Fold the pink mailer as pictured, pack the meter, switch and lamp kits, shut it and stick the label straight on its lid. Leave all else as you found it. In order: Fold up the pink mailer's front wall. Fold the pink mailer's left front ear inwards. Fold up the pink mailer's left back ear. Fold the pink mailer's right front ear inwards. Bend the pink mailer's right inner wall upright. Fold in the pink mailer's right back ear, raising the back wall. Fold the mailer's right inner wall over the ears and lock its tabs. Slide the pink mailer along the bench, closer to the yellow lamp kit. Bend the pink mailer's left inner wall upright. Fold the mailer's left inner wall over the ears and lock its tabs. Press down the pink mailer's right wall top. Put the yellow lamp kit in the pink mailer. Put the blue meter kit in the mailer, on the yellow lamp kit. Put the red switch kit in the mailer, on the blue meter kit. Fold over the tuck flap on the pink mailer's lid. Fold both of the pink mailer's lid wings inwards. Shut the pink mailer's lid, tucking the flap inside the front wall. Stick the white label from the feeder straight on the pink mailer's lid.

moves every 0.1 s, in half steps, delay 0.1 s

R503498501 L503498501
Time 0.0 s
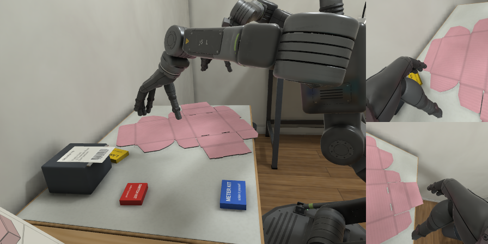C522 R531547503500600500418500557096t515488623i521606624m504606625r487607622l472604602e592498557 L481561422500600500582500443096t515512623i521394624m504394625r487393622l472396602e548514345

R504492501 L503492501
R504478499501500502500e502484495 L504478501e503484497
R506460498e507468491 L504460499501500502500e502470495
R506446498e511456490 L504446499e500462494
R504442501e513452489 L504442499e496468495
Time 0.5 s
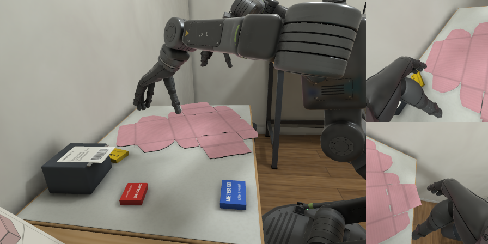C522 R531541502499600500418499557096t515488623i521606624m504606625r487607622l472604602e593494557 L481555422499600500582501443096t515512623i521394624m504394625r487393622l472396602e548511345

R501448502e511454490 L503448501e495472498
R501458502e509460490 L503456501e495476498
R501464502e508464493 L501462502e497476497
R503466501e506466494 L501464502e495478498
R503460503e506462494 L501458504e495476498
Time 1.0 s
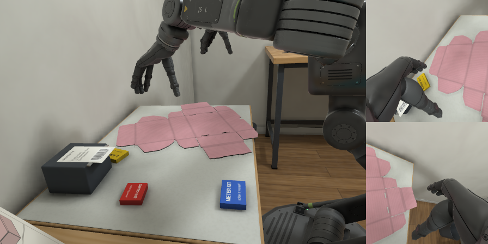C522 R531529502500600500418499557096t515488623i521606624m504606625r487607622l472604602e597483555 L481543422500600500582500443096t515512623i521394624m504394625r487393622l472396602e547503344

R501454502e507456491 L501454504e494474500
R501460502e505460492 L503460501e496474499
R501464502e504462492 L501464502e496474499
R501472502e502464495 L501468502e497470499
R501484504499500498500 L501482502e498482501
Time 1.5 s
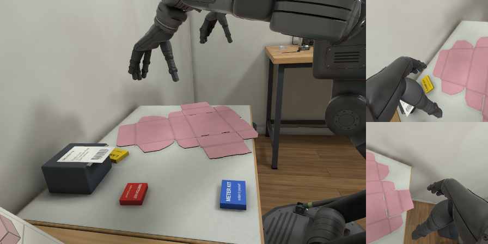C522 R531519502499600500418499557096t515488623i521606624m504606625r487607622l472604602e599473553 L481533422500600500582501443096t515512623i521394624m504394625r487393622l472396602e545497344

R501496504 Le500494500
L501502504499500498500
hold
hold
hold
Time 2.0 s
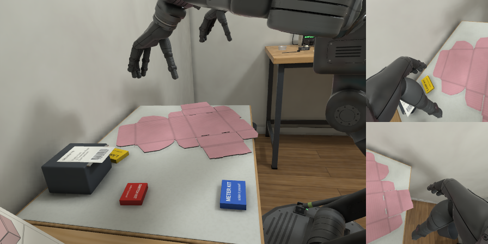C522 R531518503501600500418500557096t515488623i521606624m504606625r487607622l472604602e599470553 L481532422500600500582500443096t515512623i521394624m504394625r487393622l472396602e544496344

B500499503
B499496512
L503496501 B497491524
R504498501 B495486536
B494482546
B494479556
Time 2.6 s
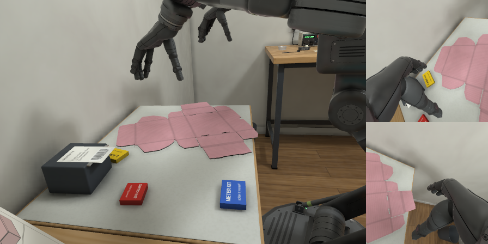C522 R530518499501600500414501552096t515488623i521606624m504606625r487607622l472604602e596470553 L485533415501600500586500448096t515512623i521394624m504394625r487393622l472396602e554496341

B494476565
B493473573
B492471577
B492470580
B492470581
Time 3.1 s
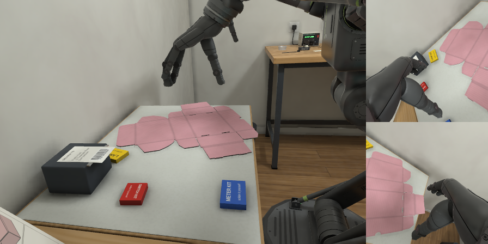C522 R533518481501600500404500527096t515488623i521606624m504606625r487607622l472604602e579470551 L512532389500600500596500473096t515512623i521394624m504394625r487393622l472396602e602496336

B492470581
B492470578
B493472573
B493475568
B494478560
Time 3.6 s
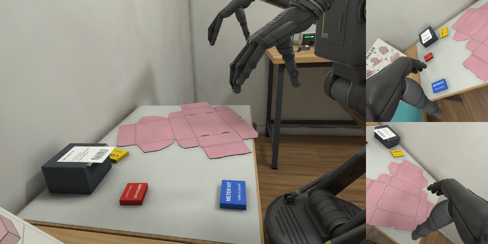C522 R540518466500600500400500502096t515488623i521606624m504606625r487607622l472604602e568470546 L543532372500600500600500498096t515512623i521394624m504394625r487393622l472396602e639496342

B494481550
B495485540
B497489529
B498494517
hold
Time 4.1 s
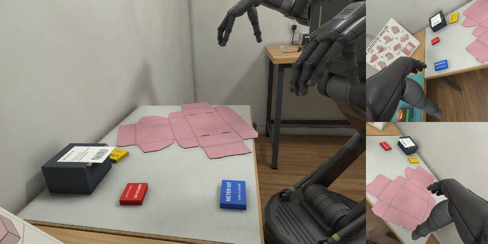C522 R546518457500600500401500484096t515488623i521606624m504606625r487607622l472604602e560470540 L566532365500600500599500516096t515512623i521394624m504394625r487393622l472396602e665495352

hold
hold
hold
hold
hold
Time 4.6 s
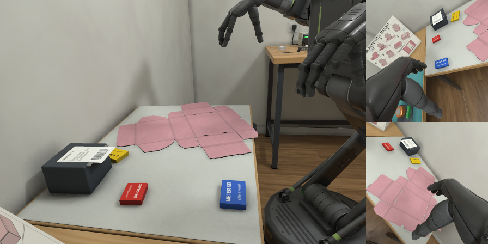C522 R546518456500600500401500483096t515488623i521606624m504606625r487607622l472604602e560470540 L567532364500600500599500517096t515512623i521394624m504394625r487393622l472396602e667496353

R501498504
hold
hold
hold
R504500501497500497500
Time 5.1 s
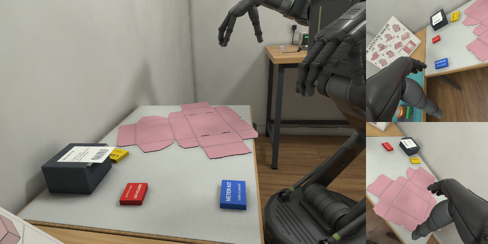C522 R546518457500600500401500483096t515488623i521606624m504606625r487607622l472604602e560470540 L567532364500600500599500517096t515512623i521394624m504394625r487393622l472396602e667496353

R509504497493502492500
R517508489486504484500e497508503
R526510484479508476500e497506510
R535512479471510468500e496510512
R544508474466514459500e493518515
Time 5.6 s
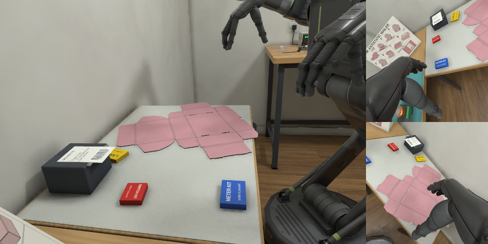C522 R550520454511599491401510486096t515488623i521606624m504606625r487607622l472604602e559472541 L567532364500600500599500517096t515512623i521394624m504394625r487393622l472396602e667496353

R550504469461518450500e492524518
R555494465456524444500e491528522
R559482462453528434500e492526526
R558464460451534422500e493528528
R552446462451540411500e493534532
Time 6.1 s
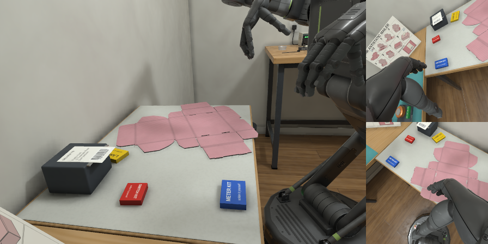C522 R566518442551569448417555493096t515488623i521606624m504606625r487607622l472604602e557479549 L567532364500600500599500517096t515512623i521394624m504394625r487393622l472396602e667496353

R541430466452546403500e493540534
R522412473454548396500e494542536
R502402482454552385500e497546537
R475392494456554373500e500542540
R446394509458552366500e502544542
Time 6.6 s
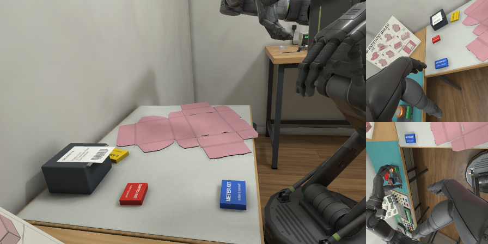C522 R573497433550495413481597484096t515488623i521606624m504606625r487607622l472604602e556487557 L567532364500600500599500517096t515512623i521394624m504394625r487393622l472396602e667496353

R415402524460552359500
R389416540460550355500
R371444555461546352500
R356470571458544349500
R354502585457542352500
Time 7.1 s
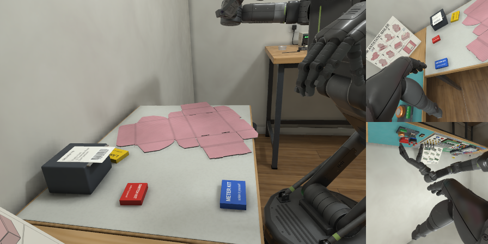C522 R546473440463453420568545442096t515488623i521606624m504606625r487607622l472604602e557499568 L567532364500600500599500517096t515512623i521394624m504394625r487393622l472396602e667495353

R354534597454542351500
R363562603453544358500
R374588603458548371500
R384606604465554385500
R395620604473558397500
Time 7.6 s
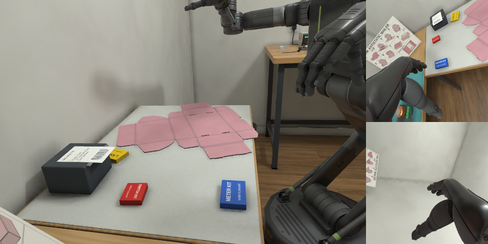C522 R505489468413527459516436425096t515488623i521606624m504606625r487607622l472604602e563510580 L567532364500600500599500517096t515512623i521394624m504394625r487393622l472396602e667495353

R417630600483558411500
R440636598489556417500
R464632594495552421500
R487622588497548427500
R507610578499544432500
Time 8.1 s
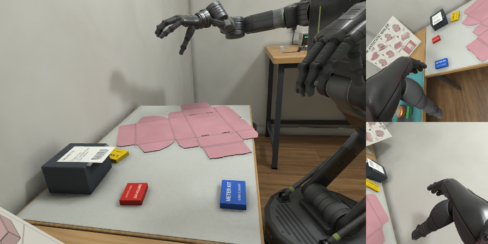C522 R489526494446583489432449447096t515488623i521606624m504606625r487607622l472604602e565515583 L567532364500600500599500517096t515512623i521394624m504394625r487393622l472396602e667495353

R521596569500538441500
R526582561502532446500
R532568552502528453500
R533554543503524461500
R530542536503520467500
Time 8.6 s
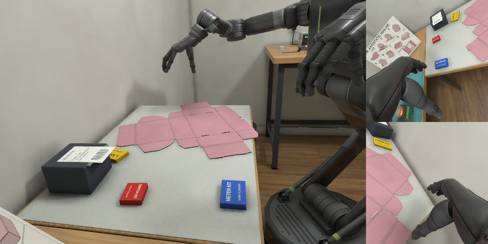C522 R497550510491600500404491473096t515488623i521606624m504606625r487607622l472604602e566517584 L567532364500600500599500517096t515512623i521394624m504394625r487393622l472396602e667495353

R525530527504514475500
R519520518502510482500
R510510511500504489500
R504502505501502496500
hold
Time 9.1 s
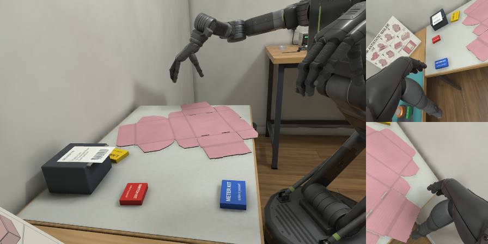C522 R502556515508600501402509483096t515488623i521606624m504606625r487607622l472604602e566518584 L567532364500600500599500517096t515512623i521394624m504394625r487393622l472396602e667495353

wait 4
R501498504
hold
hold
hold
R499534503 L473518531499500498500
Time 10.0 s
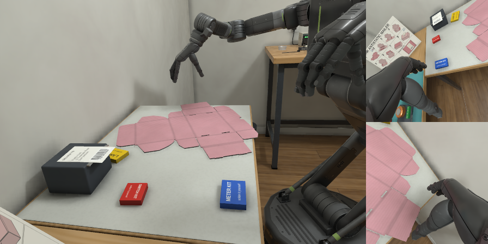C522 R502556515509600502402509483096t515488623i521606624m504606625r487607622l472604602e566518584 L567532364500600500599500517096t515512623i521394624m504394625r487393622l472396602e667495353

R499572503 L447540560
R499590503 L431554574501500496500
R499582503498500501500 L429550575
R503576503 L431548574501500496500
R508566504 L435548572
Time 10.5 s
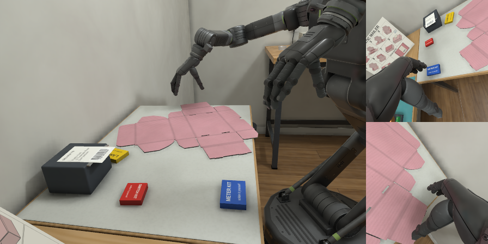C522 R502572515509600502402509483096t515488623i521606624m504606625r487607622l472604602e568525584 L554542377503600501599497517096t515512623i521394624m504394625r487393622l472396602e646519354

R507538502 L435548572499500498500
R504512501 L435550572499500498500
L435548572501500497500
L435550572501500497500
L435550572499500498500e428528554
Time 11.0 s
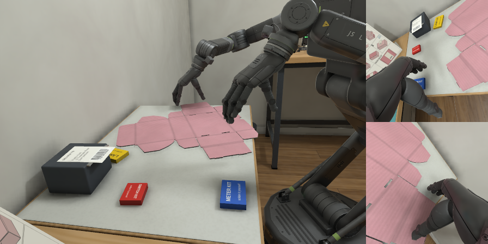C522 R503581515508600501402509483096t515488623i521606624m504606625r487607622l472604602e570529584 L534557398506600501598494517096t515512623i521394624m504394625r487393622l472396602e619536368

L438550569499500498500
L445556560499500498500
L458566549501500497500
L479576529
L498574511
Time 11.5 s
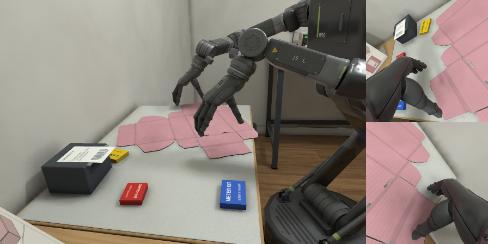C522 R503581515508600501402509483096t515488623i521606624m504606625r487607622l472604602e570529584 L520573413509600502598490517096t515512623i521394624m504394625r487393622l472396602e607543380

L505548502
R502498499
hold
L502498499
R503500501 L502500499
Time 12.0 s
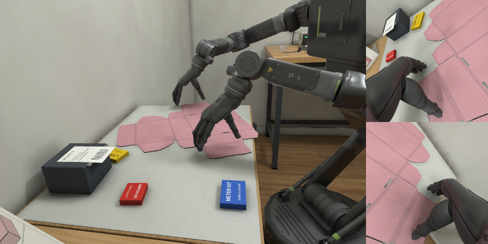C522 R503581515508600501402509483096t515488623i521606624m504606625r487607622l472604602e570529584 L520581414509600502598491517096t515512623i521394624m504394625r487393622l472396602e609545381

R504512501 L506510498
R508522499 L510520498
R513520500 L515520499
R515510501 L516510503
R520502503 L520502503
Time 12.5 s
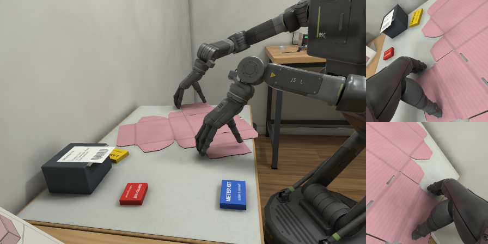C522 R504585515508600501402508483096t515488623i521606624m504607625r487607622l472604602e570531584 L522585414509600502598491517096t515512623i521394624m504393625r487393622l472396602e611547380

R525502506 L525500504
R527502505 L527500503
R527502505m500498501 L527500505
R527500505m500497501 L525500506m500502501
R525498506m500496501 L523498504
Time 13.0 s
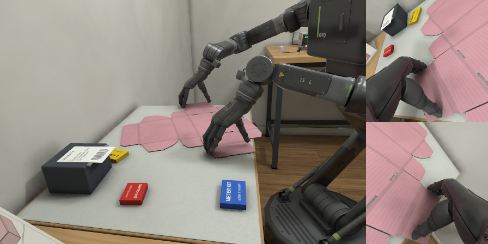C522 R511585516507600501402508483096t515488623i521606624m504609625r487607622l472604602e573532588 L528585415508600502598492517096t515512623i521394624m504392625r487393622l472396602e616548378

R512486504m500496501 L513484502m500503501
R500468500m500496501 L500468500e489484493
R499444498m500499500e491472503 L498444501m500501500
R506434500m500501499 L507434502m500499499
R507452502 L509450501
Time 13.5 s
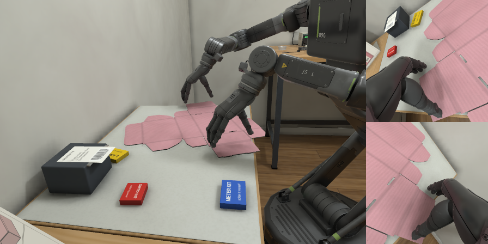C522 R512578517508600501402508483096t515488623i521606624m504605626r487607622l472604602e573529589 L530578415509600502598491517096t515512623i521394624m504395626r487393622l472396602e615545376

R505482502
R503496501m500501500
hold
hold
Li499500500m500507501r500502500
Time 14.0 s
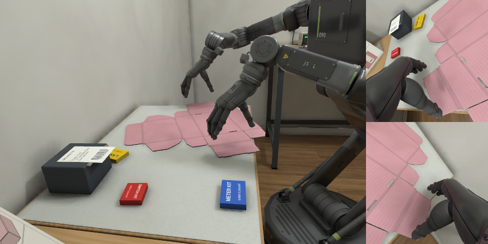C522 R513574517508600501402509483096t515488623i521606624m504606625r487607622l472604602e572526590 L530574415509600502598491517096t515512623i521394624m504394625r487393622l472396602e614543375

Li497500500m500533495r500520501l501508504
Li495500500m501555473r501551487l503537506
Lm502550456r502561457l507561486
Li497500500m502526461r502540448l506552460
Lr502514464l504525456
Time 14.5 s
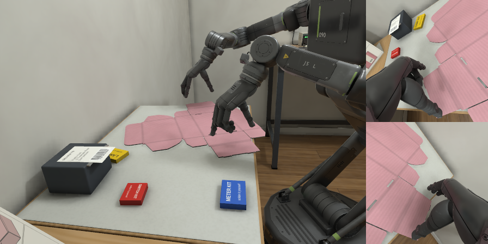C522 R513574517508600501402509483096t515488623i521606624m504606625r487607622l472604602e572526590 L531574415509600502598491517073t515512623i516396624m505453590r489456593l477450599e614543375

Lm500502493r501501487
Lm500501495
R502498495500496500500 L503498503498498501500t500498501i500502501m500500496r500500498
R503496473500476500500 L511496513498496505500r500500498l501500498
R506494451498452501500 L519496523497494510500r500500497l500499497
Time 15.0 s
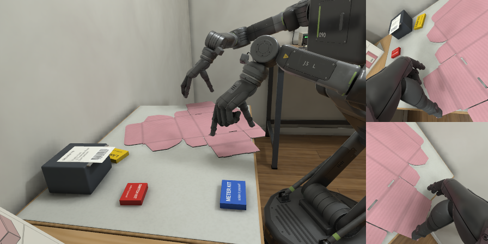C522 R513574515509600502403509476096t515488623i521606624m504606625r487607622l472604602e572526589 L531573416508600501598492518070t515511623i515396624m506456575r490460568l479462562e614544376

R507494438497442503500 L525498527497492510500t500496501i500503501
R507494436497440503500 L525498529497492510500t500488503i500510503m500500498r500500497l500500497
R507494436497440503500 L524500532497492510500t500496500i500504500m500501500r500499500l500500499
R507494436496440501500 L524500532497492510500t500492502i500508502m500500499r500500499l500500499
R507494438498440501500 L524498530497492510500t500504499i500497499m500500501r500500501l500500501
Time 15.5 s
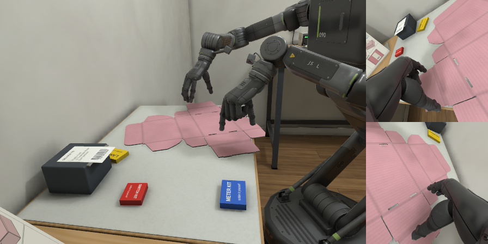C522 R514573498506600503429506430096t515488623i521606624m504606625r487607622l472604602e568527582 L537574424498600498597502526057t515502625i515405626m506457574r490460566l479461559e616548377

R507494438499440503500 L524498530495492510500t500499499i500501499
R507494436497440503500 L524498530495492510500t500501499i500498499
R507492436497440503500 L524498530497492510500t500499499i500501499
R507492438497440503500 L525500529497492510500t500497499i500502499
R507496438497438503500e477496430 L525498529495490510500
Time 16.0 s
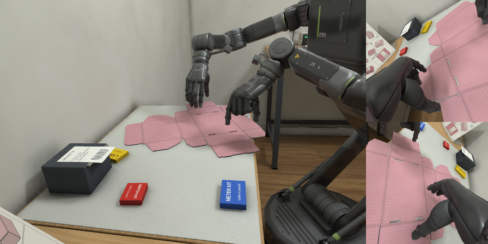C522 R515572483502600504470504405096t515488623i521606624m504606625r487607622l472604602e563527571 L541574430491599495594511532056t515502625i515405626m506456574r490460566l479461560e616551380

R507504438499438503500 L524498532495490510500t500495500i500503500
R507514442499442503500 L524498532497492510500t500495497i500505496
R507544459498460501500 L524500530497492510500t500494494
R503568480498480501500 L524498530495492510500t500495493i500505492
R502566495 L524498532495492510500t500497494i500504492
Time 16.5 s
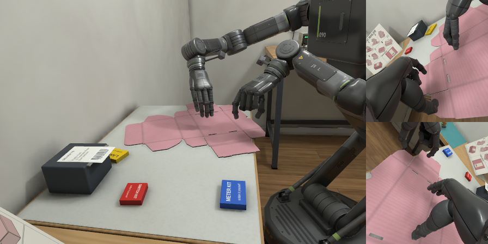C522 R517580469500600502517502401096t515488623i521606624m504606625r487607622l472604602e559530550 L548574438481598490589522539042t515492619i515414620m506456574r490460566l479461560e615557387

R503544501 L525500534497492510500t500494498i500505500l500500499e490514525
R501530502 L524502532497492510500t500484496i501514499m500500497r500500498l500500498
R501526502 L524502530495492510500t500495492i500504493m501500500r499500500l501500500
R503526503 L524514530495492510500t500501492i500499492m500500501
L520528527496492508500t501504494i500496493r500500501l500500501
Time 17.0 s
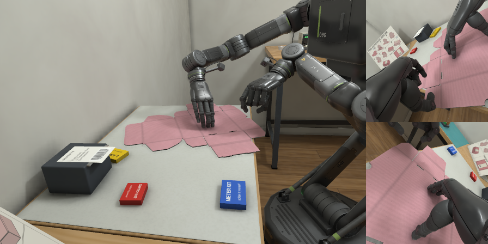C522 R516586468499600499517499401096t515488623i521606624m505606624r487607622l472604602e560534549 L553574446473595485584530544026t516482611i516424613m507457573r490460565l479461559e613560393

Rm499501502 L513550519498494505500t500501501i500499500
L506562511499496503500t500492499i501508497m500500497r500499498l500500498
Rm499501503 L503544503t500499499i500501499m500500499r500499500l501500500e515508499
Lt500495498i500504498m500500499r500500499l501500499
Lt500503499i499497499m500500502r500500501l500500501
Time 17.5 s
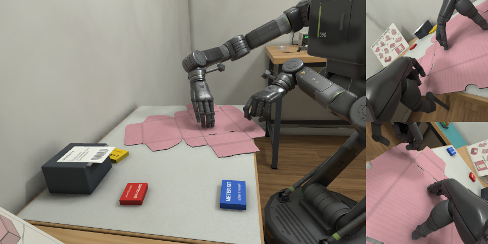C522 R517586469499600498517498401096t515488623i521606624m505605625r487607622l472604602e561534550 L556585450470594483581534547025t516481607i516425608m506456573r490459565l479461559e617565397

Rm498502502 L497500497i500498499
L497502497r500500501
Rm498503502 L495510498
Rt501500500 L493518498
L495526498
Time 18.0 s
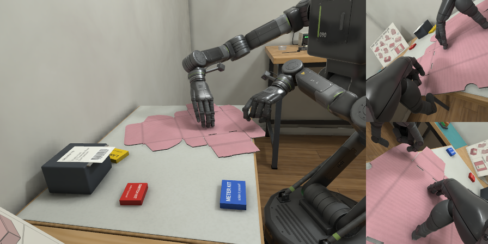C522 R517586469499600497517498402096t515488623i521606624m504605626r487607622l472604602e561534550 L555587449471594483581534547028t516483607i516423607m506456574r490460566l478461559e618565397

Rm498503501 L495528498
L493522498
L489512498
Rm498504500 L483504495
L481500494
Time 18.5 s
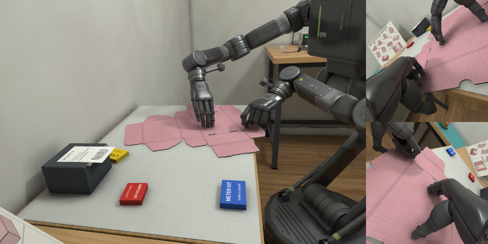C522 R517586469499600497517497402096t515488623i521606624m504606626r487607622l472604602e561534550 L554592449471594483581534547028t516483607i516423607m506456574r490460566l478461559e619566397

L486492497502500499500
L493484498503500497500
L495478498504500492500
Rm497504501 L492478496505500492500
L486474497509500488500t501500499e480488497
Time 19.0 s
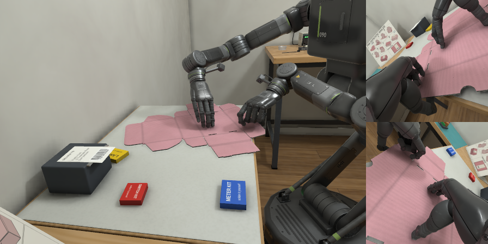C522 R517586469499600498517498402096t515488623i521606624m504606625r487607622l472604602e561534550 L551588449474596485583530548030t516484607i516423607m506456574r490460566l478461559e617565397

L481472494509500484500
L475468494510500481500
Rt500500499 L470466494510500481500t501499499
L463466492507500489500
Rm500502501 L457468492
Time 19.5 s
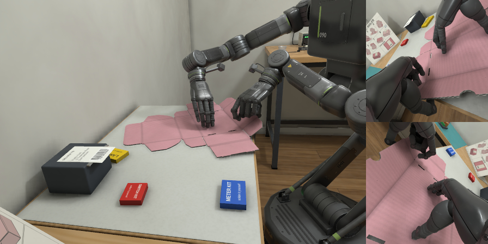C522 R516586469499600497517498401096t515488623i521606624m502608625r487607622l472604602e560534550 L547582448487599492586515549030t516485607i516423607m506456574r490460566l478461559e612562397

Rt500501501m501501501 L450472492502504499500t501498498
Rt501503502m501500501 L447476494502510499500
Rt501504501 L444486493500512500500
Rm501499501 L444496493500510500500e479480495
Rm502498501 L450506492500508500500
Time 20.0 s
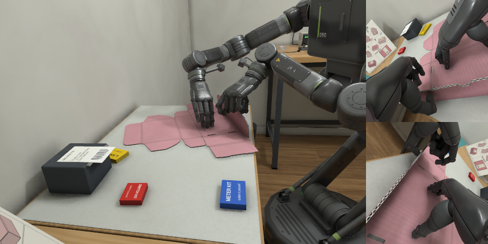C522 R516586469499600498517498401096t515490623i521606624m502609625r487607622l472604602e560534550 L535577446487599493589514543029t516483607i516423607m506456574r490460566l478461559e606558398

L457510492500508500500t502499499
Rm502497502 L466514495500506500500
Rt500503500m502496502 L473514495500506500500
Rt500502500m502495502 L484512497t500500499
L490508497
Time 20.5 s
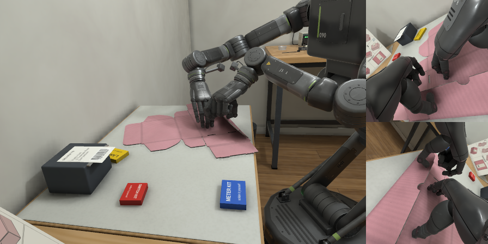C522 R516586469499600498516499401096t516490623i521606624m503610624r487607622l472604602e560534550 L526580446488599494592514537028t517483606i516423607m506456574r490460566l478461560e603555398

Rt500502501m503494503
Rm503494503 L497500497
Rm503493503 L513472500500496500500t500500499
L530442500501492502500
Rt500502500 L539422503500490500500
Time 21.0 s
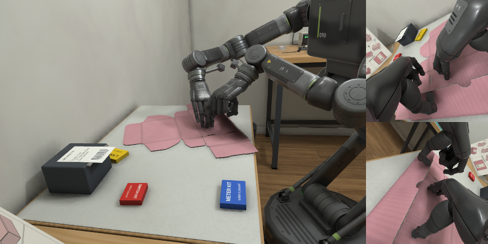C522 R516586468499600498516498401096t516490623i521606624m504608625r487607622l472604602e560534550 L528576446487599494591514538028t516483606i516423607m506456574r490460566l478461560e603555398

Rm503493502 L537422503500490500500t500501500e476478504
L525448504
R506522504m503492502
L502498499
Rm502492503
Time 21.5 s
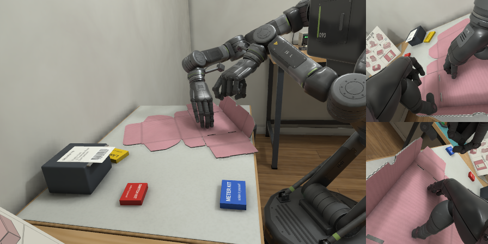C522 R516586468499600498516498401096t516490623i521606624m504608625r487607622l472604602e560534549 L534564446487599494589514543029t516483607i516423607m506456574r490460566l478461560e599552398

Rm502492503
Rt499503501m502491503
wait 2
Rt499502500 Lt500501502i500498503m500500501
Rm502491503 Lt501506509i500492511m499499513r500500503l501500502
Lt502514516i502482517m498488534r499497529l502504514
Rm502490503 Lt499523514i503477512m498458546r497470552l499488540
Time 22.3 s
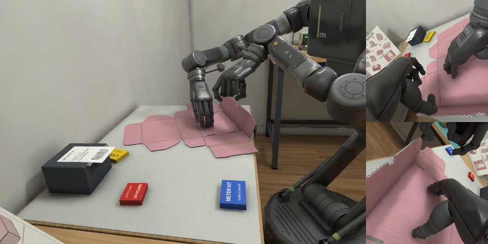C522 R516586468499600498516498401096t516491623i521606624m504607625r487607622l472604602e560534549 L534564446487599494589514543041t518490617i516412620m505455591r490461575l480463564e599552398

Rt499502501 Lt498522507i505483505m499445534r496442548l494455545
Lt499514500m500456514r499444524l491435525
Lt499506499i502498500m500475502r500465504l494452503
Rm501490502 Lm500489500r501484498l499478494
Rt499501500 Ll500491496
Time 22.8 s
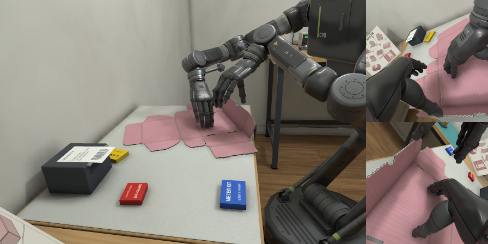C522 R516586468499600498516498401096t515491623i521606624m504607625r487607622l472604602e560534549 L534564446487599494589514543096t516512623i521395624m504395626r487397623l472400605e599552398

R506520506 L502498499t499498501i500501501m500501500r500499499l500497498
R505500507 L509500497500498500500
R507482508511500500500t499503501i500498501m502487502r500498500l500498501e491478505 L519500493498496501500t500496501i500504501r500502500l500501501
R526474514506502504500t500501501 L526500490499496503500t500496501i500501500r500503500
R549474518502502510500i500498501m500498499r500498500 L529500492499496503500t500488503i500504501m500503500r500505500l500501500
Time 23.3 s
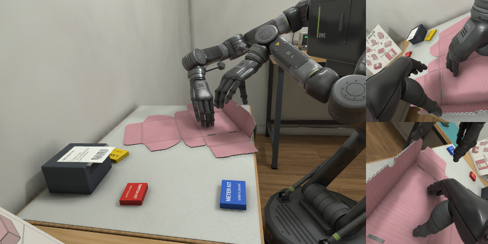C522 R517584469499600501516501401093t514493624i521605625m505597627r487605622l472603603e560533550 L536564445487599493588515545096t515509624i521400626m504396626r488396622l472400605e600552397

R565482526498500511500i500497500m499505498r500497500l500498501 L529500492499496503500t500496500i500499499m500504499
R566490525496500512500t500502500i500496500m499504498l500501500 L526502490498496501500t500498500i500498499m500504500r500505500
R557504522497500510500t500504501i500501500m499501499r500496500l500498501 L526502490498496501500m500505500l500501501
R547516517498500507500t500509502i500501500m499498500l500498501 L526502489498496501500t500498499i500499498m500505500r500505500l500504502
R525522510t500499500i500501499m500501500l500499501 L526502489499496503500i500502498m500505500
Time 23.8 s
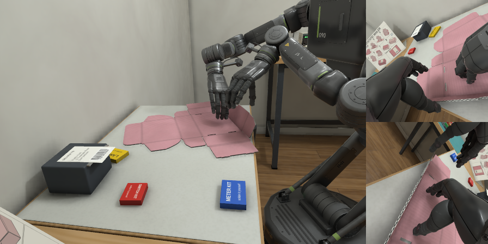C522 R532583475488599498515500401087t515497625i521600626m504598625r488600622l472601604e565535569 L543565442485599491586517548084t515503625i521404627m504403625r488404622l472402606e605554394

R510524503498500501500t500502500i500502499m500499500l500499501 L524502491t500497499i500505498m500505500r500505500l500501501e509496484
R502522499t500507500i500499500m500498500 L524500496499498503500t500496500i500501499m500505500l500502501e491458463
R502520499t500498500i500501500m500501500l500499500 L524500491499496503500t500494500i500504500m500505500r500505500l500505502e476422445
R501520502t501497499i500499499 L527502486498494501500m500501500e480426450
L527504486500494500500t500487500i500508500m500503500r500505500l500506502e490450465
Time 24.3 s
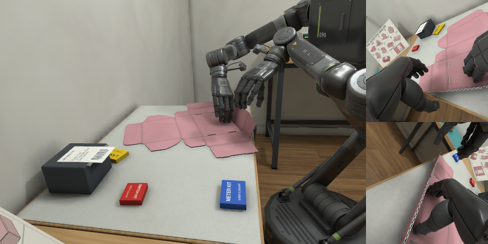C522 R533586475487599497515499401088t514496625i521599626m504598625r488600622l472598605e566536569 L549565440483598490584520550072t515496624i521410625m504410625r488411622l472408608e603547387

Rl500502499 L524502489500496500500t500498500i501502500r500502500l500504501e492456473
Ri501500500 L522502490500496500500t500496500i501505500m500505500r500505500l500505500e489452476
Rt501499500 L523500492498496501500m500505500e488450479
L523502492498496501500t500496500i500505500m500505500r500505500l500504500e489454483
Rm500501500 L523502492t500496500i500504500m500505500r500504500e490454484
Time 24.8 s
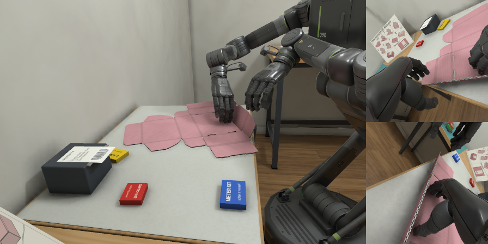C522 R533586475488599497515499401090t515494624i521599625m504599625r488600622l473598606e566536569 L556566437482598488582521554057t515489624i521418625m504416625r488418622l472416609e600531379

Rt501499500 L524502489500496500500t500494500m500502500r500505500l500505500e491456486
L524500489499496503500t501482498i499510499m500505499e490458491
Rt502499500i501501500 L522500490499496503500t500498500i500503500m500504500e492460495
Ri501501501 L513502495t500491499i500506500m500505500e495474498
L504500499t499507501i500498501m500501501
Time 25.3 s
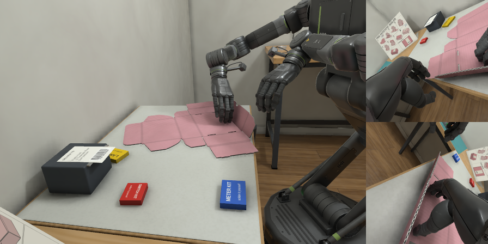C522 R533586475488599497515499401090t515494624i521599625m504599625r488600622l473598606e566537569 L562567434481597487580523556040t515478624i521425625m504422625r488422622l472421609e599522377

Li500498500
Rt502499500
Ri501502499 L498504501
L496528501
L494554502
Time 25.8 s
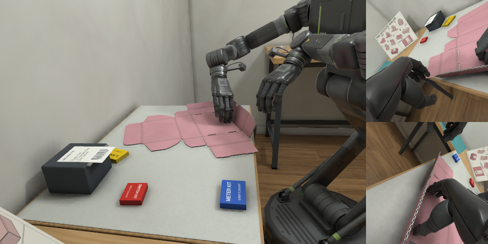C522 R533586475488599497515499401090t515494624i521599626m504600625r488600622l473598606e566536569 L562569434481597487580522556045t515483625i521423625m504423626r488422622l472421609e599522377

L494566500
L491564499e504524505
L477546496
L463528492500502500500
L457510492499504498500
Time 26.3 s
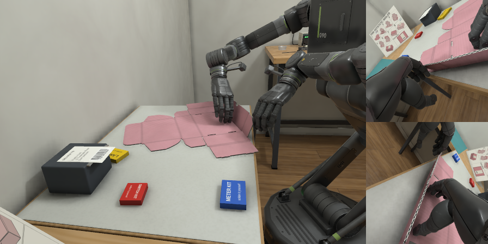C522 R533586475488599497515499401090t515494624i521599625m504600625r488600622l473598606e566537569 L558582434481597487580523556045t515483625i521423625m504423626r488422622l472421609e600527377

L460502495501506497500
L458498500502508499500
L456498507502510499500
L457496516501516497500e491482503
L464494524501524497500e491478503
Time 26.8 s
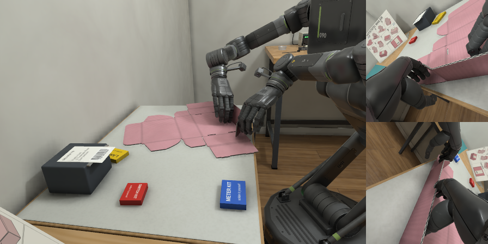C522 R533586475488599497515499401090t515494624i521599625m504600625r488600622l473598606e566537569 L548583434482598489584521550045t515483625i521424625m504423626r488422622l472421609e599525377

L475492530501528497500
L487490534501528497500t500499500i500500501m500501500r500501500l500501500
Rt502498500i500502500 L496486536501526497500
L503484533501526497500t500497500i500503500m500504500r500503500l500503500
L505486530501526497500t501496499i500503499m500502499r500503500
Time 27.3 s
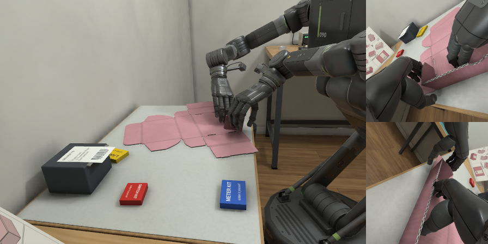C522 R533586475488599497515499401090t515494625i521599626m504600625r488600622l473598606e566536569 L543581442483598494594518529044t515482625i521424626m504424626r488423622l472422609e597521377

L503486526502524499500t501491499i500506499m500503499r500505500l500504500
R502518506502500499500t501499500m500499500 L503490526500516500500t501487498i500507499m500503499
Rt500505501i500498500m500498500 L507496525r500505500l500505500e487496511
Rt500510502i500495501m500497501 L506498523t501490498i500505499m500503500
Rt500512502m500497501 L506496517t501499500i500501500m499500500
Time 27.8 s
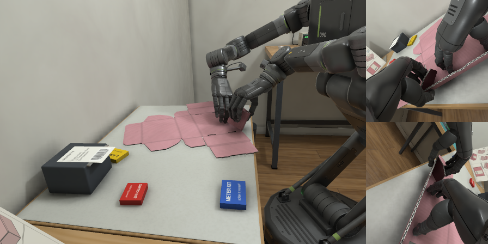C522 R533586475488599497515499401090t515494625i520600625m504599625r488600622l473598606e566536569 L545579449483598497597518515026t515471623i520431625m504429625r488430622l472428609e596519378

Rt501511502 L503494514t501500500i500503500m500503500r500504500l500504500
Rm500497500 L502494510t500499500r500504500l500504500
Ri500494501 L502496506r500504500
L503498503t500497500i500503500m500502500r500503500l501503500
hold
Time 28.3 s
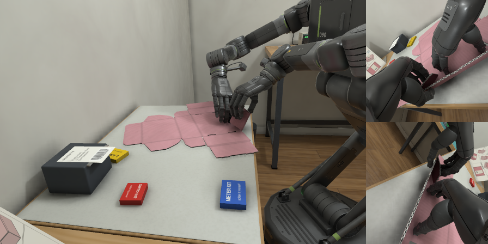C522 R533586475487599497515499401089t514495625i520600625m504598625r488600622l473598606e566536569 L546578451483598497597518516022t515469623i520433625m504432625r488435622l472433609e594520380

Rt501509501i500495501 Lt500497500i500503499m500502500r500502500l500502500
Rt501508501 Lt500497499i500504499m500502500r500502500l500502500
Rt501507501m500499500 Lt500497499m500502500l500502500
Rt501506501i501496501 Lt501497499
Rt501504501i501497501m500500501 Lt501497500m500501500r500501500
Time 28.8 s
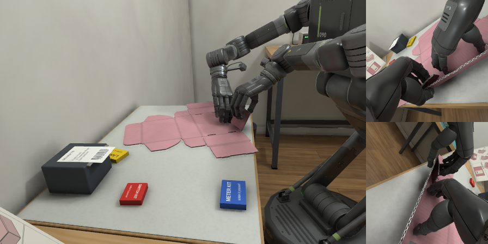C522 R533586475487599497515499401089t514495625i520600625m504598625r488600622l473598606e566536569 L546578451483598497597518516017t515468623i520436625m504435625r488438622l472436609e594520380

Rt501503501 Ll500501500
Ri501498500 Lt501496500i500502500m500501500r500501500
Rm500501500 Lt501496499i500503500m500501500r500501500l500501500
Rt501505501i500497501m500501500 Lm500502500r500502500l500501500
Ri500497501 L500498500t500496499i500504499l500502500
Rt501504500 L500494500
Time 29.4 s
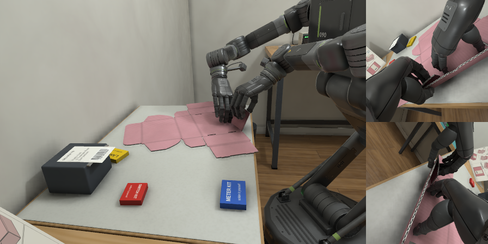C522 R533586475487599497515499401089t514495625i521600625m504598625r488600622l473598606e566536569 L546578451483598497597518516014t516466623i520437625m504437625r488440622l472438609e594520380

L498484501t500498500i500502500r500501500
Rt501505501 L498472501t500499500l500501500
Rt501504501 L500460500t500499500i501500500
Rt501503501i500498500 L500452500t500499500i500500499l500499500e496470495
L494448494500504500500r500499500l500499500
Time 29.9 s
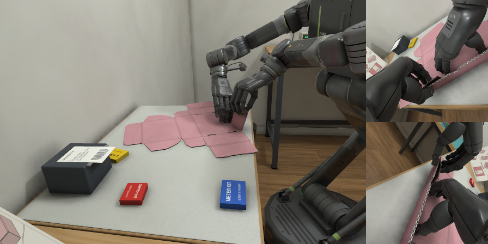C522 R533586475487599497515499401089t514495624i520600625m504598625r488600622l473598606e566536569 L546573451483598497597518516013t515466624i521438625m504438625r488442622l472440609e594517380

Rt501502500 L484452478499514498500t500502500i499498500m500498500r500497500l500497500
L473462461501524496500t500507500i500494501m500495500r500490500l500491500
Rt501501500 L463472445501530496500t500510501i500493501m500493501r500490500l500491500
L459480438501534496500t500507501i501496501m500496501l500493500
Ri501499501 L457482435501536496500t500506500i501496500m500496500r500495500l500494500
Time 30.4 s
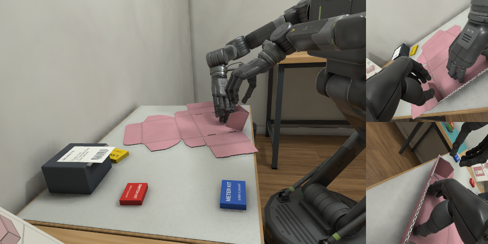C522 R533586475487599497515499401090t514494624i520600625m504598625r488600622l473598606e566536569 L541562444484599499599516501023t515471624i520433625m504433625r488433622l472432609e601508371

L464482447501530497500
L480488473500516500500m500498500
hold
hold
hold
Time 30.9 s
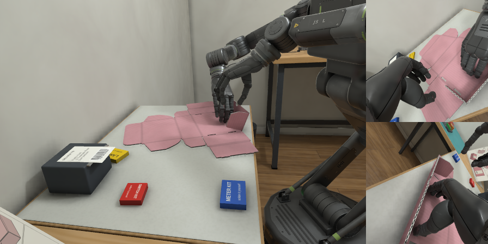C522 R533586475487599497515499401090t514494624i521600626m504598625r488600622l473598606e566537569 L534559434487599503597514481033t515477624i521429625m504429625r488428622l472426609e610504364

Rm500501500
L500500500t500502501i500498501
Lt500508502i499490502m500507497r500504498l501501500
Lt500519502i497479502m501522480r500518488l503513497
Lt500528499i495472498m502527460r502530468l506530482
Lt500526497i495477496m501518460r502525452l506532464
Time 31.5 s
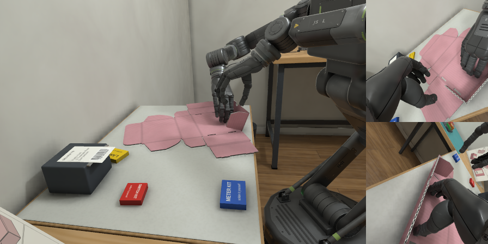C522 R533586475487599497515499401090t514494624i521600626m504598625r488600622l473598606e566537569 L534559434486599502597514481043t515486626i520418628m505439619r488436618l473430609e610504364

Li498487497m501505473r502511460l504519459
Li499495498m501500488r501502482l501505471
Lr500500497
Lt500501500m500500498r500500498
L498500501500502500500t500497501i499503501r500500498
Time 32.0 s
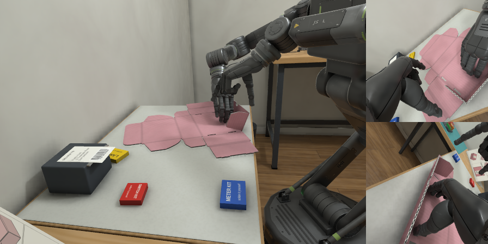C522 R533586475487599497515499401090t514494624i521600626m504598625r488600622l473598606e566536569 L534559434486599502597514481071t515512623i516395624m506457575r490461569l479462561e610504364

L489502498500508500500t500498501i499502501r500500498l500499499e501490497
L480506492500516500500t500496501i500504502r500499499
L474506488500522500500
L472506487500524500500i500505501
L473506489500524500500t500498501i500502501
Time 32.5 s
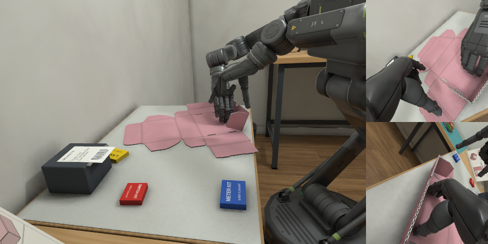C522 R533586475487599497515499401090t514494624i521600626m504598625r488600622l473598606e566537569 L531560432487599504595514472066t515509624i515398625m506457575r490460567l479461560e611503364

L473508491500522500500t500494502i500506502m500500498r500500498l500500499
L473508489500522500500t500497500i500503500m500500499r500500499l500501500
L473506489500522500500t500498499i500502499
L473506489500522500500t500500499i500497499m500500501r500500501
L473506489500522500500t500497499i500498498
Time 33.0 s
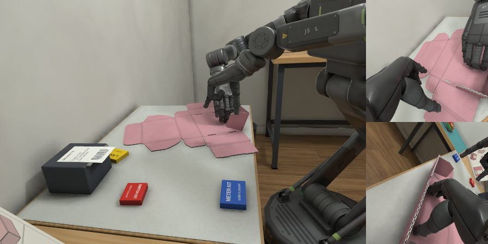C522 R533586475487599497515499401090t514494624i521600626m504598625r488600622l473598606e566537569 L523562429488599507586513451056t515503625i515408627m506457574r490460566l478462560e608502365

L474508488500524500500t500495500i500502498l500499500
L474506488501524502500t500495500i500504498
L473506489501522502500t500495499i500504497
L473506489500522500500t500495495i500505493
L474508488498524501500t500495493i500505493
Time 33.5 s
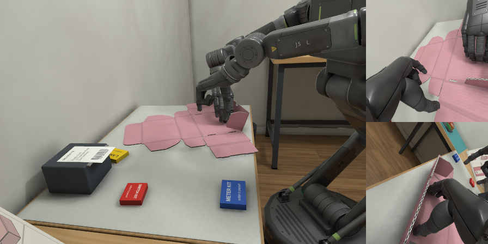C522 R533586475487599497515499401090t514494624i521600626m504598625r488600622l473598606e566537569 L516564426490599509575514435047t515496624i515412624m506457574r490460566l478461560e604507369

L475508490498524501500t500496493i500504492
L473510491500522500500t500495492i500503493
L471512491500522500500t500496498i500502499r500500499l501500499
L473520491500522500500t499498497i499501498r499500500l501500500
L475526494500522500500t500496493i500504494
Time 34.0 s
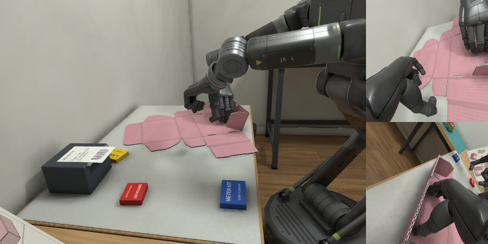C522 R533586475488599497515499401090t514494624i521600626m504598625r488600622l473598606e566537569 L510567423492599511561514422037t516489614i515418614m506457574r490460566l479461560e599512374

L477544500500520500500e465526545
L479560507498516501500t501497496i501502497e466530548
L486572514499510503500t500497500i500503499m500500499r501500499l500500499e477536542
L493572517t500499499i500500499m500499500r501500500l500501500
L500550511t500498499i500501499m500500499r500500499l500500499
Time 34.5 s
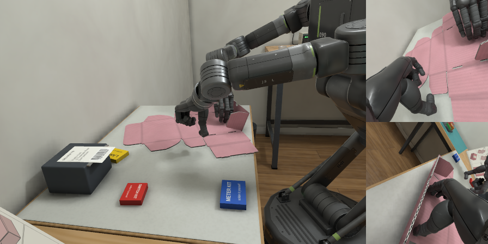C522 R533586475488599497515499401090t514494624i521600626m504598625r488600622l473598606e566536569 L504580424493599512548514413029t516484608i516423609m506457574r490460566l479461560e591520385

Lt500500499i500499500m500500501r500500501l500500501
L501500502
hold
hold
L500498500r500500499l500500499
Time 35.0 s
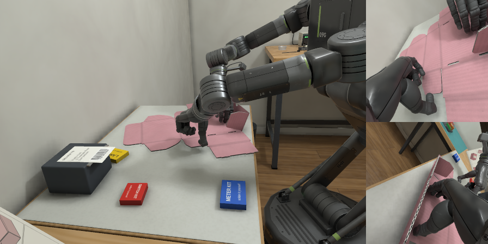C522 R533586475488599497515499401090t514494624i521600626m504598625r488600622l473598606e566536569 L504586425493599512548514413029t516483607i516423608m506456575r490460567l478461560e590524387

L500502500
L499512503
L500518506
L500516506
L499510504
L499504509
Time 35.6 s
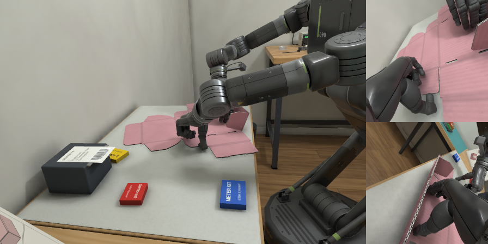C522 R533586475488599497515499401090t514494624i521600626m504598625r488600622l473598606e566536569 L504590426493599512548514413029t516483607i516423608m506456575r490460566l478461559e590526389

L500500511
hold
L500496506t501500500
L500490506
L500484506
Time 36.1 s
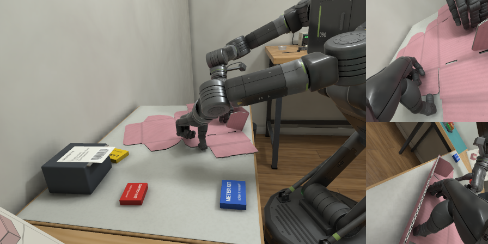C522 R533586475488599497515499401090t514494624i521600626m504598625r488600622l473598606e566536569 L504590426493599512548514413030t515484607i516423608m506456575r490460566l478461559e589526389

L501478508
L500474511t502499499
L498470513t502498499
L499466520
L498462529
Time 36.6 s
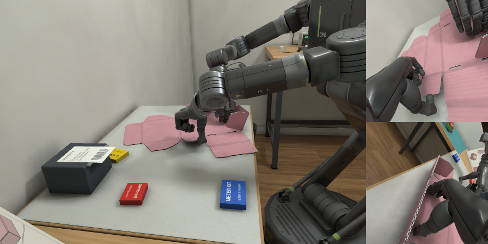C522 R533586475488599497515499401090t515494624i521599626m504598625r488600622l473598606e566536569 L503584428493599512548514413030t515485607i516423608m506456575r490460566l478461559e590523388

L497462537t502498499
L495466546t502498499e488476507
L496476553t502498499
L495490557
L493506556
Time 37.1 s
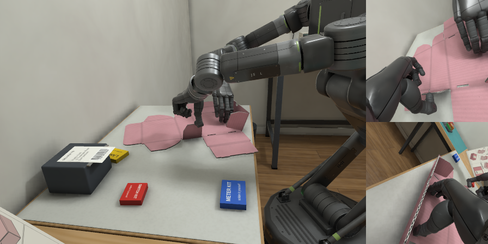C522 R533586475488599497515499401090t514494624i521600626m504599625r488600622l473598606e566536569 L502575437493599512548514413027t516482606i516423608m506456575r490460566l478461559e587518389

L493520556t501501500
L495532551t501503501
L494526547t500502500
L494522543t500502500
L495524534500500500500t499501500
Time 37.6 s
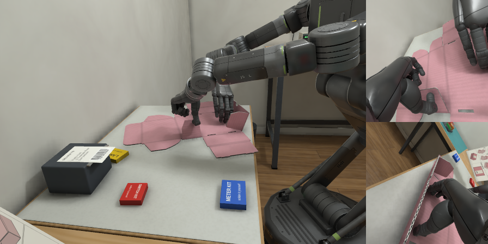C522 R533586475488599497515499401090t514494624i521600626m504599625r488600622l473598606e566536569 L500581451493599512548514413029t517483607i516423608m506456575r490460566l478461559e583521397

L496526525t499501500
L499526520t499501500
L498522513
L499514509
L499506503
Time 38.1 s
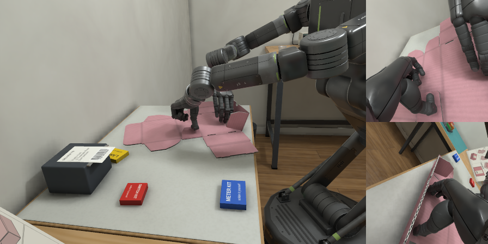C522 R533586475488599497515499401090t514494624i521600626m504599625r488600622l473598606e566536569 L499587456494599512548514413030t516484607i516423608m506456575r490460566l478461559e582524402

hold
hold
hold
L505460479e504472471
L508422457e511450447
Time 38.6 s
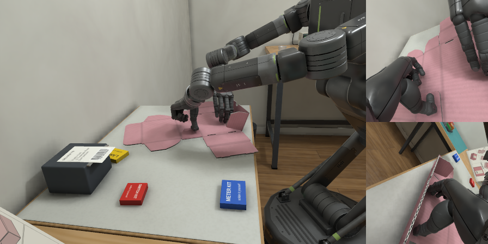C522 R533586475488599497515499401090t514494624i521600626m504599625r488600622l473598606e566536569 L499587456494599512548514413030t516484607i516423608m506456575r490460566l478461559e582525403

L512404438e517444436
L520414437499502498500
L538422440497508497500
L561432450492516496500t500499500
L579440459490520495500
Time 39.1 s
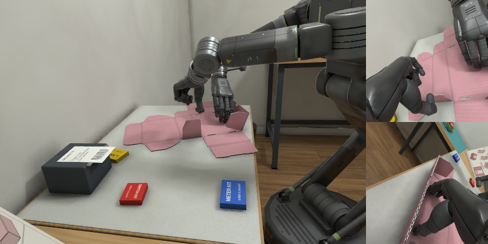C522 R533586475488599497515499401090t515494624i521600626m504599625r488600622l473598606e566537569 L505565441494599510545512411030t516484607i516423608m506456575r490460566l478461559e587513388

L588446466487522494500e542456445
L588448468487524494500e542458451
L583450472487524494500e540464458
L555470482e527480473
L521490494497506497500
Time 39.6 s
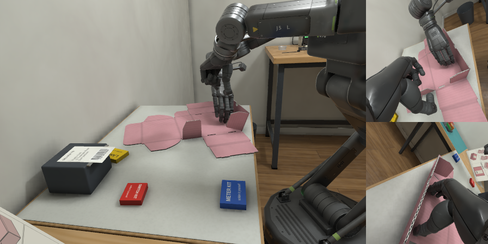C522 R533586475488599497515499401090t514494624i521600626m504599625r488600622l473598606e566537569 L527552431499600500527500404029t516483607i516423608m506456575r490460566l478461559e598503373

hold
hold
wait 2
L501498502
L501496502
hold
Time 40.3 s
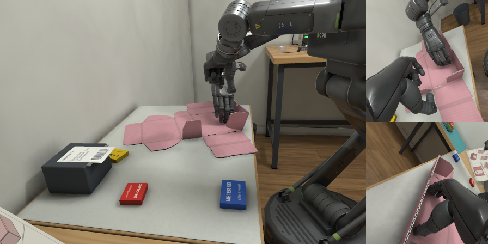C522 R533586475488599497515499401090t514494624i521600626m504599625r488600622l473598606e566537569 L528551431500600500526500403029t516483607i516423608m506456575r490460566l478461559e599502372

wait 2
Lt500501501i500499501
Lt501505508i500493510m500499511r500500503l501500501
Lt502514515i501481516m499490532r499498526l502502514
Lt499522514i504471511m498461546r496473551l499491538
Lt497521508i504484506m498441536r497445550l493459546
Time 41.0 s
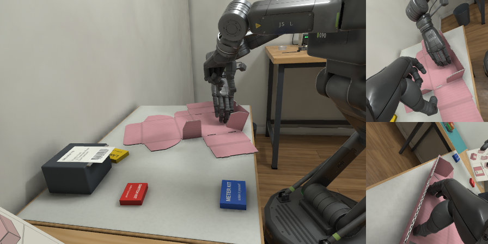C522 R533586475488599497515499401090t514494624i521600626m504599625r488600622l473598606e566537569 L528551431500600500526500403049t518493619i516407622m505452599r490461583l480463569e599501372

Lt499513502m499450516r498443527l492436526
Lt500507500i502501501r501465505l495447503
Lt500503499m500491499r501485498l499475494
Li501497499r500490498l500491496
R501514504
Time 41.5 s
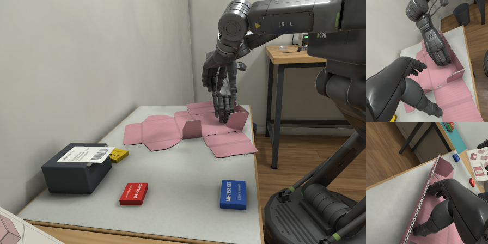C522 R533586475488599497515499401090t514494624i521600626m504599625r488600622l473598606e566537569 L528551431500600500526500403096t515512623i521395624m504394625r488397622l472397603e599501372

R501478504 Ll500499499
R500436506t501503501i500497500m500499500r500499500l500501500e488466507 Ll500499500
R499402509498506501500t500501500i500498500e486452516
R504400516496514499500t500502500m500498500r500498500l500498501e492454524
R507426525495524498500t500501500m500499500r500497500l500498501 Ll500501501
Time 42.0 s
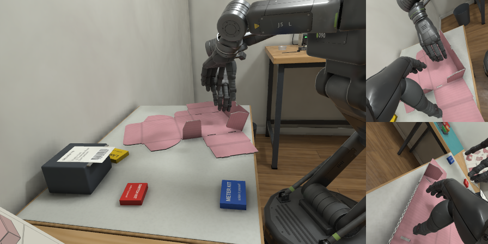C522 R533570476488599497511498401086t515497625i521597626m504598625r488599622l472598606e564529573 L528551431500600500526500403096t515512623i521394624m504393625r487393621l472395602e600501372

R506454534493532498500t500509501i500496500m500497500r500495500l500497502 Ll500501500
R504476539492536496500t500503500i500497500m500496500l500498501
R502488540490538497500t500503499i500497499m500495500r500495500l500497501 L500500506t500498501i500502501m500503500r500503500l500502501
R503494537490538497500t500501499i500497499m500495500 L512510538499504504500
R505494538490538497500t500503500i500496500m500495500r500496500l500498501 L523522577499508509500t500496501l499500500
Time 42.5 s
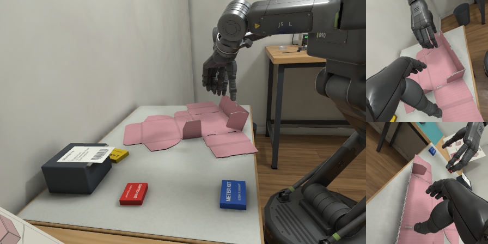C522 R534564485489599494482492402076t515502624i521593625m504593625r488592622l473594607e568527582 L528552432500600500526500403096t515512623i521395625m504395625r487395622l472399604e600501372

R505494538492536496500t500504500m500499500r500497500l500497501 L530528600498510511500t500495501r500503500l500499500
R505496538493536498500t500512500i500493501m500497500r500495500l500495502 L530532602498510511500t500491502i500502501m500502501r500504500l499500500e477502523
R505496537493538498500t500503500i500495500m500496500l500496501 L526540590498510511500t500498500i500503500m500504500l500499500
R506496534493538498500t500508500i500495500r500496500l500496500 L524552578498508511500t500496501i500501500m500502500
R509498531493538498500t500499500i500500499m500499500r500499500l501500500 L516570550t500502500i500500499
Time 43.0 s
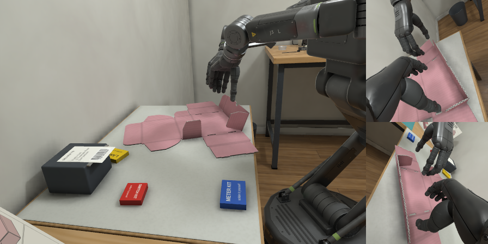C522 R535562495488599490447485416060t515511625i521585626m504586625r488586622l473586610e577528594 L535562458489599498517500401090t515504625i521400626m504399625r487400621l472400605e593504378

R510496526493538498500t500502500i500499500m500499500r500497500l500499499 L507584519501502502500i500501500m500501500
R513500525496538499500t500509499i500495500m500496500l499500499 L503590501t500502499l500499500e495544510
R516500520496538499500t500501500i500496500r500497500l499500499 L503586497
R519502517496538501500t500502500m500499500l499499500 L501562497
R521502516498540501500t500497500i500499500m500498500r500498500 L502540499
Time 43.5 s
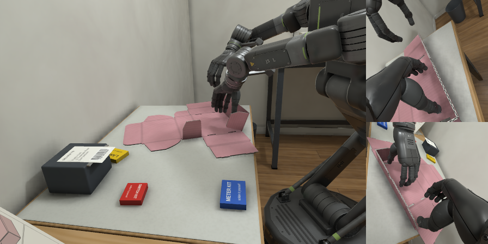C522 R538563502485598490422482440052t515515624i521581625m504583625r488582622l472585609e582532598 L535584460489599498516500401090t515506624i521401625m504400625r487400621l472401605e592515382

R522504513498538501500m500497500l500497500 L502524499
R521504511498538501500t500499500i500499500m500498500r500498500l500499500 L502522499
R522506509498538501500t500502500i500499500m499500500l500499500 L503518497
R524506506501538502500t500507500i500496500m500499500r500498500l500499500
R524508506501538502500t500501500i500499500e486528461
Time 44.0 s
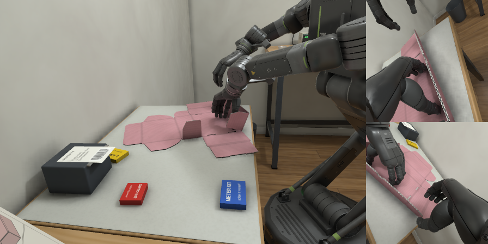C522 R543564505481598493408480467050t515515624i521580625m504581625r488580622l472583609e582537594 L535586461487599499516501401091t515506624i520401626m504400625r487400621l472400605e592517382

R523508504501538502500t500504500i500497500m500497500l500498500e484528457 Li501499500
R523508504501538502500t500497500i500501500m500498500e487532453 Lt501499501
R523508504500538500500t500498500i500499500m500498500r500499500e489532451
R517506505500530500500t500498500
R510504503502518499500
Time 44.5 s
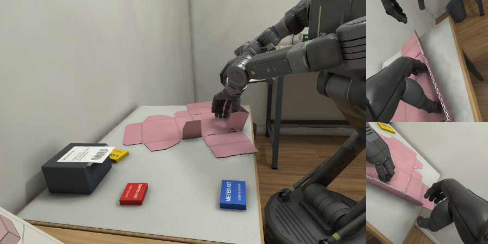C522 R549566507478598500402478502046t515516624i521577625m504578625r488579622l472581609e579547582 L535586461488599499516501401090t515506625i521401626m504400625r487400621l472400605e592517382

R507502502502512499500e488500483 Lt500498500i501500500m500501500
R506502500500512500500e478482487 Lt500494501i500503500m500502500
R508500493498510501500e451436488 Lt500489502i500505501m500504500
R507502495500510500500t500501500m500499500r500499500e426382489 Lt500491501m500502500
R508504505502520499500l500499500e416348473 Lt500494501i500504501
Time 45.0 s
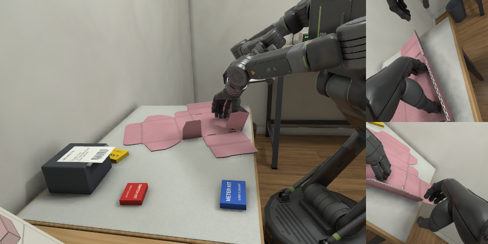C522 R551567506478597502403478512046t515516624i521577625m504577625r488578622l472581609e569535578 L535586461488599499516501401089t514505625i521401625m504403625r487400621l472400605e592517382

R513506512502530499500e424340442 Lt501496501i500503501m500499501
R512502510500528500500e448374438 Li500502500m500499500
R506500506500516500500e477440466 Lt500497500
Lt500498500
Li500501500
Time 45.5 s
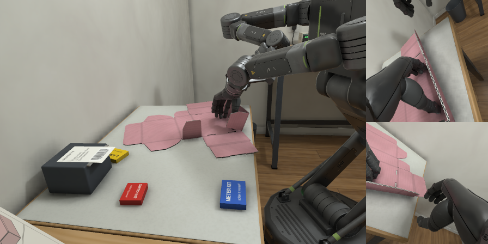C522 R554568508478597506407477529045t515517624i521577625m504577625r488578622l472580609e558511569 L535586461488599499516501401089t515506624i521400625m504403625r487400621l472400605e592517382

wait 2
Lt500498500m500498500
R499500498
hold
R497500499 Lt500499501
hold
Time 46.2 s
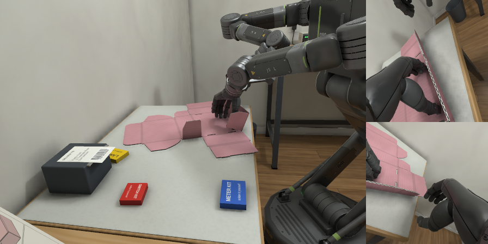C522 R554568508478597506407477529045t515517624i521577625m504577625r488578622l472580609e558511568 L535586461488599499516501401090t514506624i521401625m504402625r487400621l472400605e592517382

hold
R491526499e497490491
R482552498e496496489
R478564497e498512490
R478560497
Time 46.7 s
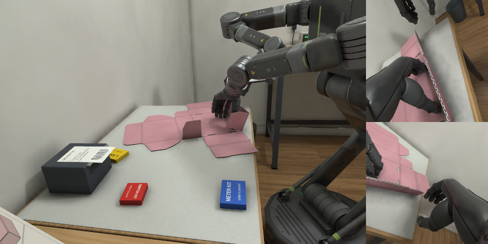C522 R551575508478597506407477529045t515517624i521577625m504577625r488578622l472580609e557510567 L535586461488599499516501401090t514506625i520401625m504401625r487400621l472400605e592517382

R470544498500498500500
R461526497
R456510497499496498500
R459502493499494498500
R460498489499492498500
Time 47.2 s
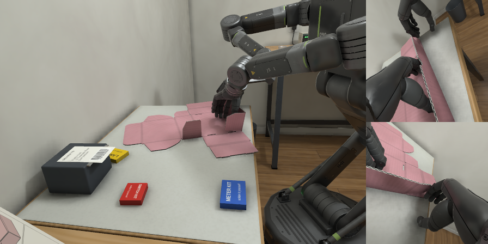C522 R542583506479598505406478526045t515517624i521576625m504577625r488578622l472580609e558512568 L535586461488599499516501401090t514506625i520401625m504401625r487400621l472400605e592517382

R461498480499490498500
R463496473499484498500i501501500
R471494468499476498500
R485492465499472498500
R498488465499472498500i500499500r500499500l501499500
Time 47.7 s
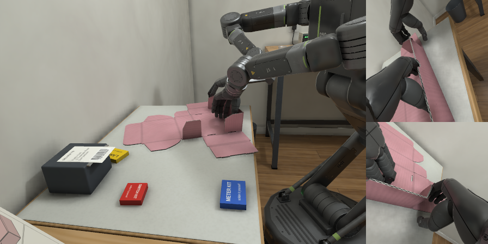C522 R534583500480598502403480513045t515517624i521577625m504577625r488578622l472580609e558510568 L535586461488599499516501401090t514506625i520401625m504401625r487400621l472400605e592517382

R507486466499474498500t500505500i500497500m500499500
R513484470499474498500t501510499i500495500m500498500r500496500l500496500
R514486474501474497500t501515497i500493499m500496499
R513488476501476497500i500493499m500495499r500495500l500495500
R513492476499486498500t500510498i500493499m500494500r500494500l500494500e496488495
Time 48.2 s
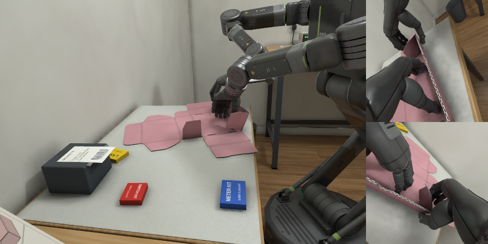C522 R536579492482598498402482489029t516528623i521571625m504574625r488574622l472576609e558507568 L535586461488599499516501401090t514506625i520401625m504401625r487400621l472400605e592517382

R511494479497494499500t501504500i500496499m500497500r500494500l500494500e495494487
R512496481t501502500m500498500r500495500
R509496484500500500500t501498501l500498500
R507496489t500500501i500498500m500498500r500498500l500498500
R504494492t500501500r500498500l500497500
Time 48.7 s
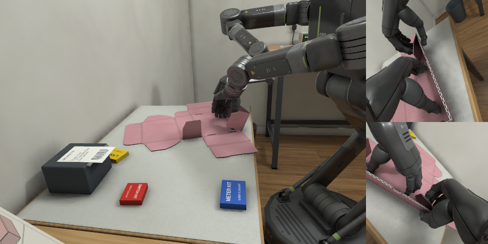C522 R539578487482598497403482485022t516531623i521567624m504569624r488566622l472569609e557506565 L535586461488599499516501401090t514506625i520401625m504401625r487400621l472400605e592517382

R505496496r500497500l500497500
Rt500503499i500497500m500498500l500497500
hold
Rt500502500r500499500
Rt500502500m500499500l501499500
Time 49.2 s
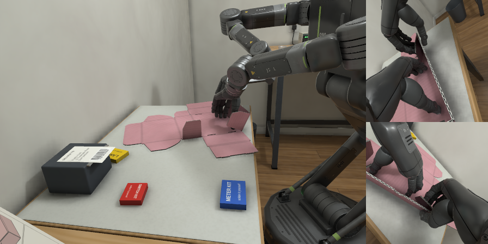C522 R540578487483598497403482485019t516532623i521565625m504566624r488563622l472565609e556506564 L535586461488599499516501401090t514506625i520401625m504401625r487400621l472400605e592517382

Rt500503500i500497500m500499500r500498500
Rl500498500
Rt500503499m500498500
R500498500t500504499i500497499r499498500l500498500
Ri500497499m500498500
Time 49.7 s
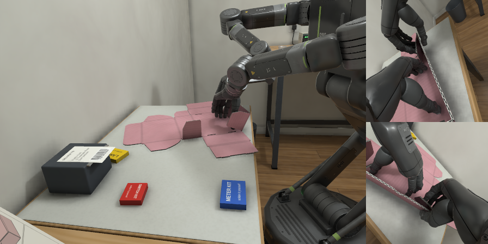C522 R540578487483598497403482485016t515533623i521564625m504564624r488561622l472563609e556506564 L535586461488599499516501401090t514506625i520401625m504401625r487400621l472400605e592517382

hold
R500500500l500499500
Ri500497500
R500496500
R500490500r500499500
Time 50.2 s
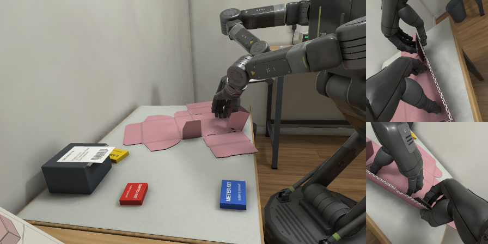C522 R540578487483598497403482485013t515534623i521562625m504563624r487560622l472561609e556506564 L535586461488599499516501401090t514506625i520401625m504401625r487400621l472400605e592517382

R500478500t501502500l500499500
R500466500t501501500i500499500
R498454501t500501500i500500499e501466504
R497450503t500501500i500501500r500501500l500501500
R485450512499492498500t499500499m500501500r500502500l500502500
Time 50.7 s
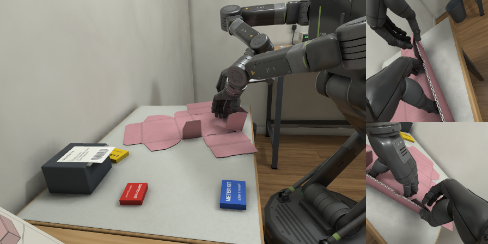C522 R540570487482598497403482485013t516534623i521561624m504563624r487559622l472560609e556502565 L535586461488599499516501401090t514506625i520401625m504401625r487400621l472400605e592517382

R472458523501482497500t499496500i500504500m500503500r500507500l500506500
R453466536501472497500t499491501i500507501m500507501r500510500l500509500
R444476544501466497500t500495501i500504500m500502500r500506500l500506500 Lt501498500
R439482550501464496500t500492501i500506501m500505501r500507500l500508500e543474578
R442482546501466496500i500504500
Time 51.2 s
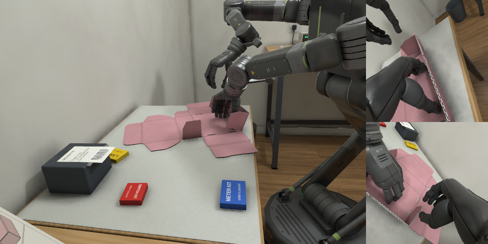C522 R529561496486599494409485461026t515527624i521568625m504568625r487569622l472570610e565492584 L535586461488599499516501401091t514506624i520401625m504401625r487400621l472400605e592517382

R462486529499478498500 Lt501498500
R483494512500490500500m500501500
R498500501
hold
hold
Rt500497501i499504501m500497498r501499500
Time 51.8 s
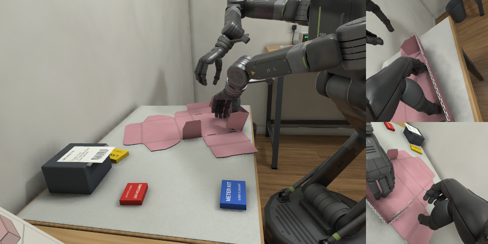C522 R524559500488599493413486452034t515523624i521571625m504571625r487572622l472574610e568490589 L535586461488599499516501401091t515507624i520401625m504401625r487400621l472400605e592517382

Rt500487502i498515502m500484488r501489495l501496499
Rt500475501i496524501m501474469r502474479l505477490
Rt500471498i495525498m502479459r502470459l507465472
Rt500479496i496519496m502490465r501481456l505472458
Ri498510497m501499482r501495469l502490463
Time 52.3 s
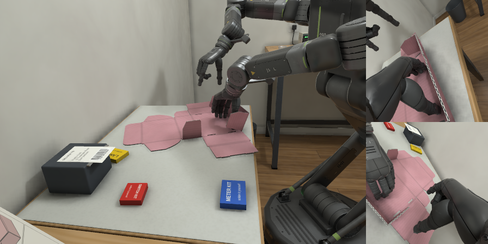C522 R524559500488599493413486452066t515492624i516601625m506544582r489539581l479539581e568490589 L535586461488599499516501401091t515507624i521401625m504401625r487400621l472400605e592517382

Rm500500492r500500489l500500480
Rr500500498l500501495
Rr500500498l500500498
R499500503500496500500t501502501i500498501r500501497
R495504510500488500500
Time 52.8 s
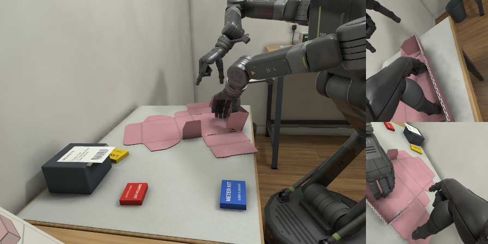C522 R524559500488599493413486452072t515488623i515605624m506544574r490539568l479539561e568490588 L535586461488599499516501401091t515507624i521401625m504401625r487400621l472400605e592517382

R490508519500480500500t500504501i500496501
R489512521500474500500t500503501
R491514522500472500500t500505501i500498501
R491514522500474500500t500505501i499500500l500500499e513488512
R489512523500476500500t500501500i500504499e510484509 Le501504502
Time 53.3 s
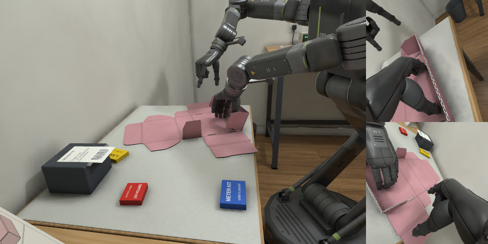C522 R521563505490599491426486434061t515495625i515599626m506544574r490540566l478539560e572490594 L535586461488599499516501401091t515507624i521401625m504401625r487400621l472400605e592517382

R489510521500474500500t500503500i500499500e510492511
R490512520500474500500t500504500i500498500l501500500e507500508
R490512520500474500500i500497500e505502509 Le499504503
R489512521500474500500t500504500i500497500e505514509
R489512521500474500500t500503500i500497500e508532516
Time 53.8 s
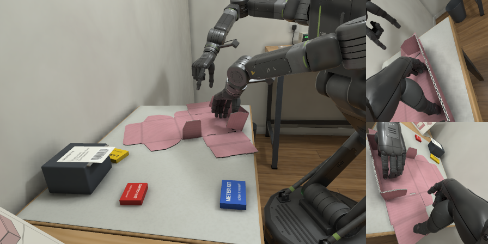C522 R519565510492599489441486420056t515499625i515597626m506544574r490540566l479539559e573489595 L535586461488599499516501401091t515507624i521401625m504401625r487400621l472400605e592517382

R490512520500474500500t500503500i500497500e508544516
R491514522500474500500t500503498i500497499e507548514
R490512520500474500500t500503497i500494496e506544511
R490514520500474500500t500504494i500496497
R490512520501472502500t500504493i500495492
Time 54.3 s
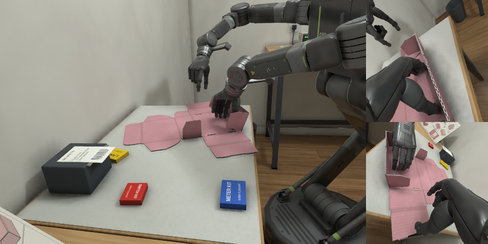C522 R516569516495599487461486409046t515505622i515589623m506544574r490540566l479539559e575499599 L535586461488599499516501401091t515507624i521401625m504401625r487400621l472400605e592517382

R489510521501472502500i500495492
R490512519500474500500t500506491i500496493
R492516518500474500500i500497494
R492522518500474500500t499505498i500497500r500500499
R491532516500474500500t500503496i500498496r501500500
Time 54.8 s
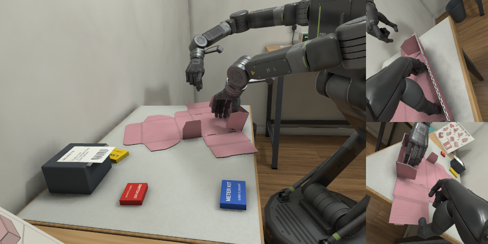C522 R514573522498599486486486402034t515513611i515581613m506544574r490540566l479539559e574508597 L535586461488599499516501401091t515507624i521401625m504401625r487400621l472400605e592517382

R491544512500476500500t500501500i500499500
R494560502500484500500t500503500i500496499m500500499r500500498l500501499e484530474
R499560492t501501497i501498496m500500501r499500500l500501500
R502538493t500501500i500498499m501500500
R501512497t500504499i501496499m500500498r500500498l500500499
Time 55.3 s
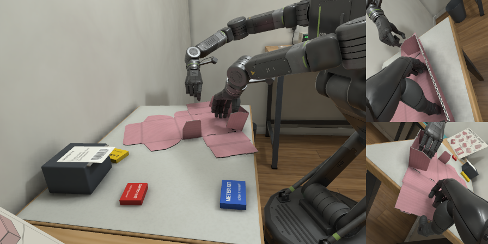C522 R513586522500599485498485401029t516517609i516577610m506544574r490540565l479540559e571515592 L535586461488599499516501401091t515507624i521401625m504401625r487400621l472400605e592517382

R500500500501500502500t500499499i500502499m500500501r500500501l500499501
R499498498t500502498i500499498m499500500r500500499l500499500
Rt501505498i501496498m500500497r500501498l501500498
R499506498t501509498i502490497m500500497r500500497
R501518496t500497499i500502499m500500502r500500502l500500501
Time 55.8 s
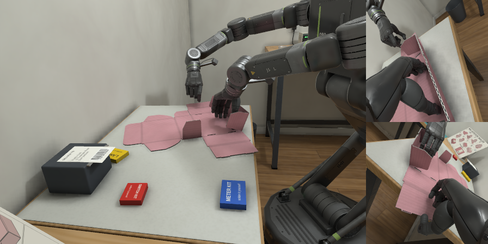C522 R513587522499599486498486401020t516523607i517571607m506544571r490541563l479539557e571516592 L535586461488599499516501401091t515507624i521401625m504401625r487400621l472400605e592517382

R502522493m500500503r500500502l500500502
R502518493r500500502
R502510493r500500501
R501504491t500499500
R501498491
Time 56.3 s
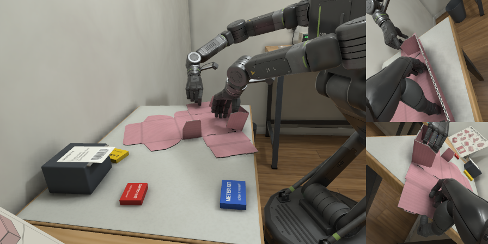C522 R513591521499599486498486401029t516517607i516577607m506544574r490540566l479539559e570518590 L535586461488599499516501401091t515507624i521401625m504401625r487400621l472400605e592517382

hold
R501492496
R501486496
R502478495
R502476493
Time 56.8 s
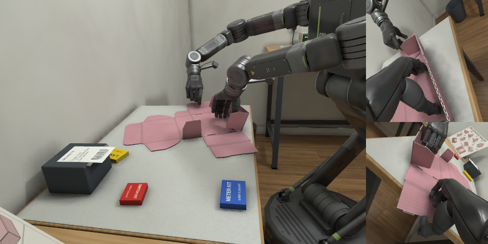C522 R513589521499599486498486401030t516516607i516577607m506544574r490540566l479539559e570518590 L535586461488599499516501401091t515507624i521401625m504401625r487400621l472400605e592517382

R501474491t501501499
R502472489e496480501
R505466483t500502499
R504464477
R506462470
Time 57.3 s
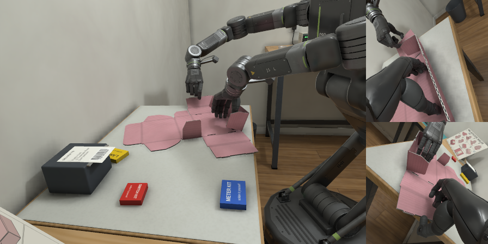C522 R513582519499599486498486401030t516516607i516577607m506544574r490540566l479539559e570514591 L535586461488599499516501401091t515507624i521401625m504401625r487400621l472400605e592517382

R507462461
R508468457
R509474454
R509484454496498508500t500502500i500499500
R511494454494496524500t501505499i501495499m500500498r500500498l500500499e504496505
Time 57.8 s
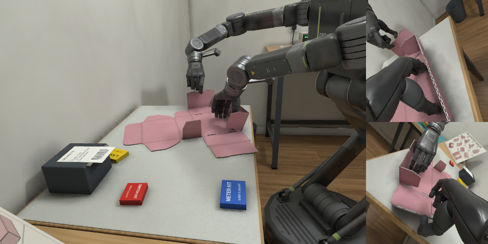C522 R515574510499599486498486401028t516517606i516577607m506544574r490540566l479539559e568510590 L535586461488599499516501401091t515507624i521401625m504401625r487400621l472400605e592517382

R511500460487498530500t501508499i501492498m500500497r500500497l501500497e512506515
R509502471482500528500m500500497r500500497e515518518
R506506476480500522500t501508499i501494499m500500497r500500497l501500497
R506508476480498520500t501507498i501495499m500500497r500500497
R505508479480500520500t501505499m500500497r500500497l500501498
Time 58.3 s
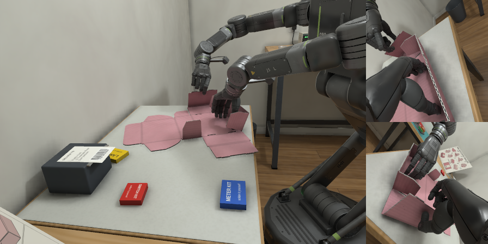C522 R516574501477594473504473404016t517525605i518568605m506544570r490540562l479539556e571513593 L535586461488599499516501401091t515507624i520401625m504401625r487400621l472400605e592517382

R505508479479500518500t501502500i500499501m500500497r500501498
R505508479479502518500t500497502i499504503m500500506r500500503l500500502
R506510481479502518500t500496502i499502503r500500506l500499505
R502504495492502518500t500500501i500499501m500500505r500500505
R498496513512502515500t501505499i501496499m500500499r500501500l500500501
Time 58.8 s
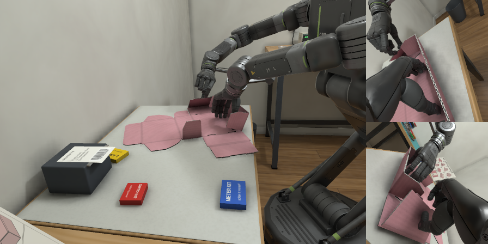C522 R517576496462582457509457410016t517525606i517568608m506544573r490540565l479539558e577525596 L535586461488599499516501401091t515507624i520401625m504401625r487400621l472400605e592517382

R497490527527500511500t501509497i501492496m500500497r500500497l501500498
R496494536534500507500t502514495i502489495m500500497r500500497e481412505
R495498538536500504500t501507498i501495498m500500497r500500497l501501497e480414497
R493502534533500503500t500501501i500500502m500500497r500500497l500500498e482428492
R496504531524500502500t500499501i499501502m500500497r500501498l500501498e489450493
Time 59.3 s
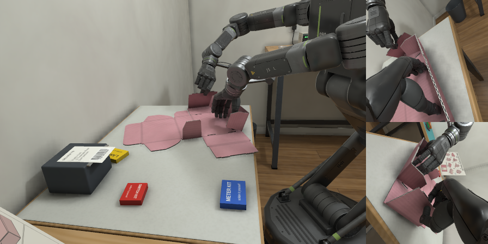C522 R515575505455587478512482402000t518536603i519558604m506543569r490540562l479540556e574511597 L535586461488599499516501401091t515507624i520401625m504401625r487400621l472400605e592517382

R498504530513500500500t500501501i500499501e501476504
R499502522506500500500t500504499i500496499r499501499e507494508
Rt499497502i499503502m500500506r500499505l500499504
Rt499495503i499504502r500499505
R501498497t500496503i500502502l500499504
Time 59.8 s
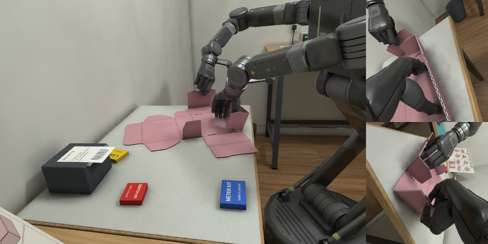C522 R515576510454588486512491401003t517534606i518560607m506543572r490540564l479539557e574505597 L535586461488599499516501401091t515507624i520401625m504401625r487400621l472400605e592517382

Rt500504501i500496501m500501503r500500502
hold
Rt500500499i500495500m500500501
Ri501494499
Ri501494499
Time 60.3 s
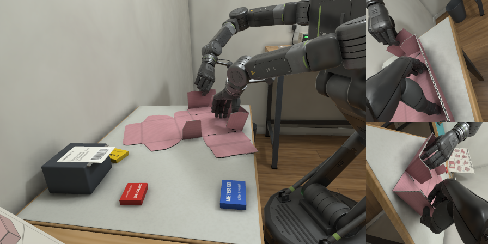C522 R515576510454588486512491401000t517535607i519556608m506544574r490540566l479539559e574504597 L535586461488599499516501401091t515507624i520401625m504401625r487400621l472400605e592517382

Rt501502499i501498499
Rt501509496i501495496m500500498r500500498l500500498
Rt502514493i502491493m500500497r500500497l501500497
Rt502515492i502489492m500500497
Rm500500497r500500497l501501497
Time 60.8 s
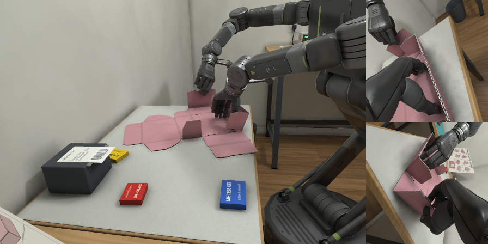C522 R515576510454588486512491401000t518537605i519552606m506543572r490540563l479539557e574504597 L535586461488599499516501401091t515507624i520401625m504401625r487400621l472400605e592516382

Rt502514492i503488492m500500497r500500497
Rm500500497l500500498
Ri503487492m500500497r500500497l500500498
R499494498m500500497l500500498
R499484496
R499474492m500500497r499501498l500501498
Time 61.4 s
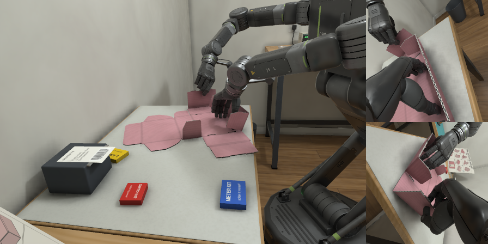C522 R515575510454588486513491401000t518537606i519551607m507544566r491540559l479540553e574504597 L535586461488599499516501401091t515507624i520401625m504401625r487400621l472400605e592516382

R502466487
R501460480
R502456471m500501499r500502499l500501499
R504456464
R505460460e482464475
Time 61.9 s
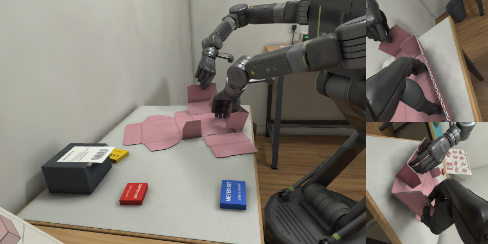C522 R516566505454588486512491401000t517537606i519551607m507544563r490542556l478541551e572498595 L535586461488599499516501401091t515507624i520401625m504401625r487400621l472400605e592516382

R506468457e481462471
R507474455t502514492i503488491
R505484473t501507497i501494496
R500492500t501500500i500499500
R497498527t500499500i500501500
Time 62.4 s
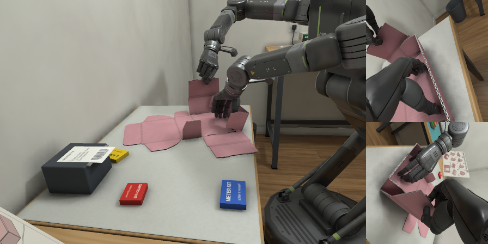C522 R517561496454588487512491401000t517537606i519551608m507545563r490542556l478542551e569492590 L535586461488599499516501401091t515507624i520401625m504401625r487400621l472400605e592516382

R496504542t500500499i500500499
R494508549t500500499i500500499
R494508547
R495488538t500494500i499507500m500500501r500500501l500500501
R497462527t499489501i498514500m500500502r500499502l500499503
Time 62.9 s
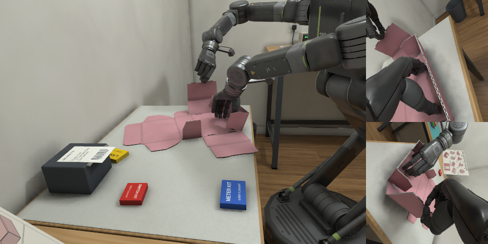C522 R516562506454588486512491401000t518536606i519552607m507545563r490542556l478542551e573497597 L535586461488599499516501401091t515507624i520401625m504401625r487400621l472400605e592516382

R498456513i498514500m500499507r500498506l501497504
R499476504t500495500m500500506r500499504l500499504
Rt500499500m500500506l500499502
Rm500500505r500500502l500500502
Ri500501500
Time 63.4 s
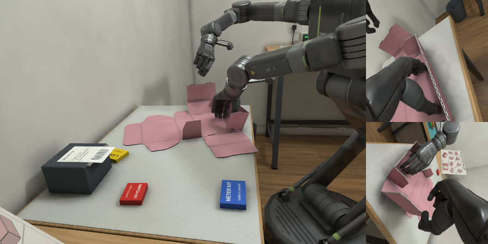C522 R515555510454588486512491401015t517526607i517567607m507544571r490541561l478539555e576496600 L535586461488599499516501401091t515507624i520401625m504401625r487400621l472400605e592516382

R483506495499506492500t500498500i500502500r500500502l501500502e486496484
R457516488497512480500t500499500i500501500r500500502e468506465
R440524481495514470500t500496500i500504500r500500502l500500502e456518450 L503516497
R436528481495516468500t500498500i500501500r500500502l500500502e454526442
R436524483495516470500t499495500i499505500e457524439
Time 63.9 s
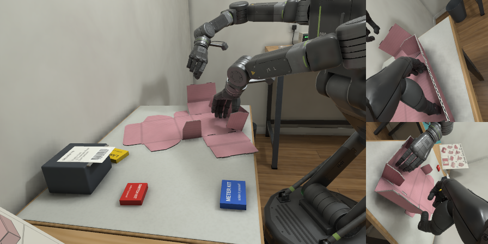C522 R508559508465593487504488401018t517524607i517570607m507544574r490541564l479539558e571497594 L535586461488599499516501401091t515507624i520401625m504401625r487400621l472400605e592517382

R436524483495516470500t499498500i499501500
R438534482495516470500t499495500i499505500
R439546479495516470500t500497500i500501500
R451558477497514475500t500496500i500504500
R471566479499508485500t500498500
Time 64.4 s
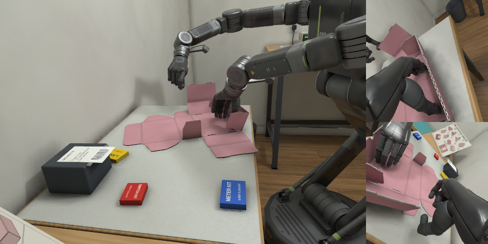C522 R492569503493599486485485402026t516518607i516575608m507544574r490541566l478539559e558509570 L535586461488599499516501401091t515507624i520401625m504401625r487400621l472400605e592516382

R489572481500504494500
R498572482e495540463
R502552487
R501524496
hold
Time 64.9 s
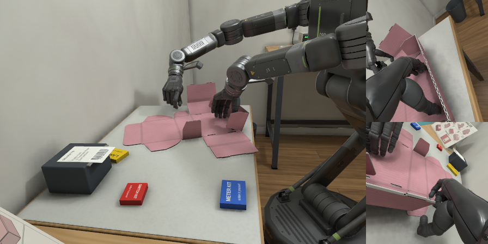C522 R490585498498599486482486403029t516516607i516577608m507544574r490541566l478539559e557518562 L535586461488599499516501401091t515507624i520401625m504401625r487400621l472400605e592517382

hold
hold
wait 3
R501496502
hold
hold
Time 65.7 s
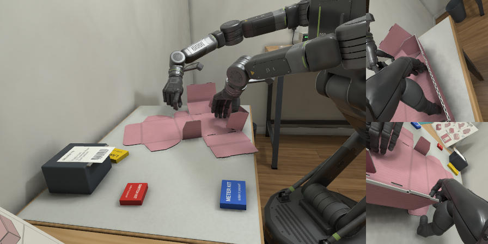C522 R489586498498599486482486403029t516516607i516577608m507544574r490541566l478539559e557518562 L535586461488599499516501401091t515507624i520401625m504401625r487400621l472400605e592517382

hold
R501512497
R502524495
R504524492
R502514493
R502506493
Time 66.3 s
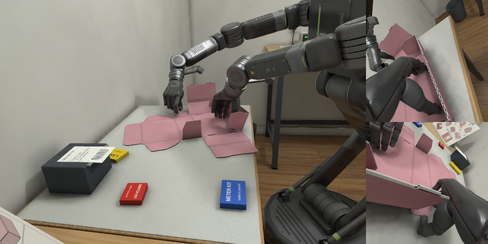C522 R490590497498599486482486403029t516516607i516577608m507544574r490541566l478539559e557520560 L535586461488599499516501401091t515507624i520401625m504401625r487400621l472400605e592517382

R501502491
hold
R502502493
R502496495
R502490495
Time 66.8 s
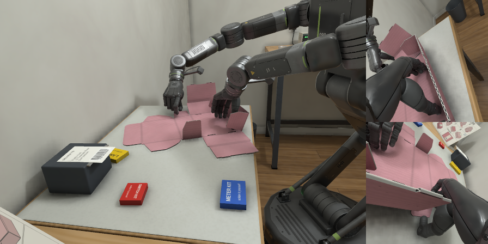C522 R490590497497599486482486403030t516515607i516577608m507544574r490541566l478539559e557521559 L535586461488599499516501401091t515507624i520401625m504401625r487400621l472400605e592517382

R502482493t500502500
R503476490t500502499
R504472488t501502499
R505468483
R506464476t502502499
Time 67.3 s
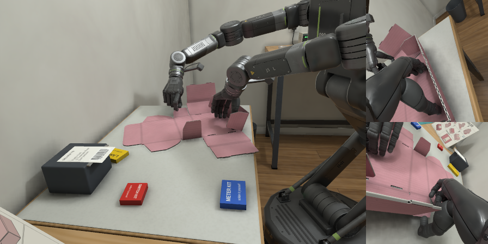C522 R490584495497599486482486403030t515516607i516577608m507544574r490541566l478539559e557517561 L535586461488599499516501401091t515507624i520401625m504401625r487400621l472400605e592517382

R508462469e494470496
R513462459
R516468452501500502500t502502499
R521486446501502508500
R522504443504502516500t503501500
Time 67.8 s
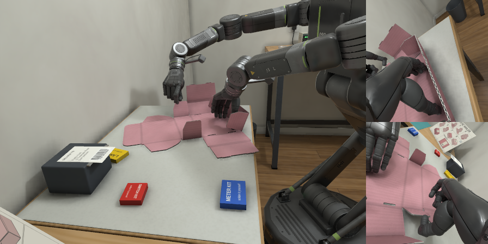C522 R492576488496599487482486403028t515518606i516577608m507544574r490541566l478539559e556511560 L535586461488599499516501401091t515507624i520401625m504401625r487400621l472400605e592517382

R519522446505504519500t503499500
R511536449504504522500t504497501
R501544457503502520500t504494502
R491534458501502521500t502495501e493504464
R487520464503504520500t500497501
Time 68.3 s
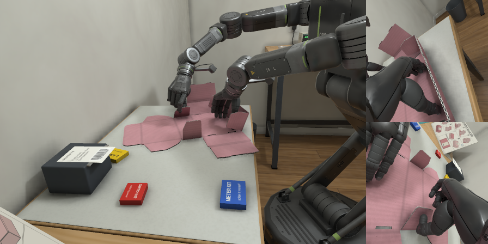C522 R492581474476597491482486403029t519516607i516577608m507544574r490541566l478539559e555509555 L535586461488599499516501401091t515507624i520400625m504400625r487400621l472400605e592516382

R489520470502504518500
R490522478502502516500t499499500
R490522484503502514500t499500500
R495514491t498500500
R499508496t498501500
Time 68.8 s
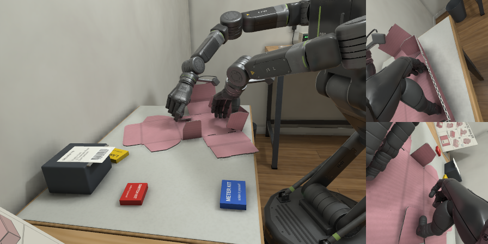C522 R489586468464593494481486403031t517515607i516577608m507544574r490541566l478539559e554509548 L535586461488599499516501401091t515507624i520400625m504400625r487400621l472400605e592516382

R500504500t499501499
hold
hold
hold
R502492506500496500500t500502500
R500482513503494501500t500504499i500496499m500500499
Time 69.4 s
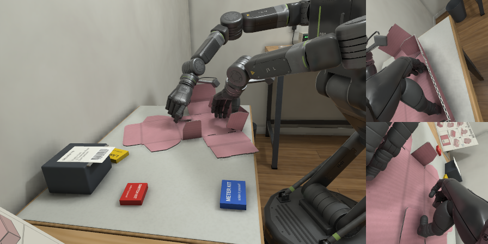C522 R489587468464593494481486403029t516516607i516577608m507544574r490541566l478539559e554510547 L535586461488599499516501401091t515507624i520400625m504400625r487400621l472400605e592516382

R499476522504492501500t501510498i501490497m500500497r500500497l501500498
R499476528506490500500t501512497i501488496
R498480537506490498500t502515496i502486495m500500497r500500497l501500497
R497482539508490499500t502512497i502489497m500500497r500500497l501500497
R498488541510488498500t502511497i502490498m500500497r500500497
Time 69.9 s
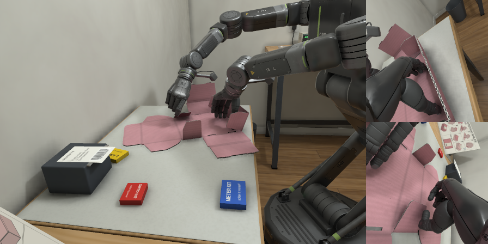C522 R489582475465594495489491401006t517532603i519562603m507544570r490541562l479539557e555508555 L535586461488599499516501401091t515507624i520400625m504400625r487400621l472400605e592516382

R499494539510486498500t501508499i501494500m500500497r500500497l500500498
R500502534510488498500i501494500m500500497r500500497l500500498
R501510532508490499500t501506499i501492499m500500497l500500498e501502508
R499510528499494498500t502506499i501489496m500500497r500501498l500501498
R499508528491496499500t502505500i501491497
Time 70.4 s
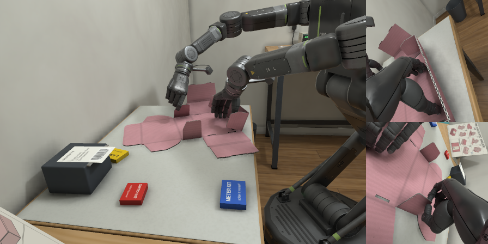C522 R488580483466594498499498400000t517541601i520557604m507544566r490540558l479539553e555508558 L535586461488599499516501401091t515507624i520400625m504400625r487400621l472400605e592516382

R499510522i502489496m500501498r499501499l500501499
R502512510497500499500t503510496i503486492r499501499l500501499
R504508501t503511494
R509504501501498502500t503514493i502485491r500501499l500501499
R516496503501494504500i503485490r500501499
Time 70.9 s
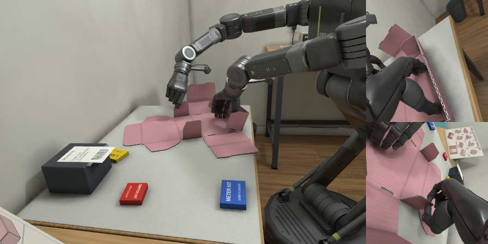C522 R488580486466594494501494400000t516540603i519555606m507545563r490542557l478541551e556511562 L535586461488599499516501401091t515507624i520400625m504400625r487400621l472400605e592516382

R525488504502492506500t504515492i503484489
R536484506505490507500i504483489
R545484507505486507500
R551486507505484509500t504516491i504483487
R553492506503486509500e509468531
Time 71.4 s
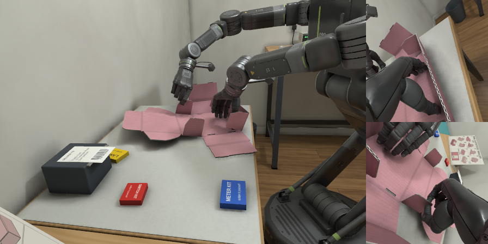C522 R494577488461592493509497401000t516540605i519554608m507545563r490543556l478542551e557507568 L535586461488599499515501401091t515506624i522400625m504401625r487400621l472400605e592516382

R555496504503490509500e510466528
R555508504503494508500t504517490i504482486e511472526
R555518504500496506500e509474520
R550524503499498504500e507476512
R542530504499498503500
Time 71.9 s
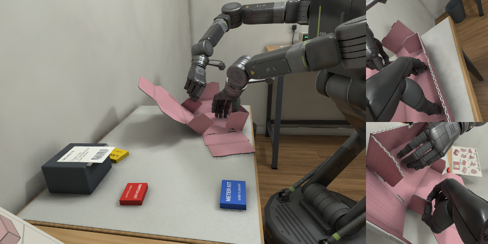C522 R505575489453588492516499401000t517540605i519555608m507545563r490543556l478542551e560498575 L535586461488599499515501401092t515507624i522400625m504401625r487400621l472400605e592516382

R529530504501498502500
R520528503
hold
R506512498500500500500
hold
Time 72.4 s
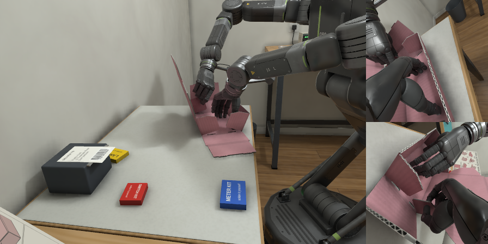C522 R511579491451587491517499401000t518539606i519553607m507545563r490543556l478542551e560495575 L535586461488599499516501401093t515507624i520399625m504400625r487400621l472400605e592516382

hold
hold
R502506499
hold
hold
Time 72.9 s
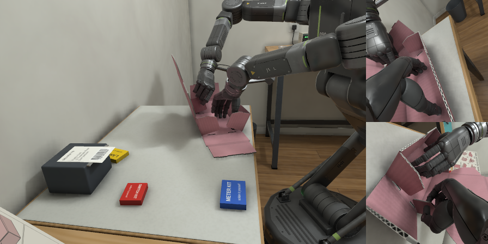C522 R511579490450586491517499401000t518539607i519553607m507545563r490543556l478542551e560494575 L535586461487599499516501401093t515508624i520399625m504400625r487400621l472400605e592516382

R507510495500502500500
R512516498500506500500
R522518501499506498500
R519518506501506497500e494454453
R513514506502506499500e497480475 L505492496
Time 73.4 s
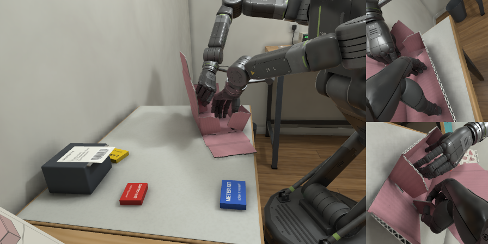C522 R513581490450586492514499401000t517539607i519553607m507545563r490543556l478542551e559485567 L535586461487599499516501401093t515508623i520399625m504400625r487400621l472400605e592516382

R506510506e497496486 L505454496
R501504504500502500500e499500496 L502418499t500499501
Re499502496 L501404502t500501500i501500500
Re499502496 L499406498502502499500
Re499504496 L497412491506502498500i500499500
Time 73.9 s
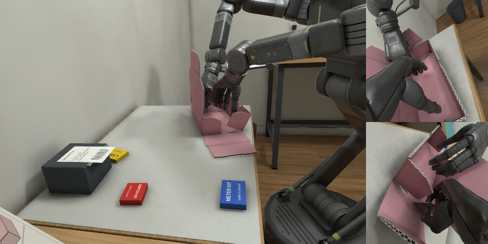C522 R515582491450586493512499401000t517539606i519553606m507545563r490543556l478542551e559482564 L535571461488599498516500401090t515506624i521401625m504401625r487400621l472400605e592507380

Rt504519488 L489430474513502495500
L483466459522506490500
L475484447530508489500e519534487
Re498506501 L474492446532506488500
L481494460523504494500
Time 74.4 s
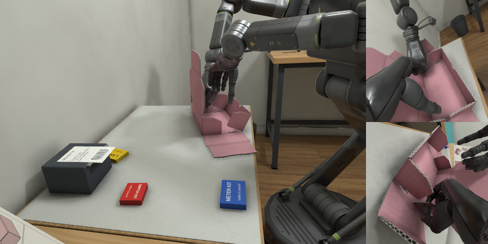C522 R515582491450586494511499401000t517539607i519553606m507545563r490543556l478542551e559482564 L532559453494599513512514402091t515506624i521400625m504401625r487400621l472400605e596510376

L493500481511502496500
hold
hold
L501500504498500501500
hold
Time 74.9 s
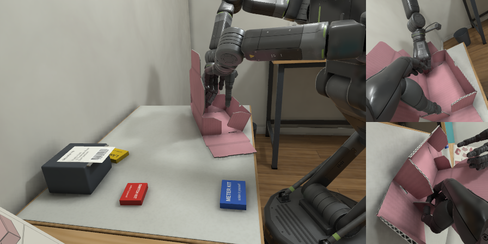C522 R515582491450586494511499401000t517539607i519553606m507545563r490543556l478542551e559482564 L529558448498597525511525404091t515506624i521400625m504401625r487400621l472400605e597513376

Lt503498501i500498500
Lt530480501i501487496m500493500r500498500
Lt554452489i503475488m500477497r499488497l498496498
Lt553427469i505467480m500463490r498477493l494490494
Lt519418454i504472479m501458480r496467484l491484488
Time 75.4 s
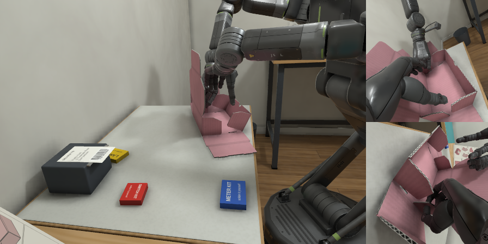C522 R515582491450586494511499401000t517539607i520553606m507545563r490543556l478542551e559482564 L529558449497597524511524404083t547486625i522387621m504391625r487396621l472399604e597513376

Lt487435460m501476486r496474485l490481482
Li501494493m500488489r498486490l494487487
Lt486487493i501496495m500494493r499491491
Lt493497500r499493493l499498498
L505512496506500500500t497499500
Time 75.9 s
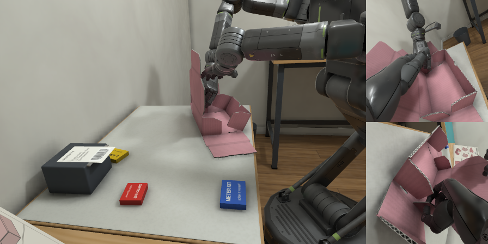C522 R515582491450586494511499401000t517539607i520553606m507545563r490543556l478542551e559482564 L529558449497597524511524404027t559397574i526361602m504350605r483360603l460377586e597513376

L511540490520500501500t498499500
L520564484530500502500l500499498
L524574483535500502500
L521574482535500502500t501500500e534572500
L520576484534500500500l500499499
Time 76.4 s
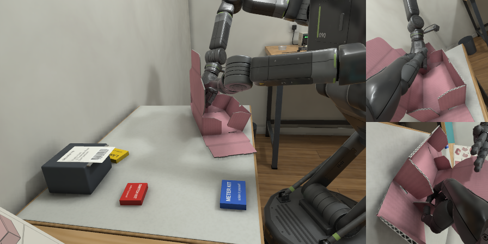C522 R515582491450586494512499401000t517539607i519553606m507545563r490543556l478542551e559482564 L533569446496591541511542410028t556396574i526360602m504347602r482355598l460377586e603526374

L516568490528500501500e524570519
L511558496515500501500e514558522
L506542498t499500500l500499498
L501526502500500500500
L496516501
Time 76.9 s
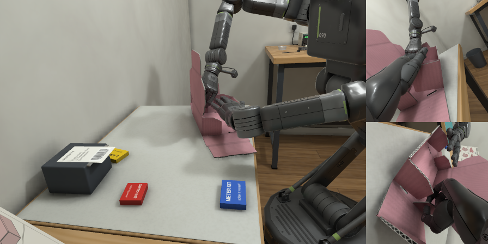C522 R515582491450586494511499401000t517539607i519553606m507545563r490543556l478542551e559482564 L536586444496581559510559420028t556396574i526360602m504347602r482355598l460377585e608541378

L490514502t499500501l500499499
L481510500t499500501
L477512500l499498498
L475514501t501501502l499499498
L477516500t502502502
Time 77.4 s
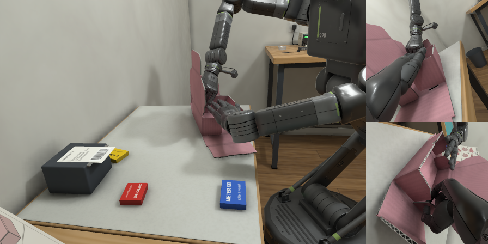C522 R515582491450586494511499401000t517539607i519553606m507545563r490543556l478542551e559483564 L532588444496581559511559420026t554395573i526360602m504347602r482355598l460377585e605542382

L484516504499500496500
L499516504500500487500t500501502l500499498e489512523
L508516504501500480500t499501502
L510516505501500480500
L510516503499500485500
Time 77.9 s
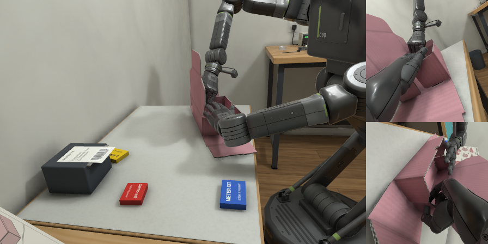C522 R515582491450586494512499401000t517539607i519553606m507545563r490543556l478542551e559483564 L529589445502580560515559421027t556396574i526360602m504347602r482355598l461378587e600543387

Ll499499498
Ll499499498
L505518502500500494500t500500501
Ll499499498
Rt503511494i502490494 Lt501500501l498499497
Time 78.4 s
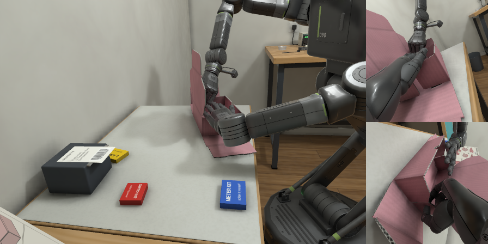C522 R515582491450586494512499401000t517539607i519553606m507545563r490543556l478542551e559483564 L530589445505580560517558421028t555396575i526360602m504347602r482355598l461378586e600543388

Rt500501500i500499500 Li500497496l498499497
Rt500499500i500501500 Lt502501500l498499497
Rt500498500i500502500 Ll499499496
Rt500498500i500502500 Lt499500500l499499496
Rt500497500i500503500 Ll499500497
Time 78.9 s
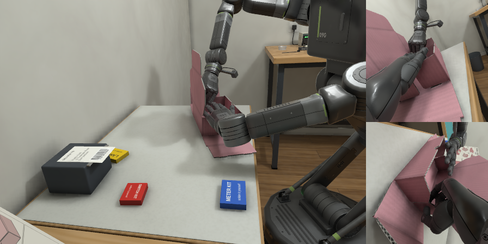C522 R515583491450586494511499401000t517537607i519554607m507545562r490543556l478542551e559483564 L530589445505580560518558421028t557396574i526360601m504347602r482355598l460376584e600543387

Rt501496500i500504500
Lt499500501
Rt500498500 Lt499500502l500500501
Rt499500500 Ll501501502
R506490500t500498500i499504501m500500503r500500503l500499503e503490503 Lt500501502l501501503
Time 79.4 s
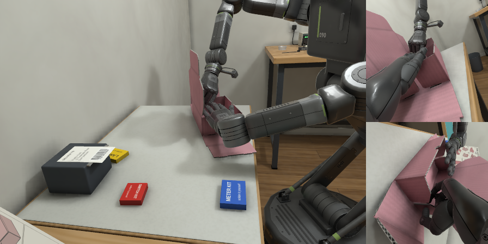C522 R515583491450587494511499401004t517533607i519559607m507545562r490543556l478542551e558483564 L530589445506580560518558421027t556396574i526360601m504347602r482355598l459375580e600543388

R518468502m500499509r500499504e510474511 Lt501501502
R527448503t501496500i499505501m500499507r500498507l501498506e518460519 Ll500502503
R530442502501500496500t500496500i499504500m500500506e521456522 L506516500l500502503
R527444499498500490500t500496500i499504500m500500504r500501503l500500503 L506516500t499501501l500502503
R517448494497498480500t499496500i499504500r500500502l500500502
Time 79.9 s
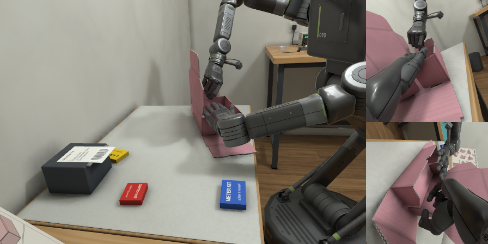C522 R521571492453588494511499401012t518528607i518565608m507544572r490541563l478540557e563474568 L530589445506580560518558421028t555396575i526360601m504347602r482355598l460376583e600543388

R510454492495498470500t499496500i499504500r500500502 Lt499500501
R502458489496498465500t499496500i499504500 Lt503501501
R500464489495498463500t500496500i500504500m500500501r500499501l501500501e497524516
R498468488495498463500i500503500r500499501 Lt501501501l500502502
R497470491495498463500t500496500i500504500
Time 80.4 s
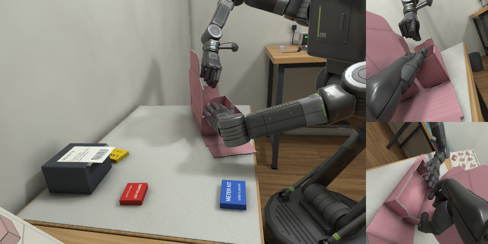C522 R523562489478597490512492401020t517523607i517571608m507544574r490541565l479539559e564474571 L530589445506580560518558421028t557397574i526360601m504347602r482355598l460376584e600543388

R496468489493498464500e487538500 Ll500502503
R498474490495498470500e487540500 Lt499500501l500502503
R499488496498498484500e493522498
hold
R502498499 Lt500500501
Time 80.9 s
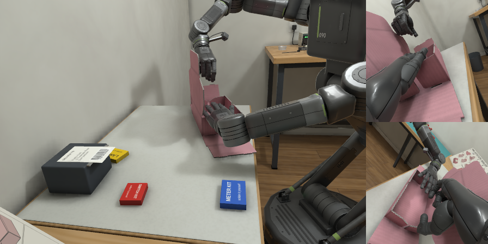C522 R523557487501599486511486402025t517519607i517574608m507544574r490540566l479539559e561482572 L530589445505580560518558421028t556396575i526360601m504347602r482355598l460378585e600543387

Lt501501500
Re500508506 Li501497496l499501501
R500500500e500528517 Lt498499501
Re497542522
Re499548522 Le497506510
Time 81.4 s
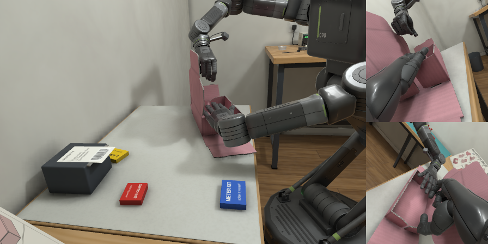C522 R524557487501599486511486402025t517519607i517575608m507544574r490540566l479539559e561484573 L530589445505580560518558421028t557397574i527360601m504347602r482355598l460377585e600543387

Re500548519 Lt499500501
Re503552520 Lt498500501
Re500556513 Ll500501501
Re502556510 Lt499500500
Re503556508
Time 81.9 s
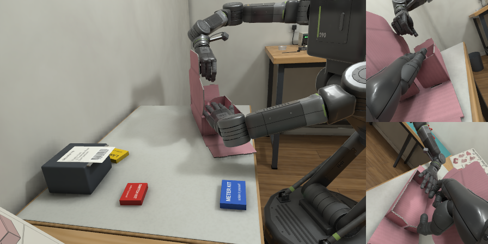C522 R523557487501599486511486402025t517519607i517575608m507544574r490540566l479539559e561497578 L530589445505580560518558421027t554396574i527360601m504347602r482355598l460377585e600543388

Re504558505 Ll500501502
Re505558502 Lt500501501
Re506558498
Re506560494 Lt501501501l500500501
Re507556491 Lt503501501l500501501
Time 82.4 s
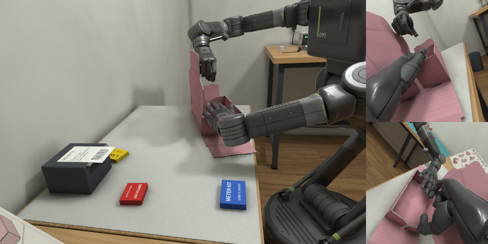C522 R523557487501599486511486402025t517519607i517575608m507544574r490540566l479539559e563515579 L530589445505580560517558421028t553396574i527360601m504347602r482355598l460376584e600543388

hold
Lt501500500
Ll500501501
Lt501500500
hold
Ri500501501 Lt501501500l499500499
Rt500497506i500506508m499500508 Lt499500500
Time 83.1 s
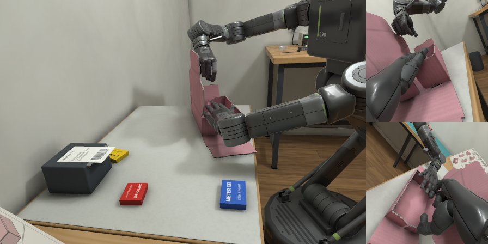C522 R523557487501599486511486402025t517519607i517575608m507544574r490540566l479539559e563519578 L530589445504580560517558421029t558397574i527360601m504347602r482355598l461378587e600543388

Rt502487514i502517516m498508528 Lt497499500
Rt499477516i502525514m499534545 Ll499500498
Rt499474509i506522506m500556539 Lt497499500i500497496l499500498
Ri506511501m502551520 Lt499500500l499500498
Rt499492500i504504500m502530504 Lt501501500l499499497
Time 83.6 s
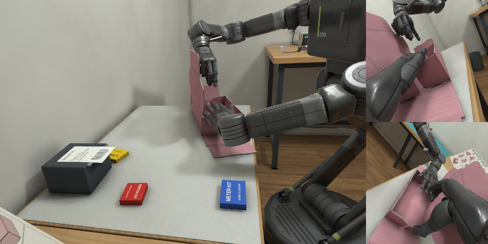C522 R523557487501599486511486402094t516491623i522605624m506595626r490540566l479539559e563519578 L529589445504580560517558421027t554396574i526360601m504347602r482355598l460378587e600543388

Rt499497500m501512500 Lt501501500l499499496
Rt499499500 Lt502501501l499498495
Rt499501500i500499500m500499499 Lt503501501l499498495
R500498511t500503501i500498501m500498500 Ll499498495
R498498524t500503501m500499500 Lt501501501l499500499
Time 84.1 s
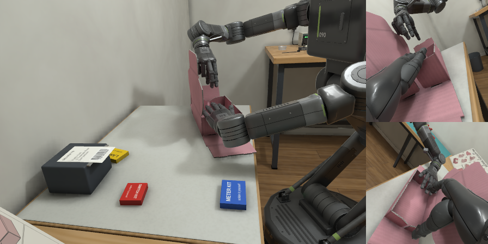C522 R523557488501599486511486402096t515490624i523603625m507604625r490540566l479539559e563519578 L530589445506580560518558421028t555396574i526360601m504347602r482355598l459374579e600543388

R498498535t500503501i501499500m500499500 Lt500501502
R498498537t500508502i500498501m500496501r500500499 Ll500501502
R498496537t500503500i500498500m500497500r500500501 Ll500502503
R498498537t500502500i500499500m500499500r500500501 Ll500502504
R498498535t500509501i500494501m500495500r500500499l500500499
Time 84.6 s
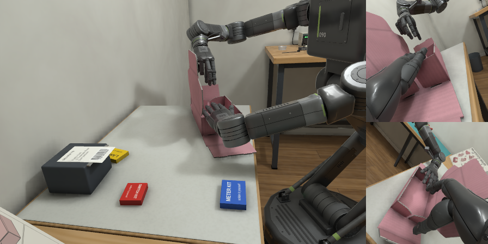C522 R522557496501599486511486402090t515496625i523600626m506601626r490540566l479539559e566520583 L530589445506580560518558421028t555396574i526360601m504347602r482355598l459375580e600543388

R498498535t500501500i500498500m500497500r500500499l500499500 Ll501502504
R498498535t500502500i500497500m500496500
R497498537t500499499i500498499m500496500r500500501l500500501 Ll501502503
R497498537t500501499i500497500m500496500 Ll500502503
R498498535t500502500i500497500m500496500 Ll500502503
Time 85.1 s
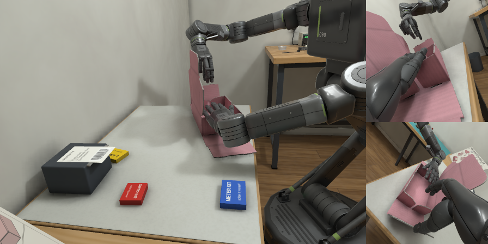C522 R521556506501599486511486402081t515500625i523595626m506596626r490540566l479539560e569520588 L530589445506580560518558421028t555396574i526360601m504347602r482355598l460376583e600543388

R498498535t500503500i500496500m500495500 Ll500503504
R496498536t500504500i500496500m500495500 Ll500503504
R496498536i500496500m500495500 Ll500503504
R498498535t500504500i500496500m500495500 Lt501501501
R498498535i500496500m500495500
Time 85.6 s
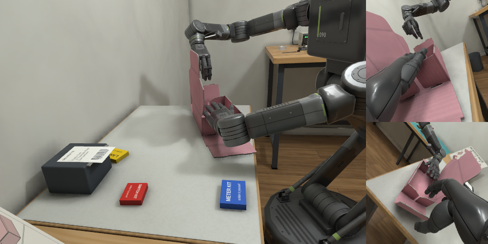C522 R521556515501599486511486402070t515504625i523589626m506588626r490540566l479539560e573519593 L530589445505580560518558421028t555396575i526359601m504347602r482355598l461378586e600543388

R496498536t500504500i500496500m500495500 Ll499501502
R497500533i500496500m500495500 Ll499501501
R497500533t500504500i500495500m500495500e510492516 Ll499501501
R497504533499500498500t500508500m500495500 Lt501501500
R496510531t500504500i500496500m500495500
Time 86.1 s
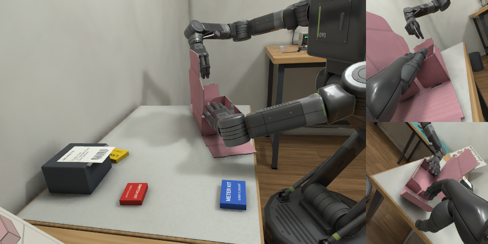C522 R520557524501599486511486402057t515510625i523583626m506580626r490540566l479539560e576519597 L530589445505580560518558421028t555396575i526359601m504347602r482355598l460378586e600543388

R499530520t500503500i500496500m500496500
R498552507498500501500t500504500i500495500m500496500 Lt502501500
R500572494i500495500 Lt503501500
R503580484498500501500t500504500 Lt504501500l499501501
R503560484t500504499i500497499m500498499r500500499
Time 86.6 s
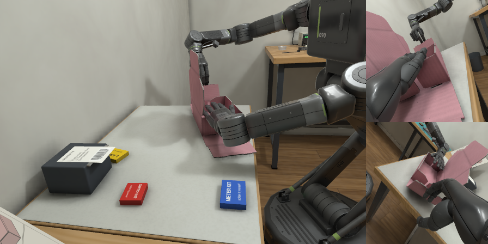C522 R519569527502599484511484402044t515517625i523576626m506574626r490540566l479539560e578523598 L530589445505580560518558421028t556396574i526359601m504347602r482355598l460378586e600543388

R501526491t500510498i500494499m500495498r500500497l500500498 Lt500501501
Rt500501500i501500500m500501500r500501500l501500500 Ll500501501
Rr500500501 Lt499500501
Rl500500501 Lt501501501
Ri500501500 Lt499500501
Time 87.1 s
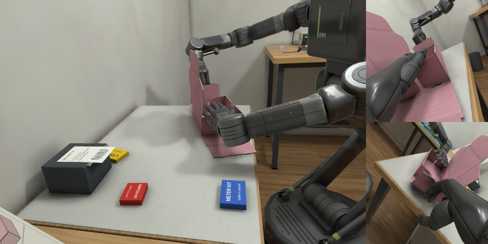C522 R519575526501599484511484402039t515520624i524574625m506574625r490540566l479539560e578526596 L530589445505580560518558421028t556396574i526359601m504347602r482355598l460377585e600543388

Lt500501501
hold
Lt501501501l500500501
hold
Lt502501501
Lt500500501l500502502
R501500491497500499500t500499500 Lt500500501l500503503
R504500469493500498500e495502491 Lt500500501l500502502
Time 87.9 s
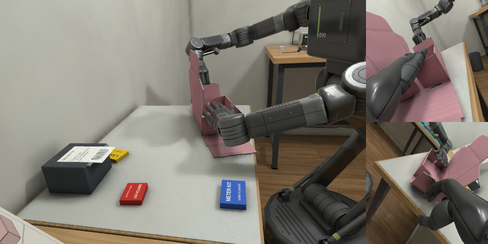C522 R519575525502599483511483402040t515519625i524574625m506574625r490540566l479539560e578526596 L530589445505580560518558421028t555396575i526359600m504347602r482355598l460377585e600543388

R506500451485500499500t500498500i500502500m500502500 Lt502501500l500501501
R505496449476500498500 Lt500500501
R505496456466500495500t500497500i500503500m500503500
R505492460462500495500t500498500m500503500 Lt501501501
R505494460461500497500t500497500i500503500m500505500 Lt501501501
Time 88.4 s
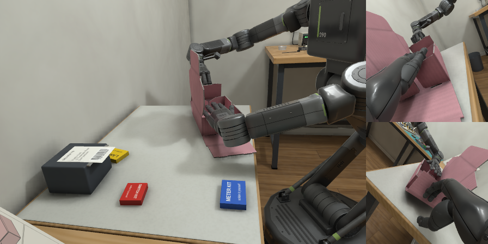C522 R521574514504593464510464407045t515517625i524577625m506576625r490540566l479539560e577530594 L530589445505580560518558421028t555396574i526359600m504347602r482355598l460377585e600543388

R503496456461500497500 Ll499501501
R505500454464500496500t500497500i500504500m500503500
R507500449469500496500i499504500m500502500e501534474
R507498444478500497500t500498500i499505500m500503500
R506494447489500498500i500502500
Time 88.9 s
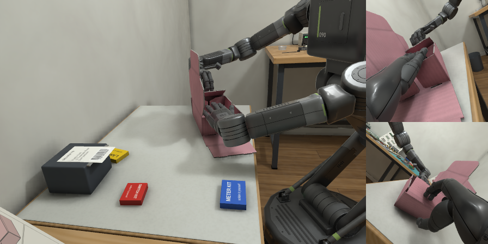C522 R522572502507577437509437423052t515513625i523581625m506580625r490540566l479539560e579541588 L530589445505580560518558421028t556396575i526359600m504347602r482355598l460377585e600543388

R505490449t500502500i500499500m500500501
R505486454t500507499i500496500m500496500r500500499l500500499
R505486460508502504500t501514498i500493500m500493499r500500497l501500497 Lt500501500l500501502
R505494473520504508500t501518497i500492499m500492498 Lt499500500
R505500483530506513500t501509499i500497500m500497500r500500497l501500497 Lt501500500l500502502
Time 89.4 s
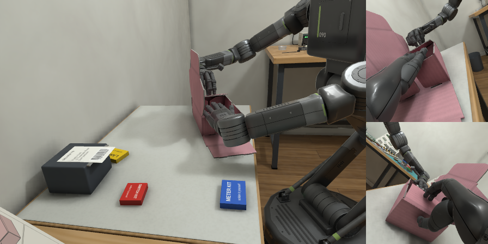C522 R523570490506578437509437423043t515519624i523577625m506577625r490540564l479539558e577543583 L530589445505580560518558421028t554396574i526359600m504347602r482355598l460376584e600543388

R505504490533506514500t500504500i500498500m500498500r500501498l500501498e483456517 Lt500500501l500503504
R504504488535506515500 Lt501500500
R502506489535506515500t500505500i500498500m500498500r500501499 Ll499501501
R503508490535504515500t500507499i500498500m500498500 Lt502501500l500504503
R504510492536504517500m500498500 Lt500501501l500505504
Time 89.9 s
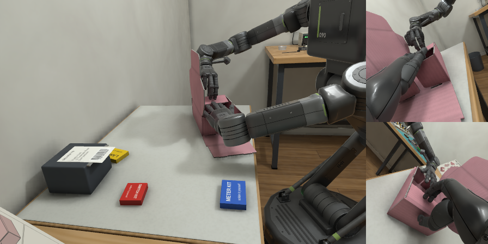C522 R524573489491594466511467406038t515521624i523573625m506573624r490541561l479540555e571530586 L530589445505580560517558421028t556396574i526359600m504347602r482355598l460378587e600543388

R504510492535504519500t500507499i500498500m500498500 Lt501501501l499500499
R504512494533504522500i500498500 Lt500501501l499498496
R503516497532502523500i500498500 Ll498497495
R504518499528502524500t501506499i500498500m500498500r500500501l500500501 Ll499498496
R503520501523502523500i500497500 Lt499500500l499499496
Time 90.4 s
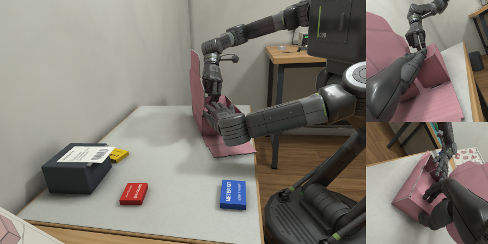C522 R524575489471596494511497401032t515524624i523572625m506571624r490541562l479540556e567522584 L530589445505580560517558421028t555396575i526359600m504347602r482355598l460378587e600543388

R502520506514500522500
R502518510506500517500t501506500i500497500m500499500 Lt501500500l499501499
R499516515496500512500t501507499i500497499m500498499e513502519 Ll499498496
R497514516492500507500t501506499i500496499m500497499 Lt501501501l499500499
R498512511t500505499i499495499m500497500r500500499 Lt502501501
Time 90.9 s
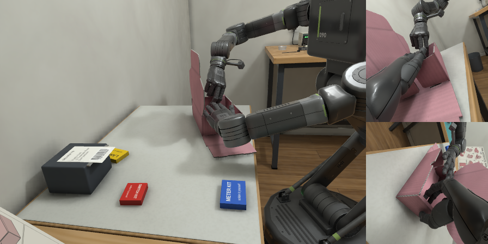C522 R524578491458591496511501401023t516530623i524569625m506568624r490541562l479540556e569522587 L530589445506580560518558421027t554395573i526359600m504347602r482355598l460376581e600543388

R496508508498500501500t500504499i499494499m500497500l500500499 Lt502501502l500501502
R498506505t500506499i500496500m500497500 Ll500501502
Rt501508498i500496499m500497499 Lt502502502l500501503
Rt501508498i500494499m500496499 Lt501501502
Rt501509498i499493499m500495499 Lt502502502
Rt501510497i499492499r499500499 Ll500501502
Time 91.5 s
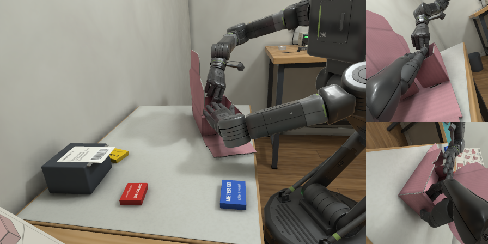C522 R524579492458591495511499401017t516534622i523567624m506565624r490541561l478540555e569522588 L530589445506580560518558421028t556396574i526359600m504347602r482355598l460376583e600543388

Rt501512496i499491498m500494498l501500499 Lt500501501l500501502
Rt501514496i499490498m500493498 Lt502501501l500500501
Rt501515495m500492497r500501499 Lt501501501l500502502
R497508503t502516494i499489497 Ll500503503
R497510503t502517494m499492497r500501499l500500499 Lt501501501i500497497l500503503
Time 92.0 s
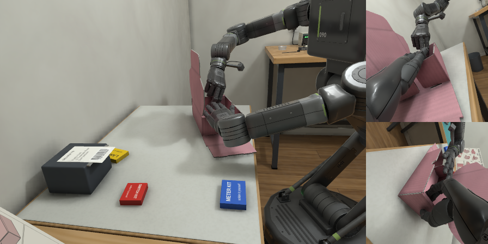C522 R524579492458590494511499401016t516534623i523566625m507564624r490541560l479540555e569522588 L530589445506580560518558421029t557397575i526359600m504347602r482355598l460377584e600543388

Rt502518493i499489497m499492497 Lt501501501l500502503
Rt502519493m499491497r500500499 Li500497496
Rt502520492i499489497 Lt501501500
Rt502521492i499488497l500501499 Li501500500l499501502
R497508503502502495500t503522491i499487496m500490496r500501499 Lt500501500i500501501l499501501
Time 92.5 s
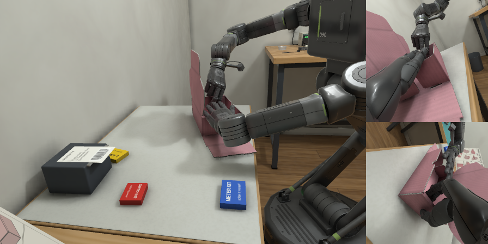C522 R524579492458590494511499401015t516534623i523565625m506564624r490542559l478540554e570522588 L530589445505580560518558421030t556397575i526356596m504347602r482355598l461378586e600543388

R495508504503502480500t503523491 Lt500500501
R492506503505500466500t503524490i498486496m500489496 Lt503501500l500502502
R492506503507500461500t503525489m500488495r500500499 Lt502501501l500501501
R492510503507500461500t503526488i498486495l501500499 Lt500501501
R495514504505500466500 Ll499500500
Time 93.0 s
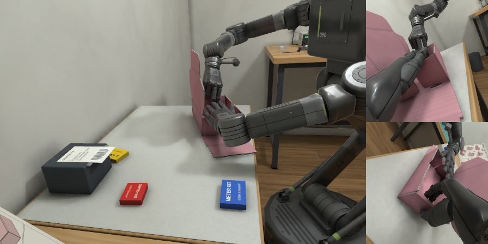C522 R523579492478598497511499401015t516534623i523565625m506564624r490542558l478541553e566521582 L530589445505580560518558421030t556396574i527357597m504347602r482355598l460378586e600543388

R498518505505500473500t502528487i498485495m499487495
R498524507504500477500t502529487m499486495r500501499
R498526507506500481500t502527487i498486495m499487495 Lt502501501
R498528507506500487500t502522491i499489496m500490497r500501499l500501499
R501530508t501513495i499493498m500494498r500500499 Ll500501501
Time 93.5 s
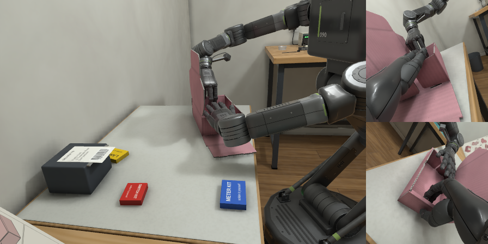C522 R523579492498600498511498401015t516535623i523564625m506564623r490543557l479541552e564523577 L530589445506580560518558421029t555396574i527357597m504347602r482355598l460377585e600543388

R502536510t500503499i500498500m500498500r500499500l500499500 Lt501501501
R502540510t500501500i500499500m500499500r500500501l500499501
R500542513t499499501i501500500m500502502r500498509l501497508
Rt500506499i500497499m500499501r500498509l501498507
R500520513t500513496i499493498m500496499r500498507l501500502 Lt501501501
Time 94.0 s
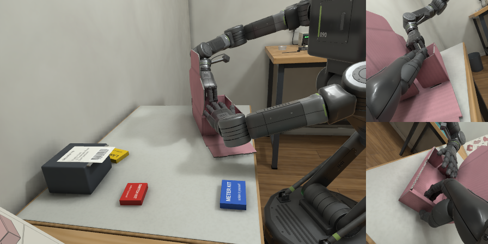C522 R523581491498600498511498401020t516532624i524567625m506566624r490543555l478540554e564524577 L530589445506580560518558421029t555396574i527357597m504347602r482355598l460377585e600543388

R501506508t501515495i499491498m500493498r499500503l501501498
R501490504r499501500
R501478502t502518494i498488497m499490497l500500498
R501480502t503530486i497482494m499484493l500500498
R501490504t504533483i497480493m499483492r500501499l500500498
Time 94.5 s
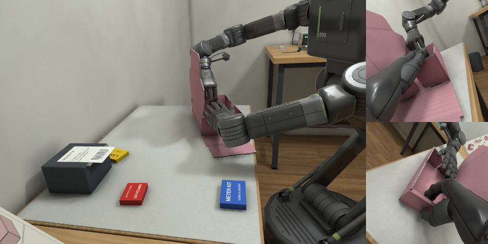C522 R523579491498600499511500401018t516535623i524567625m507567625r490542558l479540555e564522577 L530589445505580560518558421030t556396574i527357597m504347602r482355598l460377585e600543388

Rt504534483i498480493m499483492l500501498
R499498504499500498500r500500499l500501498 Lt500500501
Rr500500499l500501498 Ll500502502
hold
Lt500501501
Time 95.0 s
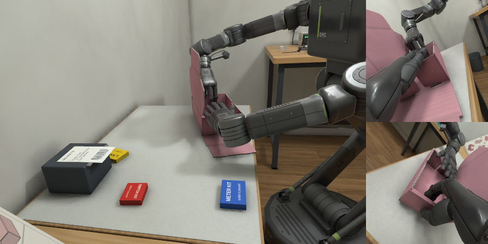C522 R523578492499600500511500401014t516536623i524565625m506564624r490544556l478541552e563522577 L530589445505580560518559421030t556396574i527357597m504347602r482355598l460377585e600543388

hold
Lt500501501l500502502
R499500503m500487494l500501499e499494503
R499506504 Lt499500501
R499510504 Lt501501501l499501502
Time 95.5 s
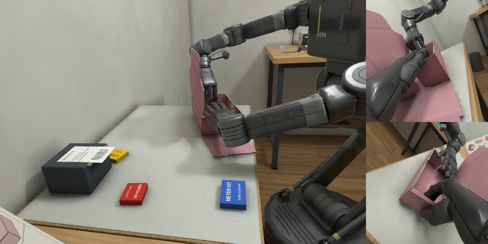C522 R523579492499600500511500401012t516536623i524563625m506563624r490544556l478542551e563521577 L530589445505580560518559421029t554396574i527357597m504347602r482355598l461379586e600543388

R499512504
R499512504 Lt501501501l499500501
R501514504t504531484i497485494m499488495 Lt502501500l499500500
R501516504t501516494i499493498m499494498 Ll499502501
R501518504t499500500i500501500m500501500 Ll500504504
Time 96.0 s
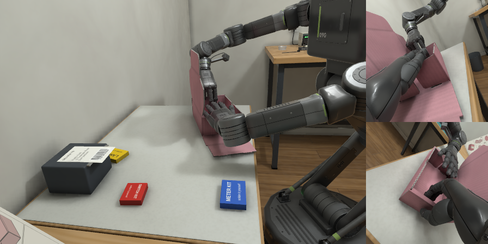C522 R523580492498600499511499401012t516536623i523563625m507563623r490544555l478542551e563522577 L530589445505580560517558421029t554396575i527357597m504347602r482355598l460377585e600543388

R500522506t500499500 Lt502501500l499500500
R501528508i500501500m500501500 Lt503501500
R501534508r500500501 Lt502501500l499498497
R500540511 Ll499500499
R502532512 Lt500501500
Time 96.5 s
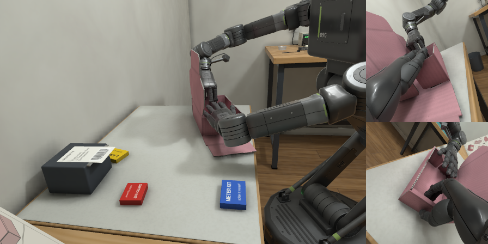C522 R523581492497600499511499401017t516533624i524565625m506564624r490543554l478542550e564523577 L530589445505580560517558421030t556397574i527357597m504347602r482355598l460377585e600543388

R502516510t500504499i500498500m500498500 Lt500500501l499500499
R503498508m500497500 Lt501500500l500500498
R501482504t499502499i500501500m500501501r500499504l500499502 Lt495498501l500500498
R502478499t500507498i499497499m500498499r500497511l501497509 Lt497499500l499500498
Rt502520493i498489497m499491496r500497507l501498506 Lt497499500l499500497
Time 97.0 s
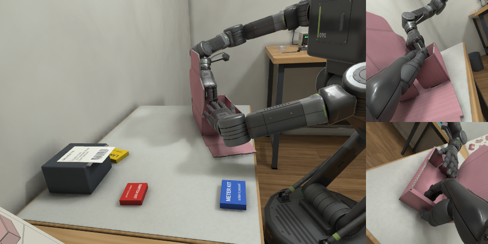C522 R523579492499600500511500401016t516534623i524565625m506565625r490543557l478541552e563522577 L530589445505580560517558421029t554396574i527357597m504347602r482355598l460377586e600543387

Rt504532485i498483494m499484493r500499501l501500501 Lt497499501l499499496
Rt504533483i498483494m499485493 Lt496499501
Ri498483494m499485494 Lt498500501l499500497
Rt504533483r500501497l501501498 Lt499501501l499500499
Rl501501498
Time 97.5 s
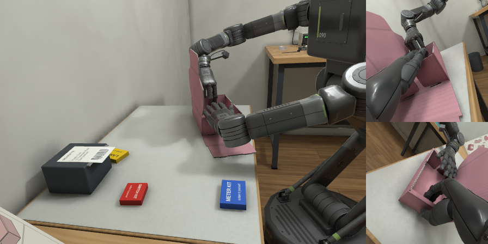C522 R523578492500600500511500401009t515537623i523561624m506561623r490541561l478540555e563522577 L530589445506580560518558421028t552394574i527357597m504347602r482355598l460376581e600544388

Ri498487495m500489495r500501497l500501498 Lt499501502l500500501
Rt505531484i498486495m500488495r500501497l500500498 Lt498500502l500501502
R501498496l500501498 Lt497500502l501501503
Rm500488494 Ll501501503
Rt504528486i497488495m500489495r500501499 Lt499501502l501501503
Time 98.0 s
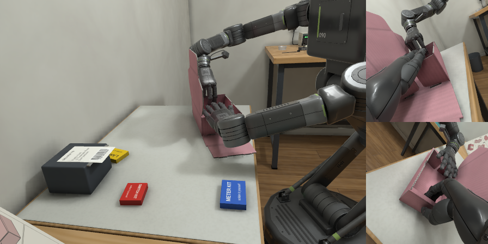C522 R523578493500600500511500401003t515540622i524558624m505559623r490542556l478542551e563522577 L530589445506580560518558421028t551395574i527357597m504347602r482355598l460375581e600544388

R502504493t503522490i498491496m500493496 Lt499501502l500502503
R501508491t502517493i498493497m500495498 Ll500502503
R499512492t502515494i499495498m500497498 Ll500502503
R500512494t501513495i499497499m500498499 Lt499500501l500502503
R501516496t501511496i500498499m500499500 Lt499500500l500502503
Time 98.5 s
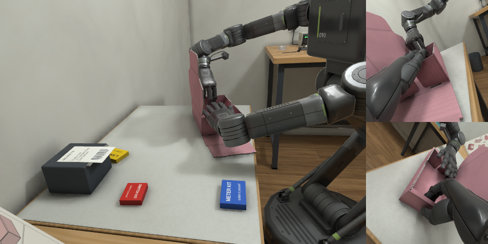C522 R523579493500600499511499401005t516539623i523558624m506558623r490543556l478542551e563522577 L530589445506580560518558421028t550395575i527357597m504347602r482355598l460376583e600543388

R501520496t501510497m500500501 Ll500502503
R501524496t500509497i500499500 Ll499502503
R499528498
R500532500t501509497m500499499
R501534502t500507498e501508496
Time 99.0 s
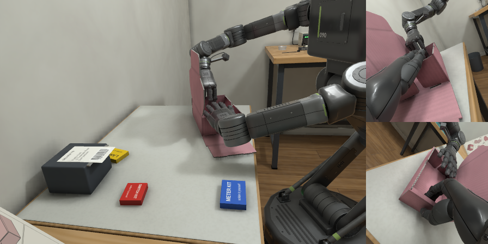C522 R523580492498600499511499401007t516537623i523558624m506559624r490543554l478542551e564523577 L530589445505580560518558421028t548395575i527357597m504347602r482355598l460377585e600543388

R501534502t500503499i500500499m499500500r500500501 Lt501500500l500501501
R501534504t499500500i500501500m500501501r500500501
Rt500500499i500503501m500503501
R502534506t500500499m501503500r500500501 Ll500502502
Ri500501500m500502500
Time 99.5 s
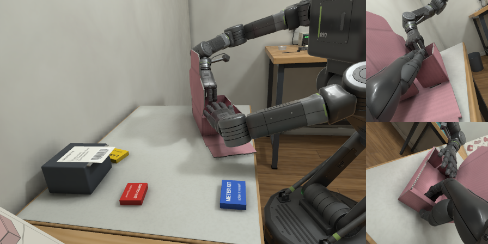C522 R523581491497600498511499401013t516533624i523560624m506560624r491543553l478542551e563523576 L530589445505580560518558421028t549394574i527357597m504347602r482355598l460377585e600543388

R502532510
R500534513 Ll500501501
R500538513t500504499r499501503
R501542515t500505499 Lt500500499l500500501
R502546516r499501504
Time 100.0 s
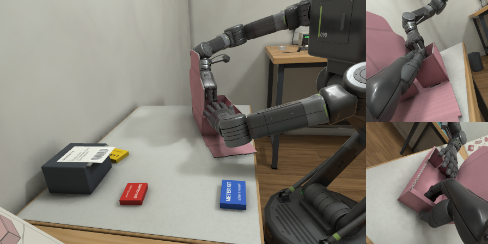C522 R523581491496600499512499401015t516531624i523560624m506561624r490543552l478542551e563523576 L530589444505580560518558421028t549394574i527357597m504347602r482355598l460378586e600543388

R500550517t500506499 Lt501500500
R500554517t500507499r500501505 Lt501500501l501503503
Ll501504504
R502554518t499508499 Ll500502502
Rt499508498r499502506 Lt502501500l499500500
Rt499509498 Ll499499499
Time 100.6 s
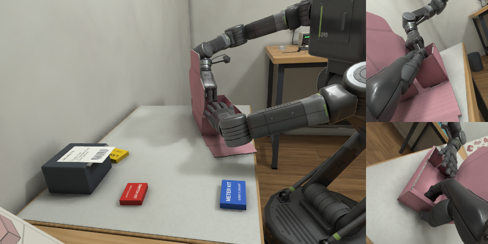C522 R522581491494600498512499401015t516531624i523560624m506561624r491543552l478542551e564523576 L531589445505580560517558421027t550394574i527357597m504347602r482355598l460378586e600543388

Rr499502506 Lt503502500
R504544516t499509497m500501500 Lt501501501
R504526511 Lt500500501
R505504507i500501500r500502506 Ll500501501
R505484502t500508497 Lt499500501
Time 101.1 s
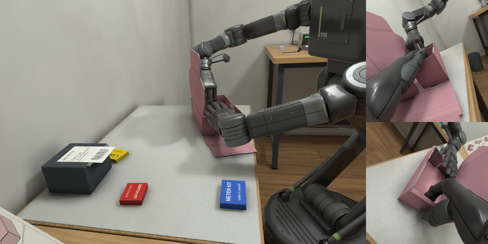C522 R522580492496600499511500401013t515534624i523560624m506562624r490544555l478542551e564523577 L530589445505580560517558421028t551395574i527357597m504347602r482355598l460377585e600543388

R503466497t501502498i500503500m500503500r500501505l500499501 Lt501501500
R500450494t501498500i500505501m500504501r499499507l500500503e494472500
R500444494t501494501i501506501m500505501r499499503l500498505 Lt500501501
R501450497t500492501i501506501m500505501r500497502l500499503 Lt498500501
R501458496t500492501i500505501m500504501r500498500l501498504
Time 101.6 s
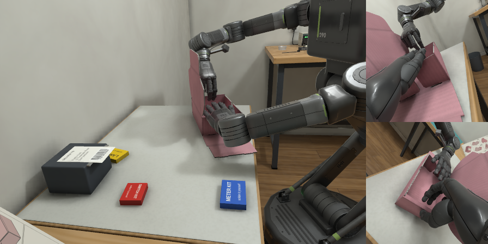C522 R523569491499600499511500401023t515530623i524567625m506568625r489544563l478540555e562517577 L530589445505580560517558421028t551395574i527357597m504347602r482355598l461377585e600543388

R501466491t500491501i500505500m500505500 Lt498500501l499502502
R502474482502500499500r500499501l501499503
R503480478t500494501i500505500m500505500l500500502
R503486473t500496500r500499501 Lt499500501
R502490471502500499500t500495500i500505500m500505500r500499501l500500501
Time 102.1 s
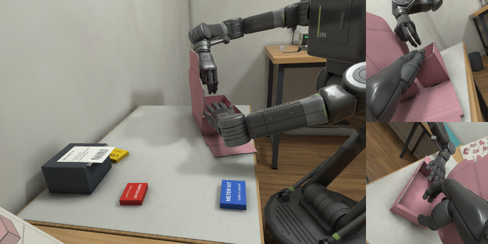C522 R523563488500600500511500401039t515520625i524574625m506574625r490541564l479539559e561514575 L530589445505580560517558421028t550395574i527357597m504347602r482355598l460378585e600543388

R502492471503500501500m500503500
R504490469503500501500t500495500i500505500m500504500r500499501
R504492475m500503500
R502496487i500502500r500500501
hold
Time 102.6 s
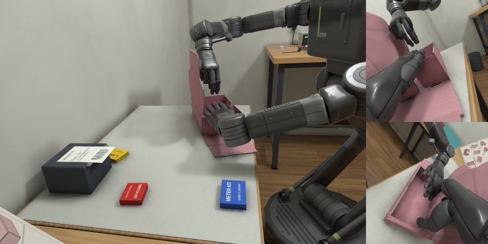C522 R524561481499600502511502401051t515514624i524580625m506580625r490540566l478539560e559513570 L530589445505580560517558421028t550394574i527357597m504347602r482355598l460378585e600543388

Ll499501502
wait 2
Ll500503503
R499502503 Ll500504504
Lt499500500l500503503
Ll499500500
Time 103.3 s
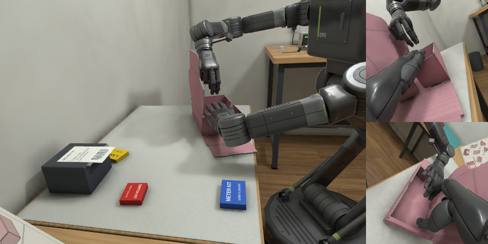C522 R524561481499600502511502401052t515514624i524580625m506580625r490540566l478539560e559513569 L530589445504580560517558421028t550395575i527357597m504347602r482355598l460379587e600543387

Ll499499499
Lt499500500l499499499
L504514501l499500499
L503500497499500498500
L503484490499500503500
L506464470499498504500l500501501
R503498497 L510450445499498504500t503500500l501500501
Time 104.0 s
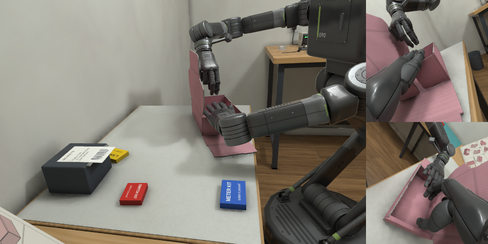C522 R524561481500600502511502401052t515514624i524580625m506580625r490540566l478539560e559513569 L530588444503581559516558420028t548394574i527357597m504347602r482355598l459377585e601543386

R508516474500498500500e493502475 L514448427t504501500l501500500e519466457
R511542447 L512448421496500499500t505501500
R509566454 L506452428485496499500t505501500
R503580480 L502456435474492499500
R502580499 L501462449468490499500
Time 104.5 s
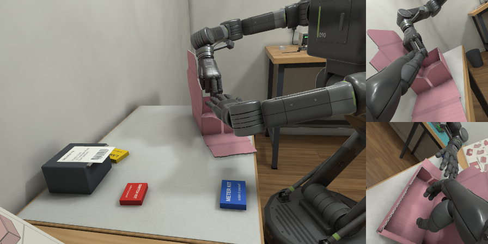C522 R525569473500600502512502401052t515513624i524580625m506580625r490540566l478539560e557517563 L532576426500583555517554418029t554396574i527357597m504347602r482355598l460378585e607535375

R503574503 L498464458467492501500t498499500
R503554503e503524490 L496466461467492501500t496499500
R501534502 L496468461466490500500
R500520500 L496468461468490499500t502501500
R501522502 L497468463468492501500t503501500
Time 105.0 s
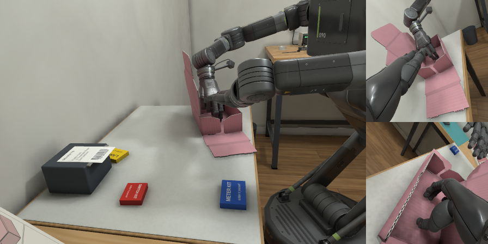C522 R525585472500600502512502401051t515513624i524580625m506580625r490540566l478539560e559524561 L531568413497596528525528407029t553395574i527357597m504347602r482355598l460378585e611523367

R501524504 L498480477479494501500
Ri500503501m500503501 L497492491
hold
Ri499504501m500504501
Ri499505501
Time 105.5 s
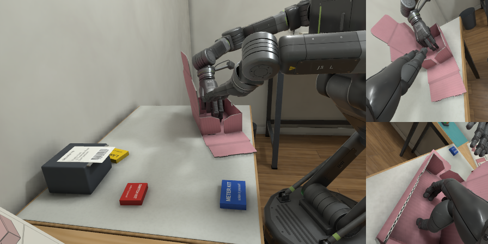C522 R525586472500600500512500401050t515513624i524577625m506578625r490540566l478539560e559525560 L530564406496599513529514405030t556396574i527357597m504347602r482355598l460378585e611518365

R503524508504500501500t500501500i499506501
Rm500504501 Lt502501501i500501502m500500501
Ri499506501 Lt517515509i497508509m499514512r500505505l500501501
Ri499507501m501504501 Lt522543527i493518517m499567523r502542522l501515512
Lt503572542i490527520m501601493r506588509l510558516
Ri499507501m501504502 Lt462588541i492526516m503585457r507593465l517578488
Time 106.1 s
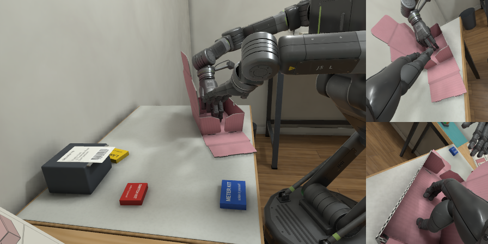C522 R525585472500600500512500401051t515513624i524578625m506580625r490540566l478539560e559525561 L530564407496599513529514405027t576423592i521369610m503393625r483383616l461388594e611518365

Ri499508501 Lt441575522m505540452r505556446l515561461
Lt456540507i499511505m502508476r502515461l513523464
Lt481519498m500501493
Rt500500501i499509501 Lt491508497l501500496
R501524504m500504501 L498500501t494503499i500503501
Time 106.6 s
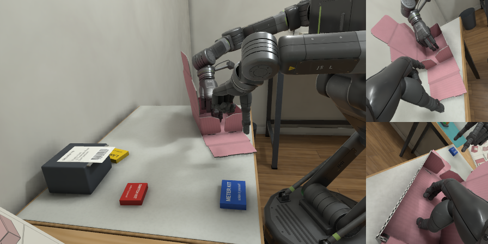C522 R525585472499600500512500401051t515514624i524579625m506580625r490540566l478539560e559525561 L530564407496599513529514405069t521509624i515394624m507457575r490460566l479461563e611518365

Ri499509500 L498504501l500500498e500496500
Ri499509500 L498508501t499496501i500504501l500500497e498496501
Rt500499500 L498510501t500493501i500504501
L498510501t500498501i500504501
L498510501t500498501i500504501
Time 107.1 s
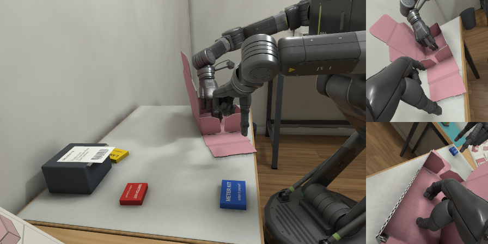C522 R525585472499600500512500401051t515514625i523581626m506581625r490540566l478539560e559525560 L530565407496599513529514405064t515507624i516399625m506457574r490460566l478461560e611518365

Rt500498499 L497508499t500494501i500509501m500500498r500500498l501499499
L497508499t500496500i500504500m499500500r500501500l501500500
Ri500508500 L497508499t500499499i500502499m500500501r500500501
L498510501i499501499m500500501r500500501l500500501
Rt500501500m500503501 L498512501t499497499i499504499
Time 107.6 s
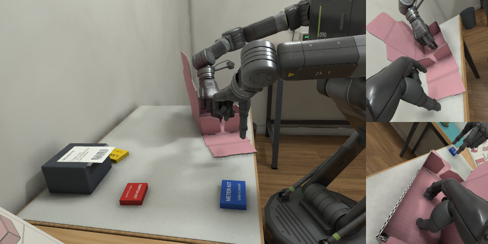C522 R525585472500600500512500401053t515513624i523581626m506581625r490540566l478539560e559525561 L530568407496599513529514405055t515501626i516406626m506457574r490460566l479461559e611519366

Ri500507500 L500512500t500496500
L500512500t500495500i500505495
Rt500501501 L498512501t500496499
L496512501t500496497i500504492
L496512501t500495494
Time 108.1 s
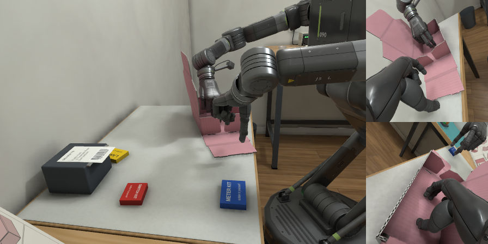C522 R525585472499600500512500401053t515513624i524581625m507581625r490540566l478539560e559525561 L530571407496599513529514405047t515497624i515414621m506457574r490460566l479461560e611520366

Rt500501500 L498514501t500496493i500504493
L498516501t499497494i500503495
Rt500502500 L499520503t500495491i501504492
Rm499503502 L497524503t500495492i501503495
Ri500506500 L498536505t501495493i501503497
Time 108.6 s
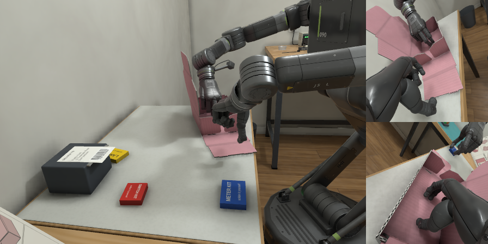C522 R525585472499600500512500401053t515513625i524581625m507581625r490540566l478539560e559525560 L530575407496599513529514405036t515489615i515420611m506457574r490460566l479461560e611522367

L498554511t500499499i500501500
L498556511t500497501i501504499m500500499r500500499l500500499e493520511
L498532507t500499499i500501499m500499500r500500499l500500499
Rt500504500i500500501m500500501 Lt500496498i500503499m500500499
Rt500508499i500496500m500497500r500500498l501500498 Lt500494498i500505499m500500497r500500497l501500497
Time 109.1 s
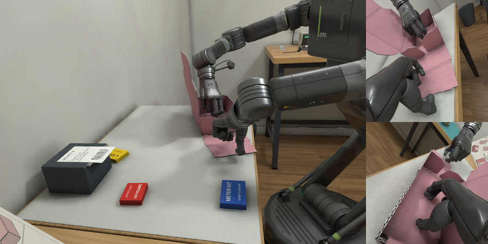C522 R525585472499600500512500401054t515512625i523583625m506580625r490540566l478539560e559525560 L530586409496599513529514405029t515484609i516424607m506456574r490460566l479461559e609527369

Rt500511499i500495500m500496499r500500497 Lt501500499i500498501m500500501r500500501l500500501
Ri500495500l501500497
R503520508t500506500i500496500m500499500r500500497 Lt500503499m500500502r500500502l500500502
R503496509t500503500m500502501r500500497l500500497
R503464509t500501500
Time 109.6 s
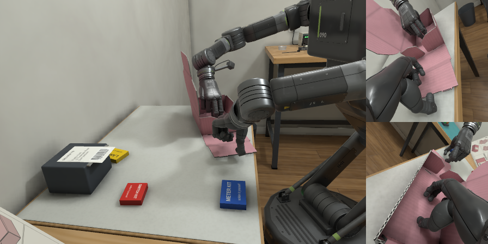C522 R525585472499600500512501401047t515517624i524582625m507576624r490540563l479539557e559525560 L530586409496599513529514405028t516483607i516423608m506456574r490460566l478461560e610527369

R502424506t500495500i500499500m500503500r500500502l500500502
R503396503t500497500i500499500m499500500l500499503e489444510
R503410514m500499500r500499503
R501440525t500502500i500498500r500500503l500500503
R498470535i500499500l500501502
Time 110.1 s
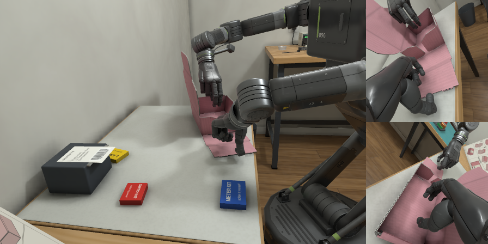C522 R525569473499600502512502401048t515515624i524578625m506578625r490540564l479538558e557516564 L529586409496599513529514405029t516483607i516423608m506456574r490460566l479461560e610527369

R497488537497500499500t501507500i500497500m500498500r500501500l500501500
R497498539t500504500i500496500m500496500r500500501l501500500
R499500539t500504500i500496500m500495500
R499500539498500501500t500503500i500496500m500495500r500500501
R498500537t500504500i500496500m500495500
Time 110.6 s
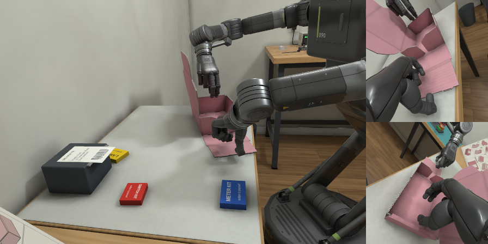C522 R524565483500600501512501401037t515521624i524573625m506573625r490540566l479539559e560515573 L529586409496599513529514405029t516483607i516423608m506456574r490460566l479461560e610527369

R497502537t500504500i500496500m500495500
R496506536499500498500t500504500i500496500m500495500
R498522529t500504500i500496500
R500542519t500503499i500499500r500500499e507514508
R502556510t500501500i500499500m500499500r500501500
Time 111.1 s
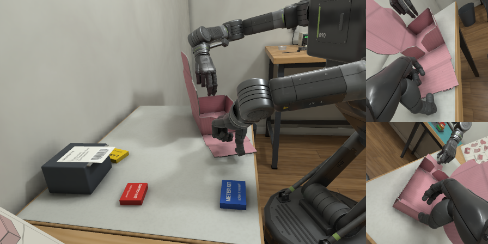C522 R523568492500600500512500401025t516527624i524567625m506566625r490540566l479539559e563518578 L529586409496599513529514405029t516483607i516423608m506456574r490460566l479461560e610527369

R501554504498500501500t500501500r500501500
R502538499t500505499i500497499m500497499r500500499l500501499
Rt499500500i500501500m499500500r500499500l500501500
Rt500503499i500499500m500498499r500500499
Rt500498501i500501501m500501501r500500501l500500501
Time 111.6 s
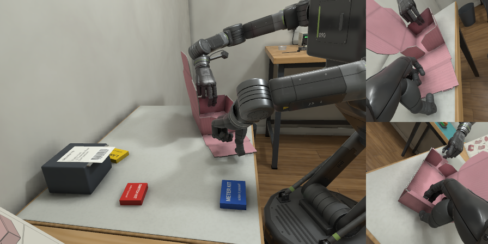C522 R523578492500600499512499401020t515530624i524565625m506564625r490540565l479539559e563521577 L529586409496599513529514405029t516483607i516423608m506456574r490460566l479461560e610527369

Rt500501500m501500500
Rt500498501i500499501m500501501
R503498503i500499500
R503496503
hold
hold
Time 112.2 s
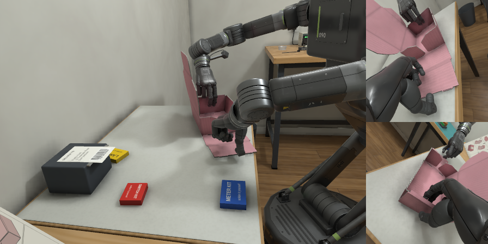C522 R523578492500600499512499401022t515528625i524565626m506565626r490540566l479539560e563521577 L529586409496599513529514405029t516483607i516423608m506456574r490460566l479461560e610527369

hold
R503500501t500502500i500498500m500499500
R503502503t500506499i500497499m500497499r500500499l500500499
R503504503t500503500i500498500m500497500r500500499l500499500
R503504503t500505500i500495500m500495500r499500500
R503504501m500495500r500500501
R503506501t500504500i500495500m500495500
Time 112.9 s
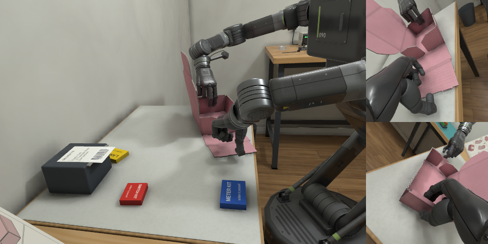C522 R523579493500600499512499401012t515533624i524561625m506561625r490540566l479539560e564522578 L529586409496599513529514405029t516483607i516423608m506456574r490460566l479461560e610527369

R503510501t500505500i500495500m500495500
R501516504t500501500i500495500m500499500r500500501
R502522506t500503499i499499499m500499499r500500501
R503526508t500508497i499498498m500497498r500501500l500501498
R502532510t501513495i499497498m500495497r500501498l501500497
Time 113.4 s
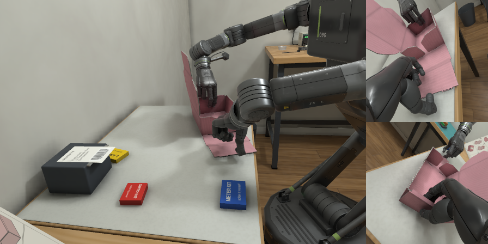C522 R523579492499600499512499401007t515535625i524556626m506557625r490540564l479538560e564522578 L530586409496599513529514405029t516483607i516423608m506456574r490460566l479461560e610527369

R502536510t501512496i499496499r500501498l501501497
R503540509r500501498l501501497
R503544509r500500498
R504546511l500500498
R504548511r500500501l500500498
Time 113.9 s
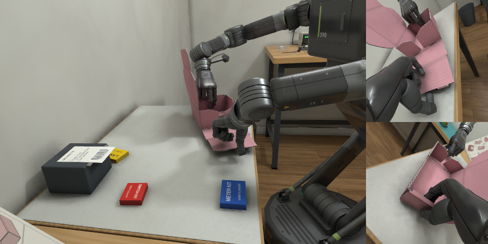C522 R523581493497600498512499401005t516535624i523555625m507555623r490543555l479540555e564524577 L530586409496599513529514405029t516483607i516422608m506456574r490460566l479461560e610527369

Rl500501498
R506542511
hold
Rl500501498 Li499501500
hold
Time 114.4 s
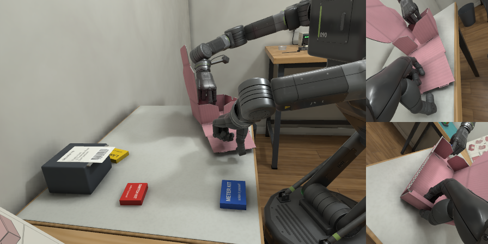C522 R522582493497600499512499401005t516534625i523555625m506554623r490543552l478541553e564524577 L530586409496599514529514405029t516483607i516422608m506456574r490460566l479461560e610527369

R507530508
R507520508
R508512504e500498500
R508502504
R507496502 Li499499500
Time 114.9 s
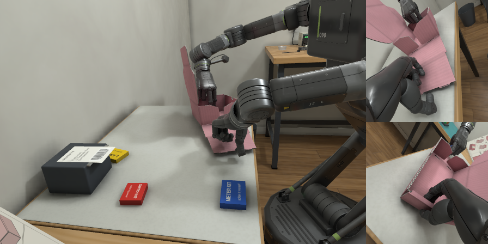C522 R522582493498600500512500401006t516534625i523555625m507555624r490543553l478542551e564523577 L529586409496599513529514405028t516483607i516424608m506456574r490460566l479461560e610527369

R507490502
R504484501
R502482499t500510497m499498499r500500501
R502484499t499503499i500498499m500499500 Li500499500
R502490499t499499500i500499499m500501500r500500499 Li500500499
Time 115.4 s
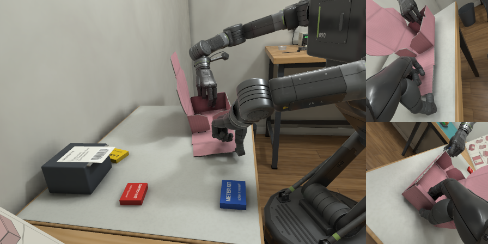C522 R523579493500600500512500401006t517535625i523557625m506555624r490544556l478542551e564522578 L529586409496599513529514405029t516483607i516423608m506456574r490460566l479461560e610526369

R503492501t499498500i500500499m501502500 Li500501500
R503494501t499498500i500501500m500503500 Li500501500
Rt499497500i500502500m500503500
Rt499495499i500506500m500506500r500499501l500499501
R501498502t499496500i500506500m500506501r500496503l500499503
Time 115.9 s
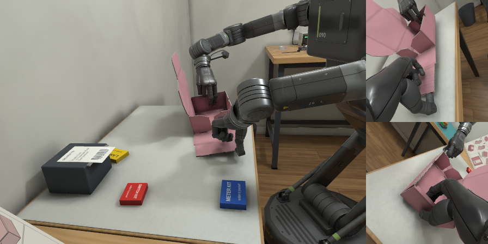C522 R523578493500600499512499401014t516530625i523560625m507559624r490543555l478541551e564521578 L529586409496599513529514405029t516483607i516423607m506456574r490460566l479461560e610526369

Ri500505501m500505502r500498504l501498506
R503498501500502500500t499500500m500503501r500499507 L501492502
R503498501500510500500t500501500r500500506 L501468502
R503500503500518500500l500500502 L503438501
R503500503500522500500r500500502l500500502 L510424503500494500500
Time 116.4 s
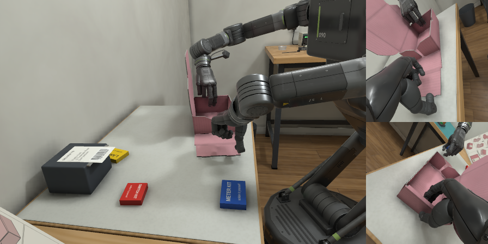C522 R523578493500600500505500400021t515529625i523565626m507565625r490540563l479539557e564521579 L529580409496599513529514405029t516483607i516423607m506456574r490460566l479461560e610524368

R505500502500522500500t500503500i500497500m500498500r500500503l500500503 L514428503500490500500
R503500503t500505499i500497499m500499500r500500502l500500502 L512454504500492500500
R503502501t501511497i500494498m499495498r500500499l501500499 L505480502500496500500
Rt500502500i500498500m500499500r500500501l501500500
Rt500505499i500497500m500497500r500500499l500500499
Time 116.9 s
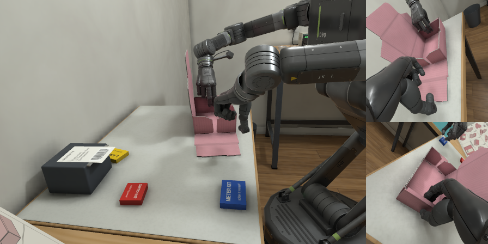C522 R524579493500600500495500400010t515536623i523560624m506561624r490540565l479539559e565521581 L531570409495599513534514407029t516483607i516423607m506456574r490460566l479461560e614520365

Rt501507498i499496499m500497499r500500497l500500497
Rt501511496i499494498m500494498l501500497
Rt501514495i499492497m499494497r500500497
R501500502t502516494i499490497m499493497r499500497l501501498
Rt503525488i498485494m499488494l500500498
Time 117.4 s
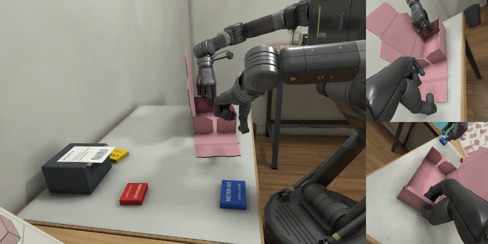C522 R524579493500600500495500400005t515539623i523559625m506559624r491540562l479539556e565521581 L531570409495599513534514407029t516483607i516423607m506456574r490460566l479461560e614520365

Rt503526487r500500497l500500498
Rt503528486i497484493m500487494r500501497l500500498
R499498503501502502500l500501498
R482498502501510502500
R463498505500516500500r500501499l500501499
R451498505500520500500
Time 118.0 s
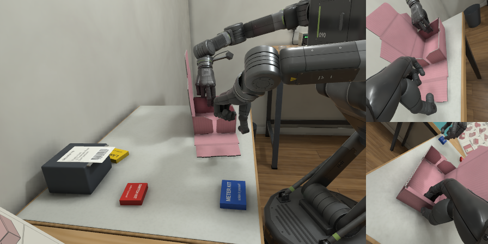C522 R522579493500600500493500400004t515539623i523557624m507558624r490541557l479540552e565521581 L531570409495599513534514407029t516483607i516423607m506456574r490460566l479461560e614520365

R449498506500520500500e490492484
R450498508500520500500t505528486i497486494r499501499l500501499
R451498505500520500500 L503498501
R451498505500522500500
R453498506501520502500
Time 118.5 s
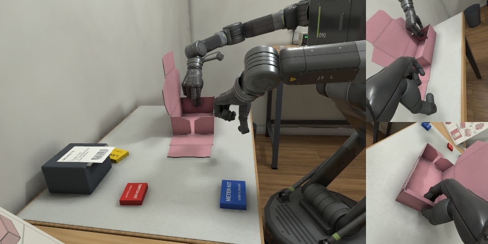C522 R509579494500600500475500403004t515539623i522557624m507558624r490542556l478542551e562520576 L531570409495599513534514407029t516483607i516423607m506456574r490460566l479461560e614520365

R472498504501512502500
R491498503
hold
hold
hold
hold
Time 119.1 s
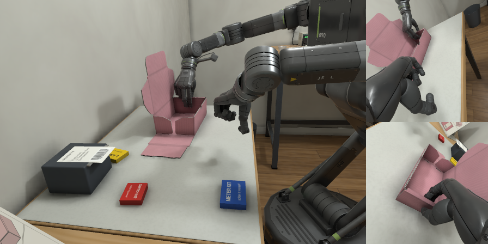C522 R502579495500600500466500406004t515539623i522557624m507558624r489542556l478542551e561520574 L531571409495599513534514407029t516483607i516423607m506456574r490460566l479461560e614520365

hold
L503496501
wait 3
Rt503515494i499492497m499493497
Rt501500500i500499500m500499500
R503496501t500499500i500501500m500501500
Rt500499500i500502500m500502500
Rt500499500i500502500m500502500
Rt500498500i500503500m500503500
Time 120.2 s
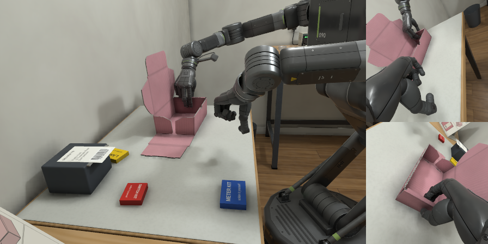C522 R502579495500600500466500406009t515536623i522560625m507561624r489542556l478542551e561520574 L531570409495599513534514407029t516483607i516423607m506456574r490460566l479461560e614520364

Rt500497500
Rt500497500r500500501l500500501
Rt500494500i500503500m500503500r500500503l501498503
Rt500495501i501504501m499503501r500499503l501497504
Rt500496501r500498507l500499504
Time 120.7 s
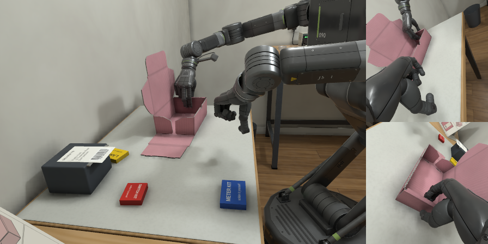C522 R502579495500600500466500406018t515531623i522563625m507564624r490542558l478541553e561520574 L531570409495599513534514407029t516483607i516423607m506456574r490460566l479461560e614520364

Rt500497501l500500503
R501476502t501497500i500502499m500502500r500500504l500500503
R501436502i500502500r500500502
R507414495500498500500t500496500i500504500m500504500r500500502l501500502e493456505
R518422485500490500500
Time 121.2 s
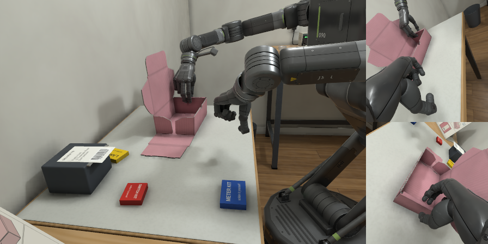C522 R502571495500600500466500406026t515526624i523567625m506567625r490540565l478539558e561517574 L531570409495599513534514407029t516483607i516423607m506456574r490460566l479461560e614520364

R529448475500482500500t500495500i500505500m500505500l501500501
R539472467502476499500m500503500
R541488462502472499500t500495500i500505500m500505500
R543492459502470499500m500503500
R543492461502472499500t500495500i500504500m500505500
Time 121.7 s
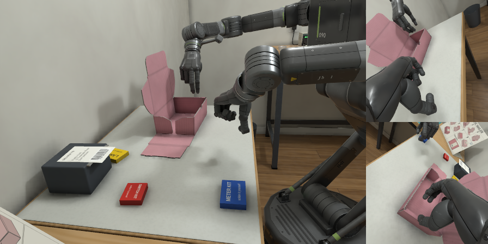C522 R511561486500600501488501401041t515519624i523575625m506575625r490540566l479539559e559512571 L531570409495599513534514407029t516483607i516423607m506456574r490460566l479461560e614520365

R544492463500472500500m500503500
R544492463500472500500t500495500i500504500m500504500
R543492461502472499500m500503500
R533492469502478499500i500503500e492494473
hold
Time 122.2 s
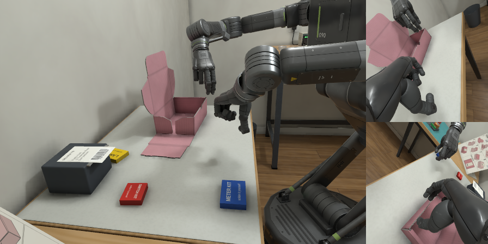C522 R521560476500600502510502401051t515514624i523579625m506580625r490540566l479539559e557513565 L531570409495599513534514407029t516483607i516423607m506456574r490460566l479461560e614520364

R504498501
hold
hold
B501503497
B506511488
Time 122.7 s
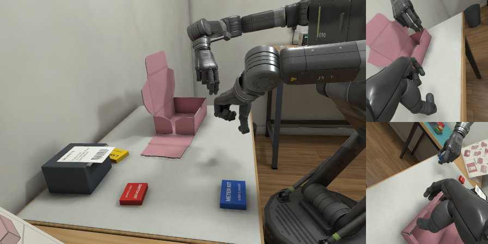C522 R522560475500600503512503401052t515513624i523580625m507580625r490540566l479539559e557512564 L531570409495599513534514407029t516483607i516423607m506456574r490460566l479461560e614520365

B512523475
B519534463
B525544453
B529551446
B531555440
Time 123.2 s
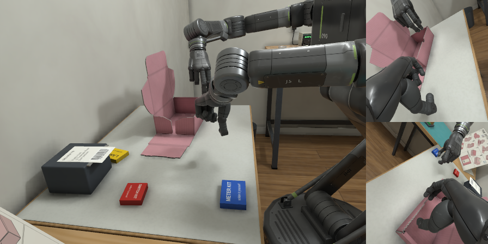C522 R514559474500600503498503400052t515513624i523580625m507580625r490540566l479539559e560512556 L513570407497599514520514403029t516483607i516423607m506456574r490460566l479461560e588520351

B532555439
B531554441
B528550446
B524543452
B519533463
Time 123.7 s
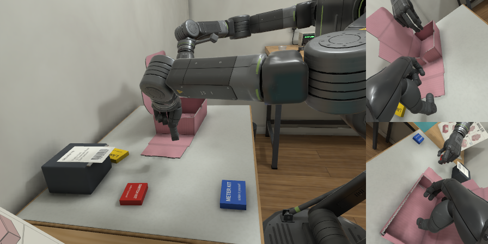C522 R502560473501600503479503402052t515513624i523580625m507580625r490540566l479539559e563512546 L489571407500599514501514401029t516483607i516423607m506456574r490460566l479461560e556520339

B513523475
B506511488
hold
hold
hold
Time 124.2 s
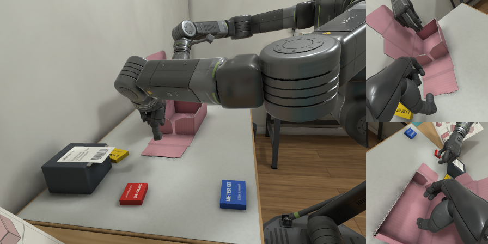C522 R498560474501600502473502404052t515513624i523580625m506580625r490540566l479539559e565512543 L481570409501599514495514401029t516483607i516423607m506456574r490460566l479461560e540520336

hold
hold
hold
hold
hold
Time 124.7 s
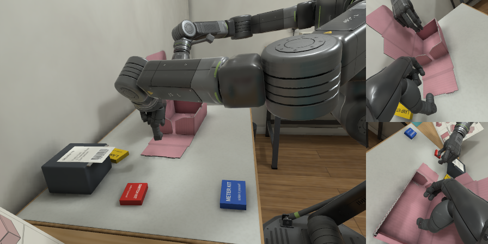C522 R498560473501600503473503404052t515513624i523580625m506580625r490540566l479539559e564512542 L481571409501599514495514401029t516483607i516423607m506456574r490460566l479461560e540520336

hold
hold
R504534505 L488530515500506500500
R505570509500502500500 L478564527500512500500
R504590511 L485578529500510500500
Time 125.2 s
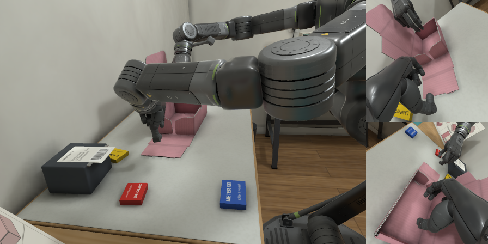C522 R499567474501600503473503404052t515513624i523580625m506580625r490540566l479539559e565516542 L479577412502599514491514401029t516483607i516423607m506456574r490460566l479461560e537524342

R503582508 L495564521
R504572501e503532490 L503536509
R504560499
R502542499 L504498499
R503530501
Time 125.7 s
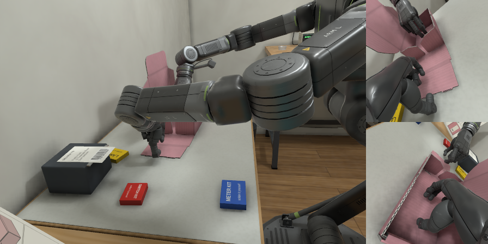C522 R499584475501600503472503404052t515513624i523580625m506580625r490540566l479539559e566523540 L478586414501599514490514402029t516483607i516423607m506456574r490460566l479461560e537528346

R501520502 L501498502
R503522503
R504524505
R504522505m500502501
R504522505i500502501m500503501
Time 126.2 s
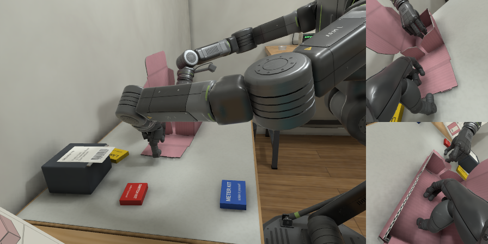C522 R499586474500600500472500404051t515513624i524578625m507578625r490540566l479539559e566526540 L478586414501599514489514402029t516483607i516423607m506456574r490460566l479461560e536528346

hold
Ri500503501m500504501
hold
Rt501500501i500504501 L498498501
Rm499504502
hold
Ri500505501m499504502
hold
Rm500505501
Ri500506500 L499506503
L499516503
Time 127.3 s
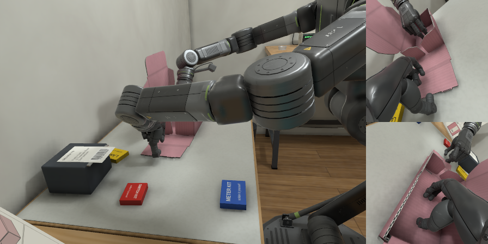C522 R499585475500600500472500404051t515514625i524579626m506580625r490540566l479539559e566526540 L478586414501599514490514402029t516483607i516423607m506456574r490460566l479461560e536529346

L499522504
L500518506
Rt501499500i500506501 L501510508
L502504510
Rt500498500 L503502509
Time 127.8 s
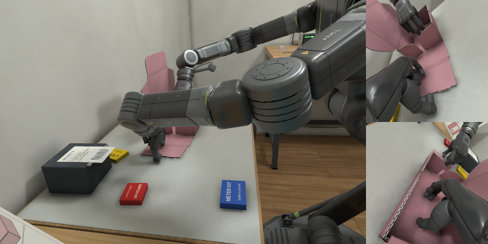C522 R499585475500600501473501404051t515514625i524579625m506580625r490540566l479539559e566526540 L478590416501599514490514402029t516484607i516423607m506456574r490460566l479461560e536530348

Rt500498499 L503500508
Ri500507500 L502498506
L501492504t501499500
L502486506
Rt500501501i499508501 L500480506e496486495
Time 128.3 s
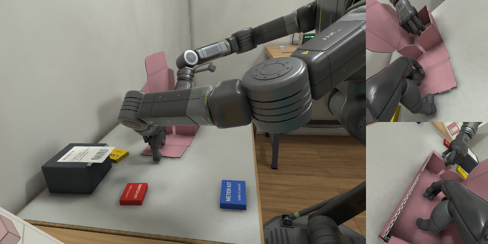C522 R499586475500600500472500404052t515513624i524579625m506581625r490540566l479539559e566526540 L478589416501599514490514402030t515484607i516423607m506456574r490460566l479461560e536530347

Rm500504502 L501476508t502499499
L504470511
L506466517t501498499
Ri499508500 L508464523t501498499
L509464531
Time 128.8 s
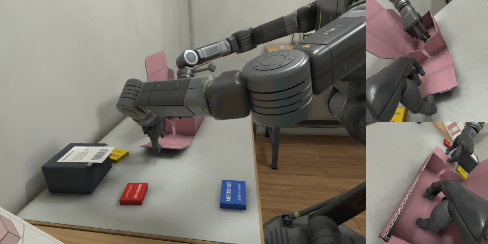C522 R499585475500600500473500404052t515513625i524579625m506581625r490540566l479539559e566526540 L479582417501599514490514402030t516485607i516423607m506456574r490460566l479461560e536527346

L511462536
Ri500508501 L513466542
L514474544t501498499
L514484546503500508500i500501500
Ri500507500 L516494545509502520500t500495499i500505499m500500498r500500498l500500499
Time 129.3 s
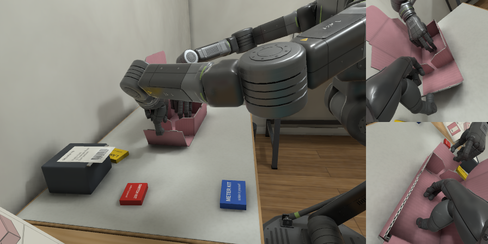C522 R499585475500600500472500404053t515513625i523581626m506581625r490540566l479539559e566526540 L481574426501599514489514402028t516483606i516423607m506456574r490460566l479461560e534524347

Rt500500499 L515502537516504526500t500497500i501504499m500500497r500500497l501500497e517512477
L512506528521502524500t500496499i501504499m500500497e521518475
L510506522522500520500t500496500i500503500m500500497r500499498l500499498
Ri501506500 L507508521523500517500t500495500i500504500r500499498
Rm500503502 L507508521523502517500t501496500m500500498r500499498l500499498
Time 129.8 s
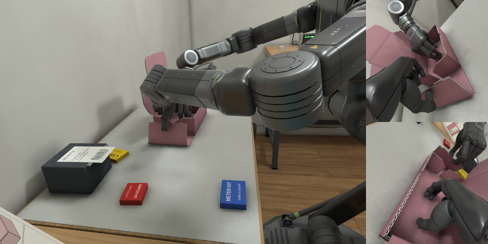C522 R499585475499600500472500404053t515514624i523581626m506581625r490540566l479539559e566526540 L484574435481594529484526405021t516479606i517429606m506456570r490460563l479460557e538527343

L507510519523500517500t501496500i500502500l500500499
Rt500500501 L507510519523498517500i500502500
Ri501505500 L507510519523498515500t500497500
L503506509512498515500t500497500i500502500
Ri500503500 L497498491493498515500t501496499i500503500l501500500
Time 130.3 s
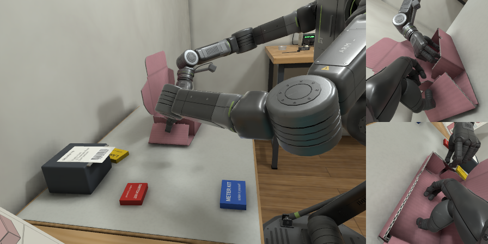C522 R499585474499600500472500404053t515513625i524583625m507580625r490540566l479539559e566526540 L485576440468582547479542412015t516475606i517433606m506456569r490459561l478460555e544537341

L492492473478500514500t501495499i500504499m500500499
Ri500502500 L490492465468500512500t501495499i500504499r500500499l501500499
Rm499504501 L489498464465500508500m500500499l500500499e483446487
Ri500501500 L488502466467500508500t501499500i500501500
L491504469476500504500t501499501i500501501m500500501l500500501
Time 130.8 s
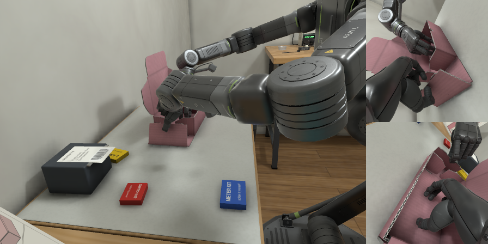C522 R499585474499600501472501404053t515513625i524583625m506580625r490540566l479539559e566526540 L482576430457587525476515404007t517469605i518438606m506456568r490459560l479460555e542527337

Rt500500499i500500501 L494504472486500503500t501498500i500502500r500500501
L496504478t500497500i500503500
Ri500499501 L498502490498500501500t500496499i500504499
Ri500499500m500504502 Lt501495499i501504499r500500499l500500499
Rt500500501i500499500 Lt501495498i501504499m500500499
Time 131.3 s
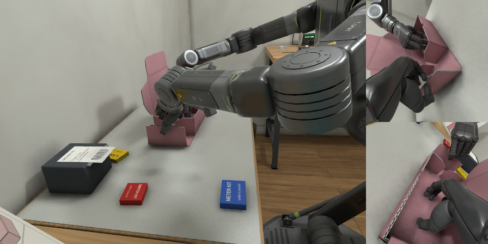C522 R499585474500600500472500404053t515513624i524582626m506580625r490540566l479539559e566526540 L482577426456588519476509403002t518466605i518441606m506456569r490459561l479460556e543525335

Ri500499500 Lt501495498i501504499m500500498r499499498l500499498
Ri500498500 Lt500495498i500504499
Lt500495499i500504499
Lt500495499i500505499
Ri500498500 Lt501494498i501506498
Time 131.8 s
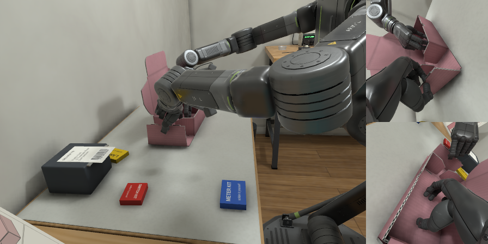C522 R498585474499600501472500404052t515513625i524582625m506580625r490540566l479539559e566526540 L482577426456588519476509403000t518461604i519445605m506456567r490458559l478459554e543525335

Ri500497500m500505502 Lt501492497i501507497m500499499r500500499
Lt501491496i502508496
Rm501506502 Lt501490495i502509495l501500499
Lt501489494i501510494m500500499r500499499
Ri499496500 Li500510494
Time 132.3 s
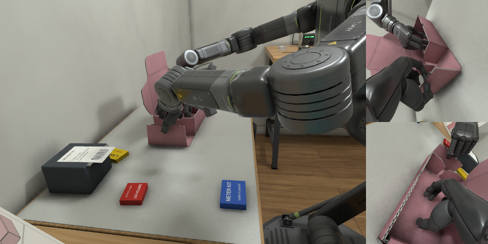C522 R498585474499600501472500404052t515513625i524582625m506580625r490540566l479539559e566526540 L482576426456588519476509403000t519460605i522446607m506455566r490458558l478459553e543525335

Rt500500499 L501500502t500488493i498511493m500500499r500499499l500500499
L499494503
L498486505t503487492i503513492m500500499r500500499
Ri499495500 L502476510
Rt500500501m500507502 L501466515t502486491i502514491m500500499r500499499l500499499
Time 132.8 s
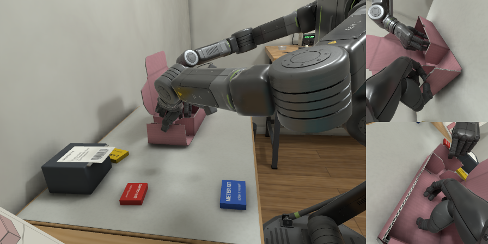C522 R498585474499600500472500404052t515513624i524582625m506580625r490540566l479539559e566526540 L482575426456588519476509403000t517460605i519446607m506455564r490458557l478459552e542525335

L503460520
L506456528
Ri499495500 L507458536
L508462540
Rt500499500m501508502 L509468543e482482519
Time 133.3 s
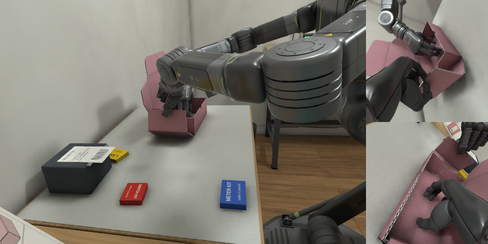C522 R498585474499600501472500404052t515514625i524581625m506580625r490540566l479539559e566526540 L484564433456588519476509403000t517460605i520446608m506455564r490457556l478458551e539521338

Ri499494501 L511474547
L507482536t502492496i501508495
Ri499494500 L499492509t500499500i500501500
Rm501507501 L491500482t500501500i500499500
L487508464t500502500i500498500
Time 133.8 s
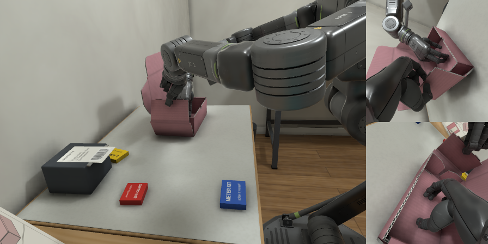C522 R498585474499600500472499404053t515513625i523581626m506581626r490540566l479539559e566526540 L486561438456588519475508403000t517461606i519446608m506455564r490457556l478458551e537519341

L484510457t500500499i500500499
Ri499494499 L485510452t500501500i500499500
L488494460t500504500i500495500m500500501
L492466473t500511502i499489500m500501505r500501502l500500503
L495454487t500511501i498489500m500500506r500503504l501502505
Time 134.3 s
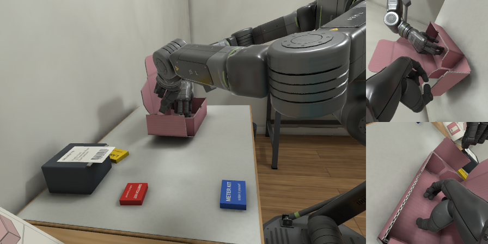C522 R498585474499600500472500404052t515513624i523579625m507581625r490540566l479539559e566526540 L482561427456588519476509403001t517464606i519441608m506456564r490457557l478458551e541519335

Ri500496500m500505502 L499472496m500500506r500501503l501502506
Lm500500505r500501506
Ri500497500 L501500502m500501504
Lr500501505l500500502
Lr500500502
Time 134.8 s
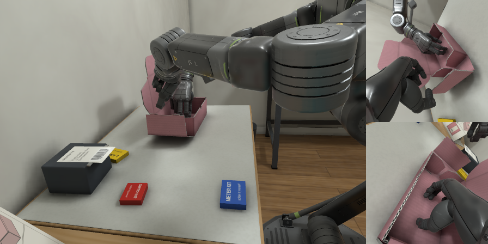C522 R498585474499600500472500404052t515513624i523579625m507581625r490540566l479539559e566526540 L482556426456588519476509403014t517474606i517432608m506457573r490460565l478460559e541517334

Lm500500501r500500501
Ri501498501m499504502 L499500504l501501501
Rt499500500
Ri501499500
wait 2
Rt500501499m500503501
Ri500501500m500502501
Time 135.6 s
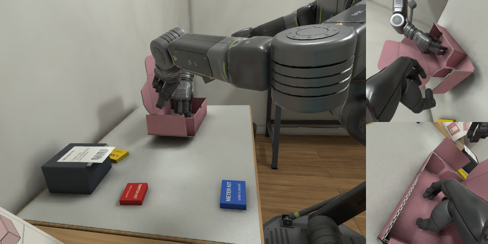C522 R498585474499600500472500404052t515513624i524578625m506582625r490540566l479539559e566526540 L482556426456588519476509403014t517474606i517432608m506457574r490460566l479461560e541517334

Rm500502502
Ri500502501m500501502
Rt500500501 Lt500502503i500497505m500500503
Lt501511512i500486514m499497519
Ri500503501m500500502 Lt501523517i502473516m498478540
Rt500499500 Lt499528513i506469509m499453545
Ri500504500 Lt498526505i505481503m501449529
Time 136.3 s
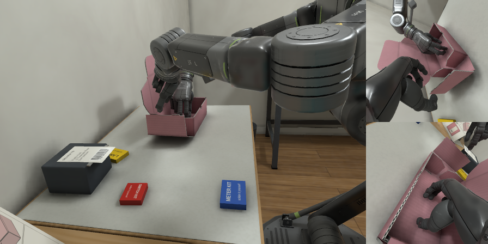C522 R498585474499600500472500404051t515514624i524578626m506582626r490540566l479539559e566526540 L482556426456588519476509403061t518496624i519404625m504436616r490460566l479461560e541517334

Ri500505500 Li504494500m502460509
Rm500499501 Lt499508498i502497499m501479500
Ri500505500 Lt499503499
Lm500496500
L500500500499500498500t499498501i500499500m500501500
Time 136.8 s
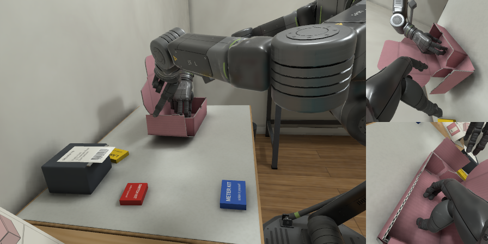C522 R498585474499600500472500404052t515513624i524579625m506582625r490540566l479539559e566526540 L482556426456588519476509403096t515512623i523398625m506395625r490460566l479461560e541517334

Ri500505500m501498501 L499500496498500494500i500499500
L497498492498502490500t500496501i500502500m500504500
L497498491498502488500t500496501
Rm500497501 L496498489498502488500t500499500i500499499m500501500
L497498491498502490500t500497500i501499499m500504500
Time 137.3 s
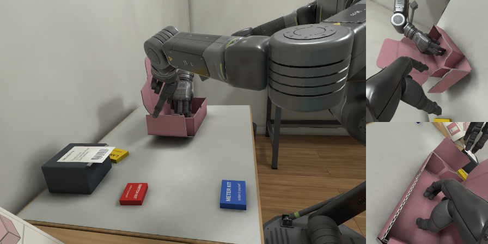C522 R498585474499600500472500404053t515513624i524581625m507582625r490540566l479539559e566526540 L482556424464591518475510404092t515507624i523403627m506398625r490460566l479461560e540517335

L497498491498502490500t500495500i501498499m500505500
Rm500497501 L497498491498502488500m500505500
L499498492498502488500t500495500i500500498m500505500e492490507
Rm500496501 L499498492498502488500t500496501i500496499m500502500
Rt500500501 L497498491498502488500t500489501i500499499m500505500r500500498l500500498
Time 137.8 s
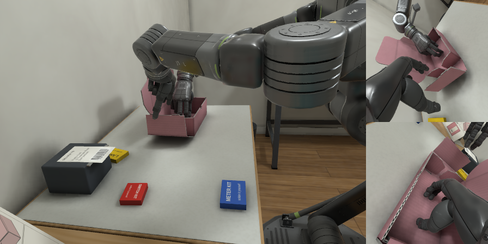C522 R498585474499600500472500404053t515513624i524581625m506582625r490540566l479539559e566526540 L481556421473594518474511404082t515501624i523405627m506404625r490460566l479461560e539516336

Ri500503501 L497498491498502488500t500497500i500498499m500503500r500500501l500500499
Rm500496501 L498498490498502488500t500499499i500506499m500505500r500500501l500500501
Rm500496501 L498500490496502489500t500500499i500509499m500505500l500500501
Ri500501500m500496501 L497500492498504488500t500497500i500499500m500503500
L497502492498504488500t500499500i500498500
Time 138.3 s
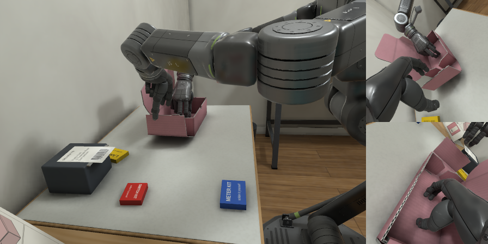C522 R498585474499600500472500404053t515513625i524581626m506581626r490540566l479539559e566526540 L481556418484597516473512404070t515495624i524408626m506411625r490460566l479461560e537516339

L497502492498502488500t500495500i500505500m500505500
L497502492497502491500t500496500i500510500
Rt499501499i500501500 L497502492498502490500t500496500i500510500m500505500
Rm500496500 L497504492498502488500t500496500i500503500m500505500
L499508492498502488500t500496500i500504500m500505500
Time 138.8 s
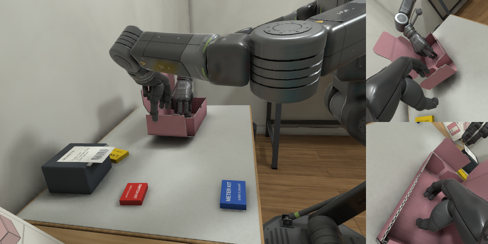C522 R498585474499600500472500404053t515513625i524581626m506581625r490540566l479539559e566526540 L481557415494599516473513405059t515490624i523416626m506417625r490460566l479461560e536516341

Ri501500500 L500512494498502490500t500496500i500504500m500505500
L499518496498502490500t500496500i500504500m501505500
Rt500502500 L499534498498502490500t500496500i500505500
L501552502t500496500i500505500m500503500
L503570508501500496500t500496500i500505500
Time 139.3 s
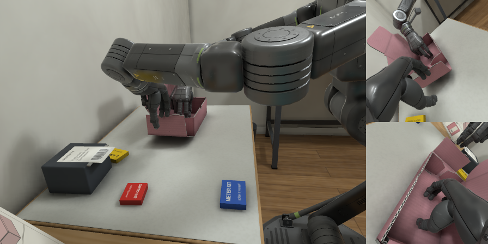C522 R498585474499600500472500404053t515513624i524581625m507581625r490540566l479539559e566526540 L481563414503599514472515405046t515484624i523422626m507424625r490460566l479461560e534518345

Ri500499500 L503570509t500493499i500504499m500505499r500500499l500500499e502526512
L502546506t501485497i500507498m500508498r500500497l501500497
Lt500501500i500499500m500499500r500501500l501500500
Rm500496501 Lt500505501i500498501r500500501l500500501
Li500497501
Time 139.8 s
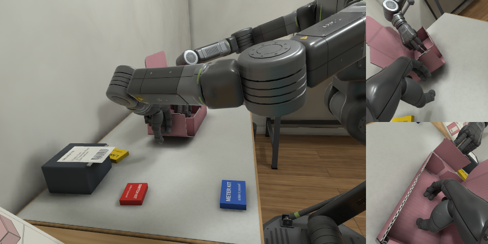C522 R498585474499600500472500404053t515513624i524581625m506581625r490540566l479539559e566526540 L481575415505599515473516405033t515476624i523427625m506429624r490460565l479461558e534523347

hold
Ri500498501
L501496502
hold
Rt500502500
hold
Ri500498500
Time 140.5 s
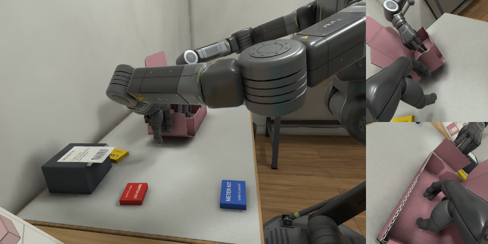C522 R498585474499600500472499404051t515514624i524581626m506580626r490540566l479539559e566526540 L481574415505599515473516405040t515481624i524426626m506426625r490460566l478461559e534523347

Rt500501500 L501498504t500501500i500499500m500499500
Rm499496500 L506498517508500499500
L512498534518500496500
L514498539527500492500t500502500i500498500m500498500
Ri500498499m500497500 L510496533533500490500t500501500i500499500m500499500
L508496529535500490500t500503500i500497500m500496501
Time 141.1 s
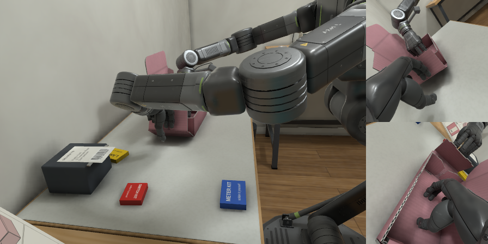C522 R498585474499600500472500404051t515514624i523581626m506580625r490540566l479539559e566526540 L483574421508595529474530408043t515482624i524424626m506425625r490460566l478461559e535526348

Rt501500501 L510496533536500489500t500501500i500499500m500497501
Ri500498500 L512498538536500489500t500503500i500495500m500495500
L514500546535500490500t500501500i500497500m500498500
L516500551527500492500t500504500i500493500m500494500e502530523
Ri500498501 L518500555519500495500i500493500e499520522
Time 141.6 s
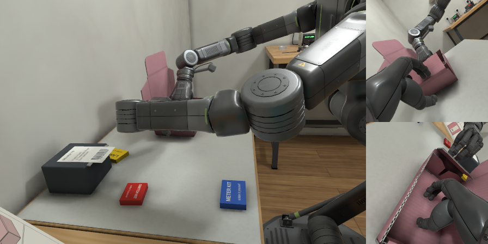C522 R498585474499600501472501404051t515514625i524580625m506580625r490540566l479539559e566526539 L486572431516580558478560423048t515485624i523422625m506421625r490460566l478461559e537536352

Rt501499500m500498501 L515496552511500496500i500497500m500495500e498514518
L516492550t500499500i500501500m500499500
L514488544498500501500t500497500i500501500m500501500
Rt501498500 L512486538493500505500t501490499i500504500m500505500r500500498l500500499
L510492528484498510500t501481497i500508499m500509499r500500497l501500497
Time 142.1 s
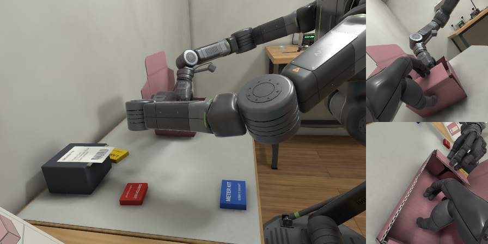C522 R498585474499600500472500404051t515514625i524580626m506580625r490540566l479539559e566526539 L490570444517577562479564426053t515486624i523419625m506418625r490460566l478461559e536539357

L507498519476496515500t501487498i500505499m500505499r500500497
Ri500499500 L506502511471494519500t500494500i500502500m500503500r500500497l501499498
L506504511469494520500t500496500l500499499
L507506512467494520500t500495499i500501500m500502500r500499499e487458488
Rt502498500 L506508511467494520500i500502500m500502500e487456492
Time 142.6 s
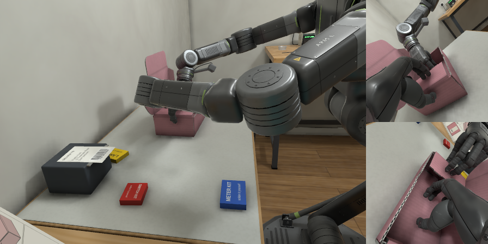C522 R498585474499600500472500404051t515514625i524580625m506580625r490540566l479539559e566526540 L490571446504590543474543413040t515479624i523423625m506424625r490460562l479460556e535533353

Rm500499500 L505510509470496522500t500494499i500502500m500502500e488460496
L505514507471496525500
L505516507472496527500
Rt501498500i500499500 L506516504473498527500i500501500r500500501
Rm500499501 L505516502476498528500t501494500i500503500m500502500
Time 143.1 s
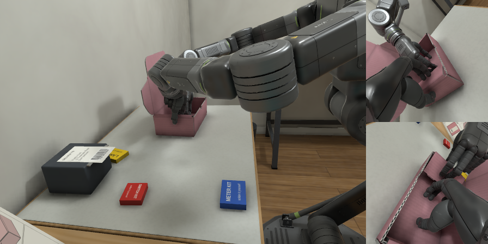C522 R498585474499600500472500404052t515514624i524580625m506580625r490540566l479539559e566526539 L491575446479597516472510404036t515476623i523425625m506426625r490459562l479460556e531522352

Ri500499500 L504516501480498526500t501493500m500503500
L502516495487500524500t501492499i500504500m500503500
L499516492495500521500t501491498i500505499m500504499r500500499
Rt501497500 L498514490503500514500t501490498i500506499m500505499
L498514488509500507500t501491498i499506499
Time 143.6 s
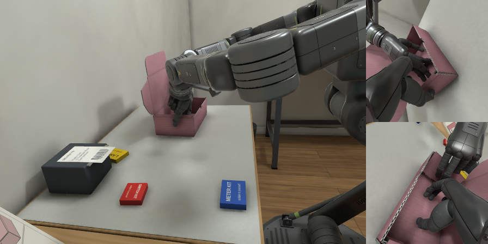C522 R498585474499600500472500404052t515514624i524580625m506580625r490540566l479539559e566526539 L490578445461592508472496404023t515469623i524430624m506431624r490459562l479460556e532519350

Rm500499501 L497510491510500503500t501491498i499506499m500504499l500500499
L498508494t501492498i499506499m500504499r499500499
Lt501492498i500506499m500504499
Rt500499500 L498502501500500500500t501492498i500507499m500505499
Rm501500501 Lt501491498i499508499m500505499r500499499
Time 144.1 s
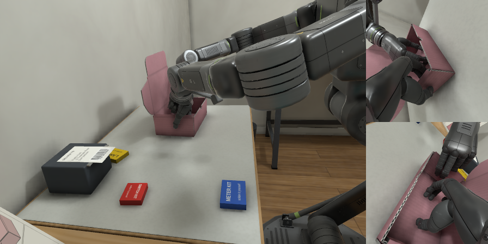C522 R498585474499600500472500404053t516512624i524580625m506580625r490540566l479539559e566526539 L490579443459591512472500404014t515464622i523434624m506435623r490459561l478460555e533521347

Ri500499501 Lt501489496i499509498m500506498
Lt502487496i499509498m500507498l501500499
Rt499499500 L498504501t502486495i499510497r500500499
Rt499501500 Lt502485495i499510497m499508498
L498504501t502483494i499511497m499508497r500500499
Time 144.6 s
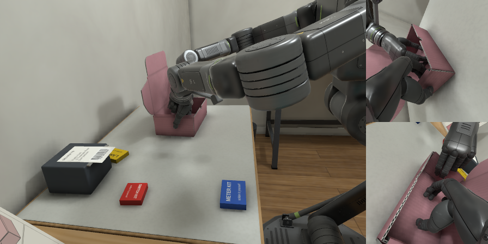C522 R498585474499600500472499404054t515512624i524581626m506581625r490540566l479539559e566526540 L490579443459591512472500404011t515463622i523436624m506438624r490459560l479460554e533521347

Ri500498500 L498506501t502482493m499509496l500499499
Rt500502500 L498508501t503481493i498512497m500510496r500499499
Lt503480492i498512496
Rm500499501 Lt503479492i498513496m499510496
Lt504478491i498513495m499511495r500500499l500500499
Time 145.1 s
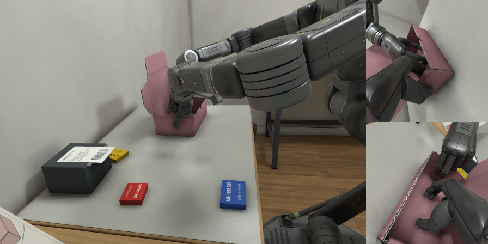C522 R498585474499600500472500404054t515512624i524581626m506581625r490540566l479539559e566526540 L490579443459590512472500404010t515462622i523437625m507439624r490458559l478459553e534521347

Lt504477490i498514495
L496506501496500489500e491492512
Rt500502501 L492504503490500474500t504475489m499513494r500499499
Ri500497500m500498501 L491502503487500464500i498515495
Rt500502500m500498500 L492504503488500462500t505474488i498516494
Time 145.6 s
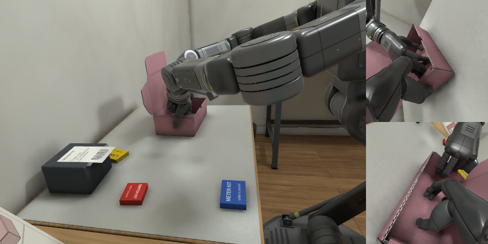C522 R498585474499600500472500404053t515513625i524581626m506581625r490540566l479539559e566526540 L490579443470595509472500404009t515462622i523438625m505439623r490457558l478459552e532520349

L492508503490500465500t505473487m500514494r500500499l500499499
Rt500502500 L494512502492500471500
L496516499492500477500t505471485i498516493m500514493
Rt500503500 L496522499493498479500t504474487i499514494m500513494
L496522499495500485500t502488496i500506498m500506498
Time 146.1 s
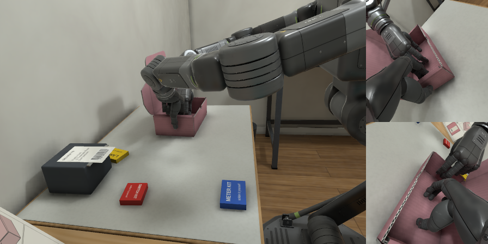C522 R498585474499600500472500404053t515513625i524581625m506581625r490540566l479539559e566526539 L490580443494600502472500404006t515461622i522440624m506440622r490457556l478458551e528520359

L497524497497500491500t500501501i500499501m500499501
L499528496t500501500i499497501m499498501
Ri500496500 L498534494
L497540491t500499499
Ri501495500 L498544488r500501502
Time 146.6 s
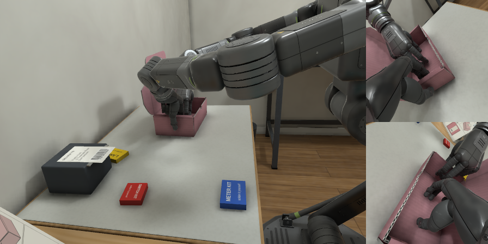C522 R499585474499600500472500404052t514514625i523582625m506581625r490540566l479539559e566526539 L490580444497600502471501404014t515466623i522437625m505438623r490457553l478458551e527521362

Rt501501500 L498534488t500497499r500500504
Ri501494500 L498516490t500495499i500501499
L500498494r500500505
Rt502500500m501498501 L499482498t500500501i501499500m501497501r500502508l501502505e496484501
L500480500t501489497i500506499m501504499r499503509l501503507
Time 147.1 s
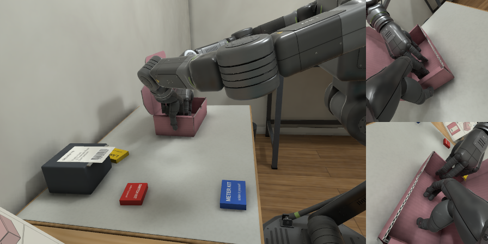C522 R498585474500600500472500404051t515513624i524580625m507579625r490540566l479539559e566526540 L490579443499600500472500404014t515465623i523436625m506436624r491458558l478459553e527520361

Rm500500501 Lt503477490i499514496m500512495r499501504l501501504
Lt504469483i498518493m499516493r500499498l500499498
Ri499497500m499502501 Lt504472485i498513495m499511495r500500497l501499498
L502494506t504472485i498515494m499512495r500500497l500499498
Lm500513495r500499497l500499498
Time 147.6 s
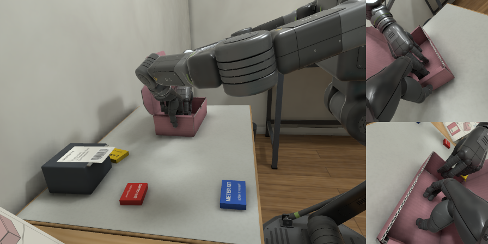C522 R498585474500600500472500404051t515513624i524579625m507578625r490540566l479539559e566526539 L489578443500600500472500404004t515459622i523441624m506441622r490459560l479459555e527519361

Rm499503501 L502496506t505471485r500499497
Rt501502500i499498500 Lt505470484r500499497l500499498
Rm500504501
Rt501502500m500504501
Lt504471485i497514495r500499499l500500499
Rt501502500m500504501 L504500505t503477489i498510496m499508496
L502504506t502482493i499508498m499506498
Rm500505501 L502510506t502486495i499506498m499504499
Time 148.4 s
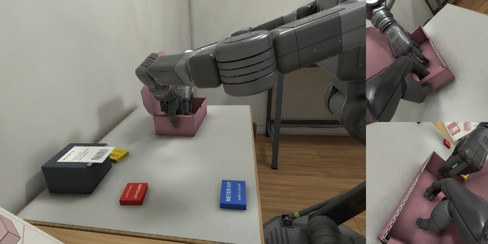C522 R498585474500600500472500404051t515513624i524580625m506579625r490540566l479539559e566526539 L489578443500600500472500404003t515460622i523442624m507442623r490457556l478458551e527519362

L501516504t501488496i499504499m499502500
L501522502t501490496i499503499m500501500
L501526502t501491497i500502499
L502524499t501492497i500502499
Rt502501500i500497501m500505502 L501528497i500501500m499500500
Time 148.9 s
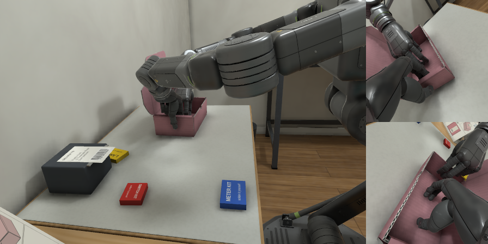C522 R499585474500600500472500404051t514514624i524581625m506580625r490540566l479539559e566526539 L489580443499600501472501404005t516462623i523442624m506442624r490456555l478458551e527520362

L501534496t500492497
L501538496m500501500
Rt500499500 L500542494
Rt499499500i500496500 L499546492t501491498
L500550489
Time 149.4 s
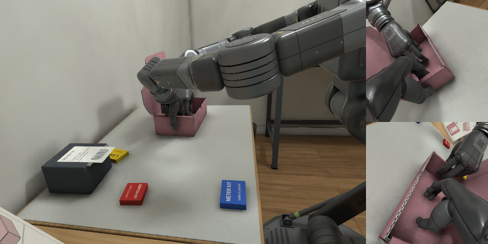C522 R499585474499600500472500404051t516515624i523581626m506581626r490540566l479539559e566526540 L489581444497600502472501404007t516464623i523443624m506442624r490457554l478458551e527521362

Rt499499500 L500554487
Rm501504501 L499554485
Ri500495500 Lm500499500
hold
Rt499498501i501495500
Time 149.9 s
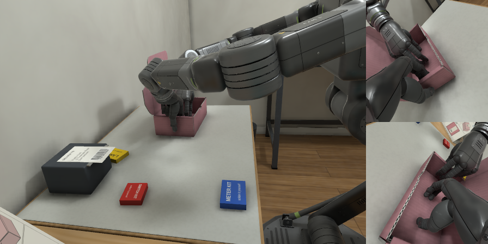C522 R499585474499600500472500404053t515514624i523581626m506582626r490540566l479539559e566526539 L489581444495600502471501404008t516466624i523443624m506442624r490457553l478458551e528522362

hold
Rt499498500i501495499
Rm501502501
hold
Rm501501501
hold
Ri500499500
Ri500500501m501500501
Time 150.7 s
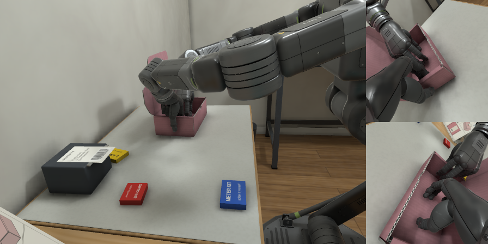C522 R499585474499600501472500404051t515514624i524578625m506582625r490540566l479539559e566526539 L489581444495600502471501404008t516466624i523443624m506442624r490457553l478458551e528522362

Rt499497500
Ri500501501
Rm501499501
Ri500502500
Rt500500501
Rt500501500i500503500m500498501
hold
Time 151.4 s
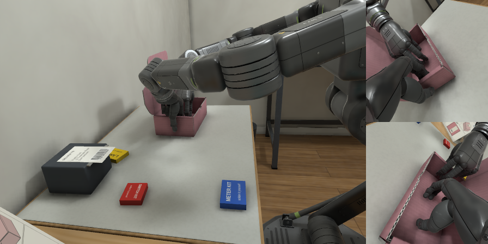C522 R499585474499600500472500404053t514512625i524578625m507582625r490540566l479539559e566526539 L489581444495600502471501404008t516466624i523443624m506442624r490457553l478458551e528522362

Ri500504501
Rt500501500m500497501
Ri500505501
hold
Rt501501500i500506500m500496501
hold
Rt501502500i500507500
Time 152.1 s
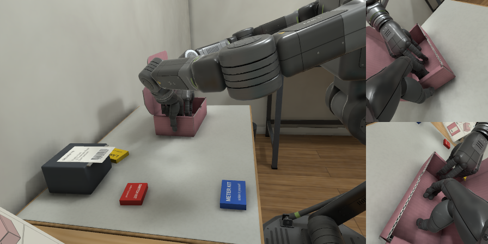C522 R499585474499600500472500404054t515512624i523580625m506582626r490540566l479539559e566526539 L489581444495600502471501404008t516466624i523443624m506442624r490457553l478458551e528522362

Rm500495500
Rm500496500
Rt501505500i500498500
Rt501509499i500495500m500495499r500500497l500500498
Rt501513499i500493500m500494499
Rt501511499r500500497l501500497
Rt500503500i500494500m500499500r500500497
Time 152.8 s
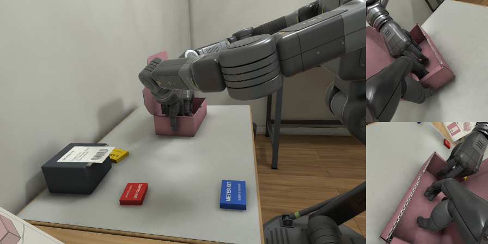C522 R499585474499600500472500404046t515519624i523582625m506577625r490540564l478540557e566526539 L489581444495600502471501404008t516466624i523443624m506442624r490457553l478458551e528522362

Rt500498500i500495500m500501500l501501498
Rt500495501i500496500m500502501r500500497l500500498
Rt500495501i500497500r500501498l500501498
Rt500494500m500502500r500501499l500501500
Rm500502500r500501501l500500502
Rt500494500r500500502
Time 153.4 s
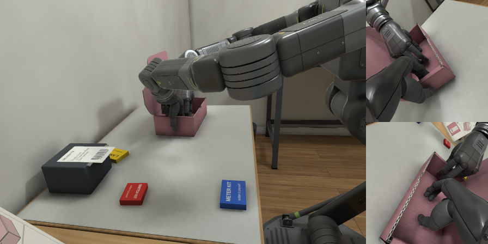C522 R499586474499600500472500404045t515520624i523582625m506578625r490541560l478541554e566526539 L489581444495600502471501404008t516466624i523443624m506442624r490457553l478458551e528522362

Rt500496501i501498501r500500503l501499502
Rl501499502
Rr500500502
hold
Ri500498500l500500501
hold
Rr500500501
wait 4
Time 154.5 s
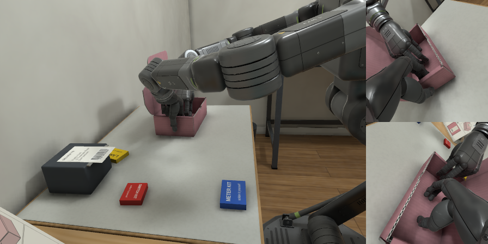C522 R499585474499600500472500404048t515518624i523582625m506579625r490541565l479539558e566526539 L489581444495600502471501404008t516466624i523443624m506442624r490457553l478458551e528522362

L502540487t500490497r500501502
L502528489t500494498i500498500m500499500r500501505l500501501
L502514493t499502500i501494501m500495501r500502509l501501504
L503498497t499504500r500502509l501502508
L504484499t499508501i500494501m500494502
R503518508 L503466501t500505500m500497501r499501505e495476498
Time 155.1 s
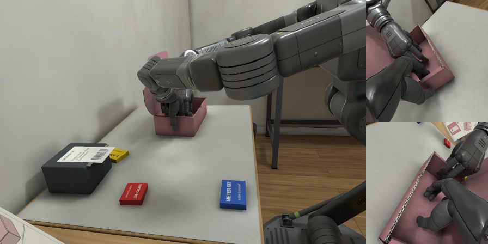C522 R499585474500600501472501404048t516516624i524581625m506579625r490541565l479539558e566526539 L490580443498600500472500404016t515468624i524438625m506437625r490459561l478460557e527521362

R503492508 L500434500t500508500i500493500m500493500r500500503
R501458508 L495412493499496498500t500511500i500489500m500489500l501501501
R501420504t499498500i500499500m500501501r500499501l500500501e497454514 L485424463500484500500t500515500i500485500m500485500r500500502
R506400504501502502500t499499500i500499500m500500501e498444518 L472452429500472500500t500517500i500483500m500483500
R512406517500512500500r500500501 L465476409500466500500t500518500i500483500m500483500
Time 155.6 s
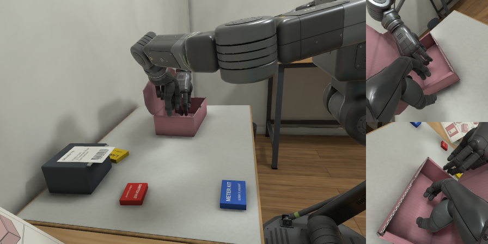C522 R498575476501600502472502404051t515514625i524580625m506580625r490540565l479539559e566521541 L487564439500600500479500402048t515484624i523422625m506422625r490460565l479461560e527513358

R520420537500526500500t500503500i500497500m500497500 L458486407500464500500t500518500i500483500m500483500r500500501
R528448566500540500500t500504500i500498500m500498499 L447496413500456500500t500517499i500483499m500483500
R536474587498552501500t501512498i500495499m500494498r500500498l501500498 L435498426500450500500t500514498m500486499e516488467
R541488596498558501500t500503500i500496500m500496500r499500500l501500500 L425498446500444500500m500492500
R542488593498558501500t500507499i500495500m500496500r500500499l500500499 L421498465500442500500i500497499
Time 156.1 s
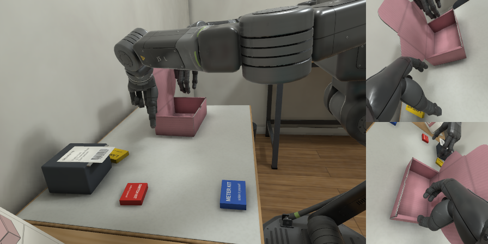C522 R505560490500600502443501418039t516522624i523576625m506575624r490540565l479539558e576511555 L473561417500600501518501402096t515510623i524397625m506395625r490460566l479461560e533510343

R542486591498558501500t499499501i500499501m500500501r500500501l500500501e583478553 L419500481498442501500t500501500m500499500
R542488591498558501500t500502500i500499500m500499500e582478545 L417502489498442501500
R542488591498558501500t501513497i499493498m500493498r500500499l500500499 L420500497498440501500i500499500
R538488586499556498500t500502500i500496500m500496500r500500501l500500501 L427500505501440502500
R524490555499536498500t500508498i500495499m500496499r500500499l501500500 L437504519501440502500
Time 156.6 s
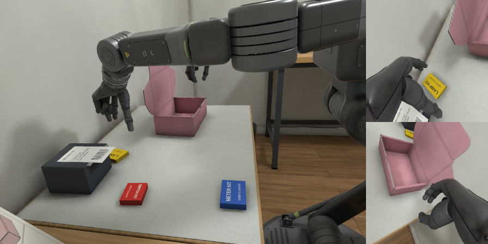C522 R516557517500600500407500462023t516530623i523568624m506569624r490540565l478539558e603506571 L450562412501600500570500429096t515513623i524394624m506394625r490460566l479461560e529507351

R509496520t499494502i501502501m500501501r500500501l500500501 L448514527499444503500
Ri500501501 L468548522499462503500e483506547
Rm500501501 L485578512498482501500e491526535
Rt500498500 L499562503
hold
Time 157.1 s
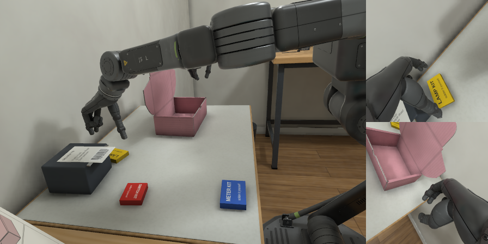C522 R517557519500600500405500468030t515525625i523569626m506570625r490540566l478539559e605506571 L442574417501600500587499451096t515512623i524394624m506394625r490460566l479461560e526510361

L502498499501500502500
hold
hold
L503500501
R501500497
R501500496
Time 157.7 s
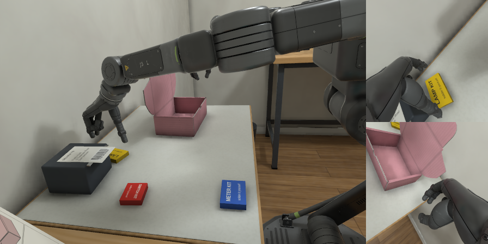C522 R517557519500600500405500468030t515525624i523569626m506569625r490540566l478539559e605506571 L442574417500600500587500451096t515512623i524394624m506394625r490460566l479461560e526510361

hold
hold
hold
L503454497500502500500t500499500i500501500m500501500
L509418495500506500500t500497501i500503501m500503500
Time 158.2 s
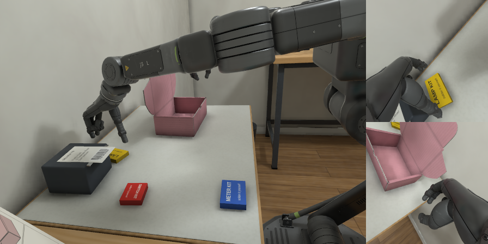C522 R517557519500600500405500468030t515525624i523569626m506569625r490540566l478539559e605506571 L442571417500600500587500451096t515512623i524395624m506394625r490460566l479461560e526509360

L517424488501516502500t500495501i500504501
L528466483500528500500t500491503i500509502m500505501r500500497l500500498
L531490480500534500500t500497500i500503500m500504500r499500500l500499500
L534500483500536500500t500496501i500502500r499500500
L541502489499536498500t500500499r500500501l500500501e515506471
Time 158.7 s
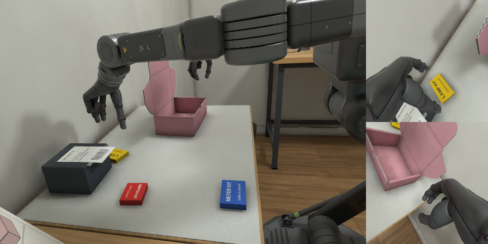C522 R517557519500600500405500468030t515525624i523569626m506569625r490540566l478539559e605506571 L448562413499600500573500432089t515505625i524401625m506400625r490460565l479461559e529507352

L547500494499538498500t500497500i500504500m500505500e512504474
L552496498500538500500e512504474
L556496503502540499500t500497500i500502500m500502500
L560494506502540499500t500499500i500501500m500502500
L560498508499540498500t500496500i500505500m500505500
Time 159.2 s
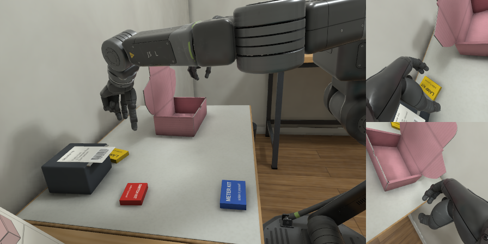C522 R517557519500600500405500468030t515525624i523569626m506569625r490540566l478539559e605506571 L460561413500600500548500413082t515501625i524405625m506404625r490460566l479461560e532507346

L560496512500542500500
R501498497501498502500 L561496516500542500500t500496500i500504500m500505500
R495502487501486502500 L563496528499542498500t500497500i500505500m500505500
R488504472500472500500t500501500i500499499m500499500 L563496545499540498500t500497500m500505500e492498513
R484506468500464500500 L557498569500536500500t500497500i500504500m500505500
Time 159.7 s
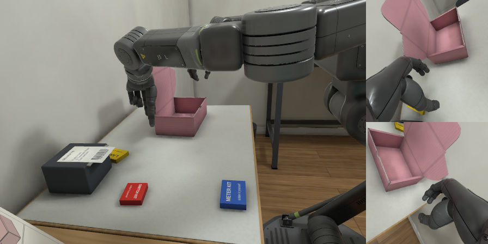C522 R516557516500600500409500458029t515525624i523569626m506569625r490540566l478539559e602506570 L477561420500600500510500400068t515496625i524413625m506413625r490460566l479461560e533510344

R481506466500462500500m501500500 L551498588498532501500t500497500i500504500m500504500
R483508466500462500500m500499500 L544500599497526499500t500497500m500503500
R483506466500462500500i500499500 L541500602497524499500t500497500i500503500m500503500e470500570
R486506467500462500500t501504499i501500500m500498499l501500500 L540500600498522501500t500497500e471496574
R485504465498462501500t500501500m500499500 L541500602500522500500t500496500i500503500m500503500e475500579
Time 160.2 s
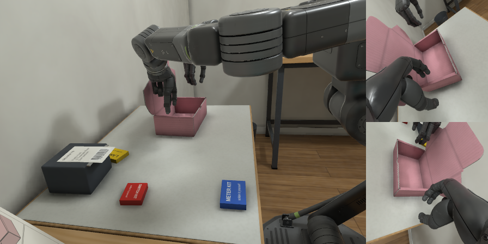C522 R511560508500600500426500432027t515526624i523568625m506568625r490540566l478539559e595508567 L487561442500600498487498401060t515492625i523418625m506418625r490460566l479461560e528510355

R485504465499462503500t500502500m500499500 L537508595500520500500i500502500m500502500
R485506463501462502500t500506499i499498500m500497500r500500498l500500498 L534522588500518500500t500501500i501500500m500501500
R483508466500464500500t500499500i499501500m499500500r499500500l500499500 L522552554500512500500t500496500i500503500m500503500l500500499
R483508464500464500500t500504499i499498500m500498499r500500499l500500499e454508468 L509578520t500498500i500501500m501500500l501500500
R483516464500464500500t500497501i500499501m500501501r500500501l500500501e453512464 L502590499501500502500t500497500i500502500m500501500
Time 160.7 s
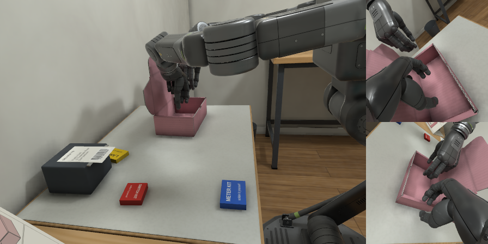C522 R506562499500600499456499410023t515529624i523568625m506566625r490540565l479539559e582512559 L495572463500600497472497404052t515487625i524421625m506421625r490460566l479461559e524516375

R485524465501466502500t500499501m500500501e457516464 L502584495i500499500m500499500
R493542479500478500500t500501500i501500500m500499500 L501562497
R499552492500490500500t500501500i500498500m500499500 L502538499m500499500
R502558499t500499500i500499500 L502524499
R502554499 L504522499
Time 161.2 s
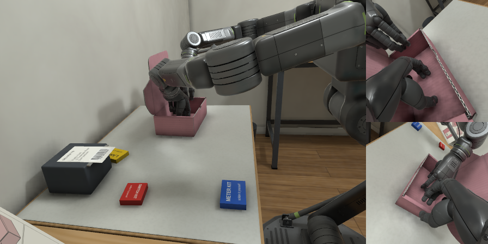C522 R504572494500600499472500404021t515530624i524566626m506565625r490540566l478539559e576517553 L495585463499600498472498404051t515487625i524421625m506421625r490460566l479461560e525523377

R502534499t500499500 L503522497i500498500
hold
Li500496501m500497501
hold
Li500495501m500496501
hold
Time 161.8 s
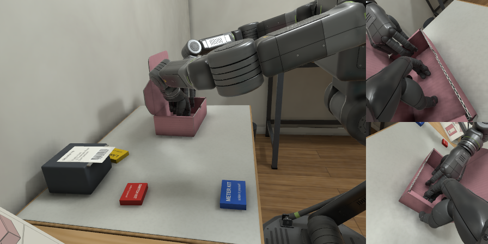C522 R504578494500600499472499404022t515528624i524565626m506565625r490540566l478539559e576521552 L495586463499600499472499404050t515487625i524422625m506421625r490460566l479461560e525524377

Lt500500499i500494501m500496501
R498496501 Lm500496501
Li500493501
Lm500495501
Li500493501
Lt500500501i499492501
R500500500t500502500i500498500m500499500 Lm500496502
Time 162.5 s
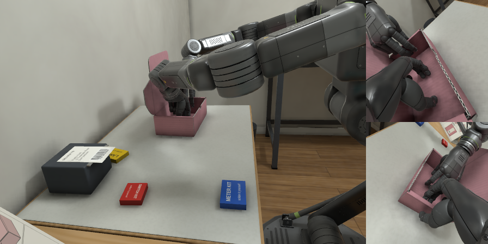C522 R504578494500600500472500404022t515528624i524565626m506565625r490540566l478539559e576521552 L495586463500600500472500404051t515487624i524422625m506420625r490460566l479461560e525524376

R500502500t500504499i500497499m500497499r500500499
R500506500t500501500i500497500m500498500r500501500 Li500491500
R501506502t500503500i500495500m500495500r500500501 Lt500501500
R501504502t500502501r500500501 Li500491501
R501504502t500503501i500494500m500495500
R500508500t500504500i500495500m500495500
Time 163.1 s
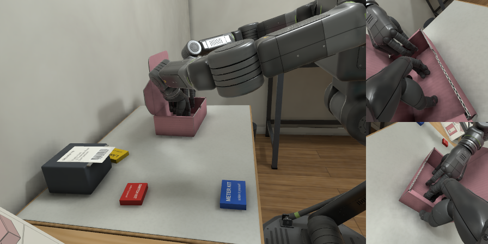C522 R504579494500600500472500404013t515532624i524560626m506560625r490540566l478539559e576521552 L495586463499600500472500404053t515487624i523418625m506420625r490460566l479461560e525524377

R501512502t500505500i500494500m500495500 Li500494500
R501516504i500499500m500499500 Lm501496501
R502522506t500505499i499498499m500499499r500500501 Li500495500
R503526508t501510497i499496498m500497498r500500499l501500498
R503530508t501513495i499494497m500496497r500501498 Li500496500
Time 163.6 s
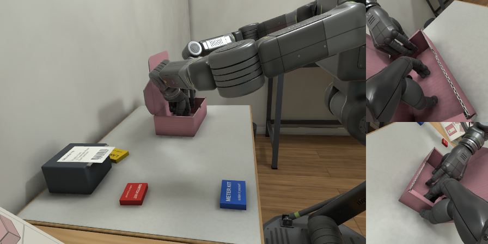C522 R504579494499600499472499404007t515534625i524556626m506556625r490540564l478539559e576522552 L495586463499600500472500404053t515487624i523418626m506419625r490460566l479461560e525524376

R503534509m500496498r500501498l501500497 Lm501497501
R504538511501500496500t501512496r500501498
R505542513i499496499r500501498l501500498e501510497 Li501497500
R505546515r500500499l500501498 Li501498500
R506550517r500499499l500500498 L502522499m500498501
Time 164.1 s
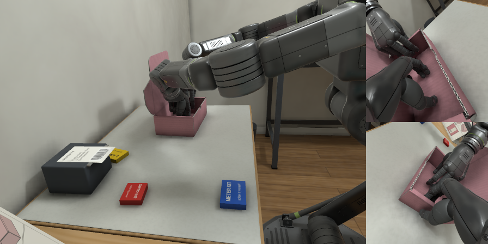C522 R503581493497600500473499404005t516534625i524554624m506554624r490545558l479539556e576522552 L495586463499600500473500404053t515486624i523418626m506419625r490460566l479461560e525524377

R509554518l500500498
R509554520r500499499l500501498 Li501499500
R509554520 Li501500500m501499501
Rr500499499l500501498
Rl500501499 Lt501501500
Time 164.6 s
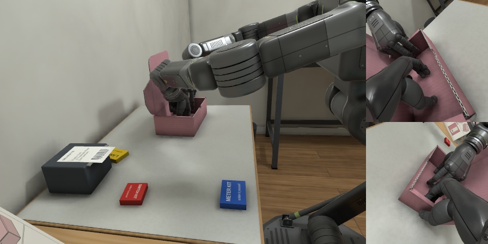C522 R503582493496600502474501403006t516531625i523552624m506552623r490544556l478540552e575522551 L495586463498600500473500404054t515486624i524417625m506419625r490460566l479461560e525524377

Rl500501499 Li500501501
R510544522t500508498i500499500 Lm500499501
R509532520t500501500i500501500r500500501l500499501 Li500502501
R508518516t500499500m500501500 Lt500501500
R507504514t500499500i500502500m500502500 Li501502500
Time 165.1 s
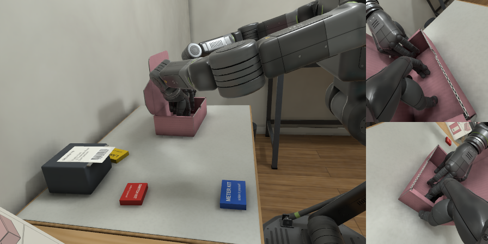C522 R503582493497600503475502403007t516530625i523552624m506552623r490544555l478541551e575522551 L495586463499600501473500404054t515487624i524418626m506419625r490460566l479461560e525524377

R506488511i500500499m500501500
R504472505i500501500m500502500
R502448499t500496500i500505500m500506500r500499501 Lt500499500
R500424500t500493499i501513500m500513500r500498504l501500502e502462512 Li500501500
R505420509500512500500t499498499i500509500m500508501r500499503
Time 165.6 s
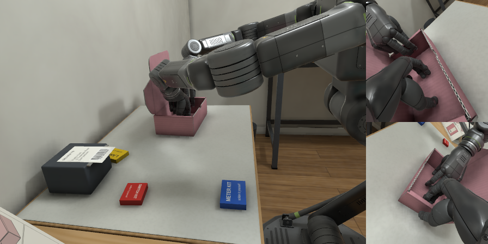C522 R504576494500600500473500404013t516529625i523557625m506557624r490544556l478540552e576520553 L495586464500600500472500404054t515488624i524419625m507420625r490460566l479461560e525524377

R513432525500530500500t499496499i500509500m500508501r500498505l501499505 Lt500498500i499502500
R522454539499544498500t499499500i500504501r500500503
R525472546497550499500m500503501r500500502l500499504
R526482548500554500500r500500502 Lt500498500
R525488546500554500500t500501500
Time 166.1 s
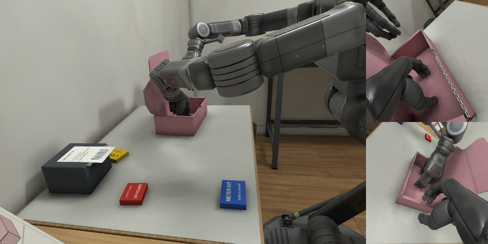C522 R508561501500600500447500415031t515524624i524569626m506569625r490542562l478539558e585511561 L495586464499600500472500404054t515488624i524419625m506419625r490460566l479461560e525524377

R525488544500554500500l501500501e556476531 Li499503500
R523486547500554500500r500499501
R523486547499554498500 Lm499499501
R525486546499556498500r500499501 Li499504500
R519490536500542500500r500499501 Lt500497500
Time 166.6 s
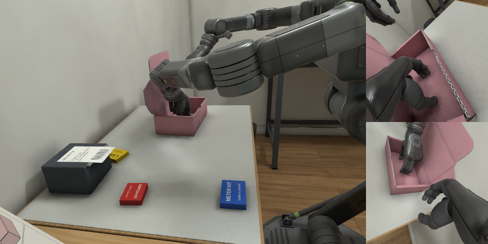C522 R515557515500600500411500454030t515524624i524569626m506569625r490541565l479539559e602506570 L495586464499600500472500404054t515488624i524419625m506419625r490460566l479461560e525524377

R508494516500522500500
Rr500500501
Lm500498501
hold
Li500504500m501498501
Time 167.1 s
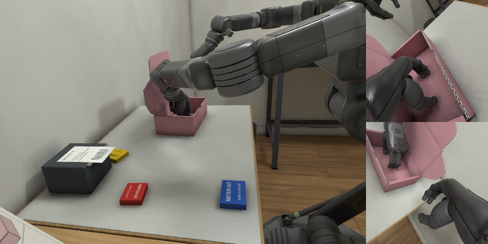C522 R517556519499600500405499468030t515524624i524569626m506569625r490540566l479539560e605505571 L495586464499600500472500404053t515487624i523419625m506420625r490460566l479461560e525524377

Li500505501
R499502496
Lt500498501
Lt500500501m500498501
R499500498 Lt500501500
hold
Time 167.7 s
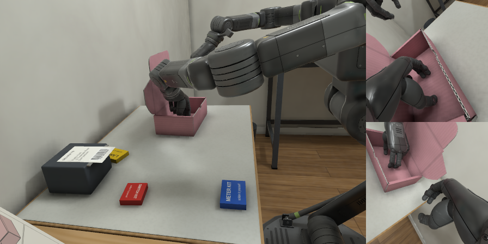C522 R517557519500600500405500468030t515524624i524569626m506569625r490541566l479539560e604505571 L495586464500600500472500404051t515485625i524420626m506419626r490460566l479461560e525524377

L500518489i500504500e499496503
L499492492t500501500i500504500e494482502
L501458496494502500500t500503500i500502499m500496501e492468501
L503418501496502501500t500508500i500493500m500492500e489452498
L501394497t500513500i500484500m500489499
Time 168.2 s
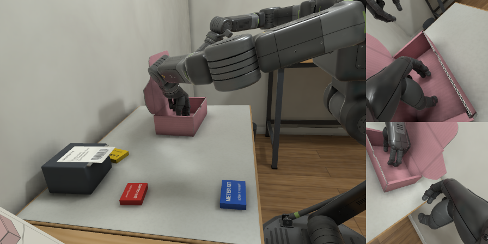C522 R516557519500600500405500468030t515524624i524569626m506569625r490541566l479539560e604505571 L495578464500600498471498404057t515489625i524420626m506415626r490460566l479461560e524518376

L496400478500496500500t500516500i500481500m500486499
L487422453500490500500t500517499i500485500m500484499
L475454426502486499500t500513498i500490499m500487499
L466480406502482499500i500493498e514488427
L463496397502478499500m500498500e521494422
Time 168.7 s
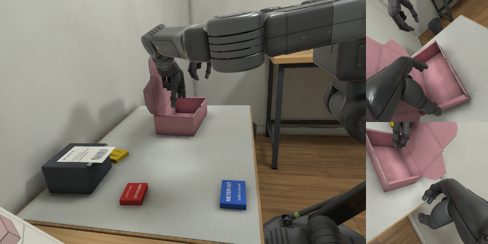C522 R517557519500600500405500468030t515524624i524569626m506569625r490541566l479539560e604505571 L491561453499600498479498402096t515510623i524399626m507395625r490460566l479461560e524511367

L463496398502478499500e523496428
L463496398502478499500e525498434
L461498399502476499500e525500440
L449498406500468500500e525498451
L438500416500460500500e517496466
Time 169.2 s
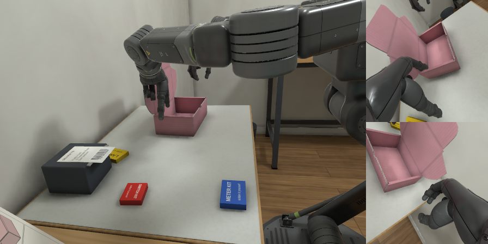C522 R517557519500600500405500468030t515524624i524569626m506569625r490541566l479539560e605505571 L481561426500600500500500400096t515512623i524399626m507394625r490460566l479461560e530510348

L424500438500450500500
L417502458500442500500
L415502476500438500500
L415502484501438502500
L420500495499440503500
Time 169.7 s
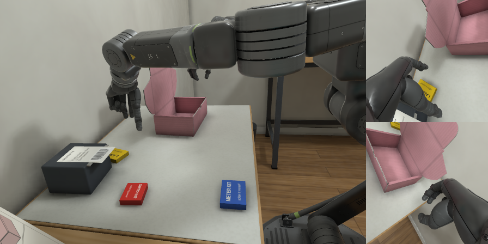C522 R517557518500600500405500468030t515524624i524569626m506569625r490541566l479539560e604505571 L460562413501600500547500412096t515512623i524399626m507394625r490460566l479461560e532509345

L426498501499438503500e479480542
L436500517499438503500e476476551
L450510527501442502500
L468546524500460500500
L486574514501480502500
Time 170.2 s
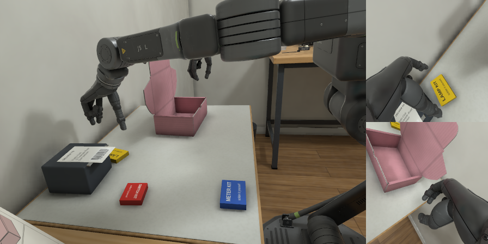C522 R517557518500600500405500468030t515524624i524569626m506569625r490541566l479539560e604505571 L443564416500600501585500448096t515512623i524399626m507394625r490460566l479461560e527505356

L499562504
hold
L502498499498500501500
hold
hold
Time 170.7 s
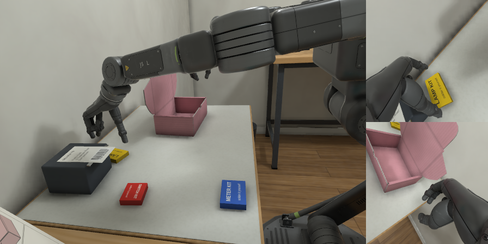C522 R517557518500600500405500468030t515524624i524569626m506569625r490541566l479539560e605505571 L442574417500600500588500452096t515512623i524399626m507394625r490460566l479461560e526510361

hold
hold
L503498497
hold
L503498497
hold
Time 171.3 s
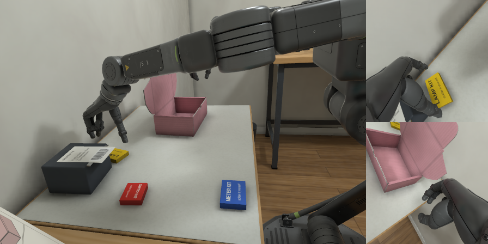C522 R517557518500600500405500468030t515524624i524569626m506569625r490541566l479539560e605505571 L442574416500600500588500452096t515512623i524399626m507394625r490460566l479461560e526510361

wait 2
L501520497
L501542497i500496499
L501546497
L499536498t500499500i500498499m500501500
L502528499t500499501
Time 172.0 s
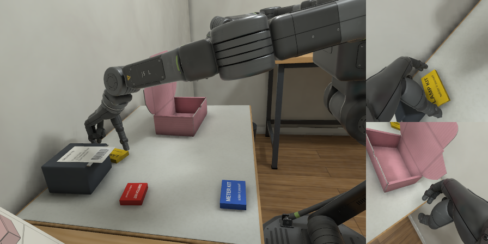C522 R517557519500600500405500468030t515524624i524569626m506569625r490541566l479539560e604505571 L442582416500600499588500452096t515512623i524395625m507394625r490460566l479461560e526515362

L504524499e498508507
L502512499
hold
hold
Lt500493501i500506501m500503500
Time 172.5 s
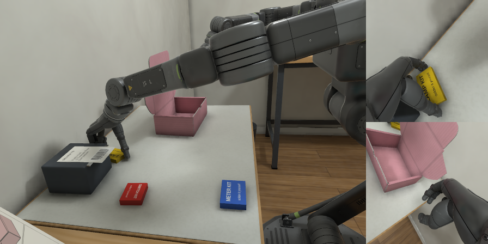C522 R517557518500600500405500468030t515524624i524569626m506569625r490541566l479539560e605505571 L442586416500600500588500452096t515511623i524396625m507395625r490460566l479461560e526516363

Lt500491501i500508501m500505500
Lm500505500
Lm500505500
Lt500500501i500499500m500505500
Lm500505500
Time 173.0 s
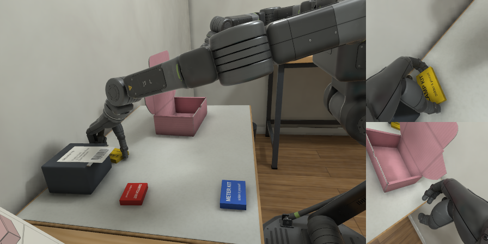C522 R517557519500600500405500468030t515524624i524569626m506569625r490541566l479539560e605505571 L442586416500600500588500452088t515504624i524402625m506401625r490460566l479461560e526516363

Lt500495500i500502500m500501500
Lt500488501i500505501m500502500r500500499l500500499
Lt500483501i500508501m500505500r500500497l500500497
Lt501483501i499509501m500508500
Lm500509500r500500497l501500497
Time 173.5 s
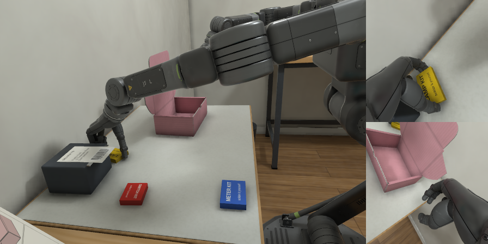C522 R517557519500600500405500468030t515524624i524569626m506569625r490541566l479539560e605505571 L442586416500600500588500452085t515502624i524403625m507402625r490460563l479461557e526516363

Lr500500497
Ll501499498
Lr500500497l500500498
hold
L504490499t500485501r500499497l500500498
L504454499
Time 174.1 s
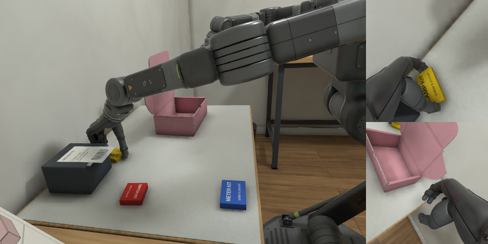C522 R517557519500600500405500468030t515524624i524569626m506569625r490541566l479539560e605505571 L442586416500600500588500452084t515502624i523403625m506403625r490460559l479461554e526516363

L511418500500504500500
L539414509503518501500r500499499l500499499
L574436518500532500500
L595458523500542500500e521476441
L602468525500546500500i500508501r499499499l500499499e520482450
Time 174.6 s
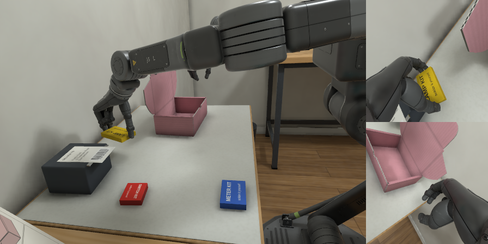C522 R517557518500600500405500468030t515524624i524569626m506569625r490541566l479539560e605505571 L452570419499600500580500439084t515502624i523403625m506403625r490459557l478459552e528508354

L605474526501548497500e520488456
L605474526501546497500
L604474528499546498500
L601476534500548500500
L591482552500552500500
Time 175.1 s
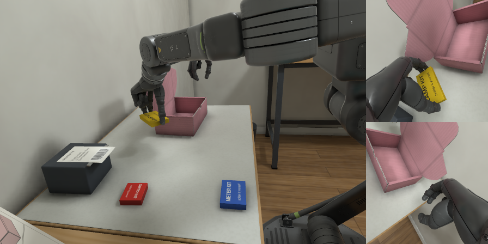C522 R517557518500600500405500468030t515524624i524569626m506569625r490541566l479539560e604505571 L478563426499600500548500412084t515502624i524403625m507403625r490458556l478459551e534505342

L575490571501552497500
L556498590501552497500e466508564
L539504601499550498500e462510582
L529506604500548500500e464518594
L527508605500546500500e467518603
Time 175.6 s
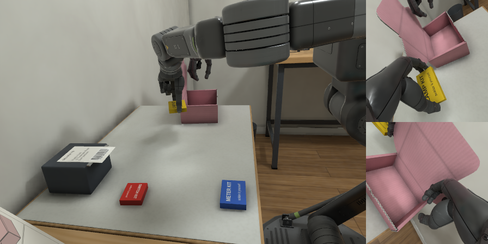C522 R516557519500600500405500468030t515524624i524569626m506569625r490541566l479539560e604505571 L494562450500600500499500400084t515502624i524403625m507403625r490458556l478459551e527508357

L529508602500546500500e474518609
L526508597500542500500e482518609
L518504562502528499500
hold
L501502497
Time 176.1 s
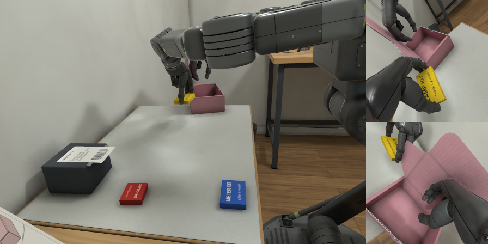C522 R517557519500600500405500468030t515524624i524569626m506569625r490541566l479539560e605505571 L499564469501600501471501404084t515502624i524403625m505403625r490458556l478459551e523511377

hold
L502502495
R512500491500504500500m500501500
R537506478500514500500
R556512467502522499500
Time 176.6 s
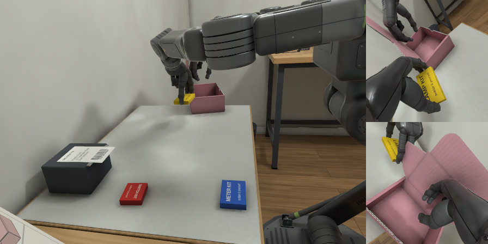C522 R518557518500600500405500470030t515524624i524569626m506569625r490541566l479539560e605505571 L499564469501600501471501404084t515502624i524403625m505403625r490458556l478459551e523511377

R566516464500526500500
R564516464500526500500
R559520464500524500500
R547526470500518500500t500501500i500499500m500499500
R529534481499510498500e494512496
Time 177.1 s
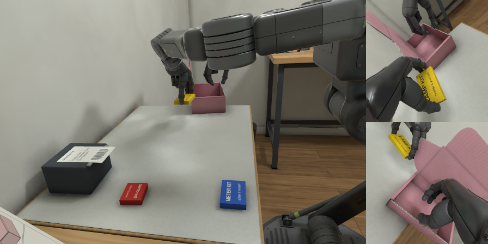C522 R534562509499600500400499491030t515524624i524569626m506570625r490541566l479539560e609508572 L499564469500600501471501404084t515502624i524403625m506403625r490458556l478459551e523511377

R514540491499506498500m500498500e495510498 Lt499485501i498509502m502508501r500499499
R503540497i500499500m500499500
R501540497t500501500m500499500
R501540497
R502532499
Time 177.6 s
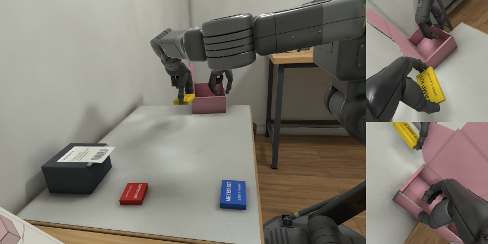C522 R536573507500600499400500495027t515526624i524568626m506568625r490541566l479539560e608512572 L499564469501600501471501404084t514502624i524403626m506402626r490457556l478459551e523511377

R502516499
hold
R501498497
hold
Lt501485501m501508500
hold
R502496499
hold
R501496497
hold
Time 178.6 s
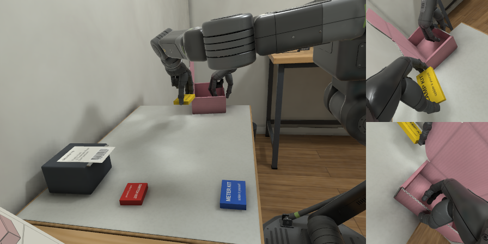C522 R536576507500600499400500495027t515526624i524568626m506568625r490541566l479539560e608514571 L499564469501600501471501404084t514502624i524403626m506402626r490457556l478459551e523511377

hold
R506500500502504499500t500502500i500497500m500498500
R511502500502508499500t500503499i500497499
R511502500500512500500t500510498i499494499m500495499r500500498l500501498
R509500501501512502500t500504500i500495500m500495500r500499500l500501500 Lt502485501
R508498499501512502500m500495500r500500501l500500501
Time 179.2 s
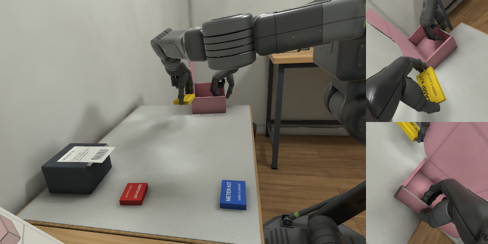C522 R538577508500600500400500502015t515533623i523562625m506563625r490540565l479539559e608515571 L499564469501600501471501404084t514502624i524403626m506402626r490457556l478459551e523511377

R508498499500512500500t500500501i500496500m500496500
R508498497500508500500t500502500i500495500m500495500
R508498497500504500500t500504500i500495500m500495500
R506498498500502500500t500504500i500495500m500495500
Rt500504500i500495500m500495500
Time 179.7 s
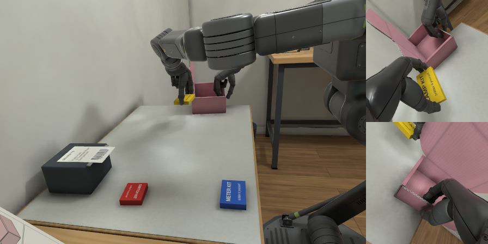C522 R540577508500600500400500509006t515535624i524556626m506556625r490540566l479539560e608515571 L499564469501600501471501404084t515502624i524403626m506403626r490457556l478459551e523511377

Rt500504500i500495500m500495500
Rt499504500
Rt500502499i499497499m500498499
Rt501510496i498494497m499495497r500500498l500500498
Rt502518493i497490496m499492495r500500497l501500497 Lt499485501
Rt502520492i497490496m499491495r500500497
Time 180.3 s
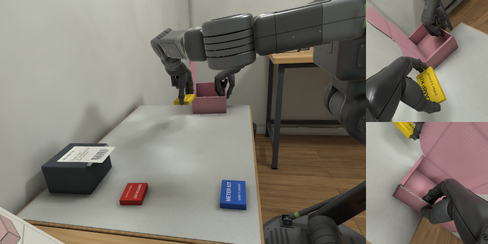C522 R540577508500600500400500509000t515538624i524552625m506552625r490540565l479539558e608515571 L499564469500600501471501404084t515502624i524403626m506403626r490457556l478459551e523511377

Rt502520492i497489496m499491495r500500497l501501497 L499498485
Rr500500497 L496498465
Rr500500497l500500498 L494496447
Rm499490495r500500497l500500498 L492494437
R497498491 L490492431500498500500
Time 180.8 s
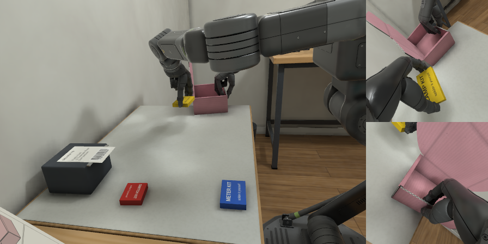C522 R540577508500600500400500509000t515539624i523551626m506552625r490540561l479540555e608515571 L498564461500600500471500404084t514502624i523403626m507403626r490457556l478459551e523511372

R491498480m500490495r500501497l500501498 L487492422e512492440
R484498468 L485492412500498500500e517490434
R475496456500502500500 L484492408500496500500e520492433
R471496449r499501498l500501498 L484492408
R472498446502502499500e431512468 L484492408500496500500t501485501
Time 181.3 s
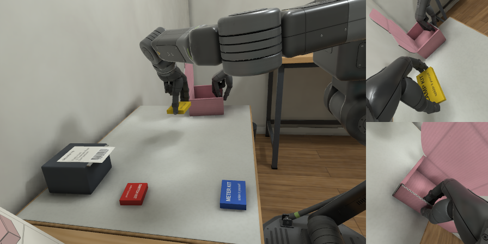C522 R535577501500600499400500510000t515538624i523551626m506551625r490541557l479541552e601518568 L494563440500600500474500404084t514502624i523403626m507403626r490457556l478459551e527510356

R473498448502504499500e432510465 L484490410
R473496448e438512463 L485490412500498500500
R473498448500502500500e443514461 L484492410500498500500
R473498450501502502500e447512460 L483492411500496500500
R473498450e449510459 L488494432
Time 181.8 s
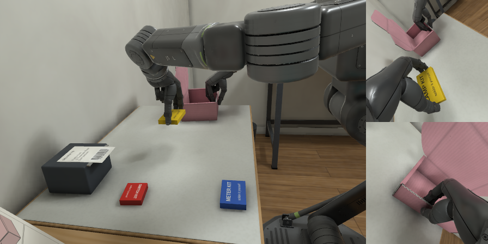C522 R528577488500600500401500512000t515538624i523551626m506551625r490542556l478541551e584521559 L489561417500600501476501403084t514502624i523403626m507403626r490457556l478459551e534510341

R473498450500502500500 L496496465
R474498452
R474498452500504500500
R473498450 L501496504498500501500
R473498450
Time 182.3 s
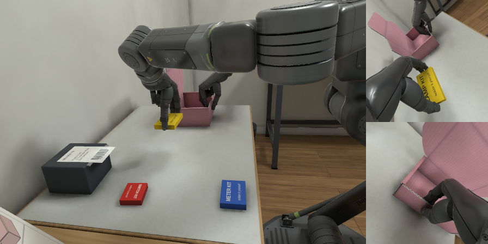C522 R520577474500600500401500515000t515538624i523551626m506551625r490542556l478541551e572524547 L488561410500600501477501403084t514502624i523403626m507403626r490457556l478459551e537509337

R473498450500502500500e461502452
R474498452500504500500e463500450
R472496451e466500448
R472496451499502503500e471502449 Lt502485501i499509501m500508500
R480498463
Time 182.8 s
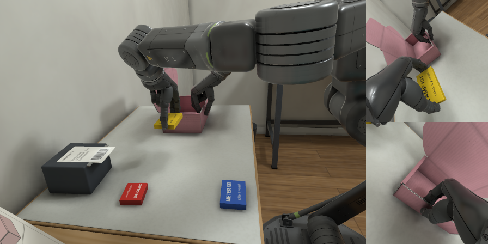C522 R512577460500600500402500517000t515538624i523551626m506551625r490542556l478541551e561525531 L488560410500600500477500403084t515502624i523403626m507403626r490457556l478459551e537509337

hold
R499496498500500500500
hold
hold
hold
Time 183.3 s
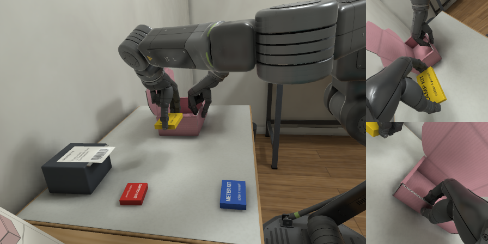C522 R510577457500600500402500518000t515538624i523551626m506551625r490542556l478541551e559525529 L488560410500600500477500403084t516502624i523403626m507403626r490457556l478459551e537509337

hold
R503500503
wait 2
Lt499484501m500507500
hold
Rt501515495i499492497m499494497r500501500
Rt500505498i500497499m500498499
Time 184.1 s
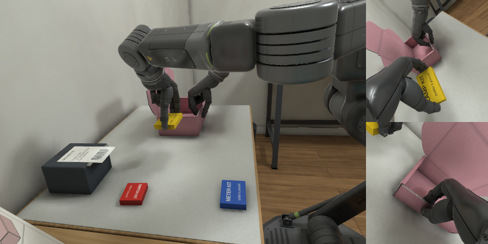C522 R511577457500600500402500517000t515538624i523551626m506551625r490542556l478541551e560525529 L488560410500600500477500403084t515502624i523403626m507403626r490457556l478459551e537509337

Rt500499500i500501500m500501500r500499500
Rt500499500r500499500
Rt500499500i499502500m500502500
Rt500498500i500502500m500502500
Rt500495500i499507500m500507500r500500501l500499501
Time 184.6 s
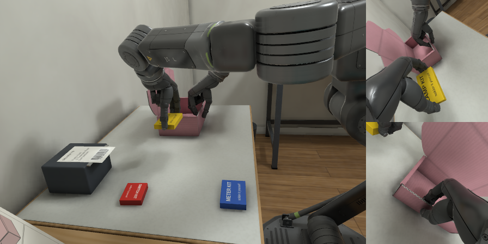C522 R511577457500600500402500517003t515536624i523553626m506553625r490541556l478541551e560525529 L488560410500600500477500403084t514502624i523403626m507403626r490457556l478459551e537509337

Rt500495500i500508500m500507500r500500504l501497503
Rt500497500i500506500r500501505l500498505
Rt500501500r500499506
Rt500499500i501502500m500503500r500500504l500500502
R503496503t500497500i501504500m500505500l501500502
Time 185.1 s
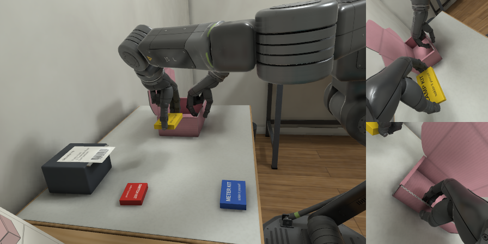C522 R511577457500600500402500517014t515532624i523561626m506560625r490541562l478539556e560525529 L488560410500600500477500403084t514502624i523403626m507403626r490457556l478459551e537509337

R503490503t500498500i500502500m500503500r500500502
R503468501t500497500i500504500m500504500r500500502l501500502
R503444503i500502500m500502500l500500502
R507432519500496500500t500497500i500503500m500503500r500499501
R515436541500490500500r500499501l500500501 L505498507
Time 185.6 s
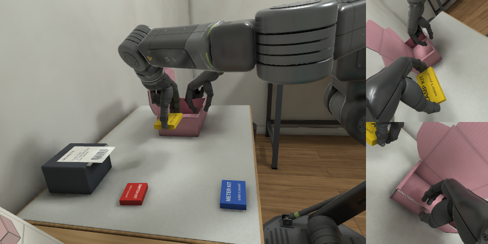C522 R511568459500600500401500517024t515528624i524566626m506566625r490541565l479539559e559521531 L488560410500600500477500403084t514502624i523403626m507403626r490457556l478459551e537509337

R526452571500480500500t500498500i500502500m500502500e541464579 L513498542
R531466593500474500500t500498500i500502500m500502500e566468600 L523500581
R532476605500472500500e584474604 L526500601
R526478608500472500500t500498500 L526500601500498500500
R518482608500470500500 L527504599t501485501i500508501
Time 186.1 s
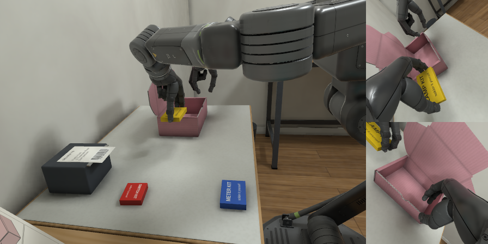C522 R518559482500600500400500495029t515525624i524569626m506569625r490540566l479539559e577514555 L492561429500600500477500403084t514502624i523403626m507403626r490457556l478459551e532510346

R508486605500470500500 L523504594e474500556
R498490607500472500500 L519504589e475498560
R491492610500472500500 L514502586e476498564
R488494608500472500500 L514504584
R490494601500474500500 L510506581
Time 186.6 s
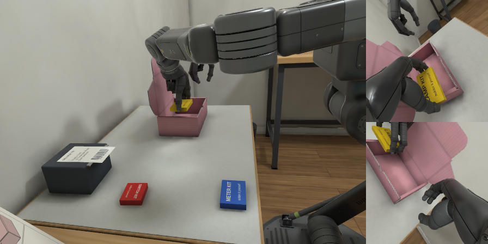C522 R517557508500600500404500472030t515524624i524569626m506569625r490540566l479539559e596510568 L496563450500600500478500403084t514502624i524403626m507403626r490457556l478459551e526510359

R493494564500482500500 L510506579
L510504575
L508502546
hold
L501498497
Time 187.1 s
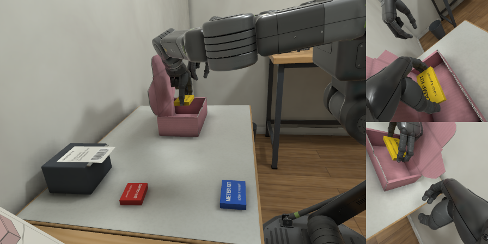C522 R515557519500600499408500462030t515524624i524569626m506569625r490540566l479539559e604509571 L498564468500600500478500402084t514502624i524403626m507403626r490457556l478459551e523511375

hold
hold
hold
hold
R501498496 Lt502484501i499508501m499507500
hold
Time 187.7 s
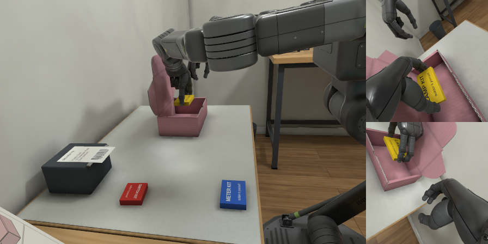C522 R516557519500600500408500462030t515524624i524569626m506569625r490540566l479539559e604509571 L498564468500600500478500402084t515502624i524403626m507403626r490457556l478459551e523511375

hold
hold
L503526497e501508502
L507556495e503522501
L507570495
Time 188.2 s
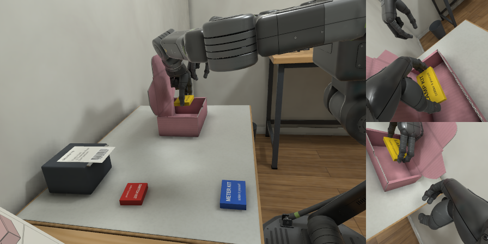C522 R515557519500600500408500462030t515524624i524569626m506569625r490540566l479539559e604509571 L498566467500600500478500403084t516502624i523403626m506403626r490457556l478459551e523512375

L503566497t499485501
L501554497
L501542497
L501528497
L502520499
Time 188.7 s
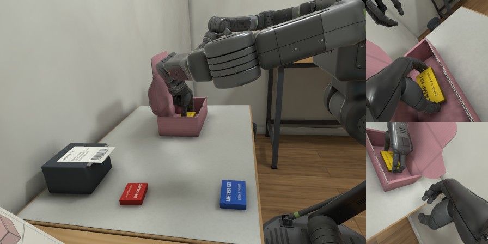C522 R515557519500600500408500462030t515524624i524569626m506569625r490540566l479539559e604509571 L499582467500600500478500402084t515502624i523403626m506403626r490457556l478459551e524520376

L502510499
hold
hold
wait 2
L501498496
hold
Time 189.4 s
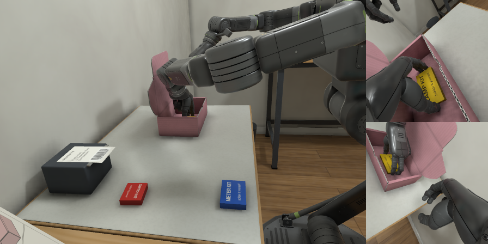C522 R515557519500600500408500462030t515524624i524569626m506569625r490540566l479539559e604509571 L499585467500600500478500403084t515502624i523403626m506403626r490457556l478459551e525522376

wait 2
Lt500492501i500504501m500504500
Lt501500500i500501500m500501500
Lt500501500i500499500m500499500
Lt500501500i500499500m500498500
Lt500501500i500498500m500498500
Lt500502500i500497500m500497500
Lt500506499i500495499m500495500r500501504l500500502
Lt500505500i500497500m500496500r500501503l500501503
Lr500502507l501502506
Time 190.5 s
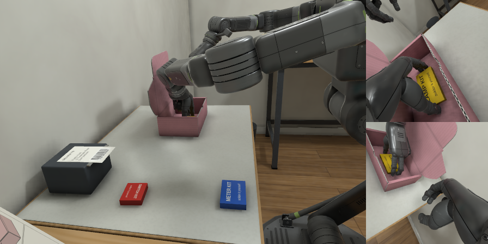C522 R515557519500600500408500462030t515524624i524569626m506569625r490540566l479539559e604509571 L499585467500600500478500402095t515507624i524398625m506398625r490458556l478459551e525522376

Lr500501504
Ll500500503
Lr500500502l500500502
L501474497r500500502
L501434497r500500502e492462495
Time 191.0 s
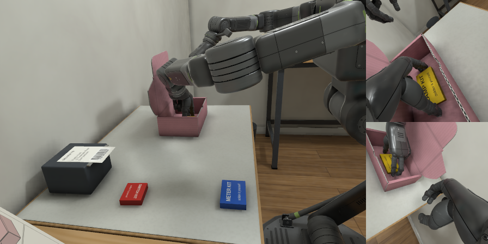C522 R515557519500600500408500462030t515524624i524569626m506569625r490540566l479539559e604509571 L499585467500600500478500402096t515511623i524396625m506396625r490459563l478460558e525522376

L500404494r500500502l501500501e491444486
L503400484e493444479
L502422459t500499500m500501500
L501454425
L501480402i500501500
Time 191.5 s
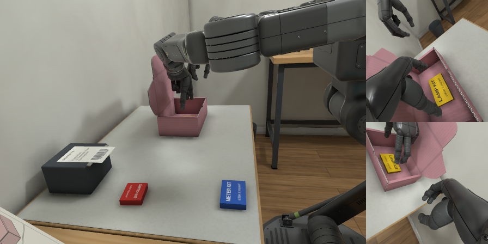C522 R516557519500600500408500462030t515524624i524569626m506569625r490540566l479539559e604509571 L499564462500600500478500402096t515510624i524396625m506396625r490459566l479461559e524510366

L502492393
L504494394e530494417
L506496398e535494419
L510498399e541496419
L516504396e543500425
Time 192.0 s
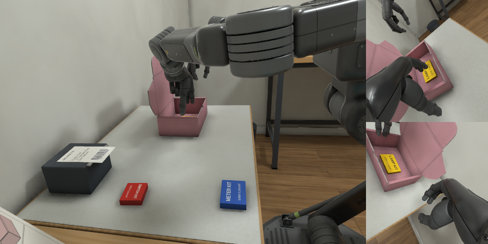C522 R515556518500600500408500462030t515524624i524569626m506569625r490540566l479539559e604509571 L499562437499600501478500402096t515509623i524398625m506397625r490459566l479461559e531510348

R502498499 L520506397e549498425
L525510399
L530512402499498498500
L533516403
L533516403
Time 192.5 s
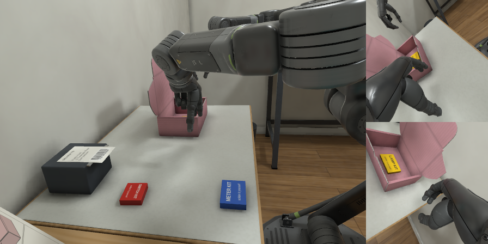C522 R515556518500600500408500462030t515524624i524569626m506569625r490540566l479539559e604509571 L505565411500600500478500402096t515509623i524398625m506397625r490459566l479461559e544510328

L533516403
L531514404
L533516403
L533516403500498500500
L531516404
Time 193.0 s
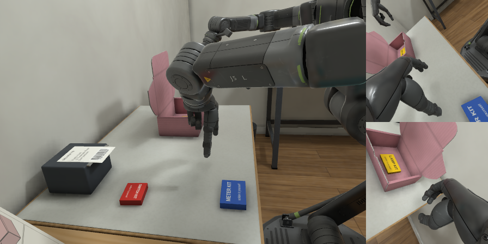C522 R516556518500600500408500462030t515524624i524569626m506569625r490540566l479539559e604509571 L514570383500600500479500402096t515509623i524397625m506397625r490459566l479461559e566508312

L531514404
L531514404
L527510427
L512506464
hold
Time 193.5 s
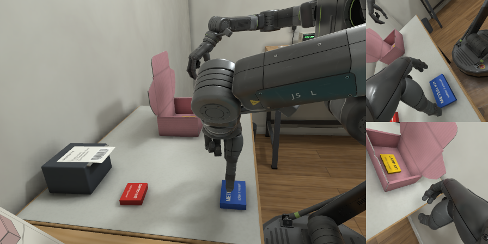C522 R516556518500600500408500462030t515524624i524569626m506569625r490540566l479539559e604509571 L521573361500600501480501402096t515509623i524398625m506397625r490459566l479461559e579504306

L499498503
hold
hold
hold
L501498504
hold
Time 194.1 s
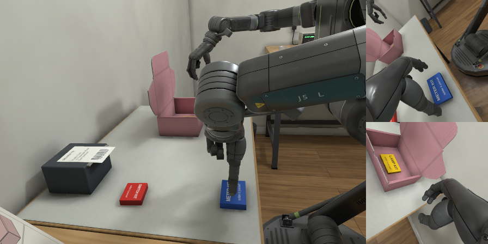C522 R516556518500600500408500462030t515524624i524569626m506569625r490540566l479539559e604509571 L521574360500600500480500402096t515509623i524397625m506397625r490459566l479461559e579504306

hold
hold
L499522504
L499542504t500499501i500501500m500501500
L501546504
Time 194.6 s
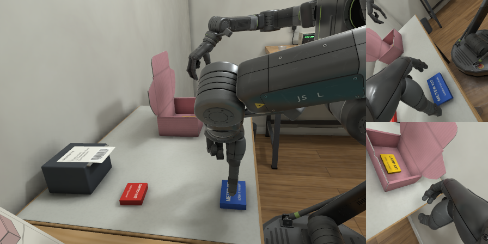C522 R516556518500600500408500462030t515524624i524569626m506569625r490540566l479539559e604509571 L521575361500600500480500402096t515509623i524397625m506397625r490459566l479461559e578504306

L501538502498498501500t500498501i500501500m500502500
L501530502
L500524500
L500512500
hold
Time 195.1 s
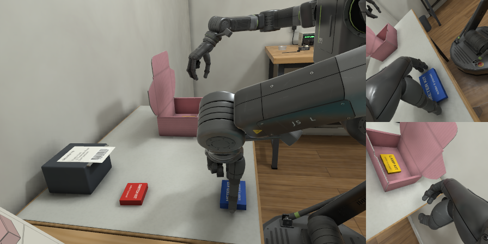C522 R516556518500600500408500462030t515524624i524569626m506569625r490540566l479539559e604509571 L521585361500600500480500402094t515508624i523399625m506399625r490459566l479461559e576506307

L503498501
Lt500496500i500506500m500505500
hold
Li500505500m500505500
Lt500497500i500505500m500505500
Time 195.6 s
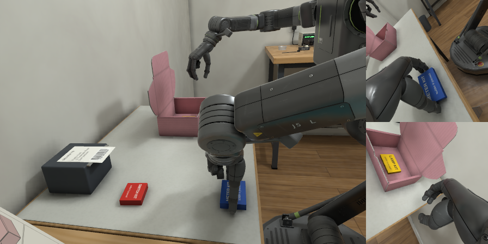C522 R516556518500600500408500462030t515524624i524569626m506569625r490540566l479539559e604509571 L521586361500600500480500402086t515504625i523404625m506403625r490459566l479461559e576507307

Lt500496500i500506500m500505500
Lt500496500i500505500m500505500
Lt500501500i500501500m500505500
Lm500505500
Lt500494501i500503501m500501500
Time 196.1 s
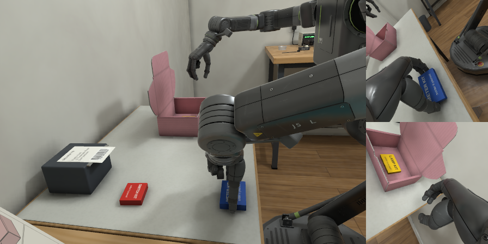C522 R516556518500600500408500462030t515524624i524569626m506569625r490540566l479539559e604509571 L521586361500600500480500402079t515503624i523409625m506410625r490459566l479461559e576507307

Lt500486501i500506501m500502500r500500498l500500498
Lt501481501i500508500m500504499r500500497
Lt501484501m500506500l501500497
Li499509500r500500497
Lm500507499r500500497l501499498
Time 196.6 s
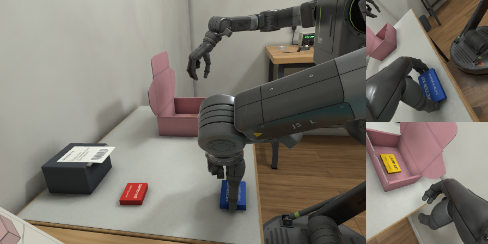C522 R516556518500600500408500462030t515524624i524569626m506569625r490540566l479539559e604509571 L521586361500600500480500402075t515499625i524410625m506409625r490459563l479460557e576507307

Lm500507499l500500498
Lr500500497l500500498
hold
L501476502r500499497l500499498
L499436503
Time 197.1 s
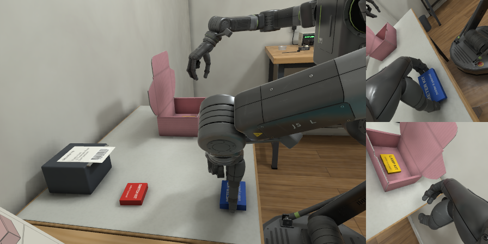C522 R516556518500600500408500462030t515524624i524569626m506569625r490540566l479539559e604509571 L521586361500600500480500402075t515500625i523410625m506410625r490459559l479460554e576507307

L492418520
L485432552i500508500r500499499l500499498
L477456578e455506516
L472472593
L469480596500502500500r499499499
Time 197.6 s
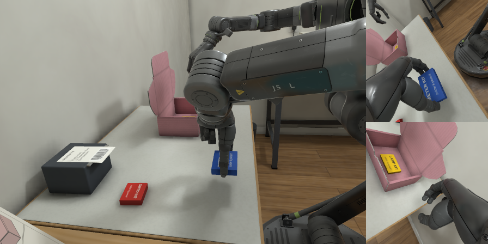C522 R516556518500600500408500462030t515524624i524569626m506569625r490540566l479539559e604509571 L517570372500600500480500402075t515500625i524410625m506410625r490458557l478458551e573505308

L470484598
L469482596
L471482598
L471484598e432504552
L471484596e432500559
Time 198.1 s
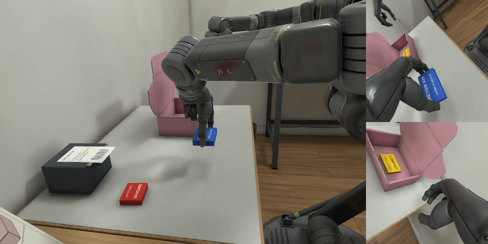C522 R515556518500600500408500462030t515524624i524569626m506569625r490540566l479539559e604509571 L509567398500600499479500402075t515500625i524410625m506410625r490457556l478458551e555509319

L473482595e437502561
L473482595e439502567
L475484594e442498570
L478488593503502501500
L485492593
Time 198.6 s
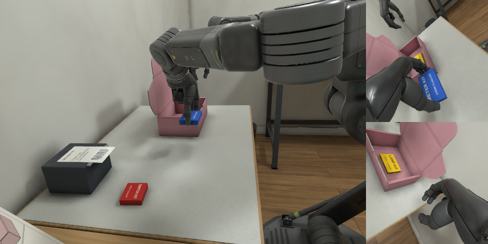C522 R515557518500600500408500462030t515524624i524569626m506569625r490540566l479539559e604509571 L501563423500600500479500402075t515500625i524410625m506410625r490457556l478458551e538509335

L490494591
L497498591
L502500587e468498571
L502502589e471496574
L503502586
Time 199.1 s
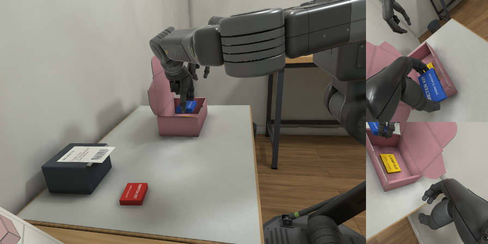C522 R515556519500600500408500462030t515524624i524569626m506569625r490540566l479539559e604509571 L499563449500600500478500402075t515500625i524410625m506410625r490457556l478458551e527510358

L503504586
L503504586
L503502567500502500500
L503500533
L501498504501500502500
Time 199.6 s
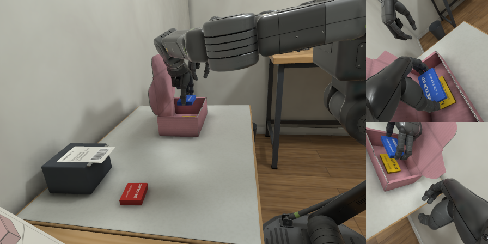C522 R515557519500600500408500462030t515524624i524569626m506569625r490540566l479539559e604509571 L500564468501600500478500403075t515500625i524410625m506410625r490457556l478458551e523511375

hold
hold
L502526495e500508500
L502552493
L502564493
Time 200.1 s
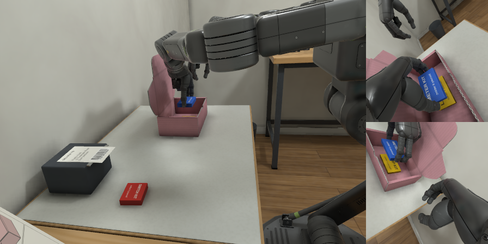C522 R516557519500600500408500462030t515524624i524569626m506569625r490540566l479539559e604509571 L500568467500600500478500402075t515500625i524410625m506410625r490457556l478458551e523512374

L501556496
L503542497
L503530497
L501522497
L502516499
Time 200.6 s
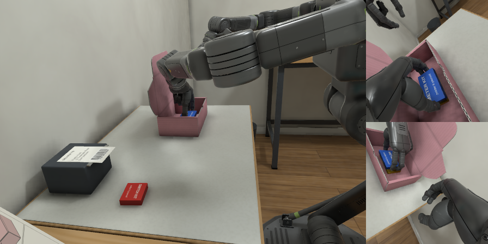C522 R516557519500600500408500462030t515524624i524569626m506569625r490540566l479539559e604509571 L500581467500600500478500402075t515500625i524410625m506410625r490457556l478458551e524520375

L502508499
hold
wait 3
L501498496
L500498494
hold
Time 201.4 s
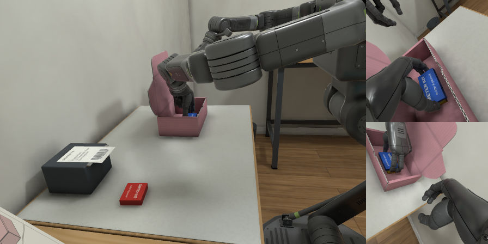C522 R516557519500600500408500462030t515524624i524569626m506569625r490540566l479539559e604509571 L500582467500600500478500402075t515500625i524410625m506410625r490457556l478458551e524520375

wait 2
Lt500493500i499504500m500503500
Lt501500500i500501500m500501500
Lt500501500i500499500m500499500
Lt500501500i500498500m500498500
Lt500501501i500497500m500497500
Lt500502501i500497500m500497500
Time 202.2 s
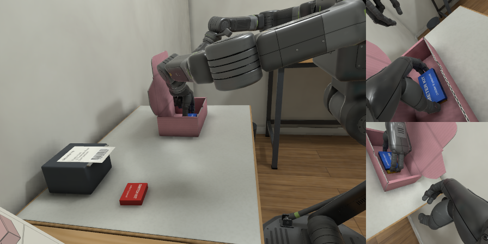C522 R515557519500600500408500462030t515524624i524569626m506569625r490540566l479539559e604509571 L500582466500600500478500402079t515502624i524409625m506409625r490457556l478458551e524521375

Lt500502500i500497500m500497500
Li500495500m500495500r500501502l500501502
L501474497t500500499r500501504l500501503
L503432497r501503505l501502506e493458492
L502406489500496500500t500499500i500501500m500501500r500502508l501502507
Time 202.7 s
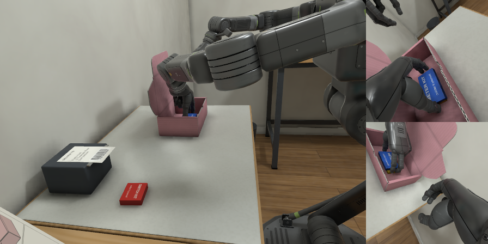C522 R515557519500600500408500462030t515524624i524569626m506569625r490540566l479539559e604509571 L500581466500600500478500402087t515504625i524402625m506403625r490458558l478459552e524520374

L501414472500488500500t500496501i500504501m500504500r500501506l501501505
L499442456500480500500t500498500i500503500m500502500l500500503
L497468446500476500500i500501500
L497488439499474498500t500495500i500502500m500502500r500499499l500500499
R501498497 L498494435500472500500t500497500i500504500m500505500r500500501l501500500
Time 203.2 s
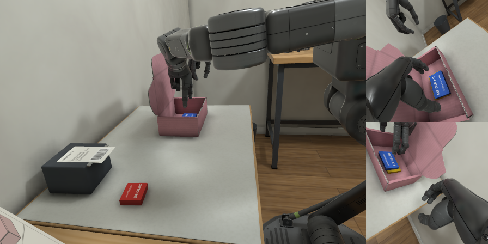C522 R516557519500600500408500462030t515524624i524569626m506569625r490540566l479539559e604509571 L499563457500600500493500400082t515502625i524405625m506404625r490460566l478461560e526509360

L496492431500470500500t500496500m500505500r500500501e524484432
L494492424502466499500t500497500i500504500m500505500e529478428
L492494418502462499500t500497500i500504500m500505500
L490496412500460500500t500497500i500504500
L488496413500462500500t499500500i500500499m500501500
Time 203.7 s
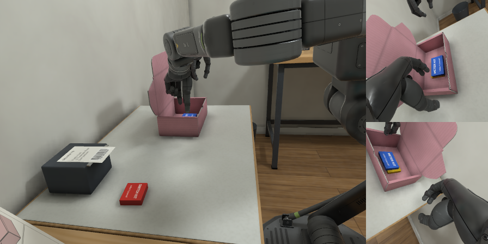C522 R516557519500600500408500462030t515524624i524569626m506569625r490540566l479539559e604509571 L497562438500600501523501403069t515496625i524412626m506412625r490460566l479461559e534505341

L483498412500462500500t500494500i500502500m500503500r500500499l500500499
L484500414499460498500t500501500i500501500m500501500r500500499l500500501
L482500415497460499500t500496500i500504501m500503500l500500499
L478500416498462501500t500501500i500500501m500499500r500500501l500500501e542492453
L475502418500462500500i500499500e539492460
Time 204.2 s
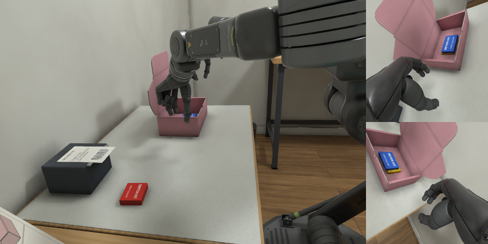C522 R515557518500600500408500462030t515524624i524569626m506569625r490540566l479539559e604509571 L493562417500600500553500415064t515493625i524414625m506415625r490460565l479461559e543504329

L471502421500460500500t500501500
L468504422500460500500
L463506422498460501500
L459506423498462501500
L458506426500462500500
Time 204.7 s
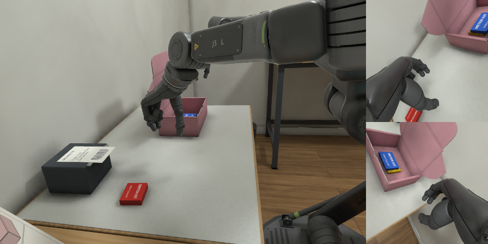C522 R516557518500600500408500462030t515524624i524569626m506569625r490540566l479539559e604509571 L485563396500600500579500439065t515493625i524413626m506414625r490460566l479461560e552503320

L458506426500460500500
L458508426500460500500
L458514424498460501500e505498496
L458528426498462501500
L457544428498464501500
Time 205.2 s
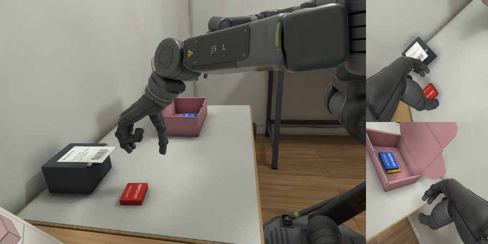C522 R516557518500600500408500462030t515524624i524569626m506569625r490540566l479539559e604509571 L474566377501600500596500471065t515493625i524413626m506414625r490460566l479461560e555504318

L468542448500472500500
L487522475501486502500
hold
hold
L503496501
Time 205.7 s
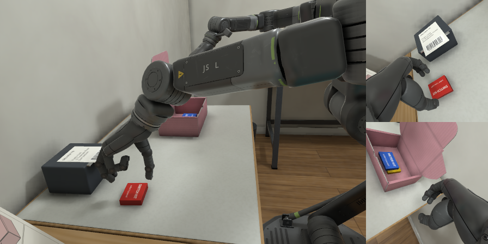C522 R515557518500600500408500462030t515524624i524569626m506569625r490540566l479539559e604509571 L467574366500600500600500490065t515493625i524413626m506414625r490460566l479461560e554506319

L501508502
L501530504
L502542506m500501500l500500499
L502540506t500495500i500503500m500503500r500500498
L501530504t500501500i500499500m501500500r500500499
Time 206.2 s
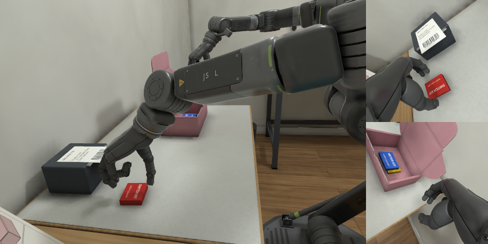C522 R515557518500600500408500462030t515524624i524569626m506569625r490540566l479539559e604509571 L467579366500600500600500490065t515493625i524413626m506414625r490460566l479461560e553508320

L503524501t500496500i500502500m500502500
L503518501t500500499i500501500m500499500r500500501
Li500501500
Lt500501500m500499500
hold
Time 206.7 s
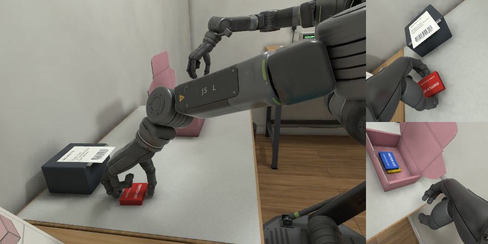C522 R515557518500600500408500462030t515524624i524569626m506569625r490540566l479539559e604509571 L467586367500600500600500490061t515490624i524415626m506415625r490460566l478461559e552510321

Lt500495500i500505500m500505500
Lt500495500
Lt500495500i500505500m500505500
Lt500496500i500505500m500505500
Lt500496500i500505500m500505500
Lt500496500i500505500m500505500
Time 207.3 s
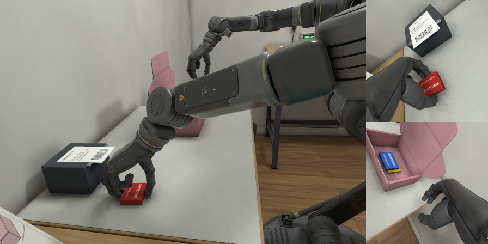C522 R515557518500600500408500462030t515524624i524569626m506569625r490540566l479539559e604509571 L467586367500600500600500490049t515485624i524421626m506421625r490460566l478461559e552510321

Lt500501500i500505500m500505500
Lt500497500i500502500m500501500
L502498499t500490499i500503499m500503499r500500498l501500498
Lt501483497i499505499m500504498r500500497
Lm500506498r500500497l501499497
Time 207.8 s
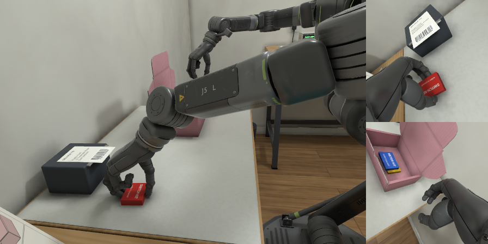C522 R515557518500600500408500462030t515524624i524569626m506569625r490540566l479539559e604509571 L467586367500600500600500490044t515484625i524425625m506425625r490460565l479461558e552510321

Lt501485498i499508499m500508498r500500497
Li499509499r500500497l501500498
Lr500500497l500500498
Lr500500497l500500498
hold
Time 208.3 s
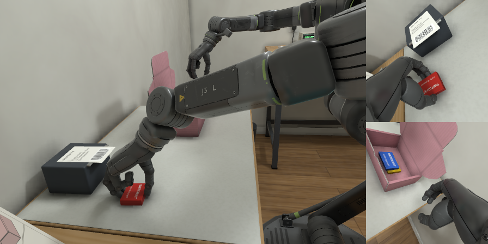C522 R515557518500600500408500462030t515524624i524569626m506569625r490540566l479539559e604509571 L467586366500600500600500490043t515483624i523425626m506425625r490460560l479460554e552510321

Lr500499497l500499498
L503496503
hold
Lr500499499l500499499
hold
hold
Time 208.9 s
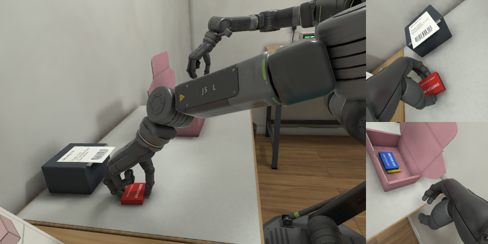C522 R515557518500600500408500462030t515524624i524569626m506569625r490540566l479539559e604509571 L467586367500600500600500490043t515483624i523425626m506425625r490459557l478459552e552510321

L503456501r499499499l500500499
L504418505e512466487
L514402521
L528418541499502498500
L540442564499504498500
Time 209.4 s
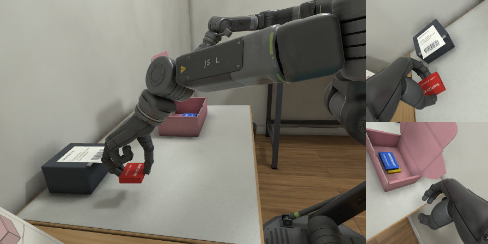C522 R516557518500600500408500462030t515524624i524569626m506569625r490540566l479539559e604509571 L469571369500600500599500490043t515483624i523425626m506425625r490458556l478458551e554505319

L548466579
L550480586500502500500
L551486588500504500500
L551490588500504500500
L552490590500504500500e465496532
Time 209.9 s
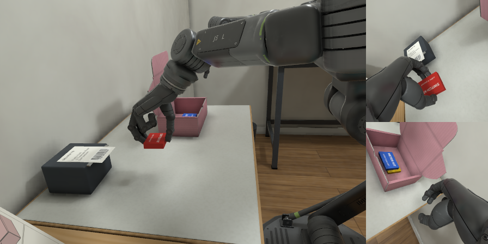C522 R515557518500600500408500462030t515524624i524569626m506569625r490540566l479539559e604509571 L482563393500600500599500487043t515483624i523425626m506425625r490458556l478458551e549504323

L549490589e460494538
L545490590500504500500e456498548
L540492594e451500554
L535494596500504500500e448500563
L528494596500504500500e449502572
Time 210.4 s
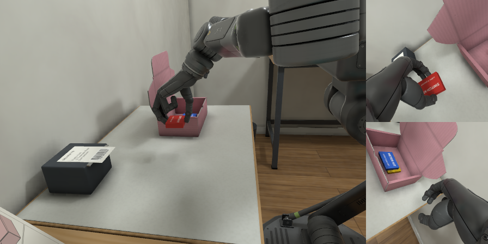C522 R516557518500600500408500462030t515524624i524569626m506569625r490540566l479539559e604509571 L493562417500600500599500484043t515483624i523425626m506425625r490458556l478458551e537504336

L525494597502504499500e452502579
L520498597e455504587
L520500597500504500500e459502587
L515500595
L512500591500504500500
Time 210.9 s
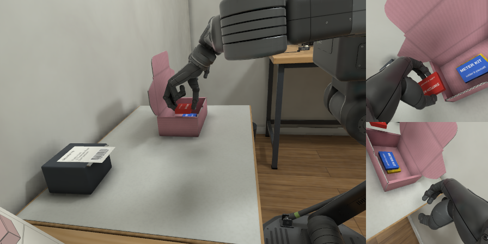C522 R515557519500600500408500462030t515524624i524569626m506569625r490540566l479539559e604509571 L498562443500600500598500481043t515483624i523425626m506425625r490458556l478458551e526504359

L509504588
L507506585500504500500
L505506585e488504585
L503504580e493500581
L503502550503502501500
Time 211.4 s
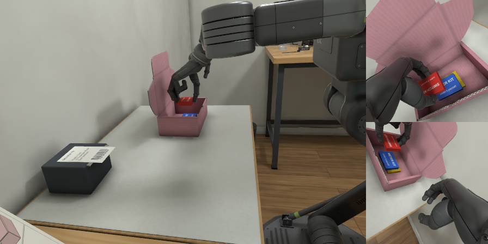C522 R516557519500600500408500462030t515524624i524569626m506569625r490540566l479539559e604509571 L499563464500600499598499479043t515483624i523425626m506425625r490458556l478458551e522506377

L502500516
hold
hold
hold
hold
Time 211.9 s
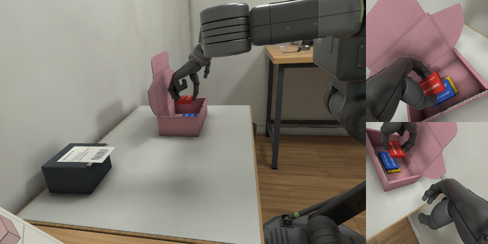C522 R516557518500600500408500462030t515524624i524569626m506569625r490540566l479539559e604509571 L499564468500600500598500478043t515483624i523425626m506425625r490458556l478458551e522507383

L501498497
hold
hold
hold
L501528496
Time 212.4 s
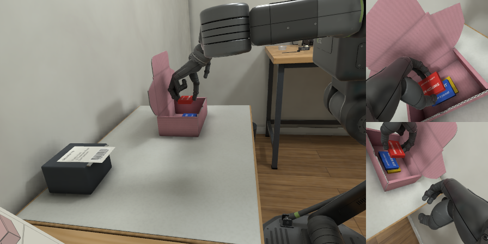C522 R516557519500600500408500462030t515524624i524569626m506569625r490540566l479539559e604509571 L499564468500600500597500478043t515483624i523425626m506425625r490458556l478458551e522507382

L500558494t502484497i500507498r500499500
L502564493
L501546497
L501532497
L502522499
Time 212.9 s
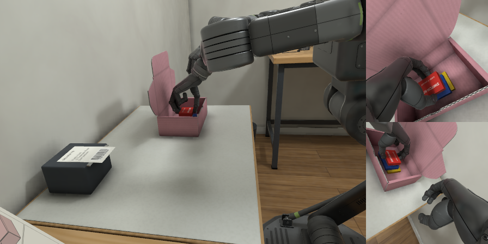C522 R515557519500600500408500462030t515524624i524569626m506569625r490540566l479539559e604509571 L499576467500600500597500478043t516483624i524425625m507425625r490457556l478458551e523514382

L501510497
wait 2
L501500497
Lt500489498i499506499m499505499
Lt500496500i500502500m500502500
Lt500501500i500499500m500499500
Lt500501500i500499500m500499500
Lt500501500i500498500m500498500
Lt500502500i500498500m500498500
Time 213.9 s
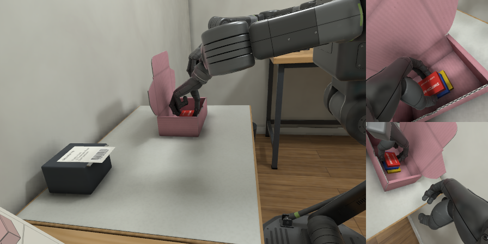C522 R516557519500600500408500462030t515524624i524569626m506569625r490540566l479539559e604509571 L499578467500600500597500478046t516485624i524424625m506424625r490457556l478458551e523516383

Lt500504500i500495500m500495500r500501501l500501501
Lr500500503
Lr500501504l501502505
Lt499501500r500503505l501501504
L501490497t499500500r500502506
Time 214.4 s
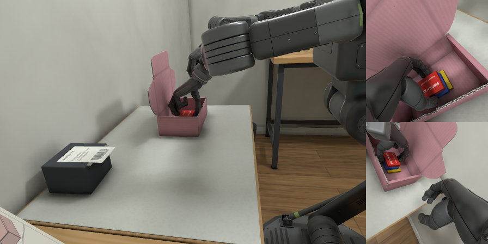C522 R516557519500600500408500462030t515524624i524569626m506569625r490540566l479539559e604509571 L499579467500600500597500478055t516489624i524419625m506418625r490458559l478460553e523516383

L501454497r500501505l500500502e496470501
L501420496t500497500i500502500m500502500r500500504l501501504e494450496
L498418484t500495500r500500501
R499494496500502500500 L499444467t500498500m500502500r500500501
R484464486493514498500 L496466459t500499500
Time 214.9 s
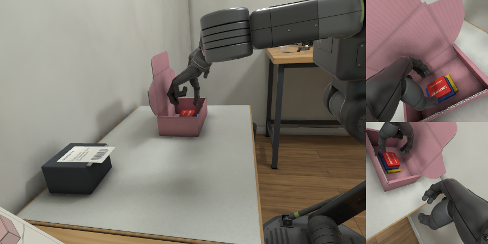C522 R516557519500600500408500462030t515524624i524569626m506569625r490540566l479539559e604508571 L499567466500600500597500478052t515486624i524420625m506420625r490460566l479461559e522508381

R466432476487526498500t500501500 L495480457t500495499i499503500m500503499r500500499l500499500
R457416469482532498500 L493486458t500498500i500502500m500502500r500499500
R458418471480532499500t501500500i500499500e455472482 L493488458t500496500i500505500m500505500
R460418472480532499500t500501500m500499500 L496488459t500497500i500505500l500500501
R460416472482534498500t501500500 L496488459t500496500m500505500
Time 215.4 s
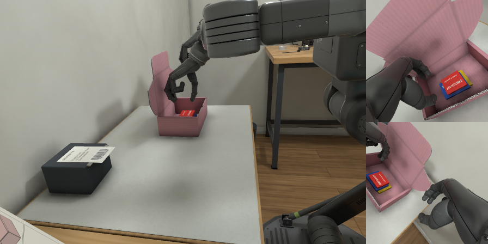C522 R507542513500599488402498482029t515525624i524569626m506569625r490540566l479539559e596505568 L497561456500600501597500478045t515483624i524423625m506423625r490459566l479461559e523505370

R459414470482534496500t500501500 L496486459t500496500i500504500m500505500
R459418468482532496500t500501500i500499500m500499500 L495488457i500504500m500505500r500501500e509486465
R456426467482532498500t500504499i500497499m500498499r500500499 L496494459t500497500i500504500m500505500
R455440465485530499500t500501500i500498500m500498500r500501500 L495504462t500496500i500504500m500505500
R456472461489520500500t500502500i500497500m500499500r500501500e455478465 L496526472i500504500
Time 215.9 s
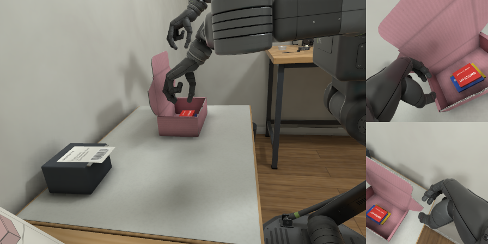C522 R495519504496595470401501515024t515527624i524566625m506567625r490540566l479539559e581496559 L495559444500600501597500478031t515477624i524431625m506432625r490460566l478461560e526503358

R459506457494510500500t500506499i500496499m500497499r500500498l500501499 L500546483t500496500
R464528460t500499500i500499500m500499500r500499500l500500501 L501538491t500498500i500501500m500501500
R470536464t500504499i500498499m500497499r500500499l501500500 Lt500494499i500503500m500504499r500499498l500500498
R482522479t500498501i500502501m500501501r500500501l500500501 Lt499500500i500499500m500501500r500499500l501500500
Ri500502500 Lt500495499i500502499m500502499r500500499l501500499
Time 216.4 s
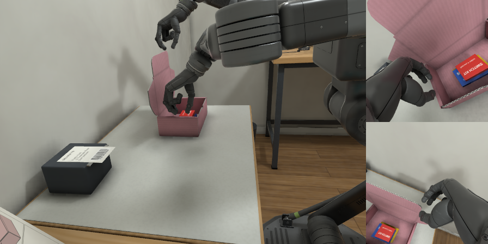C522 R484523494495594466402502522018t515530623i524563625m506564624r490540565l479539559e572496552 L495566441500600501597500478020t516471624i524435625m506437625r490460565l478461559e527507356

R504498499 Lt500501500i500499500m500498500r500500501l500500501
R504498499 Li500500501m500498501
R501500497t500502500i500498500m500497500 L503500501m500498501
R499512485t500506499m500497499l501500499 L501506502
R499524473t500502500i500499500m500498500l501500500 L501512502
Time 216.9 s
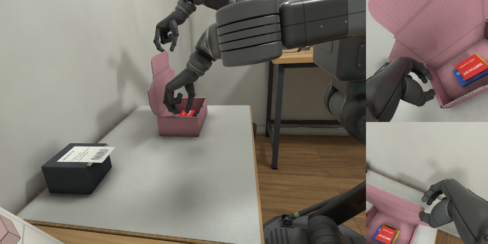C522 R484523494494594466402502522021t515529624i524565625m506565625r490540566l478539560e572497552 L495566441500600501597500478022t515471624i524434626m506435625r490460566l478461560e527507356

R497528469 L503514501
R497522475t501509497i499495498m500495498r500500499l500500499 L503514501
R501512485t500501500i500498500m500498500r500500501l499500500
Rt500504499i500499500m500498499r499500500l500500499 L504504499t500500501
R502498499t501512496i499495499m500494498r500500498l500500498
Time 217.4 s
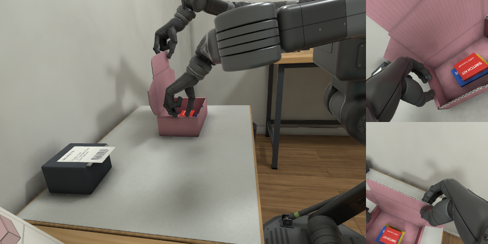C522 R483529488494594466402502522010t516535623i523561625m506560625r490540566l478539559e570499549 L495569442500600501597500478022t515472624i524435626m506435625r490460566l478461560e527509357

Rt499500501i500498501m500497501r500500501l501500500
Rt499498502i501498501m500498502r500500501
Rt499491502i501498501m500504501
Ri500495500l500500501 L501506497498500501500
Ri500495500m500503500
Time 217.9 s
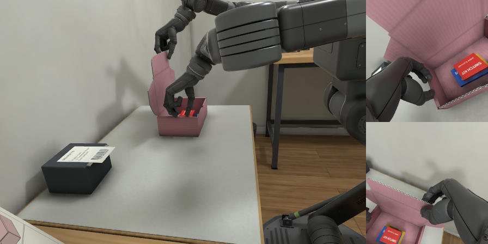C522 R483529488494594466402502522007t515536624i524558626m506558625r490540566l479539559e570499549 L495569442500600501597500478022t515471624i524435626m506435625r490460566l478461560e527509357

Ri500494500
Rt501508498i499496498m500496498r500500499l500500499 L504506499
Rt502522493i498491496m500490496r500500497l500500498
Rt504532486i497487493m499485493l501500497
Ri496485492m499488494r500500497 Lt501501500
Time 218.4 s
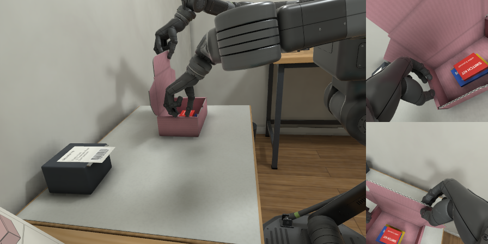C522 R483529488494594466402502522001t515538623i523552625m506556623r490540565l479539559e570499549 L495569442500600500597500478022t515472625i524435626m506435625r490460566l478461560e527509357

R502498499501500502500t503527487i495482491m499490495r500500497l501501497
R504496499502500510500r500500497
R506496498504500516500r500500497l500500498
R506498500505500519500i497481491r500501497l500500498
R506498500504500522500
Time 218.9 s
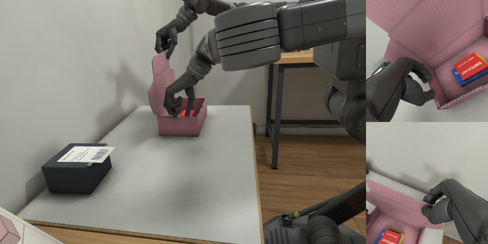C522 R484529487489594468403496522000t514541622i521553625m505553622r490540560l479540555e571500551 L495569442500600500597500478022t515472624i524435626m506435625r490460566l478461560e527509357

R509500501506500528500r500501497l500501498 Lt501501500
R512500498508500535500e522516520
R516502496509500537500
R518502496509500537500r500501499l500501499
R518504496509500537500 Lt501501501
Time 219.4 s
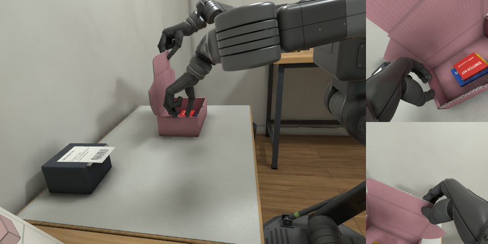C522 R485529487461588474408466521000t515541622i523553626m505553623r490541557l478541552e577506556 L495569442500600500597500478022t515471624i524435626m506435625r490460566l478461560e527509357

R518506496507500538500
R518506496507500538500t503525487i495479489r499502499
R518508496510500539500
R516510496510500539500e521546505
R516512496509500537500t501524488
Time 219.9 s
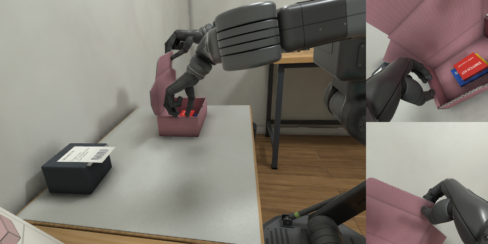C522 R488530487436574480423438518000t516541622i524554626m505553623r490543556l478542551e582516558 L495569442500600500597500478022t515471624i524435626m506435625r490460566l478461560e527509357

R516516496509500537500
R516518496510500539500
R514522497510500539500 Lt501502501
R511524496509500537500
R509530497508500535500e515546488
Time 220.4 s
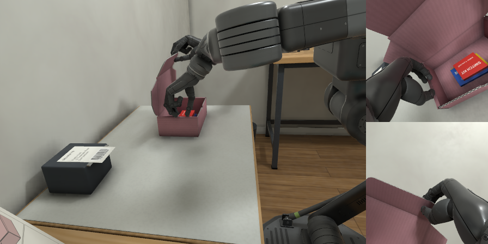C522 R492532486415550484448415512000t517542622i525554626m505553623r489543556l478542551e587529558 L495569442500600500597500478021t515471624i524435626m506435625r490460566l478461560e527509357

R508534497508500529500e511538490 L501506497t501503500
R504538499507500519500
R502540499504500511500t500517492i495483492m500491495
R497542499t500506498i498494498m500497499 Lt501504501
R494542500t501500500i500501500m499500500
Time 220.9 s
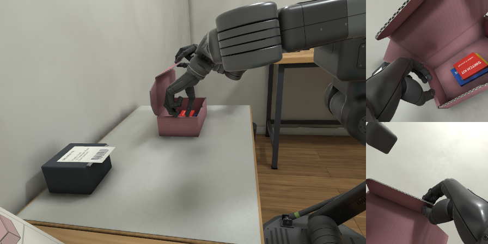C522 R495537485405529486470405507000t516541622i525553625m505554623r489543556l478542551e591538556 L495569441500600500597500478021t515471624i524435626m506435625r490460566l478461560e527509357

R488542502t501500499i500502500m500501500
R482540504t501502499i500501500m500498499 Lt500504501
R478536504t501501499i500500499m500496498
R476534504t501498500i499502500m500496498
R482526502t501498499i499503499m500494497
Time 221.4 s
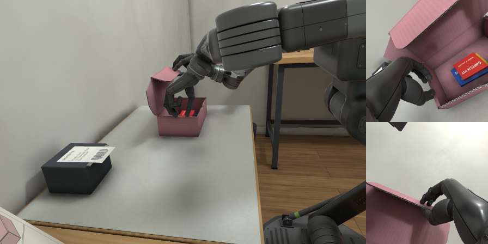C522 R492544486405527486472404507008t516538623i525558626m505564626r489543556l478542551e591542554 L495569442500600500597500478022t515471624i524435626m506435625r490460566l478461560e527509357

Rm500491496
Rt501500499m500488495
Rt499495502i499499500m501495498r501497510l501497508
Rt499500501i499497499
R506502498t500503500i499496499r500499505l501499504
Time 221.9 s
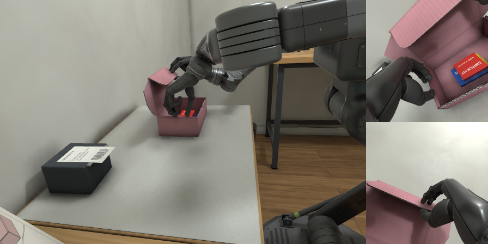C522 R490546486405528486471405507016t516533623i524560625m506568626r490541561l479539555e590542553 L495569442500600500597500478022t515471624i524435626m506435625r490460566l478461560e527509357

R522488496499500492500t500498501i500504500m500495499r500500502l500500502e507486514 Lt500504500
R538472499497502486500t500495501i500507501r500500502e515476524
R548462504495502481500i500508501r500500502e522470530
R555460516494502470500t500497500r500500501e531458540 L504494499
R556462533491500457500i500501500e537434550 L505474496t500503501
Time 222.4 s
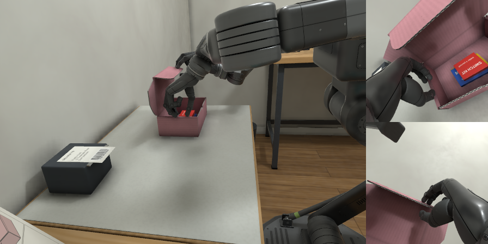C522 R497542486408535486463407509020t515530624i524565625m506565625r490540566l478539559e593538557 L494569442500600500597500478023t515472624i524435626m506435625r490460566l478461560e527509357

R547468547488500445500i500499500e541414553 L507452485506500500500t500501501
R529474556487500441500m500501500e539408548 L514444461518500496500t500498500
R512480562487498441500e537406538 L517442441528500494500t500497500
R499486562486498443500e532410529 L511446430531500493500
R487490564484500444500m500501500e519418517 L499446432533500492500
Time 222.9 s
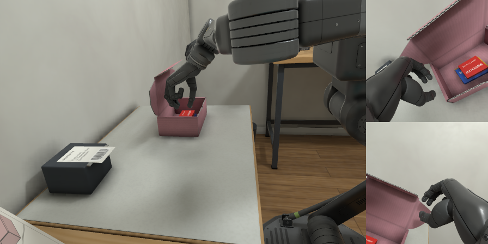C522 R508536500437574479423439517021t515529624i524565626m506565625r490540566l478539559e605513570 L497557434503599514598500478023t515473625i524435626m506435625r490460566l478461560e535505340

R469498562478498446500 L470452451529500492500
R452506560475496447500 L441456472525500493500
R433516556471496449500 L422462486523500494500
R422522549468496452500i500498500m500499500 L416468492521500494500t500499500
R435534521474496463500t500502500 L415470495519500495500e490496512
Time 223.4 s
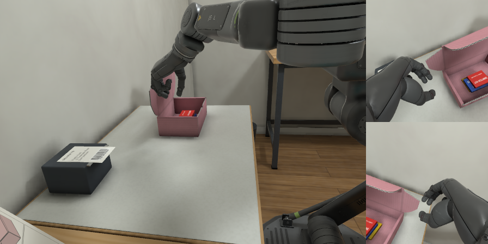C522 R497538515476589461404485523021t515529624i524565626m506565625r490540566l478539559e598502569 L485545425509593537597500478023t515472625i524435626m506435625r490460566l478461560e541504331

R458546490484498478500t500500501 L418472498519500495500t500498500i500502500m500502500e481496524
R482538481t500503499i500497499m500499499 L443494512516498496500
R498516488t500510497i499495498m500495498r500500498l500501498 L475522526510498498500
R504500499500500500500t499500500i500501500m500499500r499500500l501500500 L497526527
Rt500497501 L502512512
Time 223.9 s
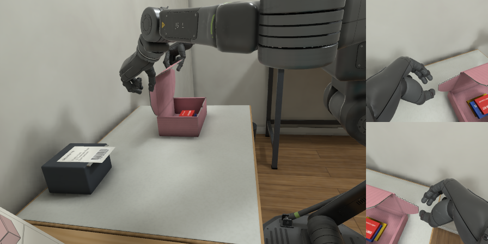C522 R489546514490587451402501522014t515533623i523561625m506563624r490540566l478539559e591504565 L470544428512587548598499478019t515470625i524436626m506437625r490460566l478461560e537505336

Ri501503501r500500501l500500501
Rm500501501
R501498497t500500501i500499500m500500501 Lt500499500i500501500m500501500
R501502485501500502500t500503500m500499500 L510502509501500502500
R499506468502498506500t500501500 L516508522501498504500t499497500i500503500m500502500
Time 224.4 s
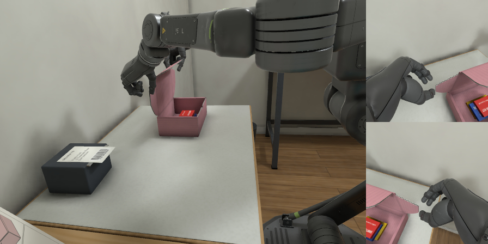C522 R489546514490587451402501522018t515530624i524563625m506563625r490540566l478539559e590504565 L470545429512587549598499478018t516470625i524437626m506437625r490460566l478461560e537506337

R497514463t500503499i500499500m500498499 L517514530501498504500t500496499i500503499
R497518467t501510497i499495499m500495498r500500498l501500499 L513518529t500491497i499506498m500504498r500500498l501500498
R498512477t500503500i500497500m500497500r500499500l501500500 L507512521t500496500i500504500m500504500r500501500l501500500
R501500491t499501501i500496500m500497501r500500501 L503500508t500495499i500502500m500503499r500500499l501500500
R502496499500504500500t499499501i501497500m500498501r500500501l500500501 L502496499500496500500t500504501i501499501m500499501r500500501l500500501
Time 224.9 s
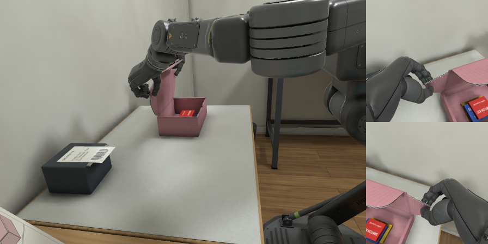C522 R488549506488587452402499521006t516538623i523559625m506559624r490540565l479539559e587506563 L473549435510586549598501479006t515463623i523443625m506441624r490460565l479461559e535508339

R503500501498508501500t500502500i500496500m500496500 L504498499501492502500t500498500i500504500m500504500
R504502499500516500500t500504500i500496500m500495500 L504502499500484500500t500498501m500503501
R504500501500524500500i500496500 L504502501500478500500i500506500m500505501
R508498497500530500500t500503500i500496500m500500501e497496499 L506500500500470500500t500496500i500505500m500505500
R509500497500536500500t501509496i499496498m500495497r500500499l500500499e495498498 L510500498500466500500t500493498i499504499m500504498r500500499
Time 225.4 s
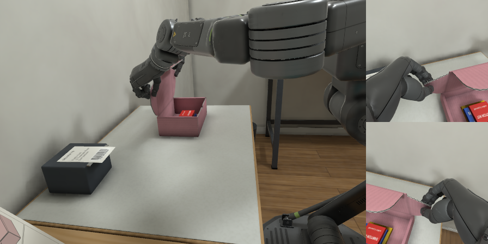C522 R488549506483587453405499531001t515538624i524554625m506555626r490540566l479539560e587506563 L473549435504586550599501489001t515462625i524446626m506445626r490460566l479461560e535508340

R511498496500538500500t503522490i497491495m499489493r500500497l500500497e492502495 L513500500500462500500t502480491i497509495m499509494r500500497l500500498e491500512
R512498493498538501500t505532483i496486493m498483490e489506493 L513500502500462500500t504468483i496513492m498514490
R514498493498540501500r500500497l501501497e483504489 L515498501500460500500t505467482i496514492m498517490r500500497l501500497
R514498493500540500500r500500497 L516498498500460500500t506469484i497515493r500500497
R516498492500540500500m497483490r500500497l501501498 L518500498500460500500r500500497l501499498
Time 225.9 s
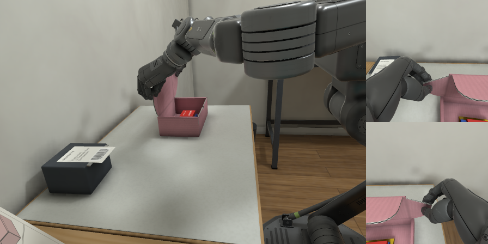C522 R491549505467586461423499564000t514541623i522552624m508555625r490540563l479540556e584507561 L475549436485586549597502526000t513459623i518448624m505445625r490460563l479461557e533509344

R517498489500538500500m496482490r500500497l500500498 L522500501502462499500i502516493r500500497l500500498
R519498489498538501500 L523500504502462499500t508469484i501515493m497518490r500500497l500500498
R521500486495538504500m499481489r500501497l500500498 L524500506505462502500
R518500481495538508500 L525498510508462504500m497519489r500499498l500499498e483508540
R517500477495534508500e466508472 L526498512508466505500i498513494m496520488r500499498l500499498e484506544
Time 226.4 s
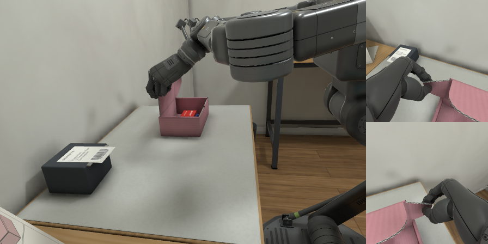C522 R494549504455585473446499584000t512541623i521551624m507556626r490540559l479540553e579509557 L479550436470585543584502555000t513458623i522449625m508444626r490460559l479460554e529512351

R518500474495532510500t508529485i499488494m499480488r499501498l500501498 L527500516509468507500
R518502472495528510500 L528502518510472509500
R516504469495520510500 L529502521507480508500t507470484r499499499l500499499
R514502467496510508500m500483491r500502499 L526502525505490507500
R512504468498504507500 L524504525505496507500t507469484m497517490r500499499l500499499
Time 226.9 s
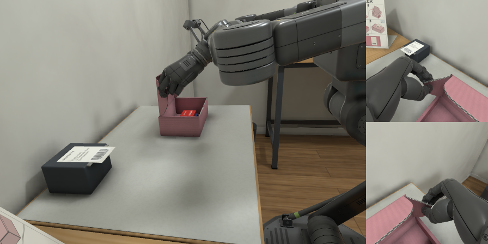C522 R498550499441579484471498596000t515541623i523553625m505553624r490542556l478541551e571512550 L485550438453579539566502575000t515459623i525448625m508446625r490459557l478459552e526515361

R511506466501500508500i497485493m500487493 L522506526505500507500
R511510466501498515500 L524510525505502513500i494517492m498515491r500498499
R515514465501496521500t502530484i495483492e491516486 L527514522507504519500m498513492
R518520468501496525500 L530522519510506522500i496520490m499512493
R520522474501494527500e504538492 L528524513511506526500
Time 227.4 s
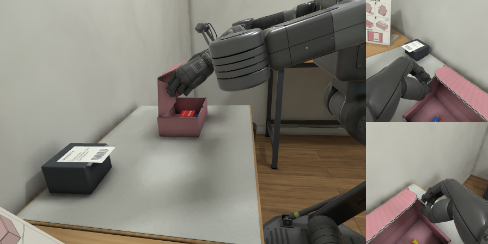C522 R500551492432572486475495597000t519540624i524555625m507551624r490543556l478541551e568516546 L490551443444572540563506578000t517459624i518445626m505449623r490457556l478458551e526519367

R520524480500494530500t499530484i500482492e516556496 L527528509512504528500t501468483i501521490m500511494e513548502
R520528484500494530500e523564498 L526526508512506528500e520558497
R521530486499494528500t497530485e526564497 L524528506511506524500t496469484m498512494e524562491
R521532488501494525500e529562498 L523526504511508524500e526558489
R518530491501494521500t496530484e527552499 L520526501507508521500e526548489
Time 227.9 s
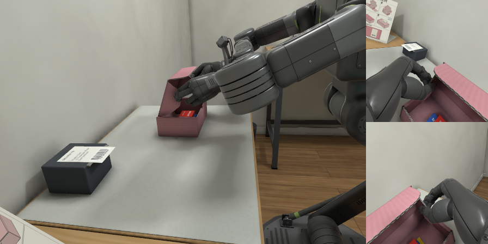C522 R505557490415551488478485596000t520540623i520555625m507552624r490543556l478541551e573532545 L495558443428551546560514579000t522459624i523444626m509448624r490457555l478458551e531534366

R516530492504494516500e525542499 L517526500505508519500t495469483i497521491m496513493e521540488
R513530495504494516500e523536500 L515526499504506518500e521534488
R514530497503494514500t495530484e524532502 L512524498504506516500e519530489
R509522497501494508500e518520502 L509516501503506509500t495468483
R504512494501494502500 L506508504
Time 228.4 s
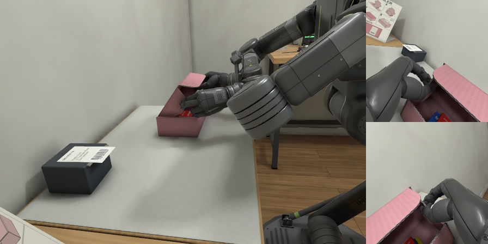C522 R509562490408537489480479596000t518540623i520555625m507552624r490543556l478541551e578540544 L498563442421538548558521579000t520460624i521446626m509448624r490457555l478458551e535542365

hold
hold
R501504496t498526487m498488494 Lt495468483
R501504497t497513495i501492497m499495497e512510504 L502500506t493475487i500515493m497509495
R502506495t501500500i500501500m501501500e515518501 Lt491480491i501512495m497507497
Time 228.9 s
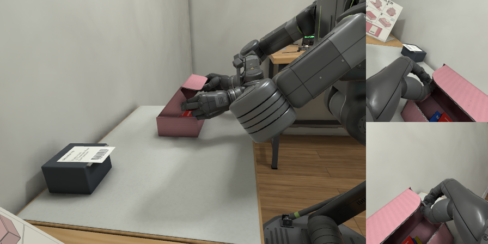C522 R509563490407536488480479596000t518540623i520555625m504551624r490543556l478541551e579542545 L499564441420536549558521579000t519460624i520446626m508448624r490457555l478458551e536543364

R504504492t500499500e513518500 Lt491484493i501510496m498505498
R507502491t499499500i499500500m501502501e512516498 Lt492488495i500509497m500502500
R514500491t499498500i499500500m501502500e514516497 Lt493489495i500508497m501500500
R527498492t499497500i499501499m501504500e522522501 Lt493490496i500507498m500499500
R540496498t498489500i501507499m500511500r500499502l501498502e534528505 Lt494491497i499506498m500499500
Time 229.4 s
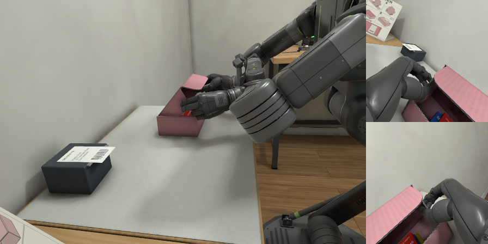C522 R511564489408536487478479595004t518538624i520559626m507554625r490543556l478541551e582545544 L499564442421536550559520578000t518460624i524445626m506448624r490457555l478458551e536543364

R551494522t498487500i502513498m500514500r500498506l500498505e558526524 Lt494492497
R553490547501498497500t498497500i504504499m500503501r500498504l500499504e580514544
R537486548511486483500t498497500i502504500m500504501r500497504l500500503e582492556 Lt495494498m500502499
R515478535522472467500t499496501i502502501m499504501r500498504e565472557
R501474525527466458500t499493500i501503501m499507500l501500502e539446556 L502500499i499506498r500500501
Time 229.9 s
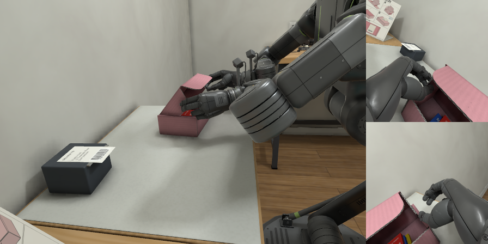C522 R522562496411542484473478594023t516528624i523569625m507565625r490540561l478540555e598549552 L499564442422536550560521578000t517461624i524444626m506447624r490457555l478458551e536543364

R497474522527464458500t500497500i501500500m500503500e520426555 Lm500501500
R497474522527464458500t500496500i500502500m500503500r500501502l500500502
R499476520529464456500t500498500l500500502
R497470514529464456500t500497500i500503500m500503500 Lr500501500l501501501
R493466505528462460500r500500501
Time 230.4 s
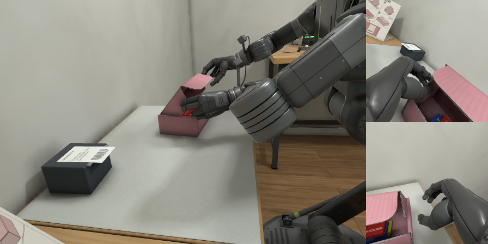C522 R523557502444579475433475570036t515521624i524572625m506572626r490540565l478539559e603528566 L499564442422537550560521578000t516461625i524444626m506448624r490457556l478458551e536543364

R484454486529456468500t500496500i500503500m500504500l500500501
R474444469530452476500t500498500m500502500
R468436446529448487500t500496500i500504500m500504500e439450484
R463438428526448497500t500498500i500502500m500502500
R464456411520450510500t500496500i500503500m500503500
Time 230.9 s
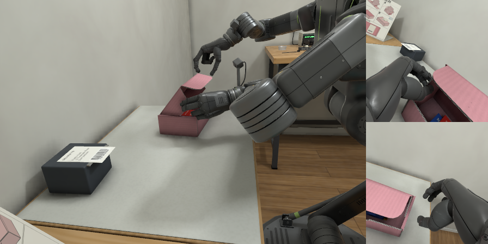C522 R518544495472594482407478530045t515517624i524577625m506577626r490540566l478539560e591515564 L499564442422537550560521578000t516461625i524444626m506448624r490458557l479459552e536543364

R464480400516454520500t500498500
R465496398511458526500t500497500i500503500m500502500
R469500403509462524500e452516460
R481502437505476515500i500501500
hold
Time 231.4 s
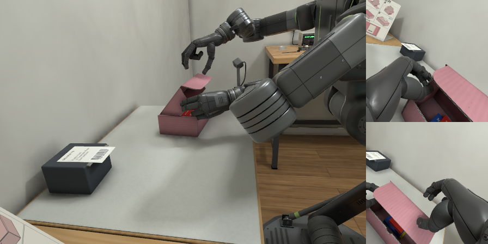C522 R509540473464592482408462493051t515514624i524580625m506580626r490540566l478539560e579517556 L499564442422537550560521578000t516461625i524444626m506448624r490458557l479459552e536543364

hold
R504500501499500503500
hold
R502498499
hold
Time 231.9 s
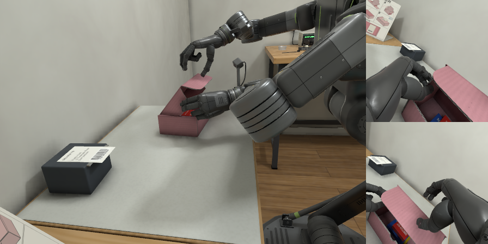C522 R508540469462590481409459489052t515513624i524580625m506580626r490540566l478539560e578518555 L499564442422537550560521578000t516461625i524444626m506448624r490458557l479459552e536543364

Lm500499500
hold
R500498500
Lm500501499
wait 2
R511508502499512498500
R521520505500522500500
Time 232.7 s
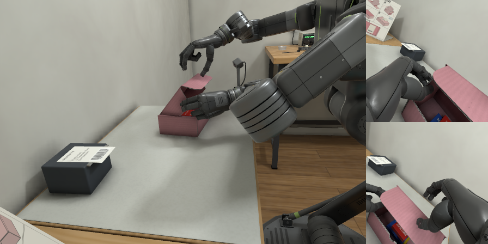C522 R508540470461590482409459489052t515513624i524580625m506580626r490540566l478539560e578518554 L499564442422537550560521578000t516461625i524445626m506448624r490458557l479459552e536543364

R518526504499518504500
R509524501501508508500 Lt497495498i499505498
R504522501501502508500 L501498497t499498499i500501499e505506496
R504520499501500508500 Lt500501500i500499500m500499500e508512493
R504510499 Lt500501500i500498500m500498500
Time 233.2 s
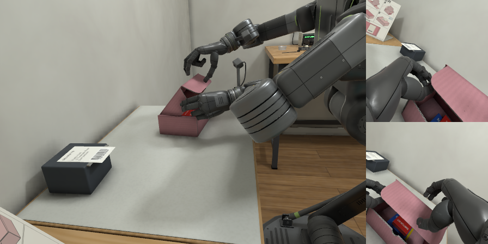C522 R510546471456589486410456499051t515514624i524580625m506580626r490540566l478539560e578524553 L499564442422537550560521577001t516462625i524444626m506448624r490458557l479459552e536543364

L506498498i500499500m500499500e509514497
L510496498t499501500i500499500m500498500e514518497
L516496496t499504500i500496500m500496500e515520495
Rt501499500 L526494490t499509500i500491500m500489501r500501502l500502502e519522489
L533494480t500512500i500488500m500486502r500502506l500502505e528526477
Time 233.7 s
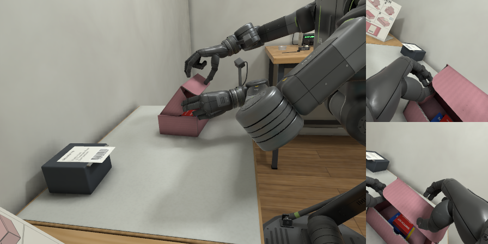C522 R511547471454588486411454499052t515514624i524580625m506580626r490540566l478539560e579525553 L501564442422537550560521577007t516465625i524441626m506445623r490458557l479459552e539547362

L530492453l500501505e541524449
L520492431497502499500t500499500i499501500m500499501e550514420
L500490441485516493500t500502500i499499500m500497500r500500502e546494409
L483486466472532487500t500501500i500500499m500499500r500500502l500500502e535472413
L475484484464542483500t500504500i500496500m500496500r500500502e516446420
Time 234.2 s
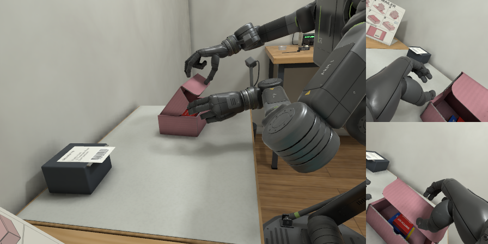C522 R511547470454588486411454499052t516513624i524580625m506580626r490540566l478539560e579525553 L505562430427544553566524571028t515474625i523432626m506432625r490460563l478461557e551549343

Rt499499501 L474486488462544484500t500501500i500499500m500499500r500500502e500424430
L473486489462542482500t500502500i500498500m500497500r500500502l501500501
L473486489461540480500m500499500
Rt499500500 L473484489462540478500t500502500i500498500m500498500
L473486489462540478500
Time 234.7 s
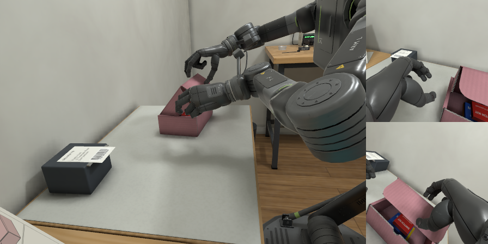C522 R511547470454588486411454499052t515513625i524580625m506580626r490540566l478539560e579525553 L500561427455570556589529536033t515477625i524429625m506429625r490460566l479461559e550533331

Rt499500499 L474488492462540478500t500502500i500498500m500498500
L471490498463542479500
L467494503465546485500t500502500i500498500m500498500
L465498508467548491500e474456516
L461504516471552498500t500503500i500498500m500498500
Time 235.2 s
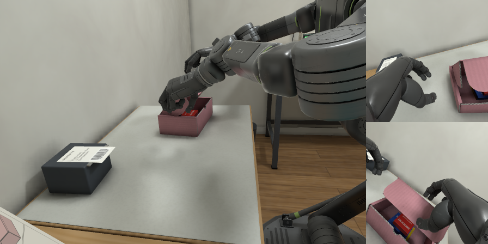C522 R511547470454588486411454499052t515513624i524580625m506580626r490540566l478539560e579525553 L493559425488591539598516492038t515479625i524427625m507426626r490460566l479461559e546517328

L458508524477554502500t500502500
L459512528483556506500t500503500i500497500m500497500
L458512530484556510500i500499500m500498500
L456514531484558510500t500503500i500497500m500497500
L457514533486558509500i500498500m500499500
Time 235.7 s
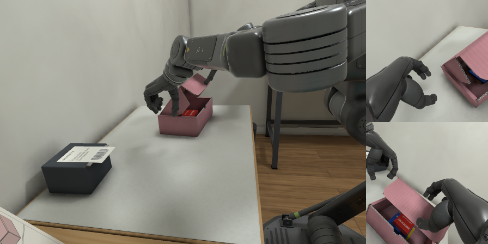C522 R510547470454588486411454499052t515513624i524580625m506580626r490540566l478539560e579525553 L481562431501598521579512440045t515483625i524423626m507423626r490460566l479461559e536511339

L457514533487558511500t500503500i500497500m500497500
L459514534487558511500t500502500m500499500
L466516540489558510500t500504500i500497500m500497500
L472516551489558510500t500502500i500498500
L488518566490554508500t500504500i500496500m500496500
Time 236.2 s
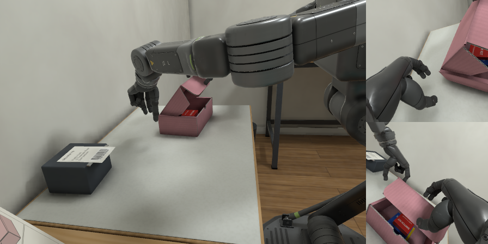C522 R510547470454588486411454499052t515513624i524580625m506580626r490540566l478539560e579525553 L470566438502599510542508410052t515487625i524420626m507420626r490460566l479461559e529514353

L504518582491550505500t500502500i500498500m500498500
L521520592493544505500t500503500i500497500m500497500e482508609
L530520595495538504500i500498500m500497500e491504603
L535518598494534502500t501503500i500497500m500497500e497506610
L536518593496532501500t501503500i500497500m500497500e504508611
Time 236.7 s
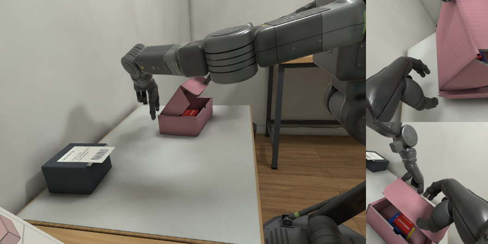C522 R510547471454588486411454499052t515513624i524580625m506580626r490540566l478539560e579525553 L472572459500600503500503400060t514491625i524416626m507416626r490460566l479461559e524517380

L539518573496526501500e508508582
Rt499500501 L539516550498520501500e509508548
L528510524
L511502507500504500500
Rt499499500
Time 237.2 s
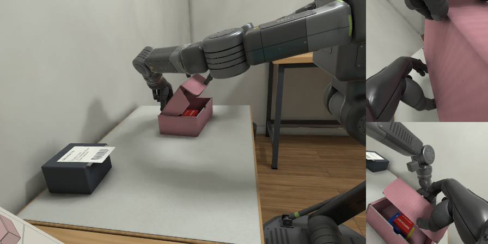C522 R511547471454588486411454499051t515514625i524580625m506580626r490540566l478539560e579525553 L481577477500600500479500402066t515493625i524413626m507413626r490460566l479461559e525519398

hold
hold
hold
R501500497t500499499
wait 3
R499506498500500494500 L505498496
R499514498500500489500 L506498498
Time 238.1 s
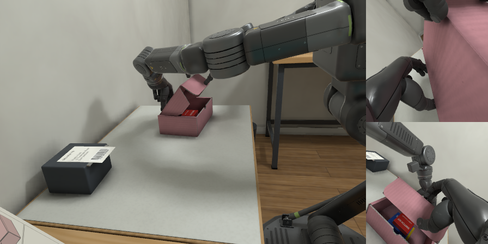C522 R511548471455588486411454499052t515513624i524580625m506580626r490540566l478539560e579525553 L481577476500600500479500402066t515493625i524413626m507413626r490460566l479461559e525519398

R497518499500500494500 L506498498
R497520499501500502500e505506502 L504498499
R494522502t501500501
R492522503499500498500
R488524502500500487500
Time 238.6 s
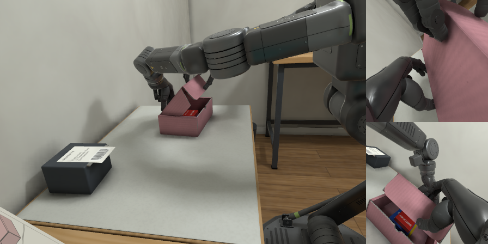C522 R509553471457589486410457499053t515512624i524581625m506580626r490540566l478539560e579526553 L481577476500600500479500402066t514494625i524413626m507413626r490460566l479461559e525519398

R486524503501500480500i500498500 Lt501500499
R485522501503500478500t499501500
R487520500504502475500
R485518501504502475500t499505499m500498499 Lt503501500
R487516500504500477500t499510499i500497500m500496499r500501499l501500498
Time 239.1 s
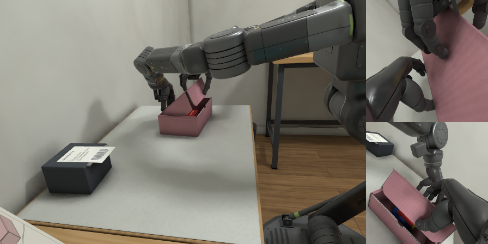C522 R506558472476596488403476499056t516510625i524581625m506580625r490540566l478539560e575523550 L481577476500600500479500402065t514493624i523413626m507413626r490460566l479461559e525519398

R492516501503500484500r500500497
R498518501r500500497l501500497
R500516500t499507500r500500497 Lt503501501
Rt499505500i499499500m500498500r500500497l500500498
Rt499504500r500501498l500500498
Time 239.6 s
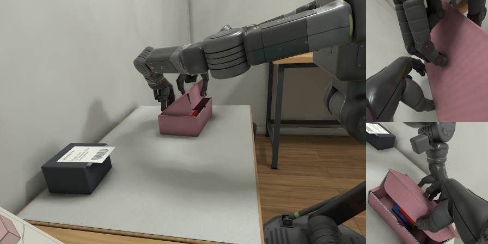C522 R505560472482598489402482499053t516511625i524579625m507579624r490540561l479540556e573523549 L481577476500600500479500402067t514494624i524413626m507413626r490460566l479461559e525519398

Rt499503500m500499501l500501498
Ri500501500m500500501l500501499
R504510499501498497500t499505500i500499500m500499501 Lt503500500
R508514497501496502500t499507499m500497500 Lt502500500m500501500
R511518496500498506500t499508499i500497500r499501499l500500499e508508505 Lt501495500i500502500m500503500r500500499l500500499
R515520495501500508500 Lt501493500i500504500m499504499r500500497l500500497
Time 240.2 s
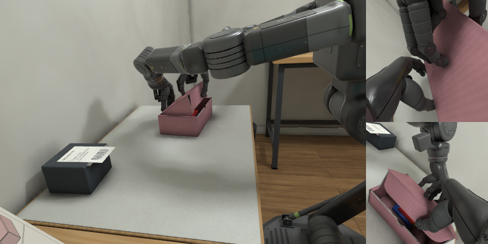C522 R505562472480597489402480497054t516511625i523580625m506580625r490541560l479541554e574523549 L481577476500600500478500402066t514494625i524413626m507413626r490460566l479461559e525519398

R515520495501498508500r500501498 Li500503500
R515520495500498506500t499505500 Lt501497500i500501500m499500500r500500497l501500497
R515518495t499504500i500498500m500496500 Lt501500500i500499500m500498500r500500497l500499498
R515518495t499503500i500498500m500496500r500500501 Lt501502500r500499498
R513514495504500492500t499503500i500499500m500497500r500500502l501500502
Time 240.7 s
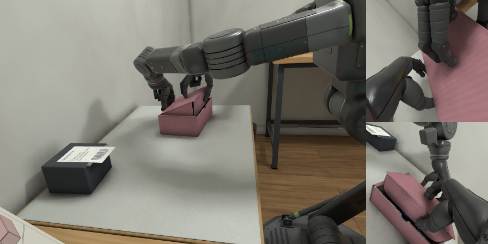C522 R508565471473596489404473497055t516511625i524581625m506582625r490542558l478541553e576527550 L481577476500600500479500402059t515489624i523415626m506415625r490460561l479460555e525519398

R514510497507500483500t499500500i500502500m500499500l500500502 Lt501502500i500499500m500499500r499500501l500500501
R515508499509500478500t499499500i500503500m500501500r500497504l501497504
R513508502509500478500t498498500i500503500m500501500r500497504l501498503 Lt500502500i500499500r500500502l500501502
R515512501505500485500t499495500i500505500m500502500l501499503 Lt500504500i500498500m500499501r500500504l501501503
R515516499t499496500r500500502 Lt500503500r500501503
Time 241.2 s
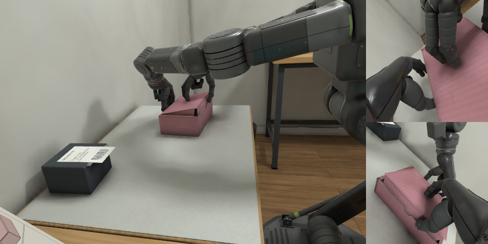C522 R511567471486599494401486497064t515509625i524586625m507588626r490539563l479538558e573525549 L481577476500600500479500402063t515491624i523414626m506414625r490459563l478461557e525519398

R515520499t500496500i500505500m500502500 Lm500499500r500500502l500500502
R513518500t500496500m500501500r500501501l500501501 Lr500500501l500500501
R510516498t500497500m499500500r500501501
R508514499m499498500
Rm499496500
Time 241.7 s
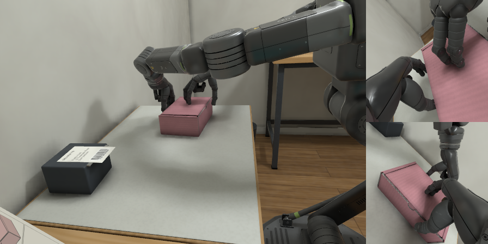C522 R513570471486599494401486497076t515503625i524591625m507595625r490540565l479539559e574526549 L481577476500600500479500402066t515494624i523413626m506413625r490460566l479461559e525519398

hold
Rm499494501
Rm499493501
R504502499m500494501 L501496497t500497500i500502500m500503500
R502484499501498496500t500502500i500499500m500497501 L497486491i500501500m500502500
R498464501501492496500t500505500i500497500m500496500r500500498l500500498 L491474482t500494500i500503500m500503500r500500497l500499498
R488458502501478497500t501507500i500496500m500497500r500500497e498460513 L490466478t500493500i500504500m500503500l501500497
R480470503503464497500l500500497 L489466476t500499500i500501500m500502500r500500501l500500501
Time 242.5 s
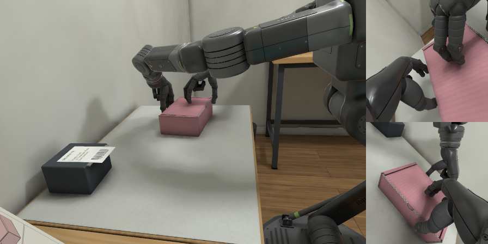C522 R513567472488599494401488494072t515504625i524590625m506592625r490540565l479539559e574525549 L480575475500600500479500402061t515490624i523414626m506415625r490460565l479461559e524518396

R475476507505456496500t500501500i500497500m500496500r500500502l500500502 L487466477t500498500i500505500m500505500
R475478507506454498500t500502500i500495500m500495500 L487468477t500498500i500501500m500501500r500500502l500500502
R474478505504454499500i500496500m500495500 L489468476t501493500i500503500m500503500r500499498l501500498
R474480505504454499500t500503500i500495500m500495500 L490468472501502502500t500497500i500504500m500504500r500499500l501500500
R474480505506456498500t500504500m500495500 L489468464499504509500t500496500i500505500m500505500r500500501
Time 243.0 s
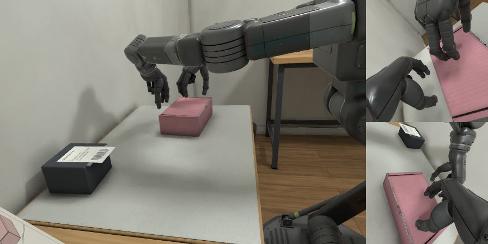C522 R506561473493600495412492454059t515510625i524583625m506585625r491540566l479539560e574514553 L476566468500600500479500402049t515483625i523419626m506420625r490459565l479461558e523514391

R474480505505456496500t500501500i500499500m500499500 L488470449499508515500t500497500i500505500m500505500l500500501
R474478503505454496500t500506500i500497500m500497500r500500498l500500498 L490476425497516527500t500501500i500502500m500501500e497482420
R474478503504454499500t500503500i500495500m500495500r499500500l500499500 L491484405495524538500t500496499i500503499m500502499r500500499l500500499e503484397
R475478503504454499500t500504500i500495500 L494490394494528543500t500499500i500503500m501502500r499500500l500500501e511486390
R476478504506454498500t500504500i500495500m500495500l500500501 L494490394495528544500t500498500i500501500m500501500r500500499l501500500
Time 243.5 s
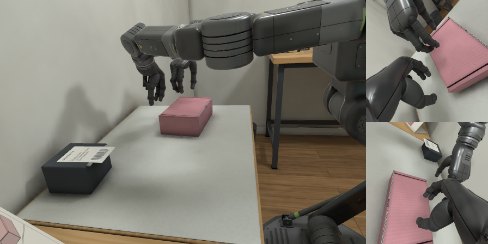C522 R499556475497600497434496425049t515515625i524578625m506580625r490540565l478539559e571511550 L472560453481598499469493405042t515481624i523425625m506425625r490460566l479461559e523510375

R476480504506454498500i500496500m500495500r500500501 L492490396495528544500t500494499i500503500m500503500r500500498l500500498
R476482504504456499500t500504500i500497500m500495500 L492492396495528544500t500497500i500504500m500504500r501500500l501500500
R486488503502472499500i500498500m500498500l501500499 L492494396494528543500t500498500i500502500m500501500l500500501
Rt500507499i500496499m500497499r500500497l501500497 L493496398492528543500i500501500m500501500r500500501
Rt500501500i500499500m500499500r500501500l501500500 L494500400485530546500t500499500i500501500m500501500e549496418
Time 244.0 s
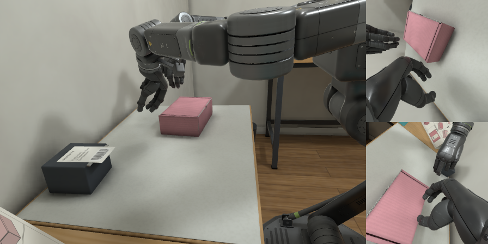C522 R493552476500600500465500406037t515520625i524572625m506573625r490540566l479539559e563510541 L468558423441581505452470418033t515476624i523429625m506428625r491460566l479461559e534510342

Ri500501500r500500501l500500501 L494506402475530549500t500496499i500503499m500503499r499500498l500500498e550492427
L494514413465530551500t500501500i501500500m500500501r500500501l501500500
Rm500501500 L496522425458528549500t500497500i500501500m500501500r500500499l500500499
L498526435454526549500t500500501r500500501l500500501
L499526439451524547500t500499500
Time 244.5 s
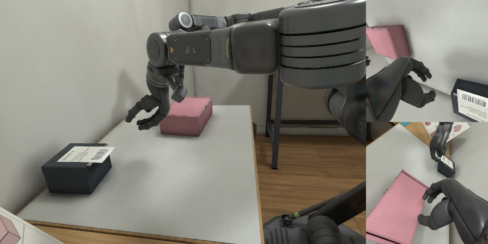C522 R493552476500600500465500406036t515521625i524572625m506572625r490540566l479539560e563510541 L465560400414550507455429446029t515474624i524431625m506430625r490460565l479461559e545510327

L499526439449522548500t500495499i500503500m500504500r500500498l500500498
L497528439449522548500t499500500i500500501m500500501r500500501l501500500
L497528437450524550500t500497500i500501500m500501500r500499500
L496524442455522546500t500501501i500501500m500501500r500500502l500500501
L500514464470514530500t500498499i500503499m500503499r499500500
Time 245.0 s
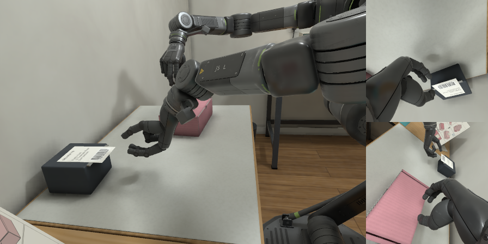C522 R493552476500600500465500406036t515521625i524572625m506573625r490540566l479539560e563510541 L464567384402513513486401491024t515472624i523433625m506432625r490459565l479461559e554513321

L502502489t500501500i500501500m500501500r500500501
hold
hold
hold
hold
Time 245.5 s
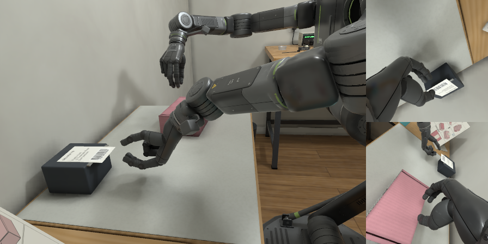C522 R493552476500600500465500406036t515521625i524572625m506573625r490540566l479539560e563510541 L464568381401505516495400501024t515472624i523434625m506434625r490460566l479461559e554514320

R503496501
R503496503500498500500 L503496501
hold
L501496504
hold
hold
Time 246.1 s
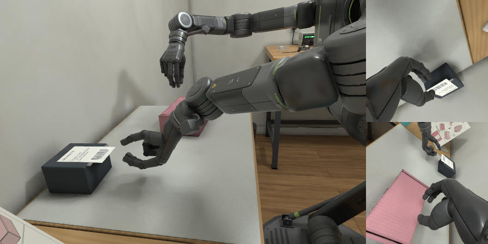C522 R493552476500600500466500406036t515521625i524572625m506573625r490540566l479539560e563510541 L464568381401505516495400501024t515472624i523434625m506434625r490460566l479461559e554514320

L477506506t500499500i500501500m500501500r500500499
L453516511t500495499i500503499m500502499r500500498l500500499
L450516514t500499500i500501500m500501500r499500500l500500501
L459508511t500497500i500501500m500501500r500500499l501500500
L470500506t500501501m500501501r500500501
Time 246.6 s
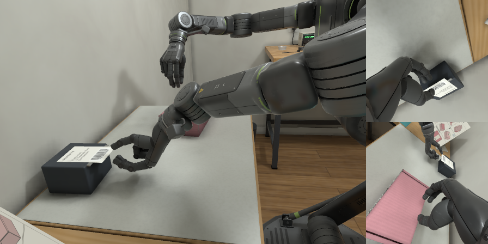C522 R493552476500600500466500406036t515521625i524572625m506573625r490540566l479539560e563510541 L456571383401505516495400501019t515470624i523436625m506435625r490460565l478461559e550516324

L476496504m500501500
Lt500495499i500503500m500503499r500500499l500500499
L497498503t500499500i500500501m501500500r500500501l500500501
Lt500496499i500501500m500502500r500500499l499500500
Lt500500501i500502500m500501501r500500501l500500501
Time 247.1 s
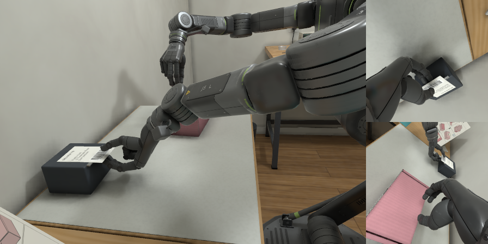C522 R493552476500600500466500406036t515521625i524572625m506573625r490540566l479539560e563510541 L450571384401505516495400501015t515467624i523437625m506437625r490460565l479461559e547516327

Lt500497500i500506499m500504500
Lt500497500i500505500m500505500
Lt500495500i500504500m500505500
Li500504500m500505500
Lt500496500i500505500m500505500
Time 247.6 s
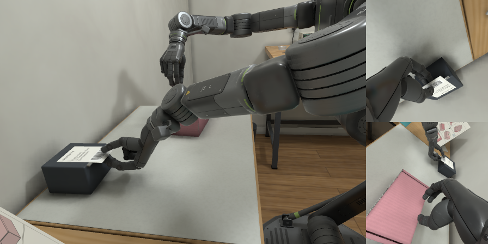C522 R493552476500600500466500406036t515521625i524572625m506573625r490540566l479539560e563510541 L450571384401505516495400501005t515463624i523443625m506443625r490460566l479461560e547517327

Lt500496500i500505500m500505500
Lt500496500i500505500m500504500
L503494501t500499499i500501499m500501499
L500490500t500494497i499502498m500502498r500500498l500500498
L502480499t500493497r500500497l501500497
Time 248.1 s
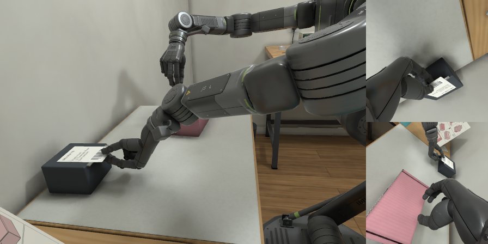C522 R493552476500600500466500406036t515521625i524572625m506573625r490540566l479539560e563510541 L451571384401505516495400501000t515461625i524448626m507447626r490460566l479461560e547516327

L504470501i499503499m499503499r500500497
L509456501r500500497l501499497e502476493
L515442499t501495499r500500497
L515446499r500500497l500500498
L508470499r500500497l500500498
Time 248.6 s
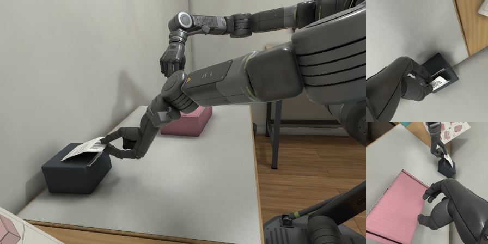C522 R493552476500600500466500406036t515521625i524572625m506573625r490540566l479539560e563510541 L452562383401505516495400501000t515460624i523448625m506448625r490460562l479460556e548512325

Lt501494498l500500498
hold
Lr500499499l500499499
hold
hold
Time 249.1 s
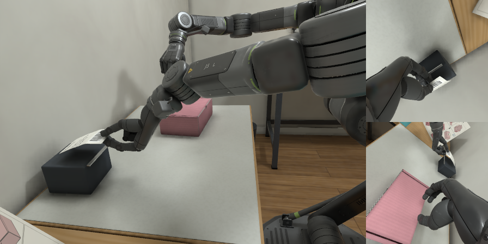C522 R493552476500600500466500406036t515521625i524572625m506573625r490540566l479539560e563510541 L452559383401505516495400501000t515459624i523448625m506448625r490460559l479460553e548511324

L503496503r499499499l500499499
hold
L503498503
hold
hold
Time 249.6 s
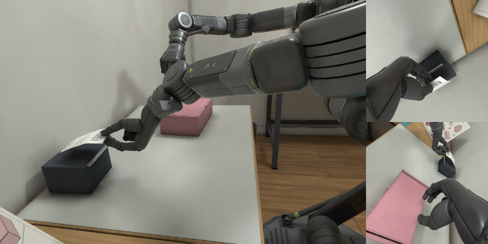C522 R493552476500600500466500406036t515521625i524572625m506573625r490540566l479539560e563510541 L452559383401505516495400501000t515459624i523448625m506448625r490458558l478458552e548511325

L536484506
L567472516499502498500
L574472541499506496500
L562482565499508496500
L551490583498510494500
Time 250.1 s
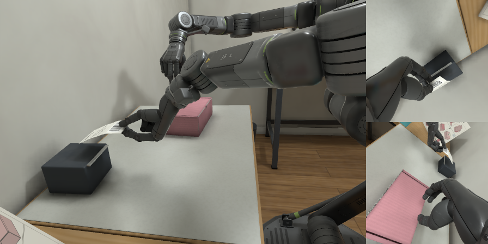C522 R493551476500600500466500406036t515521625i524572625m506573625r490540566l479539560e563510541 L466555391402508520492400501000t515459624i523448625m506448625r490458558l478458552e551510322

L545494590498510494500
L542496591500510494500
L543496589500510494500
L545496590498510494500e455498552
L546496587498508494500e455500559
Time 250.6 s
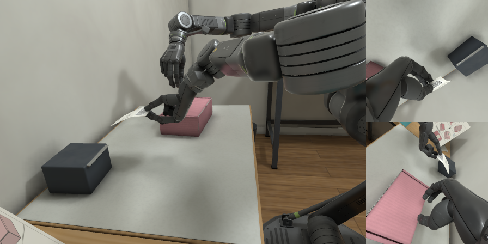C522 R493552476500600500466500406036t515521625i524572625m506573625r490540566l479539560e563510541 L476555412405513528487401503000t515459624i523448625m506448625r490458558l478458552e543511330

L546498587498508494500
L548500585501506496500
L551500582499504498500
L552500579499502498500
L555502580
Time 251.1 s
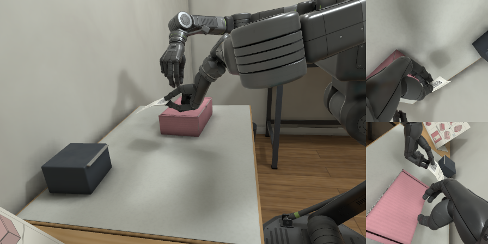C522 R493552476500600500466500406036t515521625i524572625m506573625r490540566l479539560e563510541 L488555435407517532484401505000t515459624i523448625m506448625r490458558l478458552e532513346

L554504578
L555506576
L555504576
L552504575
L553504576
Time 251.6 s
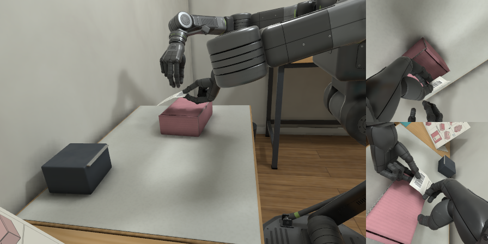C522 R493552476500600500466500406036t515521625i524572625m506573625r490540566l479539560e563510541 L501557455407517533484401505000t515459624i523448625m506448625r490458558l478458552e525517369

L555504576
L552504568
L533502543
L514498516
hold
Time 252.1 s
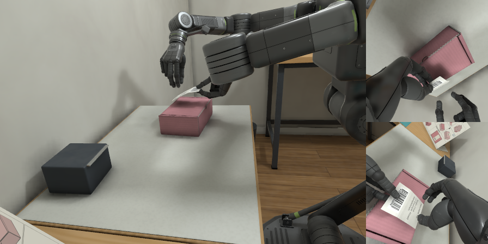C522 R493552477500600500466500406036t515521625i524572625m506573625r490540566l479539560e563510541 L512558471407517532484401505000t515459624i523448625m506448625r490458558l478458552e524521390

L501498496
hold
hold
L501498497
L499500496
hold
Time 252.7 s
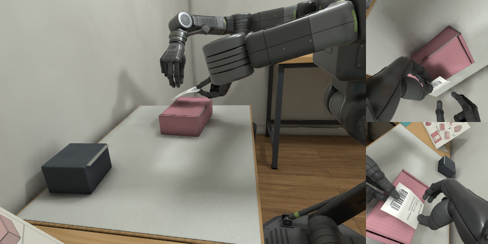C522 R493552476500600500466500406036t515521625i524572625m506573625r490540566l479539560e563510541 L512558471407517533484401505000t515459624i523448625m506448625r490458558l478458552e524521390

hold
hold
R502526499 L503508497
R502552499 L503518497501500497500
R502564499e504528499 L503524497501498496500
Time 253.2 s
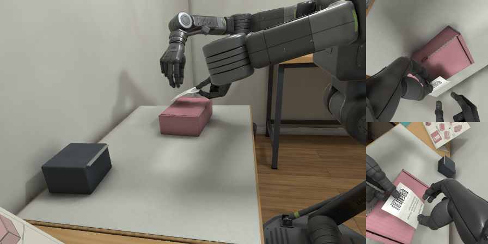C522 R493553476500600500466500406036t515521625i524572625m506573625r490540566l479539560e564511541 L512559471407517533484401505000t515459624i523448625m506448625r490458558l478458552e525522390

R500556500 L503522497500498494500
R500546500 L504512499
R502534499
R501528497 L502498499
R502526499
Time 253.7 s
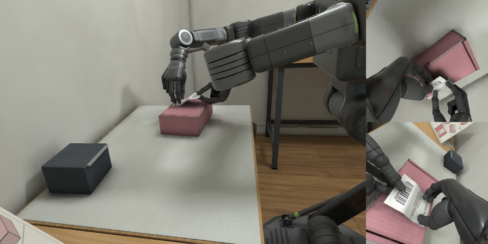C522 R493567477500600500466500406036t515521625i524572625m506573625r490540566l479539560e564518540 L512563470407520532480402505000t515459624i523448625m506448625r490458558l478458552e525524389

R504520499t499500500
hold
Rt499501500
R503518501m500500501
Lt501496498i500502499
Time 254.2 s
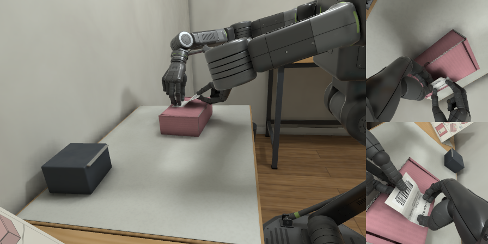C522 R493569476500600500466500406037t516520624i524572625m506572625r490540566l479539560e564518540 L512564470407520532480402505000t515460624i523447625m506447625r490458558l478458552e525524389

Lt500499500i500501500m500501500
Rt498502500 Lt500501500i500499500m500499500
Lt500501500i500499500m500498500
Lt500502500i500498500m500497500
Rt498503500 Lt500502500i500497500m500497500
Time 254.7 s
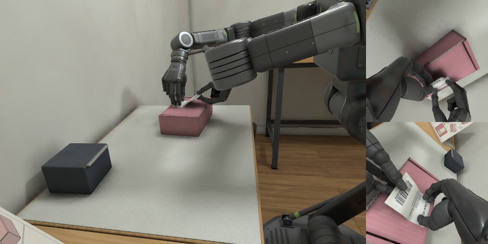C522 R493569476499600500466500406037t516520624i524572625m506572625r490540566l479539560e564519540 L513563470407520532480402505001t515461624i524446625m506446626r490458558l478458552e525524389

Lt500506500i500494500m500493500r500500501l500501501
Rm501501501 Li500493500m500492500r500501504l501502503
Li500495500m500492500l500501502
Li500498500l501502503
Rt498504499 Lt500501500m501494500r500500502l501502503
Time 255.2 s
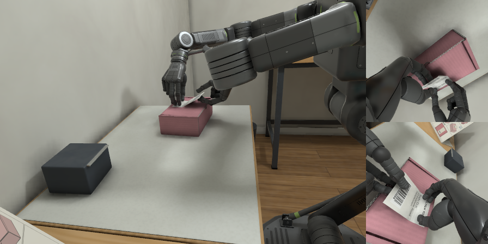C522 R493569476499600500466500406037t516520624i524572625m507572625r490540566l479539560e564519540 L513563470407520532480402504013t515467624i524438625m506440625r490459561l478460554e525524389

Lm501494501r500500502
Lm501493501r500500502l500500502
Rt497504500m500501502 L501504497500500500500m501493502r500500502
Lr500500502l500500501
Lr500500502l500500501
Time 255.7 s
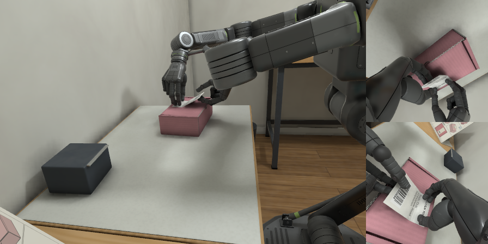C522 R493569476499600500466499406037t515520624i524572625m507572625r490540566l479539560e564519540 L513563470407520532480402504014t515468624i524438625m506439624r490460564l479462558e525524389

Rt497505500 L505504496
Rm500502501 L511502494m500493502l500499501
L520502491m500494502
L531500487
Rt497504499 L543498482i500503499m500498500
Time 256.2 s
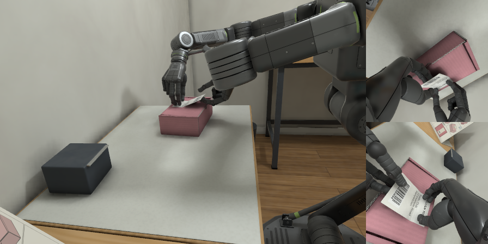C522 R493568476499600500466499406036t516521625i524572625m506573625r490540566l479539560e564519540 L515563470407520532480402504018t515468624i524435626m507434627r490460566l478461559e525524389

L551496477
Rt495502499 L557492469i499507498m500502499
L550486467i499507498m500504499
Rt498497501 L532490478i499506498m500504499
Rt499496501 Lm500503499
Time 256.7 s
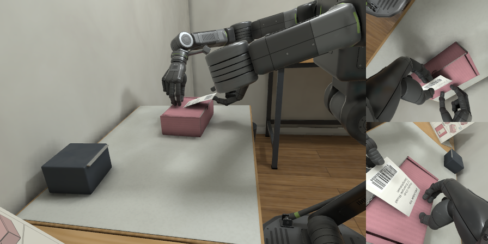C522 R493569476499600499466499406031t514526623i524572625m506572625r490540566l479539560e564519540 L526561463407520532480402504015t515468624i524440625m507435626r490460566l478461559e526526389

Rt499495501m500503502 L499500498
Rt500494501 Lm500501500
Rt500493501 Li500499501
Rt500492501
Rt500491501m500504502 Li500498501
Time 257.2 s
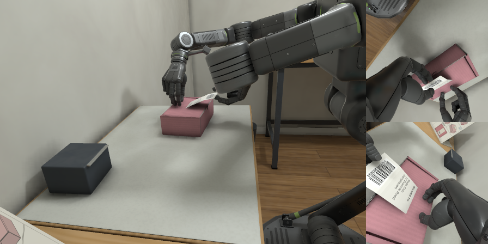C522 R493569476499600499466499406031t514526624i524572625m506571625r490540566l479539560e564519540 L526561463407520532480402504014t515468624i523441625m507438625r490460566l478461559e526526389

L499500503
Rt501490501 Li500498500
Rm500505502
Rt501490501
Rt501490502m500506502 L500498500
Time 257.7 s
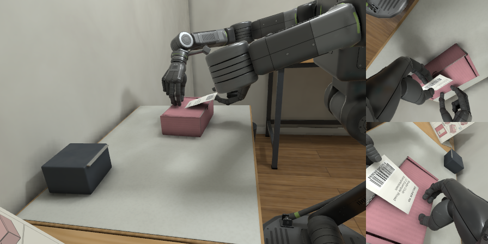C522 R493569476499600499466499406034t514522624i524572625m506571625r490540566l479539560e564519540 L526561463407520532480402504015t515468624i523438625m507438625r490460566l478461559e526526389

hold
Rt502491501
Rt502492501 Li500500501
R506506500m500505502
R509490497t502495501
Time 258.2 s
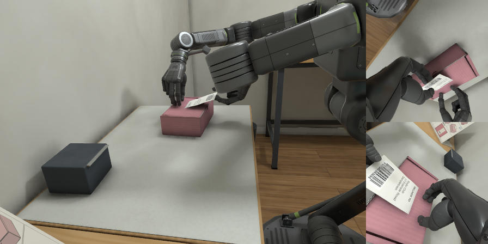C522 R493569476499600500466500406040t515517625i524572625m506573625r490540566l479539560e564519540 L526561463407520532480402504015t515468624i523438626m507438625r490460566l478461559e526526389

R509470495t501496500 Li501500500
R505450496500498500500t500507499i500498500m500497499r500500499l500500499
R503456497t500513498i500497499m500492497r500500497l501500497 L500498500
R504480499 L491498505i500500499
Rt499501500i500502501m500501500r500500499l501500500e498492501 L484498510
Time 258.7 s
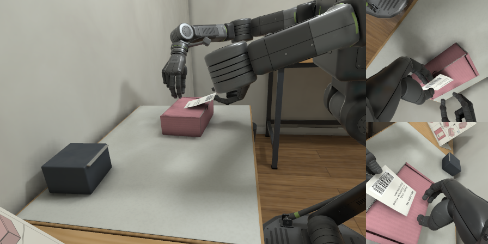C522 R494561476500600500467500406032t516523624i524570625m506570625r490540564l479539558e564515541 L526561464407520532480402504015t515468624i524438626m507438625r490460566l478461559e526526389

Ri500503501m500503501r500500502l500500502 L484498508
L491500505
L496500501i499500500
R503496497
hold
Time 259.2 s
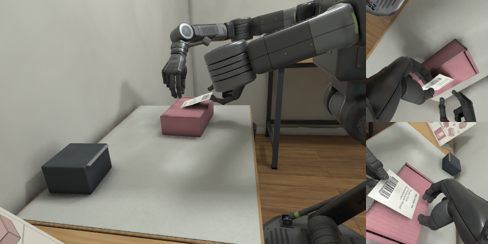C522 R494561476500600500467500406036t515522624i524572625m506572625r490540566l479539559e564514541 L523561466407520532480402504015t515468624i524438625m507438625r490460566l478461559e525525389

hold
hold
L503498497
R499500496
L503498497i501500501
R501498497
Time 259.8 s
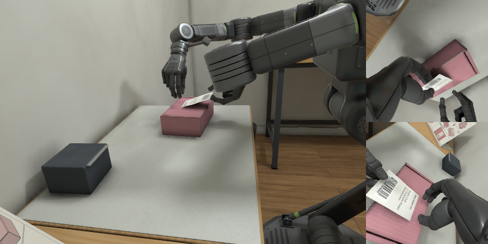C522 R494561475500600500467500406036t515522624i524572625m506572625r490540566l479539559e564514541 L523561465407520532480402504015t515468624i523438625m507438625r490460566l478461559e525525389

hold
hold
hold
L494498502
L489498506i499500499
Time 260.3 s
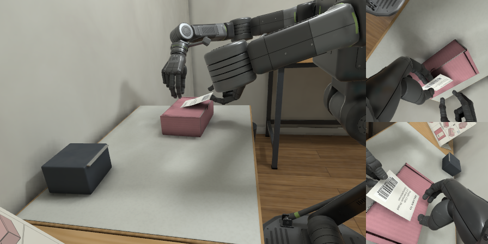C522 R494561475500600500467500406036t515522624i524572625m506572625r490540566l479539559e564514541 L523561465407520532480402504015t515468624i524438626m507438625r490460566l478461559e525525389

L486498507
L486498507
L484498508
L486498507
L486498507
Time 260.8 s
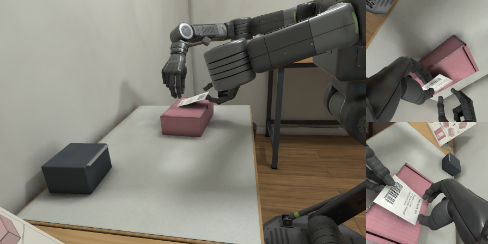C522 R494561475500600500467500406036t515522624i524572625m506572625r490540566l479539559e564514541 L518561467407520532480402504015t515468624i523438625m507438625r490460566l478461559e525524389

L488498507
L492496503i501500500
L498496501
hold
hold
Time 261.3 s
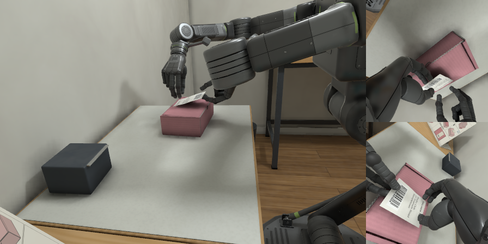C522 R494561475500600500467500406036t515522624i524572625m506572625r490540566l479539559e564514541 L516561469407520532480402504015t515468624i524438625m507438625r490460566l478461559e525524389

R500514500 L499498498
R501530502 L497498499i500500501
R501534502
R501524502
R500518500 L502498499i499501500
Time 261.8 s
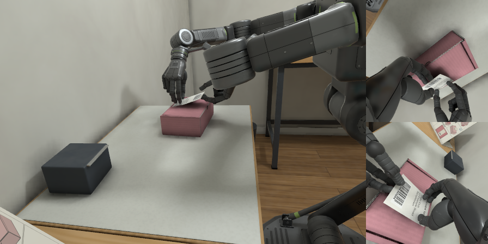C522 R493567476500600500467500406036t515522624i524572625m506572625r490540566l479539559e564517540 L515561469407520532480402504015t515468624i524438626m507438625r490460566l478461559e525524389

R502516499
R503514497
R504520499
Li500501499
R503520501
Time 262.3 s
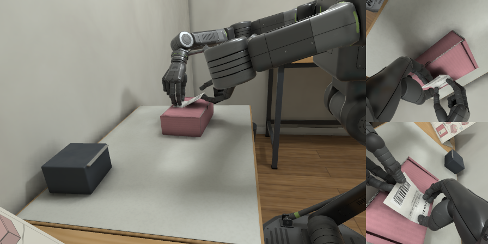C522 R493569476499600500467500406036t515521624i524572625m506571625r490540566l479539559e564519540 L516561469407520532480402504015t515468624i523438626m507438625r490460566l478461559e525524389

hold
Li500501499
Rm501502501
L504498499
Rt500502500 L506498498
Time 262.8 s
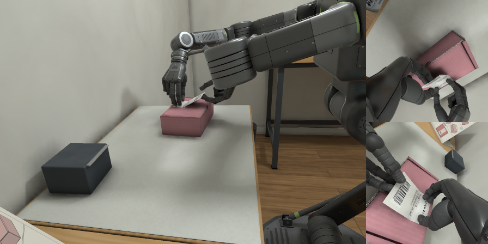C522 R493569476499600500467500406036t515521624i524572625m506571625r490540566l479539559e564519540 L516561469407520532480402504015t515468624i524438625m507438626r490460566l478461559e525524389

L509498497
Rm500503501 L511498496
L512498493i500502499m500502499
L512498493
L511498494i500501500
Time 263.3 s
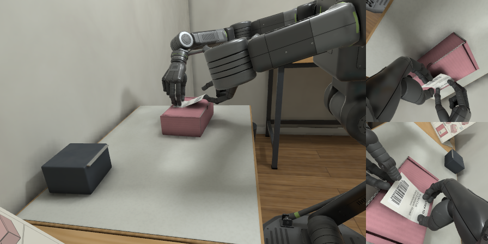C522 R493569476499600500467500406036t516521624i524572625m507572625r490540566l479539559e564519540 L518561468407520532480402504015t515468624i524439624m507438626r490460566l478461559e525524390

Rt499502501 Li500499501
Rm500503502 L500500500m500499500
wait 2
Rm499503501
Rt499502500
L496498499
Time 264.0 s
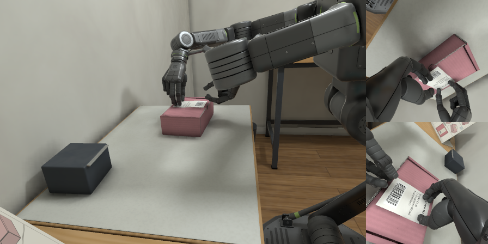C522 R493568476499600500467500406036t515521625i524572625m506572625r490540566l479539559e564518540 L519561468407520532480402504015t515468624i524438625m507438625r490460566l478461559e525524390

Rt499502499m500504501
hold
hold
hold
L522494486
R502516499 L542486470502500499500t500502500i500498500m500498500
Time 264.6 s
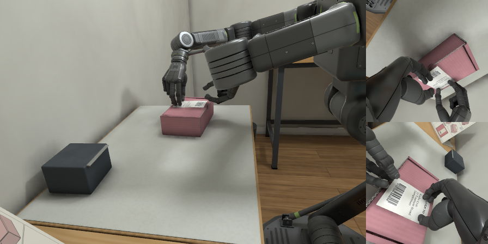C522 R493569476499600500467500406036t515521624i524572625m506572625r490540566l479539559e564519540 L519561468407520532480402504015t515468624i524438625m507438625r490460566l478461559e525524390

R502502499m501504502 L538478446505498496500
R503486497 L515472431509494490500t500503500i500497500m500497500
R507476495t500500501 L492468418512492487500t501503500i500497500m500497500
R516474492t501499500m500499500 L477466413514492484500t501503500
R536484487t501498500m500497499e514488521 L471466413515492484500t500504500i500496500m500496500
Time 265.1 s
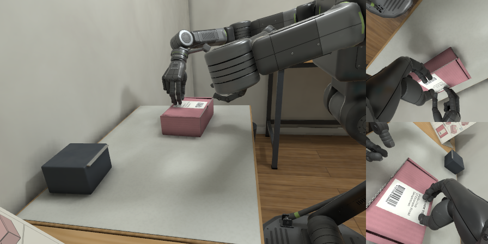C522 R493567476500600500467500406036t514523624i524572625m507576627r490540566l479539559e564518540 L524556454408524530474403498021t515471624i524435625m507435625r490460566l478461559e525523377

R551494484e520492527 L469466415516492486500i500497500m500498500
R544506486 L467466414516492486500t500505500i500495500m500495500
R527518492 L467466414515494484500t500503500i500498500m500498500
R510524498 L466466412515492484500t500506500i500495500m500495500
R504524499 L469468420516492486500t500504500
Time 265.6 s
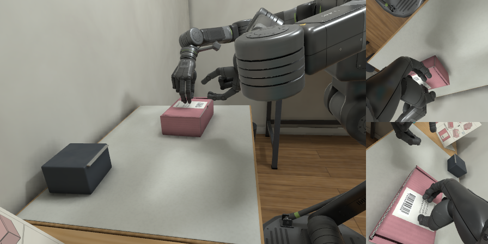C522 R503567473500600500467500406037t515521624i524572625m507573626r490540566l479539559e568518545 L515546429410534529460410481033t515477624i524429625m507429625r490460566l478461559e538514337

R502520499 L482480449509496490500
R503516501 L493492481503498497500
Rt500501500m500501500
hold
R503500503m499502501
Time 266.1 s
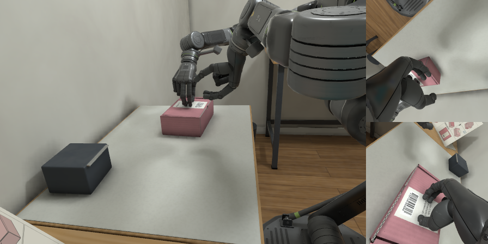C522 R502569472499600500467500406037t515520624i524573625m507572625r490540566l479539559e568519545 L512543420411537528456414474040t515480624i524426625m507426625r490460566l478461559e545512329

R503484503t500502501
R506474500t501503500i500498500m500499500
R514470497t501500500i500499500m500499500
R535482492t500499500
R550494486i500501500e516492520
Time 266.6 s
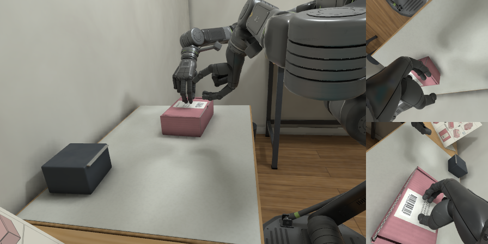C522 R504565472500600500467500406034t515522624i524571625m506572625r490540566l479539559e569517547 L511543420411537528456414475040t515480624i524426625m507426625r490460566l478461559e544512329

R543510489
R523518494
R510524498
R504522499
R502518499 L503498501
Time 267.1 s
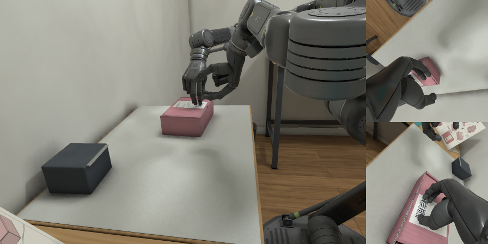C522 R511568470500600500467500406036t515521625i524572625m506572625r490540566l479539559e571517549 L511543420411537528456414475040t515480624i524426625m507426625r490460566l478461559e544512329

R503514501
Rm501501500
Rm501502500
hold
Rm500502501
Rt500501500
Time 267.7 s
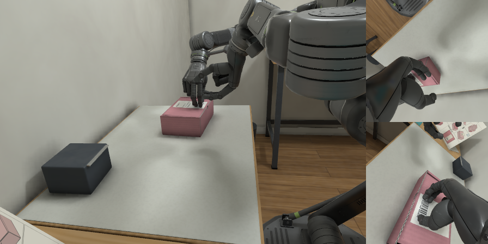C522 R511569470499600500467500406036t515521624i524572625m506572625r490540566l479539559e571518549 L512543420411537528456414475040t515480624i524426625m507426625r490460566l478461559e544512329

hold
hold
Rm500502501
L501498502
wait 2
R501514502m500503501
Rm500503502
hold
R501502504t500502500 L499500503
R501480504
R502456512499504498500t501500500i500501500m500504501
R503436525500510500500t500498500m500501500
R507436549500520500500t500496500i500503500m500501499e529462534
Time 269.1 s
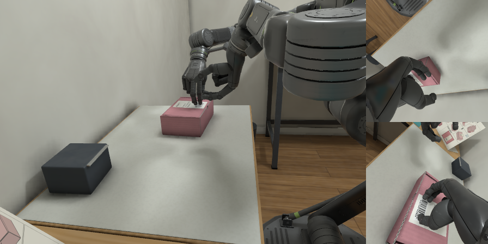C522 R511565471500600500466500406037t515522624i524572625m506575627r490540566l479539559e571517549 L511544421411537528456414475040t515480624i524426625m507426625r490460566l478461559e544512329

R509438573500530500500e547460549
R513444589500536500500t500496500i500504500m500502499e560464553
R512446593500538500500
R512444591500540500500t500496500i500503500m500504500
R512444591500540500500i500502500m500503500
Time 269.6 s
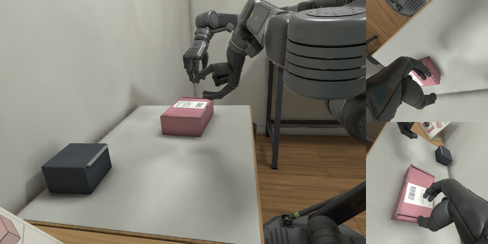C522 R513550489500600500442500418045t515517624i524577625m506577625r490540566l479539559e584507561 L511543421411537528456414475040t515480624i524426625m507426625r490460566l478461559e544512329

R510458569500530500500
R504478535500514500500
hold
hold
hold
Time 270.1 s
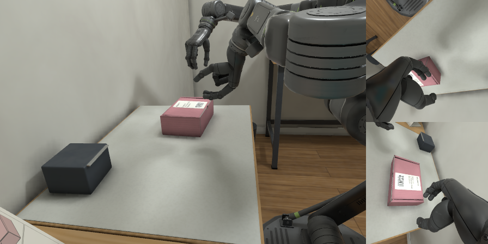C522 R515542503500600500426499432050t515514624i524579625m506580625r490540566l479539559e593504567 L512543421411537528456414475040t515480624i524426625m507426625r490460566l478461559e544512329

R502498499
hold
hold
hold
hold
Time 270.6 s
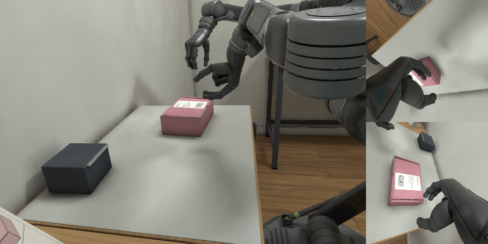C522 R515542503500600500427500432050t515514624i524579625m506580625r490540566l479539559e593504567 L512543421411537528456414475040t515480624i524426625m507426625r490460566l478461559e544512329

hold
hold
hold
hold
hold
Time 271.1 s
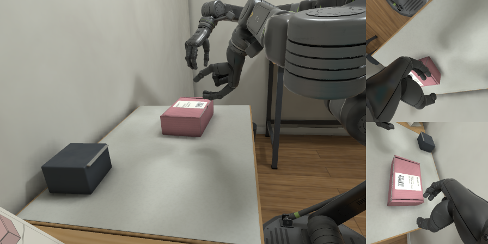C522 R515542503500600500427500432050t515514624i524579625m506580625r490540566l479539559e593504567 L511543421411537528456414475040t515480624i524426625m507426625r490460566l478461559e544512329

done
